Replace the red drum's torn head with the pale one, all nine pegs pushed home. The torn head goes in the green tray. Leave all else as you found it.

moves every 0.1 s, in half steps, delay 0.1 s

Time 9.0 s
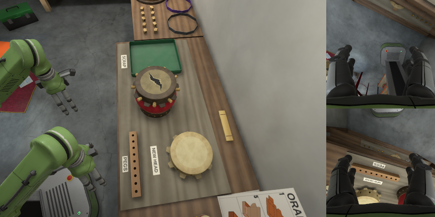C561 R444659276500600500453500588126t518426647i518574647m482574647r482426647e389622228 L403659349500600500546500411126t518574647i518426647m482426647r482574647e342623309

R499498498 L499498498
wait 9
Lt500502499i500498499m500498499r500502499
Lt500510495i500490495m500490495r500510495
Lt500519488i500480489m500480489r500520489
Lt500523483i500475484m500475484r500525484
Lt500518485i500480486m500480486r500520486
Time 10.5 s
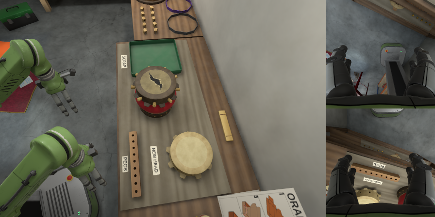C561 R444659276500600500453500588126t518426647i518574647m482574647r482426647e389622228 L403659349500600500546500411126t518591636i518409638m482409638r482591638e342623309

hold
hold
hold
hold
R497494499 L497494499
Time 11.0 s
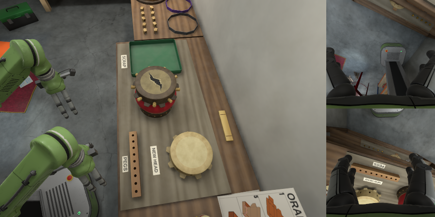C561 R444659276500600500453500588126t518426647i518574647m482574647r482426647e389622228 L403659349500600500546500411126t518601627i518398629m482398629r482602629e342623309

R497482499e501484502 L497482499e501484502
R499466498e501468502 L499466498e501468502
R499452498e503454501 L499450498e503456501
R498448497e501452502 L498448497e503454501
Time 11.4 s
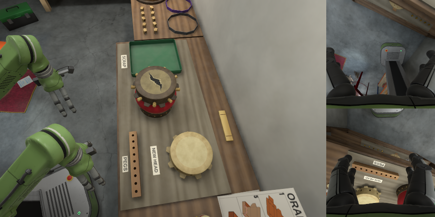C561 R444652277500600500453500588126t518426647i518574647m482574647r482426647e389616228 L403652349500600500546500411126t518601627i518398629m482398629r482602629e342617309

R498448497e501452502 L496448498e503454501
R499454498e501454502 L499454498e503456501
R497456499e501456502 L499454498e503454501
R497456499e501456502 L499456498e501456502
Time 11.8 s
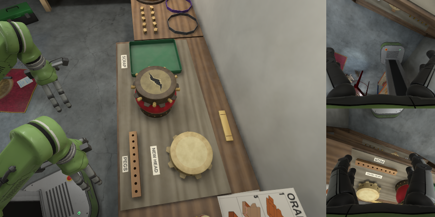C561 R444642276500600500453500589126t518426647i518574647m482574647r482426647e389606228 L403642349500600500546500411126t518601627i518398629m482398629r482602629e342607309

R499460498e500460500 L499460498e500458500
R499474498e500472500 L497472499e498470501
hold
Re501500502 Le500498500
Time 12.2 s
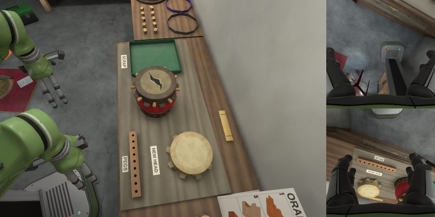C561 R444637276500600500453500588126t518426647i518574647m482574647r482426647e389600228 L402637349500600500546500411126t518601627i518398629m482398629r482602629e342601309

hold
R499496498
hold
B501501499
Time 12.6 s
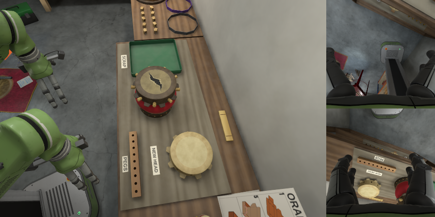C561 R444637277500600500453500588126t518426647i518574647m482574647r482426647e389600228 L403637349500600500546500411126t518601627i518398629m482398629r482602629e342601309

B506504494
B515509485
B524514475
R504502507 L506504506 B533519467
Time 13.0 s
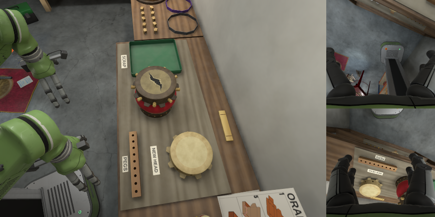C561 R447636276500600500457500590126t518426647i518574647m482574647r482426647e392600231 L409636350500600501543500410126t518601627i518398629m482398629r482602629e348601313

B540523461
B547526454
B551528449
B554530446
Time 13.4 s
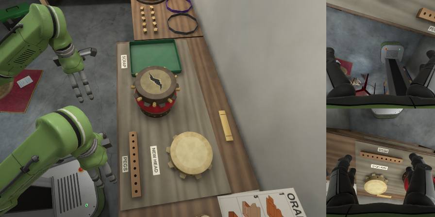C561 R464637279500600500469500595126t518426647i518574647m482574647r482426647e403600240 L436637357500600500531500405126t518601627i518398629m482398629r482602629e370601327

B556531444
B557531443
B556530444
B553529447
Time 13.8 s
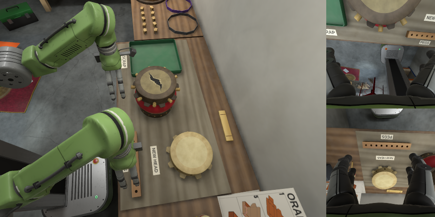C561 R484637277500600500485500599126t518426647i518574647m482574647r482426647e417600249 L469637359500600500515500401126t518601627i518398629m482398629r482602629e399601341

B548527452
B542524458
B536520464
B528516471
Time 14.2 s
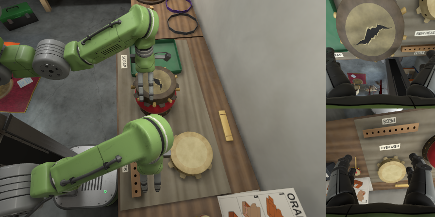C561 R500637274500600500498500600126t518426647i518574647m482574647r482426647e429600254 L495637357500600500502500400126t518601627i518398629m482398629r482602629e422601348

B519512480
B510507489
hold
hold
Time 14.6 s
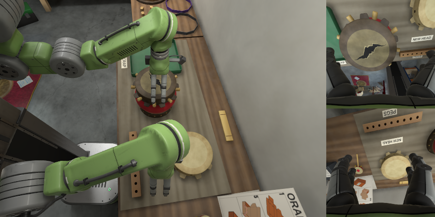C561 R504637273500600500502500600126t518426647i518574647m482574647r482426647e432600256 L503637355500600500498500400126t518601627i518398629m482398629r482602629e430601349

hold
hold
hold
hold
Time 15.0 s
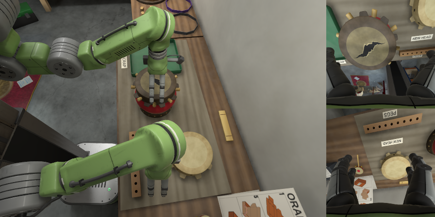C561 R503636272500600500501500600126t518426647i518574647m482574647r482426647e433600256 L502636355500600500498500400126t518601627i518398629m482398629r482602629e430601349

hold
hold
hold
R497500483495498496500t500503500i500498500m500498500r500502500 L492498498500508500500
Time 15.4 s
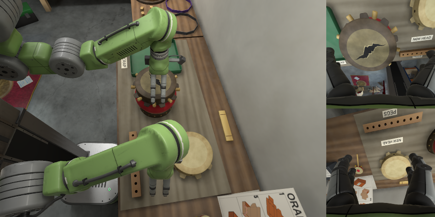C561 R504637272500600500502500600126t518426647i518574647m482574647r482426647e433600256 L502637355500600500498500400126t518601627i518398629m482398629r482602629e430601349

R506504466486494492500t500508500i500492500m500492500r500508500 L492500498500516500500
R521508444476488486500t500512500i500488500m500488500r500512500e499526498 L493500495501522497500
R531508434469484483500t500511500i500489500m500489500r500511500 L494500497501516497500
R523506452479488487500t500508500i500489500m500489500r500510500 L496500500500508500500
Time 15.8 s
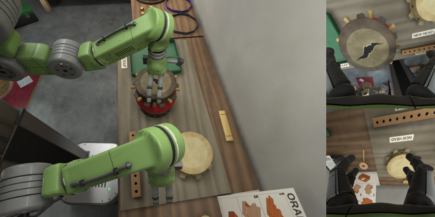C561 R508638262509599485495515599108t518438647i518562647m482562647r482438647e432604255 L501637355501600500486501401126t518601627i518398629m482398629r482602629e429603349

R508500482t500506500i500489500m500489500r500511500
Rt500504500i500489500m500489500r500511500
Rt500505500i500489500m500489500r500511500
Rt500507499i500489497m500489497r500511497
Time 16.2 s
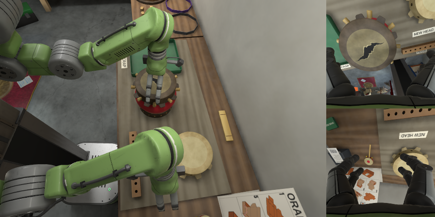C561 R509638259512598482493519598089t518445647i518550647m482550647r482450647e431605255 L501637355501600500485500401126t518601627i518398629m482398629r482602629e429602349

Rt500508500i500489493m500489493r500511493
R497498499t500509500i500488487m500488487r500512488
Rt500509497i500488486m500488486r500512486 L496500498
Rt500509493i500489490m500489490r500511490
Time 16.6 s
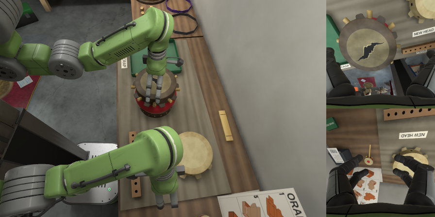C561 R509638259512598482493519598063t518455646i518534635m482534635r482466636e431605255 L501637355501600500485500401126t518601627i518398629m482398629r482602629e429603349

Rt500508490i500490495m500490495r500510494
Rt500510488i500490499m500490499r500510499
Rt500511490i500495500m500495500r500505500
R497498499t500509494i500495500m500495500r500505500
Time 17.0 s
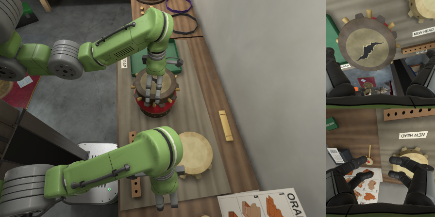C561 R509638259512598482493519598039t518468633i518523631m482523631r482477631e431605255 L501637355501600500485500401126t518601627i518398629m482398629r482602629e429603349

Rt500507498i500496500m500496500r500504500
Rt500507499
Rt500506500
Rt500505500
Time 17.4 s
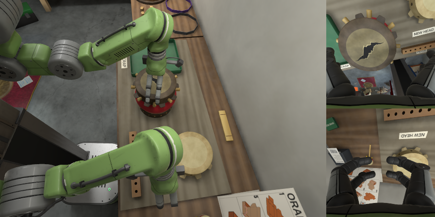C561 R509638259512598482493519598026t518477631i518519631m482519631r482480631e431605255 L501637355501600500485500401126t518601627i518398629m482398629r482602629e429603349

Rt500501500
R500500493496498498500t500503498i500494497m500494497r500507497 L497498499500504500500
R508498482491496496500t500500499i500499499m500499499r500502499 L497498499500510500500
R519498464481490490500t500502500i500501500m500501500r500499500 L497498502502520499500
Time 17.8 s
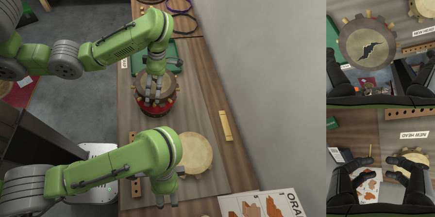C561 R510638258513597480492522597020t518480630i518516629m482516629r482484629e431605255 L501637355500600500482500402126t518601627i518398629m482398629r482602629e429603349

R534494443469484486500 L497500502502530499500
R548488431460480482500 L496500500500540500500
R561480426455476478500 L497500502500550500500
R567474427451472475500 L498500504500558500500
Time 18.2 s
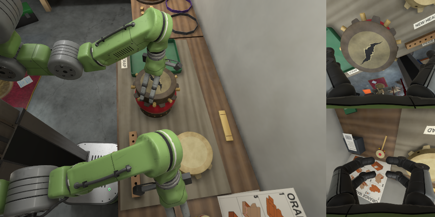C561 R520636244529586458483547586022t518481630i518519630m482519630r482481630e432610255 L500637355501600500455501411126t518601627i518398629m482398629r482602629e428603349

R567464436448472474500 L498500504500562500500
R567456448448470474500 L497500502500562500500
R567450459449470476500 L495500503500560500500
R564446470451468475500 L498502504500560500500
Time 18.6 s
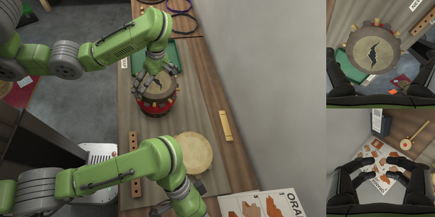C561 R535627232552561440478577560022t518481630i518519630m482519630r482481630e432615255 L500637356501600500421501439126t518601627i518398629m482398629r482602629e428603349

R563442482450466473500 L498502504501562502500
R560440496451466475500e489514497 L498502504501562502500
R556438509451466475500 L498502504500560500500
R550438522451464475500 L498502504500560500500
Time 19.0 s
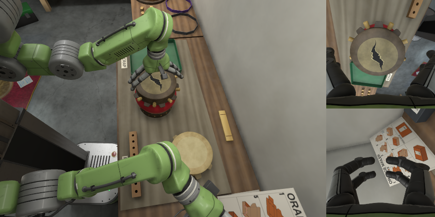C561 R549614230574529439482595524022t518481630i518519630m482519630r482481630e431618254 L500638357500600500402500479126t518601627i518398629m482398629r482602629e428604350

R542440533452464477500 L498502504500560500500
R538442545452462477500 L498500504502562499500
R533448557452462477500 L498502504502562499500
R524454567453460479500 L498502504500562500500
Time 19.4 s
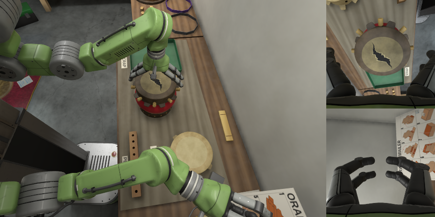C561 R558601240590498456496599487022t518481630i518519630m482519630r482481630e429622253 L500639358501600500403500524126t518601627i518398629m482398629r482602629e428605350

R516460576454460480500 L499502503500560500500
R507470584454460480500 L499502503500560500500
R499478591454458480500 L497502502500562500500
R492486595455458482500 L497502502500562500500
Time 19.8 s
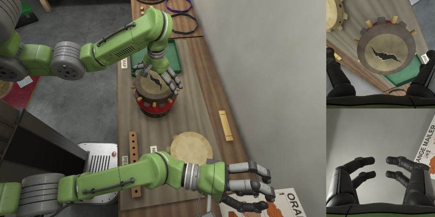C561 R561594258596476486516589458022t518481630i518519630m482519630r482481630e426626253 L500639358500600500423500563126t518601627i518398629m482398629r482602629e429605350

R482494598453458483500 L498502504500560500500
R473506601454456485500 L498502504500560500500
R465516601454456485500 L498502504500560500500
R457526601455456486500 L498502504500562500500
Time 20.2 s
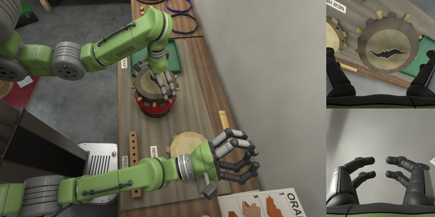C561 R557595279591467524540569440022t518481630i518519630m482519630r482481630e424631252 L500640359500600500457500590126t518601627i518398629m482398629r482602629e429606350

R449534596455456486500 L498502504502562499500
R442546591456454488500 L498502504502562499500
R434554586456454488500 L497500502500560500500
R428562580456456488500 L498500504500560500500
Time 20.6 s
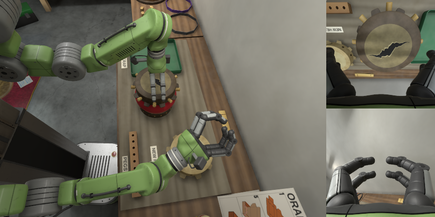C561 R545604300576473559564545438022t518481630i518519630m482519630r482481630e422635251 L500641360500600500501500600126t518601627i518398629m482398629r482602629e429606351

R425568571457456490500 L498502504500560500500
R422574561458456492500 L498502504500562500500
R419580551458458492500 L498502504500562500500
R415584542459458493500 L499502503502562499500
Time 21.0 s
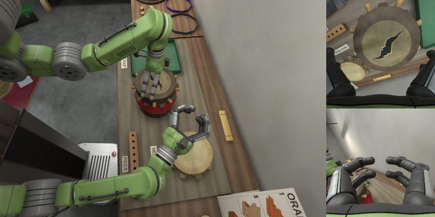C561 R529620314554491584583523449022t518481630i518519630m482519630r482481630e419636251 L500641361500600500544500590126t518601627i518398629m482398629r482602629e429607351

R412586532461458492500 L498502501502560499500
R413588522461460492500 L497500502500560500500
R413590513460460495500 L498500504500560500500
R419586507463462496500 L498502504500562500500
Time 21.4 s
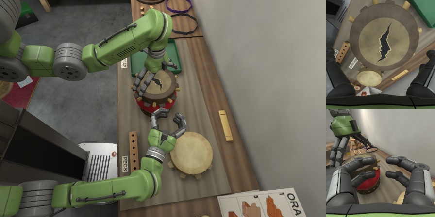C561 R510639319528514595595507470022t518481630i518519630m482519630r482481630e416637250 L500642362500600500578500562126t518601627i518398629m482398629r482602629e429607351

R432576507468468497500 L498502504500562500500
R449562515476476498500 L498502504500560500500
R467548526483482498500 L499502503502560499500
R479536528490488499500 L499502503502556499500
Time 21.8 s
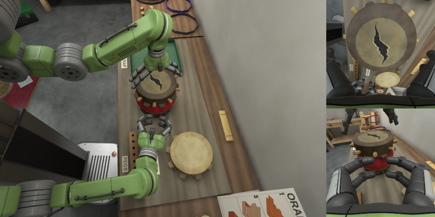C561 R499653322512531594599501487022t518481630i518519630m482519630r482481630e415637251 L500643363500600500598500522126t518601627i518398629m482398629r482602629e429608351

R486528524493492500500 L497500502500546500500
R488520519495494499500 L497500502500534500500
R491510512 L497500502500524500500
R494504506498498501500 L498498501500516500500
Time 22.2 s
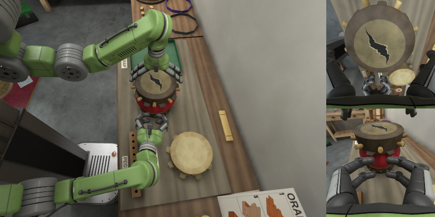C561 R497658327508534594600500492022t518481630i518519630m482519630r482481630e416637252 L500643363500600500600500495126t518601627i518398629m482398629r482602629e429608351

hold
hold
hold
hold
R501500509t500497500i500503500m500503500r500497500 L494520506499494498500
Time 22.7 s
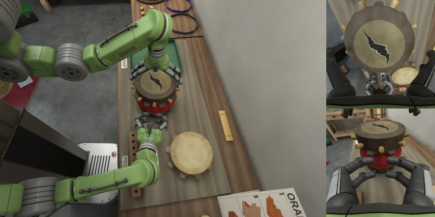C561 R497659327507535594600501492022t518481630i518519630m482519630r482481630e417637252 L500643363500600500600500492126t518601627i518398629m482398629r482602629e429608351

R500502521499498498500 L491540512499490498500e488524503
R502506531499494498500 L493542511
R503506537500494500500 L496530505
R504508535501496502500 L497526499
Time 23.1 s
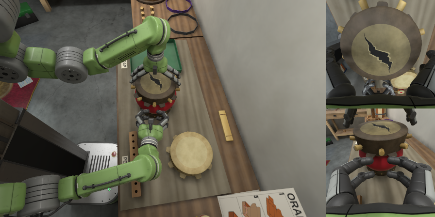C561 R498660333505535594600500495027t518478630i518522630m482522630r482478630e420637254 L499651365500600500600500496126t518601627i518398629m482398629r482602629e427613352

R501506530 L499522498e495508499
R500504523 L499516498e496502498
R498504520 L496512498e497500499
R497504515
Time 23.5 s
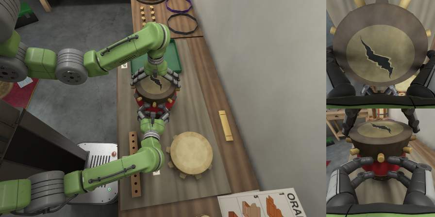C561 R498661339503535594600501496028t518478630i518522630m482522630r482478630e422636255 L499655365500600500600500496126t518601627i518397628m482397628r482604627e426614352

R497502511
R490502506499508498500 Lr500498502
R480500502499520498500 Li500502501m500502501
R467500503500532500500 L496502498500508500500r500497502
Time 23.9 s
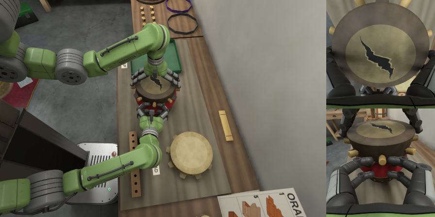C561 R497662340510535593599500490028t518478630i518522630m482522630r482478630e418637255 L499655365500600500600500496126t518601627i518397628m482397628r482604627e426614352

R460500507500538500500 L496502498500520500500i500502502m500502502
R458500511502542499500 L497502499500532500500r500496503
R457500513502544499500i500495499 L498504501500540500500
R459500517500544500500i500494499 L500502500502544499500
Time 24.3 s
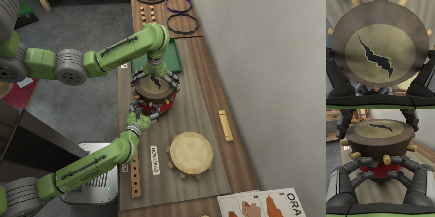C561 R490662342536535586592500461032t518478630i518526632m482522630r482478630e401638248 L499655365500600500597500477126t518601627i518395627m482395627r482602629e427615352

R462500517499542498500 L499502498500542500500i500504503m500504503
R468498516501536497500i500493498 L499502498500532500500
R476498514502524499500i500493498 L499502498500522500500i500505504m500505504
R495500503502504499500i500492497 Li500504503
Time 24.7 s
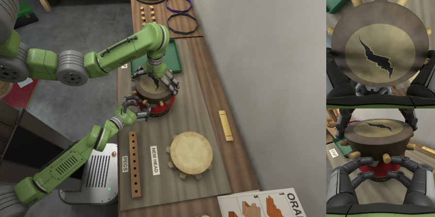C561 R484662345556535575580500440032t518478630i518526632m482522630r482478630e395636243 L499655366500600500589500455126t518601627i518397628m482397628r482602629e427616352

R511500491500484500500i500491496 Li500504503
R520498486500476500500i500491496
R516496491501482497500 Li500504503m500504503
Ri500501501
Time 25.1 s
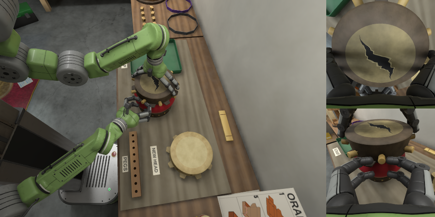C561 R487662343547535581586500450023t518478630i518517628m482522630r482478630e396637245 L499655366500600500589500454126t518601627i518397628m482397628r482602628e427616352

R502500499500498500500i500505502
hold
hold
R499500498
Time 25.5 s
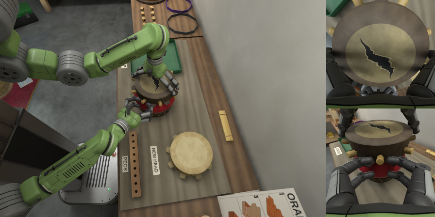C561 R487662343547535581587500450027t518478630i518521630m482522630r482478630e397637245 L499655366500600500589500454126t518601627i518398628m482398629r482602628e427616352

hold
R500500500500498500500t500505500i500496500m500495500r500505500
R502500503500496500500 L500508496
R503500505500494500500t500505500i500495500 L500512496m500503502
R503498505t500503500i500495500m500495500r500505500 L500514496
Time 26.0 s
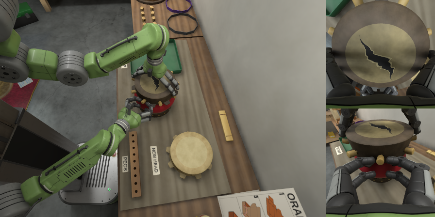C561 R487662344545535583588500453019t518483630i518518630m482518630r482482630e398637246 L499655366500600500589500454126t518601627i518398628m482398629r482603628e427616352

R502500503501496502500t500502500i500495500m500495500r500505500 L498518497
Rt500502500i500495500r500505500 L498520497
Rt500503500i500501500m500495500r500505500 L498520497i500504503
Rt500503500i500501500m500495500r500505500 L500520496r500496503
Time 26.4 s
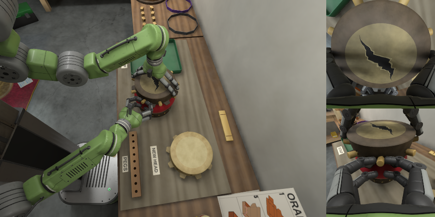C561 R487662344543534583589500454013t518486631i518515631m482513630r482487630e398638247 L499655366500600501589500454126t518601627i518397628m482398628r482604627e427617352

Rt500504500m500495500r500505500
Rt500498500m500495500r500505500
Rm500495500r500505500 Lr500495504
Rt500503498i500495498m500496498r500504498
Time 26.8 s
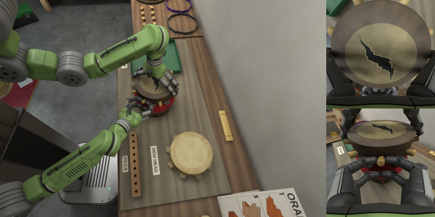C561 R487662344543535583589500454015t518486631i518516631m482507631r482493631e398638247 L499655366500600500589500454126t518601627i518397628m482398628r482604627e427617352

Rt500513493i500483490m500485489r500515489 Lm500503502
Rt500520486i500473480m500476478r500525478 Lr500494504
R502500499t500521485i500470476m500473475r500527475
R501500495t500519487i500472480m500475479r500525479
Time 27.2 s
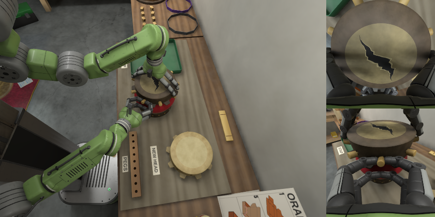C561 R487662345543535583589500454008t518490629i518514629m482505628r482495628e399638247 L499655366500600500589500454126t518601627i518397628m482398628r482603628e427617352

R499498491t500520485i500470477m500473476r500527476 L498520497r500494504
R498498489 Li500505504
R497498488
R495496482 Lr500494505
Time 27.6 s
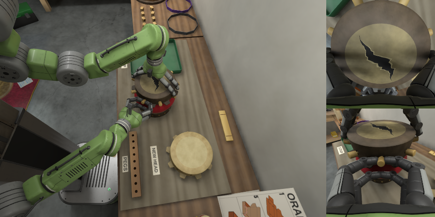C561 R487661344543535583589500454008t519490630i518513630m482505628r482495629e398637247 L499655366500600500589500454126t518601627i518397628m482398628r482603628e427617352

R493494479
R492494477 Li500506504
R494494481 Lr500492505
Li500506504r500492506
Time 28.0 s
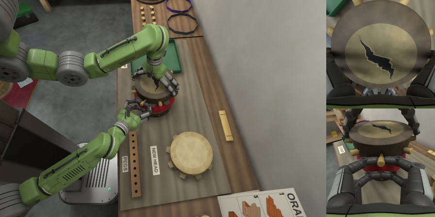C561 R486660341543535583589500454007t519490630i518513630m482505628r482495629e396637245 L499655366500600500589500454126t518601627i518398628m482398628r482604627e427617352

Lr500492506
R498498492
Lr500492506
R499500494502500499500t500512491i500481488m500483488r500517488
R500500496505500497500t500501499i500497499m500498499r500502499 Lr500491506
R501502497505500497500t500499500i500500501m500501500r500499500
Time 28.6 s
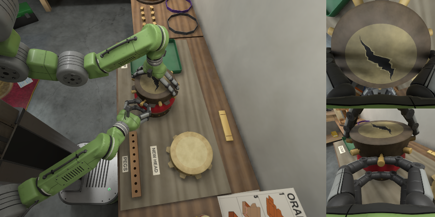C561 R486660341543534584589500454008t519490630i518514631m482505628r482495629e395637245 L499655366501600500589500454126t518601627i518398628m482398628r482603627e427617352

R503502498505500497500t500499500i500501500 Lt500499500
R503504501t500499499i500501499m500502499r500499499 Lm500502502
R504504502503498498500t500498499i500502499m500502500r500498500
Rt500495499i500505499m500508501r500492501
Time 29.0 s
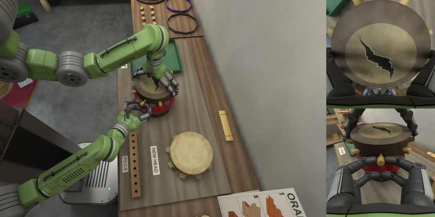C561 R486661341543531585589500455013t519487631i518516631m482508629r482493629e395638245 L499655365501600500589500454126t518600627i518398628m482397628r482603628e427617352

Rt500494499i500506499r500491501 Lt500501500i500505504m500504503
R502502503t500497500i500503499m500507501 Lr500492506
R505504509t500500501i500499500m500504501r500496501 Lm500505504
R508504514i500496501
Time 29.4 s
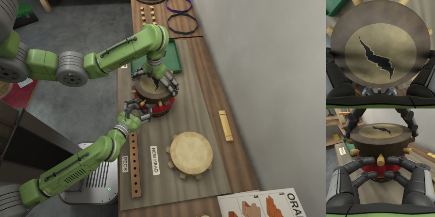C561 R486661342543530585589500455023t519482630i518521630m482515630r482485630e396638245 L499655365501600500589499454126t518601627i518397628m482397628r482602628e427617352

R510504513t500501500
R509504511i500498500 Lm500505504
hold
Li500507505r500491506
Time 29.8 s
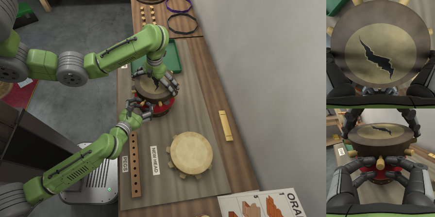C561 R488662344543530585589500455018t519483630i518517631m482516630r482484631e398638247 L499655365501600500589500454126t518601627i518397628m482397628r482603628e427617352

hold
Lm500506504
hold
Lm500506504
R505502501 Lm500505504
hold
Lt500499500
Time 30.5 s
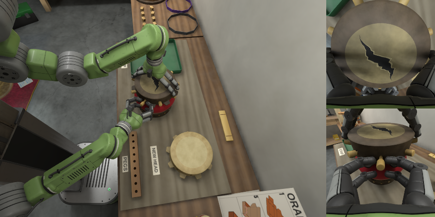C561 R488662344543530585589500455018t519483630i518517631m482516630r482484631e398638247 L499655365501600500589500454126t518601627i518398628m482398628r482602628e427617352

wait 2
Rt500504500i500496500m500496500r500504500
Rt500505500i500495500m500495500r500505500
R500500500i500495500r500505500
Rt500504500i500495500m500495500r500505500 L498518497
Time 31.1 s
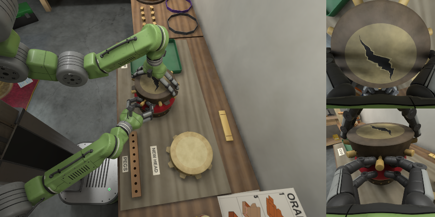C561 R488662344543530585589500455011t519487630i518514631m482513630r482487631e398638247 L499655365501600500589500454126t518600627i518397628m482397628r482602628e427617352

Rt500503500i500495500m500495500r500505500 Lt500501500i500507505
Rt500503500i500495500m500495500r500505500
Rt500498500i500500499m500495500r500505500
Rt500500499i500498498m500499499r500501499
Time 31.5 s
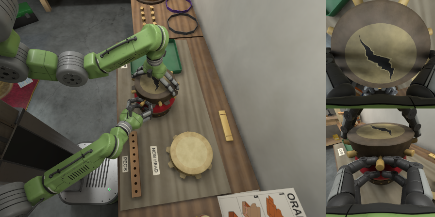C561 R488662344543530585589500455005t519489631i518510631m482508631r482492631e398638247 L499655365501600500589500454126t518602627i518398628m482397628r482602628e427617352

Rt500503498i500494496m500496497r500504497
Rt500507496i500489494m500492494r500508494
Rt500507496i500488493m500490494r500510493
Rm500491495 Lr500492506
Rt500507497i500488494m500491495 Lt500499500
hold
R500500500501500502500
Lm500506505r500491507
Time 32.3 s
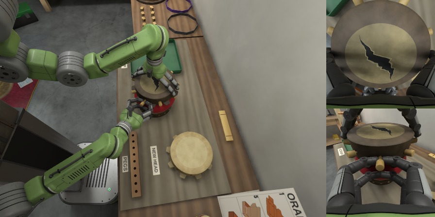C561 R488662344543530585589500455003t519490630i518509631m482505629r482494629e398638247 L499655365501600500589500454126t518601627i518398628m482397628r482603628e427617352

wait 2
R502500499
R499498494 Lm500507505r500490507
R496498489
R495496487 Lt500501500
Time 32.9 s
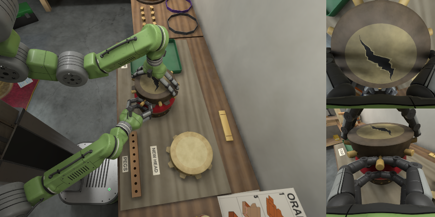C561 R488661343543530585589500455003t519490631i518509631m482505629r482494629e398638246 L499655365501600500589500454126t518601627i518398628m482398628r482603628e427617352

R494496485t500508494i500486491m500490495r500511494 Lr500490507
R494496485 L498518497
R493496483
R492496482t500510493 Lr500490508
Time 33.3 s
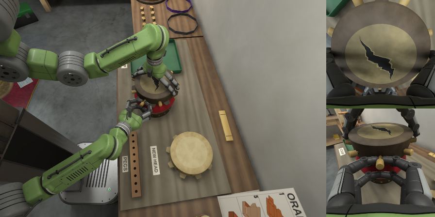C561 R487661343542531585589501455003t519490632i518509632m482505629r482494630e397638246 L499655366501600500589500454126t518602627i518398628m482398628r482603628e427617352

R490496483
R490496483 Lt500499500i500506505r500489508
R492496482i500485490m500489494r500512494
R492496482
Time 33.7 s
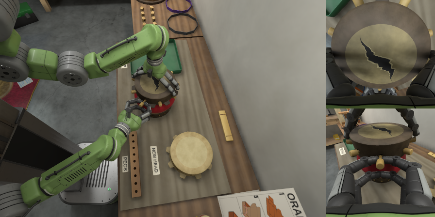C561 R486660340542531585589501455002t519491631i518509632m482505629r482495630e395638245 L499655365501600500589500454126t518601627i518397628m482398629r482603628e427617352

R497498490t500507495i500488493m500491496r500509495 Lr500488508
R501500497t500505497i500491496m500494498r500506497 Lr500488508
R501500497
R497500495r500506497 Li500508506
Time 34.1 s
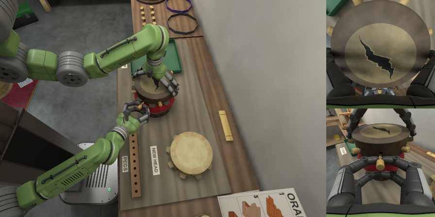C561 R485660339543530585589500455003t519491632i518509632m482506630r482495631e394638244 L499655365501600500589499454126t519601627i518397628m482398628r482602628e427617352

R495498491
R496498489 Lm500505504
R498496492 Lr500489508
R500498496 Li500508506
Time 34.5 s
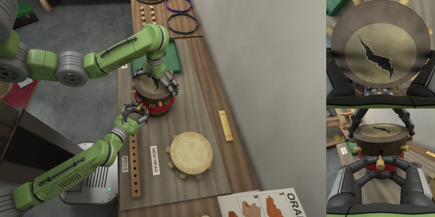C561 R484659337543530585589501455003t519491632i518509632m482506631r482494631e392638243 L499655365501600500589499454126t519601627i518397628m482397628r482602628e427617352

hold
Lm500506505r500489508
hold
R501502497496498500500 L497514499
R497502488485494502500 L499504498t499501500
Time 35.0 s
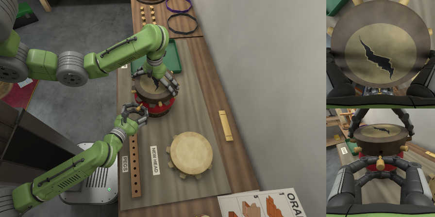C561 R484659336542530585589500455003t519491632i518509632m482506631r482494631e392637243 L499655365501600500589499454126t519601627i518397628m482397628r482602628e427617352

R494506478472490504500 L500492500
R492516474462486506500i500490494r500507496 L502480499i500508506
R490526474453484506500 L502474499t501500500
R488528475449482508500t499506497i500489494m500492496r500508496 L501476497r500493505
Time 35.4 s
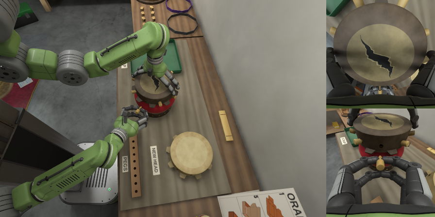C561 R482662332535549580593494463002t519491632i518509632m482506631r482495631e394635245 L499652365500600500589500454126t518602627i518401631m482400630r482598632e428614352

R486526476449482508500t499507496i500488493m500491495r500509495 L499482498500498500500i500503503r500497503
R487524477449482508500i500487493m500490494r500510494 L497492499500490500500i500501501m500501500r500500501
R486524476449482508500t500509495i500486492m500489493r500511493 L497496499500480500500i500499500m500496497r500504498
R486518476449482508500t500509494i500485491m500488492r500512492 L497500499500470500500i500495496m500495496r500507495
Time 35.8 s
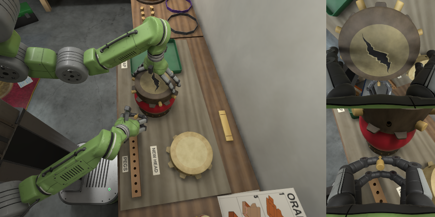C561 R480669326522576561597489479002t518490632i518509632m482506631r482495631e402633249 L499650365500600500591500458126t519601627i518404633m482403633r482594635e428612352

R486516476448482509500 L497498499500464500500i500495496r500507495
R486514476448482509500 L497500499500462500500i500496496m500498498r500505495
R485514474449482508500 L497500499500462500500
R485512474449482508500 L499498498500462500500
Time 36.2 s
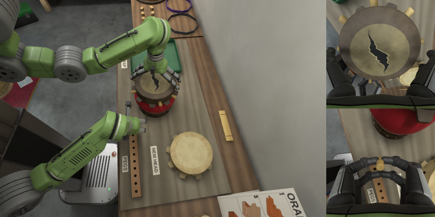C561 R477673320511595531599490495002t518491632i518509632m482506631r482495631e411628256 L499650365500600500599500483126t519601627i518399629m482398629r482601630e427610352

R486516476449482508500 L497498499500462500500r500501499
R487526477453482506500 L497498499500462500500
R488536479462486506500t501508495i500486491m500489493r500511493 L497500499500464500500
R491538489479492503500i499487492m500490494 L499500498500472500500
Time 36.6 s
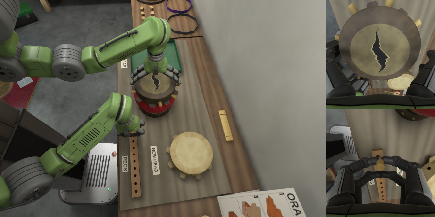C561 R474678315504600498599496511002t518491632i518509632m482506631r482495631e416625264 L499650365500600500599500511126t519601627i518400630m482399629r482602629e427608352

R497532495t500505497i499490495m500493496r500507496 L498500497499482498500
R498518497500500500500i499491496m500494497r500506497 L496498498500490500500
hold
Ri499491495 L499498498502500499500
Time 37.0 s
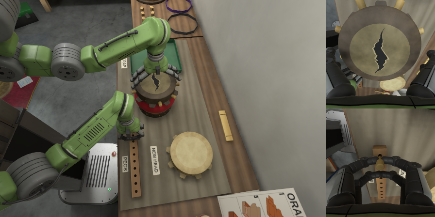C561 R474683314503600492599498513003t518490632i518509632m482506631r482494631e417626265 L499650365500600500597500523126t519601627i518400630m482399629r482602628e426608352

hold
hold
hold
hold
R495498499
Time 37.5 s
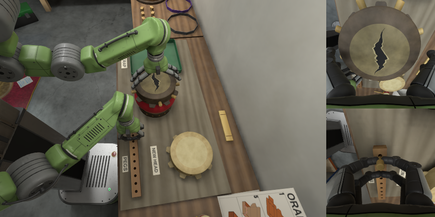C561 R474683314503600492599498513003t518490632i518509632m482506631r482494631e417626265 L500650365500600500597500523126t519601627i518400630m482399629r482602628e426608351

R494498497
hold
hold
R501506495503500501500
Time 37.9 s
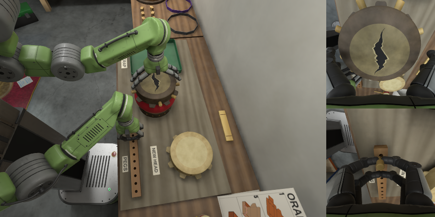C561 R473683313503600492599498513003t518490632i518509632m482506631r482494631e416626264 L499650365500600500597500523126t519601627i518400630m482399629r482602628e426608351

R502512492505498501500i499491495
R502512492505498501500i499491495
R501508495505500501500i499491495
R501508497i498491495
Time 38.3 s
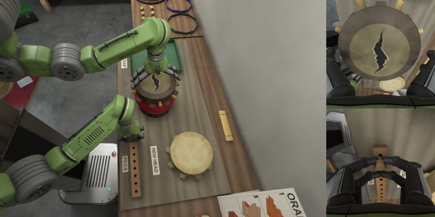C561 R474685312502600495599499514003t518490632i518509632m482506631r482494631e416627263 L500650365500600500597500523126t519601627i518400630m482399629r482602628e426608351

R499508498i498491495
R497508499i498491495
R497508499i498491495
R497506499i498491495
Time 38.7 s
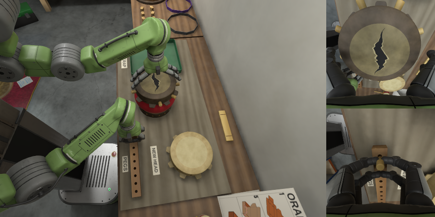C561 R474687312502600496599499513003t518490632i518509632m482506631r482494631e416628263 L500650365500600500597500523126t519601627i518400630m482399629r482602628e426608351

R497504499i498491495
Ri498491495
R499500498t500505498i498491495
Ri498491495
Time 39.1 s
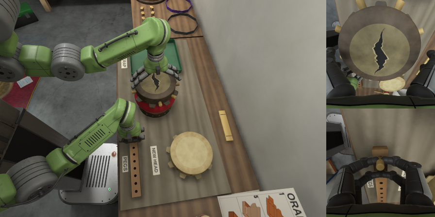C561 R474688312502600496599499513003t518490632i518509632m482506631r482494631e416628263 L500650365500600500597500523126t519601627i518400630m482399629r482602628e426608351

Ri498491495
R499500498t500504498i498493496m500495498r500505497
R499508498t500501499i499498499m500498499r500502499
R496514498t500499500i500501500m500501500r500499500
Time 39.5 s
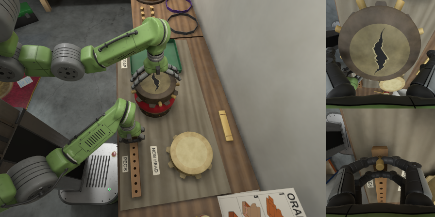C561 R474688312502600496599499513003t518490632i518509632m482506631r482494631e416628263 L500650365500600500597500523126t519601627i518400630m482399629r482602628e426608351

R496510498t500499500i500501500r500499500
Rt500498500i500502500m500502500r500498500
Rt500497500i500502500m500502500r500498500 L497498499
Rt500494499i500506499m500507499r500493499
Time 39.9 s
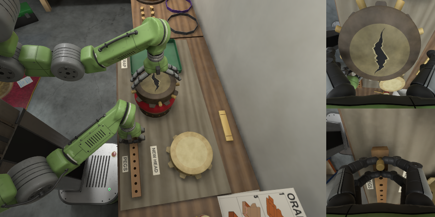C561 R474690312502600496599499513007t518488632i518511632m482508631r482492632e416628262 L500650365500600500597500523126t519601627i518400630m482399629r482602628e426608351

Rt500488500i500511498m500512499r500488499
Rt500486499i500511498m500513499r500487499 L496498498
R499490498t500492499i500507499m500509500
R499480498t500496499i500503500
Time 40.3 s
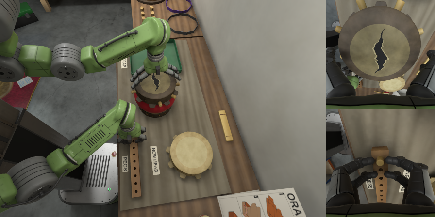C561 R474690312502600496599499513029t518476631i518521630m482519630r482481630e416628262 L499650365500600500597500523126t519601627i518400630m482399629r482602628e426608351

R497470499t500502499 L497498499
R497464499t500503500
R501460502503500501500 L497498499498500501500
R506460503507498500500
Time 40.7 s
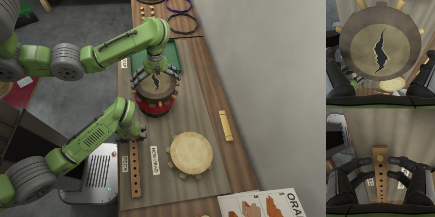C561 R474683312502600497599499513030t518476630i518522630m482522630r482478630e416626263 L499650365500600500597500523126t519601627i518400630m482399629r482602628e426608352

R523462508524498505500t500501500
R539466517540498509500
R550466519550496511500
R551470521552496510500
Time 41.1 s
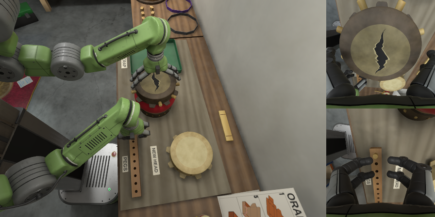C561 R480676316497599517599500514028t518478630i518522630m482522630r482478630e420625261 L499650365500600499597500523126t519601627i518400630m482399629r482602628e426608352

R551470521553496509500 L497498499
R551470521551496508500
R550470519551498508500
R549472520552498510500e546504492 Le503498501
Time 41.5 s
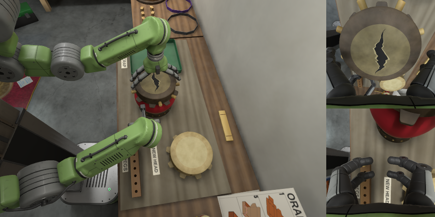C561 R491669321490585551598501518028t518478630i518522630m482522630r482478630e428624259 L499649365500600499597500523126t519601627i518400630m482399629r482602628e426608352

R550472522552496510500 L496498498
R550472522552496510500 L496500498
R549472525552498510500 L497506499
R542478529551498508500 L497516499
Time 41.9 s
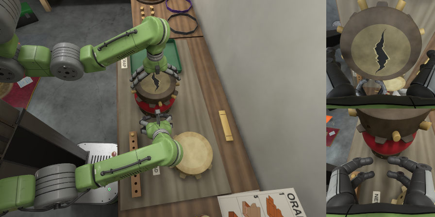C561 R502663327482560578598501521028t518478630i518522630m482522630r482478630e439624258 L499650365500600499597500523126t519601627i518400630m482399629r482602628e426608352

R522484538542498506500 L497518499
R503494545531500505500 L496518498
R491502544518500503500 L495512499
R488506535 L495510499
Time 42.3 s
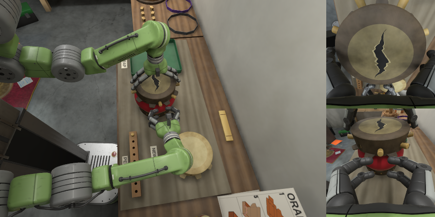C561 R506660336479536591597501522028t518478630i518522630m482522630r482478630e445623260 L499654365500600499597500523126t519601627i518399630m482399629r482602628e425610351

R489506525 Li500498498
R493504516500502500500 Li500497498
R490502506500510500500
R478502499500518500500 L497502499500502500500t499499500m500498499
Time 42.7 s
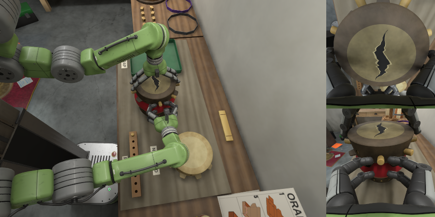C561 R504661341480534592598500521028t518478630i518522630m482522630r482478630e443624261 L499654365500600499597500523126t519602627i518397628m482399629r482603628e425611351

R467500496500528500500 L497502499500508500500r500498501
R461498497500536500500 L497500499500518500500i500502501
R457498497500540500500 L496500498500528500500
R456500500502542499500i500496499 L496500498500536500500i500503502m500502502
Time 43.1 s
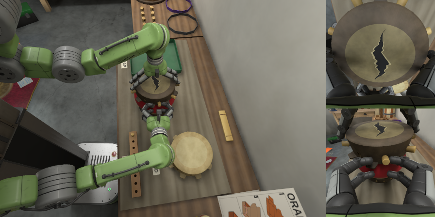C561 R499661341500535594600501500032t518478630i518525631m482522630r482478630e423632256 L499654365500600499599500514126t518600627i518396627m482395626r482601629e425611351

R456500504502542499500 L499500498500540500500m500503502
R459500510500540500500i500494498 L502500499502542499500m500504502
R460500511500540500500 L503502498502542499500m500504502r500501499
R461502513500542500500i500493498 L503502498500542500500t501501500r500502499
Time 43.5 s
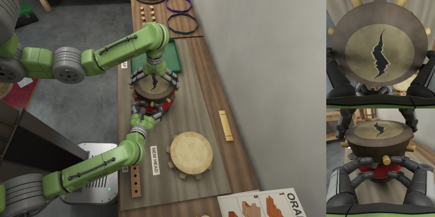C561 R492661342527535590596501471032t518478630i518526632m482522630r482478630e404634250 L498654365500600500599500486126t518600627i518397628m482398629r482601629e426613352

R462502515499542498500i500492498 L501502497500542500500i500501501
R463502516499540498500 L501502497499540498500
R468500516501532497500i500491497 L501500497499530498500m500499499
R476500514501524497500i500491497 L501500497499518498500r500498502
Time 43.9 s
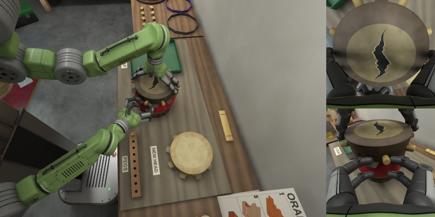C561 R486662344552535578583500444031t518478630i518525632m482522630r482478630e396629244 L499654365499600500591501459126t519601627i518397628m482400630r482604627e427614352

R494500506502504499500 L501502497499508498500m500499499r500497502
R510500494500486500500 Lm500499499
R519500489500476500500i500492497 L501500497
R516498491502480499500 Lr500498501
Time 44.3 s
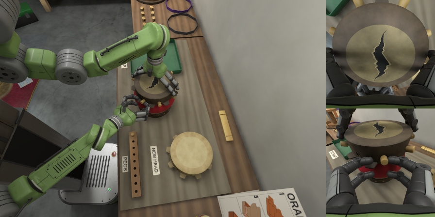C561 R486662344552535578583500444025t518478630i518518629m482522630r482478630e396631245 L499654365499600500588500453126t519601627i518397628m482398629r482602628e427614352

R509498495502490499500i500502500
Ri500505502 Li500502502
Ri500506502
Li500503502
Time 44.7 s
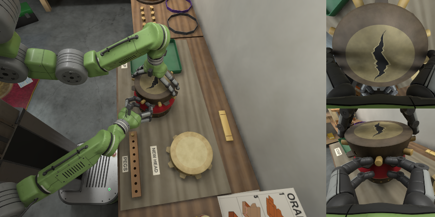C561 R487661343547534582587501450025t518478630i518519629m482522630r482478630e397632246 L499654365499600499588500453126t519601627i518397628m482398628r482601629e427614352

R497498502499498498500t500506500i500496501m500495500r500505500 L497504499r500501500
R498500504499496498500i500496500 L497506499r500501499
R498500504500496500500i500495500 L497510499
R498502504500496500500t500503500i500495500m500495500r500505500 L498512497
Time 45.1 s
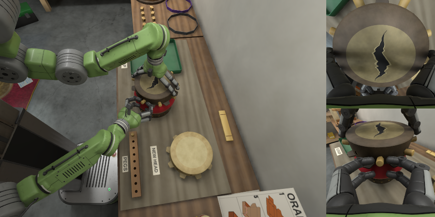C561 R487661344546534582588500452019t518483630i518518631m482518630r482482630e398632246 L499655365500600500589500454126t519601627i518399629m482398629r482604627e427614352

Ri500495500m500495500r500505500 L496514498
Rt500502500i500495500m500495500r500505500 L496518498
Rt500503500i500501500m500495500r500505500 L496518498t499499500r500498502
Rt500503500i500501500m500495500r500505500
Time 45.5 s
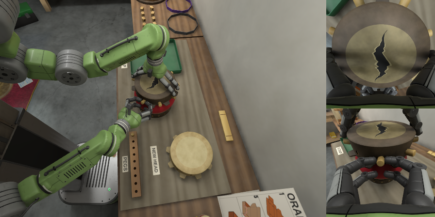C561 R487662344545534583588500453014t518485630i518515631m482513630r482487630e398632246 L499655365500600500589500454126t519602627i518398628m482397628r482604627e427615352

Rt500504500m500495500r500505500 Lr500496503
Rt500499500m500495500r500505500
Rm500495500r500505500 Lr500494504
Rt500503498i500494498m500495497r500505497 Lr500495504
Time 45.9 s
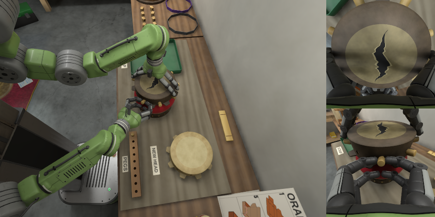C561 R487662344544534583588499453013t518487631i518516630m482507631r482492631e398632246 L499655365500600500589500454126t518601627i518398628m482397628r482604627e427615352

Rt500513493i500482490m500484488r500516488 Lr500495504
Rt500520486i500472479m500475477r500525477 Lr500495504
R500500500t500521484i500470476m500473475r500527475
R498498497t501518487i500473481m500475479r500525479 Lm500501501
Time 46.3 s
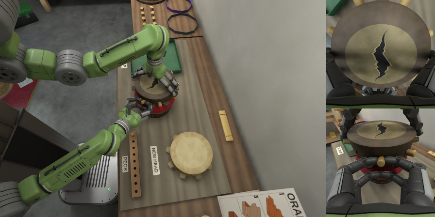C561 R487662344544534583588500453008t518490629i518514629m482506629r482494629e398632246 L499655365500600499589500454126t518601627i518397628m482397628r482604627e427615352

R496498493t501516489i500475483m500477482r500523482 Lt500501500r500494505
R494498490t501518487i500472480m500475479r500525479 Lr500493505
R495496487t500520485i500469477m500473476r500528476
R493494483i500469476 Lm500503502
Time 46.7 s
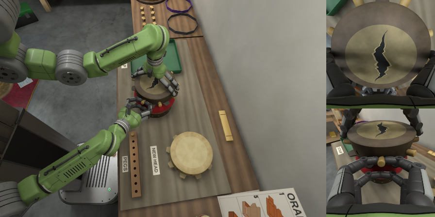C561 R487661344544534583588500453008t519490630i518514630m482505628r482495629e397632246 L499655365500600499589500454126t518602627i518397628m482396627r482604627e426615352

R491492480t499521483i500468474m500472475r500529475 Lt501499500r500493505
R490490478 Lr500493505
R492492482 Li500503502m500503502
hold
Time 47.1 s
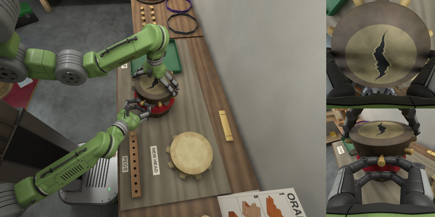C561 R485660341544534583588500453007t518490631i518514630m482505629r482495629e395632244 L499655365500600499589500454126t519601627i518397628m482397628r482603628e426615352

Lm500503502r500492505
hold
Li500503502
R497500495t501512492i500482489m500483489r500517489
R500500496503500498500t500501500i500499500m500499500r500501500 Lr500493505
R501502497505500497500t500499500i500500501m500501500r500499500 Lt499500500
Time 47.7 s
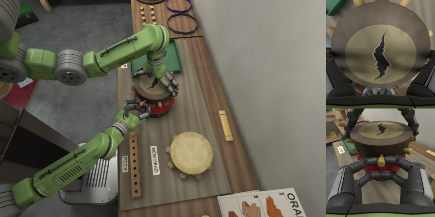C561 R485660341544534583588500453008t518490631i518514631m482505629r482495629e395632244 L499655365500600499589500454126t519601627i518397628m482397628r482602628e426615352

R502502499505498497500t500498500i500501500
R501502502503498498500i500501499m500501499r500499499 Lm500503502
R502502503t500498499i500502499m500502499r500498499
R501502502502500499500t500494499i500505499m500508500r500491500
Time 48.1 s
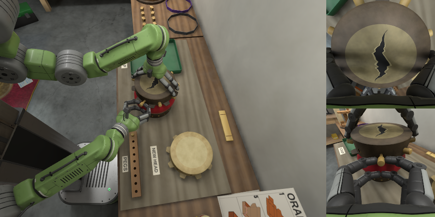C561 R485661341544531584589499454013t518487632i518516631m482507630r482493630e395633245 L499655365500600499589500454126t518601627i518397628m482397628r482603628e427615352

Rt501493499i500505499m500509501 Lt500501500i500503503
R503500505t501497499i500503499
R506502510t501501500i500499500r500496501
R508504514i500496500 Li500505504r500492505
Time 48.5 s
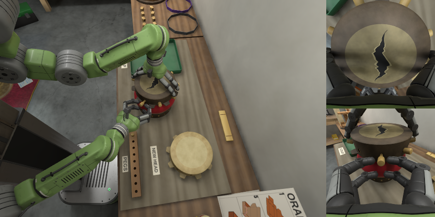C561 R486661342544530585589499454023t518481630i518521630m482516630r482485630e396633245 L499655365500600499589500454126t518602627i518396627m482397628r482603628e427615352

R508504514 Lt500499500
R505504509 Li500506504
R502502503 Li500506504
Li500506504m500504503r500493505
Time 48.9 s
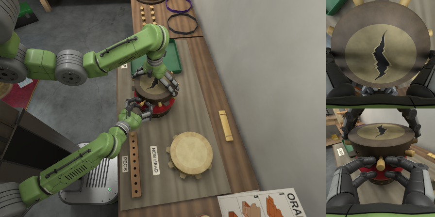C561 R487662344544530585589499454018t519483631i518517630m482516630r482483630e397634246 L499655365500600499589499454126t518601627i518397628m482397628r482602628e427615352

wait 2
Lt501500500
hold
R503502501 Li500504503
Lr500492506
hold
R501500502
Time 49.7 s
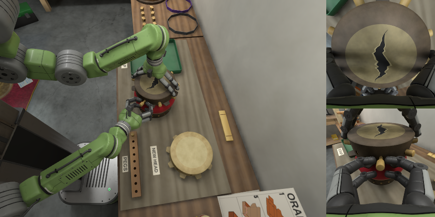C561 R487662344544530585589499454017t519483631i518517630m482516630r482483630e398634246 L499655365500600500589500454126t519601627i518398628m482398628r482603628e427615352

Lr500491506
Rt500503500i500498500m500498500r500503500 Lt499500500
Rt500505500i500495500m500495500r500505500
Lr500491506
Rt500504500i500495500m500495500r500505500
Rt500503500i500495500m500495500r500505500
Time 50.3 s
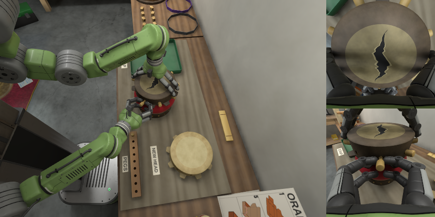C561 R487662344544530585589499454008t519488631i518512630m482512630r482488631e398634246 L499655365500600499589500454126t518601627i518398628m482398628r482603628e427615352

Rt500503500i500495500m500495500r500505500
Rt500501500i500501500m500495500r500505500
Rt500498500m500495500r500505500
Rt500502498i500495497m500497498r500503498 Lr500491506
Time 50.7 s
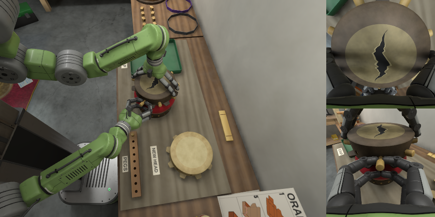C561 R487662344544530585589499454007t519489631i518512631m482507631r482493631e398634246 L499655365500600499589500454126t518601627i518398628m482398628r482603628e427615352

Rt500505496i500490495m500494495r500506495 Li500504503
Rt500508495i500487493m500491492r500510492 Lt501500500
Rm500491494r500509494
R500502500t500505498i500491496m500494497r500506497
Rt500503499i500494498m500497499r500503499
hold
Ri500494497r500504498
R500500500501500502500i500494497r500503498
Lt499500500
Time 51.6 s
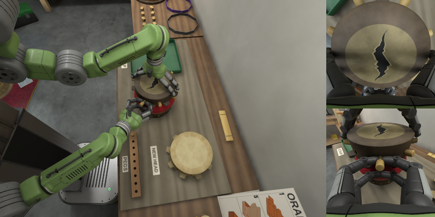C561 R487662344544530585589500454004t519490630i518510631m482506629r482494630e398634246 L499655365500600499589500454126t519601627i518397628m482398628r482603628e427615352

R500500500500500500500
R498500497
R495498491 Li500504504
R493496488m500496498r500504498 Lr500491507
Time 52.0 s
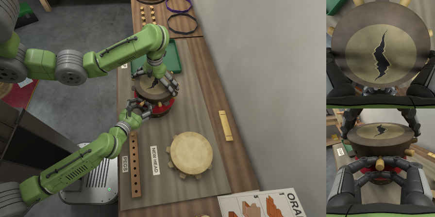C561 R487662343544530585589500454004t519490631i518510631m482506629r482494630e397634246 L499655365500600499589500454126t518601627i518397628m482397628r482602628e426615352

R492496486t500505496i500492495m500495497r500505497 Li500505504
R492496486t500506495i500491494m500494497r500506496 L496516500
R490496487t500507494i500490493m500493496r500508496 Li500507506
R491496484t500508494i500488492m500492495r500508495 Lt501500500i500507505
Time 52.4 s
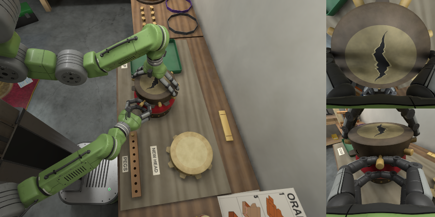C561 R487661342544531584589500454005t519489632i518510632m482506629r482494629e396633245 L499655365500600499589499454126t518601627i518397628m482397628r482603628e426615352

R491496484t499509493i500487491m500491495r500509494
R491494484 Lm500505504r500489508
R490494483 Li500506505
R490496483
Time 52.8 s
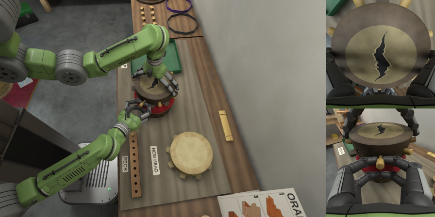C561 R486661341544531584589500454003t518490632i518509632m482506629r482494629e395633245 L499655365500600500589500454126t519601627i518398628m482397628r482603627e426615352

R490496483
R496496493t501505497i500492495m500494497r500506497 Lm500505504r500489508
R499498498t501503498i500495497m500497498r500503498
R498498497 Lt499500500r500489508
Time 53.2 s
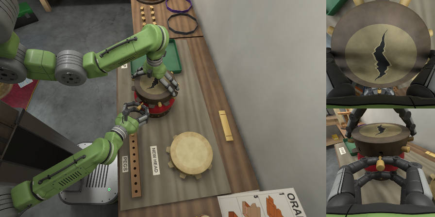C561 R485660338544530585589500454003t518490631i518509631m482506629r482494629e393633243 L499655365500600499589499454126t519601627i518397628m482397628r482603628e427615352

R496498493
R494496490 Lr500488508
R495496491 Lm500506504
R497498495 Li500508506
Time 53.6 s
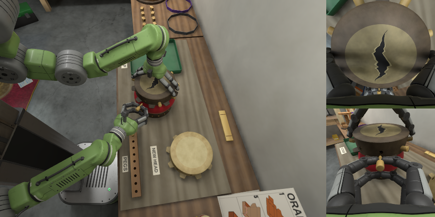C561 R483659337544530585589500454003t519490631i518509631m482506629r482494629e391633243 L499655365500600499589499454126t518601627i518397628m482397628r482602628e427615352

hold
Lm500505504
hold
R500500500497500499500 L497514499
R498500489489496502500 L498506501r500489508
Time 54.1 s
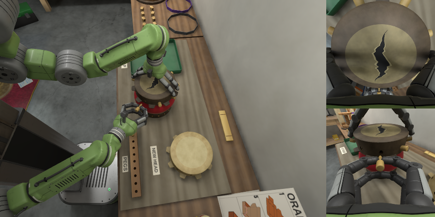C561 R483659336544531584589499454003t519490631i518509631m482506629r482494629e391633242 L499655365500600499589500454126t518601627i518398628m482397628r482602628e427615352

R496502477477490504500 L498494501
R494514469463486508500 L500482500
R493524467454484508500i501494497r500504498e520486514 L500474500
R493528465449482508500t500504497i501493496m500495497r500505497e529490518 L500474500
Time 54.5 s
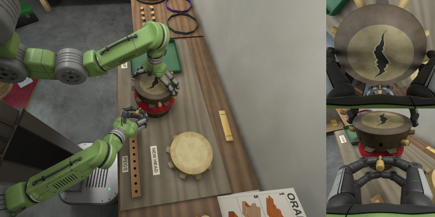C561 R482663330535551578593493463003t519490631i518509631m482506629r482494629e393630244 L499652365500600499589500454126t518601627i518401631m482401631r482597632e427612352

R493528465448480509500t500505497i501492496m500494497r500506497 L500480500i500502502m500501501r500495503
R492526463448480509500t500506497i501491495m500493497r500507496 L499490498500492500500m500497498r500499501
R491524464448482509500t500506496i501490494m500492496r500508495 L497496499500484500500i500496497m500496497r500502499
R489520465448482509500t500507496i501489494m500491495r500510495 L497498499500474500500i500495496r500507496
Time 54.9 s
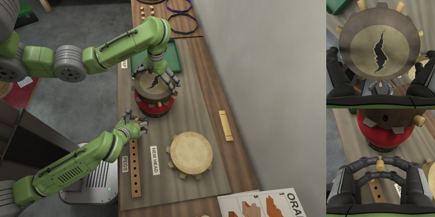C561 R481669322521579558597489479003t519490630i518509630m482506629r482494629e400627248 L499649365500600499591500459126t518601627i518403633m482400630r482594634e427610352

R489516465448480509500i501489494 L497500499500466500500i500495496m500498498r500507495
R488514463448480509500i501488494 L498498501500462500500r500506495
R487512466448482509500i501488493m500491495 L498498501502462499500
R487512466448482509500i501488493 L499500498500462500500
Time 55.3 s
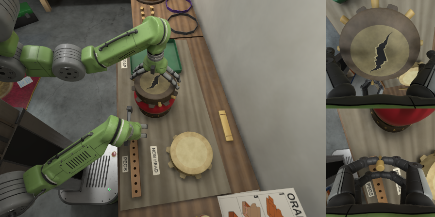C561 R478673314510596527599490497003t519490630i518509631m482506629r482495630e408623254 L499649365500600499599500484126t518601627i518398629m482398629r482601629e427609352

R486514464449480511500i502488493 L499500498500464500500
R487524466450482510500i502488493 L497498499500464500500
R488534470456484507500i502488493 L497498499500464500500e500500500
R491538480472490504500i502490494m500492495r500508495 L497498499500470500500
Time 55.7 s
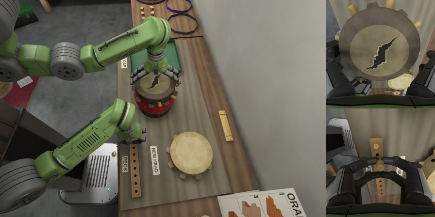C561 R476678306502600493599498512003t519490630i518509631m482506629r482495630e415620261 L499649365500600499599500511126t518601627i518398629m482399629r482601629e426607352

R495534491t499504498i502493496m500496498r500505497e506504506 L497500499500478500500e504510500
R497520499t499503498i502494497r500503498 L498498497500488500500
Ri502494497 L498498497
R497500499i502494497m500496498r500504498
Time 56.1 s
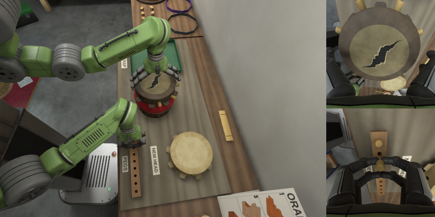C561 R475683305502599489599500513003t518490631i518509631m482506629r482494630e416620262 L499649365500600499598500521126t518601627i518398629m482399629r482601629e427609352

Ri502495497
Ri502495497
Ri502495497
Ri502495497
R496498498i502494497
Ri502494497
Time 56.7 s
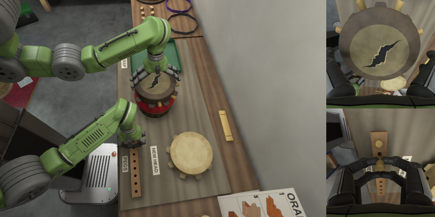C561 R475683305502599489599500513003t518490630i518509631m482506629r482494630e416620261 L499649365500600499598500521126t518601627i518398629m482399629r482601629e427609352

Ri502494497
Ri502495497
Ri502495497
R500504500503500501500i502494497
R498512501508500502500i502494497
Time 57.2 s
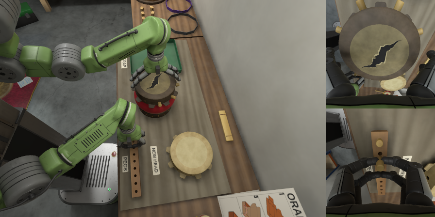C561 R475683305501599490599500513003t518490630i518509630m482506629r482494630e416620261 L499649365500600499598500521126t518601627i518398629m482399629r482601629e427609352

R497514499511500503500i502494497
R496512498508500502500i502494497
R498508497i502494497
R499508498503500501500i502494497
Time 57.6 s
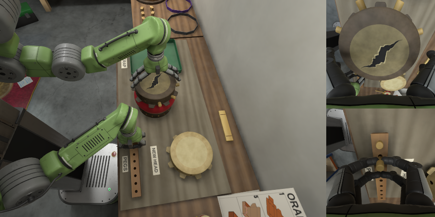C561 R475686305500600495599501513003t518490630i518509630m482506629r482494630e415622260 L499649365500600499598500521126t518601627i518398629m482399629r482601629e427609352

R499508498i502494498
R497508499i502495498
R497508499i502494497
R497506499i502494497
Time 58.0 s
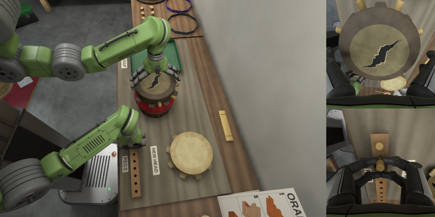C561 R475688305499600496599501513003t518490630i518509631m482506629r482494630e415622260 L499649365500600499598500521126t518601627i518398629m482399629r482601629e427609352

Ri502494497
R499500498i502494497
Ri502494497
Ri502494497
Ri502494497
R498502501t500502499i501497498m500498499r500502499
R497508499t500501500i500499500m500499500r500501500
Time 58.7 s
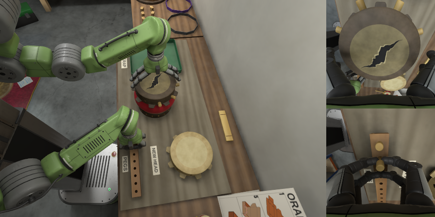C561 R475689305499600496599501513003t518490630i518509631m482506629r482494630e415623260 L499649365500600499598500521126t518601627i518398629m482399629r482601629e427609352

R497508499t500499500i500501500m500501500r500499500
R497504499t500498500i500502500m500502500r500498500
Rt500497499i500502499m500502499r500497499
Rt500497500i500503500m500503500r500497500
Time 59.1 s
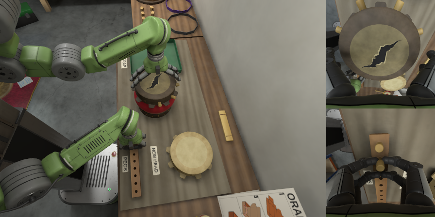C561 R475690305499600496599501513007t518488631i518511631m482508630r482492630e415623260 L499649365500600499598500521126t518601627i518398629m482399629r482601629e427609352

Rt500492500i500508500m500510500r500490500 L496500498
Rt500491501i500510500m500513501r500487501 L496500498502498499500
R499494498
R499486498t501497500m500507501
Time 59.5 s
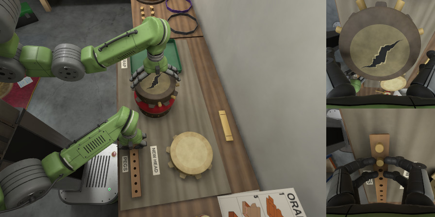C561 R475690305499600496599501513023t518480631i518518631m482517630r482482630e415623260 L499650365500600500598500522126t518601627i518398629m482399629r482601629e426609351

R499476498
R497466499i500501500 L497498499
R500460500
R501460502503500501500
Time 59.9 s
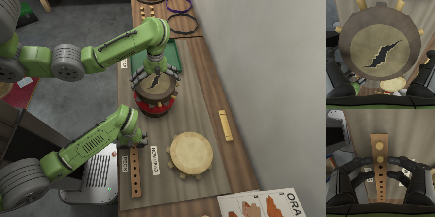C561 R475684305500600496599501513028t519478631i518522631m482522631r482478631e415621260 L499650365500600500598500522126t518601627i518398629m482399629r482601629e426609351

R513462506515498503500
R530466520534498506500
R544466528546498508500
R550468531551498508500
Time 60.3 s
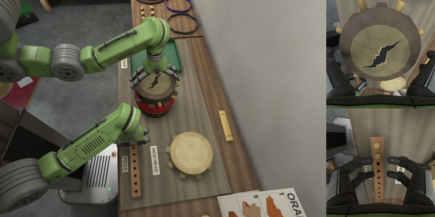C561 R479677309497599512599502515028t519478631i518522631m482522631r482478631e418619259 L499650365500600500598500522126t518601627i518398629m482399629r482601629e426609351

R550470531553498509500
R548470532553498509500 L496500498
R548472532551498508500
R547472533551498508500
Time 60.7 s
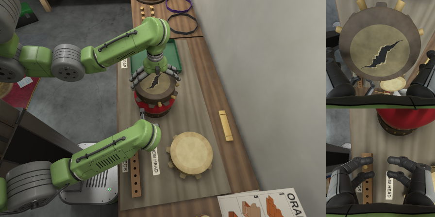C561 R490670317490588547599502517028t519478631i518522631m482522631r482478631e426619258 L499650365500600500598500522126t518601627i518398629m482399629r482601629e426609351

R547472533552498507500
R548472532553498509500
R547472533553498509500 L497502499
R543474535552498507500 L497512499
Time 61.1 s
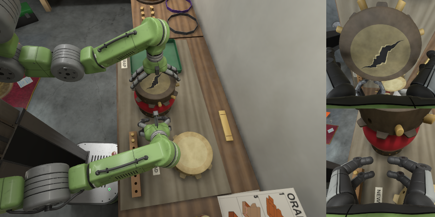C561 R500664325483564575598502520028t519478631i518522631m482522631r482478631e438618258 L499650365500600500598500522126t518601627i518398629m482399629r482601629e426609351

R530480540545498506500 L497518499
R511490547536500507500 L496518500
R496500549525500504500 L496514500
R489506541 L495512499
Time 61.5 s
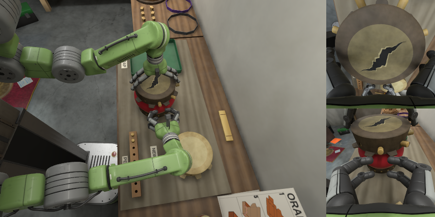C561 R506660334480537590598501522028t519478631i518522631m482522631r482478631e445619260 L499653365500600500598500522126t518601627i518398629m482398629r482601629e425612351

R489506529504500500500 L496508498
R490504519 L496506498501500502500
R492504509500506500500
R485502502499514498500e457526490 Lm500499499e503500501
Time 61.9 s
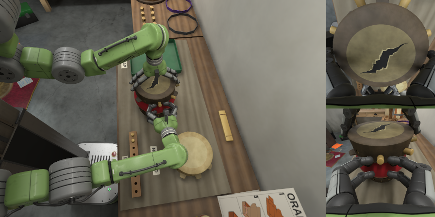C561 R504661340480534592598500521028t519478631i518522631m482522631r482478631e445620261 L499654365500600500598500522126t518601627i518397628m482398629r482602628e425612351

R476502498500524500500e427536482 L497504499500504500500
R466498497500534500500e403536475 L497502499500512500500
R460498498500538500500e390532473 L497502499500522500500
R457498502502540499500 L497502499501532502500
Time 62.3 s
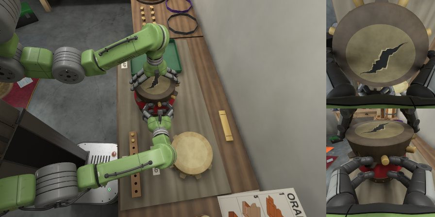C561 R500662340498535594600500502031t519478631i518525632m482522631r482478631e426627257 L499654365500600500599500516126t518601627i518397628m482397628r482602629e425612351

R456500504502540499500i500496498 L498502501502538499500i500502501r500501500
R460500507500540500500i500494498 L500502500502542499500
R461500509500540500500 L502502499500542500500
R460500511500540500500i500492497 L502502499500542500500i500501501r500498502
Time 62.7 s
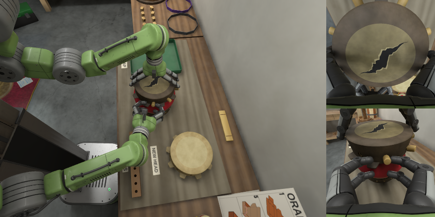C561 R493661341525535590596500474032t519478631i518526632m482522631r482478631e406629251 L498654365500600501599500489126t518601627i518398629m482397628r482605627e426613351

R462502515502540499500i500492497 L502502499500540500500r500497502
R463502516499542498500i500491497 L501502497500540500500r500496502
R466502517499538498500i500491497 L501502497499534498500r500496502
R472498516501530497500i500492497 L501502497499524498500
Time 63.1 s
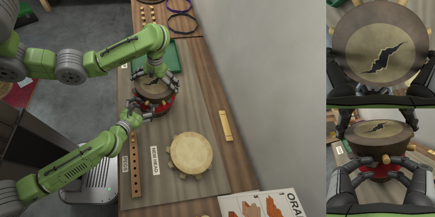C561 R486662344550536579585500447030t519478631i518524631m482522631r482478631e397624245 L499655365499600501592501462126t518601627i518397628m482397628r482602629e427615352

Ri500492496 L499502498500514500500m500501501
R502500499500494500500 L499502498500506500500
R514500492500480500500i500492496 Li500503503r500501499
R517498490502476499500i500494497 Li500504503
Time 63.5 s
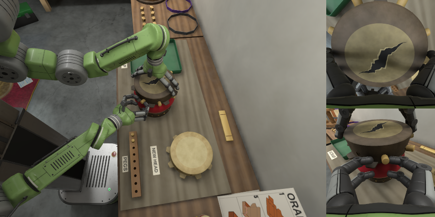C561 R485662345554535576582500442025t519478631i518519629m482522631r482478631e397625245 L499654365500600501589500454126t518601627i518396627m482396627r482600630e427615351

R512496493502484499500i500497499 Lm500503502r500502498
Ri500504502 Li500505504
R499500498500498500500i500506503 Lm500503502r500502498
Li500504503m500502502
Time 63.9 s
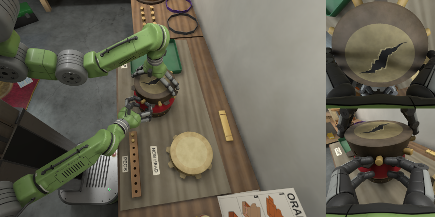C561 R487661344547534582587500450023t519478631i518517628m482522631r482478631e398627246 L499654365500600501589501454126t518601627i518397628m482398628r482601629e427615351

Lr500502498
Lr500502498
hold
Rt500505500i500496500m500495500r500505500 L501504497i500504503r500502498
R499500503499496498500t500506500 L499506498m500504503
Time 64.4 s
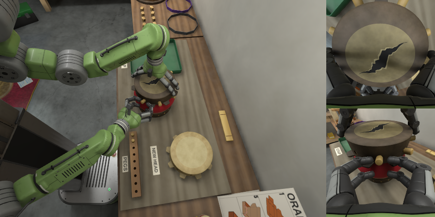C561 R487662344546534582587500451027t519478631i518521630m482522631r482478631e398627246 L499654365500600501589501454126t518601627i518397628m482397628r482602629e427615351

R501500506499494498500i500495500m500495500r500505500 L498510497r500502498
R501500506t500503500i500495500m500495500r500505500e505500504 L498514497e498518501
R499500503500498500500t500502500i500495500m500495500r500505500e504504502 L498516497e500514500
Ri500495500m500495500r500505500e500502500 L498518497e496516500
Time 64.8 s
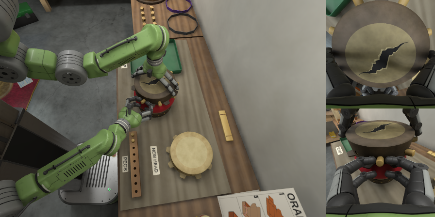C561 R487662345545534583588499453015t519485631i518516630m482516631r482484631e399628247 L498655365500600501589501454126t518601627i518397628m482397628r482603628e427616351

Rt500503500i500500501m500495500r500505500 L498520497
R501500502501500502500t500504500i500501500m500495500r500505500
Rt500501500m500495500r500505500 Lr500499500
Rt500498500m500495500r500505500 Lt501500500r500499501
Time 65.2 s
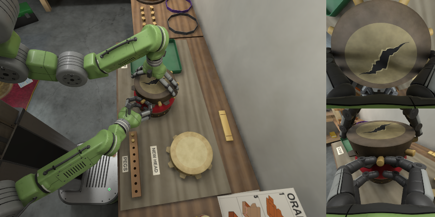C561 R487662344544534583588500453013t519487631i518516631m482510631r482490631e399628247 L498655365500600501589501454126t518601627i518397628m482397628r482604627e427617352

Rm500495500r500505500 Lr500498501
Rt500507496i500489495m500491494r500509494
R503502501t500516490i500478486m500481484r500519484 Lm500504503r500497502
Rt500516490i500478485m500480483r500520483 Li500505504
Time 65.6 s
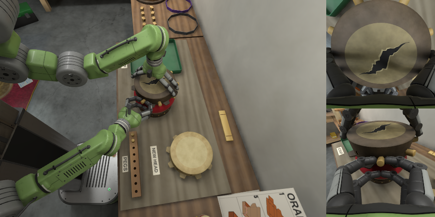C561 R487661345544534583588500453010t519488630i518514630m482506630r482494630e399628247 L498655365500600501589501454126t519601627i518397628m482397628r482604627e427617352

Rt499512494i500483491m500485490r500516490 Lr500497502
R500500496t499510495i500485492m500487492r500513492
R499498494 Lt499500500
R498498492t500511493i500483490m500486490r500514490 Li500506504
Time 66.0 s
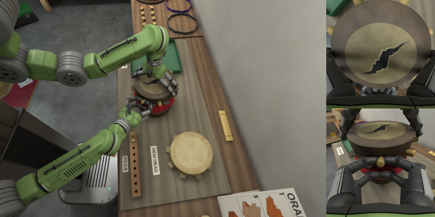C561 R487661344544534583588500453009t518489630i518514630m482505629r482495629e398628247 L498655365500600501589501454126t519601627i518397628m482397628r482604627e427617352

R497498490499500498500t500513491i500480487m500483488r500518487 Lr500496502
R496496484t500516489i500477484m500480485r500521485 Lt500499500
R494494481t500518487i500474481m500477482r500523482 Lr500496503
R492494477t501519485i500472478m500475479r500525479
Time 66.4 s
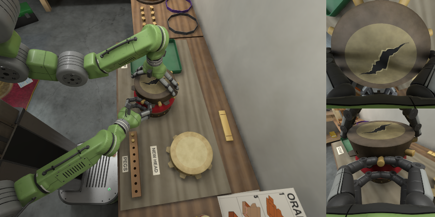C561 R486661343544535583588499453008t518489631i518513630m482505629r482495629e397628246 L498655365500600501589500454126t518601627i518398628m482397628r482603628e427617351

R492496482t501520483i500469475m500472476r500527476
R495496487r500528475 Lt500501500
R499498494i500470475 Li500505504r500495503
Rt498520484 Lm500505503
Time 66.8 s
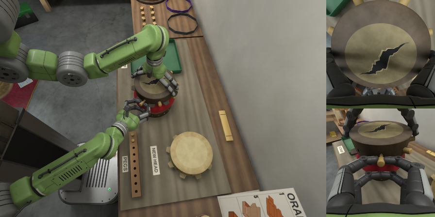C561 R485660341544535583588499453007t520490630i518513630m482505629r482495629e396627245 L498655365500600501589501454126t518601627i518398628m482397628r482604627e427617351

hold
Rt499513492i500480487m500482487r500519487 Lr500495503
R500502496504500500500t501503497i500495498m500496498r500504498 Lm500504503
R501504497506498499500t502500499i500500501m500500501r500499500
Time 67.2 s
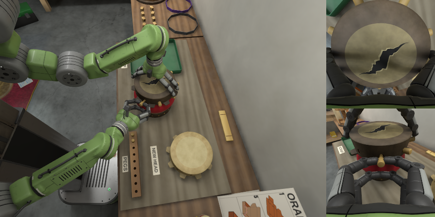C561 R485660341544534583588499453007t518490631i518513631m482505629r482495629e396628245 L498655365500600501589500454126t518601627i518397628m482398629r482603628e427617351

R503504501505498497500t501499499i500501500m500501500 Li500506505
R504504502503500498500t500499499i500501499m500502499r500499499
R502504503503500498500t500498500i500501499m500502499r500499499 Li500507505
Rt500494501i500504499m500508500r500493500
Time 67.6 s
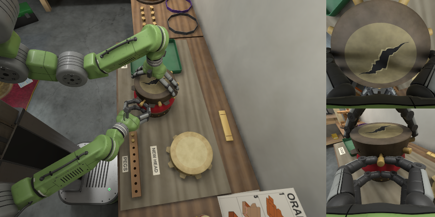C561 R485661341544531584589500454012t519487630i518515631m482507629r482493630e396629245 L498655365500600501589500454126t518601627i518396627m482397628r482602628e427617351

Rt500493501i500504500m500509501r500491501
R505500504t499496500i500504500 Li500507505
R508502509t499501499i500501500 Lr500496503
R510504513i500498500 Li500507505
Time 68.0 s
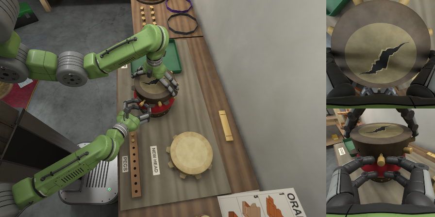C561 R486661342544530585589499454022t519481631i518519631m482515630r482484630e397630246 L498655365500600501589500454126t518601627i518397628m482397628r482602628e427617352

R510504513
R506504510
hold
R503502501
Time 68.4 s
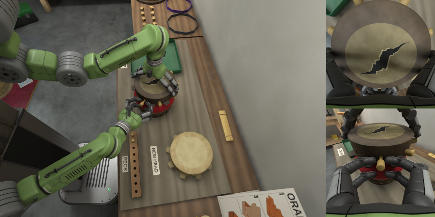C561 R487662344544530585589499454018t519483630i518517631m482516630r482484631e398630247 L498655365500600501589501454126t518601627i518398628m482398628r482603628e427617352

Lr500494504
hold
Lt501499500
Lr500494504
R504502500
R505502501
hold
Lt499500500
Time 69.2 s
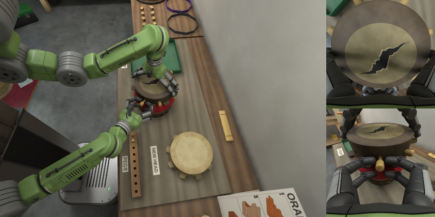C561 R488662344544530585589499454018t519483630i518517630m482516630r482484631e399630247 L498655365500600501589500454126t519600627i518398628m482398628r482603628e427617352

hold
Rt500501500i500498500m500499500r500502500
R500500500t500505500i500495500m500495500r500505500
R499502498 Lt500501499
Ri500495500m500495500r500505500 Lr500493504
R501502497t500503500i500495500m500495500r500505500 Lt500501500r500493505
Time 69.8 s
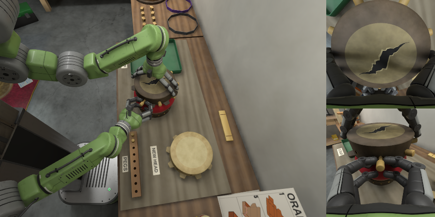C561 R487662344544530585589499454008t519488630i518512631m482512630r482488631e398630247 L498655365500600501589500454126t518600627i518398628m482398628r482603628e427617352

Rt500503500i500495500m500495500r500505500
Rt500503500i500499500m500495500r500505500 Lt500501499i500507505
Rt500498500i500501499m500495500r500505500
R501500502501500502500t500501498i500495497m500498498r500502498
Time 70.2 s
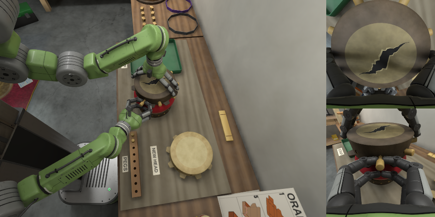C561 R487662344544530585589499454006t519489631i518511631m482507631r482493631e398630247 L498655365500600501589500454126t518601627i518398628m482398628r482603628e427617352

Rt500504497i500490495m500494496r500506496
R502500499500500500500t500508496i500487493m500491493r500510493
R500500496
R495498491t500508496i500488493m500491494
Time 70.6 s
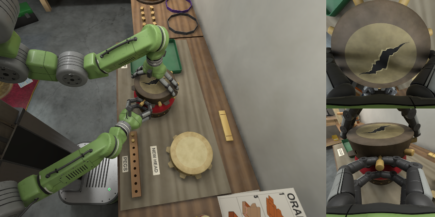C561 R487662344544530585589500454003t519490630i518509631m482506629r482495629e398630247 L498655365500600501589500454126t518601627i518398628m482398628r482603628e427617352

R493498488r500509494
R494498485i500487492m500491495
R493496483t500509494i500486492m500490495r500510494
R491496484
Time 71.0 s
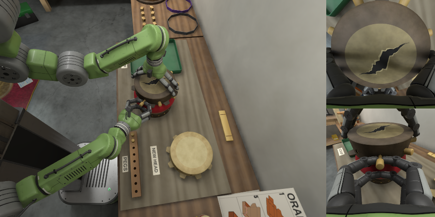C561 R487662343544530585589500454003t519490632i518509632m482506629r482495629e397630246 L498655365500600501589500454126t518601627i518398628m482397628r482603628e427617351

R491496484 Lt500502499
R491496484t500510492i500485489m500489494r500511494
R493496483
R493496483
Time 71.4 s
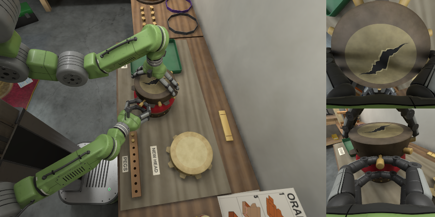C561 R486661342544531584589500454002t519491632i518509632m482505629r482495630e396629245 L498655365500600501589500454126t518602627i518398628m482397628r482603628e427617351

R491496484 Lt500499500
R496498493
R501500497t500509494i500485491
R501498497
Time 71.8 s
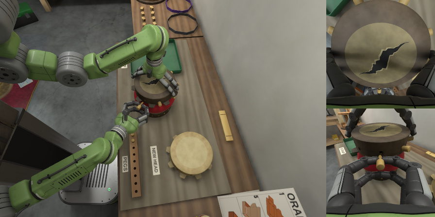C561 R484661339544530585589500454002t519491631i518509631m482505629r482495630e394629244 L498655365500600501589500454126t518601627i518398628m482398628r482603628e427617351

R500498496
R498498492
R497498490
R494498490
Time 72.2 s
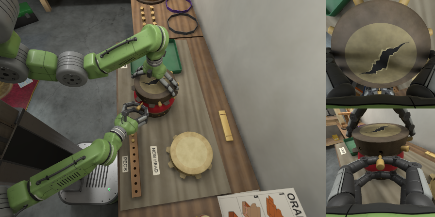C561 R484660337544530585589500454002t519491631i518509631m482505629r482495630e393629243 L498655365500600501589500454126t518601627i518398628m482398628r482603628e427617351

hold
R501500497 Lm500504503r500492505
hold
Lr500492505
Lr500493505
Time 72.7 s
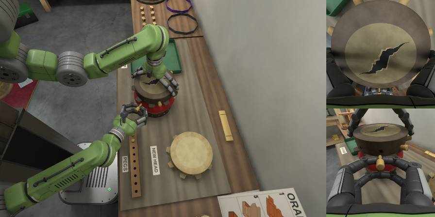C561 R483660336544530585589500454002t519491631i518509631m482505629r482495630e392629243 L498655365500600501589500454126t518601627i518398628m482398628r482602628e427617352

R499500491491496501500 L499510498
R499502478479492503500 L499500498
R499510466465488507500 L502488499
R498522457454484508500 L503476498m500503503
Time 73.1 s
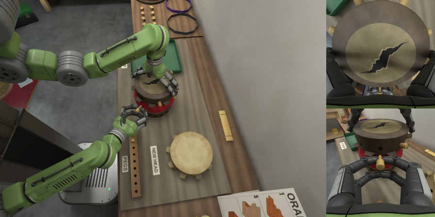C561 R483661332539542582591496459002t519491631i518509631m482505629r482495630e392626243 L499654365500600501589501454126t518601627i518399630m482399629r482601630e427615352

R498528453449482508500 L502474499i500505504m500502502
R498528453449482508500 L501478497i500503503r500498502
R496524454448482509500 L499486498500494500500i500501502m500498499r500504498
R494522453448482509500 L499494498500484500500i500498499m500497498r500506496
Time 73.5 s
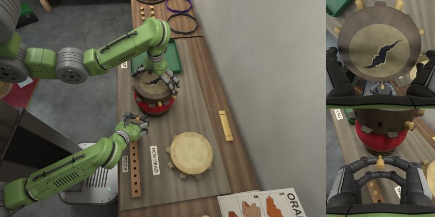C561 R482668322526571565596489474002t519491631i518509631m482505629r482495630e397621247 L499650365500600500589501455126t518601627i518403633m482400631r482597632e428612352

R490520455448482509500 L497498499500474500500i500496496
R489518456448482509500 L497500499500466500500i500496496m500499499
R488514454448480509500 L497500499500464500500
R488512454448480509500 L497500499500462500500i500498498m500500499r500501499
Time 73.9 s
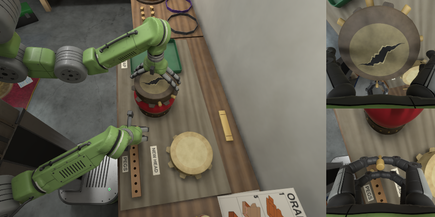C561 R480672311514592537599489491002t519491631i518509631m482505629r482495630e404617250 L499650365499600500597501476126t518601627i518399630m482398629r482602629e427611352

R486512455448482509500 L497500499500462500500
R486512455448482509500 L497498499501462497500
R485520458451482507500 L497498499502462499500
R487530461456482507500 L497498499500464500500
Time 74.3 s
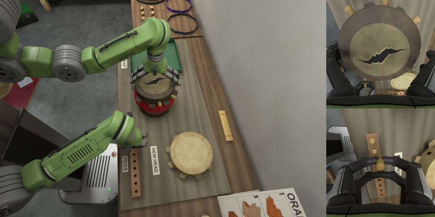C561 R478675301506600503600494508002t519491631i518509631m482505629r482495630e411614255 L499649365500600501600500504126t518601627i518400630m482399630r482602629e427609351

R490538474469488506500 L497500499500468500500
R494538490 L499500498500474500500
R496526498 L499498498500486500500
R497510499i501485492r500512494
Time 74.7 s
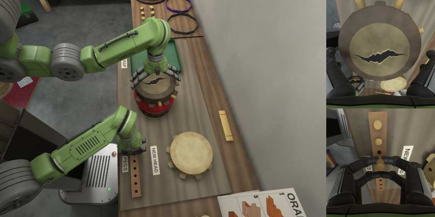C561 R477683297503599489599499513002t519491631i518509631m482505629r482495630e413615258 L499650365500600501597500523126t518601627i518400630m482399630r482602629e426608351

hold
hold
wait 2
Ri501485491
R496498500
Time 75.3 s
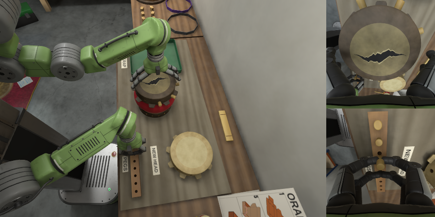C561 R477683297503599490599499513002t519491631i518509632m482506630r482495630e413616258 L499650365500600501597500522126t518601627i518400630m482399630r482602629e426608351

Ri501485491r500511493
Ri501485491
Ri501485491
Ri501485491
R499502498i501485491
R498508497503500498500i501485491
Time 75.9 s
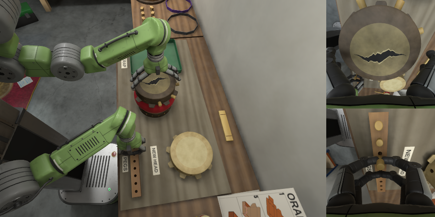C561 R476683297503599490599498513002t519491631i518509632m482506630r482495630e413616257 L499650365500600501597500522126t518601627i518400630m482399630r482602629e426608351

R498512497506500499500i501485491
R498510497i502485491
R499506498i502485491
R499508498i502485491
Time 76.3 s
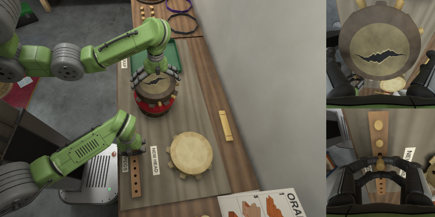C561 R476685297503600492599498513002t519491631i518509632m482506630r482495630e412617257 L499649365500600501597500522126t518601627i518400630m482399630r482602629e426608351

R497508499i502485491
R497508499i502485491
R497508499i502485491
R497506499i502485491
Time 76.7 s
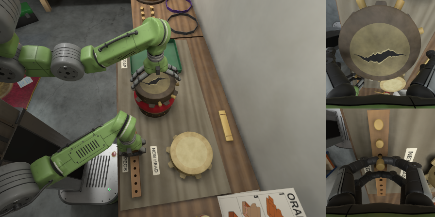C561 R476687297503600492599498513002t519491631i518509632m482506630r482495630e412617257 L499650365500600501597500522126t518601627i518400630m482399630r482602629e426608351

R499504498i502485491
Ri502485491
Ri502485491
Ri502485491
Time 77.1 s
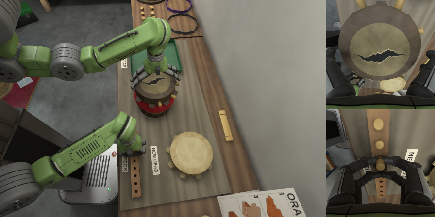C561 R476688297503600492599498513002t519491631i518509632m482506630r482495630e412618257 L499650365500600501597500522126t518601627i518400630m482399630r482602629e426608351

Ri502485491
R497502499t500506497i501491495m500493496r500507496
R497510499t500501499i500498499m500498499r500501499
R497512499t500499500i500501500m500501500r500499500
R497508499t500498500i500501500m500501500r500499500e500500500 L497500499e503510501
Rt500498500i500502500m500502500r500499500e499500498 Le503510501
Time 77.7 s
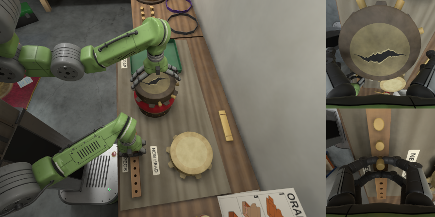C561 R476690297503600492599498513006t519489632i518511632m482507630r482493631e412618257 L499650365500600501597500522126t518601627i518400630m482399630r482602628e427609351

Rt500498500i500502500m500502500r500498500
Rt500493500i500508500m500508500r500491500
Rt500486500i500514499m500513500r500486500 L497498499
R499496498m500512500
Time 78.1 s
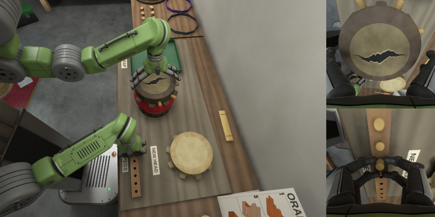C561 R476690297503600492599498513019t519482631i518517632m482514630r482486631e412618257 L499650365500600501597500522126t518601627i518400630m482399630r482602629e427609351

R499488498t499490500i500506499r500492500
R499478498t499498499i500501499 L497498499499498498500
R498466501t500503499
R498462501502500499500t500505499i500499500 L496498500500500500500
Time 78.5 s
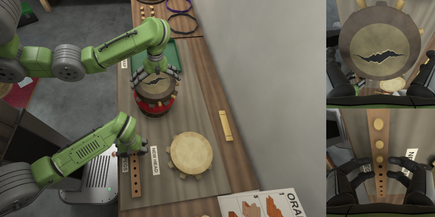C561 R476686297504600492599498513033t518474631i518523630m482521630r482479631e412617256 L499650365500600500597500523126t518601627i518400630m482399630r482602628e426609351

R501460502504500500500i500499500
R509462508511498503500
R526464525529498506500
R541466539544496509500
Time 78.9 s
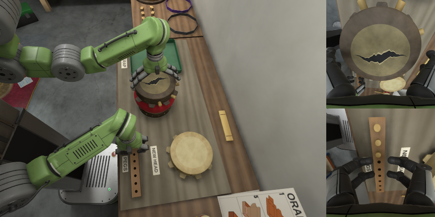C561 R479678300502600503599498514028t518478630i518522630m482522630r482479631e413614256 L499649365500600500597500523126t518601627i518400630m482399630r482602628e426609352

R546468545553496511500 L497500499
R546470545553496511500
R548470544553496509500
R546472545553496509500
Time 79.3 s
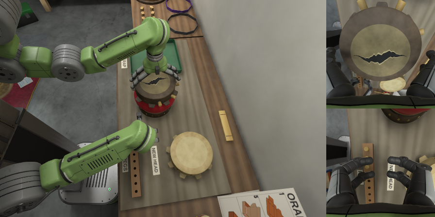C561 R489671311493592539599500517028t518478630i518522630m482522630r482479631e421614257 L499650365500600500597500523126t518601627i518400630m482399630r482602628e426609351

R546470545554496510500
R545470546554496510500
R545472546553498509500
R545474546552498510500 L497502499
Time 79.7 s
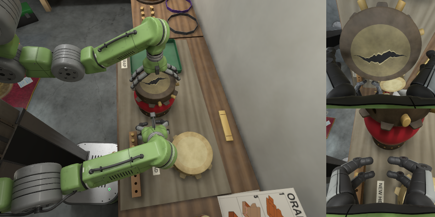C561 R498665321486570570598501520028t518478630i518522630m482522630r482479631e433614257 L499650365500600500597500523126t518601627i518400630m482399630r482602628e426609351

R544476549552496510500 L496510500
R536478551549496509500 L496518500
R515488554542498508500 L497518499499500498500
R496498553529500506500 L496516498
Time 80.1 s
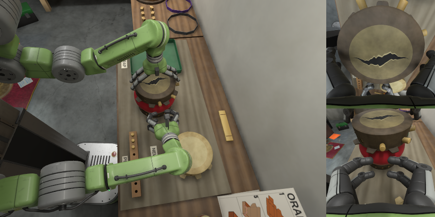C561 R506660332479541589597500523028t518478630i518522630m482522630r482479631e446614259 L499653366500600500597500523126t518601627i518400630m482399630r482602628e425611351

R486506545515500503500 L496510498
R488506532 L496510498i500498498m500498499
R491508521502500499500 Li500497498
R492506514502504499500 Lm500499499
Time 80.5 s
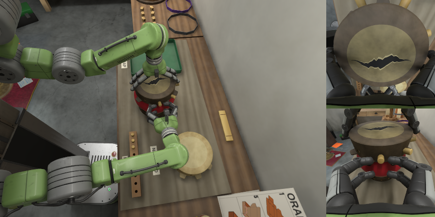C561 R504661340479535591597500523028t518478630i518522630m482522630r482479631e447615262 L498654365501600500597499523126t518601627i518399629m482397628r482603628e425613351

R487504505500512500500e461528492 Le502500499
R476500498500522500500 L497502499500504500500m500501501
R465498495500532500500 L496500498500510500500m500501501r500498501
R459498496500538500500 L497500499500520500500m500502501
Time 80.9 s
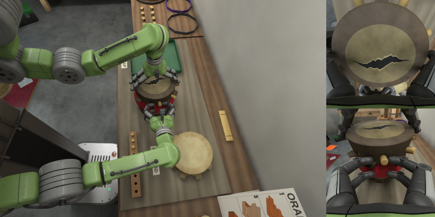C561 R501661341492535593600500508030t518478630i518524631m482522630r482479631e434621259 L499655365501600500598499520126t518601627i518395627m482396627r482603628e425613351

R458500499502540499500 L497500499500530500500i500502502m500503502
R458500503502540499500i500496499 L499500498500538500500i500503503
R459500505502540499500i500494498 L502502499500542500500i500504503m500502502
R461500509500542500500 L502502499500542500500
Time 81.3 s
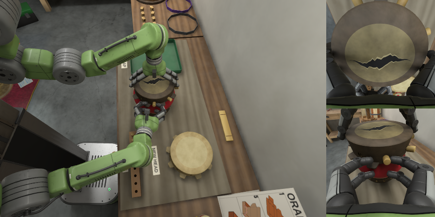C561 R493661341520535592598500479032t518478630i518526632m482522630r482478631e412625253 L498654365500600499600500495126t518601627i518395627m482397628r482601629e426614352

R462502510500542500500i500493498 L502502499500542500500i500504503m500503502r500501499
R461502513502542499500i500493497 L501502497502542499500i500504503
R461502516500540500500i500492497 L501502497502542499500r500502499
R466502517499538498500 L501502497500538500500
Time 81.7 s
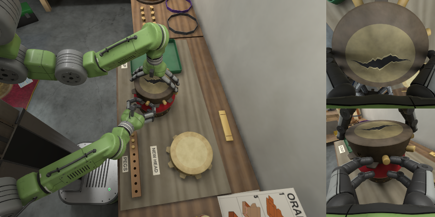C561 R487661343546535582587500451031t518478630i518525631m482522630r482478631e399622247 L499654365500600500594500466126t518601627i518398628m482398629r482603628e426615352

R472502516499532498500i500492497 L501502497500526500500
R482502513502520499500i500492497 L502502499499514498500
R495502503502500499500 L502502499499506498500r500497502
R509502495499484498500i500491497 L501502497
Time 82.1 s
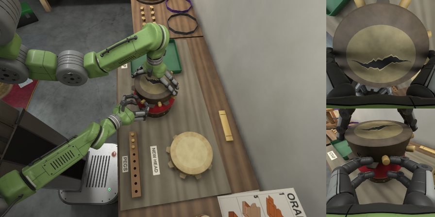C561 R484661345557534575580500439029t518478630i518523631m482522630r482478631e398615246 L499655366500600500589500454126t518601627i518398629m482399629r482605627e427616352

R515500489499478498500 Lr500497502
R516498491500480500500 Lr500498502
R510498494500488500500i500498499 Li500501501m500500501r500498502
Ri500504501 Lm500500501
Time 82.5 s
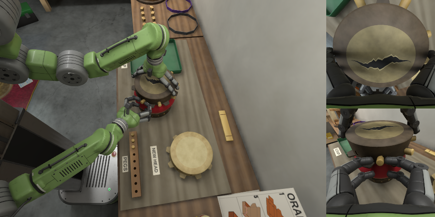C561 R487661344547534581587500450022t518478630i518516628m482522630r482478631e398623246 L499654366500600500589500454126t518601627i518398629m482398628r482604627e427616352

Ri500506502 Lm500501501
Lr500496503
R497500499t500504500i500498501m500497500r500504499
R497502502t500506500m500495500r500505499 L498504497m500503502
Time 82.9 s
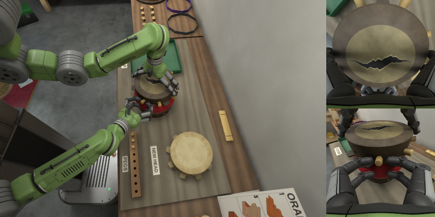C561 R487661344547535581587500450026t518479630i518521630m482521630r482479631e398623246 L499655365500600500589500454126t518601627i518397628m482396627r482602628e427616352

R498502504502498499500 L498508497m500504502r500497502
R498502504i500496500m500495500r500505500 L496512498
R499500503t500502500i500496500m500495500r500504500 L496516498m500503502
Rt500502500i500496500m500495500r500504500 L496518498
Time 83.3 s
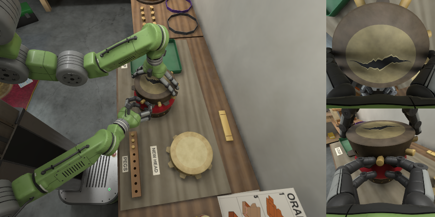C561 R487662344546534582587500451015t518484630i518515630m482515630r482485630e398624247 L499655365500600500589500454126t518601627i518397628m482399629r482603628e427616352

Rt500503500i500498500m500495500r500505500 L496520498i500503502
Rt500503500i500501500m500495500 Lm500502501
R500500500501500502500t500499500m500495500r500504500
Rm500495500r500505500 Lr500496503
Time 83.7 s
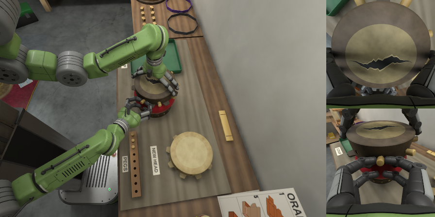C561 R486662344546534582587500451014t518486631i518516631m482510631r482489630e398624247 L498655365501600500589499454126t518601627i518397628m482398629r482603628e427616352

Rm500495500 Li500503502
Rm500496500r500505500 Lm500501501
Rt500506498i500493497m500494496r500506497 Lr500495504
Rt500514492i500480488m500482486r500518487
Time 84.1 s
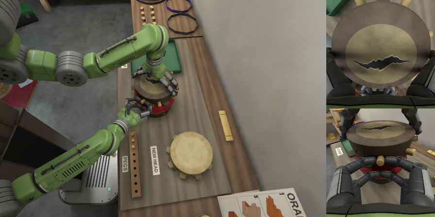C561 R486662344546534582587500451014t518485630i518515630m482506631r482493631e398624247 L498655365501600500589499454126t518601627i518398628m482397628r482604627e427616352

Rt500501501i500500501m500498500r500503500 Lr500494504
R499498498499500498500t500507497i500490495m500489494r500511494
R497498495t500514491i500479486m500478483r500522483 Lm500503502
R499498494t500521483i500470475m500470471r500530472 Lr500494504
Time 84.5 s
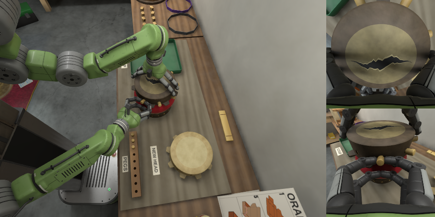C561 R486662344546534582587500451009t518488631i518513630m482505631r482494630e398624246 L499655365501600500589499454126t518601627i518398628m482397628r482603628e427617352

R498496492
R495494487t500522483i500469475m500469472r500531473
R492492482 Lt501501500m500503502
R491492480
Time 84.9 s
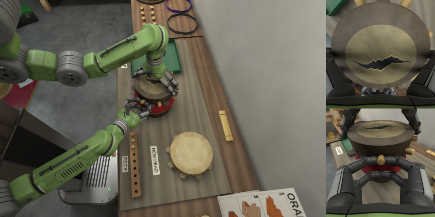C561 R486661343546534582587500451008t519490630i518513630m482505630r482495630e397624246 L499655365501600500589499454126t518601627i518398628m482397628r482603628e426616352

R492492482
hold
Lt500499500
R496496493
Lt499499501r500493505
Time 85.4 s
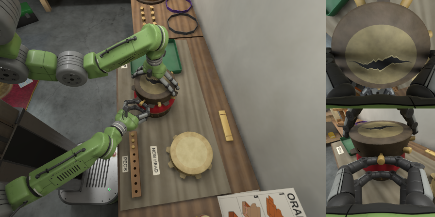C561 R485661341546534582587500451008t518490630i518513631m482505630r482495630e395623245 L499655365501600500589499454126t519602627i518398628m482398628r482603628e426616352

Lt499499500
R499496494t500515489i500475483m500476481r500524482 Lm500503502
R501498497503498498500t500505497i500491496m500492496r500508496
R502498499505498497500t500499500i500500501m500499500r500501500
R503500501505498497500t500499500i500501500m500501500r500499500
R503502505505498497500t500499499i500501499m500501499r500499499
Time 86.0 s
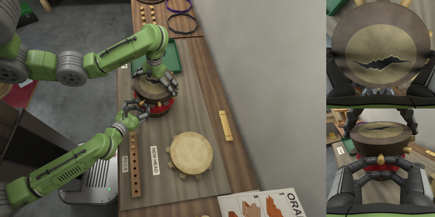C561 R485660341545532583588500452011t518487632i518514632m482506632r482494631e395625245 L498655365501600500589499454126t518600627i518398628m482398628r482603628e427617352

Rt500499499i500502499m500502499r500498499
R502500503503500501500t500495499i500505499m500507499r500493499 Lt500501500
Rt500493499i500507499m500510499r500491499
R504502502500500500500t500496500i500505500m500508500r500492500 Lr500492505
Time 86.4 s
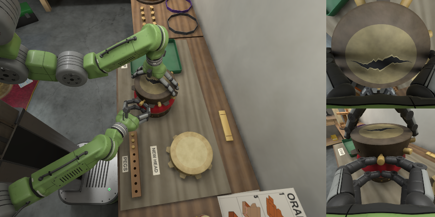C561 R485660341545530584588500453018t518484631i518518631m482510631r482490630e396626245 L498655365501600500589499454126t518601627i518398628m482398628r482603628e427616352

R507504508t500500501i500501500
R507504512t500502500i500497500
R508504514t500502500i500496500 Lr500493505
R506504510
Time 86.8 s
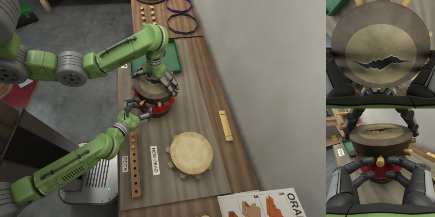C561 R486661343545530584588500453021t518483631i518520631m482516631r482484630e398626246 L499655365501600500589499454126t518602627i518398628m482398628r482602628e427616352

R504502507i500498500
Lt500499501
hold
hold
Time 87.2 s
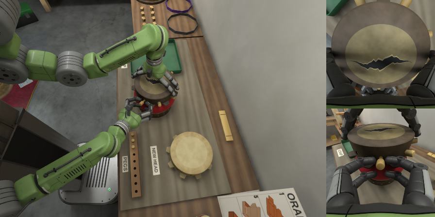C561 R487662344545530584588500453018t518483631i518517631m482516631r482484630e398627247 L499655365501600500589499454126t518602627i518398628m482396628r482603628e427617352

Lm500502502r500492506
hold
R503502501 Lt500498501
hold
Lt500498500m500504503
Li500503503
Lm500505504
Rm500499500
Rt500505500i500495500m500495500r500505500 Lt500501500i500505504
R501500502
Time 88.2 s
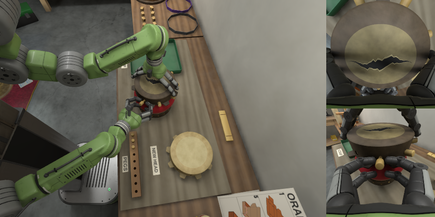C561 R487662344545530584588500453016t518484631i518516631m482515631r482484631e398627247 L499655365501600500589499454126t519600627i518396627m482397628r482603628e427617352

Ri500495500m500495500r500505500 Lt500501500i500506505m500505504
Rt500503500i500495500m500495500r500505500 Lt500501500r500491506
Rt500503500i500495500m500495500r500505500 Li500506505m500506504
Rt500503500i500495500m500495500r500505500
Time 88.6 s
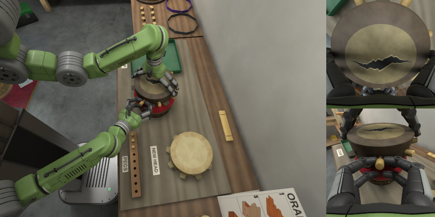C561 R487662344545530584588500453006t518489631i518511631m482509631r482491631e398627247 L499655365501600500589499454126t519602627i518396627m482397628r482602628e427617352

Rt500499500i500501500m500495500r500505500
Rt500501498i500497498m500498498r500502498 Li500507505
Rt500504497i500493496m500494496r500505496
Rt500507496i500489494m500491493r500509493 Lt500499500i500507505
Ri500489494m500490494r500509494
Rt500507497i500488494m500490494r500510495 Lm500504503r500492506
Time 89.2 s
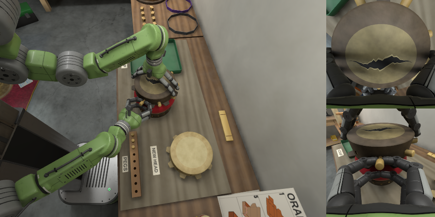C561 R487662344545530584588500453003t518490630i518510630m482505629r482494629e399627247 L498655365501600500589499454126t519601627i518398629m482398629r482602628e427616352

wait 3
Li500505504
Lr500491507
Lm500503503
R500500500 Lt499500500r500490507
R499500498 Lm500504503
R498498497
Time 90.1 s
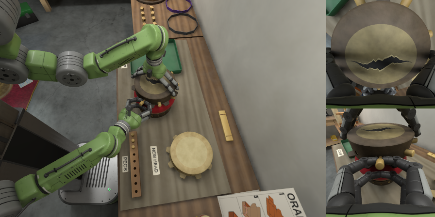C561 R487662344545530584588500453003t518490630i518509631m482505630r482495629e398627247 L499655365501600500589499454126t518601627i518397628m482396627r482603628e426617352

R495496491
R494496490 Lm500505504
R493494488 Lt501500500
R492494486t500509494i500486491m500489494r500511494 Li500507505
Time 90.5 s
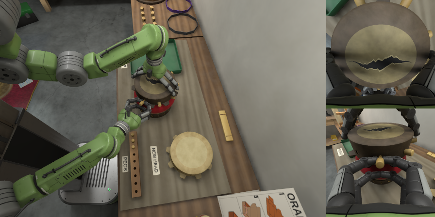C561 R486661343545530584588500453003t518490632i518509632m482505630r482495629e397626246 L499655365501600500589499454126t518601627i518397628m482397628r482603628e426617352

R492494486 Lm500506504
R492494486
R491494484
R490494483t500510493i500485490m500488494r500512494 Li500506505m500505504
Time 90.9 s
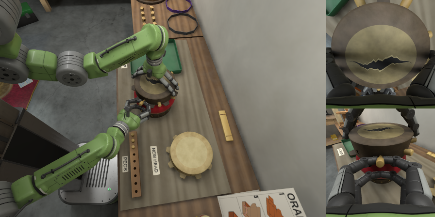C561 R486661342545531584588500453003t518490633i518510633m482505630r482495629e397626246 L499655365501600500589499454126t519601627i518398629m482398628r482603628e426617352

R491494484 Lr500490507
R491494484
R493496488
R497498495
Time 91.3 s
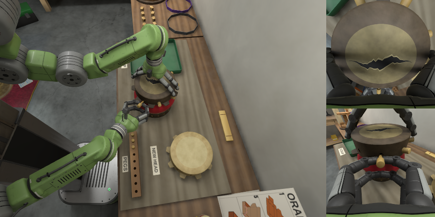C561 R484660339545530584588500453002t518491632i518509632m482505631r482495630e394626244 L498655365501600500589499454126t519601627i518397628m482397628r482603628e427617352

R501498497
R500498496
R496498493 Li500508506
R495498491
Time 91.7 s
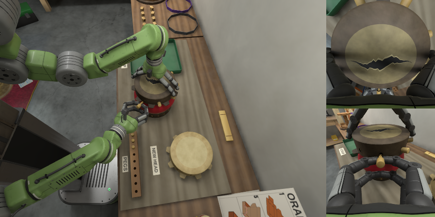C561 R484659338545530584588500453002t518491632i518509632m482505631r482495630e393625243 L499655365501600500589499454126t519601627i518397628m482397628r482603628e426617352

R495496491
R496496493
Lt499501500
hold
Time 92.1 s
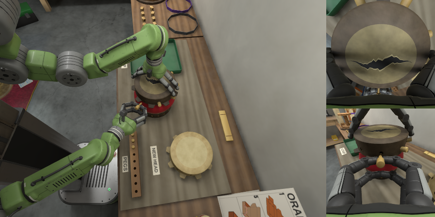C561 R483659337545530584588500453002t518491632i518509632m482505631r482495630e392625242 L498655365501600500589499454126t518602627i518397628m482397628r482603628e427617352

hold
R499502487489494502500 L497506499t500499500
R497506467475488505500 L500494500m500506505
R501518449460484507500 L502484499r500490507
R503532441452480509500 L500474500
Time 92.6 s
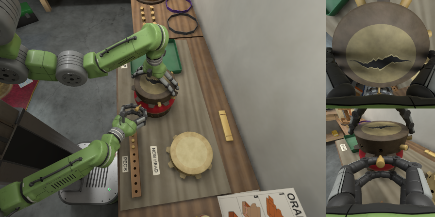C561 R482660332540540582591497458002t518491632i518509632m482505631r482495630e392621243 L499654365500600500589500454126t518601627i518399629m482398629r482600630e427615352

R503538434448478509500e526488517 L500474500i500505504r500494505
R501536433448478509500e531494517 L500480500i500503502m500502501r500497503
R498530432445478509500e534498515 L499490498500490500500i500500501m500497498r500500501
R494524434445476509500e537496516 L497496499500478500500i500497498m500495496r500504497
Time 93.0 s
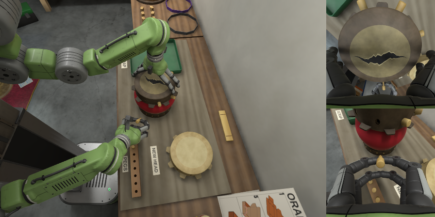C561 R483668318525570567596490475002t518491632i518509632m482505631r482495630e397619247 L499649365500600500589500455126t518600627i518404633m482403633r482595634e427612352

R490520434446476510500e537500516 L497500499500468500500i500495496r500506495
R487516434446478510500e536494514 L497498499500460500500i500496496r500506495e500498500
R484514433445478509500e534496515 L497498499500454500500i500497497
R485514435446476510500e532500516 L497498499500454500500
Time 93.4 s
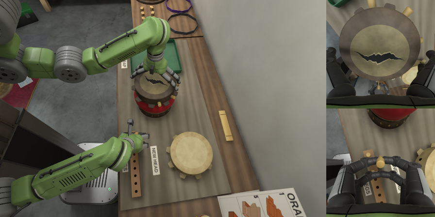C561 R480673304511592539599491495002t518491632i518509632m482505631r482495630e403619249 L499649365500600500598500478126t518600627i518399630m482398629r482600630e427611352

R486522439449478508500 L497500499500454500500
R487532445454480508500 L499500498500456500500
R490538467471486505500i499484490m500487492 L499498498500464500500
R495536487 L497500499500472500500
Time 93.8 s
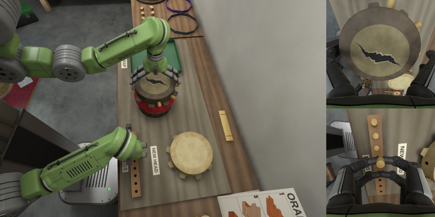C561 R478679290502600507599498512002t518491632i518509632m482505631r482495630e408619252 L499649365500600500599500511126t518600627i518400630m482398629r482602629e427609352

R496524498 L497500499500484500500
L497498499
hold
hold
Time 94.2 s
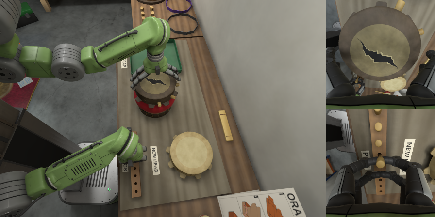C561 R477683290501600505599498513002t518491632i518509632m482505631r482495630e408620252 L499649365500600500598500521126t518600627i518400630m482398629r482602629e426609352

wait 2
R497500499
R495500499
hold
R497498499
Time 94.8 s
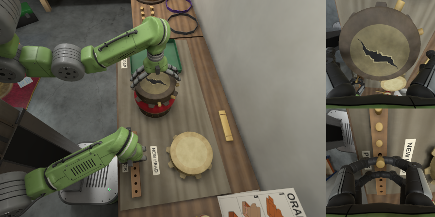C561 R477683290501600505599498513002t518491632i518509632m482505631r482495630e407620252 L499649365500600500598500520126t518600627i518400630m482398629r482602629e426609352

hold
hold
R499502498483500498500
R499504498468500497500
R499504498470500496500
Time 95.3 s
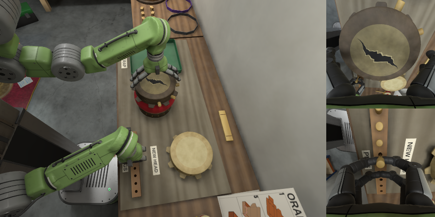C561 R477683289502600497599499513002t518491632i518509632m482505631r482495630e410620254 L499649365500600500598500520126t518600627i518400630m482398629r482602629e426609352

R499504498482502497500i499484490
R497506499492500498500i499484490
R497506499497500499500i499484490
R499508498i499484490
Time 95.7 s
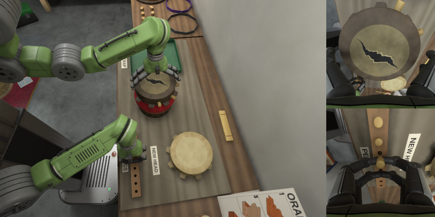C561 R477685289503599485599499513002t518491632i518509632m482505631r482495630e411620255 L499649365500600500598500520126t518600627i518400630m482398629r482602629e426609352

R499508498t501509494i499484490
R497506499i499484490
R497506499i499484490
Ri499484490
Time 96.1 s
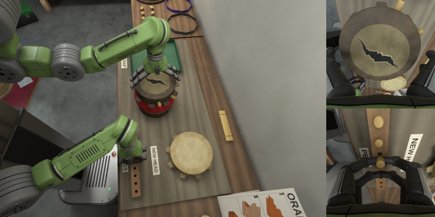C561 R477686289503599485599499513002t519491632i518509632m482505631r482495630e411620255 L499649365500600500598500520126t518600627i518400630m482398629r482602629e426609352

Ri499484490
Ri499484490
Ri499484490
Re500490500
R499508498
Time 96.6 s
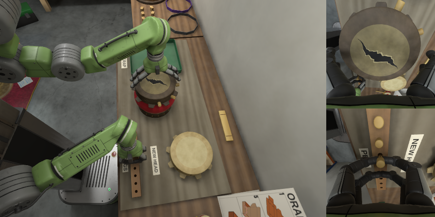C561 R477687289503599485599499513002t519491632i518509632m482505631r482495630e411620255 L499649365500600500598500520126t518600627i518400630m482398629r482602629e426608352

R499514498
R497514499
R497506499
hold
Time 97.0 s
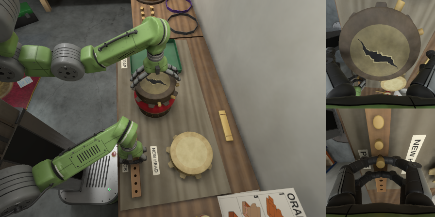C561 R477689289503599485599499513002t519491632i518509632m482505631r482495630e411620255 L499649365500600500598500520126t518600627i518400630m482398629r482602629e426608352

R499500498
hold
hold
Rt500507496i499488493m500490495r500509495
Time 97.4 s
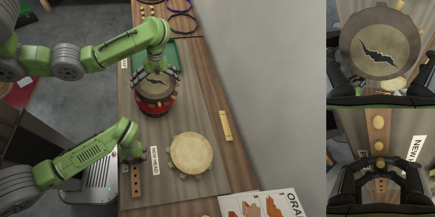C561 R477689289503599485599499513002t519491632i518509632m482505631r482495630e411620255 L499649365500600500598500520126t518600627i518400630m482398629r482602629e426608352

Rt500502499i500495498m500496499r500503499
Rt500499500i500501500m500501500r500499500
Rt500499500
Rt500498499i500502499m500502499r500499499
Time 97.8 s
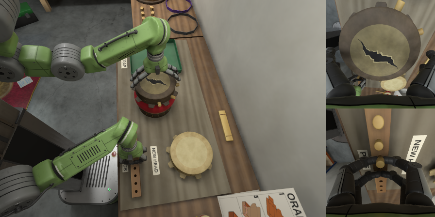C561 R477689289503599485599499513005t519490632i518511633m482507632r482493631e411620255 L499649365500600500598500520126t518600627i518400630m482398629r482602629e426608352

Rt500498499i500502499m500502499r500498499
Rt500494499i500505499m500507499r500493499
R497498499t500490500i500510499m500512500r500488500
R497490499t499490499i500510499m500513500r500487500
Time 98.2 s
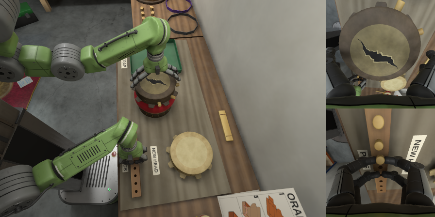C561 R477689289503599485599499513016t519484631i518515631m482513630r482488630e411620255 L499649365500600500598500520126t518600627i518400630m482398629r482602629e426608352

R497482499 L496498498
R499470498t500498499
R500462500i500501500
R501458502503500501500
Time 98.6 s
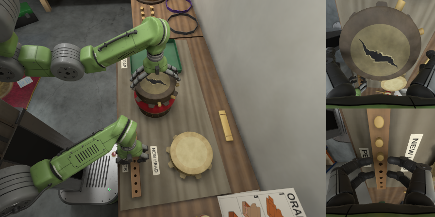C561 R477684289503599485599498513029t519478630i518522631m482522631r482478630e411618255 L499649365500600500598500520126t518600627i518400630m482398629r482602629e426608351

R505460509508500502500 L497500499
R519464526526498506500
R535468545543498507500
R543470554553498509500
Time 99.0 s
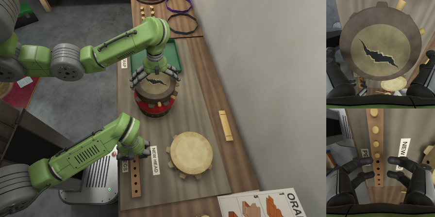C561 R481676295500600503599500514028t519478630i518522631m482522631r482478630e414616256 L499650365500600500598500520126t518600627i518400630m482398629r482602629e426608351

R545470555556498509500
R545472555556498509500 L497498499
R544472556556498509500
R542472557555498508500
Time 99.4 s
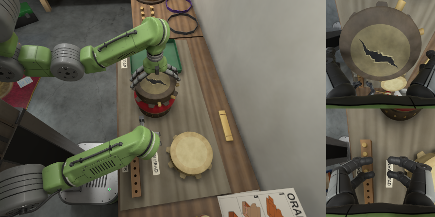C561 R491670308493591541599501516028t519478630i518522631m482522631r482478630e422615256 L499650365500600500598500520126t518600627i518400630m482398629r482602629e426608351

R543474554555498508500
R544474556556498509500
R542474557556498509500 L497500499
R543476558556498509500 L497508499
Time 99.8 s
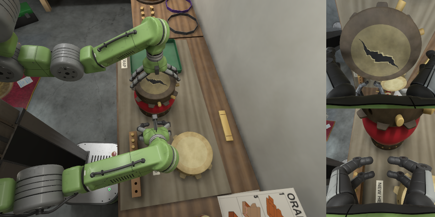C561 R500664321486568572598501518028t519478630i518522631m482522631r482478630e434615256 L499650365500600500598500520126t518600627i518400630m482398629r482602629e426608351

R538478559553498509500 L497516499
R523486560548498507500 L497518499
R504496560538500506500 L496516498
R492504551523500503500 L495514499
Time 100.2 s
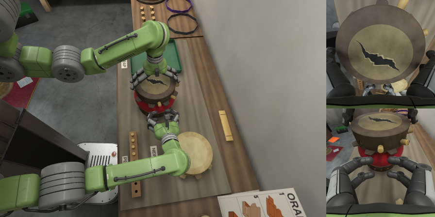C561 R506660334482539590598501520028t519478630i518522631m482522631r482478630e444616259 L499653365500600500598500520126t518600627i518399630m482398629r482602629e425611351

R488506539510500501500 L495510499i500498499
R490506527 Li500498499
R489506518502502499500 L497504499
R486504508500512500500
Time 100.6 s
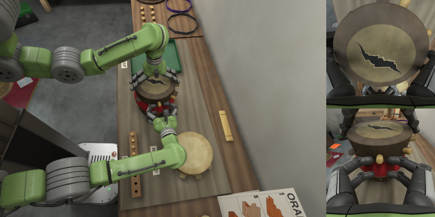C561 R504661340482535592598500519028t519478630i518522631m482522631r482478630e445617261 L499654365501600500598499520126t518600627i518396628m482397628r482603628e425611351

R477502500500522500500 L497502499501502502500
R464500498500534500500 L496502498501512502500i500502501
R455500498500542500500 L496502498500526500500
R450498501500546500500 L497500499500538500500i500503502m500501501
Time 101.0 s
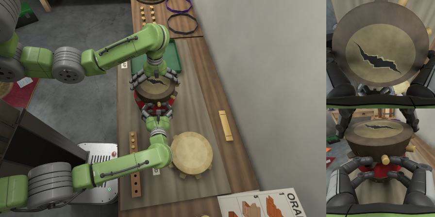C561 R499662340503535594600500497031t519478630i518525632m482522631r482478630e426623257 L499655365500600500599500512126t518600627i518397628m482397628r482603628e425612351

R450498506502548499500i500496499 L498500501500544500500
R453500511502548499500 L502500499502548499500m500502501
R457502513500548500500i500494498 L502502499502548499500
R456502516499548498500 L503502498500548500500m500502501
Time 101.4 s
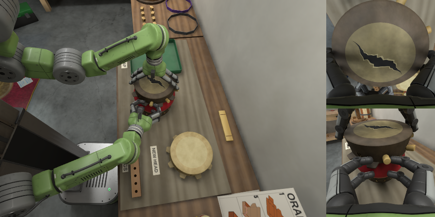C561 R491662342534536587593501463032t519478630i518526632m482522631r482478630e404624250 L498654365500600501598500479126t518600627i518397628m482398629r482603628e426614351

R457502518499546498500i500493497 L503502498499546498500
R466502517501540497500i500492497 L501500497499536498500
R474500515501528497500 L499502498500524500500r500498501
R491498508502508499500i500491497 Lm500499500
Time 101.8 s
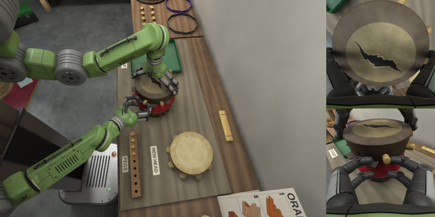C561 R485662345557535574579500439031t519478630i518525632m482522631r482478630e399614246 L499654365500600500589500455126t518600627i518398628m482399629r482603628e427615352

R505500497500490500500i500491496
R514500492500480500500i500491496
R515498489502478499500 Lm500502501
R509496492502484499500i500497499 L499502498m500503502
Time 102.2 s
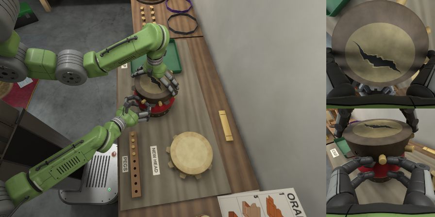C561 R487662344549535580585500448023t519478630i518517628m482522631r482478630e398622246 L499654365500600500589500454126t518600627i518397628m482396627r482601629e427615352

Ri500502501 Lr500501500
R500500500i500505502 Li500502502
Ri500506502 Lm500502501
Ri500504502 Li500503502r500498501
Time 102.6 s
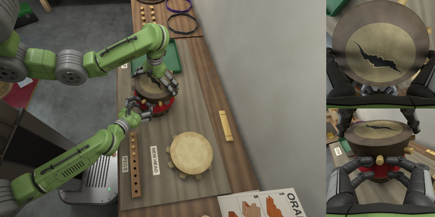C561 R487662344547535581587500450026t519478630i518520629m482522631r482478630e398623247 L499654365500600500589500454126t518600627i518397628m482398629r482604627e427615352

hold
hold
R501500497 Lr500498501
Lm500499500
R502498499
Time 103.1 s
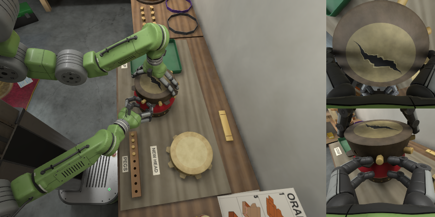C561 R487662343547535581587500450028t519478630i518522631m482522631r482478630e398623247 L499654365500600500589500454126t518600627i518398629m482398629r482602629e427615352

Lm500500499
Lm500502501
R498500501499498498500t500505500i500495500m500495500r500504500 Li500502501
R499500503499496498500r500505500 L499506498r500501500
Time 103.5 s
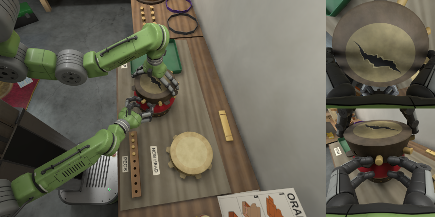C561 R488662344546535582587500451026t519479630i518521631m482521631r482479630e399623247 L499654365500600500589500454126t518600627i518398629m482398629r482601629e427615352

R500500504500494500500t500505500i500495500m500495500 L499510498i500501501
R500500504500492500500i500495500m500495500r500505500 L498514497
Rt500502500i500495500m500495500r500505500 L500516496r500497502
R501498502t500502500i500495500m500495500 L498516497i500502501r500496503
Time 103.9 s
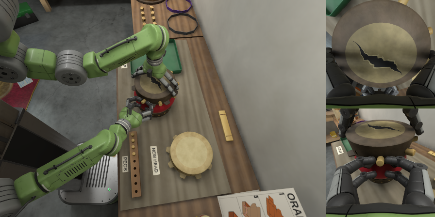C561 R487662344543535583589499454016t519484630i518515631m482515631r482485630e400624248 L498655365500600501589501454126t518601627i518397628m482398628r482606626e427615351

Rt500503500i500498500m500495500r500505500 L498516497r500494504
Rt500504500i500501500m500495500r500505500 Li500503502
Rt500499500i500501500m500495500 Lr500495503
Rm500495500r500505500 Li500503502r500496503
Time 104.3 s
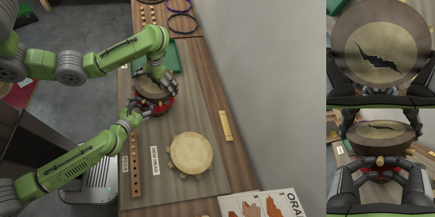C561 R487662344543535583589500454013t519486631i518515631m482509631r482490630e400624248 L498655365500600501589501454126t518601627i518397628m482397628r482603628e427616351

Rm500495500r500505500 Lr500496503
Rm500496500r500505500
Rt500507497i500490495m500491494r500508495
Rt500516490i500478486m500480483r500519484 Lt500501500i500504503
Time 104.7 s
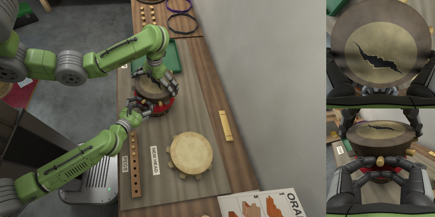C561 R487662344543534583589499454013t519485630i518514630m482506631r482494631e400624248 L498655365500600501589501454126t518601627i518397628m482397628r482603628e427616351

R500500500t499520487i500473479m500474476r500525477 Lr500495504
R498500497i500474481m500475478r500524479
R496500493t499519487i500472479m500473477r500526478
R497500490t501519486i500470477m500472475r500528476 Lt501499500r500494504
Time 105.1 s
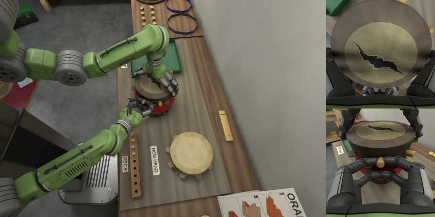C561 R488661345543534583589499454007t517489629i518512629m482505629r482494629e400624248 L498655365500600501589501454126t518602627i518397628m482397628r482604627e426616351

R495500487
R493498483 Lr500493505
R491496480t500520485 Li500505503
R490494478 Li500505504
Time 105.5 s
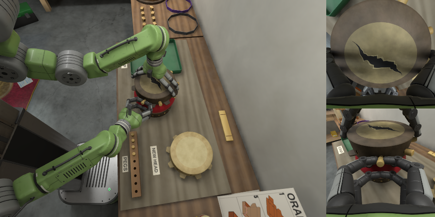C561 R487661343543535583589499454007t519489630i518512630m482505629r482494629e398624247 L498655365500600501589501454126t519601627i518397628m482397628r482603628e426616351

R492494482 Lt499500500
hold
Lr500493505
R496500493 Li500506504m500502501
Lt500501500
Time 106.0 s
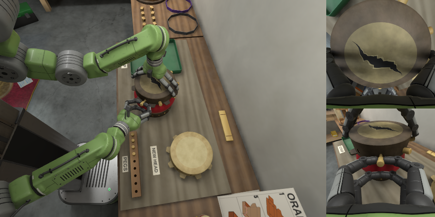C561 R486660341543535583589499454007t519489630i518512630m482505629r482494629e397623246 L498655365500600501589501454126t518601627i518397628m482397628r482603628e426616351

R497500495502500499500t499513491i500480486m500481486r500519487
R498502497503498498500t500502498i500495498m500496498r500504498 Li500506504m500502501
R501502497505498497500t500499500i500500501m500500501r500500501
R500504500506498499500t500499500i500501500m500501500r500499500 Lt500499500m500501501
R501504502506500499500t500499499i500501499m500501499r500498499 Lr500492505
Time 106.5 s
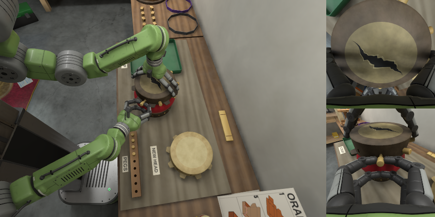C561 R486660341542532585589500455011t519487631i518514632m482506631r482493630e397625246 L498655365500600501589501454126t518602627i518398628m482398629r482603628e427616351

R501504502t500498499i500501499m500502499r500498499
Rt500494500i500505499m500509500r500492500
Rt500494500i500505499r500492501 Lr500493505
R502500503t500497500m500508501
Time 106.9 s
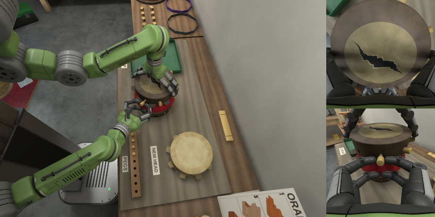C561 R486661341543530585589500455020t519482631i518518630m482512630r482487630e397626246 L498655365500600501589500454126t518601627i518397628m482397628r482602628e427616351

R506502510t500501500i500500501 Lm500503502
R508504514i500498500
R508506514r500499500 Lm500503502
R506504510 Li500506504
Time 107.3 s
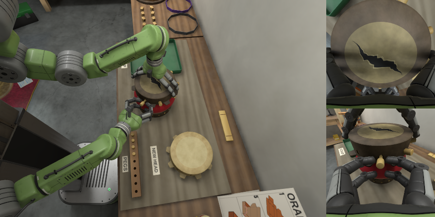C561 R487661344543530585589500455019t519482631i518518631m482516631r482484630e399626247 L498655365500600501589500454126t518601627i518397628m482398628r482603628e427616351

Ri500499500
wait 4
R502502503
hold
hold
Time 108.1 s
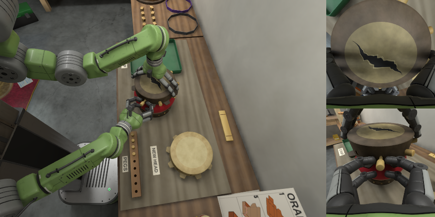C561 R488662344543530585589500455018t519483631i518517630m482516631r482483630e400626248 L498655365500600501589501454126t518601627i518397628m482398628r482603628e427616351

R502500499
hold
Rt499502500i500499500m500498500r500501500
Rt499505500i500495500m500495500r500505500
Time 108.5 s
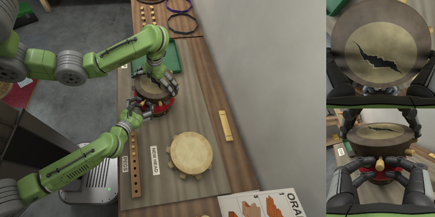C561 R488662344543530585589500455018t519483631i518517630m482516631r482484630e400626248 L498655365500600501589501454126t518601627i518397628m482398628r482603628e427616351

R500502500
R502502499t500504500i500495500m500495500r500505500 Li500506505
Rt500504500i500495500m500495500r500505500
Ri500495500m500495500r500505500 Lt500501500
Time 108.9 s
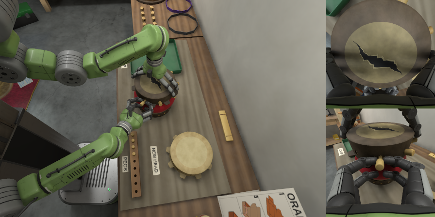C561 R488662344543530585589500455007t518488631i518511631m482510631r482489630e400626248 L498655365500600501589500454126t518601627i518397628m482398628r482603628e427616351

R500500500t500499500i500495500m500495500r500505500
Ri500500499m500495500r500505500
Rt500502498i500497498m500498498r500501499 Li500508506
Rt500506497i500493496m500495496r500505497
Rt500508496i500489494m500491493r500509494
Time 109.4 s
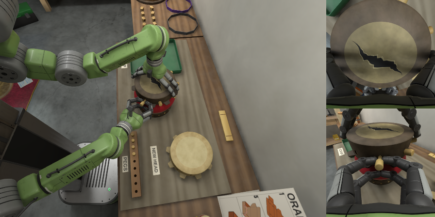C561 R488662344543530585589500455004t518489630i518509630m482506630r482493630e400626248 L498655365500600501589500454126t518602627i518397628m482398628r482603628e427616351

R498498497t500508496i500488493m500490494r500510494 Li500508506
R495496491i500488493 Lt500499500
R493496488i500487492m500490494r500510494
R492496486t500508495i500487492 Li500509506r500492506
R491496484t501509494i500486492m500489494r500511494 Lt500499500
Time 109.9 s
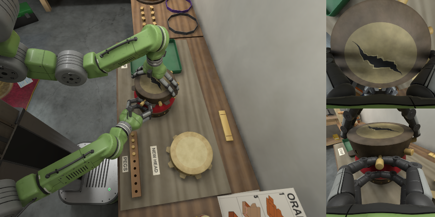C561 R487662343543531585589500455003t518490632i518509631m482506629r482494630e399626247 L498655365500600501589500454126t518601627i518397628m482397628r482603628e426615351

R491496484 Lm500503502
R492494482
R492494482t500510493i500485490m500488494r500512494
R493494483
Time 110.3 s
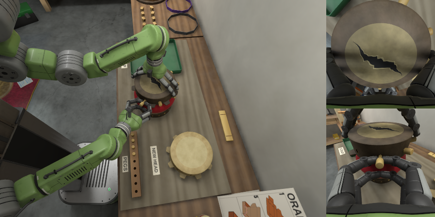C561 R487661342543531585589500455004t519489633i518509633m482505630r482494630e398626246 L498655365500600501589500454126t518600627i518398629m482398628r482603628e426615351

R491494484 Lt501501499
R490494483t499511491i500484489m500487492r500513492 Li500507505r500491507
R492496482 Lr500490507
R492494482
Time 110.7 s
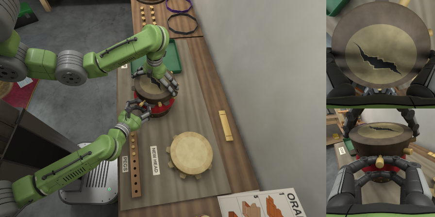C561 R486661341543531585589500455003t518490634i518509634m482505631r482494631e397625246 L499655365500600501589500454126t519600627i518398629m482398628r482604627e426616351

R492494482
R491494480 Lt500502499i500506505
R492498486 L497518499t499502499r500490507
R495496491
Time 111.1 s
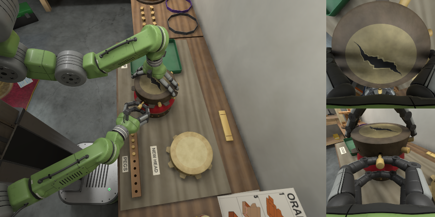C561 R485660338543531585589500455002t518490632i518508632m482505631r482494631e394625244 L498655365500600501589500454126t519601627i518398628m482398629r482603628e427616351

R496496493 Lr500490507
R497498495
hold
hold
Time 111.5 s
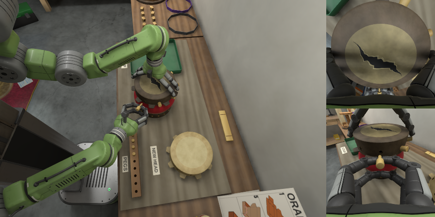C561 R484659336543530585589500455002t518490632i518508632m482505631r482494631e393625244 L498655365500600501589500454126t518602627i518397628m482398628r482603628e427616351

hold
Li500508506
Rt501511494 Lt500500499
hold
R502500503
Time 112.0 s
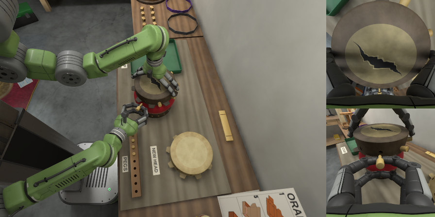C561 R484659336543530585589500455002t519490632i518508632m482505631r482494631e393625244 L498655365500600501589500454126t518601627i518397628m482398628r482603628e427616351

Lt500501499r500489508
hold
hold
R499502487489494502500 L498506501
R499506470476490502500e497494502 L498496501
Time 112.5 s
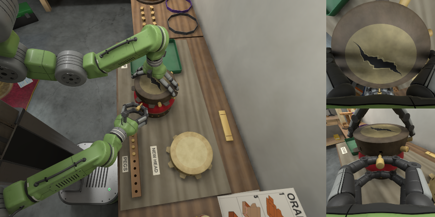C561 R484660336542531585590500456002t519490632i518508632m482505631r482494631e393624244 L498655365500600501589500454126t518601627i518398628m482398628r482603628e427615351

R501518453464486505500 L501484502m500502502
R505532440456484507500 L501474502
R505538433449482508500 L500474500
R504538431448482507500 L499480498i500503502m500499499r500495503
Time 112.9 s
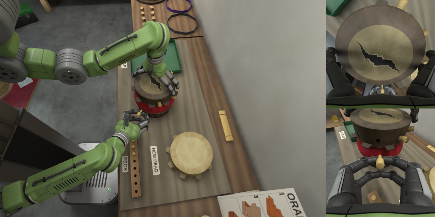C561 R484665326532554578594493466002t519490632i518508632m482505631r482494631e395622246 L499651365500600500589500454126t518600627i518402632m482399630r482596633e427612352

R501534430448482507500 L499488498500492500500i500501500r500499501
R497528430449482508500 L497496499500482500500i500497498m500498498r500501499
R495520431448482509500 L497500499500472500500t500501500i500494496r500507495
R491514432448482509500 L497500499499466498500r500508494
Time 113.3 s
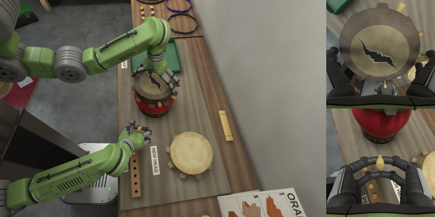C561 R484672311520580557598488483002t519490632i518508632m482505631r482494631e400618248 L499649365500600500592500462126t518600627i518402632m482398629r482595634e427611352

R487508434447480508500 L497498499499462498500
R484506433449480508500 L498498501500462500500i500499499
R484504433449482508500 L498500501500462500500
R485506435449482508500 L499500498500462500500
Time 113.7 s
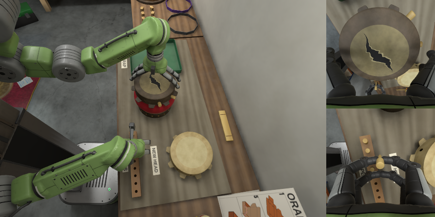C561 R482675295509596526600491500002t519490632i518508632m482505631r482494631e405614250 L499649365500600500599500488126t518601627i518398629m482398629r482601630e426609352

R486516439451482507500i501484490 L497498499500462500500
R486528448457484506500i501484490 L497498499500462500500
R489534469474490503500i501484490 L497500499500468500500
R493534488i502484490 L499500498500478500500
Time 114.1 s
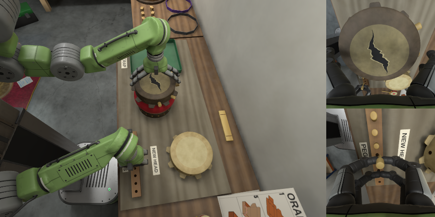C561 R479679283503600496599497513002t519490632i518508632m482505631r482494631e408614252 L499649365500600500599500516126t518601627i518398629m482398629r482601630e426607351

R497520499i502484490 L499498498500488500500
Rt499510494i502484490
R498500501i502484490 L497498499
Ri502484490
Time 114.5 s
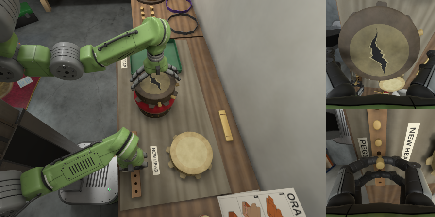C561 R479683282503600494599498514002t518490632i518508632m482505631r482494631e408615252 L499649365500600500597500524126t518601627i518398629m482398629r482601630e426607351

Ri502484490
Ri502484490
R496498498i502484490
R495498496i502484490
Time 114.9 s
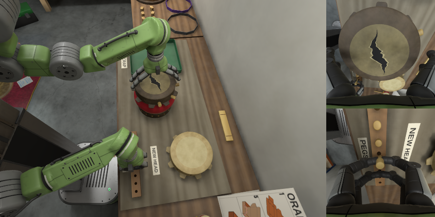C561 R479683282503600494599498514002t518490632i518508632m482505631r482494631e408615252 L499649365500600500597500523126t518601627i518398629m482398629r482601630e426607351

Ri502484490
Ri502484490
Ri502484490
Ri502484490
R498504501i502484490
R497510499501502502500i502484490
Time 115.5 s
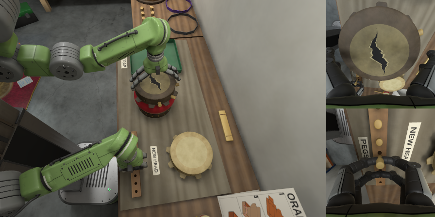C561 R479683282503600494599498514002t518490632i518508632m482505631r482494631e407615252 L499649365500600500597500523126t518601627i518398629m482398629r482601630e426607351

R497514499i502484490
R497510499i502484490
R497508499i502484490
R497506499i502484490
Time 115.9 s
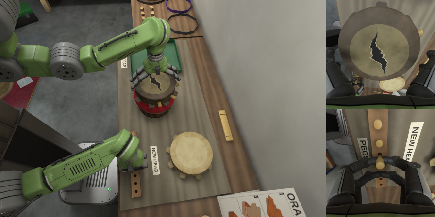C561 R478685282502600494599499513002t518490632i518508632m482505631r482494631e408616252 L499649365500600500597500523126t518601627i518398629m482398629r482601630e426607351

R497508499i502484490
R500508500i502484490
R500506500i502484490
R497506499i502484490
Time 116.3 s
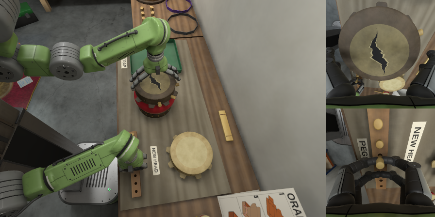C561 R478687282502600494599498513002t518490632i518508632m482505631r482494631e408616252 L499649365500600500597500523126t518601627i518398629m482398629r482601630e426607351

Ri502484490
R497502499i502484490
Ri502484490
Ri502484490
Ri502484490
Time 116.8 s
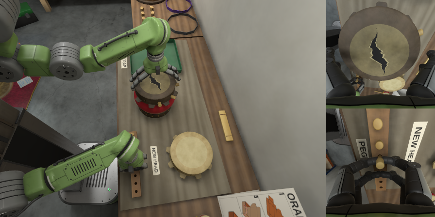C561 R478688282502600494599498513002t518490632i518508632m482505631r482494631e408617252 L499649365500600500597500523126t518601627i518398629m482398629r482601630e426607351

R499504498t500505497i501492495m500493496r500507496
R497512499t500501500i500499500m500499500r500501500
R497514499t500499500i500501500m500501500r500499500
Rt500498500i500501500m500502500r500498500
Rt500498499i500502499m500502499r500498499
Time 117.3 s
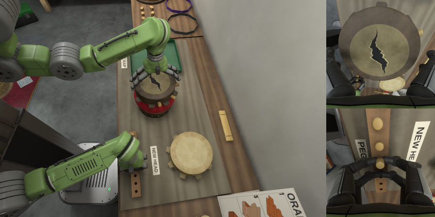C561 R478690282502600494599498513005t518489632i518510633m482507631r482493631e408617252 L499649365500600500597500523126t518601627i518398629m482398629r482601630e426607351

Rt500497500i500502500m500503500r500497500
Rt500492499i500509499m500509500r500491500
Rt501485499i500515498m500514500r500486500 L497498499
R499494498t501485499i500513498
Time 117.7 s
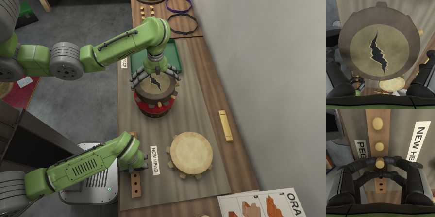C561 R478690282502600494599498513015t518484631i518515632m482512631r482488631e408617252 L499650365500600500597500523126t518601627i518398629m482398629r482601630e426607351

R499486498t501494500i500506499r500493500
R497476499t500502500i500501500 L496500500
R498466501t500505500i500498500
R499460503502500499500
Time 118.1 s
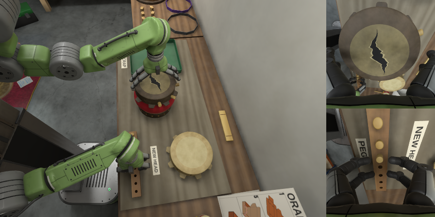C561 R478687282502600494599498513032t519475631i518524631m482522631r482478631e408616252 L499650365500600500597500523126t518601627i518398629m482398629r482601630e426607351

R502458503504500500500
R510462517514498504500
R529464543532496507500
R543466563547496510500
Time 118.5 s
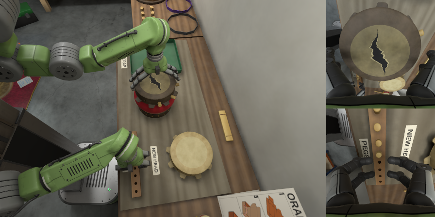C561 R480678285501600502599499514029t519478631i518522630m482522631r482478631e410613252 L499650365500600500597500523126t518601627i518398629m482398629r482601630e426607351

R547468570553496511500
R544470569554496510500 L497498499
R544470569554498510500
R544470569554498510500
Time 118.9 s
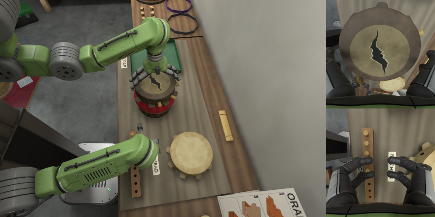C561 R490672301493592538599501517029t519478631i518522630m482522631r482478631e422612254 L499650365500600500597500523126t518601627i518398629m482398629r482601630e425607351

R544470569553496509500
R545472571553496509500
R545474571553496509500
R544474572554498510500 L497504499
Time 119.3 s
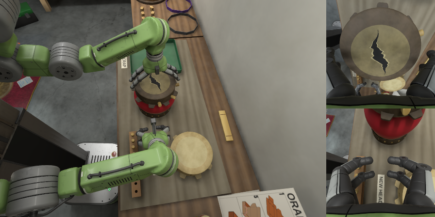C561 R499665316485571568598501520029t519478631i518522630m482522631r482478631e435612256 L499649365500600500597500523126t518601627i518398629m482398629r482601630e425607351

R542474573554498510500 L497512499
R528480569548498507500 L496518498
R509490564538498506500 L497518499
R493500552525500504500 L496516500
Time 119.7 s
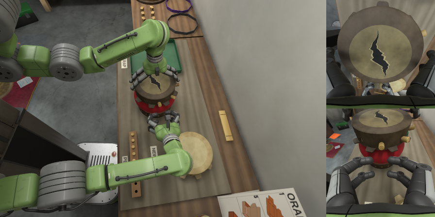C561 R507660332479542588597500523028t519478631i518522630m482522631r482478631e448612260 L499652365500600500597500523126t518601627i518398629m482398629r482601630e425609351

R487506542513500502500 L496510500
R487508530 L496508498
R491506521 Lr500501499
R490506510500506500500e500500504 Le503514501
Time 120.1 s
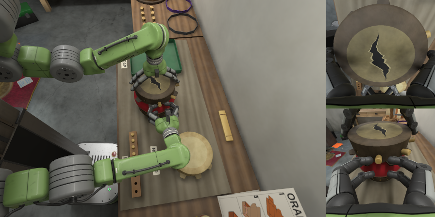C561 R505661340478534591597500523028t519478631i518522630m482522631r482478631e449613263 L498654365500600500597500523126t518601627i518398629m482398629r482602629e425610351

R485502502500514500500 Li500499500
R475500496500524500500 L497504499500504500500
R465498495500534500500 L496502498502512499500
R459498496502540499500 L496502498502522499500
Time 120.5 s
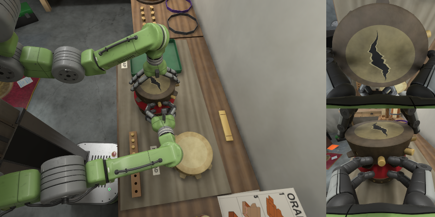C561 R502662341490535593599500511029t519478631i518522631m482522631r482478631e435616259 L499654365500600500598500521126t518601627i518395627m482397628r482602629e425612351

R456500500502540499500 L497502499500534500500i500503502
R456500504500540500500 L500500500500540500500i500504502
R460500507500542500500i500495499 L503502501502542499500i500505503
R461500509502542499500i500494498 L502502499502542499500r500501499
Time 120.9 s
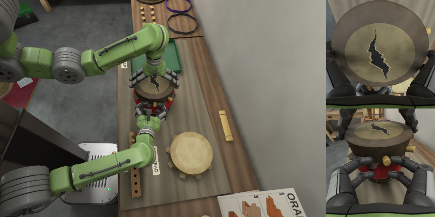C561 R494661341517535592598500481033t519478631i518526632m482522631r482478631e413619254 L498654365500600500600500498126t518601627i518397628m482397628r482602629e426613351

R460502511502540499500i500493498 L501502497500544500500
R460502514500540500500i500492497 L501502497499544498500
R462502517500542500500i500492497 L501502497499542498500
R466502517500538500500i500491497 L501502497500536500500
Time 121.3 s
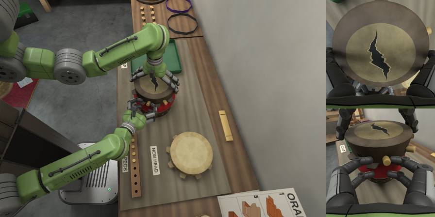C561 R488661343543535583588500453032t519478631i518525632m482522631r482478631e400615248 L498654365500600500595500468126t518601627i518398629m482398628r482603628e426614351

R472502516500530500500e491474492 L501502497500524500500
R485502511i500491497 L501502497499514498500i500501500
R501500502501494497500
R512502493499482498500i500491496 L501502497m500501501
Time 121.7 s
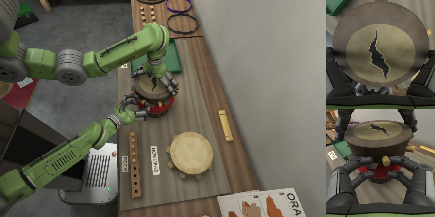C561 R485661345557535575579501439030t519478631i518524631m482522631r482478631e398615246 L498654365500600501589501454126t518601627i518398629m482398628r482603628e426615351

R516500488500476500500
R514500492502482499500 Li500500499
Ri500501500 Li500499499m500501501
R499500498i500505503
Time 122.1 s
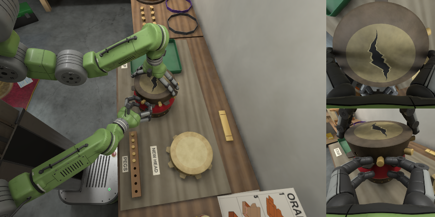C561 R487661344547534582587500450022t519478631i518516628m482522631r482478631e399622247 L498654365500600501589500454126t518601627i518399629m482397628r482603628e426615351

R499498498i500506503
Lr500500501
hold
Lm500502502
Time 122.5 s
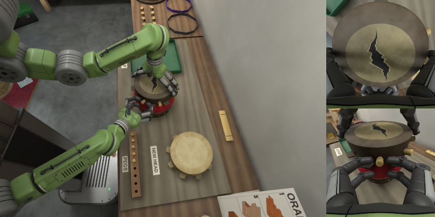C561 R487661344547534582587500450028t519478631i518521631m482522631r482478631e399622247 L498654365500600501589500454126t518601627i518398629m482397628r482605627e427615351

Lr500497503
R502500499 Lm500503502r500496503
Lr500495502
Lr500495502
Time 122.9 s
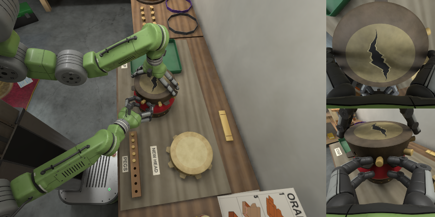C561 R488661344547534582587500450028t519478631i518522631m482522631r482478631e399622247 L498654365500600501589500454126t518601627i518398629m482398629r482603628e426615351

hold
R497500499t500506500i500495500m500495500r500505500 Li500500499
R497502502500496500500 L499508498
R497502502500494500500i500495500m500495500r500505500 L499512498
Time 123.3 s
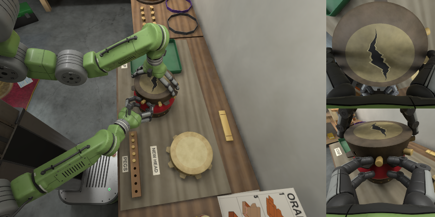C561 R487662344546534582587500451021t519482631i518519631m482519631r482481631e399622247 L499654365500600501589500454126t518601627i518398629m482398629r482600630e427615351

R498502501499494498500t500503500i500495500m500495500r500506500 L496514498i500499499r500501498
R500502500498496501500t500502500i500495500m500495500r500505500 L496518498
R501500502t500502500i500495500m500495500r500506500 L496520498r500501498
Rt500503500i500500499m500495500r500506500 L496520498r500502498
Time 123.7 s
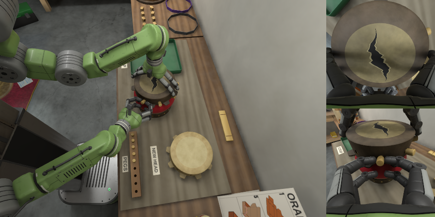C561 R487662344543535583589500454013t519485631i518514631m482514631r482487631e399623248 L499655365500600501589500454126t518601627i518396627m482397628r482601630e426615351

Rt500504500i500501500m500495500r500506500 Li500501501
Rt500499500m500495500r500506500
Rm500495500r500505500 L497518499i500502502
Rt500500499r500501499 Lt500499500i500503502r500500499
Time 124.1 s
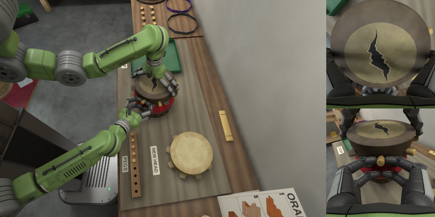C561 R487662344543535583589500454014t519485631i518516631m482508631r482494631e399623248 L498655365500600500589500454126t518602627i518395626m482397628r482603628e426616351

Rt500509495i500489494m500490493r500510493 Li500504503
Rt500517490i500477485m500479483r500521483
Rt500522483i500469474m500472472r500529472 Li500504503
Rt500520485i500470476m500472475r500528474 Lm500503503
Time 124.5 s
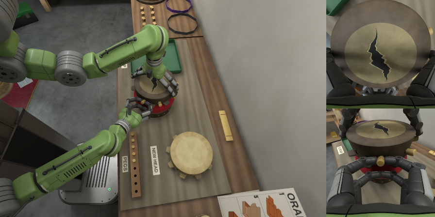C561 R487662344543535583589500454008t519489629i518513629m482506629r482496629e400623248 L498655365500600501589500454126t518601627i518396627m482397628r482603628e426616351

R500498496t499521485i500469476m500472475r500528475 Li500504503
R498498492t499520486 Li500505503m500504503
R497496490 Lr500499500
R496496489
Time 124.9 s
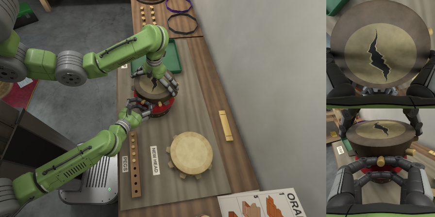C561 R487662344543535583589500454008t519489630i518513630m482506629r482496629e399623247 L498655365500600501589500454126t518601627i518397628m482397628r482603628e426616351

R494494485 Li500504503m500505504
R492494482t499521483
R491494480502500499500
R493494483
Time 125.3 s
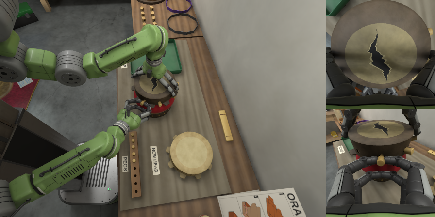C561 R486661341543535583589500454008t517490630i518513630m482506629r482496629e397622246 L498655365500600501589500454126t518601627i518397628m482397628r482603628e426616351

R496498489 Lr500498501
hold
hold
R499500494503500498500t501513490i500479486m500481486r500519486 Li500505503m500505504
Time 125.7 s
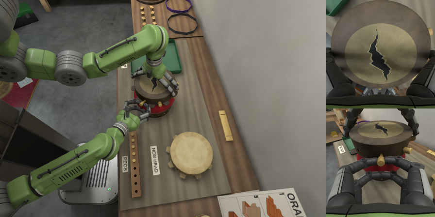C561 R485660341543535583589500454008t517490630i518513631m482506629r482496629e397622246 L498655365500600501589500454126t518601627i518397628m482397628r482603628e426616351

R501500497505498497500t500502498i500495498m500496498r500504498
R501502497505498497500t500499500i500500501m500500501r500500501 Lr500497501
R500502500505498497500t500499500i500501500m500501500r500499500 Lr500497502
R501502502t500499499i500501499m500501499r500498499 Lm500505504
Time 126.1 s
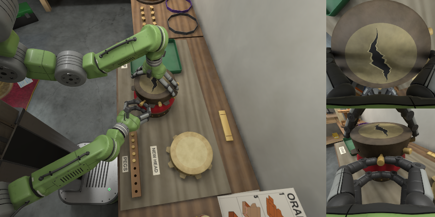C561 R485660341543531585589500455012t517487631i518515632m482507630r482494630e397624246 L498655365500600501589500454126t518601627i518398628m482397628r482603628e426616351

Rt500498499i500502499m500502499r500498499
Rt501495500i500504499m500508500r500492500 Lt501500500
R504502502t501495500i500504499r500491501 Lr500496502
R507504508t501497500i500502499m500507501r500492501
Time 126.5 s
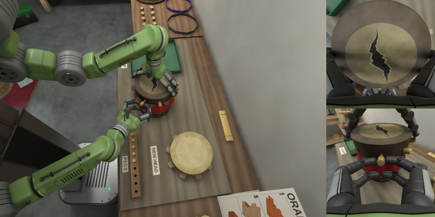C561 R486661341543531585589500455020t517483631i518518631m482513630r482488630e397624246 L498655365500600501589500454126t519601627i518398629m482397628r482604627e426616351

R508504514t501500500i500499500 Lr500496503
R508504514i500498500 Li500503503
R507504512r500499500 Lt499500500m500506504
Li500504503r500495503
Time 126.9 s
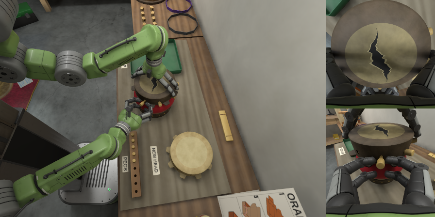C561 R487661343543531585589500455019t518483631i518518631m482516630r482484630e399625247 L498655365500600501589500454126t519601627i518396627m482397628r482604627e426616351

hold
Lm500505504
Lr500495503
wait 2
R504502502 Li500505504m500505504r500495503
hold
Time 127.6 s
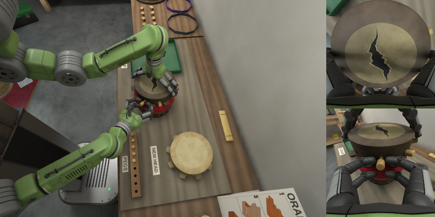C561 R487661344543531585590500455019t518483631i518517631m482516630r482484630e399625248 L498655365500600501589500454126t518601627i518397628m482398628r482603628e426616351

hold
Li500506504
Lr500495503
hold
Rt500505500i500495500m500495500r500505500 Lm500506504
R500502500
Rt500505500i500495500m500495500
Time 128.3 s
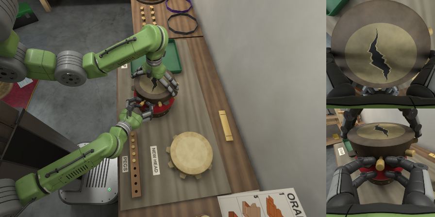C561 R487662344543531585590500455014t518485631i518515631m482515631r482485630e399625248 L498655365501600501589500454126t518601627i518398628m482398629r482603628e426616351

Rt500504500i500495500m500495500r500505500
Rt500503500i500495500m500495500r500505500 L499518498
Rt500503500i500500499m500495500r500505500
Rt500504499i500501499m500495500r500505500 Lm500504503
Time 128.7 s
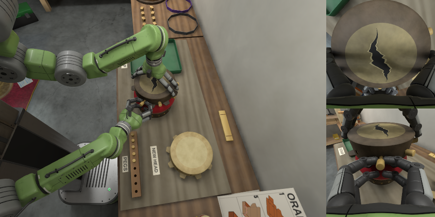C561 R487662344543530585589500455005t518490631i518511631m482509631r482491630e399625248 L498655365500600501589500454126t518601627i518398628m482398629r482603628e426616351

Rt500501499i500497498m500499499r500501499
Rt500502497i500491496m500495496r500505496 Lr500494504
Rt500505496i500487494m500491494r500508494 Lm500504503
Rt500506496i500487494m500491494r500509494
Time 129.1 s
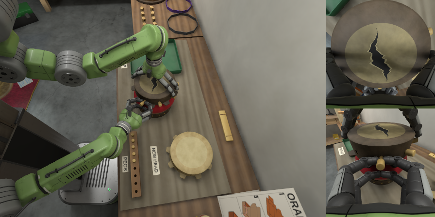C561 R487662344543531585589500455004t518491630i518510630m482506629r482494629e399625248 L498655365500600501589500454126t518601627i518398628m482398629r482603628e426616351

Rt500507496m500491495r500509495 Lm500504503
R500502500i500488494
hold
R500502500501500502500
hold
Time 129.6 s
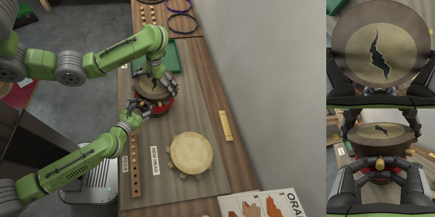C561 R487662344543530585589500455003t518491630i518510630m482506629r482494629e399625248 L498655365501600501589500454126t518601627i518398628m482398629r482603628e426616351

hold
Li500504503m500503503
R499500498499500498500
R496498493
R494498490 Li500505504m500505504
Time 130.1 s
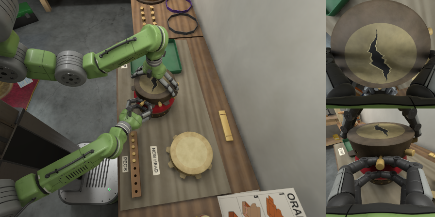C561 R487662343543531585589500455003t518491631i518510631m482506629r482494629e399625247 L498655365501600501589500454126t518601627i518397628m482396627r482603628e426616351

R493496488 Lm500506505
R492494486 Li500506505
R491494484t500509494i500486492m500489495r500511495 Lm500507505
R491494484 Li500507505r500494504
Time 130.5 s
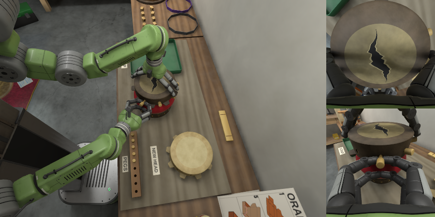C561 R487662342543531585589500455004t518491633i518510633m482506629r482494629e398625247 L498655365501600501589500454126t518601627i518396627m482396627r482602628e426616351

R493494483
R492494482t500510492i500484489m500488493r500512493 Lm500507505
R490494483 Li500507505
R490494483
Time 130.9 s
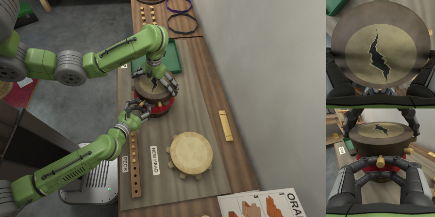C561 R486661342543532585589500455003t518491633i518510633m482505630r482494630e397624246 L498655365501600501589500454126t518601627i518397628m482398628r482603628e426616351

R492494482
R493494483
R499494494
R499498498
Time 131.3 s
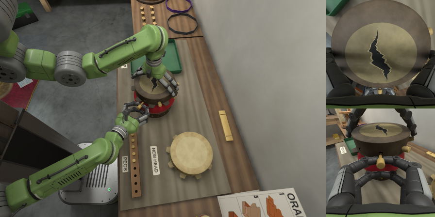C561 R484660338543531585589500455002t518491632i518509632m482505630r482494630e395624245 L498655365501600501589500453126t518601627i518398628m482398629r482603628e426616351

R498498497 Lm500505504r500493505
R498496492
R496496489 Lm500505504
R497498490 Lm500505504
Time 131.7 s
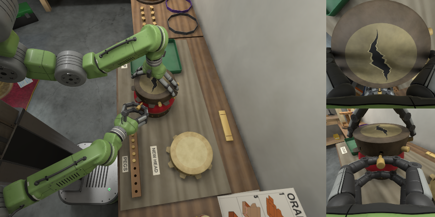C561 R483659337543530585589500455002t518491632i518509632m482505630r482494630e393624244 L498655365500600501589500453126t518601627i518398628m482398628r482603628e426616351

hold
hold
Lt501500500
R501500502
R500500493494498501500 L499512498
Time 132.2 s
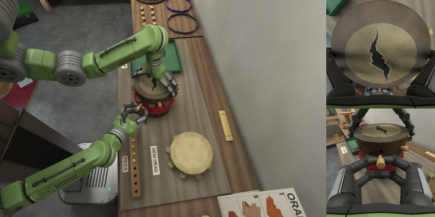C561 R483659336543530585589500455002t518491632i518509632m482505630r482494630e393624243 L498655365501600501589500453126t519601627i518398628m482398628r482603628e426616351

R500502479485494502500e497492502 L499502498
R502512460472488504500e499490505 L502490499i500506504r500492505
R506530439460484507500e509484511 L502478499t499500500i500505504e500494500
R510542425452482509500 L502474499r500494504
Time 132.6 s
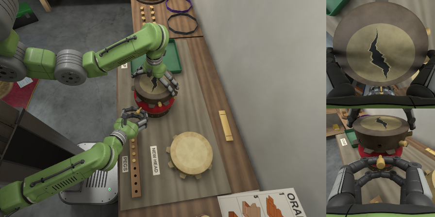C561 R484662328535546581593495463002t518491631i518509632m482505630r482494630e393621245 L499653365500600500589500454126t519601627i518401630m482400630r482598631e427614351

R509546419449482508500 L502478499i500502502m500502502r500498502
R507538420449482508500 L500484500500496500500i500501501m500501501r500501500
R503532420449480508500 L497492499500488500500i500498499m500498499r500505497
R499524422449480508500 L497496499500478500500i500496497m500496497r500505496
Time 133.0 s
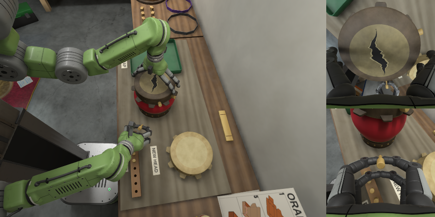C561 R485672311522574564597490478002t518491631i518509632m482505630r482494630e398618247 L499649365500600500590500457126t518601627i518402632m482401632r482598632e427612352

R494518421448480507500e526492508 L497500499500468500500i500496497r500505497
R492512422448482507500e523496508 L497500499500462500500m500498498r500503498e500500500
R487506422449482508500e522494506 L497498499500462500500
R486502423449480508500e520498507 L499498498500462500500
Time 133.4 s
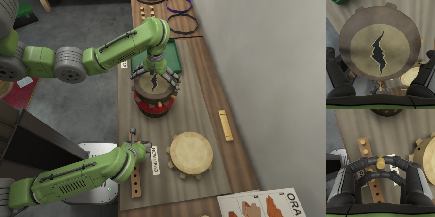C561 R483675294511593536599490495002t518491631i518509632m482505630r482494630e402616249 L499649365500600500598500481126t518601627i518398629m482398629r482602629e427611352

R484502424449480508500 L499500498500462500500
R483510427451482507500 L497500499500462500500
R485518435457484506500 L497498499500462500500
R489530453468488505500 L497500499500464500500
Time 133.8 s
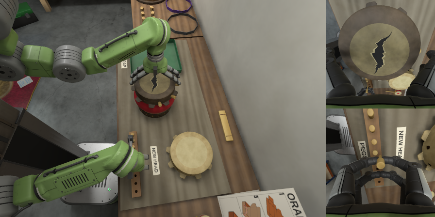C561 R480678278504600505599496511002t518491631i518509632m482505630r482494630e405616250 L499650365500600500600500509126t518601627i518398629m482398629r482602629e427610351

R494534478483494503500 L497498499502472499500
R496528493 L497498499500482500500
L497500499500492500500
hold
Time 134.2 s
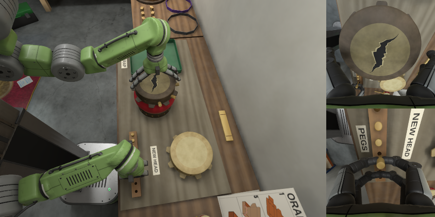C561 R479683275502600497599498513002t518491631i518509632m482505630r482494630e405617250 L499650365500600500597500524126t518601627i518398629m482398629r482602629e426609351

hold
R498500501
R497504499
R496510498502500499500
R496512498 L500498500
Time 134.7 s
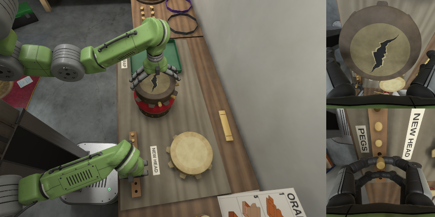C561 R479684275502600497599498513002t518491631i518509632m482505630r482494630e405618250 L499650365500600500597500524126t518601627i518398629m482398629r482602629e426609351

R496510498502500499500 Le497492499
R497508499
R497508499
R497508499
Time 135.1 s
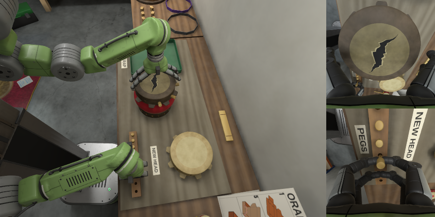C561 R479686275503600498599497513002t518491631i518509632m482505630r482494630e405619250 L499649365500600500597500523126t518601627i518398629m482398629r482602629e426608351

R497508499
R498506501
R498506501t500509495m500487493r500513493
R499504498
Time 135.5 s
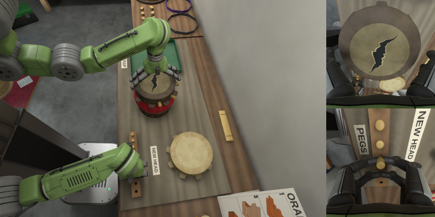C561 R479688275503600498599497513002t518491632i518509632m482505630r482494630e405619250 L499650365500600500597500523126t518601627i518398629m482398629r482602629e426608351

hold
hold
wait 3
R495498499
hold
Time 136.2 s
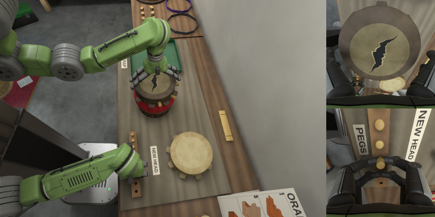C561 R479688275503600498599497513002t518491632i518509632m482505631r482494631e404619250 L499650365500600500597500523126t518601627i518398629m482398629r482602629e426608351

hold
hold
R497508499t500507496i500488493m500490494r500510494
R497514499t500502499i500496498m500496498r500504498
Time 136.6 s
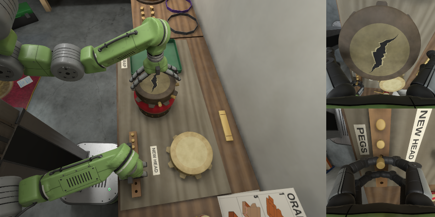C561 R479689274503600498599497513002t518491632i518509632m482505631r482494631e404619250 L499650365500600500597500523126t518601627i518398629m482398629r482602629e426608351

Rt500499500i500501500m500501500r500499500
R498502501t500499500
Rt500498500i500501500m500502500r500498500 L496498500
Rt500498499i500502499m500502499r500498499
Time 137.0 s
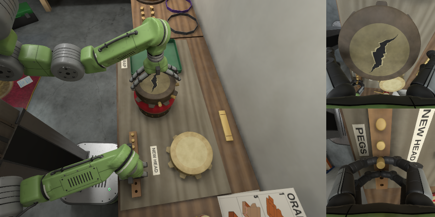C561 R479690275503600498599497513006t518489632i518511633m482507632r482492632e404620250 L499650365500600500597500523126t518601627i518398629m482398629r482602629e426608351

R499500498t500494499i500505499m500507499r500493499
R499498498t500489499i500510498m500512499r500488499
R499490498t500490500i500510499m500513500r500487500 L497500499
R497482499
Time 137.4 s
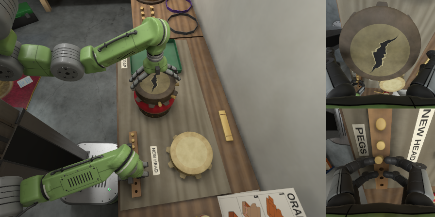C561 R479689274503600498599497513024t518480631i518519631m482517631r482483630e404620250 L499650365500600500597500523126t518601627i518398629m482398629r482602629e426608351

R498470501t500498499i500503500
R498462501t500500499
R498460501503500501500 L497498499499500498500
R502462508506498503500
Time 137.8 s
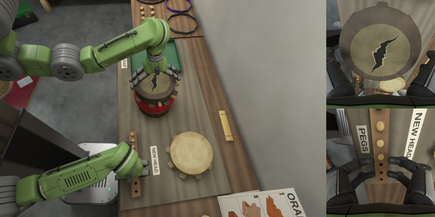C561 R479682275503600499599497513028t518478630i518522631m482522631r482478631e404617249 L499650365500600500597500524126t518601627i518398629m482398629r482602629e426608351

R520464535522498506500
R535466565540496509500 L498498501
R544466581550496511500 L498498501
R545468583552496510500
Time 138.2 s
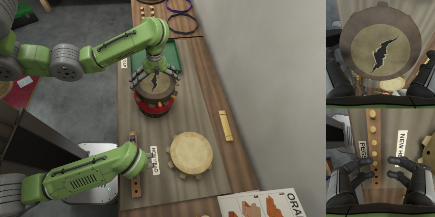C561 R485675287497597523599500516028t518478630i518522631m482522631r482478631e412615252 L499650365500600500597500524126t518601627i518398629m482398629r482602629e426609351

R545468583553496509500e561502509
R542470582554496510500 Le498496501
R542468582553496511500
R543468584552496510500 L496498500
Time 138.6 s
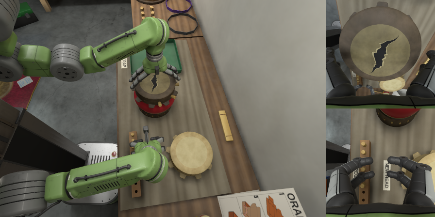C561 R494668305488582556598501519028t518478630i518522631m482522631r482478631e426614254 L499649365501600500597499523126t518601627i518398629m482398629r482602629e425608351

R543472584553496509500
R543472584554496510500
R542472585553496511500 L497508499
R536476583549498509500 L497516499
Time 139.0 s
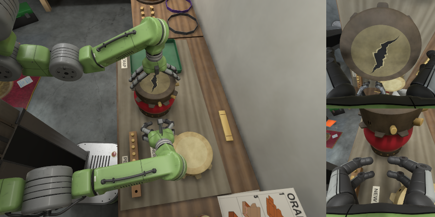C561 R503662323480555581597501523028t518478630i518522631m482522631r482478631e441613257 L498650365501600500597499523126t518601627i518398629m482398629r482602629e425608351

R517486573541500507500 L497520499
R499496558531500505500 L497516499
R487504546517500502500 L495512499
R488506535507500500500 L496508498
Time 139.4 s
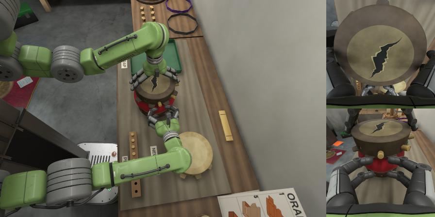C561 R505660337478535591597500524028t518478630i518522631m482522631r482478631e448614261 L498654365500600500597500524126t518601627i518397628m482398628r482603628e424611351

R491508524 L496506498
R493506516502502499500 Lr500498501
R488504507500510500500
R478502499500520500500 L499502498500502500500r500497502
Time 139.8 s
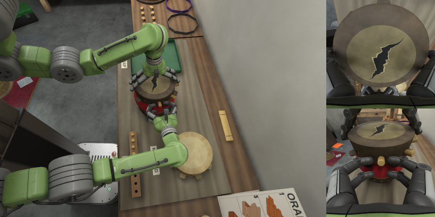C561 R503661341480534592598500521028t518478630i518522631m482522631r482478631e445615262 L498655365501600500597499524126t518601627i518397628m482397628r482603628e424611351

R469498495500530500500 L496500498500508500500r500498501
R460498495500536500500 L496500498500518500500i500502502
R458498499502540499500i500498499 L497502499500530500500i500503502
R457500502502542499500 L500502500500538500500
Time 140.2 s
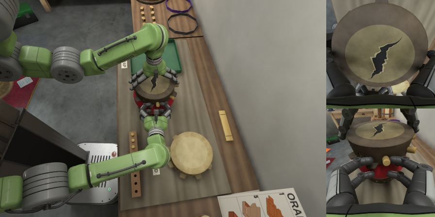C561 R497661340503535594600500497032t518478630i518526632m482522631r482478631e425621257 L498654365501600500599499512126t518601627i518396627m482396627r482601630e424612351

R459500505502542499500i500495498 L500502500501540502500i500504503m500502502r500501499
R458500508500540500500i500494498 L502502499501542502500m500503502
R459500510500540500500i500493497 L502502499502542499500i500503502r500501499
R460502511500542500500i500492497 L502502499500542500500r500501499
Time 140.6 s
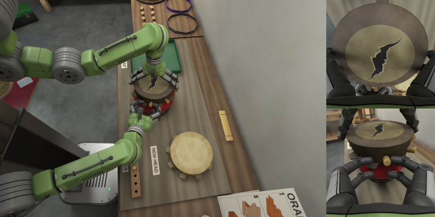C561 R490661342530535589595500468032t518478630i518526632m482522631r482478631e405622251 L498654365500600500599500483126t518601627i518398628m482397628r482602629e425613351

R461502516502542499500i500491497 L501502497500542500500m500502502
R463502516502540499500i500491497 L501502497500540500500
R470502515499534498500i500491496 L501502497500532500500
R477500513499524498500i500491496 L502502499500520500500m500503502
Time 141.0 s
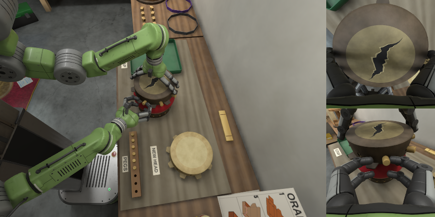C561 R484661344554535577582500443030t518478630i518524631m482522631r482478631e398615246 L498654365500600500590500457126t518601627i518398629m482397628r482602629e426614352

R492500507502506499500i500491496
R507502496502488499500i500491496 L502502499499502498500
R516502488500478500500 Li500501501
R515500489499478498500 L501502497i500501500
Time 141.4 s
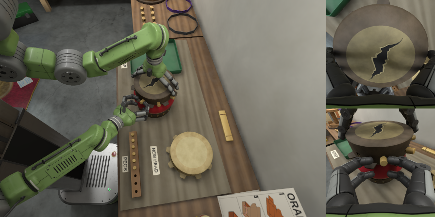C561 R485661344551534579584500446024t518478630i518517628m482522631r482478631e397619246 L498654365500600500588500453126t518601627i518399629m482398629r482602628e426615352

R509498495i500499500e502532503 Le500500500
R503498498500496500500i500505502
Ri500506503 Li500499499
hold
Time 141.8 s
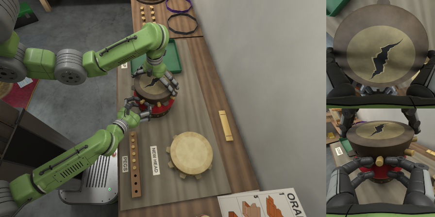C561 R486661344546534582587500451025t518478630i518519629m482522631r482478631e398623246 L498654365500600500589500454126t518601627i518400630m482399629r482603628e426614352

R500502500t500505500i500496501m500495500r500505500 L501504497
R501502502t500506500i500496500 L499506498i500499499
R500504504i500495500m500495500r500505500 L499510498i500499499m500500501
Rt500503500i500495500m500494500r500505500 L498514497i500499499m500500501
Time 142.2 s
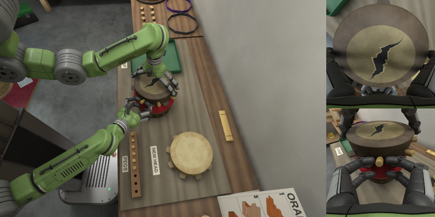C561 R486662344546534582587500451018t518483630i518517630m482518631r482482631e398624247 L498655365500600500589500453126t518601627i518398629m482397628r482603628e426614352

Rt500502500i500495500m500495499r500505499 L496516498500500500500i500499499m500501501
R500500500t500502500i500495500m500494500r500505500 L496516498m500504503
Rt500501500i500495500m500495500r500505500 L496518498
Rt500498500i500501500m500495500r500505500 Lm500505504
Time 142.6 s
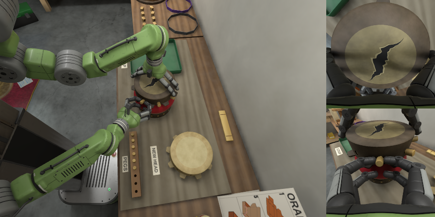C561 R486662344546534582587500451012t518485631i518513631m482511631r482487631e398624247 L498655365501600500588500453126t518601627i518396627m482396627r482604627e426615351

Ri500501500m500495500r500505500 Li500501501
Rm500495500r500505500 Lm500505503r500498502
Rm500495500r500505500 Li500502501r500497502
R501500502t500504499i500496498m500496498r500503498 Li500503502m500505504
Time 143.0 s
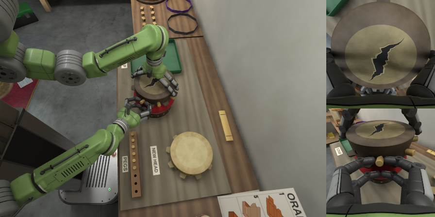C561 R486662344546534582587500451016t518483631i518514631m482506631r482493631e398624247 L498655365500600500588500453126t518601627i518396627m482398628r482605626e426615351

Rt500513493i500483490m500485488r500515489 Lm500504503r500495504
R501500502t500520487i500473480m500475477r500525478
R500500500t500521485i500470475m500472473r500528474 Li500502501r500495504
R498500497t500517488i500474480m500475478r500525478
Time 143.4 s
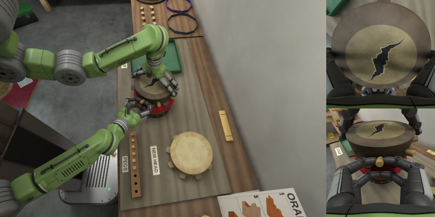C561 R487662344546534582587500451008t518487629i518511629m482505629r482494629e398624247 L498655365500600500588500453126t518601627i518397628m482397628r482604627e426615351

R496498493t501517490i500475483m500476481r500524482 Lr500494504
R495498491t501519488i500472480m500474478r500526479
R493498488t501521486i500470476m500472475r500528476 Lt501499500r500493505
R493496483t500520484i500469474r500528475
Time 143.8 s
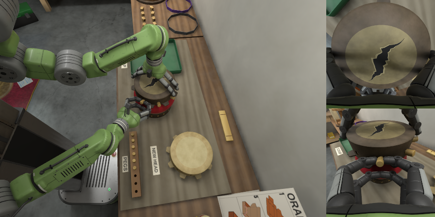C561 R486661344546534582587500451008t519488631i518512631m482505629r482495629e398623246 L498655365500600500588500453126t518601627i518398628m482397628r482604627e426615351

R492494482t500522483i500467473m500470474r500529475
R491492480
R492494482 Lt500501500r500493505
hold
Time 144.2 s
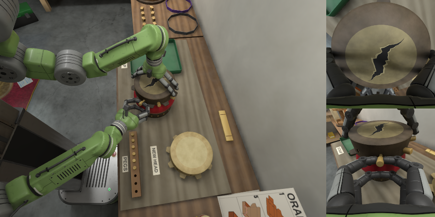C561 R485661341546535582587500451007t519488631i518511631m482504630r482494630e395623245 L498655365500600500588500453126t519600627i518398628m482397628r482604627e426615351

R497498495 L497516499
Lt499500500r500492505
hold
R497498495502500499500t499514490i500478485m500480485r500520486
R498500497503500498500t500503498i500495498m500496498r500505498 Li500502501r500492505
R499502498505500497500t500499500i500500501m500500501r500500501 Lt500499500
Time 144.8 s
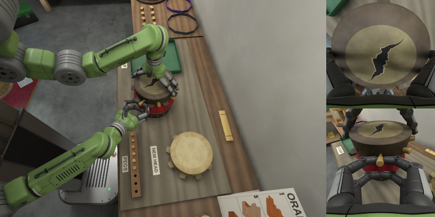C561 R485660341546534582587500451008t519488631i518512632m482504630r482494630e395623244 L498655365501600500589500453126t518602627i518398628m482397628r482603628e426615351

R500502500505500497500t500499500i500501500m500501500r500499500
R501502502505500497500t500499499i500501499m500501499r500498499
Rt500498499i500501499m500502499r500498499
R501502502t500494499i500505498m500509499r500492499
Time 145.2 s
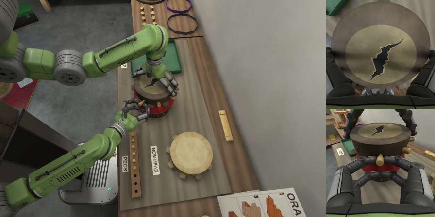C561 R485661341547530583587500451013t519485632i518514632m482506631r482492630e395625244 L498655365501600500588500453126t518600627i518398628m482397628r482603628e426615351

Ri500505498m500510500r500492500
R502500503t499498499 Lt500501500
R506502510t499502500i500500499
R508504514i500499500 Lr500492505
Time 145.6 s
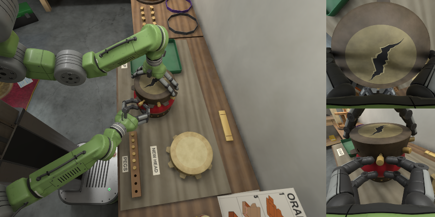C561 R485661341547530583587500451022t519480631i518519630m482516630r482484630e396625245 L498655365501600500589500453126t518601627i518398628m482397628r482603628e426615352

R508504514t500502500
R508504509i500499501 Lm500505504
R506502506
Ri500499500 Lt501499501
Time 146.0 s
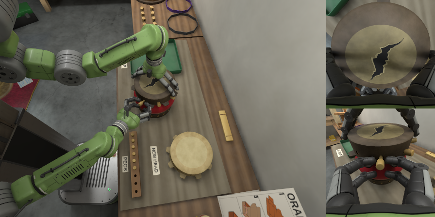C561 R486662344547530583587500451019t518483631i518517631m482517631r482484630e398626246 L498655365501600500589499453126t518602627i518398628m482397628r482603628e426615352

hold
R500500500
Lm500506504
hold
R503502501 Lt500499500
Li500502502r500492506
hold
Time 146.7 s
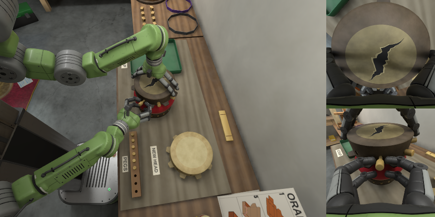C561 R487662344547530583587500451018t518483631i518517631m482517631r482484630e398626246 L498655365501600500588499453126t519601627i518398628m482398629r482603628e426615352

Li500502502
Lt499499500
Rt500502500i500498500m500498500r500501500 Li500504503
Rt500505500i500495500m500495500r500505500 Lt499500500
R499500503
Rt500504500i500495500m500495500r500505500 Li500504503
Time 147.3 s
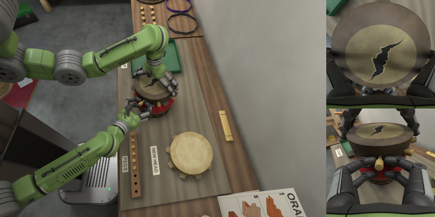C561 R487662344547530583587500451011t518487631i518513631m482513631r482487630e398626246 L498655365500600500588500453126t518600627i518397628m482398628r482603628e426615352

Rt500503500i500495500m500495500r500505500
Rt500503500i500495500m500495500r500505500 Li500504503r500491507
Rt500504500i500500499m500495500r500505500 Lt500501500m500504504
Rt500499500i500501500m500495500r500505500 Lr500490507
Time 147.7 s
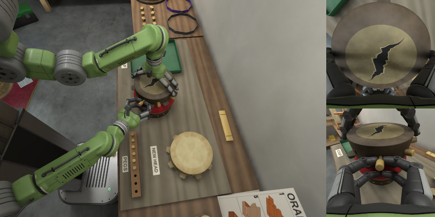C561 R486662344547530583587500451005t518490631i518511631m482508631r482492630e398626246 L498655365500600500588500453126t518601627i518397628m482398628r482604627e426615352

Rt500501498i500496497m500497498r500502498 Lm500505504
Rt500504496i500490495m500494495r500506495
Rt500507495i500487493m500490492r500509493 Lr500490507
Rm500491494 Li500505504m500507505
Rt500507496i500488494r500509495 Lt500499501
Rm500491495
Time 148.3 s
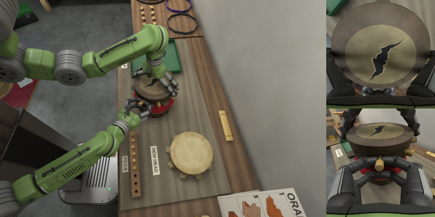C561 R487662344547530583587500451003t518490630i518509630m482505629r482494629e398626246 L498655365501600500589499453126t518602627i518397628m482397628r482603628e426615352

Lt500498501
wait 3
Lt501499500i500506504
R496500498 Lr500489507
R493498492
R493496488 Li500505504m500506505
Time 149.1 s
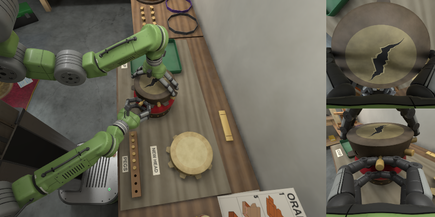C561 R486662344547530583587500451003t518490630i518510631m482505629r482494629e397626246 L498655365501600500588500453126t519600627i518398628m482398628r482602628e426615352

R492496486
R490496487t500509495i500487492m500490495r500510495 Lt500501500r500490507
R489496485 Lr500490507
R488496484502500499500 Lm500508506
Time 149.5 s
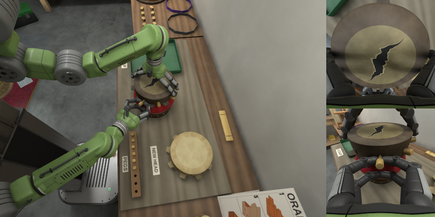C561 R486661343547531583587500451003t518490633i518509632m482505630r482494629e396625245 L499655365501600500589499453126t519601627i518397628m482396627r482602628e426615351

R488496484t500510492i500485490m500489494r500511494 Lt499500500
R489496485 Lm500509506
R489496485 Li500507505
R488496484 Lm500508506
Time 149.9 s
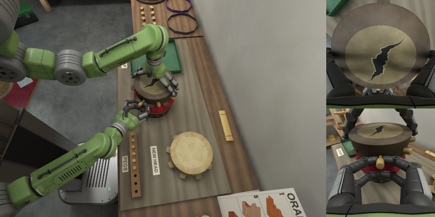C561 R485661342547531583587500451003t518490633i518509633m482505630r482495629e395625244 L498655365501600500589499453126t518601627i518397628m482398628r482603628e426615351

R488496484
R496496493
R501498497
R500498496
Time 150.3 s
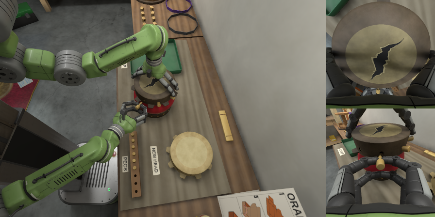C561 R483660339547530583587500451002t518491631i518509632m482505630r482495629e393625243 L498655365501600500588499453126t518601627i518398629m482398629r482603628e426615351

R497498495
R495496491 Lr500489508
R494498490 Li500505504
R496498493
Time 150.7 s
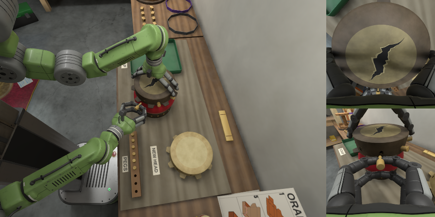C561 R482660337547530583587500451002t518491631i518509632m482505630r482495629e391625242 L498655365501600500588500453126t518601627i518398629m482398629r482603628e426615352

hold
Lm500506505
Lt501500500
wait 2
R499502487489496502500 L497506499r500488508
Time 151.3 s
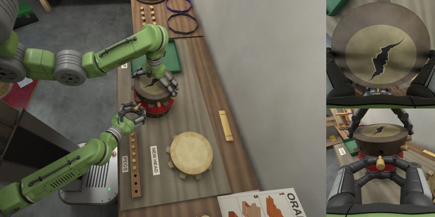C561 R482659337547530583587500451002t518491631i518509632m482505630r482495629e391624242 L498655365501600500588499453126t519601627i518397628m482397628r482603628e426615352

R498506469477490504500 L500494500
R506520441465486507500 L500484500t499500500
R513536423454482508500 L500474500m500507505
R517544409449480508500 L500474500r500493505
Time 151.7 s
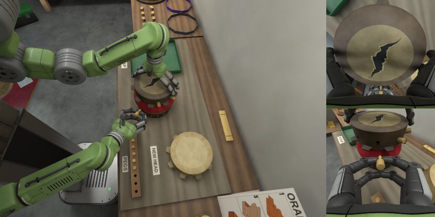C561 R483664326538550578591493460002t518491631i518509632m482505630r482495629e391620244 L499652365500600500589500454126t518601627i518400630m482400631r482597632e426613352

R516542408449480508500 L500480500r500496503
R510536409448480509500 L498490501500492500500i500499499m500501501r500499501
R507530411448480509500 L497496499500484500500i500496497m500498499r500502500
R500520412448480509500e531492510 L497498499500474500500m500495497r500507496
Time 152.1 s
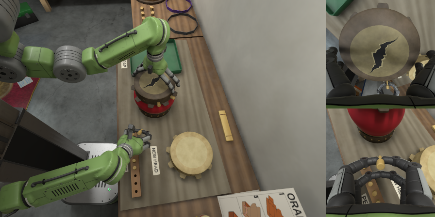C561 R485673306524577559597487478002t518491631i518509632m482505630r482495629e397617247 L499650365500600500591500459126t518601627i518401631m482403632r482594634e427611352

R495514411448480509500e528494509 L499498498500468500500i500497497m500495496r500507495
R490508411448482509500e525500507 L497498499500464500500r500506495
R487504413448480509500e522498506 L497500499500464500500i500499499
R487502413448480509500e522498506 L497500499500464500500
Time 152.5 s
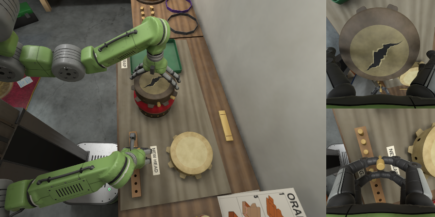C561 R483676287512595530599489496002t518491631i518509632m482505630r482495629e401616248 L499650365500600500598500482126t518601627i518401630m482398629r482602629e426609352

R486504416449480508500e519500505 L498498501500464500500
R486514423454482508500 L497500499500464500500
R487526434460484507500 L497500499502466499500
R492534458475490505500 L499498498502472499500
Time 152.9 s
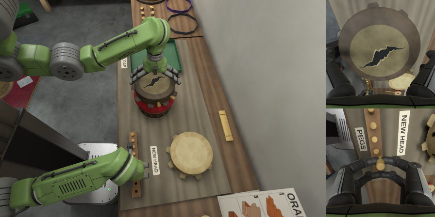C561 R481678270505600500599496511002t518491631i518509632m482505630r482495629e403617249 L499650365500600500600500508126t518601627i518399629m482398629r482602629e426607351

R496534484489496502500 L499498498500478500500
R497522499
L497500499499496498500
Rt500509495i499485491m500488494r500512494
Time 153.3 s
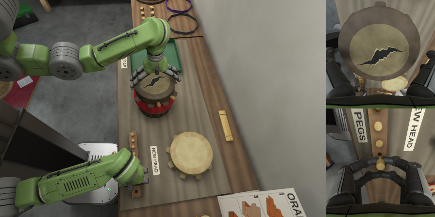C561 R480683268504600495599497513002t518491631i518509632m482505630r482495629e404618249 L499650365500600500598500519126t518601627i518399629m482398629r482602629e425607351

R497498499 L496498500500500500500
hold
hold
L500500500
hold
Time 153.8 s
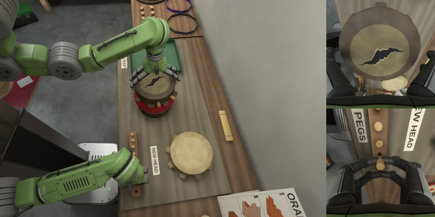C561 R480683268504600495599497513002t518491631i518509632m482505631r482495630e404618249 L499649365500600500598500519126t518601627i518399629m482398629r482602629e425607351

hold
R497498499
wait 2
R497500499
hold
R497504499
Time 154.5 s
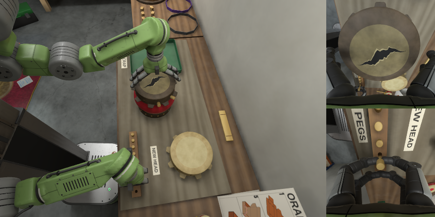C561 R480683268504600495599497513002t518491631i518509632m482505631r482495630e404618249 L499650365500600500598500519126t518601627i518399629m482398629r482602629e426607351

R497510499
R498512497503498501500
R499510498
R499508498
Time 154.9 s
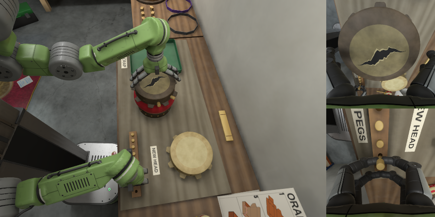C561 R480685267503600496599497514002t518491631i518509632m482505631r482495630e404619249 L499650365500600500598500519126t518601627i518399629m482398629r482602629e426607351

R497506499
R497506499
R498508501
R500508500
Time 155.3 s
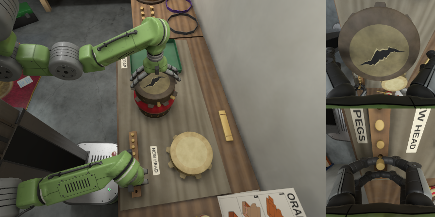C561 R480687267503600496599497514002t518491631i518509632m482505631r482495630e404619249 L499650365500600500598500519126t518601627i518399629m482398629r482602629e426607351

R499506498
R497504499
hold
Ri499485490m500488492
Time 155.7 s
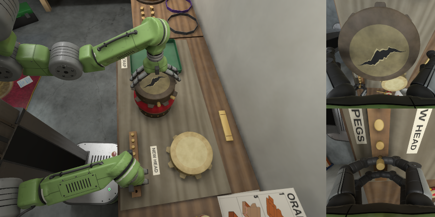C561 R480688268504600496599497514002t518490631i518509632m482505631r482495630e404620249 L499650365500600500598500519126t518601627i518399629m482398629r482602629e426607351

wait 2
R499506498t500505498i499492496m500494497r500506497
R499512498500502500500t500501500i500499500m500499500r500501500
R497510499t500499500i500501500m500501500r500499500 L497498499
Rt500498499i500501499m500501499r500499499
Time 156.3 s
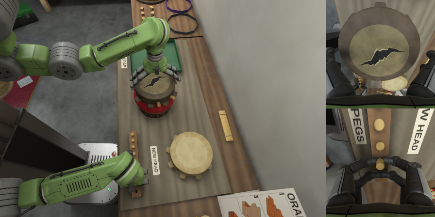C561 R480690267503600496599497513004t518490632i518510633m482506632r482494631e404620249 L499650365500600500598500519126t518601627i518399629m482398629r482602629e426607351

Rt500497499i500502499m500502499r500498499
Rt500497500i500502500m500502500r500498500
Rt500491500i500508499m500510500r500490500 L496500498
R500498500500498500500t500489500i500511499m500514500r500486500 Le502506499
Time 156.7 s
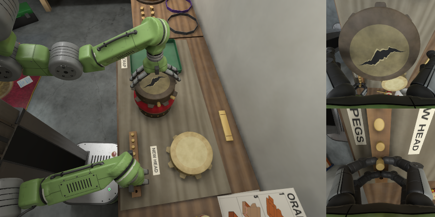C561 R480690267503600496599497513009t518487631i518512632m482508631r482492631e404620249 L499649365500600500598500519126t518601627i518399629m482398629r482602629e425607351

R500490500t500488500 L497498499
R497482499t500491500
R497470499t500498499i500502500
R497464499t500503500
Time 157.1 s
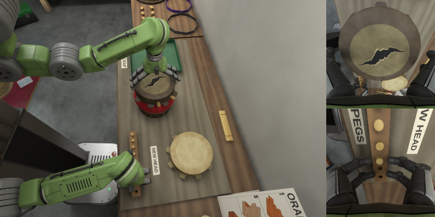C561 R480688267503600496599497514032t518473631i518522631m482521631r482479631e403620249 L499649365500600500598500519126t518601627i518399629m482398629r482602629e425607351

R501458502502500499500t500505500
R503460510507500500500 L496500500
R517464541524500505500 Le505512501
R530466573540498509500 L497498499
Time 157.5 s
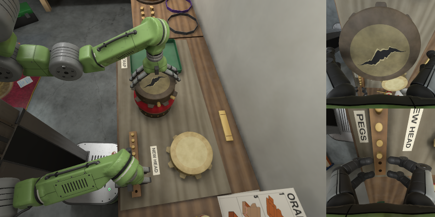C561 R481679269503600500599497514028t518478631i518522631m482522631r482478631e405617249 L498650365500600500598500518126t518601627i518399629m482398629r482602629e425608351

R540466590550498511500 L499498498
R541470592553498509500e535490505 Le503506501
R539470593553498509500
R539470593554496510500 L495498499
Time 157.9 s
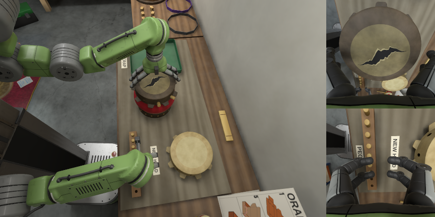C561 R489673289497594534599498514028t518478631i518522631m482522631r482478631e417614252 L499650365500600500598500519126t518601627i518399629m482398629r482602629e426609351

R539468593554496510500
R539470593556498509500
R539472593553498509500
R539474593553498509500 L497502499
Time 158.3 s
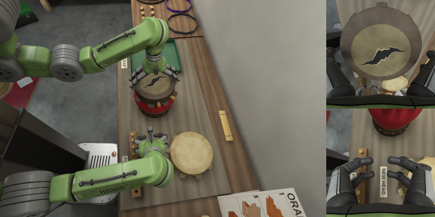C561 R497666309488574566599500517028t518478631i518522631m482522631r482478631e430614254 L498649365500600500598500519126t518601627i518399629m482398629r482602629e425609351

R536474595553498509500 L497508499
R531476590552500510500 L497516499
R515486579543500507500 L497518499
R502496564533502504500 L497516499
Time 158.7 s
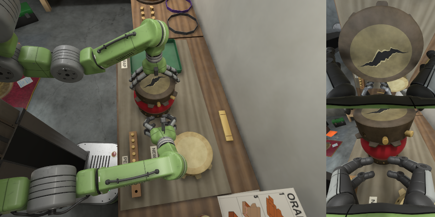C561 R504661329483545588598501519028t518478631i518522631m482522631r482478631e442615258 L498652365500600500598500518126t518601627i518399629m482398629r482602629e425611351

R490504547519502501500 L495514499
R489506534 L496508498500500500500
R492506526503500501500 L496506498i500499499
R494506517500502500500 L497504499r500498501
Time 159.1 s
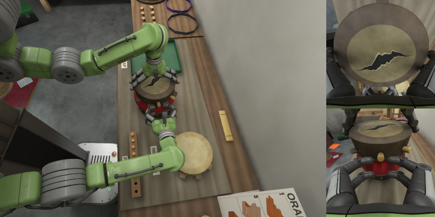C561 R503661339482535592598500519028t518478631i518522631m482522631r482478631e443616261 L498654365500600500598500519126t518601627i518399629m482398629r482604627e425612351

R488504507500510500500 Li500498499m500499499
R477500500500522500500 L497502499500502500500r500498502
R464500498500534500500 L497502499500512500500
R456498500502542499500 L497502499501524502500
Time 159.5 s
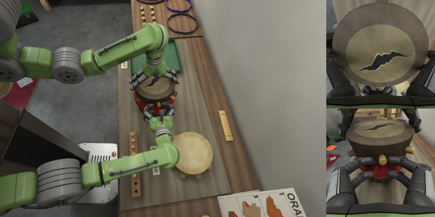C561 R501662340492535593600501508029t518478631i518523631m482522631r482478631e431620258 L498654365501600500598499517126t518601627i518396627m482398628r482603628e424612351

R453498502502544499500i500498499 L497500499501536502500i500502501
R453500506500546500500i500496498 L500500500500542500500i500503502
R455500510500548500500i500494498 L503502501500546500500i500503502r500497502
R457500513500548500500i500493497 L502502499500548500500
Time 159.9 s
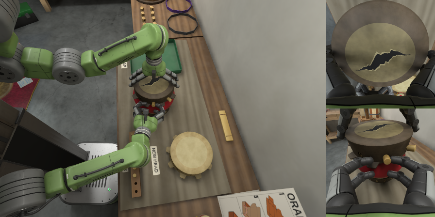C561 R492662341522535591597501476032t518478631i518527632m482522631r482478631e408622252 L498655365500600500600500492126t518601627i518397628m482397628r482603628e426614351

R456502516499546498500i500492497 L502500499499548498500i500502501
R459502517499546498500i500492497 L502500499499546498500
R466502517501540497500i500492497 L502502499500534500500i500502501
R474498515503528498500i500492497 L502502499500522500500
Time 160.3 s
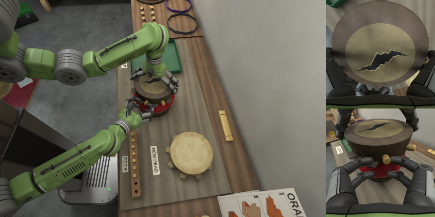C561 R486662344551536578584500445030t518478631i518525632m482522631r482478631e398615246 L498654365500600500592500460126t518601627i518398628m482397628r482602629e426615352

R492498507502506499500i500491496
R509500495500486500500 L501502497499504498500
R518500487499476498500
R515498489501480497500i500495498
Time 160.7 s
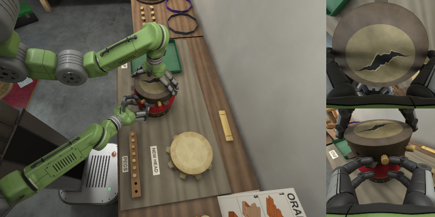C561 R485662344552535578583501444025t518478631i518519629m482522631r482478631e398619246 L498654365500600500588500453126t518601627i518398629m482397628r482602629e426615352

Ri500501501
R502500499500496500500i500504502
Ri500505502
Lm500501500r500499500
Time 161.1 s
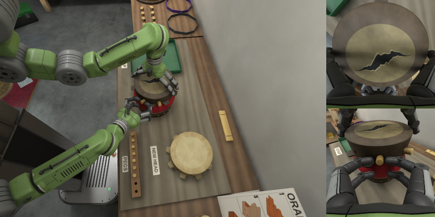C561 R487662344546534582587500451024t518478631i518519629m482522631r482478631e398621247 L498654365500600500589500454126t518601627i518398629m482397628r482602629e426615352

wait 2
Ri500501501 Li500500499m500499500
R501500497 Li500499500r500501500
hold
Lm500502501
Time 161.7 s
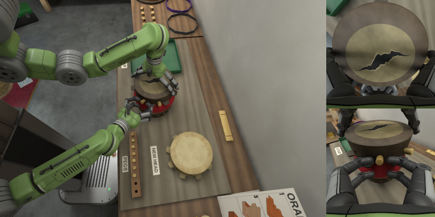C561 R487662343546534582587500451027t518478631i518522631m482522631r482478631e398622247 L498654365500600500589500454126t518601627i518396627m482396627r482603628e427615352

Li500503502m500503502
Li500504503r500498501
Rt500503500i500498500m500497500r500502500 Li500504503m500503502
R499500503500498500500t500505500i500495500m500495500r500505500 L499504498i500503502r500497501
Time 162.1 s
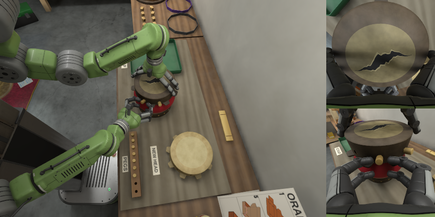C561 R487662343546534582587500451027t518479631i518522631m482522631r482478631e398621247 L498655365500600500589500453126t518601627i518397628m482398628r482603628e427615352

R499500505500496500500i500495500m500495500 L499508498r500498501
R499498505500496500500t500504500i500495500m500495500r500505500 L497512499
R499498503500496500500i500495500m500494500r500505500 L496514498
Rt500503500i500495500m500495500r500505500 L496518498m500501501
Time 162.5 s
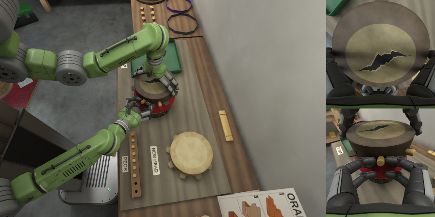C561 R487662344544534583588500453016t518484631i518516631m482516631r482484631e399622247 L498655365500600500589500454126t518601627i518398628m482398629r482603628e426616352

Rt500503500i500495500m500494500r500505500 L496520498
Rt500504500i500500499m500494500r500505500 Lr500498501
R499500503501500502500t500504499i500500499m500494499r500505500 Li500503502
Rt500499499m500494499r500505500
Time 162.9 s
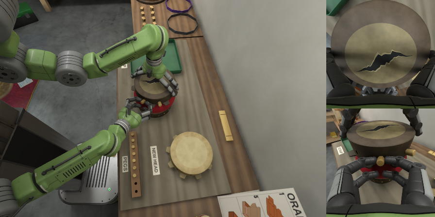C561 R487662344544534583588501453012t518487631i518516631m482509631r482490631e399622247 L498655365500600500589500454126t518601627i518397628m482397628r482603628e426616352

R501500502500500500500m500495500r500505500 Lm500503502
Rt501500500m500499500r500503500 Lt501500500
Rt500509496i500488494m500490493r500511493 Lr500497502
Rt500517489i500477485m500479482r500521482 L497518499
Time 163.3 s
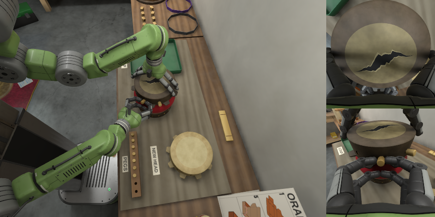C561 R487662344544534583588501453012t518488630i518515630m482506631r482493631e399622248 L498655365500600500589500454126t519601627i518397628m482397628r482603628e426616352

Rt500522483i500469475m500471472r500528472
R499500498t500517487i500473480m500476479r500524479 Li500504502
R497500495t500517489i500474483m500476482r500524482
R495498491t500518487i500472480m500474479r500526479 Lt499500500i500503502
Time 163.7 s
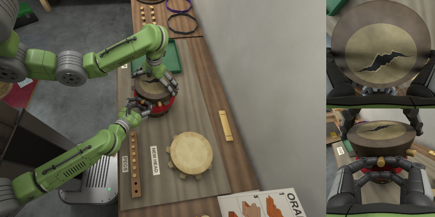C561 R487661344544534583588500453008t518490630i518514629m482504629r482494629e399622248 L498655365500600500589500454126t519601627i518398629m482398628r482604627e426616352

R496498489t501520484i500470476m500472475r500528475 Lr500496503
R494496485i500469475 Lm500502502
R493494483t500521483i500468474m500471474r500530474 Lr500495503
R492492482i500468475
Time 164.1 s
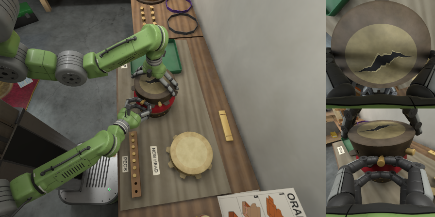C561 R486661343543535583589500453007t520490630i518513630m482504629r482494629e398622247 L498655365500600500589500454126t518601627i518398628m482396627r482604627e426616352

R491494480 Lm500504503r500495504
R494496485 Lt500499500r500495503
hold
Lm500504503
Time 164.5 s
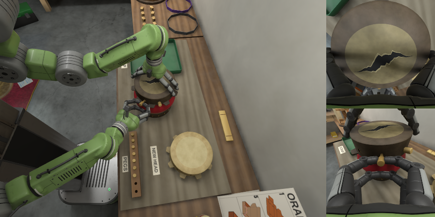C561 R485660341543535583589500454007t519490631i518513631m482504629r482494630e396621246 L498655365501600500589500454126t518600627i518397628m482397628r482603628e426616352

hold
R498498492502500499500t499518486i500473480m500475480r500525480 Lt501501500
R500500496503500498500t500508496i500488494m500489494r500511494
R501500497505500497500t500499500i500499500m500499500r500501500
R502502499505500497500i500501500m500501500r500499500 Lm500505503
R504502502505500497500t500499499i500501499m500502499r500499499
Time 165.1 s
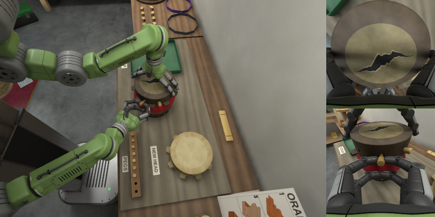C561 R485660341544532584589500454011t519488632i518514632m482505631r482493631e396623245 L498655365501600500589499454126t519602627i518397628m482397628r482603628e426616352

R502504503t500499499i500501499m500502499r500499499 Li500504503m500504503r500495504
Rt500496498i500504499m500505499r500495499 L497518499
R501502502t500494499i500506499m500509500r500491500 Lt499499500
Rt499495499
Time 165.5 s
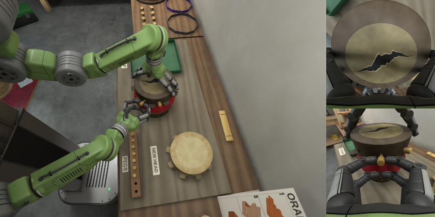C561 R485661341544530584589500454016t519485631i518517631m482509630r482490630e396624245 L498655365500600500589500454126t519602627i518398628m482398629r482604627e426616352

R504502507t499499500i500501500m500506501 Lr500493505
R508504514i500498500m500503501 Lm500503502
R511504515t500502500i500496500
R509504511 Lr500493505
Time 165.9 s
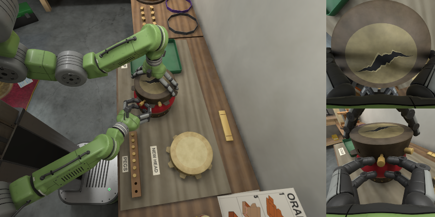C561 R486661343544530585589500454021t518482631i518519630m482516630r482484630e398624247 L498655365500600500589500454126t518600627i518397628m482398629r482603628e426616352

R506502506
Lr500492505
Lt500501500
Lr500492505
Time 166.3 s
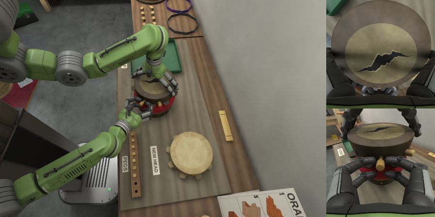C561 R487661344544530584589500454017t519483630i518517630m482516631r482483630e399624247 L498655365501600500589499454126t518602627i518397628m482397628r482602628e426616352

Lm500502502
Lr500493505
R501502502
R502502503 Lm500504503
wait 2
Lt500499500i500505504m500504503
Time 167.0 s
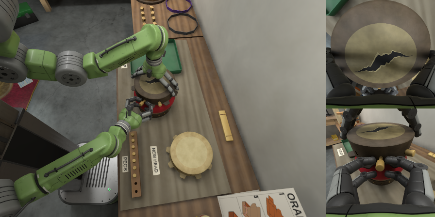C561 R487662344544530584589500454017t519483630i518517630m482516631r482483630e399624247 L498655365501600500589499454126t518601627i518397628m482397628r482603628e426616352

hold
R500500500t500504500i500495500m500495500r500505500 Lm500504503
hold
R501500497t500504500m500495500 Li500506504
Rt500503500i500495500m500495500r500505500
Rt500503500i500495500m500495500r500505500
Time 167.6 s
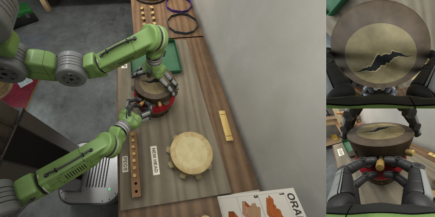C561 R487662344544530584589500454008t519488630i518512630m482511631r482488630e399624247 L498655365501600500589499454126t518601627i518398628m482397628r482603628e426616352

Rt500503500i500495500m500495500r500505500 Li500505504m500504503
Rt500504500i500501500m500495500r500505500
Rt500500499i500498498m500499499r500501499
Rt500503497i500493496m500495496r500504497
Rt500505496i500488494m500492494r500508494
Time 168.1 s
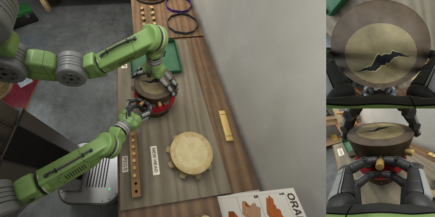C561 R487662344544530584589500454004t519490630i518510630m482506630r482493630e399624247 L498655365501600500589499454126t518601627i518397628m482397628r482603628e426616352

R499500498t500507496i500488494m500490494r500510494
R496498493t500507496i500488494 Lt501501500
R494498490i500488493m500490495r500510495
R492496486t500508495i500487492 Li500506505m500505504
R489496485t500509494i500487492m500489494r500511494 Lr500492506
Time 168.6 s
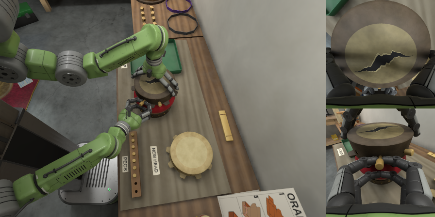C561 R487661343544531584589500454004t519490632i518509631m482505630r482494630e398624247 L498655365501600500589499454126t519602627i518397628m482397628r482603628e426616352

R489496485
R489496485 Lt499499500i500507505m500505504
R490496483t500510493i500485491m500488494r500512494
R490496483
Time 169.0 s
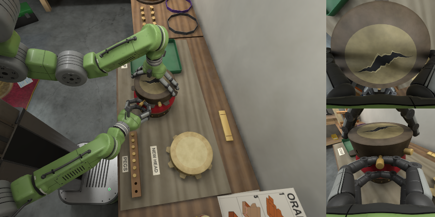C561 R486661342544531584589500454004t519490633i518510632m482505630r482494630e397624246 L498655365501600500589499454126t519601627i518397628m482397628r482603628e426616351

R489496485 Li500507505m500506504
R489494485
R496498493t500508495i500488493m500491495r500510495
R501498497502500499500t500506497i500491495m500493497r500507497 Lm500504503r500491507
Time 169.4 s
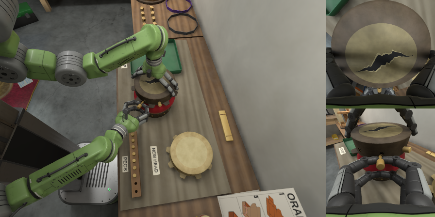C561 R484660339544531584589500454002t519491632i518509632m482505631r482494631e395623244 L498655365501600500589500454126t518601627i518398629m482399629r482603628e426616352

R501500497 Lr500490507
R498498497m500493496 Lm500503503
R496498493 Li500505504
R495496491 Lm500504503r500490507
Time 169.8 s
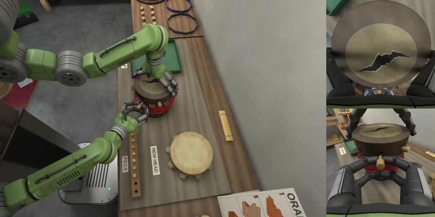C561 R484660338544530585589500454003t519491632i518509632m482505631r482494631e394623244 L498655365500600500589500454126t518601627i518398629m482397628r482603628e426616352

R497496490
R496498493
Lm500505504r500490507
R499500498
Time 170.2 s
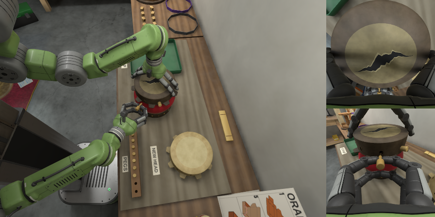C561 R483659337544530584589500454003t519491632i518509632m482505631r482494631e392623243 L498655365501600500589499454126t518601627i518397628m482397628r482603628e426616352

hold
R501500502 Li500507505
R500500496496498500500 L497512499
R500502479485494502500e496494500 L498502501
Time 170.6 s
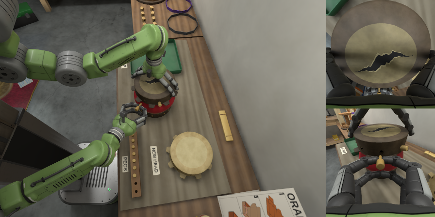C561 R483659336544530585589500454003t519491632i518509632m482505631r482494631e392623243 L498655365501600500589499454126t518601627i518397628m482397628r482603628e426616352

R505510456471488505500e497490506 L500490500t500501500
R512528429458484508500t500506496i500490495r500507496e508482514 L500478500e500494500
R519540408451482507500t500507495i500489493m500491495r500509495 L500474500
R518544399448482509500t500508495i500487493m500490494r500510494 L500478500i500503502r500495504
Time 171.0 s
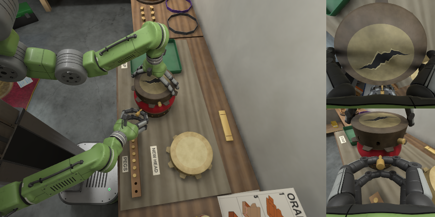C561 R484664325535550579593494463003t519491632i518509632m482505631r482494631e393620245 L498652365500600500589500454126t518602627i518401631m482401631r482598632e427614352

R516540399446482510500t500509494i500486492m500489493r500511493 L500484500500496500500t500499500i500501501m500498499r500498502
R511534399445480509500i500485491m500488492r500512492 L497492499500488500500i500498499m500496497r500501500
R505526400447480508500t499510494m500487492r500513492 L497496499500480500500i500495497r500506496
R499518402448482509500e530498508 L497498499500470500500r500507495e497488499
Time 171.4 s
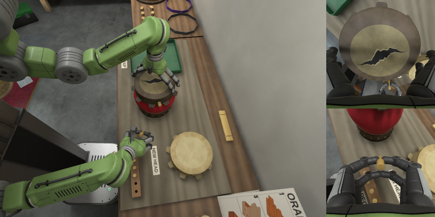C561 R487672304522578559597488480002t519491632i518509632m482505631r482494631e399616248 L499649365500600500591500459126t518601627i518402631m482399630r482595634e427612352

R492512401446482510500 L497498499500464500500i500497498r500506495
R487506401445480509500 L497500499500462500500i500499499
R484502403445480509500e518498503 L497500499500464500500
R482502404445480509500e515504503 L499498498500464500500
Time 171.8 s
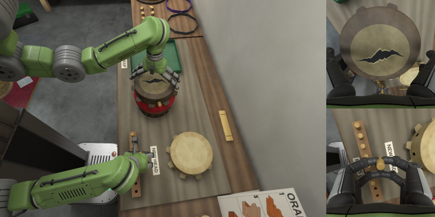C561 R485675282511595528599490497002t518491632i518509632m482505631r482494631e403616249 L499649365500600499599500483126t518601627i518398629m482398629r482602629e426610352

R484508408448482509500 L498498501500462500500
R484518417454482508500 L498498501500462500500
R486530436465486507500 L497500499500466500500
R493534467481492504500 L497500499502474499500
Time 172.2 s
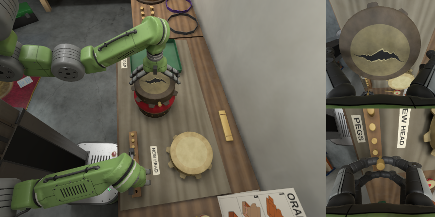C561 R482678263504600496599497512002t518491632i518509632m482505631r482494631e404617249 L499649365500600499599500510126t518601627i518398629m482398629r482601629e426608352

R497530490t501508495i500486492m500489493r500511493 L499500498500482500500
R497516499497500499500i500487493m500490494r500510494
Rt500505497i500491495m500493496r500507496 L497498499500498500500
R498500501
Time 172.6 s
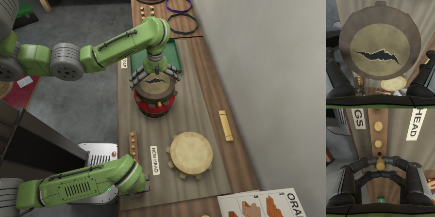C561 R482683260503599490599499514002t519491632i518509632m482505631r482494631e405618249 L499649365500600500598500521126t518601627i518398629m482398629r482601629e426608352

hold
hold
hold
R496498500
hold
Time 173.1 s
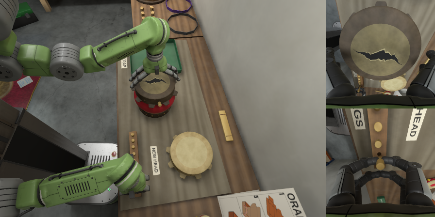C561 R482683261503599490599499514003t518490632i518509632m482505631r482494631e404618249 L499649365500600500598500521126t518601627i518398629m482398629r482601629e426608351

hold
hold
R498506497503500501500
R498514497506500499500
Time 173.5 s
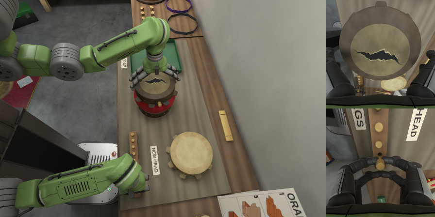C561 R481683261503600491599499514003t518490632i518509632m482505631r482494631e404618249 L499649365500600500598500521126t518601627i518398629m482398629r482601629e426608351

R496514498506500499500
R496508498
R497506499
R497508499
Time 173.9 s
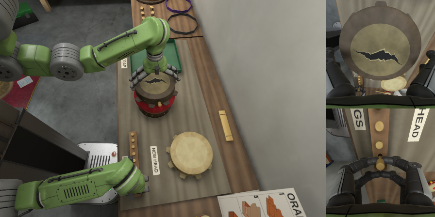C561 R481686260503600493599498514003t518490632i518509632m482505631r482494631e403619249 L499649365500600500598500521126t518601627i518398629m482398629r482601629e426608351

R499508498
R499508498
R497508499
R497506499
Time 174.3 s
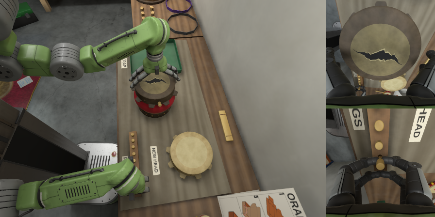C561 R481687260503600493599498514003t518490632i518509632m482505631r482494631e404620249 L499649365500600500598500521126t518601627i518398629m482398629r482601629e426608351

hold
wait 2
R498506501t500503498i500495497m500496498r500504498
R497514499t500500501i500499500m500499500r500501500
R497512499t500499500i500501500m500501500r500499500
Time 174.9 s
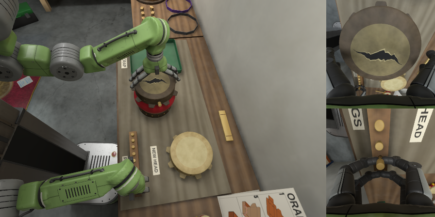C561 R481689260503600493599498514004t518490632i518509632m482506631r482494631e404621249 L499649365500600500598500521126t518601627i518398629m482398629r482601629e426608351

Rt500498500i500501500m500502500r500498500
Rt500498499i500502499m500502499r500498499
R499500498500502500500t500497500i500503500m500503500r500497500
Rt500491500i500508499m500510499r500491499
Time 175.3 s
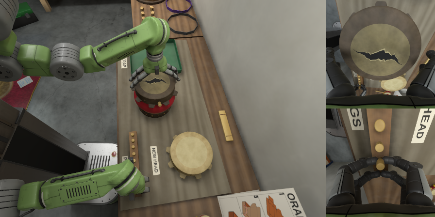C561 R481690260503600493599498514007t518488631i518511632m482508631r482492631e404621249 L499649365500600500598500521126t518601627i518398629m482398629r482601629e426608351

R500498500500500500500t500485501i500514499m500514500r500486500
R498490501t501484500i500510498m500512499
R497480499t501488500i500505499r500493500
R497470499t500499499
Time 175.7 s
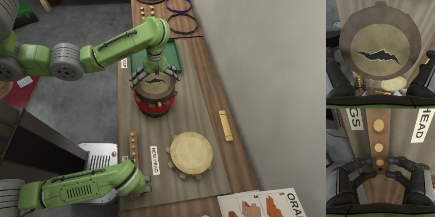C561 R481689260503600493599498513034t518473632i518522631m482520631r482479631e404620249 L499649365500600500598500521126t518601627i518398629m482398629r482601629e426608351

R498464501t500506499
R499460503503500501500t500507499
R504460511507498500500
R517464546524498505500t500502500 L498498501
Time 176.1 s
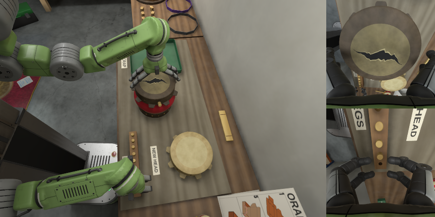C561 R481681261503600495599498513030t519477631i518522630m482522631r482478631e404617249 L499649365500600500598500521126t518601627i518398629m482398629r482601629e426608351

R531466582542498508500
R539466600552498510500 L498500501
R541468603554496510500
R539470604554496510500
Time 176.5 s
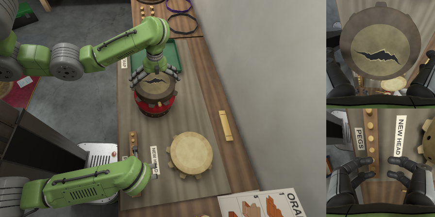C561 R488674278497597523599499515029t519478631i518522630m482522631r482478631e415614251 L499649365500600500598500521126t518601627i518398629m482398629r482601629e426608352

R539470604554496510500
R539470604556498509500
R539470604556498509500
R539472604556498509500
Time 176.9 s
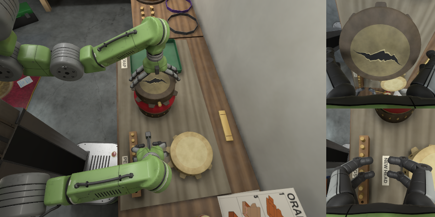C561 R496668301489581557598501517029t519478631i518522630m482522631r482478631e428613253 L499649365500600500598500521126t518601627i518398629m482398629r482601629e426608351

R540472606556498509500 L497500499
R537474605554498510500 L496508500
R533474601552498510500 L496516500
R517484585542498506500 L497520499
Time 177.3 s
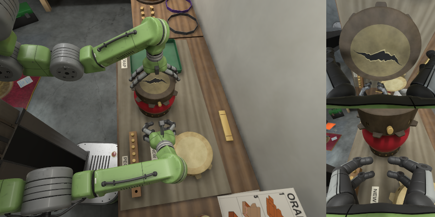C561 R504662324482553583598501520029t519478631i518522630m482522631r482478631e443613257 L498651365500600500598500521126t518601627i518398629m482398629r482601629e425609351

R499494567533500504500 L497516499
R489504550520502502500 L495512499
R489506536510502501500 L495508499
R492506526 L496506498
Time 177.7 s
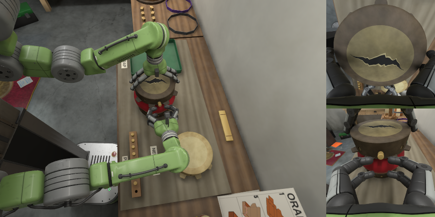C561 R504660338480535592598500521029t519478631i518522630m482522631r482478631e446614261 L498654366500600500598500521126t518601627i518397628m482397628r482602629e425611351

R496506516
R498502508
hold
R497500499
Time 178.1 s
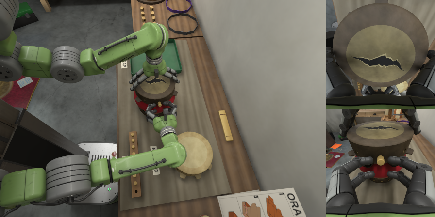C561 R504661341480534592598500521029t519478631i518522630m482522631r482478631e446615262 L498654365500600500598500521126t518601627i518397628m482397628r482603628e425611351

Lm500502501
Rt500502500i500497500m500497500r500503500
R498500501t500505500i500495500m500495500r500506500 L497504499
R498500504501498497500 L497508499i500501501
R499502505t500504500i500495500m500495500r500506500 L496512500
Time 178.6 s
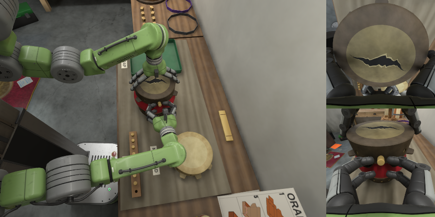C561 R504662341480534592598500521021t519482631i518519630m482518631r482482631e446615262 L498654365500600500598500521126t518601627i518397628m482399629r482603628e425611351

Rt500503500i500495500m500495500r500506500 L495516499
Ri500495500m500495500r500506500 L495518499r500499501
Rt500503500i500495500m500495500r500506500 L495518499501500502500i500502502
Rt500504500i500501500m500495500r500506500 Lm500499500r500497502
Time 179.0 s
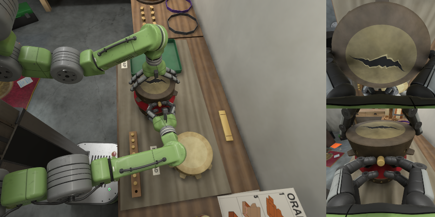C561 R504662342480534592598499522014t519485631i518515631m482513631r482489631e447615263 L498655365501600500598499521126t518601627i518396627m482398629r482605626e424612351

R498498501499500503500t500504500m500495500r500506500 L496516500i500503502r500496503
Rt500499500m500495500r500505500 Li500504503m500501501
R500498500500500500500m500495500 Lt500501500r500496503
Rt500501499i500498499m500499499r500502499 Li500505503m500505504
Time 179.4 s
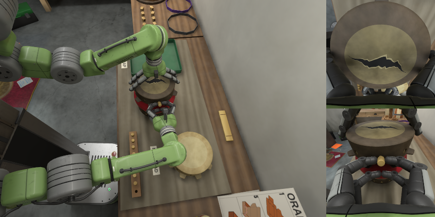C561 R503662342479534592598500522015t519486631i518516631m482508631r482494632e447614263 L498655365501600500598499521126t518601627i518396627m482395626r482604627e424612351

Rt500510494i500486492m500488491r500513490 Li500505504m500505504r500495504
Rt500518488i500475483m500477481r500524479 Lm500505504
Rt500522484i500469476m500471474r500529472 Lt500499500
R501498497m500472476r500528474 Lm500504503r500494505
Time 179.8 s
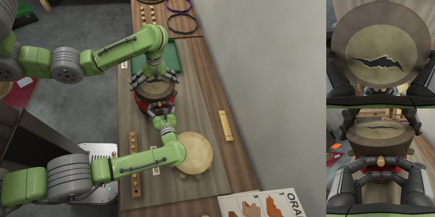C561 R503662342479534592598500522008t519489629i518513629m482506629r482496629e447614263 L498655366501600500598499521126t518602627i518397628m482397628r482605627e424612351

R500498493i500471478r500529474 Lt500499501r500493505
R501496490 Lt500499500m500505503
R502496487 Lr500492505
R504494484i500470477m500471475 Lr500492505
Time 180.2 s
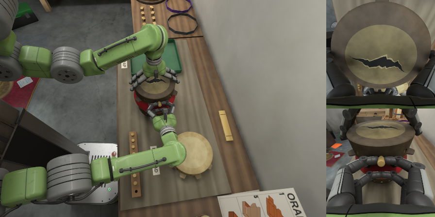C561 R503662341479535592598500522008t520490630i518513630m482507629r482497629e447615262 L498655366501600500598499521126t518601627i518397628m482398628r482604627e424612351

R506492478 Li500505503r500492505
R507492475502500499500 Lr500493505
R505492476 Lr500493505
Li500504503
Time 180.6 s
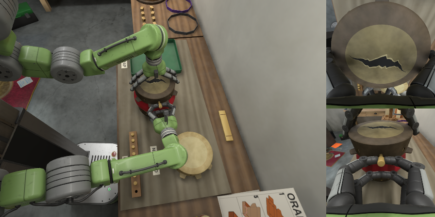C561 R504661338479534592598500522008t520490630i518513630m482507629r482497629e447614261 L498655365501600500598499521126t518600627i518398629m482398629r482604627e424612351

Lt500501500m500503502r500492506
Li500503502
Lr500491506
Rt499516488i500475482m500477482r500523481 Lm500503502
R501498495503502501500t499506496i500490495m500491495r500509494
R501500497505502501500t500499500i500499500m500499500r500501500 Lr500490506
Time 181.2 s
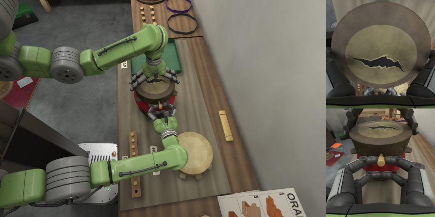C561 R504660338479534592598500522008t520490630i518513630m482507629r482497630e447614261 L498655366501600500598499521126t518602627i518398629m482398629r482603627e424612351

R499500498507502500500i500501500m500501500r500499500 Lr500490506
R498502501507502500500t500499499i500501500m500502500r500499500 Lm500502502r500490507
R499502503t500499499i500501499m500502499r500498499 Li500503502
Rt500495499i500505499m500506499r500494499 Lt501499500
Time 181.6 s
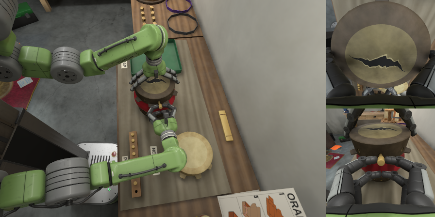C561 R504661338481530593598499520013t519487631i518516631m482509630r482494630e447615261 L498655365501600500598499521126t518602627i518398628m482397628r482603628e424612351

R498500501500502500500t500494500m500507500r500490500 Lm500504503
R498500501t499495500i500504500m500506501r500490501 Lt500499501
R498502508t499499500i500499500m500504501 Lm500505504
R496502514t499502500i500497500m500502501
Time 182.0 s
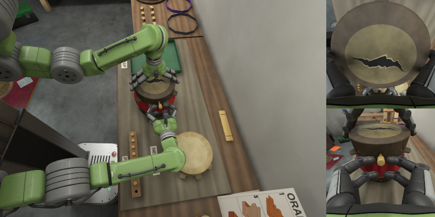C561 R504661338482530594598500519023t519481630i518520630m482515630r482485630e446616261 L498655365501600500598499521126t519601627i518397628m482397628r482603628e424612351

R496504516
R496504514 Lm500505504
Lt500499500
hold
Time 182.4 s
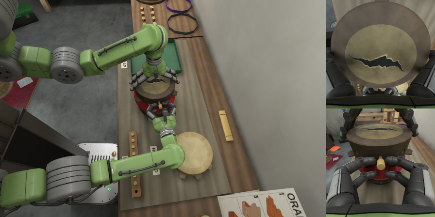C561 R504662342482530594598499519018t518483630i518517630m482516630r482483631e446616262 L498655365501600500598499521126t519601627i518397628m482397628r482603628e424612351

Lr500490507
Li500504503
Rt500503500i500498500m500497500r500503500 L495516499m500506504
Rt500505500i500496500m500495500r500505500
Ri500496500r500505500
R500502500t500504500i500496500m500495500r500505500
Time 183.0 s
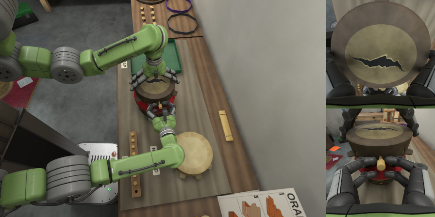C561 R504662342482530594598499519012t518487630i518515630m482513630r482486631e446616262 L498655365501600500598499521126t519600627i518397628m482398629r482603628e424612351

Rt500503500i500495500m500495500r500505500
Rt500503500m500495500r500505500
Rt500503500i500498500m500495500r500505500 Lt499501500
Rt500499500m500498500r500503500
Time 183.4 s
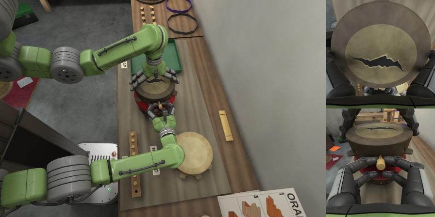C561 R504662341482530594598500519005t518490631i518511631m482508630r482492631e446616262 L498655365501600500598499521126t519600627i518397628m482398629r482603628e424612351

Rt500502498i500495497m500497497r500504497 Lr500489507
Rt500504496i500491495m500493495r500507494 Lm500504503
Rt500507495i500488493m500490493r500510492
Rt500506496i500489494r500509494 Lt500499500
Rt500507497i500489494r500510495 Lr500489507
L495518499t501499500
Lt501500500
hold
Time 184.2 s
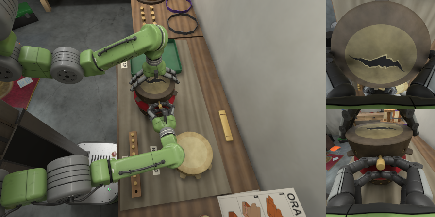C561 R504662342482530594598500519003t518491630i518510630m482506629r482495629e446616262 L498655365501600500598499521126t519601627i518397628m482397628r482603628e424612351

Lr500489508
hold
Li500505504
R500498496
R501496490
R504494486
R504494484t500507495i500487492m500489495r500510494 Lm500505504
R504494484 Lt499500500
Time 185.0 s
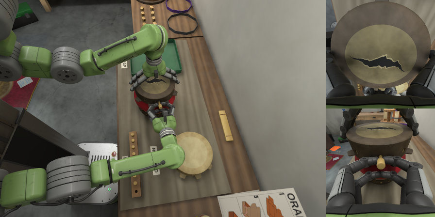C561 R504662341481531593598500520003t518491631i518510631m482506629r482495629e446616262 L498655366501600500598499521126t519601627i518397628m482397628r482603628e424612351

R503494482
R505494481t500509494i500486491r500511494 Lr500488508
R505494481
R505494481
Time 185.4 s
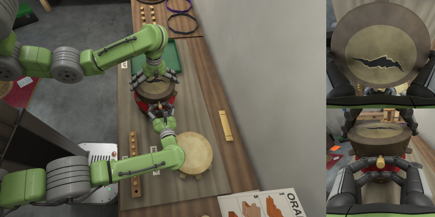C561 R504661340481531593598500520003t518491632i518510632m482505630r482494630e446616261 L498655366501600500598499521126t518601627i518397628m482397628r482603628e424612351

R504492479 Lr500488508
R506492478t500510493i500485490m500488494r500512493 Li500506505m500506505
R506492478 Lt501500500
R506492478 Lm500507505r500488508
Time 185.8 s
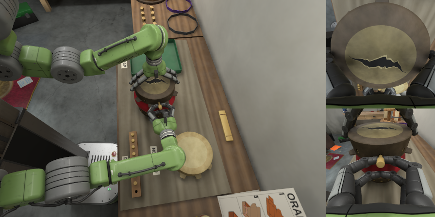C561 R504661339481531593598500520003t518491633i518510633m482505630r482494630e446616261 L498655365501600500598499521126t518601627i518397628m482396627r482602628e424612351

R508492477
R507492475
R503496482 Li500507505m500507505
R501498490t501508494i500487492m500489494r500512494
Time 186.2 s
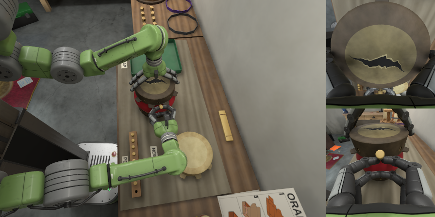C561 R505660335482531593598499519001t518492632i518509632m482505630r482494631e446615259 L498655365501600500598499521126t519601627i518397628m482397628r482602628e425612351

R500496493t501506495i500490494m500493496r500509496 Li500507505
R500498496t500505496i500492495m500494497r500507497 Li500507505
hold
hold
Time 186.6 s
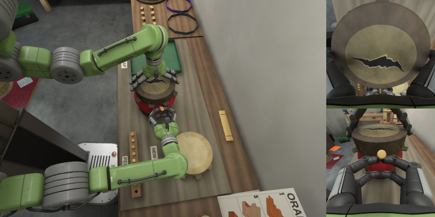C561 R505660333482530594598500519001t518492632i518509632m482505631r482494631e446615258 L498655365501600500598499521126t519601627i518398629m482398628r482603628e425612351

Lr500488509
Li500506505
hold
L494518501501498502500t499500500
R500500504 Lr500486510
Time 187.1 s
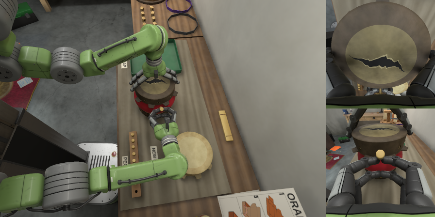C561 R505660333482530594598499519001t518492632i518509632m482505631r482494631e446615259 L498655365501600500598499521126t519601627i518397628m482398629r482604627e424612351

hold
Lm500505504
hold
Lr500485510
R502500492496500500500 L495514503
R505502476487500498500 L495510503r500485510
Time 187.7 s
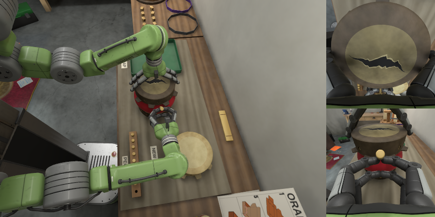C561 R506660333482530593598500519001t518492632i518509632m482505631r482494631e446615259 L498655365501600500598499521126t518601627i518397628m482397628r482603628e424612351

R502512451476502495500 L494502501
R492530422466502494500 L496494500
R484542403462502494500 L497486502
R480546396462502494500t501506496i500491494m500492496r500509495 L496480500
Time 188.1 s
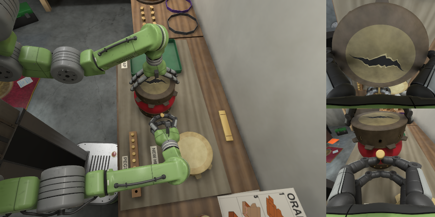C561 R506665321484548586598500518001t518492632i518509632m482505631r482494631e441615254 L498654365500600500598500521126t518601627i518398629m482398629r482599630e425610351

R476542394462502494500t501507496i500489494m500491495 L496478500r500491506
R471536392459502493500t500508495i500488493m500490494r500511494 L497476499r500494505
R466528393459502493500t500509494i500487492m500489493r500512493 L497478499i500502501m500501501r500496503
R459518392459500493500i500486491m500488493r500513492 L497482499i500497497m500497498r500499501e508500502
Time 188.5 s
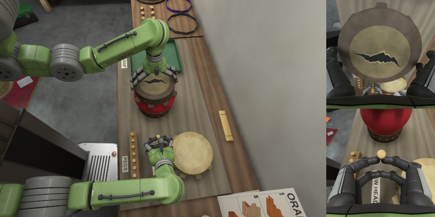C561 R501674298488570570599500516001t518492632i518509632m482505631r482494631e431616249 L498649365500600500598500522126t518601627i518403633m482402632r482593635e425607351

R453510393458500494500t500510493m500487492 L500488500i500495496m500496497r500507496
R451506394458502494500 L500494500i500495496m500496497r500510493
R449504395459502493500e439502494
R449502395459502493500e441506497 Li500498499
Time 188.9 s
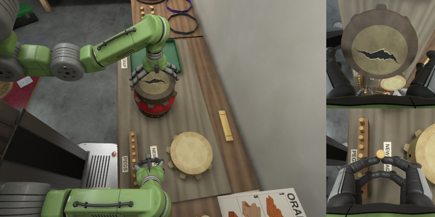C561 R492676275493588547599500514001t518492632i518509632m482505631r482495631e417615247 L498647365500600500598500522126t518601627i518399630m482399629r482599631e426608352

R451508403460500495500 Lr500502498
R458520415466500497500
R470532439476500498500
R484536472
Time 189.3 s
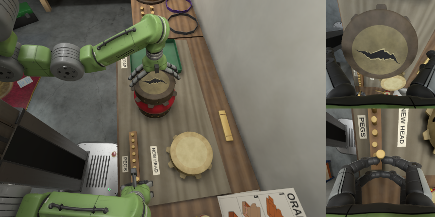C561 R483679256497597524599499513001t518492632i518509632m482505631r482495631e407617247 L498647365500600500598500522126t518601627i518397629m482398629r482602629e426608352

R496530493496500500500t500508495i501487492m500489494r500512493
Rt500506496i501490494m500492496r500508495
R498502501i501492495m500493496r500507496
Ri501492495
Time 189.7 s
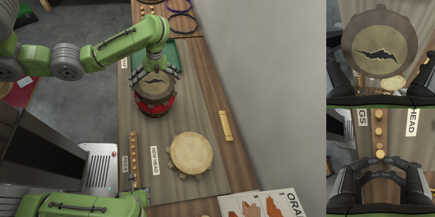C561 R482684253497598521599500513001t518492632i518509632m482505631r482495631e407619247 L499648365500600500598500522126t518601627i518397629m482398629r482602629e426608352

Ri501492495
Ri501492495m500493496
hold
R499500498
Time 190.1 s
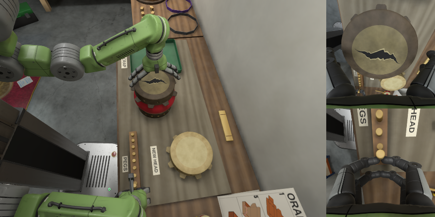C561 R482684254497598521599500513001t518492632i518509632m482505631r482494631e407619248 L498647365500600500598500522126t518601627i518397629m482398629r482602629e426608352

hold
hold
hold
R496506498
R495512496
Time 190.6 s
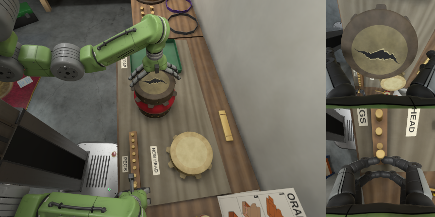C561 R482684253497598521599500513001t518492632i518509632m482505631r482494631e407619247 L498648365500600500598500522126t518601627i518397629m482398629r482602629e426608352

R497512495
R498508497
R499508498
R497508499
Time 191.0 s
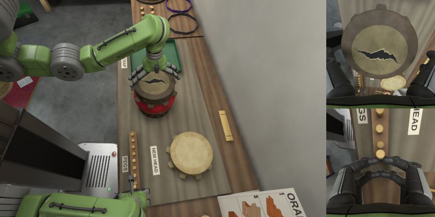C561 R482686253497598521599500513001t518492632i518509632m482505631r482494631e407620247 L498648365500600500598500522126t518601627i518397629m482398629r482602629e426608352

R498510497
R499510494
R499510491
R500508493
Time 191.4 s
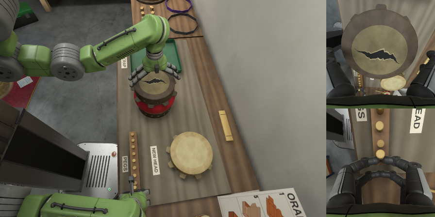C561 R482689252497598521599500513001t518492632i518509632m482505631r482494631e407620247 L498648365500600500598500522126t518601627i518397629m482398629r482602629e426608352

hold
hold
hold
R496504498t500503498i501496497m500496498r500504498 L499492491501502497500t501494505i500507504m500506504r500493504
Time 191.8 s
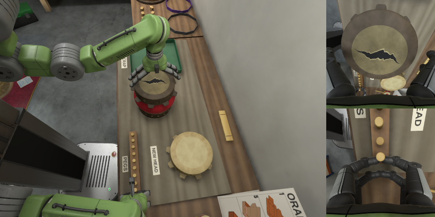C561 R482690251497598521599500513001t518492632i518509632m482505631r482494631e407621247 L498648365500600500598500522126t518601627i518397629m482398629r482602629e426608352

R498506497500502500500t500499500i500499500m500499500r500501500 L500486484501504495500t501489510i500513508m500512508r500487508
Ri500501500m500501500r500499500 L501478474500504493500t500488509i500512507m500512507r500487508
R499500498t500498500i500502500m500502500r500499500 L503474468501504490500t500488509i500511507m500511507r500488508
Rt500496500i500505500m500505499r500495499e500498500 L504476463501504490500t500487509i500510507m500509506r500489508e497506490
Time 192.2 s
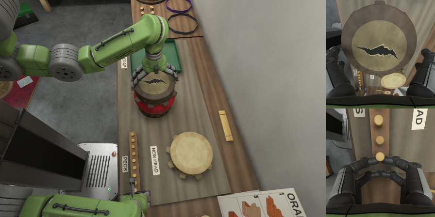C561 R482691251497598521599500513002t518491632i518509632m482507632r482493632e407621247 L499644362504600501598496519126t518590636i518409636m482409636r482590636e424608350

Rt500491499i500509499m500510499r500490499 L505480460500504493500t500490507i500513508m500511507r500488508e498506492
Rt500487499i500513499m500514499r500485499 L504488459500504496500t500490507i500513508m500513508r500488507e499502491
R498498501500498500500t500484500i500516499m500517500r500483499 L506492458500502496500t500491504i500513506m500513506r500487505e499500491
R498490501t500484502i500518502m500519502r500482502 L506496458t500491502i500511503m500512504r500488502e501500490
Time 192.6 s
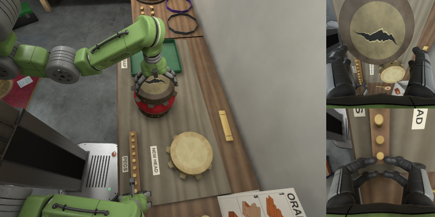C561 R482691251497598521599500513023t518480631i518519631m482517631r482482631e407621247 L501641353509600502598491516126t518577645i518422645m482421644r482577645e424609348

R497480499t500485507i500518509m500519509r500481509 L506496458501502497500t500492501i500511501m500511502r500489501e504500491
R497470499t500484514i500519515m500518515r500482515 L506498458m500506501r500495500e506502490
R500464500t500482513i500515512m500519513r500481513e498492501 L506498458499502498500t500497500i500504500m500505500r500495500
R505458501t500482508i500518507m500518508r500482508e506494499 L507496457498502497500t500496500i500504500m500504500
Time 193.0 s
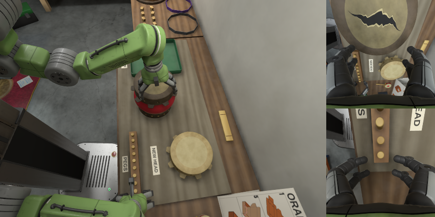C561 R482686251497598521599500513067t518460642i518542643m482541642r482459642e407619247 L502641344511599502598489515117t518568647i518435647m482433647r482565647e425609346

R513458502500492500500t500482502i500517502m500518502r500482502 L506498458t500498500i500503500m500504500
R525450507500458500500 L506498458501500497500t500497500m500503500
R534446511500424500500 L506498458501500497500t500499500m500501500r500499500
R536448511500406500500m500503500 L507498457501502497500t500496501i500507501m500506501r500493501
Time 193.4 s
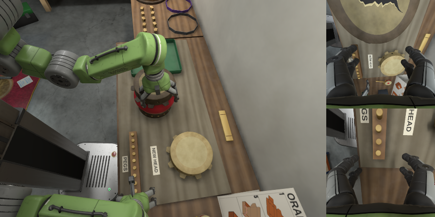C561 R486676252494598520595499532105t518440647i518560647m482560647r482440647e415616247 L504640335513599502598487515110t518564647i518438647m482438647r482562647e426609343

R534452511500400500500 L507498457t500499500i500500499m500500499r500501500
R532454512500398500500 L506498458498502497500t500497500i500505501m500505501r500496501
R532454512499398498500 L504496459t500500499i500497499m500498499r500503499
R530456513500398496500e546470513 L504496459501502497500i500497500
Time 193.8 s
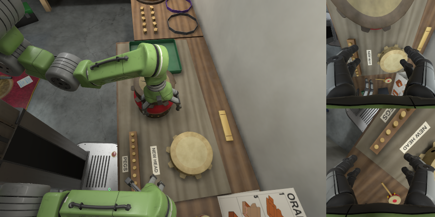C561 R493667254482598510549500587107t518439646i518561647m482562647r482439646e428611248 L506640326514599502598485514104t518561647i518441647m482441647r482559647e428609341

R529456514499400494500 L506496458501502497500r500503499
R530456513499400491500 L506498458
R529456511501398490500 L504500459499500498500m500499500
R531454510500398488500 L505496465500502496500
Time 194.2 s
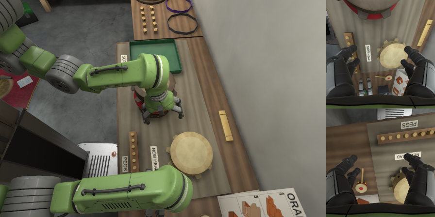C561 R500658256485599497477499597107t518439646i518561647m482562647r482439646e434608251 L508640317516599502598484513108t518562647i518438647m482439646r482561646e430607337

R531456510500400484500 L503496473
R530456513503400482500 L499498487
R531456510503400482500
R531456510503400482500
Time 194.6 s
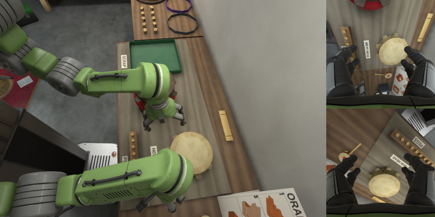C561 R507649258500600493418505557107t518439646i518561647m482562647r482439646e435612253 L508640312517598502598483512108t518562647i518438647m482438646r482561646e431608336

R531458510503402482500 L498498501
R527464507504418484500
R519472505504438486500
R508484502502466492500
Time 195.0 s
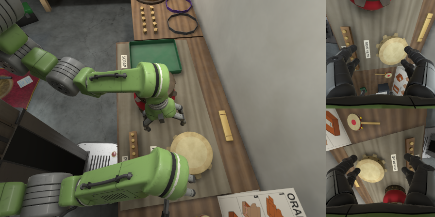C561 R514641260515599500401515497107t518439646i518561647m482562647r482439646e437616252 L509640312517598502598483512108t518562647i518438647m482438646r482561646e431608336

hold
hold
hold
hold
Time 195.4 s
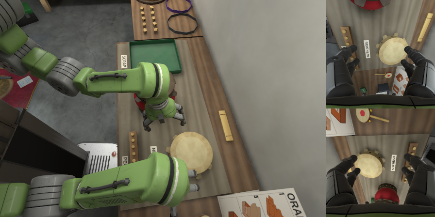C561 R515639260518598503402518488107t518439646i518561647m482562647r482439646e437616252 L508639312517598502598483512108t518562647i518438647m482438646r482561646e431607336

hold
B499505500
B497514500
B495526500
B493536500
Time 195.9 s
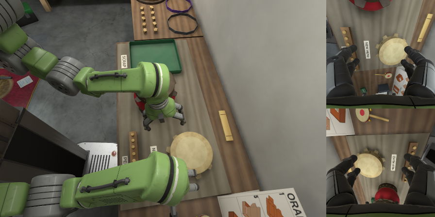C561 R515640262517598503402518488107t518439646i518561647m482562647r482439646e436616257 L508640314517598503598483512108t518562647i518438647m482438646r482561646e430608341

B491545500
B490552500
B489557499
B488561499
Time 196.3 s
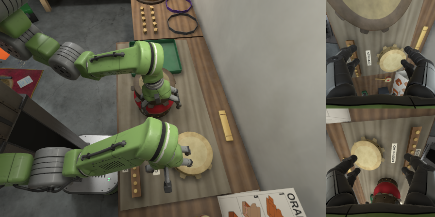C561 R511639283517598502402518488107t518439646i518561647m482562647r482439646e433616278 L504639336517598502598482512108t518562647i518438647m482438646r482561646e426608362

B487563499
B487563500
B488561500
B488558500
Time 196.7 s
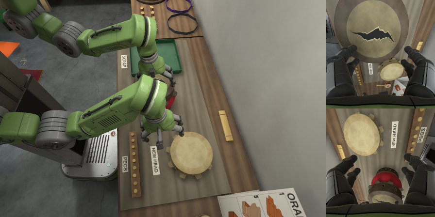C561 R506639309517598502402518488107t518439646i518561647m482562647r482439646e428616304 L499639362517598502598483512108t518562647i518438647m482438646r482561646e421607389

B489553500
B491547500
B493538500
B495528499
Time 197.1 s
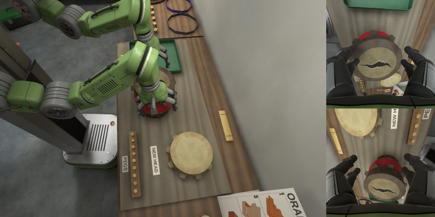C561 R502639332518598502402518488107t518439646i518561647m482562647r482439646e424616325 L495639384517598502598483512108t518562647i518438647m482438646r482561646e418607409

B496517500
B498507500
hold
hold
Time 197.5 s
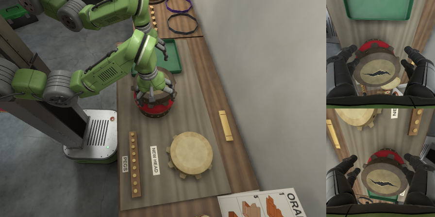C561 R501639338517598502402518488107t518439646i518561647m482562647r482439646e423616329 L494640390517598502598483512108t518562647i518438647m482438646r482561646e417607413

hold
hold
hold
R497512515 L497514515
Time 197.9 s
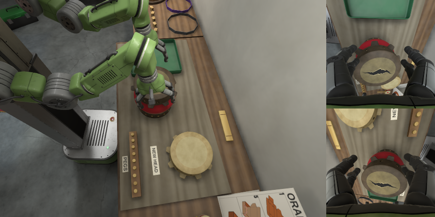C561 R501640336517598503402518489107t518439646i518561647m482562647r482439646e423616329 L495639389517598502598483512108t518562647i518438647m482438646r482561646e417607413

R499528522498498501500e495512507 L496530521500498500500
R498542517e490512506 L497542515
R499544505e487516501 L498544504e498514504
R499540498 L497542499
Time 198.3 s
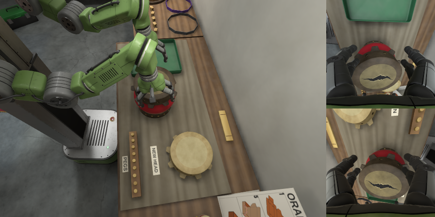C561 R501646340517599502402517487107t518439646i518561647m482562647r482439646e421619330 L494646392517599502598483512108t518562647i518438647m482438646r482561646e415612415

R498532501e497508499 L498534497e497522502
R496520509 L498522492
R494510517 L500508484
R496500521 L501500481
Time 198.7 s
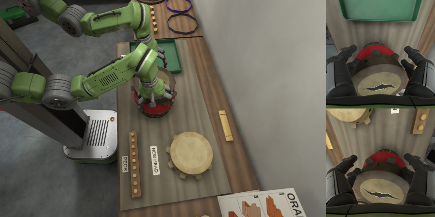C561 R501652341517599502402517488107t518439646i518561647m482562647r482439646e420621330 L494652391517598502598483512108t518562647i518438647m482438646r482562646e415614414

R496500521 L501500481
R497500518 L499498487
R496498516r500503501 L499496487
R495488515m500496501 L498488489m500504501r500497501
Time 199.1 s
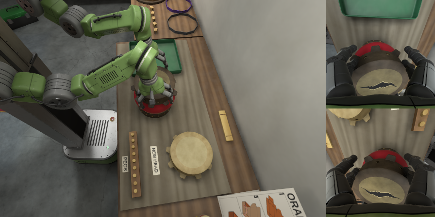C561 R501653343517599501402517488107t518439646i518561647m482566646r482434645e420621331 L495653388517599503598483513108t518562647i518438647m482435646r482565646e416614413

R496478514m500494501r500507502 L498478492m500505501r500495501
R496468514m500493501r500508502e509492504 L498466492m500506502r500495502
R495460512m500492501r500509502 L497458490m500507502r500494502
R497454511m500491502r500510503 L499454491m500508502r500493502
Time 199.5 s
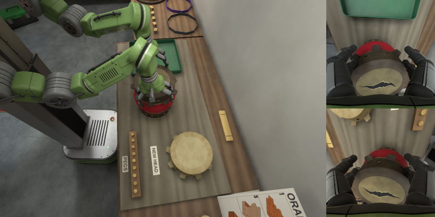C561 R500648343517599501402517488107t518439646i518561647m482566645r482433645e421619331 L495649388517599503598483513108t518562647i518438647m482434646r482566646e416611413

R498454513r500511503e506466503 L499454491m500509502r500492502e509486495
R498456513502498499500m500490502r500512503e504478502 L499454491m500510502e511476496
R497458511m500489502r500513502 L498456489r500491502
R497464511m500488502r500513502 L498460489m500511502r500490502
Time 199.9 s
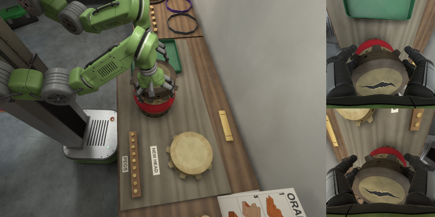C561 R501640343518598501402518489107t518439646i518561647m482567645r482434646e422613331 L495640388517598503598483513108t518562647i518438647m482434646r482565646e418607412

R497472511m500487503r500514502 L498470489m500512502
R495482512m500486503r500514502 L497480490m500513502r500489502
R495492512m500485503r500515502 Lm500514502
Rm500484503r500516502 Lr500488502
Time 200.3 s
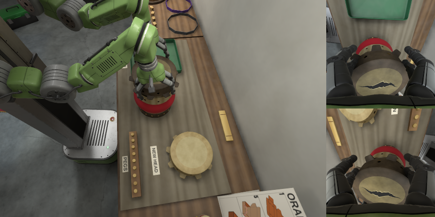C561 R501635343517598501402517489107t518438646i518561647m482567645r482435646e423611332 L495636388517598503598483513108t518562647i518438647m482434646r482565646e418605412

Rm500483503r500516503 Lm500515502r500487502
R497498515m500482503r500517503 L499496494
R496498537m500481503 L499496514m500516502r500486502
R496496565m500480503r500518503 L499494542m500516502
R495496595m500479503r500519503 L496494574m500517502r500485502
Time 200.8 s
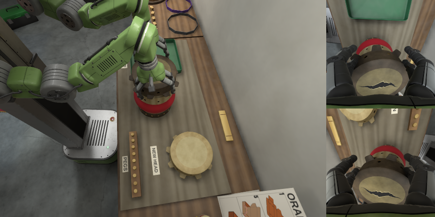C561 R501635346517599501402517489107t518438646i518561647m482566646r482435646e423610334 L495636391517598503598483513108t518562647i518438647m482435646r482565646e417605414

R494496619m500478503 L496496597m500518502
R493498629r500520503 L497498608m500518502r500484502
R496496629m500477503r500521503 L497496608m500519502r500483502
R495498628m500476503 L498496605
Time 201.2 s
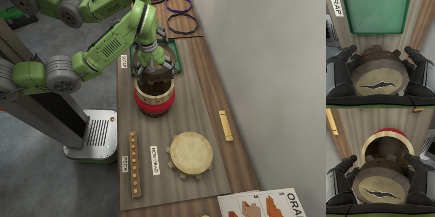C561 R500635368517599500402517489107t518438646i518561647m482566646r482435646e426608343 L495636413517599503598483513108t518562647i518438647m482435646r482565646e414607421

R494496626r500522503 L498496605m500519502r500482502
R493502624m500475503r500523503 L499502602m500520502r500481502
R494510621m500474503 L498510600r500480502
R492526615r500524503 L498528593m500521502
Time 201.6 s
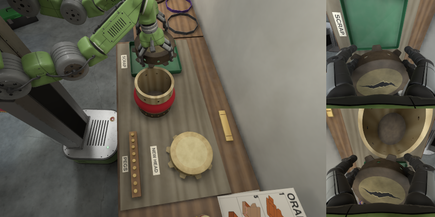C561 R500636391517599500402517488107t518439646i518561647m482566646r482435646e430604355 L494636437517599503598483513108t518562647i518438647m482436646r482565645e415608428

R493540608m500473502 L499542586r500479503
R492556595m500472502r500525503 L498558573m500522503
R493564585r500526503 L499568563r500478503
R494570577m500472502e502484536 L500574556r500477503e502546520
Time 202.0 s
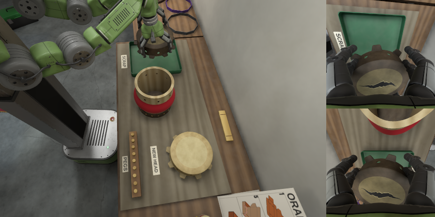C561 R500647411517599500402516489107t518439646i518561647m482564646r482435646e432605364 L494647456517599502598483513108t518562647i518438647m482436646r482565645e415615433

R494570575m500472502r500527503 L499574551m500523502
R493560564m500471502 L498562540r500476503
R493542552r500527502 L498548529m500524502
R494518534r500527502 L499524510r500475504
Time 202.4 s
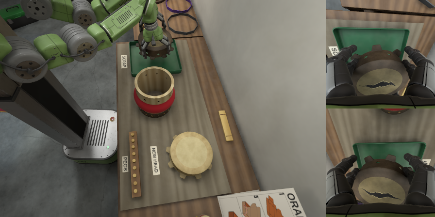C561 R500662423517599500402516489107t518439646i518561647m482564646r482436646e433602370 L494661468517599502598483514108t518562647i518438647m482436646r482565645e416622437

Rm500470502r500528502 L500508496m500525503
Lr500474504
Lm500526502
Rm500469502 Lr500473503
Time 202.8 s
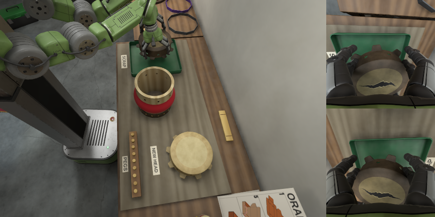C561 R500664424517599500402517489107t518439646i518561647m482564646r482437646e433602370 L494663470517598503598483514108t518562647i518438647m482436646r482564646e415622437

Rr500528502
R494498513 L500502488m500527502
R493512508m500469502 L497518483r500472502
R493528504503496501500m500468502 L497536479497502502500m500528502
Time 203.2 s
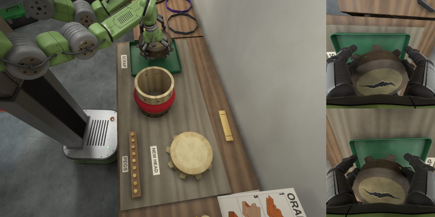C561 R500664424517599500402517489107t518439646i518561647m482563646r482437646e433603370 L494664470517598503598482514108t518562647i518438647m482436646r482564646e415623436

R491546501r500529502 L496554477r500471502
R492556502 L496564477
R491560505502498499500 L498568480m500529502r500471502
R494554510 L500562484r500471502
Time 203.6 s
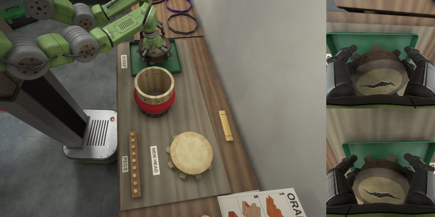C561 R499676422516599500402516488107t518439646i518561647m482563646r482437646e433606370 L493676468516599502598484514108t518562647i518438647m482436646r482564646e413627435

R495544512m500468501r500530502 L501552486m500530502
R495534512 L499540487r500470502
R496518514 L499526487m500531502
R495508512 L499514487
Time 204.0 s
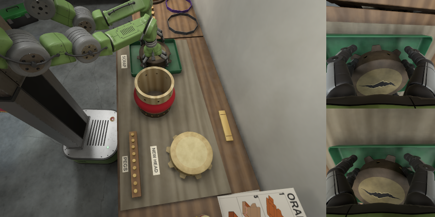C561 R499686422516599499402515488107t518439646i518561647m482562646r482437646e434607371 L493686468516599502598484514108t518562647i518438647m482436646r482564646e412629435

Rm500468501r500531502
Lm500532501r500469501
L501500486
Lm500533501
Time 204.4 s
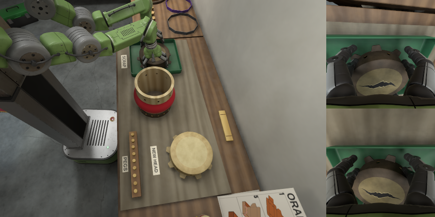C561 R499687422516599500402515488107t518439646i518561647m482562646r482437646e434606371 L493687468516599502598484514108t518562647i518438647m482436646r482564646e412629435

R497496511t501496500i500504500m500471503r500528504 L500500488t500504500i500496500m500529503r500472503
R497494502t501490500i500509500m500477506r500522506 L498500497497502499500t500509500i500490500m500523506r500479506
R499494494t500489501i500512500m500482508r500517508 L498500504t500511500i500489500m500519508r500483508
R497496488502498499500t500492500m500485507r500514507 L498500508m500516508r500486507
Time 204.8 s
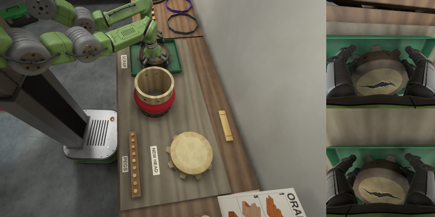C561 R499687422516599500402516487120t519432647i518568647m482559649r482439649e434608370 L493687469516599501598484514121t518569647i518431647m482438648r482561648e413629436

R498498489t500496500m500492504r500509505 L498500508m500512505r500491504
R499498491m500498502r500504502 L496500505m500506503r500496502
R499496494m500502500r500499500 L497496502m500500501r500503500
R496488498m500506499r500495499 L497488499m500494499r500507499
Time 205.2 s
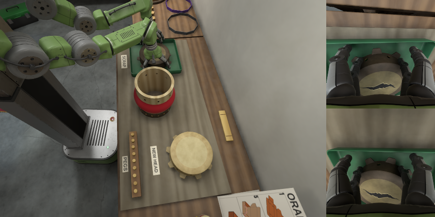C561 R500686420516599501402516487126t519426647i518574647m482555654r482444654e433609368 L493687471516599501598484514126t518574647i518426647m482446654r482555653e413629436

R496476498m500513496r500491497 L497476499m500491497r500512496
R496464498m500516494r500486495 L498464497m500485494r500515494
R498456497m500514494r500487494 L496456498m500486494r500513495
R499446498r500490496 L499446498m500489495
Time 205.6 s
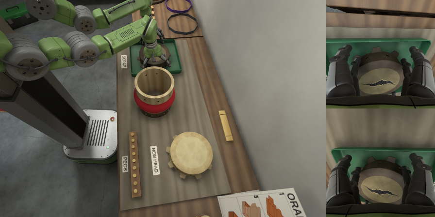C561 R499681420516599501402516487126t519426647i518574647m482567650r482434650e432609367 L493682471516599501598484514126t518574647i518426647m482435650r482567649e413627436

R499438498r500494497 L499438498
R497422499 L499422498m500497499r500502499
R496406498 L497406499
R499396498 L497396499
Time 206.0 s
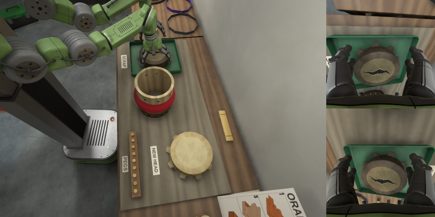C561 R499667420516599501402516487126t519426647i518574647m482574647r482427647e432605367 L493668471516599501598484514126t518574647i518426647m482426647r482573647e415622437

R498396497 L497396499
R498396497 L499396498
R497402499 L499402498
R497418499 L499418498
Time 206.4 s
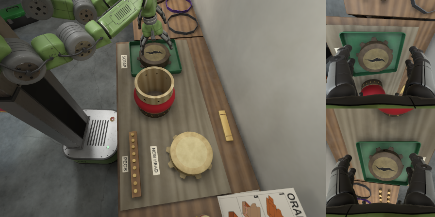C561 R499646420516599501402516487126t519426647i518574647m482574647r482426646e433596368 L493646471517599501598483514126t518574647i518426647m482426647r482574647e418612439

R497440499 L497440499
R499466498 L497466499
hold
L498498497
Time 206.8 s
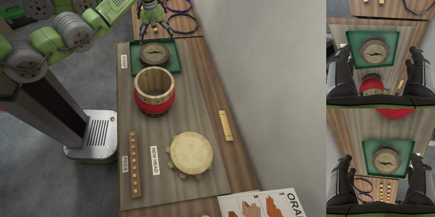C561 R499635420516599501402516487126t519426647i518574647m482574647r482426646e434592369 L493636471516599501598484514126t518574647i518426647m482426647r482574647e420607440

hold
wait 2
R495498496
R496498493 L497498495
R497498495
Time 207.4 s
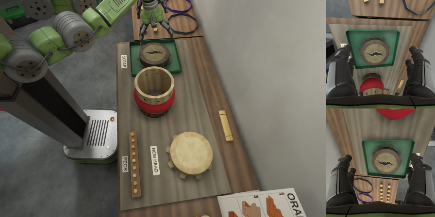C561 R499635420516599501402516487126t519426647i518574647m482574647r482426646e433592368 L493636471516599501598484514126t518574647i518426647m482426647r482574647e420607439

hold
hold
B500499500
B501493500
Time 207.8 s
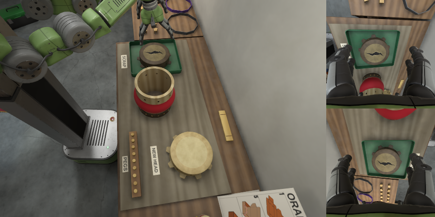C561 R499635420516599501402516487126t519426647i518574647m482574647r482426646e434592368 L493636470516599501598484514126t518574647i518426647m482426647r482574647e419607439

B503482500
B506470500
L499494487 B508459499
B509450499
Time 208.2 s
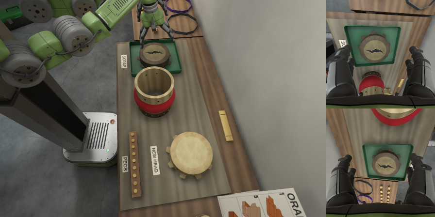C561 R501635409516599501402516487126t519426647i518574647m482574647r482426646e435592357 L494636460516599500598484514126t518574647i518426647m482426647r482574647e421607428

B510442499
B511437500
B512434500
B512434499
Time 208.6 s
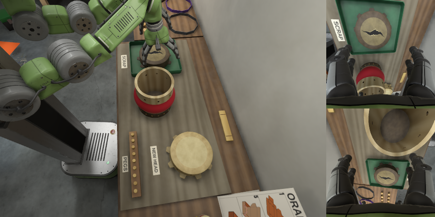C561 R505635382516599501402516487126t519426647i518574647m482574647r482426646e439592331 L499636433516599501598484513126t518574647i518426647m482426647r482574647e425607402

B511436499
B511439499
B510445500
B509453499
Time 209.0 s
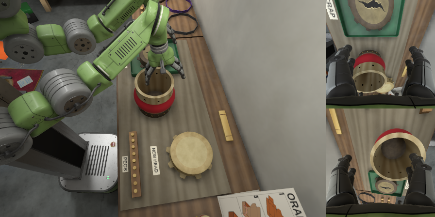C561 R510635356516599501402516487126t519426647i518574647m482574647r482426646e443592305 L503636407516599501598484513126t518574647i518426647m482426647r482574647e430607376

B506463499
R496498505 B504474499
B502486500
hold
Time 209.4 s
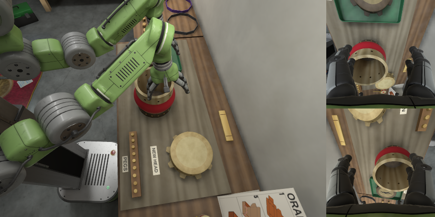C561 R511635343516599502402516488126t519426647i518574647m482574647r482426646e445592293 L505636393516599501598484513126t518574647i518426647m482426647r482574647e431607364

hold
hold
hold
hold
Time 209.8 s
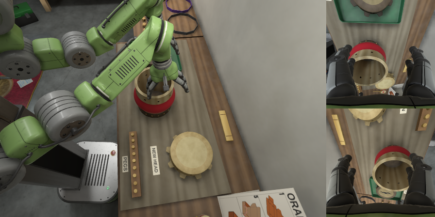C561 R511635345516599501402516487126t519426647i518574647m482574647r482426646e445592294 L505636396516599500598484513126t518574647i518426647m482426647r482574647e432607365

hold
hold
hold
hold
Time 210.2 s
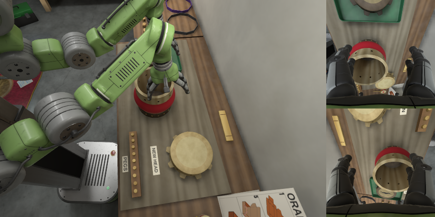C561 R511635343516599501402516487126t519426647i518574647m482574647r482426646e445592293 L505636394516599501598484513126t518574647i518426647m482426647r482574647e432607364

hold
R508498470t500503500i500497500m500497500r500503500 L511498471500502500500t500497500i500503500m500503500r500497500
R520498435500502500500t500509500i500491500m500491500r500509500 L524498438t500491500i500508500m500508500r500492500
R533498400502504499500t500510501i500492501m500493501r500507501 L540496405502504499500t500490501i500507501m500508501r500492501
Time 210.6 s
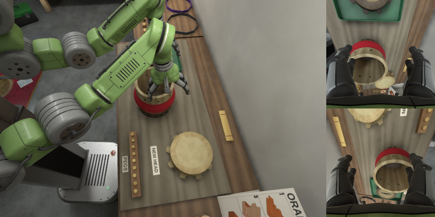C561 R513635339516599501402516488125t519429647i518570647m482570647r482430647e445593290 L507636390516599501598484512125t518570647i518430647m482430647r482570647e433607362

R541498382502506499500t500504501i500494502m500493502r500507502 L550496386502506499500t500496501i500506502m500506502r500494502
R543500374500506500500t500498500i500500499m500499500r500501500 L554498377t500502500i500500499m500500499r500500499
R544500376500506500500t500500499i500498499m500497499r500503499 L553498380499506498500t500500499i500502499m500502499r500498499
R543500378500506500500t500502499m500499499 L552498382499506498500t500498499
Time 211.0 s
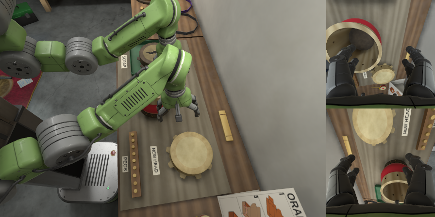C561 R523635313516599501402516492116t519433647i518565647m482564647r482436647e447597278 L519636365516599501598484508116t518567647i518435647m482435647r482565647e439605355

R541498379499506498500t500504499i500497499m500498499r500502499 L551498383499506498500t500496499i500503499m500503499r500497499
R540500378499506498500t500502501i500497501m500497501r500503501 L552500382499506498500t500498501i500503501m500503501r500497501
R541506379499506498500t500508502i500488502m500488502r500512502 L552504382499506498500t500493502i500512502m500512502r500488502
R537528389500506500500t500500501i500498500m500499500r500502500 L548524391499506498500t500501500i500501500m500501500r500498500
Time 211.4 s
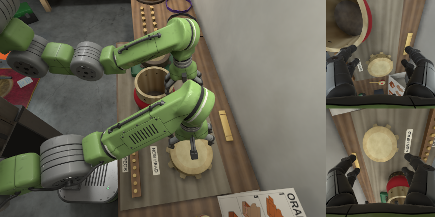C561 R532636288517599501402517496107t519438648i518560647m482560648r482440647e451599267 L530637341516599500599484504107t518562647i518439648m482439648r482561647e448602346

R531554406t500504501i500492501m500493501r500508501 L540550405t500496501i500508501m500508501r500492501
R521578432499504498500t500498499i500505499m500506499r500494499 L528576433501504497500t500502499i500495499m500495499r500505499
R513592458i500505499 L517592458i500496499m500496499
R506600474499502498500 L510600473499504498500
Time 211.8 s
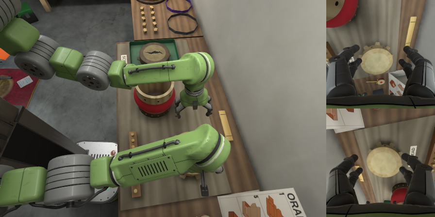C561 R538651273516599500401516499104t519439648i518559647m482560648r482441647e452605260 L537651325516599501599484501105t518561647i518441648m482441648r482559647e453606339

R505598481499502498500t500499499m500502499 L508598482r500503499
R504586486 L505586485
R503564489501502497500 L503566489
R500536493 L500536496
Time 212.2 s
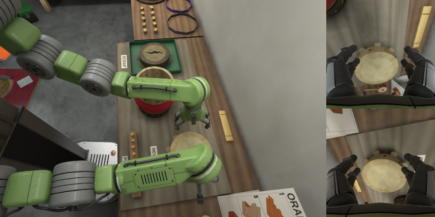C561 R539669269517599500401517500108t519438647i518562647m482561647r482438647e452611258 L539669321516599500599484500108t518562647i518438647m482439647r482562647e453611338

L498512501
hold
L497498502499502498500
L497498502
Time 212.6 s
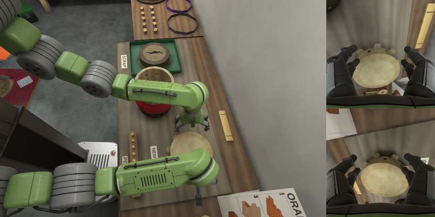C561 R539671268517598500402517500108t519438647i518562647m482562647r482438647e451612258 L539670321517599500599483500108t518562647i518438647m482439647r482562647e453612338

hold
hold
hold
R498498501 L498498501
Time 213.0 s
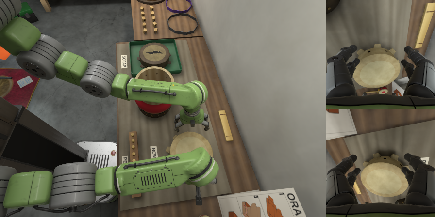C561 R539671269517598500402517500108t519438647i518562647m482562647r482438647e451612258 L539671321517598500598483499108t518562647i518438647m482439647r482562647e453612338

hold
R497498502
L498498501
R498498501
L498498501
R497506499e505510501 L496506500e503510498
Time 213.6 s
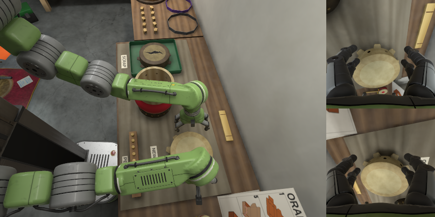C561 R539671269517598500402517500108t519438647i518562647m482562647r482438647e451612258 L540671322517598500598483499108t518562647i518438647m482439647r482562647e453612338

R495518499 L496518500502498499500
R495532499498500501500 L495532499
R497538499 L497538499
R497542499 L496544500
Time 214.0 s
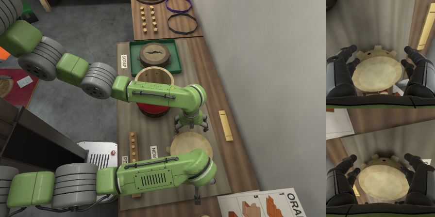C561 R539677269517599500401517500108t519438647i518562647m482562647r482438647e451615258 L539677321517598501598483500108t518562647i518438647m482439647r482562647e452615338

R498536501 L498538501
R498526504 L498528497
R496514514 L497514488
R498504520 L496502481
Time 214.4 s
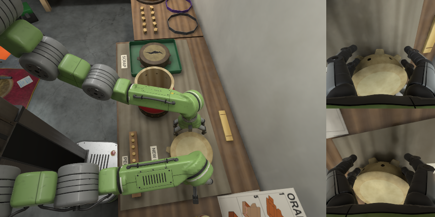C561 R539683270517599500401517500108t519438647i518562647m482562647r482438647e452616259 L539683320517598500598483500108t518562647i518438647m482439647r482562647e453616337

R498500520 L496498481
R498498517 L497498483
R497498515 L498498485
R496492514 L497492488
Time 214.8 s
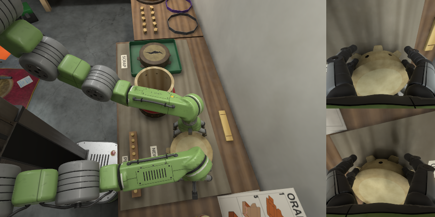C561 R539683272517599499401517500108t519438647i518562647m482564646r482435646e452616260 L539683318517598501598483500108t518562647i518438647m482435646r482564646e453616336

R498480513r500504500 L497482488m500504501r500497501
R498464513r500505501 L497464488m500506501r500496501
R498448513m500497501 L497448488r500495501
R496428516502498499500m500495501r500506501 L494428494497498499500m500507502
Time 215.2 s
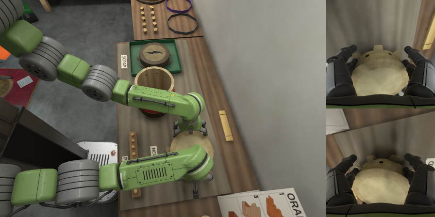C561 R539678272517599499401517500108t519438647i518562647m482565646r482435646e452615260 L539678318517598501598483500108t518562647i518438647m482434646r482566646e453615336

R492406523502496499500r500507501 L488404500497496499500m500508502r500493502
R491390528502494499500m500494501r500508501 L484388504497494499500m500509502r500492502
R490382531503494501500m500493501r500508502 L482382508497494499500m500510502
R489384536503494501500m500492501r500509502 L480384514498494501500m500511502r500491502
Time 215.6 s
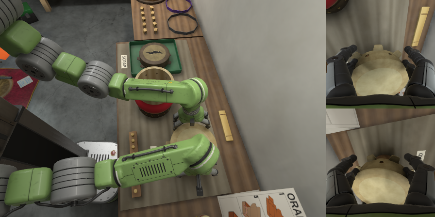C561 R538657275517598499402517497108t519438647i518562647m482565646r482435645e452609261 L536657321518598502598482503108t518562647i518438647m482434646r482565646e451610337

R485386543503492501500m500492502 L476386518498492501500
R477402560503492501500m500491502r500510502 L466400533498492501500m500512502r500490502
R463424581503492501500m500491502r500511502 L451422556498490501500m500513502r500489502
R453450599501490502500m500490502 L440450576498490501500
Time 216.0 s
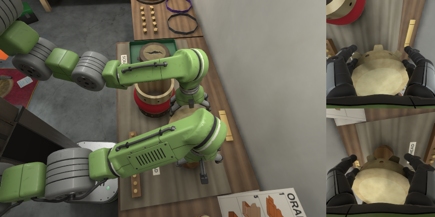C561 R534638285518598501402518492108t519438647i518562647m482565646r482435646e451600265 L530638330518598503598482508108t518562647i518438647m482435646r482565646e447603341

R446472611501490502500m500489502r500512502 L434474586496490500500m500514502r500488502
R443490613503492501500r500512503 L433490589497492502500m500514502r500487502
R443498613503492501500m500488503r500513503 L433496589498492501500m500515502
R443498613503492501500 L434496586500492500500m500516502r500486502
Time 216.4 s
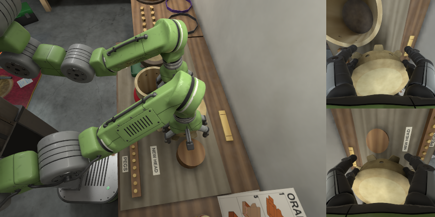C561 R523635306517598501403517486108t519438647i518562647m482565646r482435646e446599274 L516635351517598503597482515108t518562647i518438647m482435646r482565646e435605349

R442498612503492501500m500487503r500514503 L436496585500492500500r500485502
R442496612503492501500m500486502 L436496585498492501500
R442496612503492501500m500485502r500515502 L434496586497492499500m500517503r500484502
R440496613504492500500r500515502 L434498586497492499500r500483502
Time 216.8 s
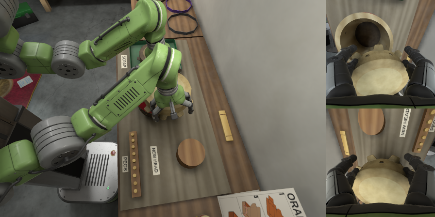C561 R513635326517598501404517480108t519438647i518562647m482565646r482436646e442598283 L503634371517598504596483520108t518562647i518438647m482435646r482565646e424607354

R440496613504492500500m500484502r500516502 L434498586500492500500m500518503
R450502593504494502500m500483503 L447502568500494500500r500482502
R469512559504496502500m500482503r500516502e498488524 L472514535499496498500m500519503r500481503e488520507
R485516530e499490510 L490518506e497522502
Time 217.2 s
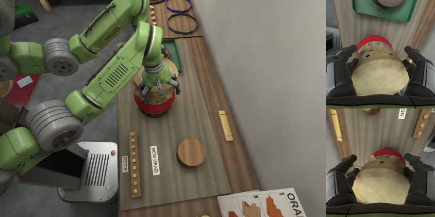C561 R504637343517598502405517475108t519438647i518562647m482565646r482436646e439596290 L492636387517598505595483525108t518562647i518438647m482436646r482565646e418609357

R492508514m500481503 Lm500520503r500480503
Rr500517502
Rm500480503 Lm500521503r500479503
Rm500479503r500518502 Lr500478503
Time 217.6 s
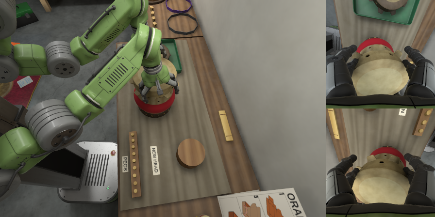C561 R504638343517599503405517475108t519438647i518562647m482565646r482436646e439596290 L492637387516599506595483525108t518562647i518438647m482436646r482565646e418611357

Lm500522502
Rm500478503r500519503 Lr500477503
Lr500476503
Rm500477503 Lm500523502
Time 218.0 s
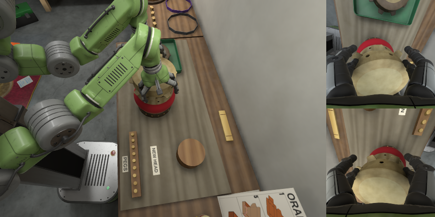C561 R504638344517599503405517475108t519438647i518562647m482565646r482436646e439596290 L492637388516599506595483525108t518562647i518438647m482436646r482565646e418611357

R492496509503504501500m500477503r500520503 L505498488497504499500r500475503
R490496510501506502500m500476503 L505500488497506499500r500474503
R488498511501508502500r500521503 L506502490497508499500m500524502
R488498511501508502500m500476503 L506504490497508499500r500473503
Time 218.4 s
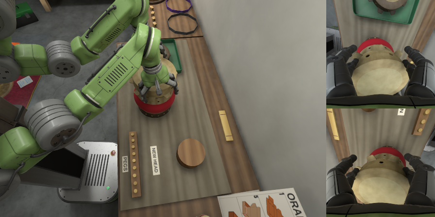C561 R503639343517599502404516478108t519438647i518562647m482564646r482436646e439596290 L492638388516599505596484523108t518562647i518438647m482436646r482565646e419611358

R490504510m500475503r500522503 L505508488
R492510509 L504514486m500525502r500472503
R493514508m500474503r500523503 L501518486r500472503
R494514510 L501518486m500526502r500471503
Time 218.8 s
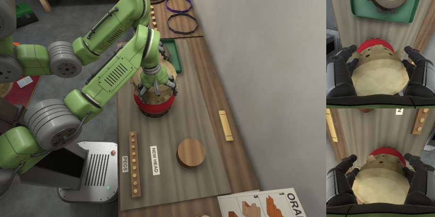C561 R503641344516599501404516479108t519438647i518562647m482564646r482435646e438597290 L493641388516599504596484521108t518562647i518438647m482436646r482565646e419613358

R494520510r500524503 L501522486
R494524510m500473502 L502524487r500470503
R494526510r500525503 L502526487m500527502r500469502
R494532510 L501528486
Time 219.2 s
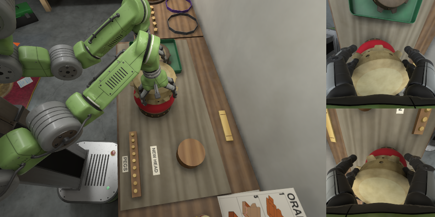C561 R503647343516599501404516479108t519438647i518562647m482563646r482435646e438599290 L493646388515599504596484521108t518562647i518438647m482436646r482564646e419616357

R494526510m500473502r500526503 L502528487r500469502
R493520511 L500524488m500528502r500468502
R493516511m500472502r500527502 L499520487
R493514511 L499516487r500468502
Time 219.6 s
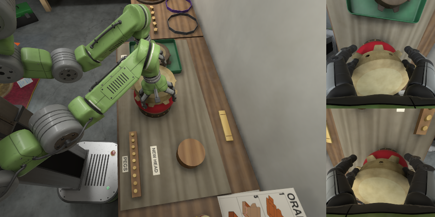C561 R503652343516599501404516479108t519438647i518562647m482563646r482435646e438602290 L493652388516599504596484521108t518562647i518438647m482436646r482564646e417619357

R494506510r500528502 Lm500529502r500467502
L502502487
Rm500471502r500528502 Lr500466502
Rr500529502 Lm500530502
R496500509t500502500i500497500m500484503r500516503 L500502488t500503500i500496500m500526503r500469503
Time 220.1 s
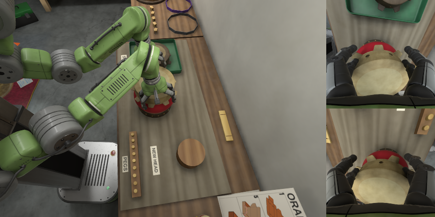C561 R503653343516599501404516479108t519438647i518562647m482563646r482436646e438602289 L493653388516599504596484521108t518562647i518438647m482436646r482564646e417620357

R497500499t500508500i500492500m500495501r500506501 L497502499t500509500i500491500m500520506r500475506
R499500487t500511500i500488500m500497501r500503501 L495502512t500513498i500486498m500512506r500483507
R502500476t500510500i500488500m500498501r500502501 L493502520t500515495i500483495m500501503r500495504
R503498468t500506500i500488499 L492500523t500518491i500483491m500485496r500514497
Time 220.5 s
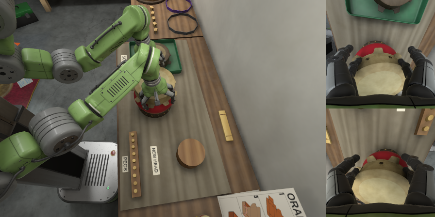C561 R503653341516599502403516479087t519448647i518551647m482563646r482437646e437603288 L492653391516599503596484521126t518575645i518425645m482445651r482552652e418620358

R504492459t500504500i500488494 L493490516t500519488i500481488m500467487r500535487
R503486450500502500500i500488489 L496482505500500500500t500519486i500480487m500461481r500543480
R502486432500510500500t500503500i500487486 L496472498t500515488i500483489m500468482r500536481
R500488415500524500500t500504500i500489489m500501500 L498466497t500508493m500481487r500521486
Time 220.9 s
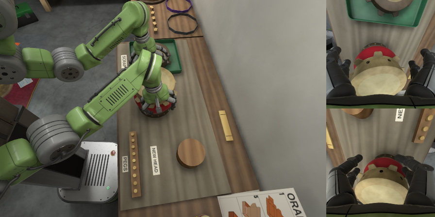C561 R505651331516599502403516482067t519452647i518535637m482562647r482437647e435605282 L492650393516599503596484521126t518598630i518402632m482406635r482593636e418618359

R491498413500552500500t500505499i500489494 L499464494500502500500t500503497r500509493
R481508419500580500500t500505497i500497498 L499464491500504500500
R473516425498596501500t500505495i500496500 L501470478501510502500
R473520433498600501500t500505494i500497500 L505478465500516504500
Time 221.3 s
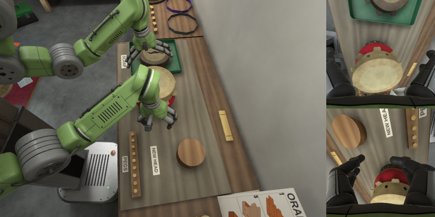C561 R502653314515599495407516532053t519458644i518527631m482563647r482437647e430606274 L492643391516599502597484517126t518601627i518398629m482399630r482602629e419614359

R474520434498600501500t500506492 L507490457501520506500
R475520436498600501500t500511489 L510498453501520506500
R475520436498600501500t500510491 L509502451500522504500
R476522433500598500500 L507502452500522504500
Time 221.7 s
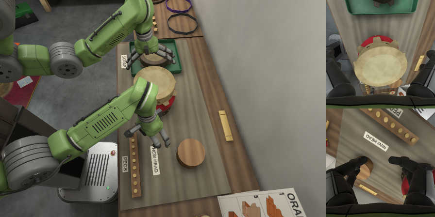C561 R496657300507599485451516586038t518470632i518524631m482563647r482437647e427604269 L494643382512599501599488502126t518601627i518398629m482399630r482602629e421612357

R475522432499598498500 L506504458500522504500
R474524430501598497500 L506504462500522504500
R473524425502600496500t500498506i500497499m500495501r500505501 L505502469500522504500
R473526421501600495500t500490509i500500499m500499500r500502500 L504504475500522504500
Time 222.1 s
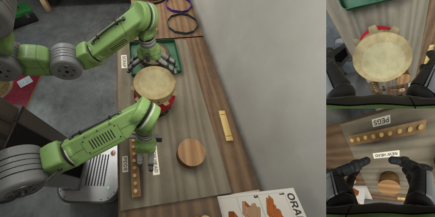C561 R491662286498599485520515597036t518471632i518524631m482563647r482438647e422602262 L496644374508600500599492486126t518601627i518398629m482399630r482602629e422611355

R473530416502598492500t500495503m500494500r500507500 L503504477500522504500
R474534414503598489500t500503495i500501500m500490499r500510499 L502506480503520505500
R472538408504598486500t500507493r500510500 L502506480503520505500
R473542405502596483500m500489500r500511500 L501506481500522504500
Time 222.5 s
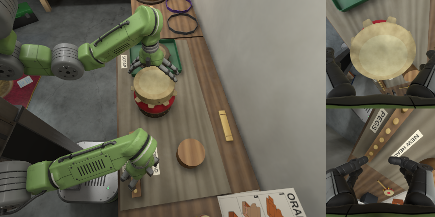C561 R486669268496599490580509560037t519471632i518524630m482553647r482448647e413607255 L497645370504600500596496471126t518601627i518398629m482399630r482602629e424611354

R474548411500586484500m500488496r500512495 L502504483500522504500
R477550428499570487500t500499502m500488493r500511492 L503504485500520504500
R487546457499542491500t500492509m500488488r500512487 L502504487500518504500
R496538484t500489510m500488487r500511488 L501504490499514503500
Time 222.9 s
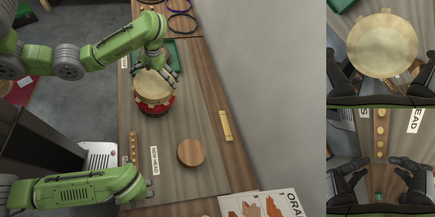C561 R482679253501600492599500514038t519470634i518524630m482538640r482463639e405610251 L497646366501600500590500457126t518601627i518398629m482399630r482602629e426611354

R499522498m500489491r500511492
Rm500490495r500510496 L499500498500502500500
Rt500506495i500496499m500498501r500502500
Rt500505493i500500501m500498499r500503499
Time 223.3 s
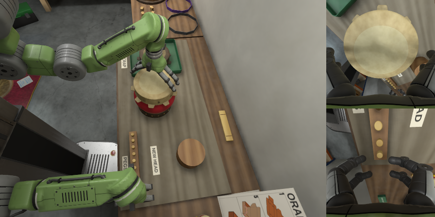C561 R482682253501600491599500513045t519462640i518523630m482527631r482474631e405612251 L498647366500600500589500454126t518601627i518398629m482399630r482602629e426611354

Rt500509490i500501500m500497499r500502499
Rt500508495i500502501m500498499r500502499
Rt500503498i500496498m500494498r500506498
Rt500499499i500501500m500499500r500501500
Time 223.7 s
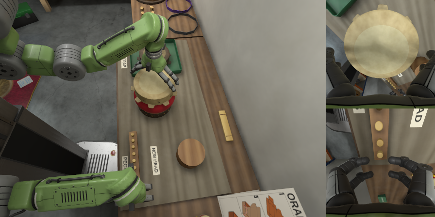C561 R482682253501600491599500513035t519472632i518523630m482525630r482476630e405612251 L498647366500600500589500454126t518601627i518398629m482399630r482602629e426611354

R498510501t500503499i500495500m500495500r500505500
R497526499t500507499i500496501m500496501r500504501e503522501 Le500498500
R497536499
R499530498t500506500i500495500m500495500r500505500
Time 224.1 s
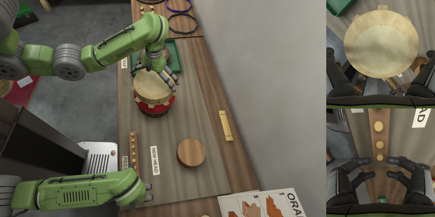C561 R482687253501600492599500513026t519477631i518519631m482520631r482481631e405615251 L498647366500600500589500454126t518601627i518398629m482399630r482602629e426611354

R499518498t500504500i500495500m500495500r500505500
R497510499t500504500i500495500m500495500r500505500
Rt500504500i500495500m500495500r500505500
Rt500504500i500495500m500495500r500505500
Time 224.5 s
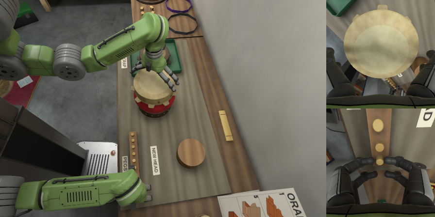C561 R482690252501600491599500513016t519481631i518513631m482514631r482486631e405616251 L498647366500600500589500454126t518601627i518398629m482399630r482602629e426610354

Rt500505500m500495500r500505500
Rt500505500i500501500r500503500
Rt500502498i500496498m500497498r500502498
R497498499500502500500t500504496i500490494m500493495r500507495 L499500498
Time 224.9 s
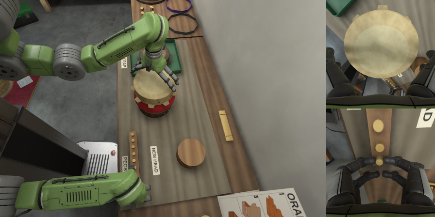C561 R482690253501600491599500513012t519486631i518513631m482510630r482491630e405616251 L498647366500600500589500454126t518601627i518398629m482399630r482602629e426610354

Rt500506495i500484490m500489492r500511492
R500500500500500500500t500508495m500489493r500511493
R497498499t500509496i500484491m500490495r500510495
R497492499i500484491
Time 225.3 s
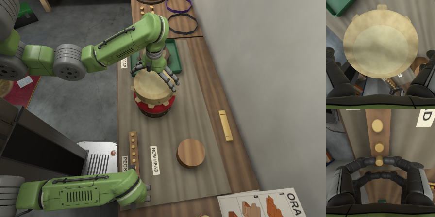C561 R482690253501600491599500513009t519486629i518511630m482506628r482494627e405616251 L498647366500600500589500454126t518601627i518398629m482399630r482602629e426611354

R497486499
R497478499
R497470499
R497462499
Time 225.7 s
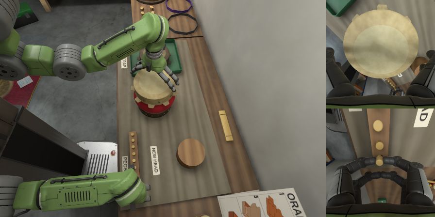C561 R482686252501600491599500513009t519486630i518511631m482506628r482494628e405614251 L498647366500600500589500454126t518601627i518398629m482399630r482602629e426611354

R498460501
R499462503
R501470522511504498500 L496500498
R509478560530510496500
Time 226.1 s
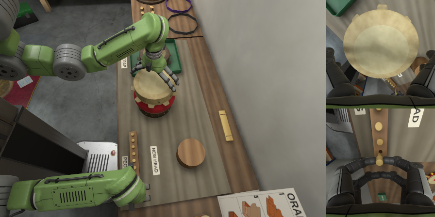C561 R482678254502600494599499512009t519486630i518511631m482506628r482494628e404611251 L498647365500600500589500454126t518601627i518398629m482399630r482602629e426611354

R514484589544516493500
R514488600551518492500
R513492603551520492500
R511492604551520492500
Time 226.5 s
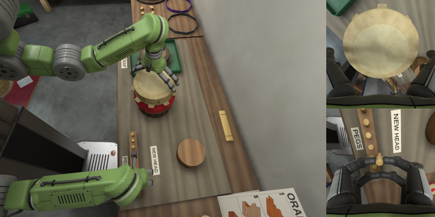C561 R485676275508596526600492498009t519486630i518511631m482506628r482494628e404611251 L498647365500600500589500454126t518601627i518398629m482399630r482602629e426611354

R510490605551518489500
R507486604551518489500i500483489r500510494 L499498498
R500482604552520491500 L499506498
R494474605552520491500 L497518499
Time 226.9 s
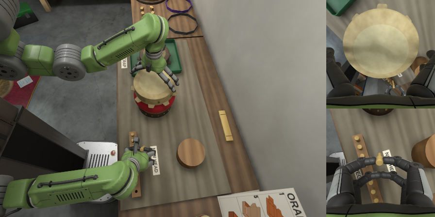C561 R488672298519581556598490481009t519486630i518511631m482506628r482494628e399613251 L498648365500600500589500454126t518601627i518398629m482399630r482602629e426611354

R485466606552520491500 L496528500
R476458606552520491500e474508494 L498528501e495514499
R471456606552518491500e477498492 L497522499e497510499
R471454606553520488500 L497516499
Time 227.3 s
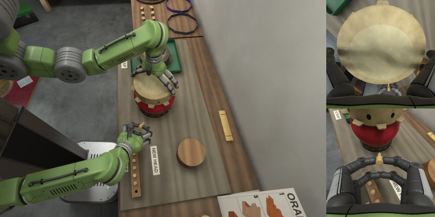C561 R484663321532555577594494465009t519486630i518511631m482506628r482494628e392614249 L498653365500600500589500454126t518601627i518398629m482399630r482602629e425614353

R477466589547518489500 L497512499
R489482562537514492500
R499494535525510495500 Lm500498499
R502500515512504497500
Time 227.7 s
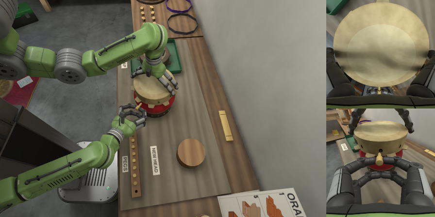C561 R482658335543532584589500454009t519486630i518511631m482506628r482494628e390619246 L498654365500600500589499454126t518601627i518398628m482398629r482603628e425615353

Lm500499499
R497500499502500499500
Lr500498501
Lm500501500
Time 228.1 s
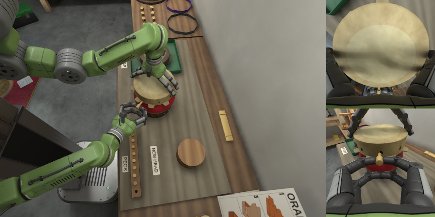C561 R482658336544530585589500454009t519486630i518511631m482506628r482494628e390620246 L498654365500600500589499454126t518601627i518397628m482397628r482603628e425615353

R501498502497500502500t500513494i500477483m500484489r500516489
R504498502490500506500t500516491i500473478m500480485r500520485 Lr500499501
R504498502485500506500t500518490i500472477m500478484r500522484e510484506 Lm500499499
R503498501487500505500i500471477 Lm500498499
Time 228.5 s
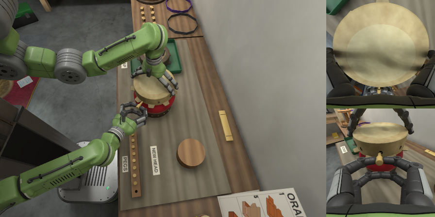C561 R483658336543536583589500454009t519486630i518511631m482506628r482495628e391617247 L498654365500600500589500455126t518601627i518397628m482399629r482603628e425615353

R504500502491500505500
R504502507 Lm500499499
R504502511 L496508500
R505502513 L493516500r500497502
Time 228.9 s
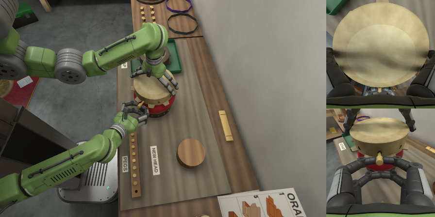C561 R484659337542540581589501454009t519486631i518511631m482506628r482495628e393616248 L498655365501600500589499455126t518601627i518397628m482397628r482604628e425616353

R503506512 L493524500i500501501
R503504512 L491530501r500496503
R503504510 L490532499m500501501
R506504510 L491532501
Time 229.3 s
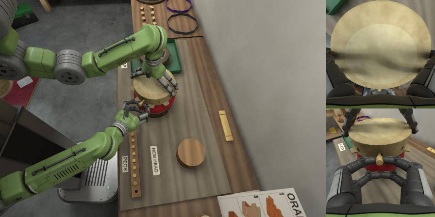C561 R485660339542540581589500454009t519486631i518511631m482506628r482495628e395617249 L498656365501600500589499454126t519601627i518395627m482396627r482604627e425617353

L491532501i500504503m500503502r500495504
Li500505504r500494505
Lm500504503
Li500505504r500493506
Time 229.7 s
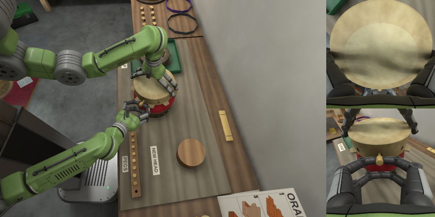C561 R485660339542540582589501454009t519486631i518511631m482506628r482495628e395617249 L498656365500600501589500454126t519601627i518396627m482396627r482605626e425617353

Li500505504m500503502r500492506
R503502510502500499500t500509496i500483490m500488493r500512493 Li500506504m500504503r500491507
R503502510505500497500t500501500i500499500m500499500r500501500 Lr500490507
R501500509508498493500t500499500i500501500m500501500r500499500 Li500506504r500490507
R500500507508498493500t500498500i500501500m500501500 Li500505504m500504503
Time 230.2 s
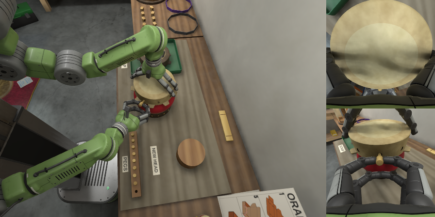C561 R485660340543535583589500454011t519486631i518512632m482507630r482494629e395619249 L498656365501600500589500454126t519601627i518397628m482397628r482604627e425616353

R501500506509500495500t500497500i500501500m500502499r500498499 Lr500489507
R500500504507500496500t500497500i500502500
R499500503503500498500t500493500i500508499m500511500r500489501 Lt499499500r500489507
Rt500496500i500509499m500511502r500488502 Li500507504r500489507
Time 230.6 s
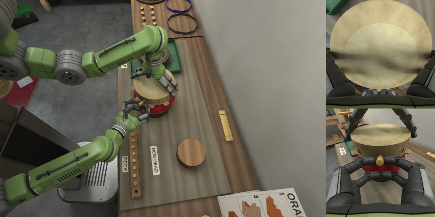C561 R485660340544530585589500454018t519481631i518515632m482510629r482491629e394622248 L498656365501600500589500454126t519601627i518396627m482397628r482603627e425617353

R498498497t500498500i500506499 Li500507505m500505503
R492494486t500501500i500502500m500505501 Lm500505504
R486492480i500499500 Lr500489508
R481492483r500499500
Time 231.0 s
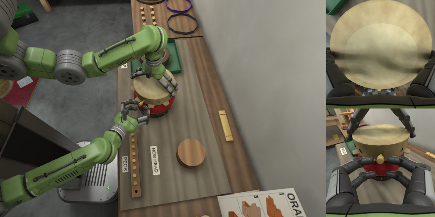C561 R483659337544530585589500454025t519480631i518521631m482519630r482481630e391621247 L498656365501600500589500454126t518600627i518397628m482397628r482603627e425616353

R478494494r500499500 Lm500505504r500488508
R478498506
R482500513 Lt500501500m500506504
R492502514 Li500507505
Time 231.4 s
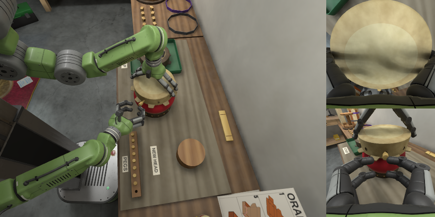C561 R478658337544530585589500454024t519480631i518520631m482520630r482480630e388620245 L498656365501600500589500454126t518601627i518397628m482397628r482604627e425616353

R502504515 Lr500487509
R508508514
R512508514 Lr500486509
R514510513500500500500 Lt500499501
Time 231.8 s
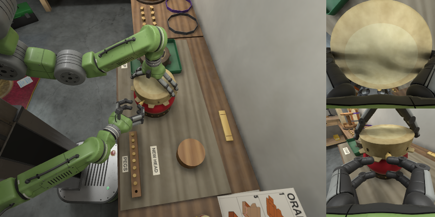C561 R479658339544530585589500454023t519480631i518518629m482520630r482480630e390621245 L497656365501600500589500454126t518602627i518397628m482398628r482604627e425616353

R514510517
R515510522i500504504 Lt500498501r500485509
R512510525i500505506
R514510529i500508509 Lt500498501r500485509
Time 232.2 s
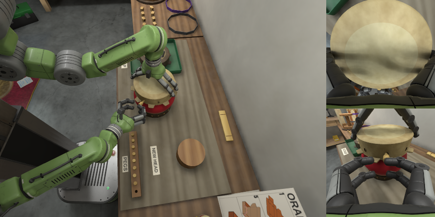C561 R481659340545529585588500453019t519480631i518515624m482520630r482480630e391622246 L497656365501600500589500454126t519601627i518397628m482398629r482603628e425617353

R513510531i500509511 Lm500504503r500485509
R513510531i500511512
R511510528i500512512
Ri500513512
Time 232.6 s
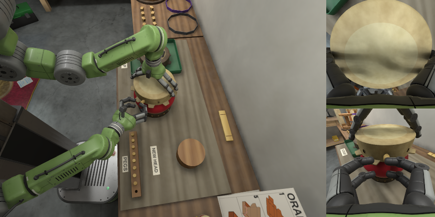C561 R482660343545529585588500453021t519480631i518517627m482520630r482480630e394623248 L498656365501600500589499454126t519601627i518397628m482398628r482603628e425616354

R508506518i500513511
Ri500513512 Lr500485510
Ri500513511
Ri500514512
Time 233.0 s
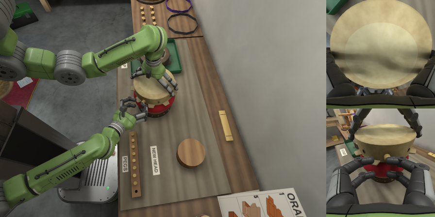C561 R482661343545529585588500453022t519480631i518518628m482520630r482480630e394623248 L497656365501600500589499454126t519601627i518397628m482398628r482603628e425617354

hold
R502502515t500496500i500519511m500504500r500496500
R491500508497496502500i500520510 Li500507506r500484510
R488496500i500520509 L492528502
R495494491498496501500i500518506 L494518501i500508506
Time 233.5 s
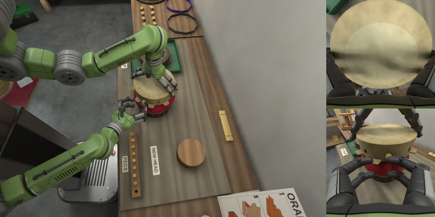C561 R480660342544529585589499454032t519476631i518524633m482523630r482477630e391622246 L498656365501600500589499454126t519601627i518396627m482397628r482603628e425616354

R509496488 L495508503
R524500486i500506500 L498500504r500484510
R530500492i500490495 L498496504
R528504500i500486493 Li500508506
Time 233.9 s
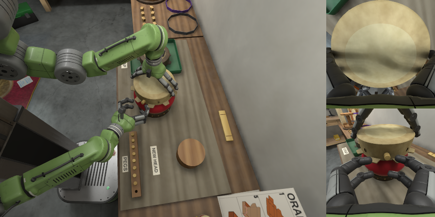C561 R483659340543530585589500455047t519476631i518539638m482524631r482476631e392622248 L498654365500600500589500455126t519600627i518398629m482398629r482600630e425615354

R527506510i500487494 Li500507505r500488507
R522508518 Lt500501500r500490507
R518506515500496500500 Lm500503502r500490506
R516504504498486501500 Li500506504r500491506
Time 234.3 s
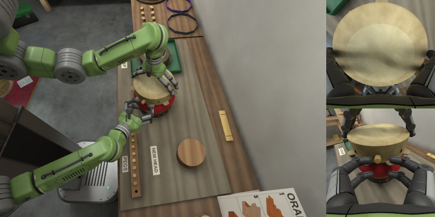C561 R488661342543530585590500455033t519476631i518525631m482524631r482476631e398624251 L498654365500600500589500455126t519601627i518399629m482399629r482599630e425615353

R525502495498476501500 L497506502500496500500m500502502r500491506
R534500492500466500500 L498506501500486500500i500505504r500492506
R541500490500460500500 L500506500501474502500i500504503m500501501
R546500492500458500500t499504499 L500508500501464502500r500492506
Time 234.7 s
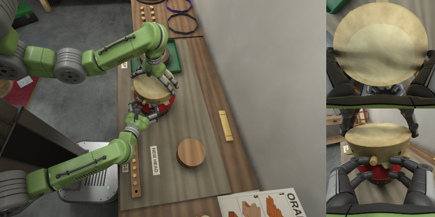C561 R493661341525530592596500474036t519472631i518524631m482524630r482476631e410625256 L498654365501600500592499461126t519601627i518400630m482399630r482601630e426614353

R548500495500458500500t499506498 L498506501500458500500i500503503r500492506
R547500501498456501500t500507498 L497506502500456500500i500502502
R543500503498458501500 L496506500501458502500m500500501r500492506
R542498506498460501500t500508498 L496506500501460502500m500500501
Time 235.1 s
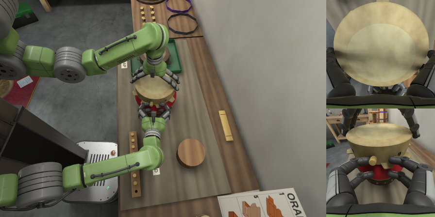C561 R501661341496530595600500504036t518472631i518524631m482524630r482476631e436620261 L499654365501600500599499489126t519601627i518399630m482399629r482601629e425613353

R539498508498464501500t500508498 L496506500498466501500i500502502m500501500
R532498507498470501500 L496506500498474501500r500492506
R521496504498480501500t500508497 L494506501501484502500m500501500
R501496497497500499500t500508497e494516497 Li500502501r500492506
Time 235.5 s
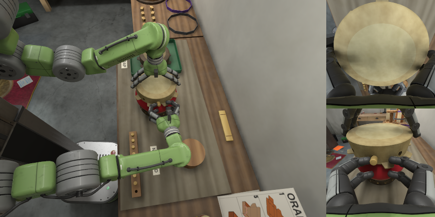C561 R507662342473529592596500528034t518474632i518524631m482524630r482476631e458610267 L500654366501600500599499512126t519601627i518399630m482399630r482602629e425612353

R482496489499518498500 Lt500499500i500501501m500499499r500492506
R473494481500524500500t500507497 L489502497m500499499
R484488472 L491496496i500501501
R496486465498506501500t500497501 L495490499r500493506
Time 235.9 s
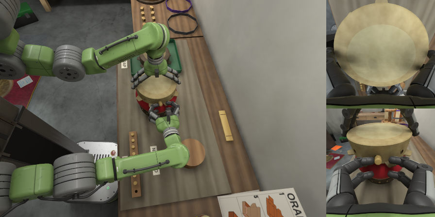C561 R505661340483531594598500518027t518482629i518524631m482524630r482476631e444619262 L499654366501600500599499514126t519601627i518399630m482399630r482602629e425611353

R505486460490502499500t500495502 L497484499
R502490451477500497500t500495502 L498480501i500499499
R487498425462500494500t500497501 L497482499i500498498r500496503
R470508400449500492500 L496486498500502500500r500498501
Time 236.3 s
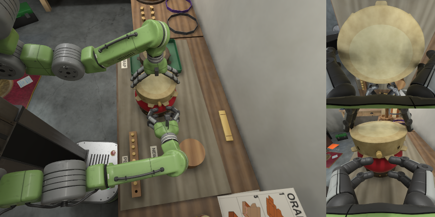C561 R506659330484541590599500517031t518477630i518524631m482524630r482476631e439618258 L499651366500600500599500513126t519601627i518399630m482399630r482597633e425609353

R459518388444500491500 L495492499500508500500r500503497
R455526385444500491500 L495496499500518500500r500505496
R453530386442502492500 L499498498500528500500r500506496
R453532386442502492500 L500500500500532500500r500504497
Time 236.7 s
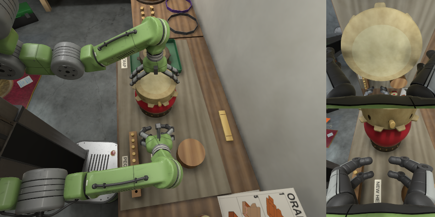C561 R498664307490573568599500516032t518476631i518524631m482524630r482476631e426617254 L499649366500600500600500504126t519601627i518398629m482399630r482600631e426609353

R454532388440500493500 L500500500500534500500
R454532388440500493500 L497500499500536500500
R453532386440500493500 L497498499500536500500
R451534387443500493500 L497498499500534500500
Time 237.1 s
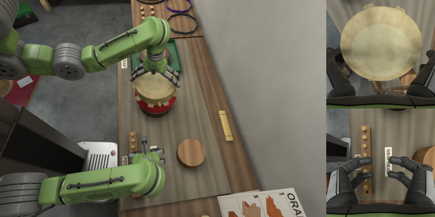C561 R489671282496594533599500514032t518476631i518524631m482524630r482476631e414618252 L499650366500600500598500479126t519601627i518398629m482399630r482602629e426610354

R454538392445500492500 L499498498500534500500
R462540409452500493500 L499500498500534500500
R476542447470500496500 L497500499500528500500
R492538482 L498500501500518500500
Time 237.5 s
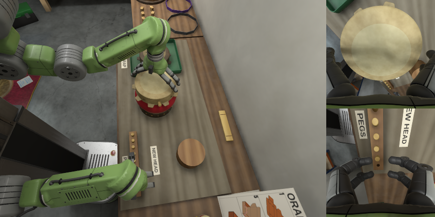C561 R481679261501600499599499513032t518476631i518524631m482524630r482476631e404622251 L499650365499600500590501456126t519601627i518398629m482399630r482602629e427611354

R499522498 L498500501500508500500
hold
L497498499
R496500500
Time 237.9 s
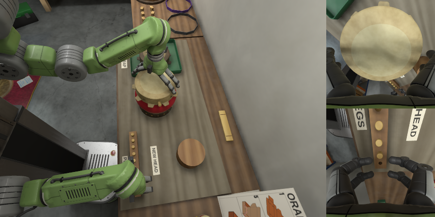C561 R481683260501600496599500513032t518476631i518524631m482524630r482476631e404623251 L499650366499600500587501450126t519601627i518398629m482399630r482602629e427612354

hold
Rt500501500i500498500m500499500r500501500
R499512498t500505500i500495500m500495500r500505500
R499530498i500495500
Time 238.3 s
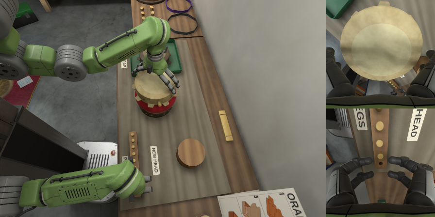C561 R481683260501600496599500513031t518477631i518523631m482523630r482477630e404623251 L499649365499600500587501450126t519601627i518398629m482399630r482602629e427611354

R496534498t500504500i500495500m500495500r500505500
R496528498t500502500i500495500m500495500r500505500
R497516499t500502500i500495500m500495500r500505500
Rt500502500i500495500m500495500r500505500
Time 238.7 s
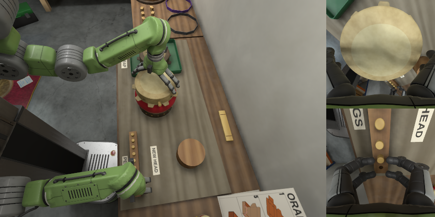C561 R481689260501600496599500513020t518482631i518517631m482517631r482483631e404625251 L499650366499600500587501451126t519601627i518398629m482399630r482602629e427611354

R498502501t500503500i500495500m500495500r500505500
Rt500504500i500495500m500495500r500505500
Rt500504500i500495500m500496500r500504500 L500500500
Rt500500499i500498499m500499500r500501500 L500500500501502497500
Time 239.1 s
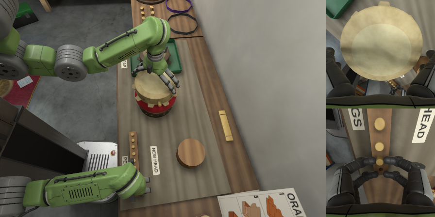C561 R481690260501600496599500513012t518485631i518513631m482512631r482488631e404625251 L499650366499600500587501451126t519601627i518398629m482399630r482602629e427612354

Rt500503497i500493495m500495496r500505496
Rt500507495i500488491m500490493r500510493 L497498499500500500500
Rt500509495i500486491m500488492r500512492
Rm500492495r500508495
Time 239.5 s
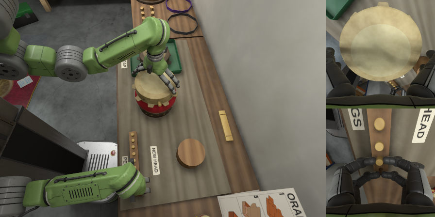C561 R481690260501600496599500513010t518486629i518511630m482506627r482494627e404625251 L499650366500600500587500450126t519601627i518398629m482399630r482602629e427612354

R497496499t500509496i500485492m500491496r500509496
R497492499
R497484499i500484492
R497476499i500484491
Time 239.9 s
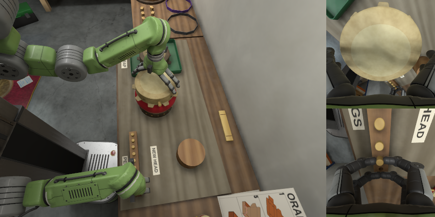C561 R481689260501600496599500513009t518487630i518512631m482506628r482494628e404625251 L499650366500600500587500450126t519601627i518398629m482399630r482602629e427612354

R499468498
R497462499
R497460499
R499464503
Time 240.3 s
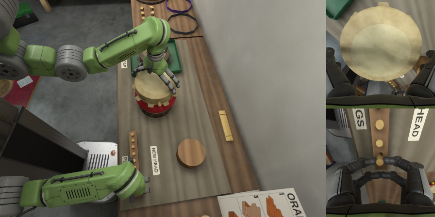C561 R481682260501600496599500513009t518486630i518511631m482506628r482494628e404622251 L499650366500600500587500450126t519601627i518398629m482399630r482602629e427612354

R504472528514506496500
R508478562532514495500 L500500500
R511484584544520493500
R513488592548520491500
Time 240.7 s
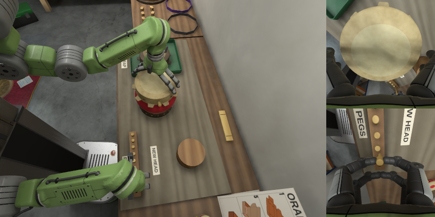C561 R482677268504599510600496507009t518486630i518511631m482506628r482494628e403620251 L499650366500600500587500450126t519601627i518398629m482399630r482602629e427612354

R513492594550520490500e485514497
R511494595550520490500e480520498 Le502500499
R508490594550520490500 L497498499
R505484596550520490500
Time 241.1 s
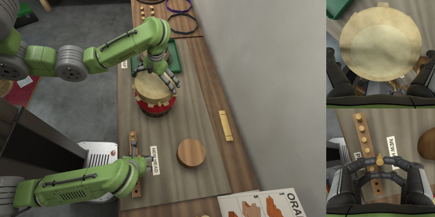C561 R485675289514590542599490489009t518486630i518511631m482506628r482494628e400623251 L499650366500600500587500450126t519601627i518398629m482399630r482602629e427612354

R497478596550522490500 L497504499
R490474596550522490500 L497514499
R484464597551520489500 L497518499
R480458597550520487500 L497518499
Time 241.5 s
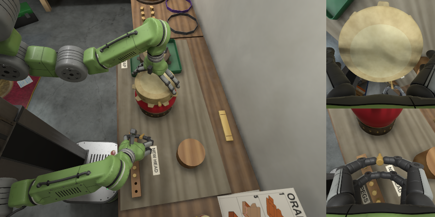C561 R485670310527570566595490471009t518486630i518511631m482506628r482494628e392626249 L499652366500600500587500450126t519601627i518398629m482399630r482602629e427614354

R475454597550522487500 L497514499
R475454597550520490500 L497510499
R483468579543518491500 L497506499
R496486553534514492500 Lt500501500m500498499
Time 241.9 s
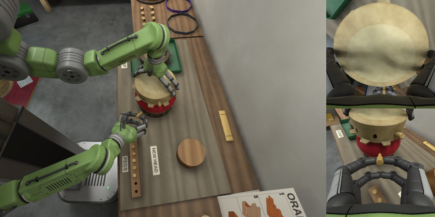C561 R481660331542542580589496455009t518486630i518511631m482506628r482494628e386628245 L499654366500600500587500450126t519601627i518398629m482399629r482603628e427615354

R503498529522508494500
Li500499499m500499499r500498501
hold
L497502499m500501501
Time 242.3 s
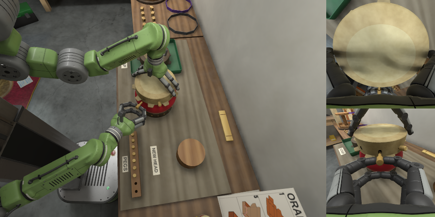C561 R482659336547530583587500450009t518486630i518511631m482506628r482494628e387631244 L499654366500600500587500450126t519602627i518398628m482396628r482602628e427615354

Ri500483490m500490494r500510494 Lt500499500r500499501
R498498504497502502500t500514492i500476483m500483488r500517488 Lm500501501
R500496507493506504500t500516490i500473479m500480485r500520485
R501492509490506503500t500518489i500472478m500479484r500522484 Lm500502501r500499501
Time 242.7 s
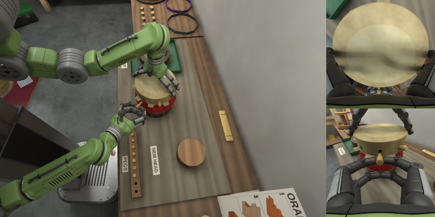C561 R482658336548533581586500449009t518486630i518511631m482506628r482494628e387629244 L499654366500600500587500450126t519601627i518398628m482397628r482603628e427615354

R501492506492504502500 Lm500502501
R501498506m500479485r500521485
R503502510498502501500
R504504511 L497510499r500498502
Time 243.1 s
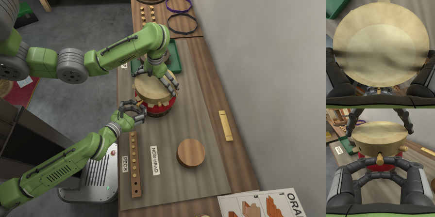C561 R483658338550536579585499447009t518487630i518512631m482505628r482495628e389628245 L499654366500600500587500450126t519601627i518398629m482399629r482603628e427615354

R506504510 L496518500499500498500r500497502
R506504510 L493524500t500501500
R506504510 L492530498r500496503
R506504510 L493532500r500496503
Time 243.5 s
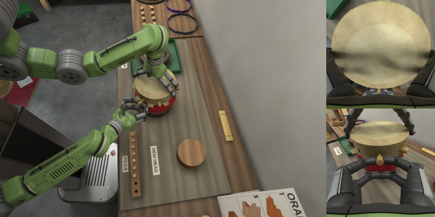C561 R484659340550536579585499447009t518487630i518512631m482505628r482495628e391628246 L499655366502600500587499450126t519602627i518397628m482398628r482604627e426617354

R506504510 L493532500r500495504
L493532500t500499500i500501501
Lt500498501m500501501r500494505
Li500502502r500493505
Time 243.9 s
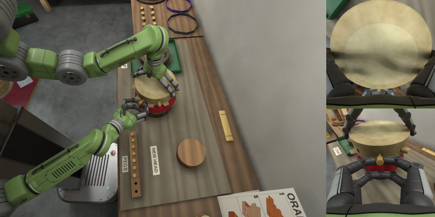C561 R484659341550536579585499447009t518487630i518512631m482505628r482495628e392628246 L499656365501600501586500450126t519601627i518395626m482396627r482605626e427617354

Li500504503
Rt501516491i500473481m500481486r500519486 Lr500492506
R501502506500500500500t500507496i500486492m500491494r500510494 Lt499499500i500505504m500504503
R501502506503498498500t499500500i500499500m500499500r500501500 Li500505504
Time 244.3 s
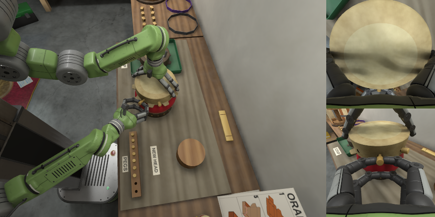C561 R484659341550536579584499446009t518487630i518512631m482505628r482495629e392629246 L499656365501600501586500450126t519601627i518395626m482395627r482604627e427617354

R501502506505498497500t500499500i500501500m500501500r500499500 Li500506504m500505503
R500502504507498496500t500498500i500502500m500501500r500498500 Li500506505m500505504r500492506
R500502504506498499500t500498500i500502500m500502500
R502502503504500500500t500496500i500503500m500503500r500497500 Lt500501500i500506504r500491506
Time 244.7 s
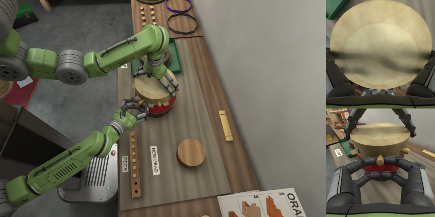C561 R484659341550531581585500448014t518485630i518514631m482507629r482492629e391631246 L499656365501600501586500450126t518600627i518396627m482397627r482604627e427617354

R501500502502500499500t500493500i500507499m500511501r500489501
Rt501496500i500506499m500511501r500489501 Li500507505m500505504r500490507
R498498497i500504499r500491501
R493496488i500501500m500505501 Lm500506504
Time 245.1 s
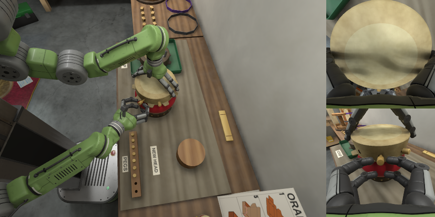C561 R484659341550530581585500448025t518479630i518520631m482517630r482482630e391631246 L499656365501600501586500450126t518602627i518397628m482396627r482604627e427617354

R485492486r500498500 Lr500490507
R480492489 Li500507505
R478496499r500499500 Lr500489508
R477500508
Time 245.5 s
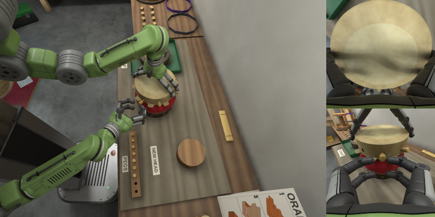C561 R480658338550530581585500448025t519480630i518520631m482519631r482481630e387630243 L499656365501600501586500450126t518602627i518397628m482398628r482604627e427617354

R486500515 Lt500499501
R495502515 Lr500488508
R505504513
R510506513 Lt500498501r500487508
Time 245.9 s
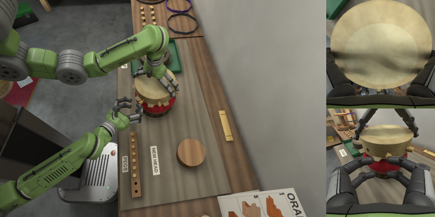C561 R478658341550530581585500448024t519480630i518520631m482519631r482480630e387629243 L499656365501600501586500450126t518602627i518397628m482398628r482604627e427617354

R513508511
R515510514 Li500507505r500487508
R515510519 Lm500504503
R515510522i500505505 Lr500487508
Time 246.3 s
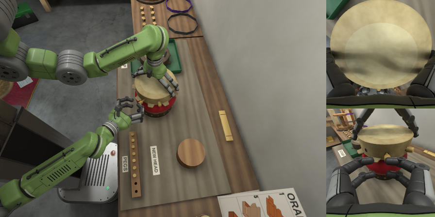C561 R480659341551529581585500447020t519480630i518515625m482519631r482480630e389630244 L499656365501600501586500450126t519601627i518397628m482398628r482603628e427617354

R517510525i500507508
R516510528i500509510
R516510528i500511511
R515510526i500512512
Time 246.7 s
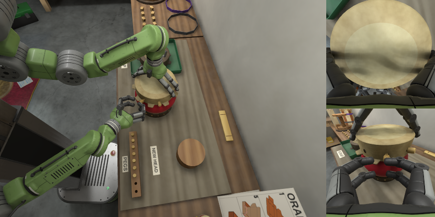C561 R481660344551529581585500447019t519480630i518515625m482519631r482480630e391631245 L499656365501600501586499450126t519601627i518397628m482398628r482603628e427617354

R514508524i500513511
R511506519i500513511
Ri500513511 Lt499499501r500487509
Ri500513511 Li500508506
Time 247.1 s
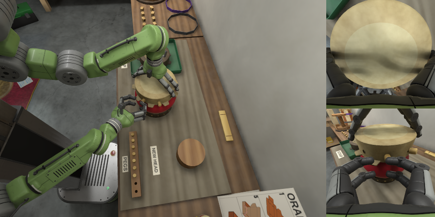C561 R482660345551529581585500447022t519480630i518518628m482519631r482480630e392631246 L499656365501600500586499450126t518601627i518397628m482398628r482603628e427617354

Ri500514511
hold
Rt500499500i500516511m500501500r500499500 Lr500486509
R503502512t500496500i500520510m500505500r500496500
R490498506498500501500i500522510 L494534501
R488496500i500521509 L494526501t500498501
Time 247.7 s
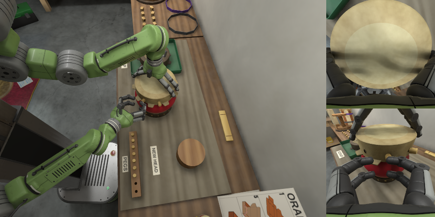C561 R480660344551529581584500446030t519477630i518523632m482523631r482478630e391630245 L499656365501600500587499450126t518601627i518397628m482397628r482603628e427617354

R495494491i500518506m500501500 L496516500r500485509
R510496485499498503500 L498508501
R525500483499496503500i500499498 L498500501500500500500r500486509
R531502489i500488494 L498498501
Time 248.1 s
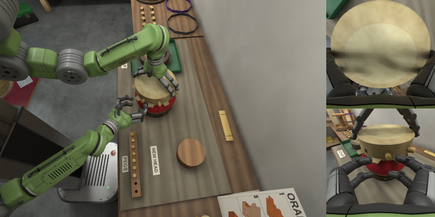C561 R481659342550530581585500447047t519476630i518539638m482524631r482476630e389630244 L499655365500600500587500450126t518600627i518398628m482398629r482600630e427616354

R532504500i500486493 Li500508506
R527508510i500489495 Lt500501500r500490507
R522508515 L497506502t500501499r500491506
R519508510500492500500 Lt500501499
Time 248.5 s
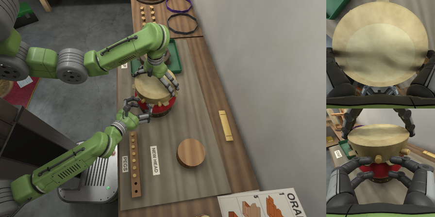C561 R487661343550530581585500448033t519476630i518525631m482524631r482476630e394632248 L499654365501600500587500450126t518600627i518398629m482399629r482600630e427615354

R520504498500482500500 Li500507505m500503502r500492506
R527500491500470500500 L498506501500490500500m500502502
R535500489500460500500 L498506501500478500500r500492506
R544500489500454500500t500503500 L498506501500466500500i500505504r500492506
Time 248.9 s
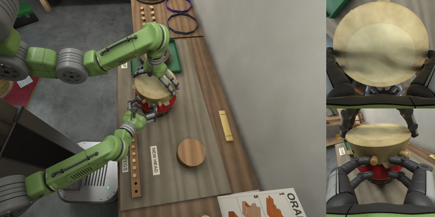C561 R492661342533530590594500466035t519473631i518524631m482524631r482476630e403634253 L499654366501600501590499456126t518600627i518400630m482399629r482601629e427615354

R548500491500454500500 L497506499498458501500t500501499r500492506
R549500493498454501500t500505499 L497506499498454501500i500504503m500501501
R547498498498452501500t499506499 L496506500500452500500i500504503r500492506
R548498503498452501500t499507498 L493506500500452500500i500503503
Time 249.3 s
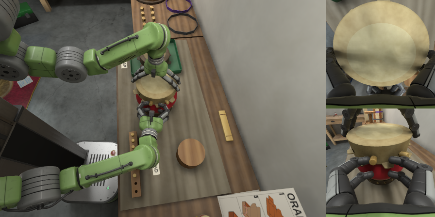C561 R501661341501529596600500499035t519473632i518524631m482524631r482476630e427630259 L500654366501600500599499487126t518600627i518400630m482398629r482602629e426613354

R547500505498454501500e653426534 L493506500500454500500t500502500
R541498507499460498500t500507498 L495506499500462500500t500502499m500501500
R530498508497468499500t500508497 L495506499500474500500i500503502r500493505
R511498503498488501500e555452515 Lt500499500e500510500
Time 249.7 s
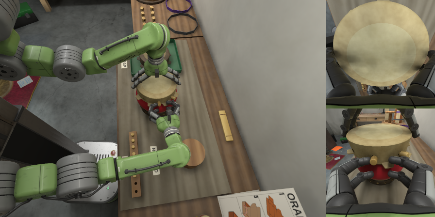C561 R508661342474529592596499528034t518474632i518524631m482524631r482476630e454616266 L500654366501600500599499515126t518602627i518399629m482400630r482602629e426612353

R489496493498510501500t500508497 L493506500499496503500m500499499
R475496484498522501500 Li500502502
R477492476498518501500 L490500499m500498498
R492488470500510500500t501499500 L492494498i500501501m500497498
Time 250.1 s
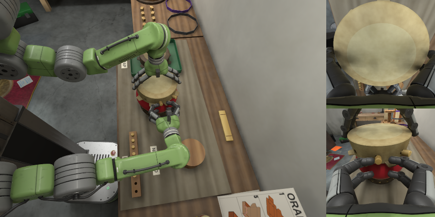C561 R506660340482530594598500519027t518482629i518524631m482524631r482476630e445620263 L500654366501600500599499517126t518601627i518399630m482400630r482601629e426612354

R502486464495504499500t501495501 L495488499r500494505
R504488459485500497500t500495502 L497482499r500495504
R492494442470500496500 L497482499i500499499r500496503
R477502419458500494500 L497484499m500501501r500498502
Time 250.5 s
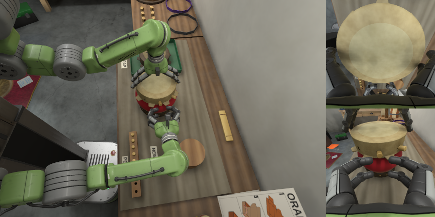C561 R506659331485541590599500517031t518477630i518524631m482524631r482476630e441620259 L500651366500600500599500516126t518601627i518400630m482397628r482597633e426610354

R462514402449500492500t500499500 L496490498502506499500i500498498r500503498
R455524397445500492500 L496494498502514499500r500505497
R450530397443500493500 L497498499500524500500r500505496
R451530399442500492500 L500500500500532500500
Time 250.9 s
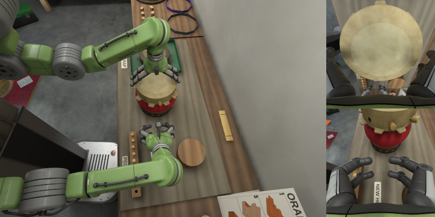C561 R498664309489572569599501515032t518476630i518524631m482524631r482476630e428620255 L499650365500600500600500507126t518601627i518399630m482398629r482601630e426610354

R451532399444500491500 L500500500500536500500
R451532399445500492500 L499500498500538500500
R448532398443502493500 L497498499500536500500e502502499
R449532400443502493500 L497498499500536500500
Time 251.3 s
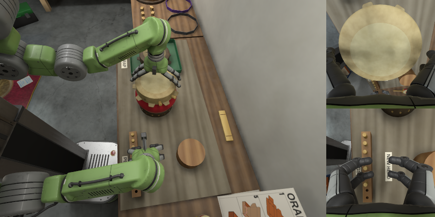C561 R488671287495593536599500514032t518476630i518524631m482524631r482476630e415620253 L500650366500600500598500480126t518601627i518399630m482398629r482602629e427611354

R451536403445500492500 L497498499500536500500
R454542409448500493500 L497500499502536499500
R468544436463500496500 L497500499501532497500
R483542471481500499500 L499500498500524500500
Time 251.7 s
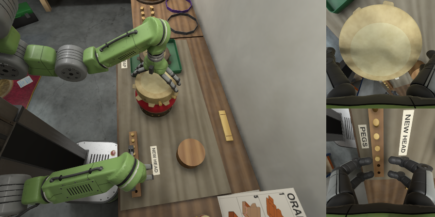C561 R480679268500600503599500513032t518476630i518524631m482524631r482476630e405623252 L499650365501600500590500456126t518601627i518399630m482398629r482602629e427612354

R494530494 L500498500500514500500
R498514501 L500500500500506500500
hold
L496498500
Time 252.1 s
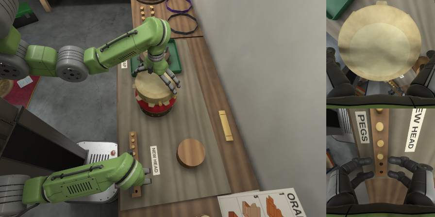C561 R480683268500600500599500513032t518476630i518524631m482524631r482476630e404624252 L500650366501600500587500450126t518601627i518399630m482398629r482602629e427613354

hold
Rt500501500i500498499m500499500r500501500
R499512498t500505500i500494499m500495500r500505500
R498530497
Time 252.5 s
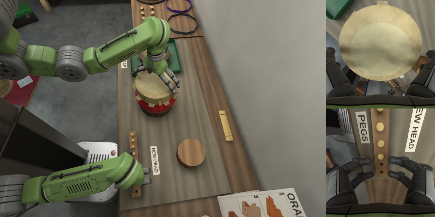C561 R480684268500600500599500513029t518477630i518522631m482523631r482477630e404624252 L499650366501600500587500450126t518601627i518399630m482398629r482602629e427612354

R498534497i500495500m500495500r500505500
R499528498t500502500i500495500m500495500r500505500
R499516498t500502500i500496500m500495500r500505500
Rt500503500i500495500m500495500r500505500
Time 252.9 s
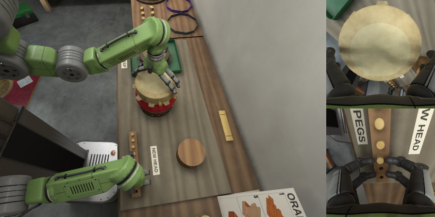C561 R480690267499600500599501513019t518482630i518516630m482517631r482484630e404626252 L500650366501600500587500450126t518601627i518399630m482398629r482602629e427612354

R497500499t500503500i500495500m500495500r500505500
Rt500504500i500495500m500495500r500505500 L498498501
Rt500504500i500496500m500495500r500504500
Rt500500499i500499499m500499499r500501499
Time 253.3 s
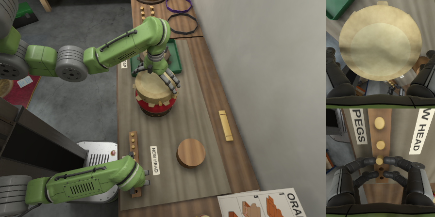C561 R480690267500600500599500513012t518485631i518513631m482511631r482489630e404626252 L500650366501600500587500450126t518601627i518399630m482398629r482602629e427612354

Rt500503498i500493496m500495497r500505497
Rt500506495i500488492m500490493r500510493
R497500499t500508495i500486492m500488493r500512493
Rm500492495r500508495
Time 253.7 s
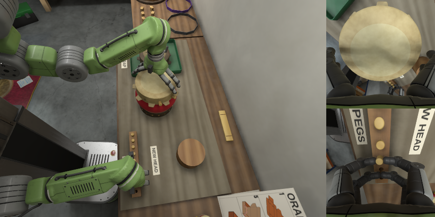C561 R480690267500600500599500513010t518486629i518512630m482506627r482494627e404626252 L500650366501600500587500450126t518601627i518399630m482398629r482602629e427612354

R497496499t500509497i500484492m500491496r500509496
R497492499m500491495
R497484499i500484491 L497498502
R497476499
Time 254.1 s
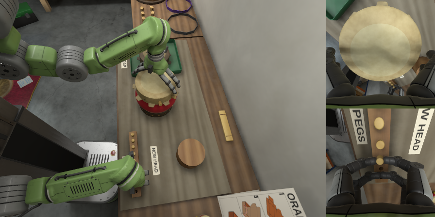C561 R480689267500600500599500513009t518487630i518512631m482506628r482494627e404626252 L500650366501600500587500450126t518601627i518399630m482398629r482602629e427612354

R497468499
R497462499
R497462499
R499464503502500499500
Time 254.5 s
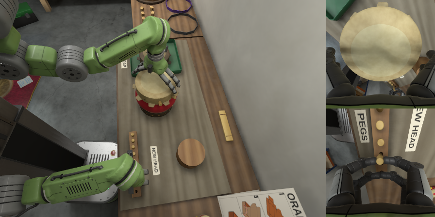C561 R480681267500600500599500513009t518487630i518512631m482506628r482494627e404623252 L500650366501600500587500450126t518601627i518399630m482398629r482602629e427612354

R502472524514506496500
R509478555531514494500
R512484576542518492500 L498498501
R514488584546520492500
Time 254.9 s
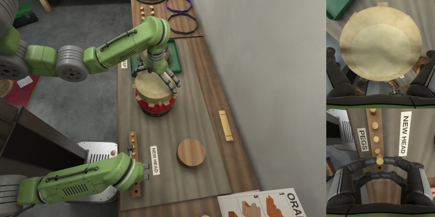C561 R481677277505598518600495504009t518487630i518512631m482506628r482495627e403622252 L500650366501600500587500450126t518601627i518399630m482398629r482602629e427612354

R512492585548520491500 L498498501498500501500
R512492585548520491500t500507496m500492495r500508496 L497498499
R508490586547520489500e474520494 L497498499500500500500
R505484585549522488500
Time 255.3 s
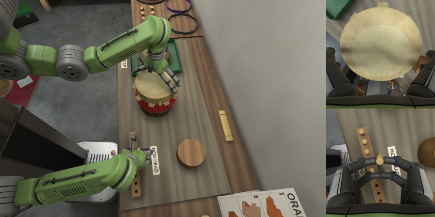C561 R485674296515587547599490487009t518487630i518512631m482506628r482495628e400625251 L500650366500600500587500450126t518601627i518399630m482398629r482602629e428612354

R499478586550522490500 L497504499
R494470586550520490500 L497512499
R489464585549520488500 L497518499
R484458585549522488500 L497518499
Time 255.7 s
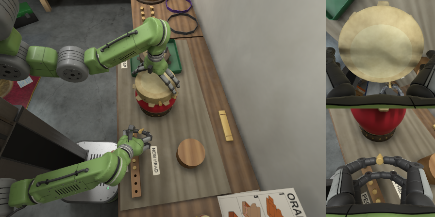C561 R484668315529565570595491469009t518486630i518511631m482506628r482495628e392628249 L499652366500600500587500450126t518601627i518399630m482398629r482602629e427614354

R481454587550522490500 L497514499
R481454587550520490500 L497512499
R486468572541516490500
R497486550533514493500t501508496i500484489m500491495 L497504499i500498499
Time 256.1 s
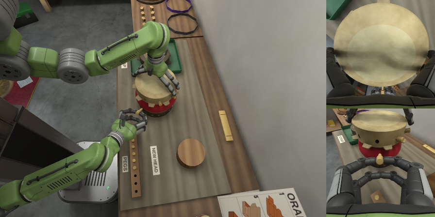C561 R482659332543538582589497454009t518486630i518511631m482506628r482495628e387630245 L499654366500600500587500450126t518601627i518399629m482398629r482604627e427616354

R502498527520508495500
Li500499499r500498502
hold
Lr500497502
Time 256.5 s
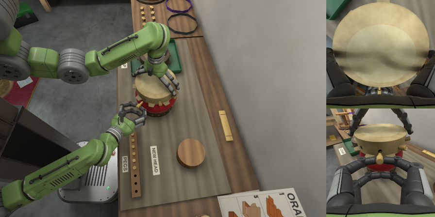C561 R482658336547530583587500451009t519486630i518511631m482506628r482494628e387632244 L499654366500600500587500450126t518601627i518397628m482397628r482604627e427616354

R498498501i500483489r500509495
R500498504500502500500t499513492i500477482m500484488r500516489 Lr500496503
R501498509497504502500t499516490i500473478m500480485r500519486 Lm500502501
R501498509494504501500t500518490i500472477m500478484r500521485
R501496509496504500500
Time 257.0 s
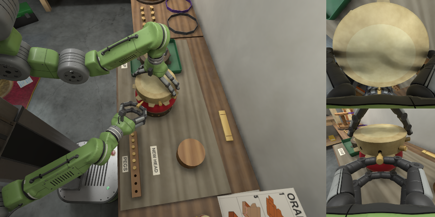C561 R483658337548532582586500449009t518486630i518511631m482505628r482495628e388631244 L500654366500600500587499450126t518601627i518398629m482397628r482602628e427616354

R502498508m500479484
R503502510
R506504510 L496508500
R506504510 L494518501m500499499
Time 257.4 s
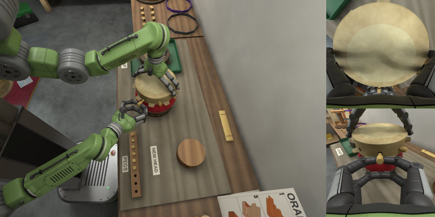C561 R484658339549533581585499448009t519487631i518512631m482505628r482495628e390631245 L499654366500600500587499450126t518601627i518398629m482399629r482602628e427616354

R504504511 L493524500
R504506511 L493530500
R506504510 L491530501r500496503
R505502509 L491530501
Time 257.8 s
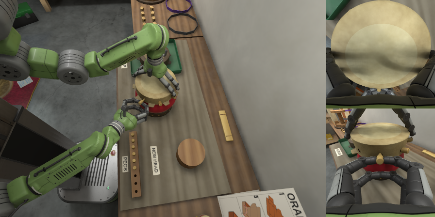C561 R485659341549533581585499448009t519487630i518512631m482505628r482495628e392631246 L499656366501600500587499450126t518601627i518396627m482397628r482604627e427617354

R506502510 Li500501501r500495504
L491530501r500494504
Li500503502r500494505
Lm500502501r500493505
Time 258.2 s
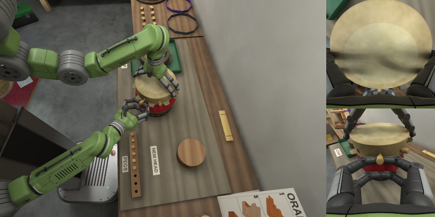C561 R485660341550532581585499448009t519487630i518512631m482505628r482495628e392631247 L499656366501600500586500450126t519601627i518396627m482397628r482605627e427617354

Li500504503r500493505
Rt499514492i500476482m500482487r500517488 Li500504503r500492506
Rt500505498i500489495m500492496r500507496 Lm500502501
R501500506500500500500t500499500i500499500m500500501r500501500 Lr500492506
R501500506502500499500i500501500m500501500r500499500 Li500504503r500491506
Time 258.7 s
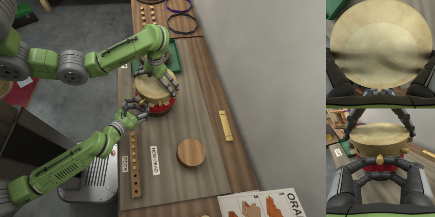C561 R485659341550532581585499448010t519486630i518512631m482506629r482494629e392632247 L499656366501600500586500450126t519601627i518396627m482397628r482604627e427617354

R501498506504500500500t500498500i500502500m500502500r500499500 Lt500499500
R500498504t500498500i500502500m500502499r500498499 L492530502i500505504r500490507
R498498501t500495500i500504500m500506500r500494500
Rt500493500i500508500m500511501r500489501
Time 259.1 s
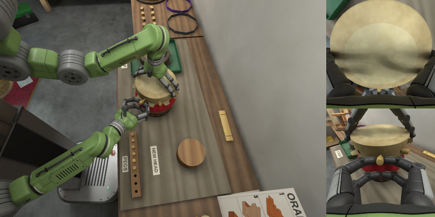C561 R485659341550530581585500448016t519483631i518515631m482509629r482492629e392632246 L499656366501600500586500450126t519600627i518396627m482397628r482604627e427617354

Rt500496500i500506499m500511501r500489502 Li500506504r500490507
R498498497t500499500i500503499
R491494489 Lr500489507
R485492486 Li500506504
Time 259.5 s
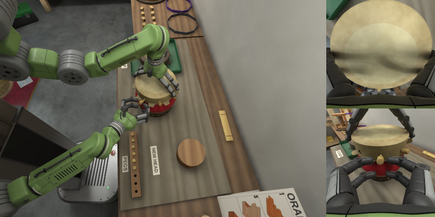C561 R484658340550530581585500448025t519479631i518520630m482519630r482481630e390632245 L499656366501600500586500450126t519600627i518397628m482397628r482604627e427617354

R480494489r500499500 Lt499501500m500502501
R477496500 Lr500489507
R477498513502498499500
R487500517
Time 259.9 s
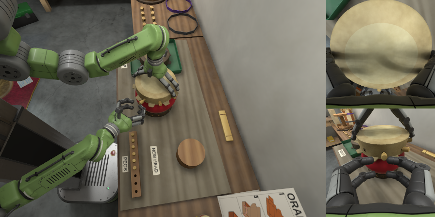C561 R479657339549530582586500448024t519480631i518520630m482520630r482480630e387631243 L499656366501600500587499450126t518602627i518397628m482398628r482603627e427617354

R497504515500500500500 Lt500499501m500502501r500488508
R507506512
R510508513 Li500506504
R512508514 Lt500498501
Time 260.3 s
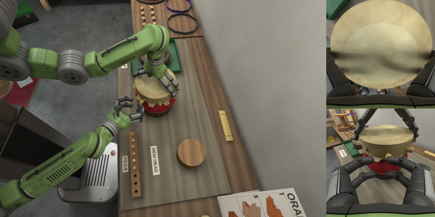C561 R479658341550529582585500448023t519480631i518519629m482520630r482480630e388631243 L499656366501600500587499450126t518602627i518397628m482398628r482603627e427617354

R515510514
R514512517i500503504 Lr500487508
R516508523i500505506
R513508527i500507509
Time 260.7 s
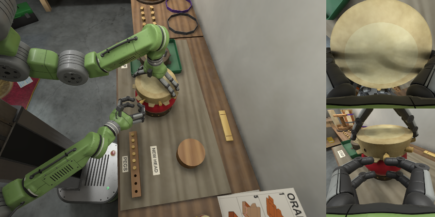C561 R481659342550529581585500447019t519480631i518515624m482520630r482480630e390632245 L499656366501600500587499450126t518601627i518397628m482398628r482603628e427617354

R515508530i500509510 Lr500487508
R517510529i500510511 Lm500501501
R517508529i500511511
R514506524i500512511 Lt500498501
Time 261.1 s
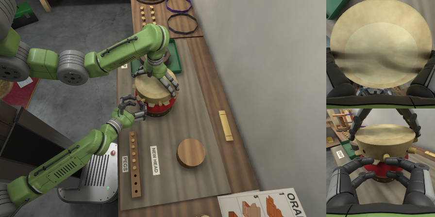C561 R482660345551529581585500447021t519480631i518517627m482520630r482480630e392632246 L499656366501600500587499450126t518601627i518397628m482397628r482603628e427617354

R509504520i500512511 Lr500487509
Ri500513512 Li500506505m500503502
Ri500514512 Lt500499501
Ri500515512
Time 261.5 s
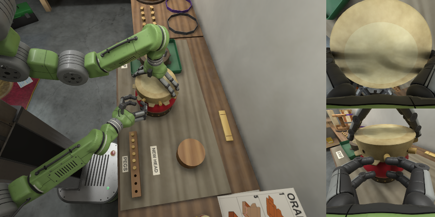C561 R482660345551528581585500447021t519480631i518517628m482520630r482480630e392632246 L499656366501600500587499450126t519601627i518396627m482397628r482603628e427617354

Ri500515512
Lt499499501i500508506m500503502r500486509
R508502518t500497500i500518510m500503500r500497500
R497498511498494501500t500496500i500520510m500504500r500496500 L492532502
R489494504498492501500i500521510 L492530502i500508506m500503502
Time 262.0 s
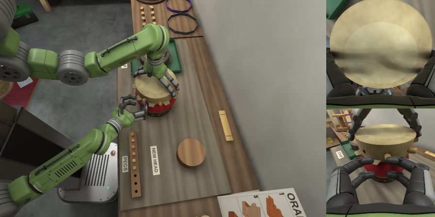C561 R481660345550528582585500448028t519478631i518521631m482522630r482478630e392632246 L499656366501600500587499450126t518601627i518397627m482397628r482603628e427617354

R493494495i500519508 L494522501i500509506
R502494487i500516505 L495512503
R516498484499500503500i500510502 L497504502i500508506m500503502
R527500487i500496496 L498498501
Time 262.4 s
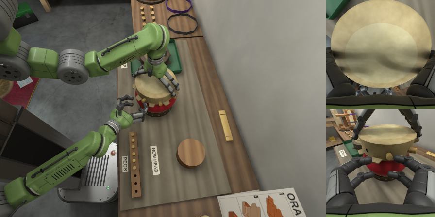C561 R481659342548529583586500450047t519476631i518539638m482523630r482477630e390632245 L499655366500600500587500450126t518601627i518398629m482398629r482602628e427616354

R530502496i500487493 L498498501
R528506505i500487493 L497502502
R523508512i500491496 Lm500501501
R520508514 Lt500501499r500490506
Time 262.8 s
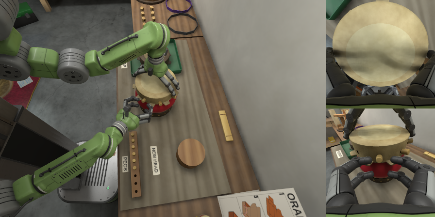C561 R487660343548529583586501449034t519476631i518526631m482524630r482476630e394633248 L500654366500600500587499450126t518600628i518399629m482399629r482599630e427616354

R518506508497490499500 Li500506504r500491506
R521502497497478499500 L496506500500498500500m500501501
R530500488500466500500 L496506500500488500500i500505504r500493505
R539500487500458500500 L496506500501474502500
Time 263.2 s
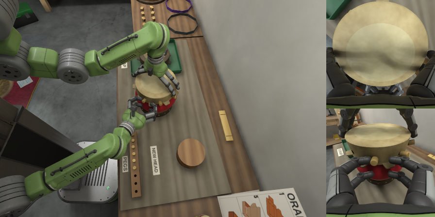C561 R492661343536530588593500462036t519473631i518524631m482524630r482476630e401635252 L500654366501600500588499453126t518601627i518399630m482398629r482600630e427616354

R546498488500454500500t499504499 L497506499501462502500r500493505
R548498491500454500500t499506498 L497506499501456502500i500504503r500493505
R548500495500454500500 L495506499498454501500
R546500499498454501500t500507498 L493506500498454501500i500503503r500494505
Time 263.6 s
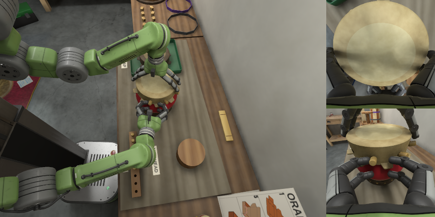C561 R500661342506529596600499494036t518472631i518524631m482524630r482476630e423632259 L500654366501600500598499481126t518601627i518399630m482398629r482601629e427614354

R546500504498454501500t500507498 L493506500501454502500
R545498506498456501500t500508498 L495506499501458502500t501500500i500503502m500500499
R536498507498462501500t500508498e637406534 L495506499501468502500i500503502m500499499
R524496505498474501500e600416526 L495506499500480500500i500502501
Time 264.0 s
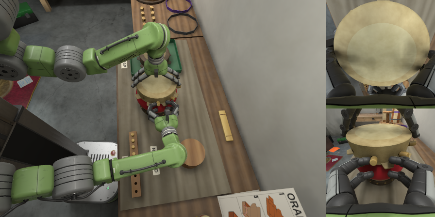C561 R508661343476529593597500525034t518474631i518524631m482524630r482476630e452618265 L500654366501600500599499511126t519601627i518400630m482400630r482603628e426612354

R502496496497498499500t501508498 Li500501501r500492506
R482496489497518499500 L492504498499498503500
R474494483500524500500t501507497 Li500500501
R482490473 L492496498t499500500i500500501r500492506
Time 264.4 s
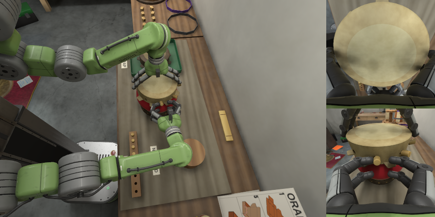C561 R506661341482530594598499519027t519481629i518524631m482524630r482476630e446620263 L500654366501600500599499516126t519601627i518399630m482398629r482603628e426612354

R496488465498506501500t500497501 L493490500501502502500
R506486462490502499500t499494502 L497484499i500501500
R502490455480500498500 L497482499i500500499
R485496437465500495500 L497482499i500499498r500495504
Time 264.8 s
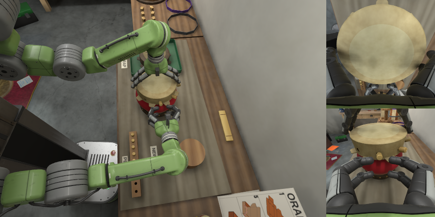C561 R507659333485537592599500517031t518477630i518524631m482524630r482476630e442620260 L500651366500600500599500515126t518601627i518400630m482398629r482598632e426610354

R468508417452500493500 L496486500500502500500i500498498r500498502
R454518409447500491500 L495492499500510500500r500500501
R450526409445500492500 L496496498500518500500r500501499
R448530410445502492500 L499498498500526500500r500504497
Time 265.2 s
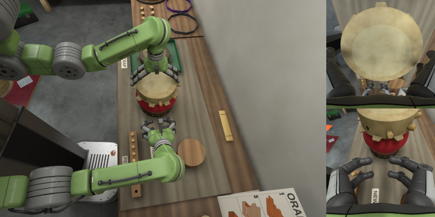C561 R499663315489567573599500515032t518476631i518524631m482524630r482476630e430620256 L499650366500600500600500508126t518601627i518399629m482398629r482597633e426609354

R451532411443502493500 L500498500500532500500r500505496
R449532412443500493500 L500500500500536500500
R449532412443500493500 L499500498500536500500
R447532413442500492500 L497498499502536499500r500501499
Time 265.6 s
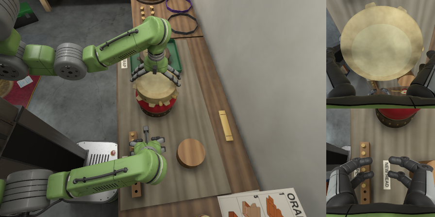C561 R489670295494591541599500514032t518476631i518524631m482524630r482476630e417621254 L500650366500600500599500484126t518601627i518399629m482398629r482602629e427610354

R447534413445500492500 L497498499499536498500
R449538416446500494500 L497500499500536500500
R455542426453500495500 L497498499500534500500
R472544456470500496500 L499500498500528500500
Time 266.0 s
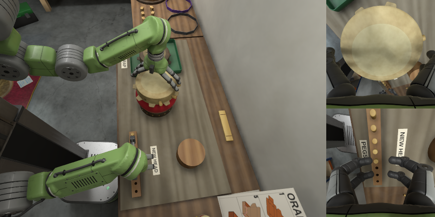C561 R480677277500600506599500513032t518476631i518524631m482524630r482476630e406623253 L499650366500600500591500459126t518601627i518399629m482398629r482602629e428612354

R488540484487500498500 L500498500500520500500
R497522499 L500498500500512500500
L497500499
hold
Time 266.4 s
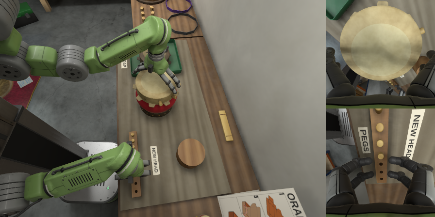C561 R479683275500600500599500513032t518476631i518524631m482524630r482476630e405625253 L500650366500600500586500449126t518601627i518399629m482398629r482602629e428612354

hold
Re505512501 L497498499
hold
R499500498
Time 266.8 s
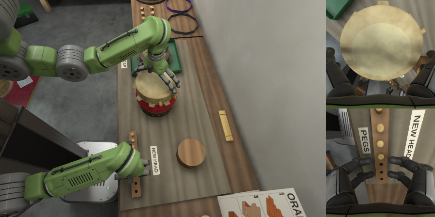C561 R479683275500600501599500513032t518476631i518524631m482524630r482476630e405625253 L499650366500600500586500450126t518601627i518399629m482398629r482602629e428612354

Rt500501500i500499500
R499512498t500506500i500495500m500495500r500505500
R499528498
R500536496i500495500r500505500
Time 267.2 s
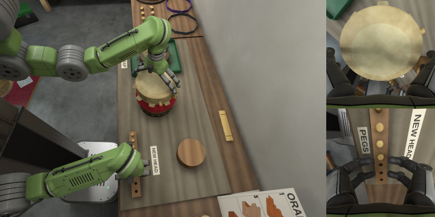C561 R479686275500600500599500513024t518481631i518521631m482521630r482479630e405626253 L500650366500600500586500450126t518601627i518399629m482398629r482602629e428612354

R501528497i500495500m500495500r500505500
R501518497t500501500i500495500m500495500r500505500
R500508500t500502500i500495500r500505500
R497502499t500503500i500495500m500495500r500505500
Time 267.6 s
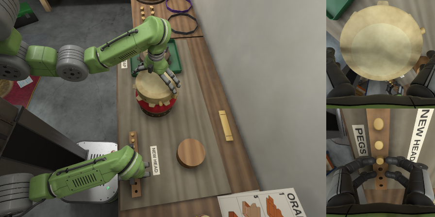C561 R479690275500600500599500513017t518483631i518516631m482515630r482485630e405628253 L500650366500600500586500450126t518601627i518399629m482398629r482602629e428612354

Rt500504500i500495500m500495500r500505500
Rt500504500i500495500r500504500
Rt500500499i500498499m500499500r500501500
Rt500503497i500493495m500495497r500505497 L500500500
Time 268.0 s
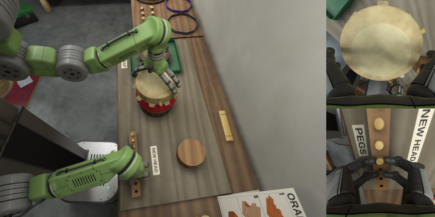C561 R479690275500600500599500513012t518485631i518513632m482511630r482489630e405628253 L500650366500600500586500450126t518601627i518399629m482398629r482602629e428612354

Rt500506495i500488492m500491494r500510494
Rt500509495i500486491m500488492r500512492
Ri500487493m500492495
R499496498t501510496i500485493m500491496r500509495
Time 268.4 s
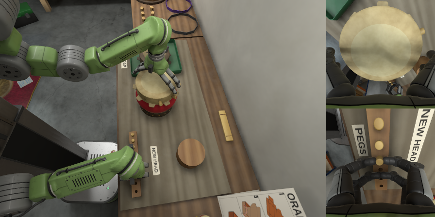C561 R479690275500600500599500513010t518486629i518511630m482506627r482495627e405628253 L500650366500600500586500450126t518601627i518399629m482398629r482602629e428612354

R499492498
R498486501i500485492
R498478501 L499498498501498497500
R497470499e503498501 Le499502498
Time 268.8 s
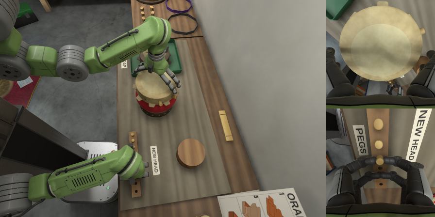C561 R479688275500600500599500513009t519486630i518512631m482506627r482494628e405627253 L500650366500600500587500450126t518601627i518399629m482398629r482602629e428612354

R497462499 L497500499500500500500
R497462499
R498464501
R502472520511506498500
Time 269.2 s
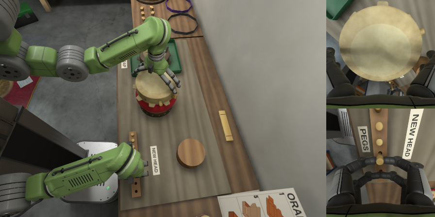C561 R479680275501600501599499513009t519486630i518512631m482506627r482494628e405625253 L500650366500600500587500450126t518601627i518399629m482398629r482602629e428612354

R508478546529512495500
R510484566542518492500
R512486574546520492500
R511490575548520491500
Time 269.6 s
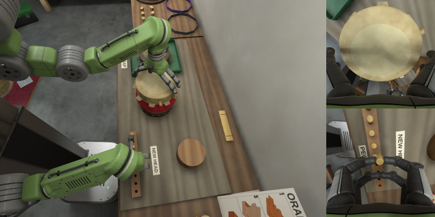C561 R482676288506597525600493501009t519486630i518512631m482506627r482494628e404625252 L500650366500600500587500450126t518601627i518399629m482398629r482602629e428612354

R511492575548520491500
R509490576547522489500 L500500500
R505486578547522489500
R500480576549522488500 L497504499
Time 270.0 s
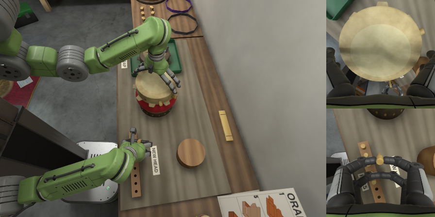C561 R484674304518583553598490483009t519486630i518512631m482506627r482494628e398628251 L500650366500600500587500450126t518601627i518399629m482398629r482602629e428612354

R497472575550520490500 L497512499
R492464574550520490500 L497518499
R487458574547520489500 L497518499
R486456575547522489500t499509495i501485491 L497514499
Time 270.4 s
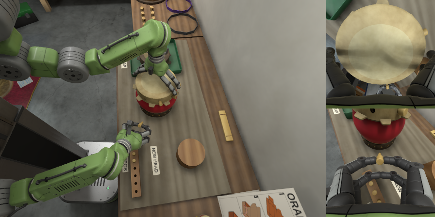C561 R484666321533560573593492465009t519486630i518512631m482506627r482494628e391630248 L500653366500600500587500450126t518601627i518399629m482398629r482602629e428615354

R484456576550522490500i501485491 L497510499
R489468566543518491500i501485491 L497508499
R498484549533514493500i501485491
R503496529520508495500i501485490 Lr500498502
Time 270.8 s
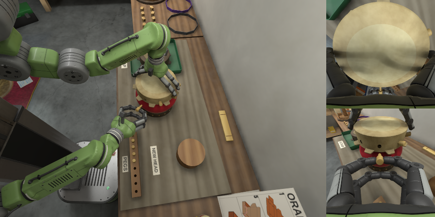C561 R482659335546534582588499452009t518486630i518511631m482506627r482494628e387633245 L500655366500600500587500450126t518601627i518398629m482398628r482604627e428616354

R502500511510504497500i501485490 L499504498i500499499r500497502
Ri501485490 Lt501500500
Ri501485491 Lr500496503
Ri501485490
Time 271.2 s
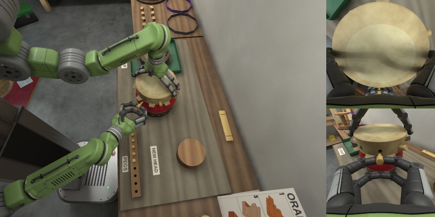C561 R483659336548530583587500450009t518486630i518511631m482506627r482494628e387634244 L500655366500600500587500450126t519601627i518397628m482397628r482603628e428616354

R499498503500502500500t500514491i501478484m500485490r500516489
R502498508500504500500t500517489i501474480m500482487r500519486
R503498510497504499500t501518489i501472479m500480486r500521485 Lt499500500
R502496508i501472479
R501500506i501472479
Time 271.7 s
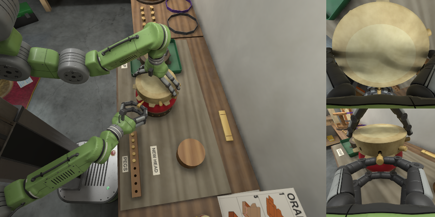C561 R484658338549531581586499448009t518487630i518512631m482506628r482495628e388633245 L500655366500600500587500450126t519601627i518397628m482397628r482603628e428616354

R504502507500502500500 Lm500501501
R506504510 L496510500
R504504511 L495518499
R504504511t499518488i501472478 L493526500i500501500
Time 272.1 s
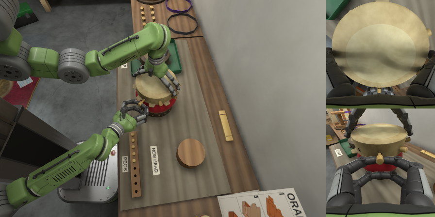C561 R485659340550531581585499447009t519487631i518511631m482506628r482495628e390633246 L500655366501600500587499450126t518601627i518397628m482396627r482603628e427616354

R506502510i501472478 L492532498i500501501
R506504510i501472478 L492532498m500503502r500496503
R506504510i501472479 L493534500t501500500i500502502m500504503r500495504
R505502509i502472479
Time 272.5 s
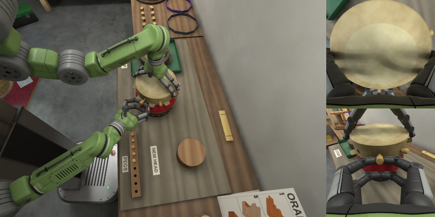C561 R486660341550531581585499447009t518487631i518511631m482506628r482495628e392634247 L500656366501600501587500450126t518601627i518395626m482396627r482604627e428617354

Ri502472479 L491532501i500505504r500494505
Ri502472478 Lt500499500m500505504r500493505
Ri502472478 Li500506505
Rt500517489i502473480r500520485 Lm500505504r500492506
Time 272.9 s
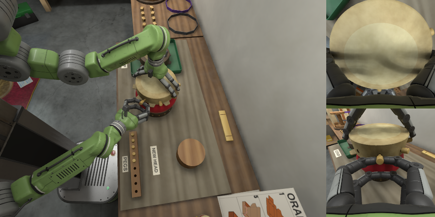C561 R486660341550531581585499447009t518487631i518512631m482506628r482495628e392634247 L500656366500600501587500450126t519601627i518395627m482396627r482605626e428617354

Rt500509495i501485492m500490494r500510494 Lt499500500i500506505m500506504
R501500506500498500500t500499500i500499500m500499500r500501500 Li500507505r500492506
Ri500501500m500501500r500499500 Lt499501500m500506504r500491506
R500500504503498501500t500498500i500501500m500502500r500499500 Li500507505m500505504
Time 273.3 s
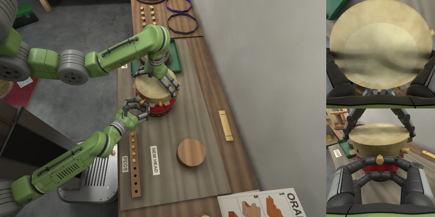C561 R486660342550531581585499448010t518486631i518512631m482506629r482494629e392634247 L500656366500600501587500450126t518601627i518396627m482397628r482604627e428617354

R500500504t500498500i500501500r500498500 Lm500505504
R500500504500498500500t500496500i500502500m500503500r500497500 Li500507505r500490507
R499500503500498500500t500493500i500508499m500510501r500489501
R501500502t500496500m500511502r500489501
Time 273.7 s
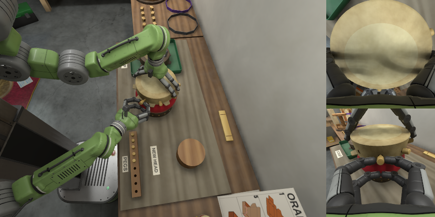C561 R485660342549530582586500449017t518483631i518515632m482509629r482492629e392634247 L500656366500600501587500450126t518602627i518397628m482397628r482604627e428617354

R498498497r500490501 Lr500489507
R493494488i500501500m500505501 Lt500499500
R487492485i500499500 Lt500498501r500489508
R483492487 Lm500506505r500489508
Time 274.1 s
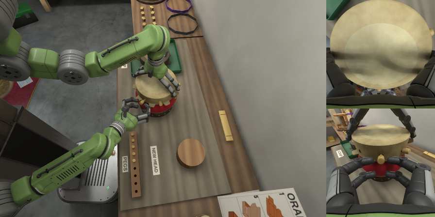C561 R484659340549530582586500449026t518479631i518521631m482519630r482481630e390634246 L500656366501600501587500450126t518601627i518397628m482397628r482604627e428617354

R479496496
R477498508 Li500508506m500507505r500488508
R483502514
R495502515 Lr500487508
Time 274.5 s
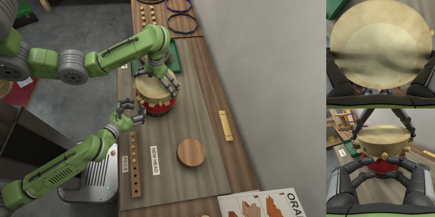C561 R479658340549530582586500449025t518480631i518520631m482519630r482480630e387633243 L500656366501600501587500450126t518601627i518397628m482397628r482604627e428617354

R504504514
R510506513
R511508512 Lm500507505r500487508
R514510513
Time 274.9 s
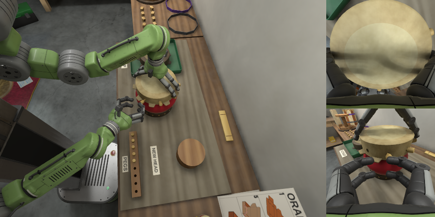C561 R480658341549529582586500449023t518480631i518519629m482519630r482480630e389633244 L500656366501600501587500450126t518601627i518397628m482397628r482603628e428617354

R514512517 L493534500i500509506
R515512522i500504505
R514510524i500506507
R516508528i500509509 Lr500487509
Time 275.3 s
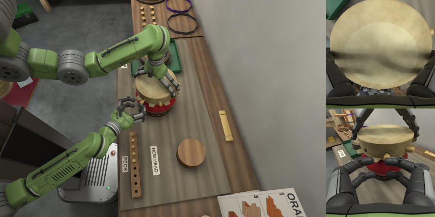C561 R481660342549529582586500448018t518480631i518514624m482520630r482480630e390634245 L500656366501600501587500450126t518601627i518397628m482398628r482603628e428617354

R517508529i500511511
R519510528i500512512 Li500509506
R517508525i500514513 Lr500486509
Ri500515513
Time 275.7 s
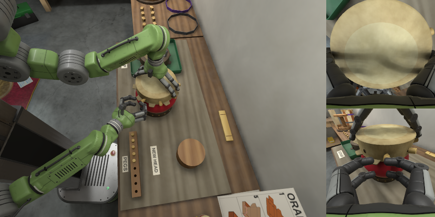C561 R483660345550529582586500448019t518480631i518515625m482520630r482480630e392634247 L500656366501600500587500450126t518601627i518398628m482398629r482603627e428617354

Ri500515512
Ri500516512
R511504519i500516511 Lm500506504r500485509
Ri500517511 Lr500485510
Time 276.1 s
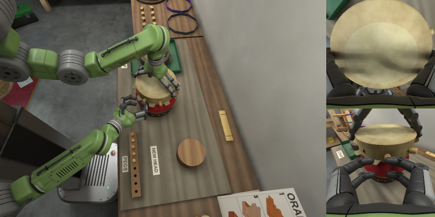C561 R483661345550528582585500448022t518480631i518517628m482520630r482480630e392634246 L500656366501600500587500450126t519601627i518398628m482398629r482603628e428617354

hold
Ri500517511m500501500 Lt500500501m500505504
R504502514t500496500i500522510m500504500r500496500 Li500508506r500485510
R493498508497500502500i500523510 Lt500499501
R491494501t500497500i500523509 L496530500r500484510
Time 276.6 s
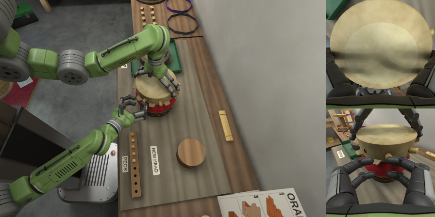C561 R481660345550529582585500448030t518477631i518523632m482522630r482478630e391634245 L500656366501600500587500450126t519602626i518397628m482397628r482603627e428617354

R495492491m500502500 L496520500
R510496485i500514503 L497510502t500498501
R525500483501496502500i500499498 L498502501
R532502488i500487494 L498498501
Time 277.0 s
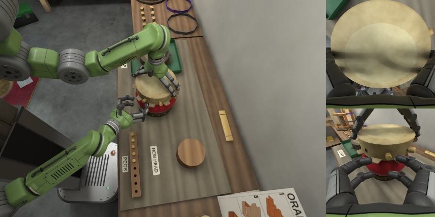C561 R482659342549529582586500448049t518476631i518540638m482524631r482476630e390634245 L500655366500600500587500450126t519601627i518397628m482398628r482601629e428616354

R530506499i500484493 Li500509506
R527508510 Lt500501500r500488507
R521508516 Lr500489507
R520506511498494501500 Li500507505r500490506
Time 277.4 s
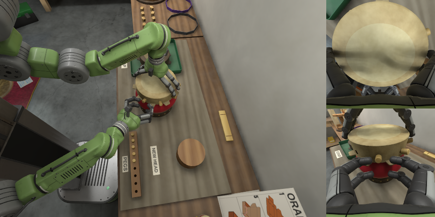C561 R488661343549529582586501449033t518476631i518525631m482524631r482476630e394635249 L500654366500600500587500450126t519601627i518399629m482398629r482599630e428615354

R519504501498484501500 Lr500491506
R526502492500472500500i500499500 L497508499500492500500m500504503r500491506
R534500487500462500500 L497508499500480500500i500506505r500492506
R543498487500456500500 L497508499500466500500r500492506
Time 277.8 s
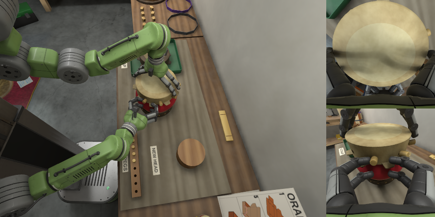C561 R493661343533530590594500466036t518472631i518524631m482524631r482476630e403636253 L500654366501600500590499456126t519601627i518399629m482399630r482601630e428615354

R547498489500454500500t500505499 L496508500500458500500m500503502r500492506
R547500494500452500500 L496508500500454500500i500505504m500502502
R547500498500452500500t501507498 L493508500500454500500
R547498501498454501500t501508498 L493508500498452501500m500501501
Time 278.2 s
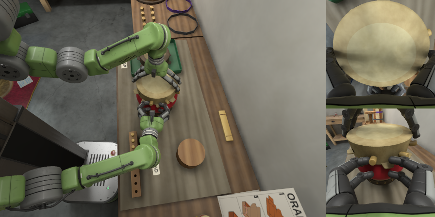C561 R501661342501529596600500499036t518472632i518524631m482524631r482476630e427632260 L500654366501600500599499485126t519602627i518399629m482399630r482602629e427613354

R547498505497454499500t500509497 L493506500498452501500m500501501r500491506
R542498508497458499500t500509497 L493508500500460500500t500499500i500504503
R532498507498468501500 L493508500501474502500r500492506
R512496500498488501500t500509497 L492508498501486502500i500503503m500500501
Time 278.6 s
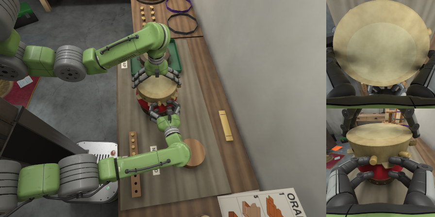C561 R508662343474529592596499528035t519473632i518524631m482524631r482476630e454618266 L500654366501600500599499514126t519601627i518399630m482399629r482602629e426612354

R491496492498510501500t500510496e465528488 L492508498t499499500
R477494483498524501500e416562474 Lm500501500
R481490474500520500500 L490500499i500504503m500502501
R493488467500508500500 L492494498
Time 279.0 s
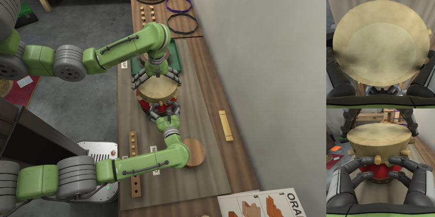C561 R506660340483530594598500518025t519482628i518524631m482524631r482476630e443625262 L500654366501600500599499516126t518600627i518399629m482399629r482602629e426611354

R501488462493500500500t499496502 L495486499t500501499r500493506
R503488457483500498500t500494503 L497482499i500502501m500499499
R489494444467500496500t500494502 L497482499r500495504
R470506427454500492500 L495484499500502500500t501502499i500498498r500497502
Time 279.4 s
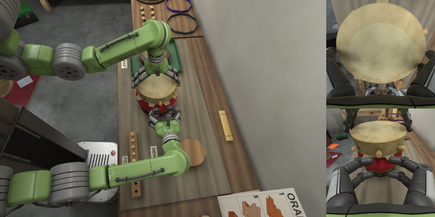C561 R506659331484542589599500517030t519478630i518524631m482524631r482476630e440626259 L500651366500600500599500516126t518600628i518402631m482398629r482597633e426609354

R457516421447502491500 L495490499500508500500i500496497r500499500
R450524420445502492500 L497496499500516500500r500501499
R446530422445500492500 L499500498500524500500r500502498
R447532424445500492500 L500500500500532500500r500504497
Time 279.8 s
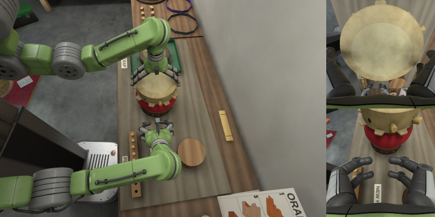C561 R497664313490573568599500515031t519476630i518524631m482524631r482476630e428627256 L500650366500600500600500505126t519601627i518399629m482398629r482597632e426609354

R447532424443500493500 L500498500500536500500r500505496
R447532424442500492500 L499498498500536500500
R447532424444500491500 L497498499502536499500
R446534425445500492500 L496500498502536499500
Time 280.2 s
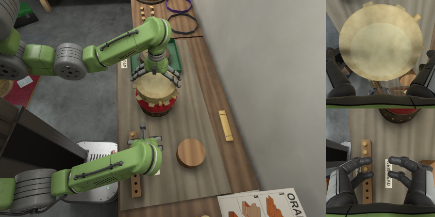C561 R487671297496594534599500514032t519476630i518524631m482524631r482476630e417629256 L500650366500600500598500479126t519601627i518399629m482398629r482601629e427610354

R447538427446500494500 L497500499500536500500
R452542433449500495500 L497498499500534500500
R468542456465500495500 L498500501500530500500
R486540483485500497500 L499500498500524500500
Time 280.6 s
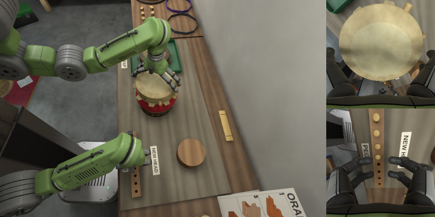C561 R478680283500600502599500513032t519476630i518524631m482524631r482476630e407631254 L500650366500600500590500455126t519601627i518399629m482398629r482601629e427612354

R495526496
R497510499 L499498498500504500500
hold
hold
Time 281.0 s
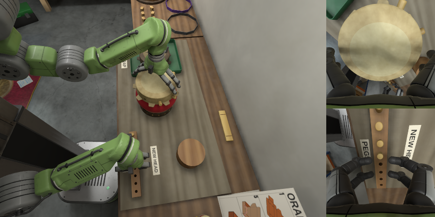C561 R478683282500600500599500513032t519476630i518524631m482524631r482476630e407632254 L500650366500600500587500450126t519601627i518399629m482398629r482601629e428612354

hold
hold
R499518498t500506500i500495500m500495500r500505500
R499534498
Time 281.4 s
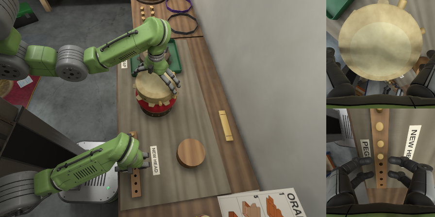C561 R478684282500600500599500514030t519477630i518523631m482523630r482477630e407632254 L500650366500600500587500450126t519601627i518399629m482398629r482601629e428612354

R499534498i500495500m500495500
R499524498i500495500m500495500r500505500
Rt500501500i500495500m500495500r500505500
R497504499t500502500i500495500m500495500r500505500
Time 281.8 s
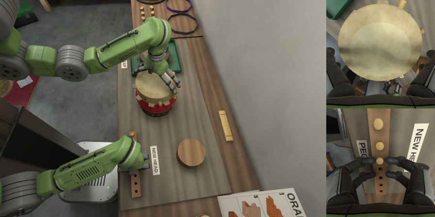C561 R478690282500600500599500514018t519483630i518517631m482517631r482483630e406634254 L500650366500600500587500450126t519601627i518399629m482398629r482601629e428612354

R497500499t500503500i500495500m500495500r500505500 L497498502
Rt500503500i500495500m500495500r500505500
Rt500503500i500495500m500495500r500505500
Rt500500499i500497499m500498499r500502499
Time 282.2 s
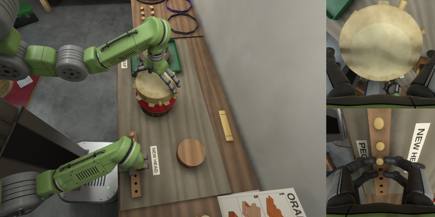C561 R478690282500600500599500514012t519485631i518513631m482511631r482489630e406634254 L500650366500600500587500450126t519601627i518399629m482398629r482601629e428612354

Rt500504497i500492495m500494496r500506496
Rt500507495i500488492m500490493r500510493
Rt500509495i500487491m500489493r500511493
Rt500510495i500485492m500490495r500509495
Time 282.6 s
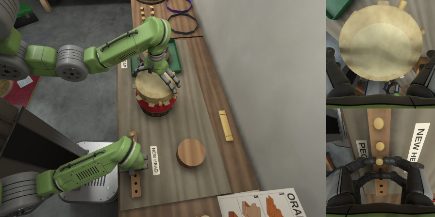C561 R478690282500600500599500513010t519486629i518511630m482506627r482494627e406634254 L500650366500600500587500450126t519601627i518399629m482398629r482601629e428612354

R497496499t500509496r500509496
R497490499 L498500501
R497482499e504502502 L498500501499500498500e503500501
R497474499e505498501
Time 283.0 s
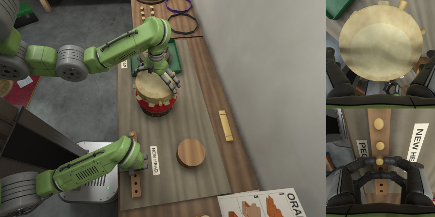C561 R478688282500600500599500513009t519486630i518511631m482506628r482494628e406634254 L500650366500600500587500450126t519601627i518399629m482398629r482601629e428612354

R499466498e506492503 L497498499
R497462499e506490503
R498462501
R500466504504502500500
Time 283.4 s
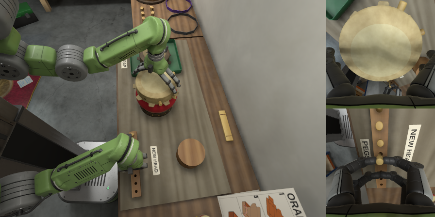C561 R478681282501600501599499513009t519486630i518511631m482506628r482494628e407632254 L500650366501600500587499450126t519601627i518399629m482398629r482601629e427612354

R505472525519508496500
R509478548534516494500
R510482561543520491500
R510486566548520491500 L498498501
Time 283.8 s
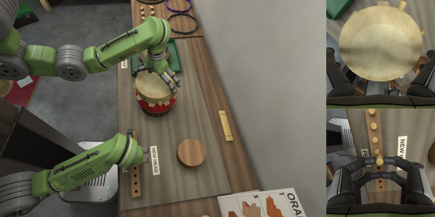C561 R480676291505598520600494503009t519486630i518511631m482506628r482494628e406632253 L500650366501600500587499450126t519601627i518399629m482398629r482601629e427612354

R510488566548520491500
R512486565548520491500
R509484564547522489500
R505480564547522489500 L497500499
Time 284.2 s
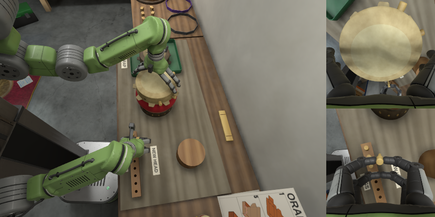C561 R483673306516585550598490486009t519486630i518511631m482506628r482494628e400634252 L500650366501600500587499450126t519601627i518399629m482398629r482601629e427612354

R500476564547520489500 L497508499
R498472565549520488500 L497516499
R494466566550522490500 L497518499
R491462565548522491500 L497516499
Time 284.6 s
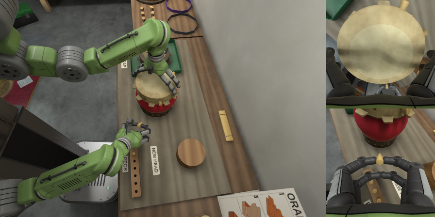C561 R483666321531563571594491467009t519486630i518511631m482506628r482494628e392636249 L500653366501600500587499450126t519601627i518399629m482398629r482601629e427614354

R488460564547520489500 L497514499
R490464563547520489500 L497512499
R496476553539516491500
R500492539529512495500
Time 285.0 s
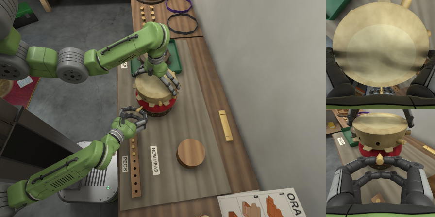C561 R482659334544537582588498453009t519486630i518511631m482506628r482494628e387638245 L500654366501600500587499450126t519601627i518398629m482398629r482603628e427615354

R501500522516508496500 L497506499
Lt499500500m500499499
R500500500502500499500
hold
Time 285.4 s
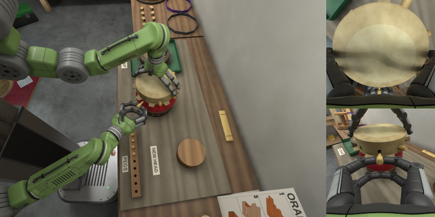C561 R483659336548530583587500450009t519486630i518511631m482506628r482494628e387638244 L500654366501600500587499450126t518601627i518398628m482398629r482603628e427615354

R497500499
Rt499511494i501482488m500488492r500512492
R499498505497504499500t499516490i501475481m500481486r500519486
R501496509496506500500t499517490i501474480m500480485r500519485 Lr500499501
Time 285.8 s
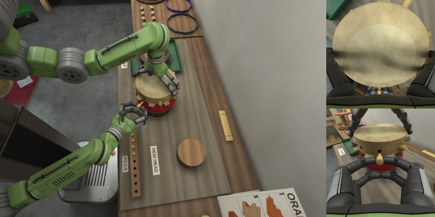C561 R483659337548531582586500449009t518486630i518511631m482506628r482495627e387638244 L500654366501600500587499450126t518601627i518398628m482398629r482603628e427615354

R501496509496506500500t500518489i501472479m500479485r500520485
R500498507 Lt501499500
R501498509
R504500511
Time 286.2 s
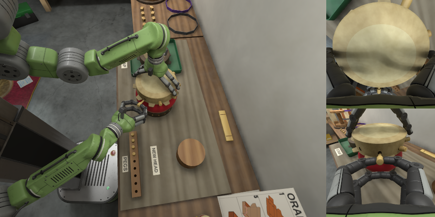C561 R483658339550532580585499447009t518487630i518512631m482505628r482494628e388638244 L500655366501600500587499450126t519601627i518398628m482398629r482604627e427615354

R506504510 L495514499r500497502
R506506510 L493522500
R506506510 L492528498
R506502510 L490534499r500497503
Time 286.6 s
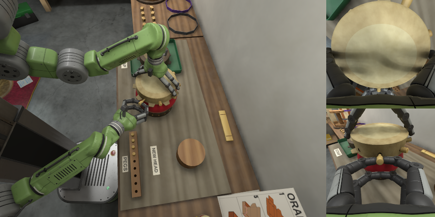C561 R485659341550532580585499447009t518487630i518511631m482505628r482494628e391638246 L500655366502600500587498450126t519600627i518396627m482397628r482604627e427616354

R506502510 L490534499t499501500r500496503
R505504509 L490534499m500501501
R502502508 L491534501i500502502r500494505
Li500503502m500502502r500493505
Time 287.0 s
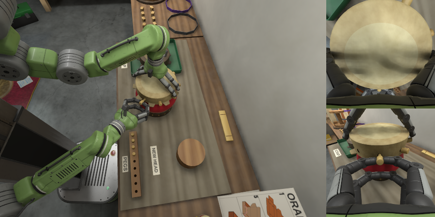C561 R485660341551532580585499447009t518487630i518512631m482505628r482494628e392638246 L500656366501600501587500450126t519602627i518395626m482395626r482605626e427616354

Li500504503
Li500505504m500504504r500492506
Rt501514492i500477484m500484489r500516489 Lt500499501m500505504
R502502508500500500500t500505498i500491496m500494497r500506497 Li500505504m500506505r500492506
R501502506t500499500i500500501m500500501r500500501 Lt500498501i500506505m500507506
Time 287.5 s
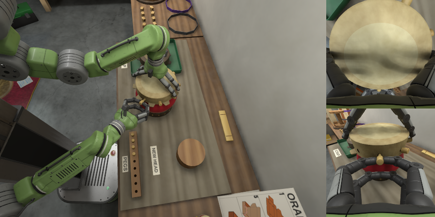C561 R485660341551532580585499447009t518487630i518512631m482505628r482494628e392639246 L500656366501600501587499450126t518602627i518395627m482395626r482604627e427616354

R501500506503498501500t500498500i500501500m500501500r500499500 Lm500506505r500491506
R500500504t500498500i500502500m500502500r500498500 Li500507505m500507505
Rt500498500i500502499m500502499r500498499
R499502503500500500500t500495500i500505499m500507500r500493500 Lm500507505r500491506
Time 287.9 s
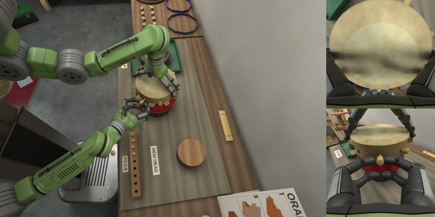C561 R485660342550530581585500448014t518484630i518514632m482507629r482492629e392639246 L500656366501600501587500450126t518601627i518396627m482397628r482604627e427616354

R499502503t500494500i500508499m500511501r500489501 Li500507505
R498500501t500497500i500506499m500511501 Lr500490507
R494498494i500503499m500507501r500493501 Li500507505m500506504
R490494487i500500499m500504501r500497501
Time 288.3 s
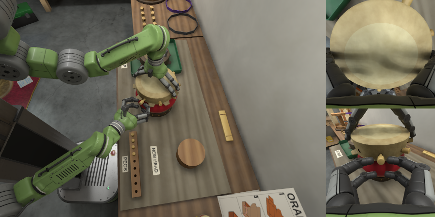C561 R484659341550530581585500448025t518480630i518521630m482518630r482482630e391639246 L500656366501600501587500450126t518601627i518397628m482397628r482604627e427616354

R486494487i500499500r500498501 Lr500489507
R481494490 Li500507505m500506504
R478496501 Lr500489508
R479498512 Lt499499501i500508505
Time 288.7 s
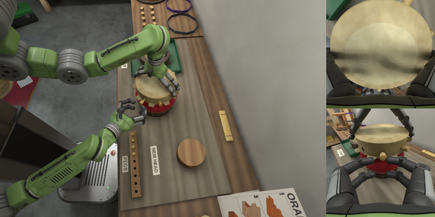C561 R480658339550530581585500447024t518480630i518520630m482520630r482480630e387638243 L500656366501600501587500450126t519601627i518397628m482398628r482604627e427616354

R487502517 Lr500488508
R497504515 Li500507505m500505504
R506506515
R512506514 Lt500498501r500487509
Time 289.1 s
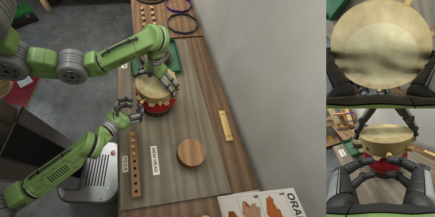C561 R479659341550530581585500448024t518480630i518520630m482520630r482480630e388638243 L500656366501600501587500450126t518602627i518398628m482398628r482604627e427616354

R514506513
R515506514 Lr500486509
R515508519i500503504
R516510523i500505506
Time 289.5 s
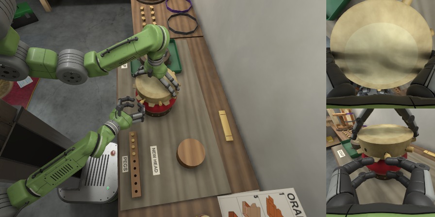C561 R481659342551530581585500447019t518480630i518515624m482520630r482480630e389638244 L500656366501600501587500450126t518601627i518397628m482397628r482603627e427616354

R515510526i500507509 Lr500486509
R515508530i500510511
R518508531i500512512
R517508529i500514513 Li500508506
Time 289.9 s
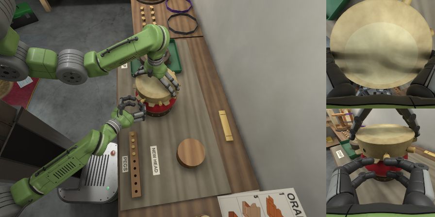C561 R482660344551529581585500447018t518480630i518514624m482520630r482480630e391639246 L500656366501600500587499450126t519601627i518397628m482397628r482603627e427616354

R514508524i500515513 Lr500485510
R512506521i500516513
Ri500516513
Ri500517513
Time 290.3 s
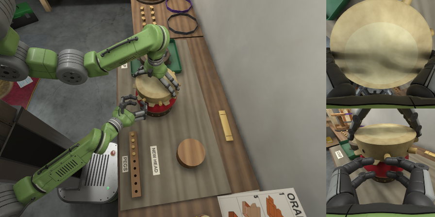C561 R483661345551529581585500447020t518480630i518516627m482520630r482480630e392639246 L500656366501600500587499450126t519601627i518397628m482397628r482603627e427616354

hold
R511504519i500517511 Lm500506505r500484510
R508504518t500497500i500520511m500503500r500497500
R498500513t500496500i500523510m500504500r500496500 Li500509506
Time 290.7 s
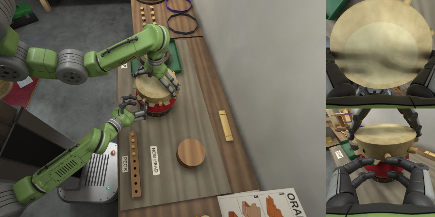C561 R482661345551529581585500447022t518480630i518518629m482520630r482480630e392639246 L500656366501600500587499450126t519601627i518397628m482397628r482603628e427616354

R490496506499498503500i500524510 L491532501m500507505
R492494498i500523508 L492524502i500509507r500484510
R498494489 L494514501
R514498485498498501500i500511502 L497506502
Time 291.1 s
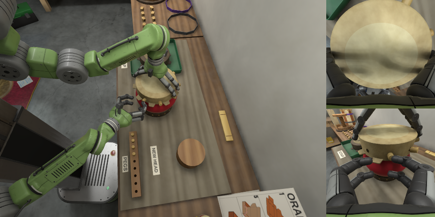C561 R480660344551529581585500447046t518476630i518538638m482524631r482476630e389638244 L500655366500600500587500450126t518601627i518397628m482398629r482603628e427615354

R528500484498496501500i500493496 L497498502
R533502493i500485494 L497498502
R530504504i500485494 L497504502500500500500
R523508512 Lr500488507
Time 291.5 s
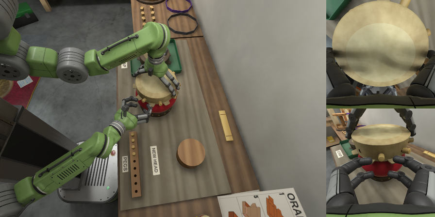C561 R486660342549530582586500449036t518476630i518529633m482524631r482476630e392639247 L500654366501600500587499450126t518600628i518398629m482399630r482599630e427615354

R520508514500498500500i500495498 Lt500501500m500504503r500489507
R518506508500490500500i500498499
R521502497500480500500 L496506500500498500500m500503503r500490507
R528502489500468500500 L496506500500488500500r500491506
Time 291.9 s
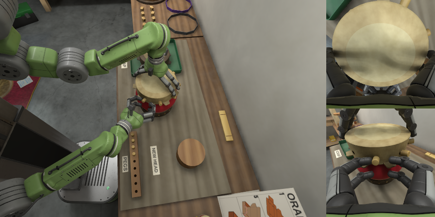C561 R490661344543530585589500455034t518475631i518524631m482524631r482476630e397640251 L500654366501600500587499451126t518601627i518398629m482399629r482600630e427615354

R539500487500458500500 L496506500500474500500i500507505
R544498489500454500500t501503500 L496508500498462501500m500503503r500491506
R548498491500452500500t501505499 L495508499498456501500m500503502r500492506
R548500495500452500500t501506499 L495508499500454500500i500505504
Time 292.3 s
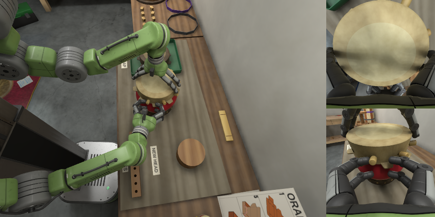C561 R497661342514530594599500485037t519472632i518524631m482524631r482476630e416638257 L500654366501600499596499473126t518601627i518400630m482399630r482601630e427613354

R547498498498452501500t500507498 L495508499501452502500r500492506
R546498504497454499500t500508498 L492508498501452502500t500499500i500504503m500501501
R545498506497456499500t500508498 L492508498498454501500i500504503r500492506
R537498509498462501500t500508498 L493508500498466501500i500503503m500500501
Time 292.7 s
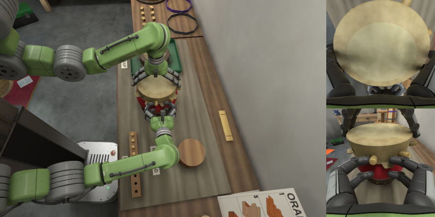C561 R506662342483530594598499518035t519473631i518524631m482524631r482476630e444627263 L500654366501600500600499506126t518601627i518400630m482399630r482602629e426611354

R526496506498472501500t499509498 L493508500501478502500m500501500
R503496498498496501500t499509497e513494502 L492508498501490502500m500500499
R481496488498520501500 Li500503503
R474492475498524501500t500508496 L491502496i500503503
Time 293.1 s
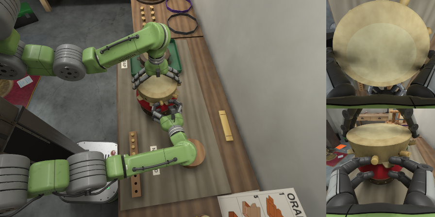C561 R508661342478530593597500523029t518479630i518524631m482524631r482476630e448625264 L500654366501600500599499517126t518601627i518398629m482400630r482602629e425611354

R486486467 L491494496m500498499
R499486462495504499500t500496501 L494488497t501500500i500503502
R505488460486502499500t500494502 L497482499m500497498
R494494453473500497500t500494502 L497482499i500501500r500494505
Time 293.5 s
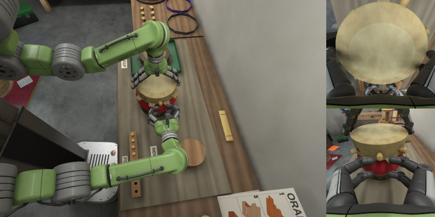C561 R507659335484535592599500517029t518479629i518524631m482524631r482476630e442629260 L500652366501600500599500516126t519601627i518401632m482398629r482599631e426609354

R475502441458500494500 L497484499t500501500i500498498
R460512431448502490500 L495490499500506500500i500496497r500498501
R450522429444502491500 L495494499500514500500t499500500r500501500
R445528432445500492500 L496498498500522500500r500502499
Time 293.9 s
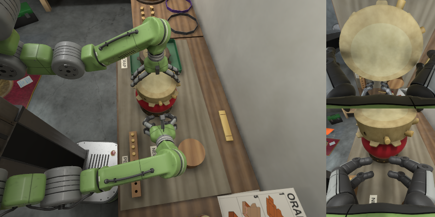C561 R500662321488564576599500516032t518476630i518524631m482524631r482476630e433631258 L499650366500600500599500512126t519602627i518398629m482397628r482597633e426608354

R444530435445500492500 L499500498500530500500r500503498
R448532438445500492500 L500500500500534500500r500504497
R446532439443500493500e455512503 L500498500502536499500r500504496e503502501
R445532437443500493500 L498498501502536499500
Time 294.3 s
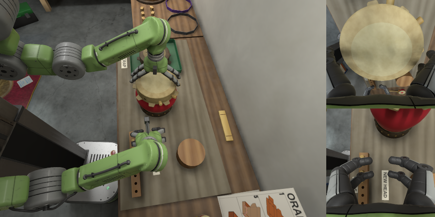C561 R490669307493589546599500515032t518476630i518524631m482524631r482476630e422633258 L500650366500600500599500488126t518601627i518397628m482397628r482601630e426609354

R444532435445502492500 L497500499500538500500
R445534437445502492500 L497498499499538498500
R446542441447500491500 L497498499499536498500
R462544457460500495500 L499500498500532500500
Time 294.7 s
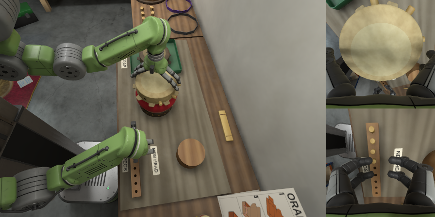C561 R479677293499600509599499513032t518476630i518524631m482524631r482476630e412635257 L499650366501600499592499462126t518601627i518397628m482397628r482601629e427610354

R481542479480500498500 L499498498500526500500
R494528494 L499500498500516500500
R497514499
hold
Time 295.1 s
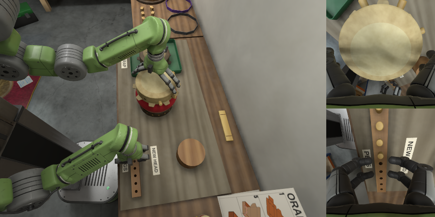C561 R477683290500600500599500513032t518476630i518524631m482524631r482476630e409637256 L500650366500600499587499450126t518601627i518397628m482397628r482601629e427611354

hold
hold
hold
R499516498t500504500i500497500m500497500r500503500
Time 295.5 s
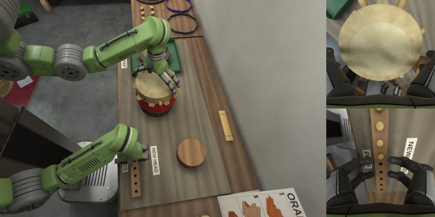C561 R477683290500600500599500513032t518476630i518524631m482524631r482476630e409637256 L500650366500600499587499450126t518601627i518397628m482397628r482601629e427611354

R501534497t500506500i500495500m500495500r500505500e499502498 Le504510500
R500534496i500495500
R499524498500500500500i500495500m500495500r500505500
R497514499i500495500m500495500r500505500
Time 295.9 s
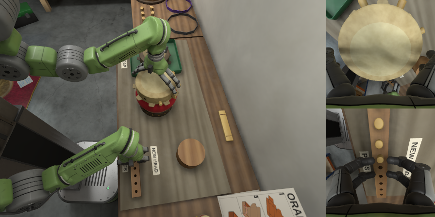C561 R477689289500600500599500513021t518482630i518519631m482519630r482481630e408638256 L500650366500600499587499450126t518601627i518397628m482397628r482601629e427612354

Rt500501500i500495500m500495500r500505500
Rt500502500i500495500m500495500r500505500
Rt500503500i500495500m500495500r500505500 L498498501
Rt500504500i500495500m500495500r500505500
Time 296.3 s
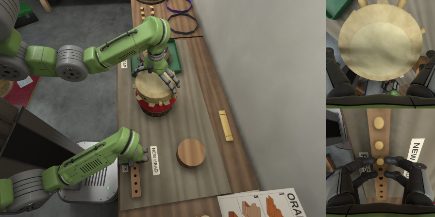C561 R477690290500600500599500513014t518484630i518514631m482513631r482487631e408638256 L500650366500600499587499450126t518601627i518397628m482397628r482601629e427612354

Rt500504500i500496500
Rt500501499i500497498m500498498r500502498
Rt500504497i500491495m500493496r500507496
Rt500507495i500486491m500489493r500511493
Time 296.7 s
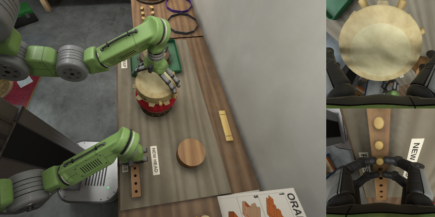C561 R477690290500600500599500513011t518485630i518512631m482509629r482491629e408638256 L500650366500600499587499450126t518601627i518397628m482397628r482601629e427612354

Rt500508495m500490493
R499496498t500510495i500485492m500490495r500510495 L497498499503500501500
R499490498
R497482499
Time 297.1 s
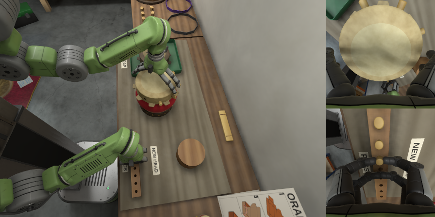C561 R477689289500600500599500513009t518486630i518511631m482506628r482494628e408638256 L500650366500600500587500450126t518601627i518397628m482397628r482601629e428612354

R497474499
R497466499
R499462498
R500462500 L498498501
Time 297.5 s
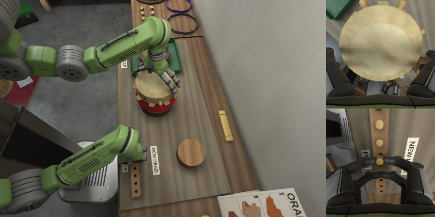C561 R477683289500600500599500514009t518486630i518511631m482506628r482494628e409636256 L500650366500600500587500450126t518601627i518397628m482397628r482601629e428612354

R500466504504502500500
R501470522519508496500
R508474542534516494500 L499500498
R509478552543520491500
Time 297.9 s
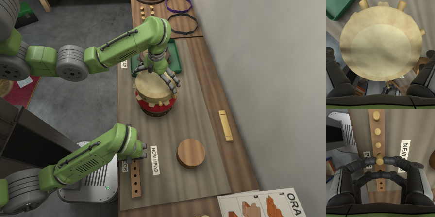C561 R478676294503599513600496507009t518486630i518511631m482506628r482494628e409635256 L500650366500600500587500450126t518601627i518397628m482397628r482601629e428612354

R510482554546520492500
R509484555548520491500 L497498499
R510484557547520489500
R507482556547522489500
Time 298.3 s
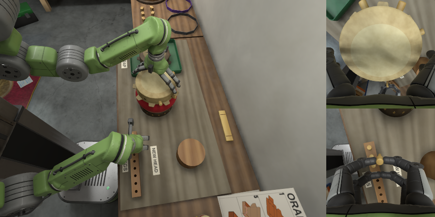C561 R481673307513589543599490490009t518486630i518511631m482506628r482494628e403637253 L500650366500600500587500450126t518601627i518397628m482397628r482601629e428612354

R506480554548522491500 L497500499
R503476554548520491500 L497508499
R500474556549520488500 L497516499
R495470556549522488500 L497520499
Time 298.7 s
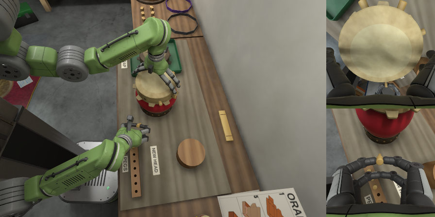C561 R483667320526570567596490472009t518486630i518511631m482506628r482494628e396639250 L500652366500600500587500450126t518601627i518397628m482397628r482601629e428613354

R494466554548522491500 L497516499
R492466555548520491500 L497512499
R494470554547520489500 L497510499
R496482546539518491500 L497508499
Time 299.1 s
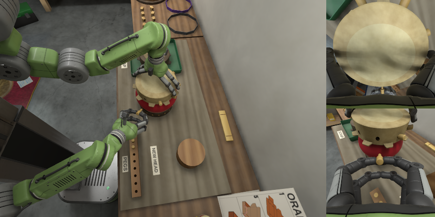C561 R482660332541543581590497456009t518486630i518511631m482506628r482494628e388640246 L500654366500600500587500450126t518601627i518397628m482397628r482602629e427615354

R501492534528512493500 Lm500501501
R502500520516506496500 Li500502501
hold
Li500503502m500502502
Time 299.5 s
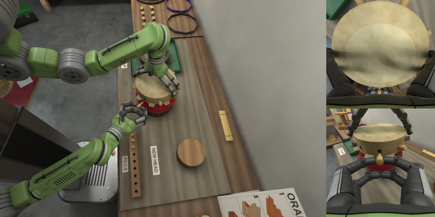C561 R483659336547530583587500450009t518486630i518511631m482506628r482494628e387641244 L500655366500600500587500450126t518601627i518397628m482396627r482603628e427616354

Lm500503502
R498498501t500511495i500482489m500488493r500512493
R499498505499504498500t500516490i500475482m500481486r500519486
R501496509499506498500t500517489i500474480m500480484r500520484
R501494509499506498500t500518488i500472479m500478483r500522483
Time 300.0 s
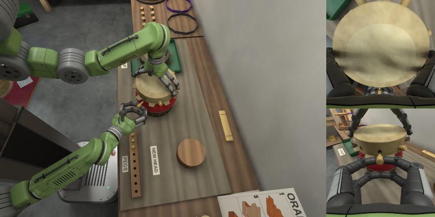C561 R483658337549530582586500449009t518487630i518511631m482506629r482494629e388641244 L500655366500600500587500450126t518601627i518398629m482398629r482603628e427615354

R501496509
R502500508 Li500501500
R503502510 Li500499500r500499501
R506504510 L496514500i500499500
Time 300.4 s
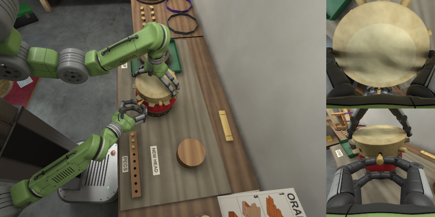C561 R484658339551530581585499447009t517487630i518511631m482505628r482495628e389641245 L500654366500600500587500450126t518601627i518399629m482399629r482603628e427615354

R506504510 L495522499m500500499
R506504510 L493528500
R506506510 L493532500t501500500i500504503r500496503
R506504510 L493532500i500505504r500495504
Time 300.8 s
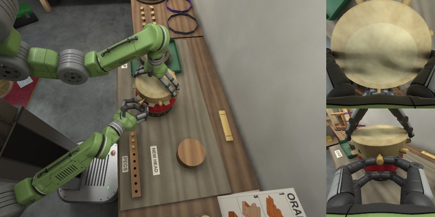C561 R485659341551530581585499447009t517487630i518511631m482505628r482495628e391641246 L500656366501600501587500450126t518601627i518394626m482398628r482606626e427617354

R506504510 L491532501i500506504
Li500506504r500494505
R504502507498500501500 Lt499500500r500493505
Lm500499500r500492506
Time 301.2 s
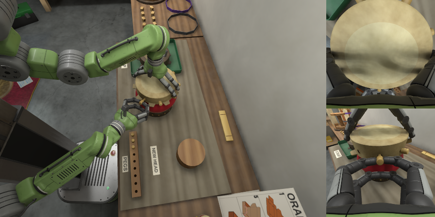C561 R485659341551530581585499447009t517487630i518512631m482505628r482495628e391642246 L499656366501600501587500450126t519602627i518397628m482398629r482606626e427617354

hold
Rt501514492i499477485m500483489r500517489 L493534500r500492506
R502502508t500505498i500491496m500494497r500506497 Lr500491506
R501502506t500499500i500500501m500500501r500500501 Lt499499501m500505504r500491507
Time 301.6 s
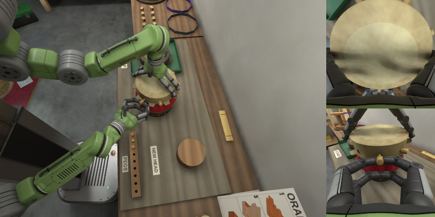C561 R485659341551530581585499447009t518487630i518512631m482505628r482495629e391642246 L500656366501600501587500450126t519602627i518397627m482393625r482605626e427617354

R501500506501498502500t500498500i500501500m500501500r500499500 Li500505504m500506505r500491507
R500502504t500498500i500502500m500502499r500499499 Lm500507505r500491507
R499502503500498500500t500498500i500502500m500502499r500498499 Li500506504r500490507
R498502501500498500500t500495500i500506499m500507500r500493500 Lm500505504r500489507
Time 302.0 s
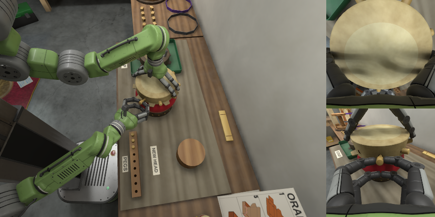C561 R485659342550530581585500448013t518484630i518514632m482507629r482493629e391642246 L499656366501600501587500450126t518602627i518396627m482397627r482605626e427617354

R501500502t500493500i500508499m500511501r500489501 Lt499498501m500505503r500489508
R503500501t501496500i500506499m500511501r500490501 Li500506504r500489508
R499496494t501500500i500503500m500507501r500493501 Lr500488508
R491494489m500504501r500496501 Lt500498501m500504503
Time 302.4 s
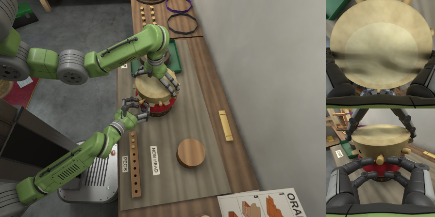C561 R485659342549530582586500449026t518478630i518520631m482517629r482483630e391642246 L499656366501600501587500450126t518601627i518397628m482398629r482604627e427617354

R486492487
R482494492 Lr500487508
R478498501i500499500 Lm500504503
R478500510 Lr500487508
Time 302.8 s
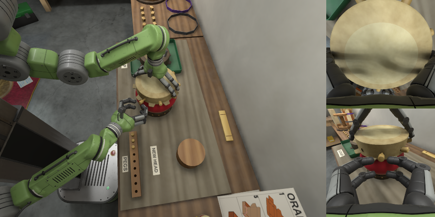C561 R481658339549530582586500448025t519480630i518521631m482520630r482480630e387641243 L499656366501600501587500450126t518601627i518397628m482397628r482603627e427617354

R487502514 Lr500487508
R497502515
R508504514
R511508512 Lt500499501i500507505
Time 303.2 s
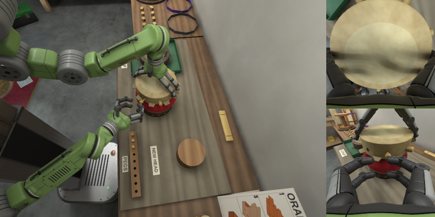C561 R479658341549530582586500448024t519480630i518520631m482520630r482480630e388641243 L500656366501600501587499450126t518601627i518397628m482397628r482603627e427617354

R514508513i500501501 Lr500487509
R514510517
R516510521i500504504
R516510523i500506506 Lm500505504r500486509
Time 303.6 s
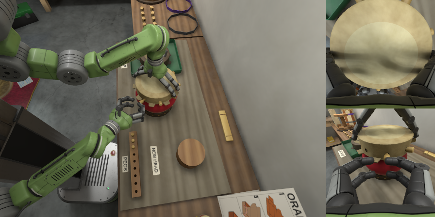C561 R480659342550529582585500448019t519480630i518515625m482520630r482480630e389641244 L499656366501600501587500450126t519601627i518397628m482397628r482603627e427617354

R515510526i500508509
R514510529i500510510
R517510529i500511511
R516510528i500512511 Lr500485509
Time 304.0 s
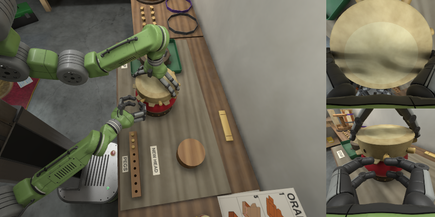C561 R482660344550529582585500448019t519480630i518515625m482520630r482480630e392642246 L499656366501600501587499450126t519601627i518397628m482397628r482603627e427617354

R513508523i500513511
Ri500513511 Li500508505
Ri500514512 Lr500485509
Ri500514511 Lt499498501m500506504
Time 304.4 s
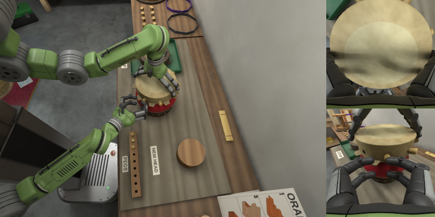C561 R483660345551529581585500447022t519480630i518518628m482520630r482480630e392642246 L499656366501600501587499450126t519601627i518397628m482397628r482603628e427617354

Ri500514511
Ri500514511 Li500508505
R510504517t500497500i500517511m500503500r500497500
R498502513497498502500t500496500i500520510m500504500r500496500 Lt499499501
R488498507497500502500i500521510 L494532501
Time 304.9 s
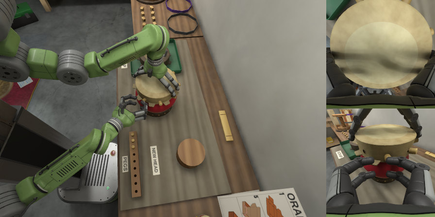C561 R482660345551529581585499447024t519479630i518519629m482521630r482479631e391642246 L499656366501600501587499450126t518601627i518398628m482398629r482603628e427617354

R490496499 L494524501r500485510
R500494488i500516506 L497516502i500507505m500504503
R516498484499496503500i500510503 L498506501
R529500486i500497497 L498498501
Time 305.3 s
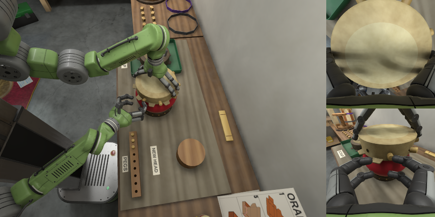C561 R480659343551530581585499447045t519476630i518538638m482524630r482476631e389641244 L500655366500600500587500450126t518601627i518398629m482398629r482603628e427616354

R533504493500496500500i500488493 L499500503
R530506504500498500500i500487493 Lm500503502
R525508511i500491495
R521508516i500495498 L497506502t501499501i500505504m500502502r500488508
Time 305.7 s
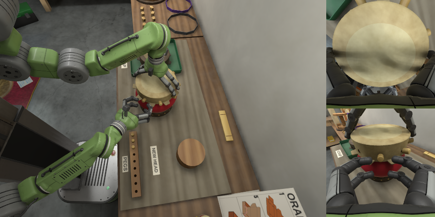C561 R487660343549530582586500449035t519476630i518527632m482524630r482476631e394642248 L500654366500600500587500450126t518600627i518399629m482399629r482600630e427615354

R520506507498490501500 Lt501500500r500489507
R521502497498478501500 L497506499500498500500
R528500489500468500500 L496506500500488500500i500505504m500502502r500490507
R537500488500460500500 L496506500500474500500
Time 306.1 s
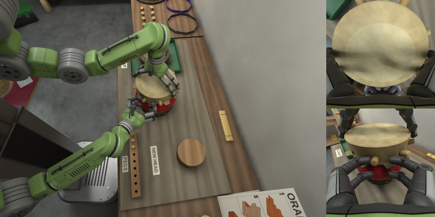C561 R491661344540531586591500458034t519474631i518524631m482524630r482476631e401642252 L500654366501600500588500452126t518600628i518398629m482398628r482600630e427615354

R544498489500454500500 L496506500501464502500t500501499r500491506
R547500489500452500500t500505499 L496506498499456503500r500491506
R549500493500452500500t500507499 L495506499498454501500r500492506
R547500498498454501500t500508498 L493506500500454500500
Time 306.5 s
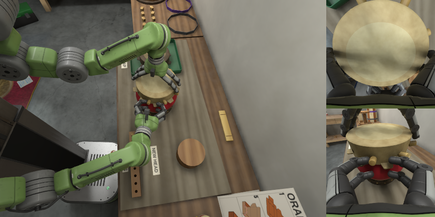C561 R499661342510530595599499490036t519472632i518524631m482524630r482476631e423639259 L500654366500600500597500477126t519601627i518398629m482398629r482600630e427613354

R546498504498454501500 L493506500501454502500r500493506
R543498507498454501500t500509497 L493508500501456502500i500504503m500502501r500492506
R537498509498462501500 L495506499500466500500
R526498506498474501500t500509497 L495506499500478500500i500503502m500501500r500491507
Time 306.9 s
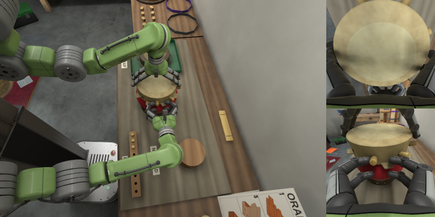C561 R507661343479529593597499522034t519473631i518524631m482524630r482476631e450625265 L500654366501600500600499509126t519601627i518399630m482399630r482603628e426612354

R502496496498498501500 L492506498501490502500i500502502
R480496486497520499500t500509497 Lm500499499
R474492475498524501500t499508497 L491502496i500501501m500498499
R486486467 L491494496m500498498
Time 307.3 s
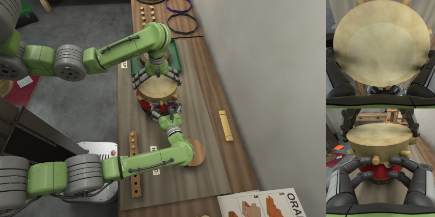C561 R507661342481531593598500520027t519481629i518524631m482524630r482476631e443629263 L500654366501600501599499516126t519601627i518399629m482400630r482603628e426611353

R500486463496504500500t500497501 L494488497i500501501m500498498
R507488459486500496500t500494502 L497482499m500499499
R494494453472500495500 L497482499i500498499
R475502445458500494500 L496484500i500498498
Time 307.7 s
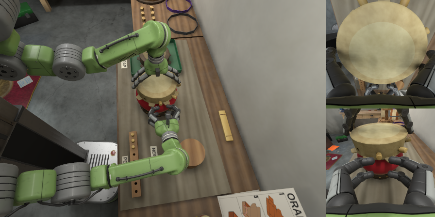C561 R507659334484537592599500517029t518478630i518524631m482524630r482476631e440630260 L500651366500600501599500515126t519601627i518400630m482400630r482598632e426609354

R457514442448500493500 L495488499500504500500r500497502
R447522443447500491500 L495494499500512500500r500499501
R444528447445500492500 L497498499500522500500r500501499
R445530449445502492500 L499500498500532500500r500502498
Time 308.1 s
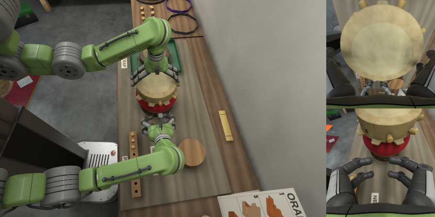C561 R498663321488568573599500516031t518477630i518524631m482524630r482476631e430633258 L499650366500600501600500510126t519601627i518399629m482399629r482597633e426609354

R446530450444502491500 L500500500500536500500r500504497
R443532450445500492500 L500500500500536500500r500505496
R443532450443500493500e459508505 L497498499500536500500
R443532450443500493500e459510505 L496498498500536500500
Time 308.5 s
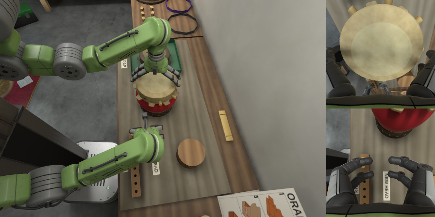C561 R488670310494591541599500514031t518477630i518524631m482524630r482476631e420634259 L500650366500600500599500484126t519601627i518399629m482399629r482601630e427610354

R444534451445500492500e460510502 L497498499500536500500
R445540453448500493500e458508499 L499498498500536500500
R459544464460500495500e469512499 L499500498500532500500e504502500
R480542481480500498500 L499498498500526500500
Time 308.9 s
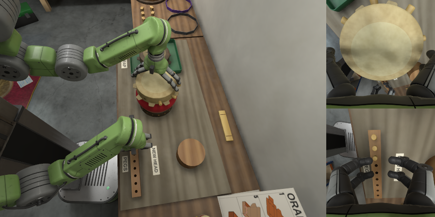C561 R477678299499600505599500513031t518477630i518524631m482524630r482476631e412637259 L500650366500600500591501459126t519601627i518399629m482399629r482601629e428611354

R494530494 L497500499500516500500
hold
hold
hold
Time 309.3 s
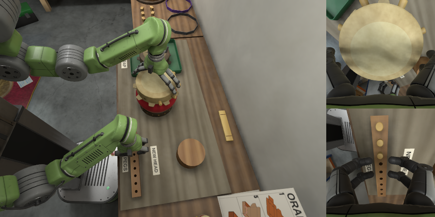C561 R476683297500600500599500513031t518477630i518524631m482524630r482476631e411638259 L500650366499600500587501450126t519601627i518399629m482399629r482601629e428612354

R497502499t500501500
R497518499t500506500i500495500m500495500r500505500
R497532499
R498534497i500495500r500505500 L500498500
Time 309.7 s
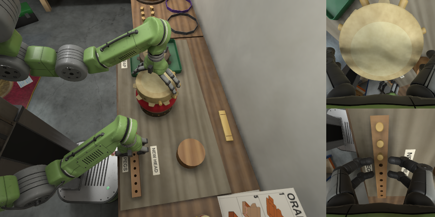C561 R476686297500600500599500513024t518481630i518521631m482521630r482479631e411639259 L500650366500600500587501450126t519601627i518399629m482399629r482601629e428612354

R499524498i500495500m500495500r500505500
R497514499t500501500i500495500m500495500r500505500
Rt500502500i500495500r500505500
Rt500503500i500495500m500495500r500505500 L497498499
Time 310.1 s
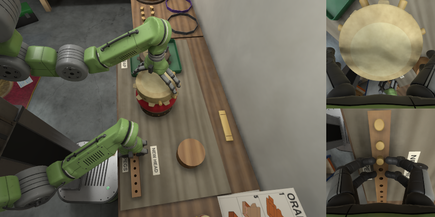C561 R476690297500600500599500513016t518483631i518515631m482516630r482485631e410640258 L500650366500600500587501450126t519601627i518399629m482399629r482601629e428611354

Rt500503500i500495500m500495500r500505500
R499500498t500504500i500495500m500495500r500505500 L497498499499500498500
Rt500500499i500497498m500498499r500502499
Rt500504497i500492495m500494496r500506496
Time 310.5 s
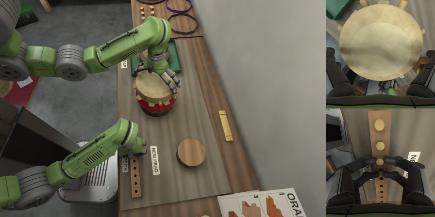C561 R476690297500600500599500513011t518485631i518513631m482511630r482490630e410640258 L500650366500600500587500450126t519601627i518399629m482399629r482601629e427612354

Rt500507495i500487492m500490493r500510493 L500498500
Rt501509495i500487492m500490493r500511493
R497498499t501510495i500485492m500491495r500510495
R497494499m500492496
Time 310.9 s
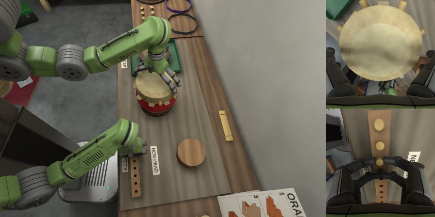C561 R476690297500600500599500513009t519486630i518512630m482506626r482495627e410640258 L500650366500600500587500450126t519601627i518399629m482399629r482601629e428612354

R497490499
R497482499 L497498499
R497474499
R499466498
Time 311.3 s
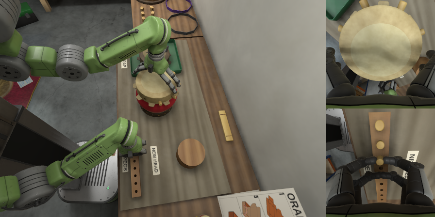C561 R476687297500600500599500513009t519487630i518512631m482506627r482495628e410639258 L500650366500600500587500450126t519601627i518399629m482399629r482601629e428612354

R497462499
R497462499
R499466503503502498500 L498498501
R505468518519508496500
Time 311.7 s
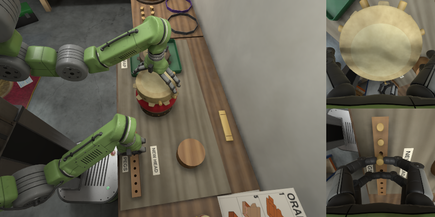C561 R476679298501600501599499513009t519487630i518512631m482506627r482495628e411637259 L500650367500600500587500450126t519601627i518399629m482399629r482601629e428612354

R508472534535516493500
R509476543543520491500 L499498498
R509480543546520492500
R509480543548520491500
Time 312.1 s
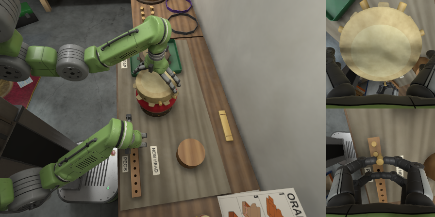C561 R478674307508596528600492499009t519487630i518512631m482506627r482495628e408638256 L500650367500600500587500450126t519601627i518399629m482399629r482601629e428611354

R509482543548520491500t499509495i501484491m500491496 L497498499
R507480544547520489500
R505478545547520489500 L498500501
R505476545547522489500 L497508499
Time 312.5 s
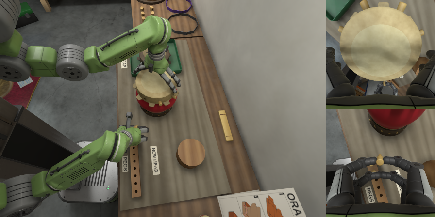C561 R480669317520580556598489481009t518487630i518512631m482506628r482495628e400641252 L500650367500600500587500450126t519601627i518399629m482399629r482601629e428612354

R502474543548522491500 L497516499
R500472544548520491500 L497518499
R497470543547520489500 L497516499
R497470543547522489500i501485491m500492496r500508495 L497514499
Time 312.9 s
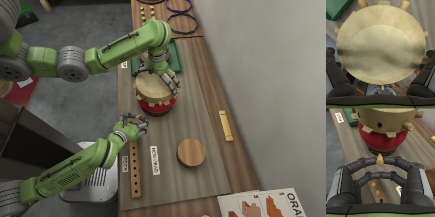C561 R482663327534556575593492464009t518487630i518512631m482506628r482495628e392642248 L500653367500600500587500450126t519601627i518399629m482399629r482602629e428614354

R497472543547520489500e475500484 L497510499e500518500
R502482540539516491500
R503494533528512493500 Li500499499
R502498520516508496500 Li500498499m500499499
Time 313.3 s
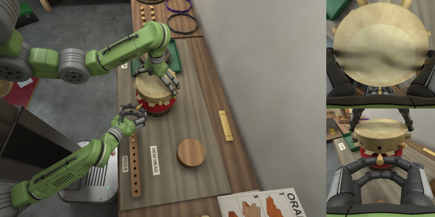C561 R482658336546533582587499451009t518487630i518512631m482506628r482495628e387643245 L500654367501600500587499450126t519601627i518399629m482398629r482603628e428616354

R500502507 L497504499
Rt500508496i501485491 Lm500499499
Lm500499499
Rt500510495i501482489m500490494r500510493 Li500501501
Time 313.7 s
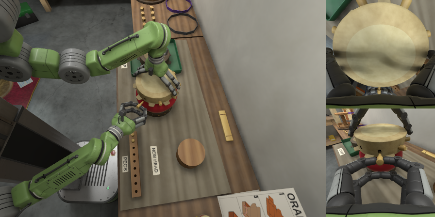C561 R483659337548530582587500450009t518487630i518512631m482506628r482495628e387643244 L500654367500600500587499450126t519601627i518396627m482398629r482603628e428616354

R499496505500502500500t501515491i501475482m500483488r500518487 Li500502501m500499499
R499494510497506499500t501517489i501474480m500481486r500519485
R499494510497506499500t500519488i501472479m500480485r500521484 Li500502501
R500494507i501472479 Li500502501m500499499
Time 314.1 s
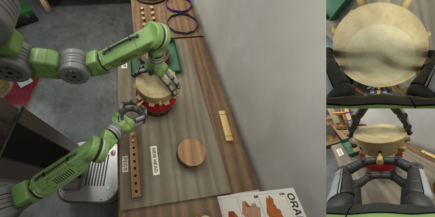C561 R483658338550531581585499447009t519487630i518512631m482506627r482495628e388642244 L500654367501600500587499450126t519601627i518398629m482398629r482603628e428616354

R502498508i501472479
R504502511i501471478 L497504499
R504506511498502501500 L496512500
R506506510 L495522499i500499499
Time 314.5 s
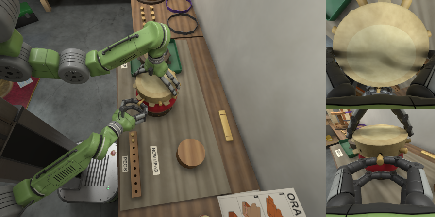C561 R484658340551532580585499447009t517487631i518512631m482506628r482495628e390643245 L500655367501600500587499450126t519601627i518399629m482398628r482603628e428616354

R506504510500500500500 L492528498
R506504510 L492532498
R505504509 L493532500r500497503
R505502509 L493532500t499500500r500496504
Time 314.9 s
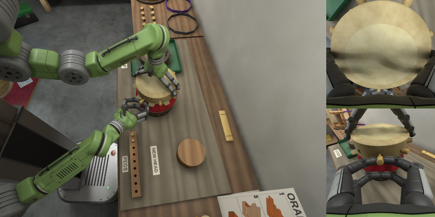C561 R485659342551532580585499447009t517487631i518512631m482506628r482495628e391643246 L500656367501600501587499450126t519601627i518396627m482396627r482605626e428617354

Lm500501501r500495504
Lr500493506
Lr500492506
Li500503502m500503502r500492506
Rt501514492i501477484m500484489r500516489 Lm500504503r500491506
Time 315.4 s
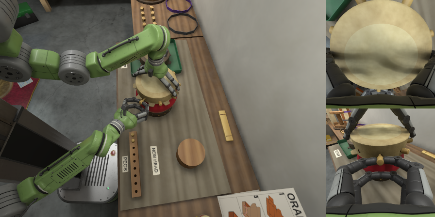C561 R485659342551531580585499447009t517487630i518512631m482506628r482495628e392643246 L500656367501600501587500450126t518602627i518396627m482395626r482605626e428617354

R504502507500500500500t500505498i500491496m500494497r500506497 L491530501r500492506
R501502506t500499500i500500501m500500501r500500501 Lm500504503r500492506
R500500504503498501500i500501500m500501500r500499500 Li500504503r500491506
Rt500498500i500502500m500502500r500498500
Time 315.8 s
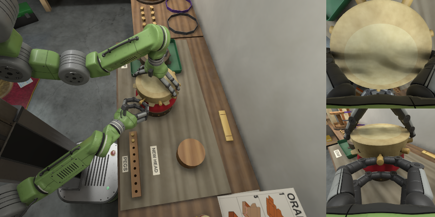C561 R485659342550531581585499447012t517486631i518513632m482507629r482494629e391643246 L500656367501600501587500450126t518602627i518396627m482396627r482604627e428617354

R501500502t500498500i500502500m500502499r500498499 Lt500499500i500505503m500504503
R498500501501500502500t500494500i500505500m500507500r500493500
Rt501492500i500507499m500510501r500489501 Lm500505504r500490507
Rt501495500i500505499m500510502r500489502 Li500505503
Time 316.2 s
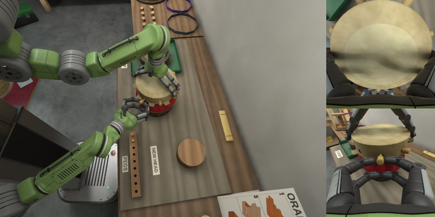C561 R484659342550530581585501448021t518480631i518518632m482513628r482488629e391643246 L500656367501600501587500450126t518601627i518397628m482396627r482604627e428617354

R497496495t501500500 Lm500505504
R491494489
R483494487m500502501 Li500505503m500506504r500489507
R479494491
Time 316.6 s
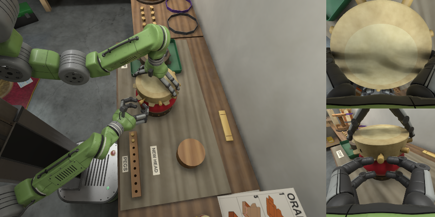C561 R482658340550530581585501448024t519480631i518520631m482519630r482481630e389643244 L500656367501600501587500450126t518601627i518397628m482397628r482604627e428617354

R478494501 Lm500506505r500489508
R478500510r500499500 Lt500501500i500505503r500489508
R487502514 Lr500488508
R497504515
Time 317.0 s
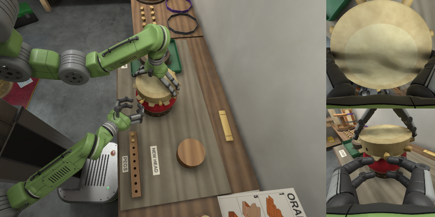C561 R478658341550530581585501447024t519480631i518520631m482520631r482480630e387642242 L500656367501600501587500450126t518602627i518397628m482397627r482604627e428617354

R506506515 Lm500507505
R511506512
R513508511 Lt500499501r500487509
R515510514 Lt500498501
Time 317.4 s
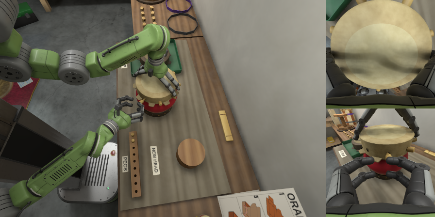C561 R479658342550530581585501447022t519480631i518518628m482520631r482480630e388642243 L500656367501600501587500450126t518602626i518398628m482398628r482604627e428617354

R515510519 Lr500486509
R516510523i500505506
R517510525i500507508
R518510527498498501500i500509510 Lr500486509
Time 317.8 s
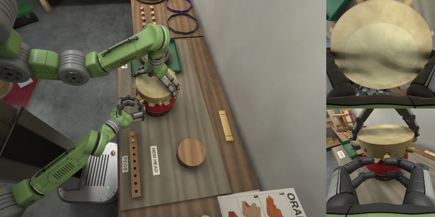C561 R481659344551529581585501447018t519480631i518514624m482520631r482480630e390643245 L500656366501600501587500450126t519601627i518398628m482398628r482603627e428617354

R516510528i500511511
R516510528i500512512 Li500504503r500485509
R513508523i500513511
Ri500513511
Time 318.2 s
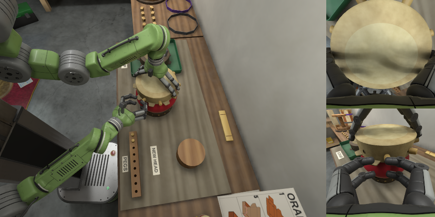C561 R483660346551529581585500447020t519480631i518516627m482520631r482480630e392643246 L500656366501600500587500450126t519601627i518397628m482398628r482603628e428617354

Ri500514511 Lr500486509
Ri500515511
Ri500515511 Li500506504
R510506517i500516511 Lt499498501
R507506517t500497500i500519511m500503500r500498500 Lm500505504
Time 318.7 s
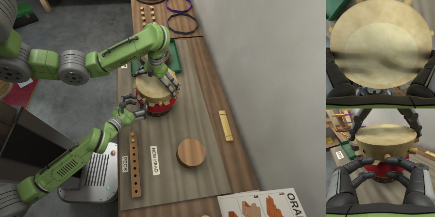C561 R482660346551529581585500447021t519480631i518517628m482520631r482480630e392643246 L500656366501600500587500450126t519601627i518397628m482398628r482603628e428617354

R497502511t500496500i500522510m500504500r500496500 Li500506504r500485509
R489498504498500501500i500523510m500504500
R491496496i500522508 L494524501i500506505
R498496489i500518505 L494514501t500499501
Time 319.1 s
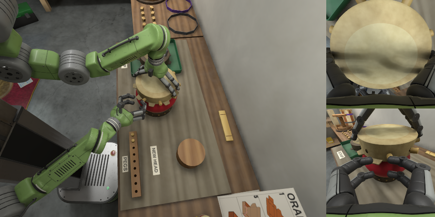C561 R480660345552529581584500446035t519477631i518528635m482523631r482477631e390643244 L500656366501600500587500450126t518601627i518397628m482397628r482603628e428617354

R514498485499496503500i500510501 L497504502m500506505
R526500485i500492496 L497498502r500486509
R530502492i500485493 L497498502i500508505
R528504505i500485494 Lt500501500m500507505r500489507
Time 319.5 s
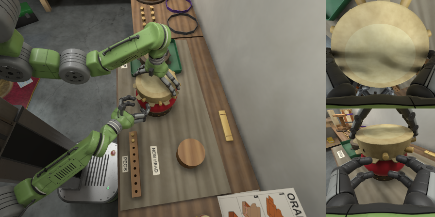C561 R484660342550529582585501448044t519476631i518536636m482524631r482476631e391643246 L500654366500600500587500450126t518600628i518397628m482397628r482599630e428616354

R523506512i500491496 Lt500501499i500507505r500490506
R520508514498498501500 Lr500491506
R520506507498490501500 Lr500492506
R523504496500478500500 L496506500500498500500i500504503m500504503
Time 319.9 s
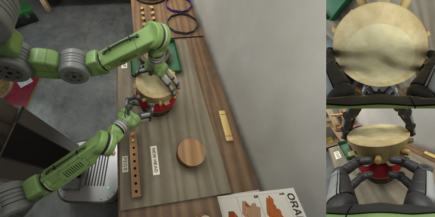C561 R489661344548530582586501449032t519476631i518524631m482524631r482476631e396644249 L500654367500600500587500450126t518600627i518399630m482399630r482600630e428616354

R530502488500466500500 L497506499500488500500m500503503r500492506
R538500485499458498500 L497506499500474500500
R546500488500454500500t500503499 L497506499500462500500t500501500i500503502m500502502r500492506
R548500491500452500500t500505498 L496506498500456500500i500502502
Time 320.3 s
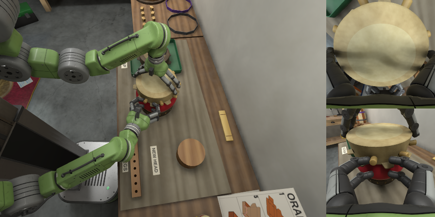C561 R494661343527530592596500472036t519472632i518524631m482524631r482476631e410643256 L500654367501600500592499461126t518601627i518400630m482399630r482601629e428615354

R547500494500452500500t500506498 L495506499500454500500
R547500498500452500500t500507498 L494508497500452500500i500501501m500502501r500492506
R546498504498454501500t500507498 L493506500500452500500m500501501
R544498505498454501500t500508497 L493506500498454501500t501499500
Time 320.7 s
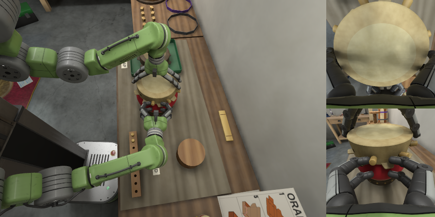C561 R503661342494529596600500506036t519472632i518524631m482524631r482476631e436635262 L500654366501600500600499494126t518602627i518399629m482399630r482602629e427613354

R536498507498462501500t500508497 L493506500498466501500i500501501m500500501r500492506
R526496506497474499500t500509497 L494506497501478502500m500501500
R502496496497498499500 L492506498501490502500m500501500
R480496486498520501500t500509497
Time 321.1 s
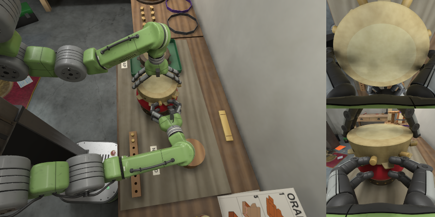C561 R509661343472529591596499529035t519474631i518524631m482524631r482476631e452624265 L501654366501600500599499517126t519601627i518398629m482399629r482602629e426612354

R474492475498522501500t499508497 L489500497t499500500r500493506
R486488467500512500500 L491492496m500499499
R501486462495504499500t500497501 L495486499i500501501
R505488460486500499500t500494502 L498482501i500499499m500498498
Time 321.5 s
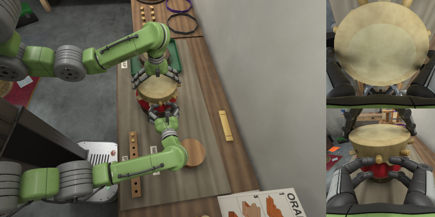C561 R506660338484530594598500517026t518482628i518524631m482524631r482476631e441632261 L500653366501600500599499517126t518601627i518399630m482400630r482601630e426611354

R493492456470500496500 L498482501
R471506450455500494500t500497501 L497484499r500496502
R455514450447500491500 L495490499500506500500m500497498r500499500
R445522456447500491500 L495496499500514500500r500504497
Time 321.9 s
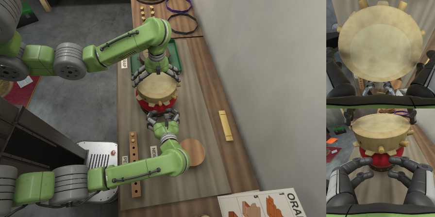C561 R504660328486553584599500517032t518477630i518524631m482524631r482476631e436633259 L500650366500600500599500516126t518601627i518398629m482401631r482596634e426609354

R443528461445500492500 L497498499500524500500r500505496
R441532462445502492500 L499498498500532500500r500505496
R444530463445502492500 L499500498500536500500
R441532462445500492500 L499500498502536499500
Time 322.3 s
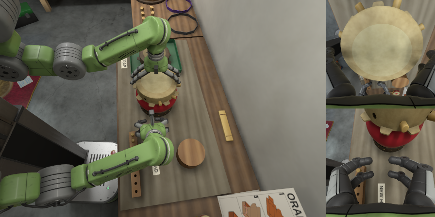C561 R492667319491581558599500515032t518476630i518524631m482524631r482476631e425635260 L500650366500600500600500498126t518601627i518398629m482397628r482601630e427610354

R441530462445500492500e462508510 L499498498502536499500
R441532462445500492500e464508509 L497498499500538500500
R442536464445500492500e466506508 L497498499499538498500
R445542465448500493500e466506506 L497498499500536500500
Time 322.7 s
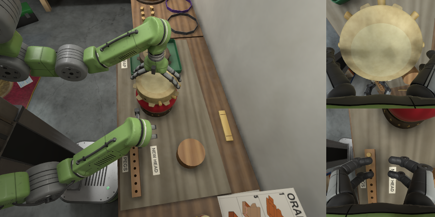C561 R481674310497597522599500514032t518476630i518524631m482524631r482476631e417637262 L500650366500600500596500470126t518601627i518398629m482397628r482601629e427612354

R460542475462500494500e475508501 L497500499500532500500
R481540488 L499498498500526500500
R494528497496500500500 L499498498500514500500
R499512498
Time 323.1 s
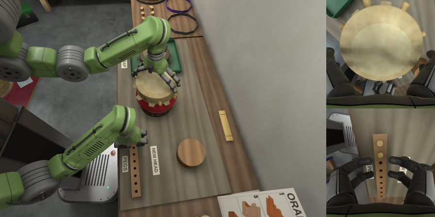C561 R475682305500600501599500513032t518476630i518524631m482524631r482476631e413638262 L500650366500600500587499451126t518601627i518398629m482397628r482601629e428613354

hold
hold
hold
hold
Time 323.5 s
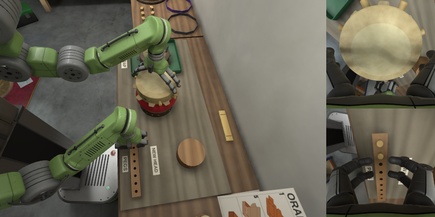C561 R475683305500600501599500513032t518476630i518524631m482524631r482476631e413638262 L500650366500600500587500450126t518601627i518398629m482397628r482601629e428613354

R497516499t500504500i500496500m500496500r500504500
R499534498t500505500i500495500m500495500r500505500
R498536497i500495500m500495500r500505500 L499500498
R499524498t500503500i500495500m500495500r500505500
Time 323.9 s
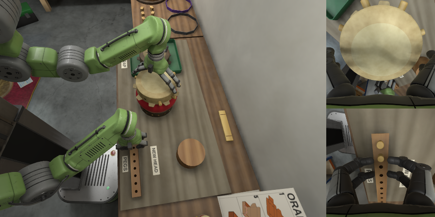C561 R475688305500600500599500513023t518481630i518520631m482520631r482480631e413640261 L500650366500600500587500451126t518601627i518398629m482397628r482601629e428613354

R499512498i500495500m500495500r500505500
Rt500502500i500495500m500495500r500505500 L497498499
Rt500503500i500495500m500495500r500505500
Rt500503500i500495500m500495500r500505500
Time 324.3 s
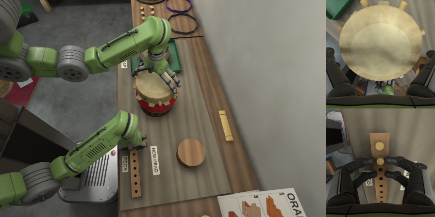C561 R475690305500600500599500513016t518483630i518515631m482514631r482485631e412640261 L500650366500600500587500451126t518601627i518398629m482397628r482601629e428613354

Rt500504500i500495500m500495500r500505500
Rt500499500i500499500m500499500r500501500 L498500501
R497500499t500503498i500494496m500496497r500504497
Rt500506496i500489493m500491494r500509494
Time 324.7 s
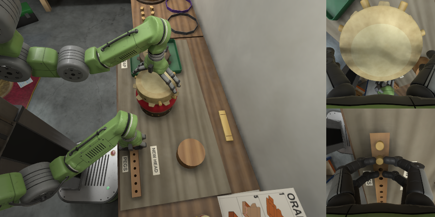C561 R475690305500600501599500513012t518484631i518512631m482511630r482489630e412640261 L500650366500600500587500451126t518601627i518398629m482397628r482601629e428613354

Rt500509494i500486491m500488492r500512492
Rt500508495
R497494499t500510496i500485492m500491496r500509496
R497490499 L497498499500502500500
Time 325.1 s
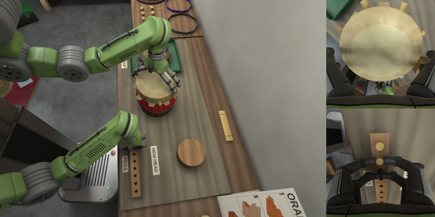C561 R475690305500600501599500513010t518486629i518512630m482506627r482494627e412640261 L500650366500600500587500451126t518601627i518398629m482397628r482601629e428613354

R499482498
R499474498t501507496i500486493m500493496r500507496
R499466498t501504497i500490495m500497498r500503498 L499500498
R499460498t500503498i500492496m500498499r500502499
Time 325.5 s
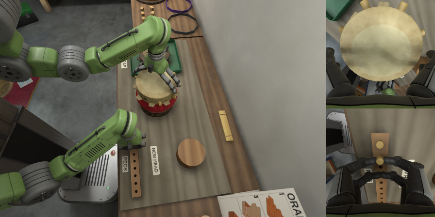C561 R475685305500600501599500513010t519486630i518512631m482506628r482494628e413639261 L500650367500600500586500450126t518601627i518398629m482397628r482601629e428613354

R498460501502502499500
R499460505508504498500
R504466519523510496500
R509472532540518493500
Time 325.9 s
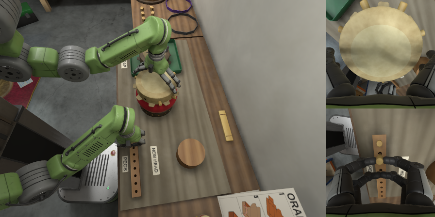C561 R475677307502600508599497510010t518485630i518512631m482506628r482494628e413637261 L500650367500600500586500450126t518601627i518398629m482397628r482601629e428613354

R510478538551522492500
R509478539554524490500t500505498i500491496m500497499r500503499
R509478539554524490500t500506498i500490495m500496498r500504498
R509478539553524488500t500507497i500488494m500494497r500506497 L497500499
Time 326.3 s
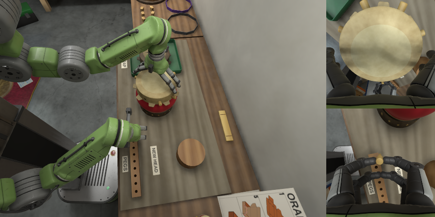C561 R478672316512590542599491491010t518485630i518511631m482506628r482494628e406640255 L500650366500600500586500450126t518601627i518398629m482397628r482601629e428613354

R509476539553524488500t500508496i500487493m500493496r500507496 L498508501
R507474540553524488500t500509495i500486492m500492495r500508495 L498516501
R506470538551524489500t500510494i500485490m500491494r500509494 L497518499
R505468536553524488500 L497516499502500499500
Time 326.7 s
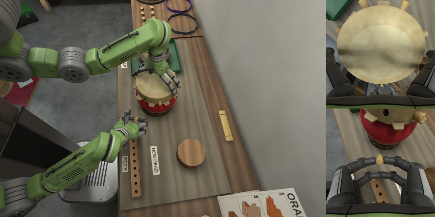C561 R480666325528568568595491470009t518486630i518511631m482506628r482494628e396643250 L500653367500600500586500450126t518601627i518398629m482397628r482601629e428615354

R502466536553522488500 L497514499r500501499
R500468537551522489500t501509495 L497510499
R503478537545520490500 L496508500
R505492536534516492500
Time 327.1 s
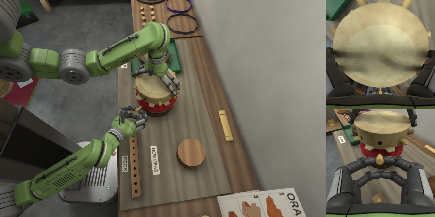C561 R482659334544538581589498454009t519486630i518511631m482506628r482494628e388644245 L500654366501600500586499450126t518601627i518398629m482397628r482603628e428617354

R504498523519508496500
Lm500501501
R498500501502500499500
hold
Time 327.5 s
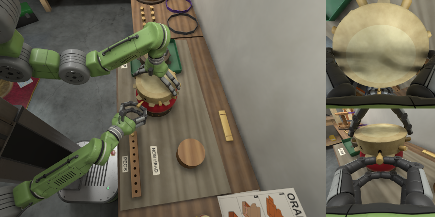C561 R483658336547530583587500450009t519486630i518511631m482506628r482494628e387644244 L500655367501600500586499450126t518601627i518398628m482397628r482603628e428617354

hold
R499498505498504501500t499511493i500482488m500488492r500512492 Lm500502502
R501498509496506500500t499516489i500475481m500481486r500519486 Lr500499501
R501498509496506500500t500517489i500474480m500480485r500520485 Lm500503502
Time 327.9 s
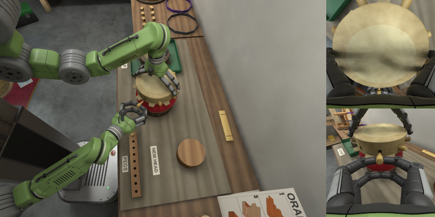C561 R483658337549532581586500448009t518486630i518511631m482505628r482495628e388644244 L500655367501600500587499450126t518601627i518398628m482397628r482603628e428617354

R500498507497504499500t501519488i500472479m500479484r500520485
R502500508m500479485
R503502510 L497506499
R506504510 L495514499r500497502
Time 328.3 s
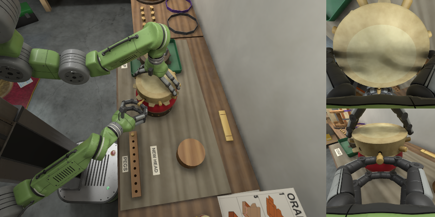C561 R484659339551532580585499447009t520487630i518512631m482505628r482495628e389644245 L500655367501600500586499450126t518601627i518398628m482399629r482604627e428617354

R507504512 L493522500t501500500r500497503
R507504512 L493530500r500496503
R504504511 L493534500
R506502510 L491534501m500501501r500494505
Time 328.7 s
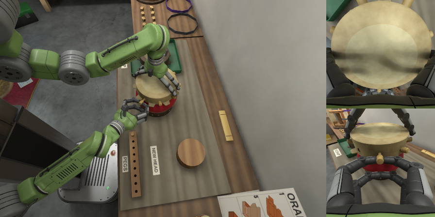C561 R485660341551532580585499447009t520487630i518512631m482505628r482494628e391644246 L500656366501600501586499450126t519601627i518396627m482397628r482605626e428618354

R507502512 L491536501t499500500r500494505
Lr500493505
L491534501i500503502m500503503r500492506
Li500503503m500504503
Li500504503r500492506
Rt499514492i501477485m500484489r500516489 Lm500506504r500491506
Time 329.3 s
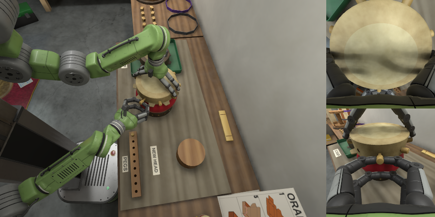C561 R485660341551532580585499447009t520487630i518512631m482505628r482494628e392644246 L500656366501600501586500449126t519601627i518395626m482395627r482605627e428618354

Rt500505498i500491496m500494497r500506497 Li500506504m500505504
R502500508501500502500t500499500i500500501m500500501r500500501 Li500505504m500505504r500491507
R501500506503500501500i500501500m500501500r500499500 Li500505504r500491507
R500500504t500498500i500502500m500502500r500498500 Lt499499501m500505504r500490507
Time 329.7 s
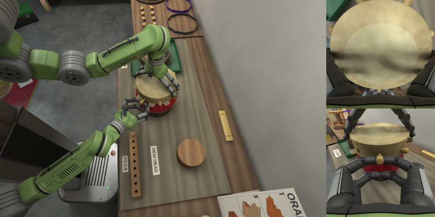C561 R485660342551531580585500447011t520486630i518513632m482506629r482494629e392644246 L500656366501600501586500449126t519602627i518396627m482397627r482604627e428618354

R499500503502500499500t500498500i500502500m500502499r500498499
Rt500494501i500505500m500507500r500493500 Li500506504m500506504
Rt499493500i500508499m500511501r500489501 Lr500489508
R501498502t499496500i500506499m500511501 Li500506505r500488508
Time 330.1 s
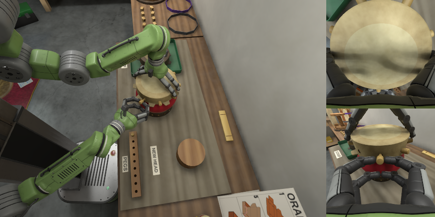C561 R485659342551530581585500447019t519481631i518516632m482510629r482489629e391644246 L500656366501600501586500449126t518602627i518397628m482397628r482604627e428618354

R497496495t499500499i500503499r500493501 Lm500505504
R490494487m500504501 Lt499498501i500506504
R483492487t500501500r500498501 Lr500487508
R479492491 Li500507505
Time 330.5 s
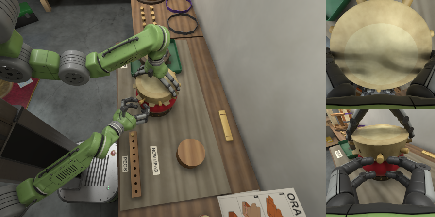C561 R483658340551530581585500447025t518480630i518520631m482519630r482481630e389644244 L500656366501600501586500449126t518601627i518397627m482397628r482604627e428618354

R479496503 Lm500506505r500487508
R479500512500498500500 Lt500499501i500507505
R487502514 Lm500507505
R496504514 Lr500487508
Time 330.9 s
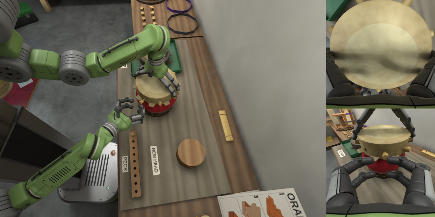C561 R479658340550530581585500447025t519480631i518520631m482520631r482480631e387644242 L500656366501600501586500449126t518601627i518397628m482396627r482603628e428618354

R506506515
R512508514 Lm500507505
R514508513 Lt500498501
R515510514 Li500508506r500487509
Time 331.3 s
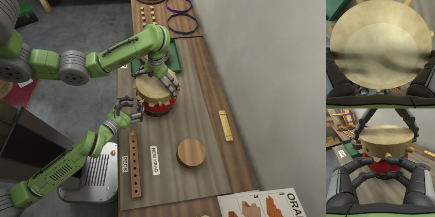C561 R480658342551529581585500447023t519480631i518518628m482520631r482480631e388644243 L500656366501600501586500449126t518601627i518397628m482397628r482603628e428618354

R515510519i500503504 Lm500507505
R516508523i500504506
R516508528i500506509 Lr500486509
R515508530i500508510
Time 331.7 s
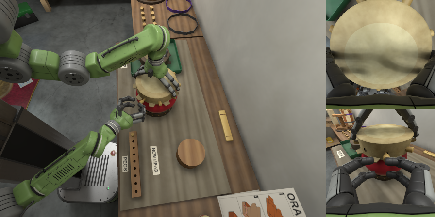C561 R481660343551529581585500447020t519480631i518516624m482520631r482480631e390644245 L500656366501600501586500449126t519601627i518397628m482398628r482603627e428618354

R515510530i500509511
R517508529i500510511 Li500509506
R514506524i500511511
Ri500511511 Lt500499501r500485510
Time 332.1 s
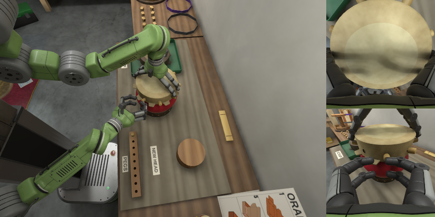C561 R483660345551529581584500446021t519480631i518517627m482520631r482480631e392645246 L500656366501600501586500449126t519601627i518397628m482398628r482603627e428618354

Ri500512511
Ri500513512
Ri500513512 Lt499499501i500508506
Ri500514512
R509504520t500498500i500517511m500503500r500497500 Lr500484510
R498500517t500496500i500520511m500504500r500496500
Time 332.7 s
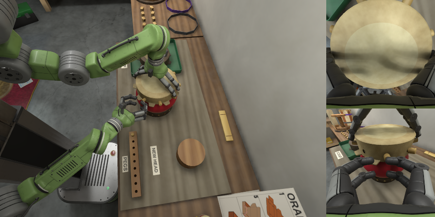C561 R482660345552528581584500446022t519480631i518517628m482520631r482480631e392645246 L500656366501600501586500450126t519602627i518397628m482398629r482603627e428618354

R488498511i500521510
R492494502i500520509 L494526501t499498501
R501494495 L494516501m500506504
R516498488i500512504 L497508502r500484510
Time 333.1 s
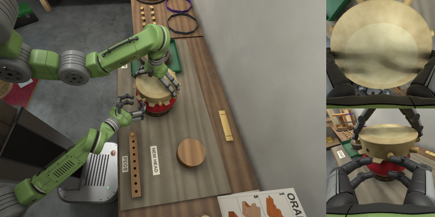C561 R480659345551529581585500447038t519476631i518530635m482523631r482476631e390644244 L500656366500600500586500450126t518601627i518397628m482398629r482603628e428617354

R530500488i500507501 L497500502i500509506r500484510
R532502495i500492495 L497500502m500505504
R527504503i500487493 L497504502
R525508511i500487494
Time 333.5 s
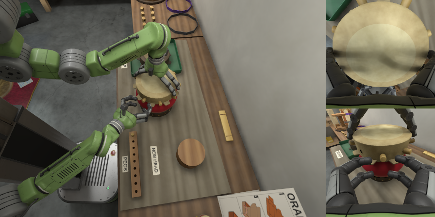C561 R485660343550530581585500447043t519476631i518534635m482524631r482476631e392645247 L500654366500600500587500450126t518600627i518399630m482399630r482600630e428616354

R521508513 Lt501500500i500506504m500503503r500487508
R520506507498490501500 Lr500488508
R520504495498478501500 L496508500500498500500i500505504
R528502489500466500500 L496508500498486501500t500501500m500504503r500489507
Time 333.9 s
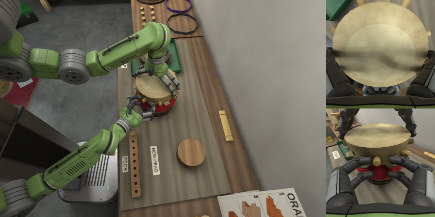C561 R490661345546530583588500452033t519475631i518524631m482524631r482476631e398645251 L500654366501600500587500450126t518600627i518399630m482398629r482600630e428616354

R536500486500458500500t500502500 L496508500498474501500i500505504
R543500487500454500500t500504499 L496508500500462500500i500505504r500490507
R547500489500452500500t500506499 L495508499501454502500
R549500493500452500500t500507498 L495508499501452502500
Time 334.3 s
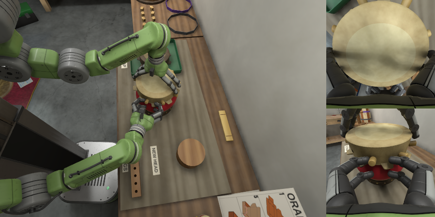C561 R496661343519530593598500480037t519471632i518524631m482524631r482476631e416643257 L500654366501600500595499469126t518601627i518398629m482399629r482601630e427615354

R549500497498452501500t500508498 L494508497500452500500r500490507
R548500503498452501500t500509497 L492508498500452500500i500504504m500502502r500491507
R545498506498454501500t500510497 L493508500498454501500
R537498509498462501500t500510496 L493508500499466503500r500491507
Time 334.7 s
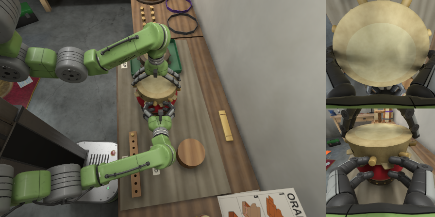C561 R505661342487529595599499514036t519472632i518524631m482524631r482476631e443632263 L500654366501600500600499503126t518601627i518398629m482399629r482602629e427613354

R526498506498474501500t500510496 L493508500501478502500t500499500i500504503m500502501
R501496495498500501500 L492508498501490502500m500501501
R478494482498522501500t499510496
R476492470498522501500t499509496 L489500497r500489508
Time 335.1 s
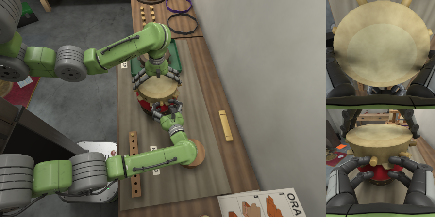C561 R508661343477530593597500524031t519477630i518524631m482524631r482476631e446630264 L501655366501600500598499518126t518601627i518398629m482398629r482603628e426612354

R489488465 L489492497m500501501
R501486462493502500500t500496502 L493486500i500503502
R503488461483500498500t501493503 L497482499i500502501m500500499
R488496459466500494500 L497484499i500499499m500499499
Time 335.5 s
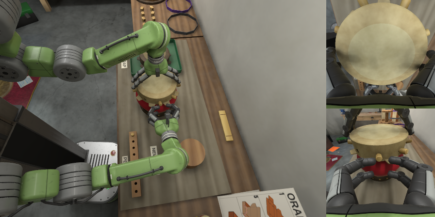C561 R507659335484534593599500517027t518481629i518524631m482524631r482476631e441633260 L500652366500600500599500517126t518600627i518401631m482399630r482599631e426610354

R466506457452500493500 L496486500i500497498r500495504
R450516462447502491500 L493492500500508500500t500501500i500496498r500498502
R443524468445502492500 L495494499499516498500r500499501
R438530473445500492500 L497498499500526500500i500499499r500501500
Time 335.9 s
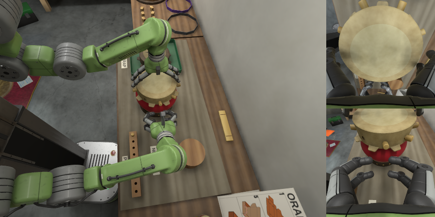C561 R500662327488563577599500516031t519477630i518524631m482524631r482476631e433635260 L500650366500600500599500513126t518601627i518398629m482398629r482597633e426610354

R441530474445500492500 L500500500500534500500r500501499
R441530474445500492500 L500500500500536500500r500502498
R441532474445502492500 L499500498500536500500r500504497
R439532475445502492500 L499498498500538500500r500505497
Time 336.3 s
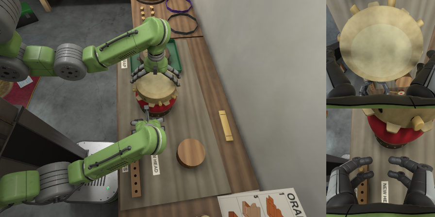C561 R488669320493588547599500514032t519477630i518524631m482524631r482476631e424636262 L500650366500600500599500490126t518601627i518398629m482398629r482598632e427611354

R439532475445500492500 L496498498500538500500r500504497
R441536474446500494500 L496498498502538499500
R445542476450500494500 L497498499502536499500r500499500
R466540485467500496500 L499500498500530500500
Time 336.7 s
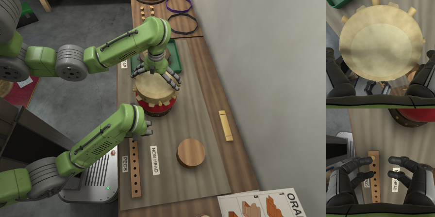C561 R477676314498599510599500513032t519477630i518524631m482524631r482476631e417637265 L500650366500600501593500463126t518601627i518397628m482398629r482600631e427612354

R484538493485500497500 L499498498500522500500
R496524498497500499500 L499498498500514500500
hold
hold
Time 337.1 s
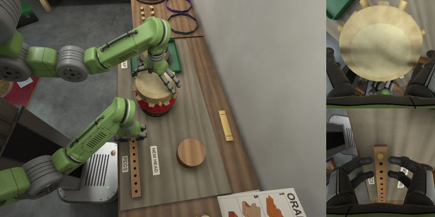C561 R474683312500600500599500513032t519477630i518524631m482524631r482476631e415638265 L500650366500600500586500449126t518601627i518397628m482398629r482598633e428613354

hold
hold
R499518498t500503500i500497500m500498500r500502500
R499534498t500506500i500495500m500495500r500505500
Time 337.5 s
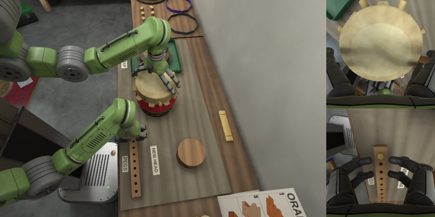C561 R474683312500600500599500513031t519477630i518524631m482524631r482476631e415638265 L500650366500600500586500450126t518601627i518397628m482398629r482598633e428613354

R498534497i500495500 L499500498
R499524498i500495500m500495500r500505500
R499514498t500502500i500495500m500495500r500505500
Ri500495500m500495500r500505500
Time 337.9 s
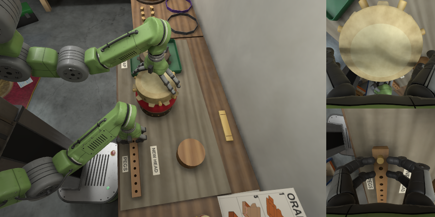C561 R474690312500600500599500513020t519482630i518518631m482518631r482481631e414640264 L500650366500600500586500450126t518601627i518397628m482398629r482598633e428613354

Rt500502500i500495500m500495500r500505500
Rt500503500i500495500m500495500r500505500
Rt500503500i500495500m500495500r500505500
Rt500501500i500498500m500496500r500504500
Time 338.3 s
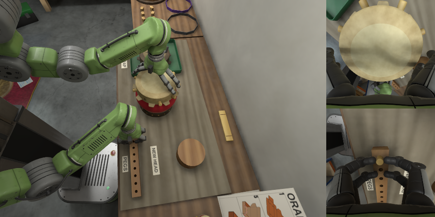C561 R474690312500600500599500513013t519485631i518513631m482513631r482487631e414640264 L500650366500600500586500450126t518601627i518397628m482398629r482598633e428613354

Rt500502498i500495496m500496497r500504497
Rt500506496i500490493m500492494r500508494
Rt500509494i500486491m500489492r500511492
Ri500487493 L497498499500498500500
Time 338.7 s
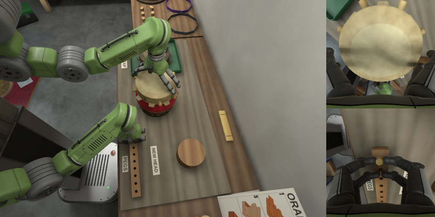C561 R474690312500600500599500513010t519485630i518511630m482507627r482493627e414640264 L500650366500600500586500450126t518601627i518397628m482398629r482598633e428613354

R499496498t499509496i500485493m500491496r500509496
R497490499
R497480499i500485492
R497474499t500509495
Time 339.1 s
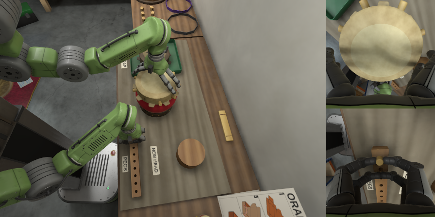C561 R474689312500600500599500513009t518486630i518511631m482506628r482494628e414639264 L500650366500600500587500450126t518601627i518397628m482398629r482598633e428613354

R498466497 L499498498
R499462498
R497462499
R498466501504502500500
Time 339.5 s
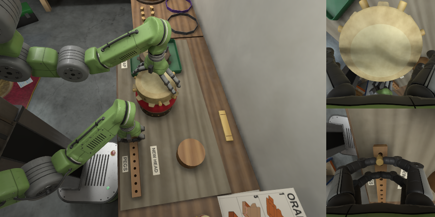C561 R474682312500600500599500513009t518486630i518511631m482506628r482494628e415637265 L500650366500600500587500450126t518601627i518397628m482398629r482598633e428613354

R503470510519510496500
R508472518535516493500 L497498499
R509476525544520493500
R507480524546520492500
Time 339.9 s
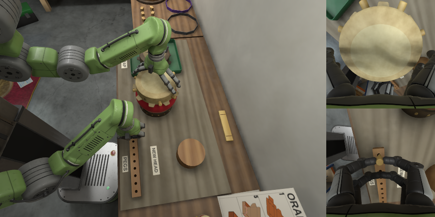C561 R475676315504598517600495505009t518486630i518511631m482506628r482494628e412638261 L500650366500600500587500450126t518601627i518397628m482398629r482598633e428613354

R508482526547520489500
R508480526547520489500 L497498499499500498500
R508480526547520489500
R507478524548520491500 L497502499
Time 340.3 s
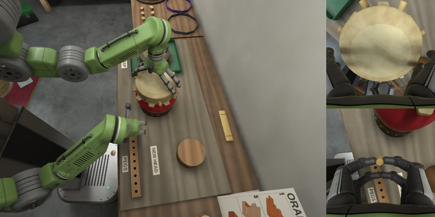C561 R478671322515587547599490487009t518486630i518511631m482506628r482494628e404642254 L500650366500600500587500450126t518601627i518397628m482398629r482598633e428613354

R507476524548520491500 L499508498
R507474524546522492500 L499516498
R506472522545522490500 L497518499r500504495
R506468522547522489500 L496518500r500504495
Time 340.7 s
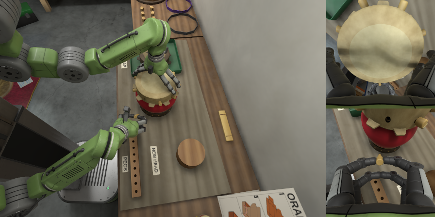C561 R480666328528566569595491469009t518486630i518511631m482506628r482494628e395643249 L500652366501600500587499450126t518601627i518397628m482398629r482600631e428615354

R507468524549520488500 L496516500r500502495
R506472527547520489500 L496514500r500501496
R507482528539518491500i499485491 Lr500499496
R507494528528512496500 Lr500500495
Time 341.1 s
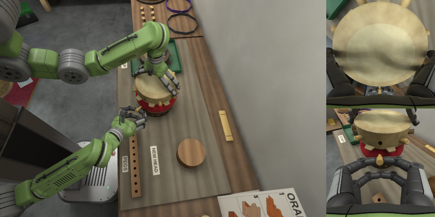C561 R482659333543539581589497454009t518486630i518511631m482506628r482494628e388644245 L500654366502600499587498450126t518601627i518397628m482397628r482605627e427616354

R504498519517506497500i499485491 L498508501i500501501r500502494
Ri499485491 Lr500503492
Ri499485491 L497506499r500504491
Ri498485491 Lr500504491
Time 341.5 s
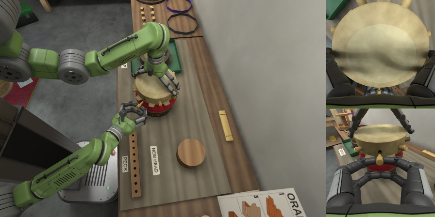C561 R483658336547530583587501450009t518486630i518511631m482506628r482494628e387644245 L500655366501600499587499450126t518602627i518396628m482397628r482607625e427617354

R498500501t501511494i498482489m500488493r500512493 Lt500499500i500502502r500504490
R500498504499504498500t501516490i499475482m500481486r500519486 Lr500504490
R501496509499506498500t500517489i499474480m500480485r500520485 Li500503502r500500497
R501496509499506498500t500519489i499473480m500479484r500521484 L497500499r500495504
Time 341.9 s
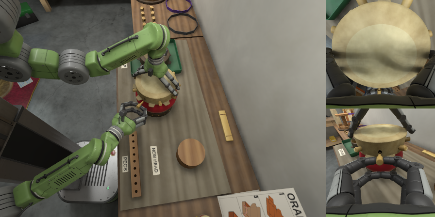C561 R483658337549530582586500449009t519486630i518511631m482505628r482495628e388644244 L500655366500600500587500450126t518601627i518396627m482397628r482610621e427616354

R500496507499504498500i499472480 Lm500502501r500493506
R502498508i499472479 Li500502502r500494505
R505502509t499518488i499472478 L497504499r500494504
R506504510i499471478 L495514499i500502501r500493504
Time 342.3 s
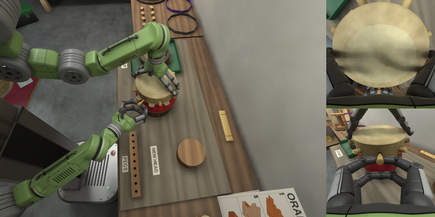C561 R484658339551530581585499447009t520487631i518512631m482505628r482495628e389644245 L500655366501600500587499451126t518601627i518397628m482399629r482606625e427616354

R504506511i499471478 L495522499i500503502r500492504
R504504511i499472478 L492528498r500491504
R506504510i499472478 L492534498r500494502
R508504509i499472478 L490536499m500501501
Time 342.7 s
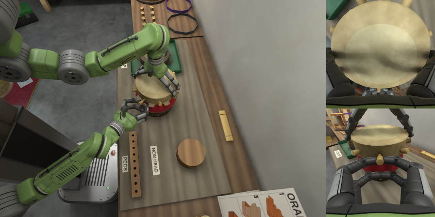C561 R485659341551530581585499447009t518487631i518512632m482505628r482495628e391645246 L500655366502600500587499451126t519601627i518397628m482397628r482602628e427617354

R505504509i499472478 L490536499m500501501
Ri498472478 L491536501i500504503
Ri498472478 L491536501
R505502509i498472478 Lt500501500i500505504m500503503
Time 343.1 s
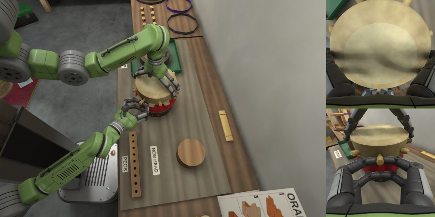C561 R485659341551529581585499447009t518487631i518512631m482505628r482495628e391645246 L500656366501600500587499450126t519601627i518396627m482395627r482602629e428617354

Ri498472478 Lm500504503r500497501
Rt501514491i499477485m500484489r500516489 Li500506505m500505504
Rt500505497i499491496m500494497r500506497 Li500507505
R504502507t500499500i500500501m500500501r500500501 Lm500505504r500497501
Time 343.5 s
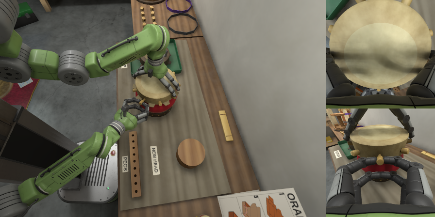C561 R485659341551529581585499447009t519487631i518512631m482505628r482495628e391645246 L500656366501600500587499450126t519602627i518396627m482396627r482602628e428617354

R503500505498498501500t499499500i500501500m500501500r500499500 Lt500499501i500508506
R500500504t500498500i500502500m500502499r500498499 Lm500506504
R499500503t500498500i500502499m500502499r500498499 Lt500498501
Rt500494500i500505499m500507500r500493500 Lm500506504
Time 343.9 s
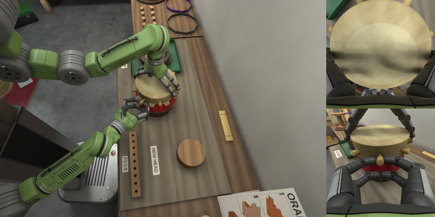C561 R485659342550530581585499448014t518485631i518514632m482508628r482493628e391645246 L500656366501600500587499450126t519602627i518397628m482397628r482603628e427617354

Rt500493500i500508499m500511502r500489502
R500500500t500496500i500506499m500510502r500490502
R496498493i500503500r500493502 Li500508506
R492494486t500501500m500504501r500496501
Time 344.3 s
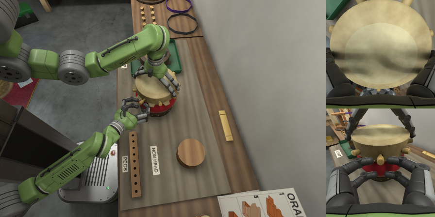C561 R484659341550530581585499448026t518479631i518521631m482518630r482482630e391645246 L500656366501600500587499450126t519601627i518397628m482398628r482603628e427617354

R485494486i500499500
R481492490 Lt499498501r500495502
R478496501
R479498512500498500500 Li500509506
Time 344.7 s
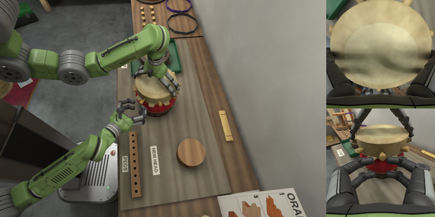C561 R480658339550530581585499448025t518480631i518520631m482520630r482480630e387644243 L500656366501600500587499450126t518601627i518397628m482398628r482603628e428617354

R488504516
R499504514 Lm500504503
R508506514
R512506514 Lt500499500
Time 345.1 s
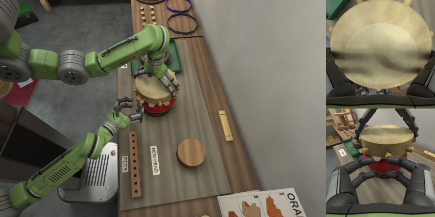C561 R479658341550530581586499448024t518480631i518520630m482520630r482480630e388644243 L500656366501600500587499450126t518601627i518398628m482398628r482603628e428617354

R514508513
R515510514i500502502 Lr500495503
R515512519i500503504
R514510524i500505506
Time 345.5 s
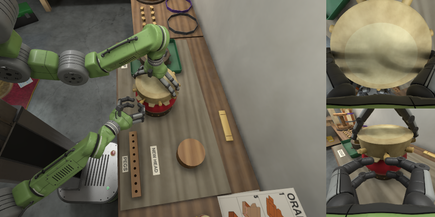C561 R481659342550529581585499448020t518480631i518515625m482520630r482480630e389644244 L500656366501600500587499450126t518600627i518398628m482398628r482603628e428617354

R514510529i500507508 Lt500501500
R517510529i500509510 Lr500494503
R517510529i500510511
R516510528i500511511
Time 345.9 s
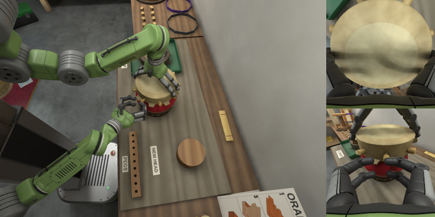C561 R482660344551529581585499447021t518480631i518516626m482520630r482480630e391645246 L499656366501600500587499450126t519602627i518398628m482398628r482603627e428617354

R514510524i500511511
Ri500511511 Lt500499501
Ri500512512 Lr500493504
Ri500513512
Ri500514512 Lt500498501
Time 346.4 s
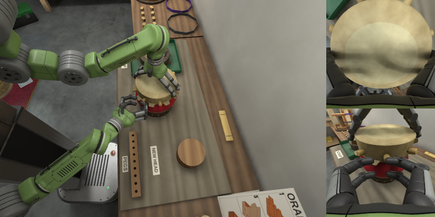C561 R483660345551529581585499447021t518480631i518517627m482520630r482480630e392645246 L499656366501600500587499450126t519602627i518398628m482398628r482603627e428617354

Ri500515512
R509506520498498504500t500498500i500518512m500503500r500497500
R499502514498500504500t500496500i500521512m500504500r500496500 Lt499498501i500507505
R488498507i500521511 L493534500
R490496499497500502500i500520509 L494524501r500492505
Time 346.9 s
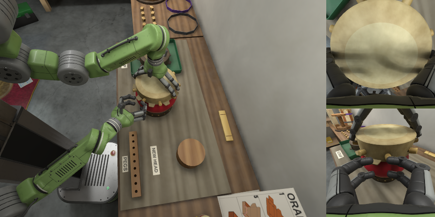C561 R480660345551529581584499446031t518477631i518524633m482523631r482477630e390644245 L499656366501600500587499450126t518601627i518398628m482398628r482603628e428617354

R497496490 L496516500
R495494482i500511503 L497506502m500503503
R491492475i500497497 L497494502
R490490471500494500500i500488493 L498484501
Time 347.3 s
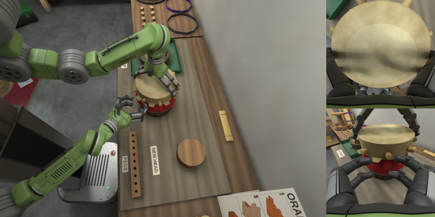C561 R479659341551531580584499446046t518476631i518538638m482524631r482476630e387644242 L500654366501600500587499451126t518600627i518399629m482397628r482601629e427616354

R501492469500490500500i500487493 L497476499
R522494469498480501500i500491495 L497468499t500501500
R539496468497468502500 L496462505t500501499i500502502m500499499r500499500
R550494467498464501500 L488456523501500495500i500498499m500498498r500503498
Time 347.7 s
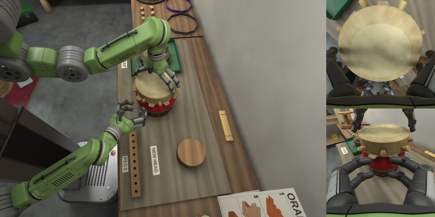C561 R483657335539532586591499459033t518476631i518525631m482524631r482476630e389645247 L500648366501600500587499450126t518600627i518404633m482400631r482594633e428611354

R555494466498464501500i500499500 L480452546501500490500i500495497r500507496
R553496467497462502500 L469458566503500485500i500495496m500498498r500507495
R550494467496464500500 L460466583502500480500i500496497r500505497
R541496472496470500500 L457474589502500480500
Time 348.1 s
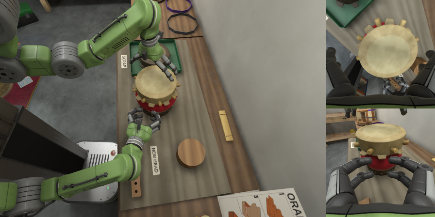C561 R494656328515533593599499484032t518476631i518524631m482524631r482476630e409644253 L495640379512599501586490450126t518600627i518399629m482398629r482600630e422611357

R530498480496478500500 L458476588503500482500
R515498489498486501500 L466480573504500484500
L474484554502498487500
L484490528
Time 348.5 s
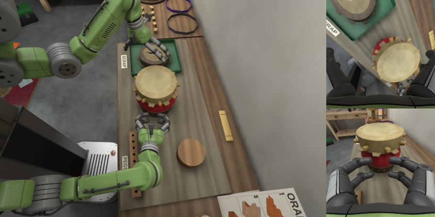C561 R498656325505534594600500495032t518476631i518524631m482524631r482476630e419642254 L488635395524597502585481450126t518600627i518397628m482398629r482602629e417615360

L492496509502500499500
hold
hold
hold
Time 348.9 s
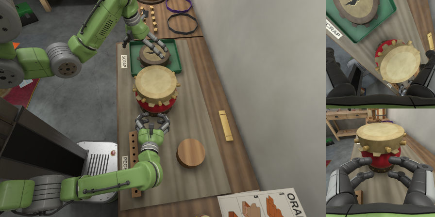C561 R498656325505534594600500495032t518476631i518524631m482524631r482476630e419642254 L487635396524597503584480450126t518600628i518397628m482398629r482602629e417615360

hold
hold
hold
hold
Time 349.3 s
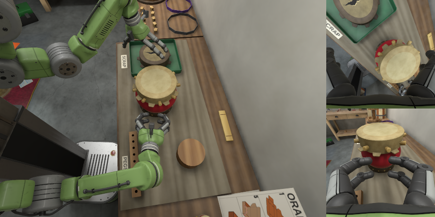C561 R498656325505534594600500495032t518476631i518524631m482524631r482476630e419642254 L487635397524597503585481450126t518600628i518397628m482398629r482602629e417615360

R499500498
hold
hold
hold
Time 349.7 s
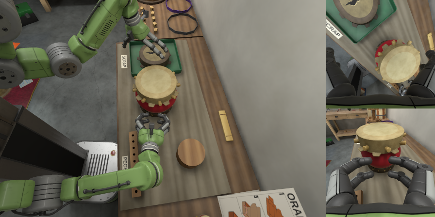C561 R498656325505534594600500495032t518476631i518524631m482524631r482476630e419642254 L487635396524597503585481450126t518600628i518397628m482398629r482602629e417615360

done
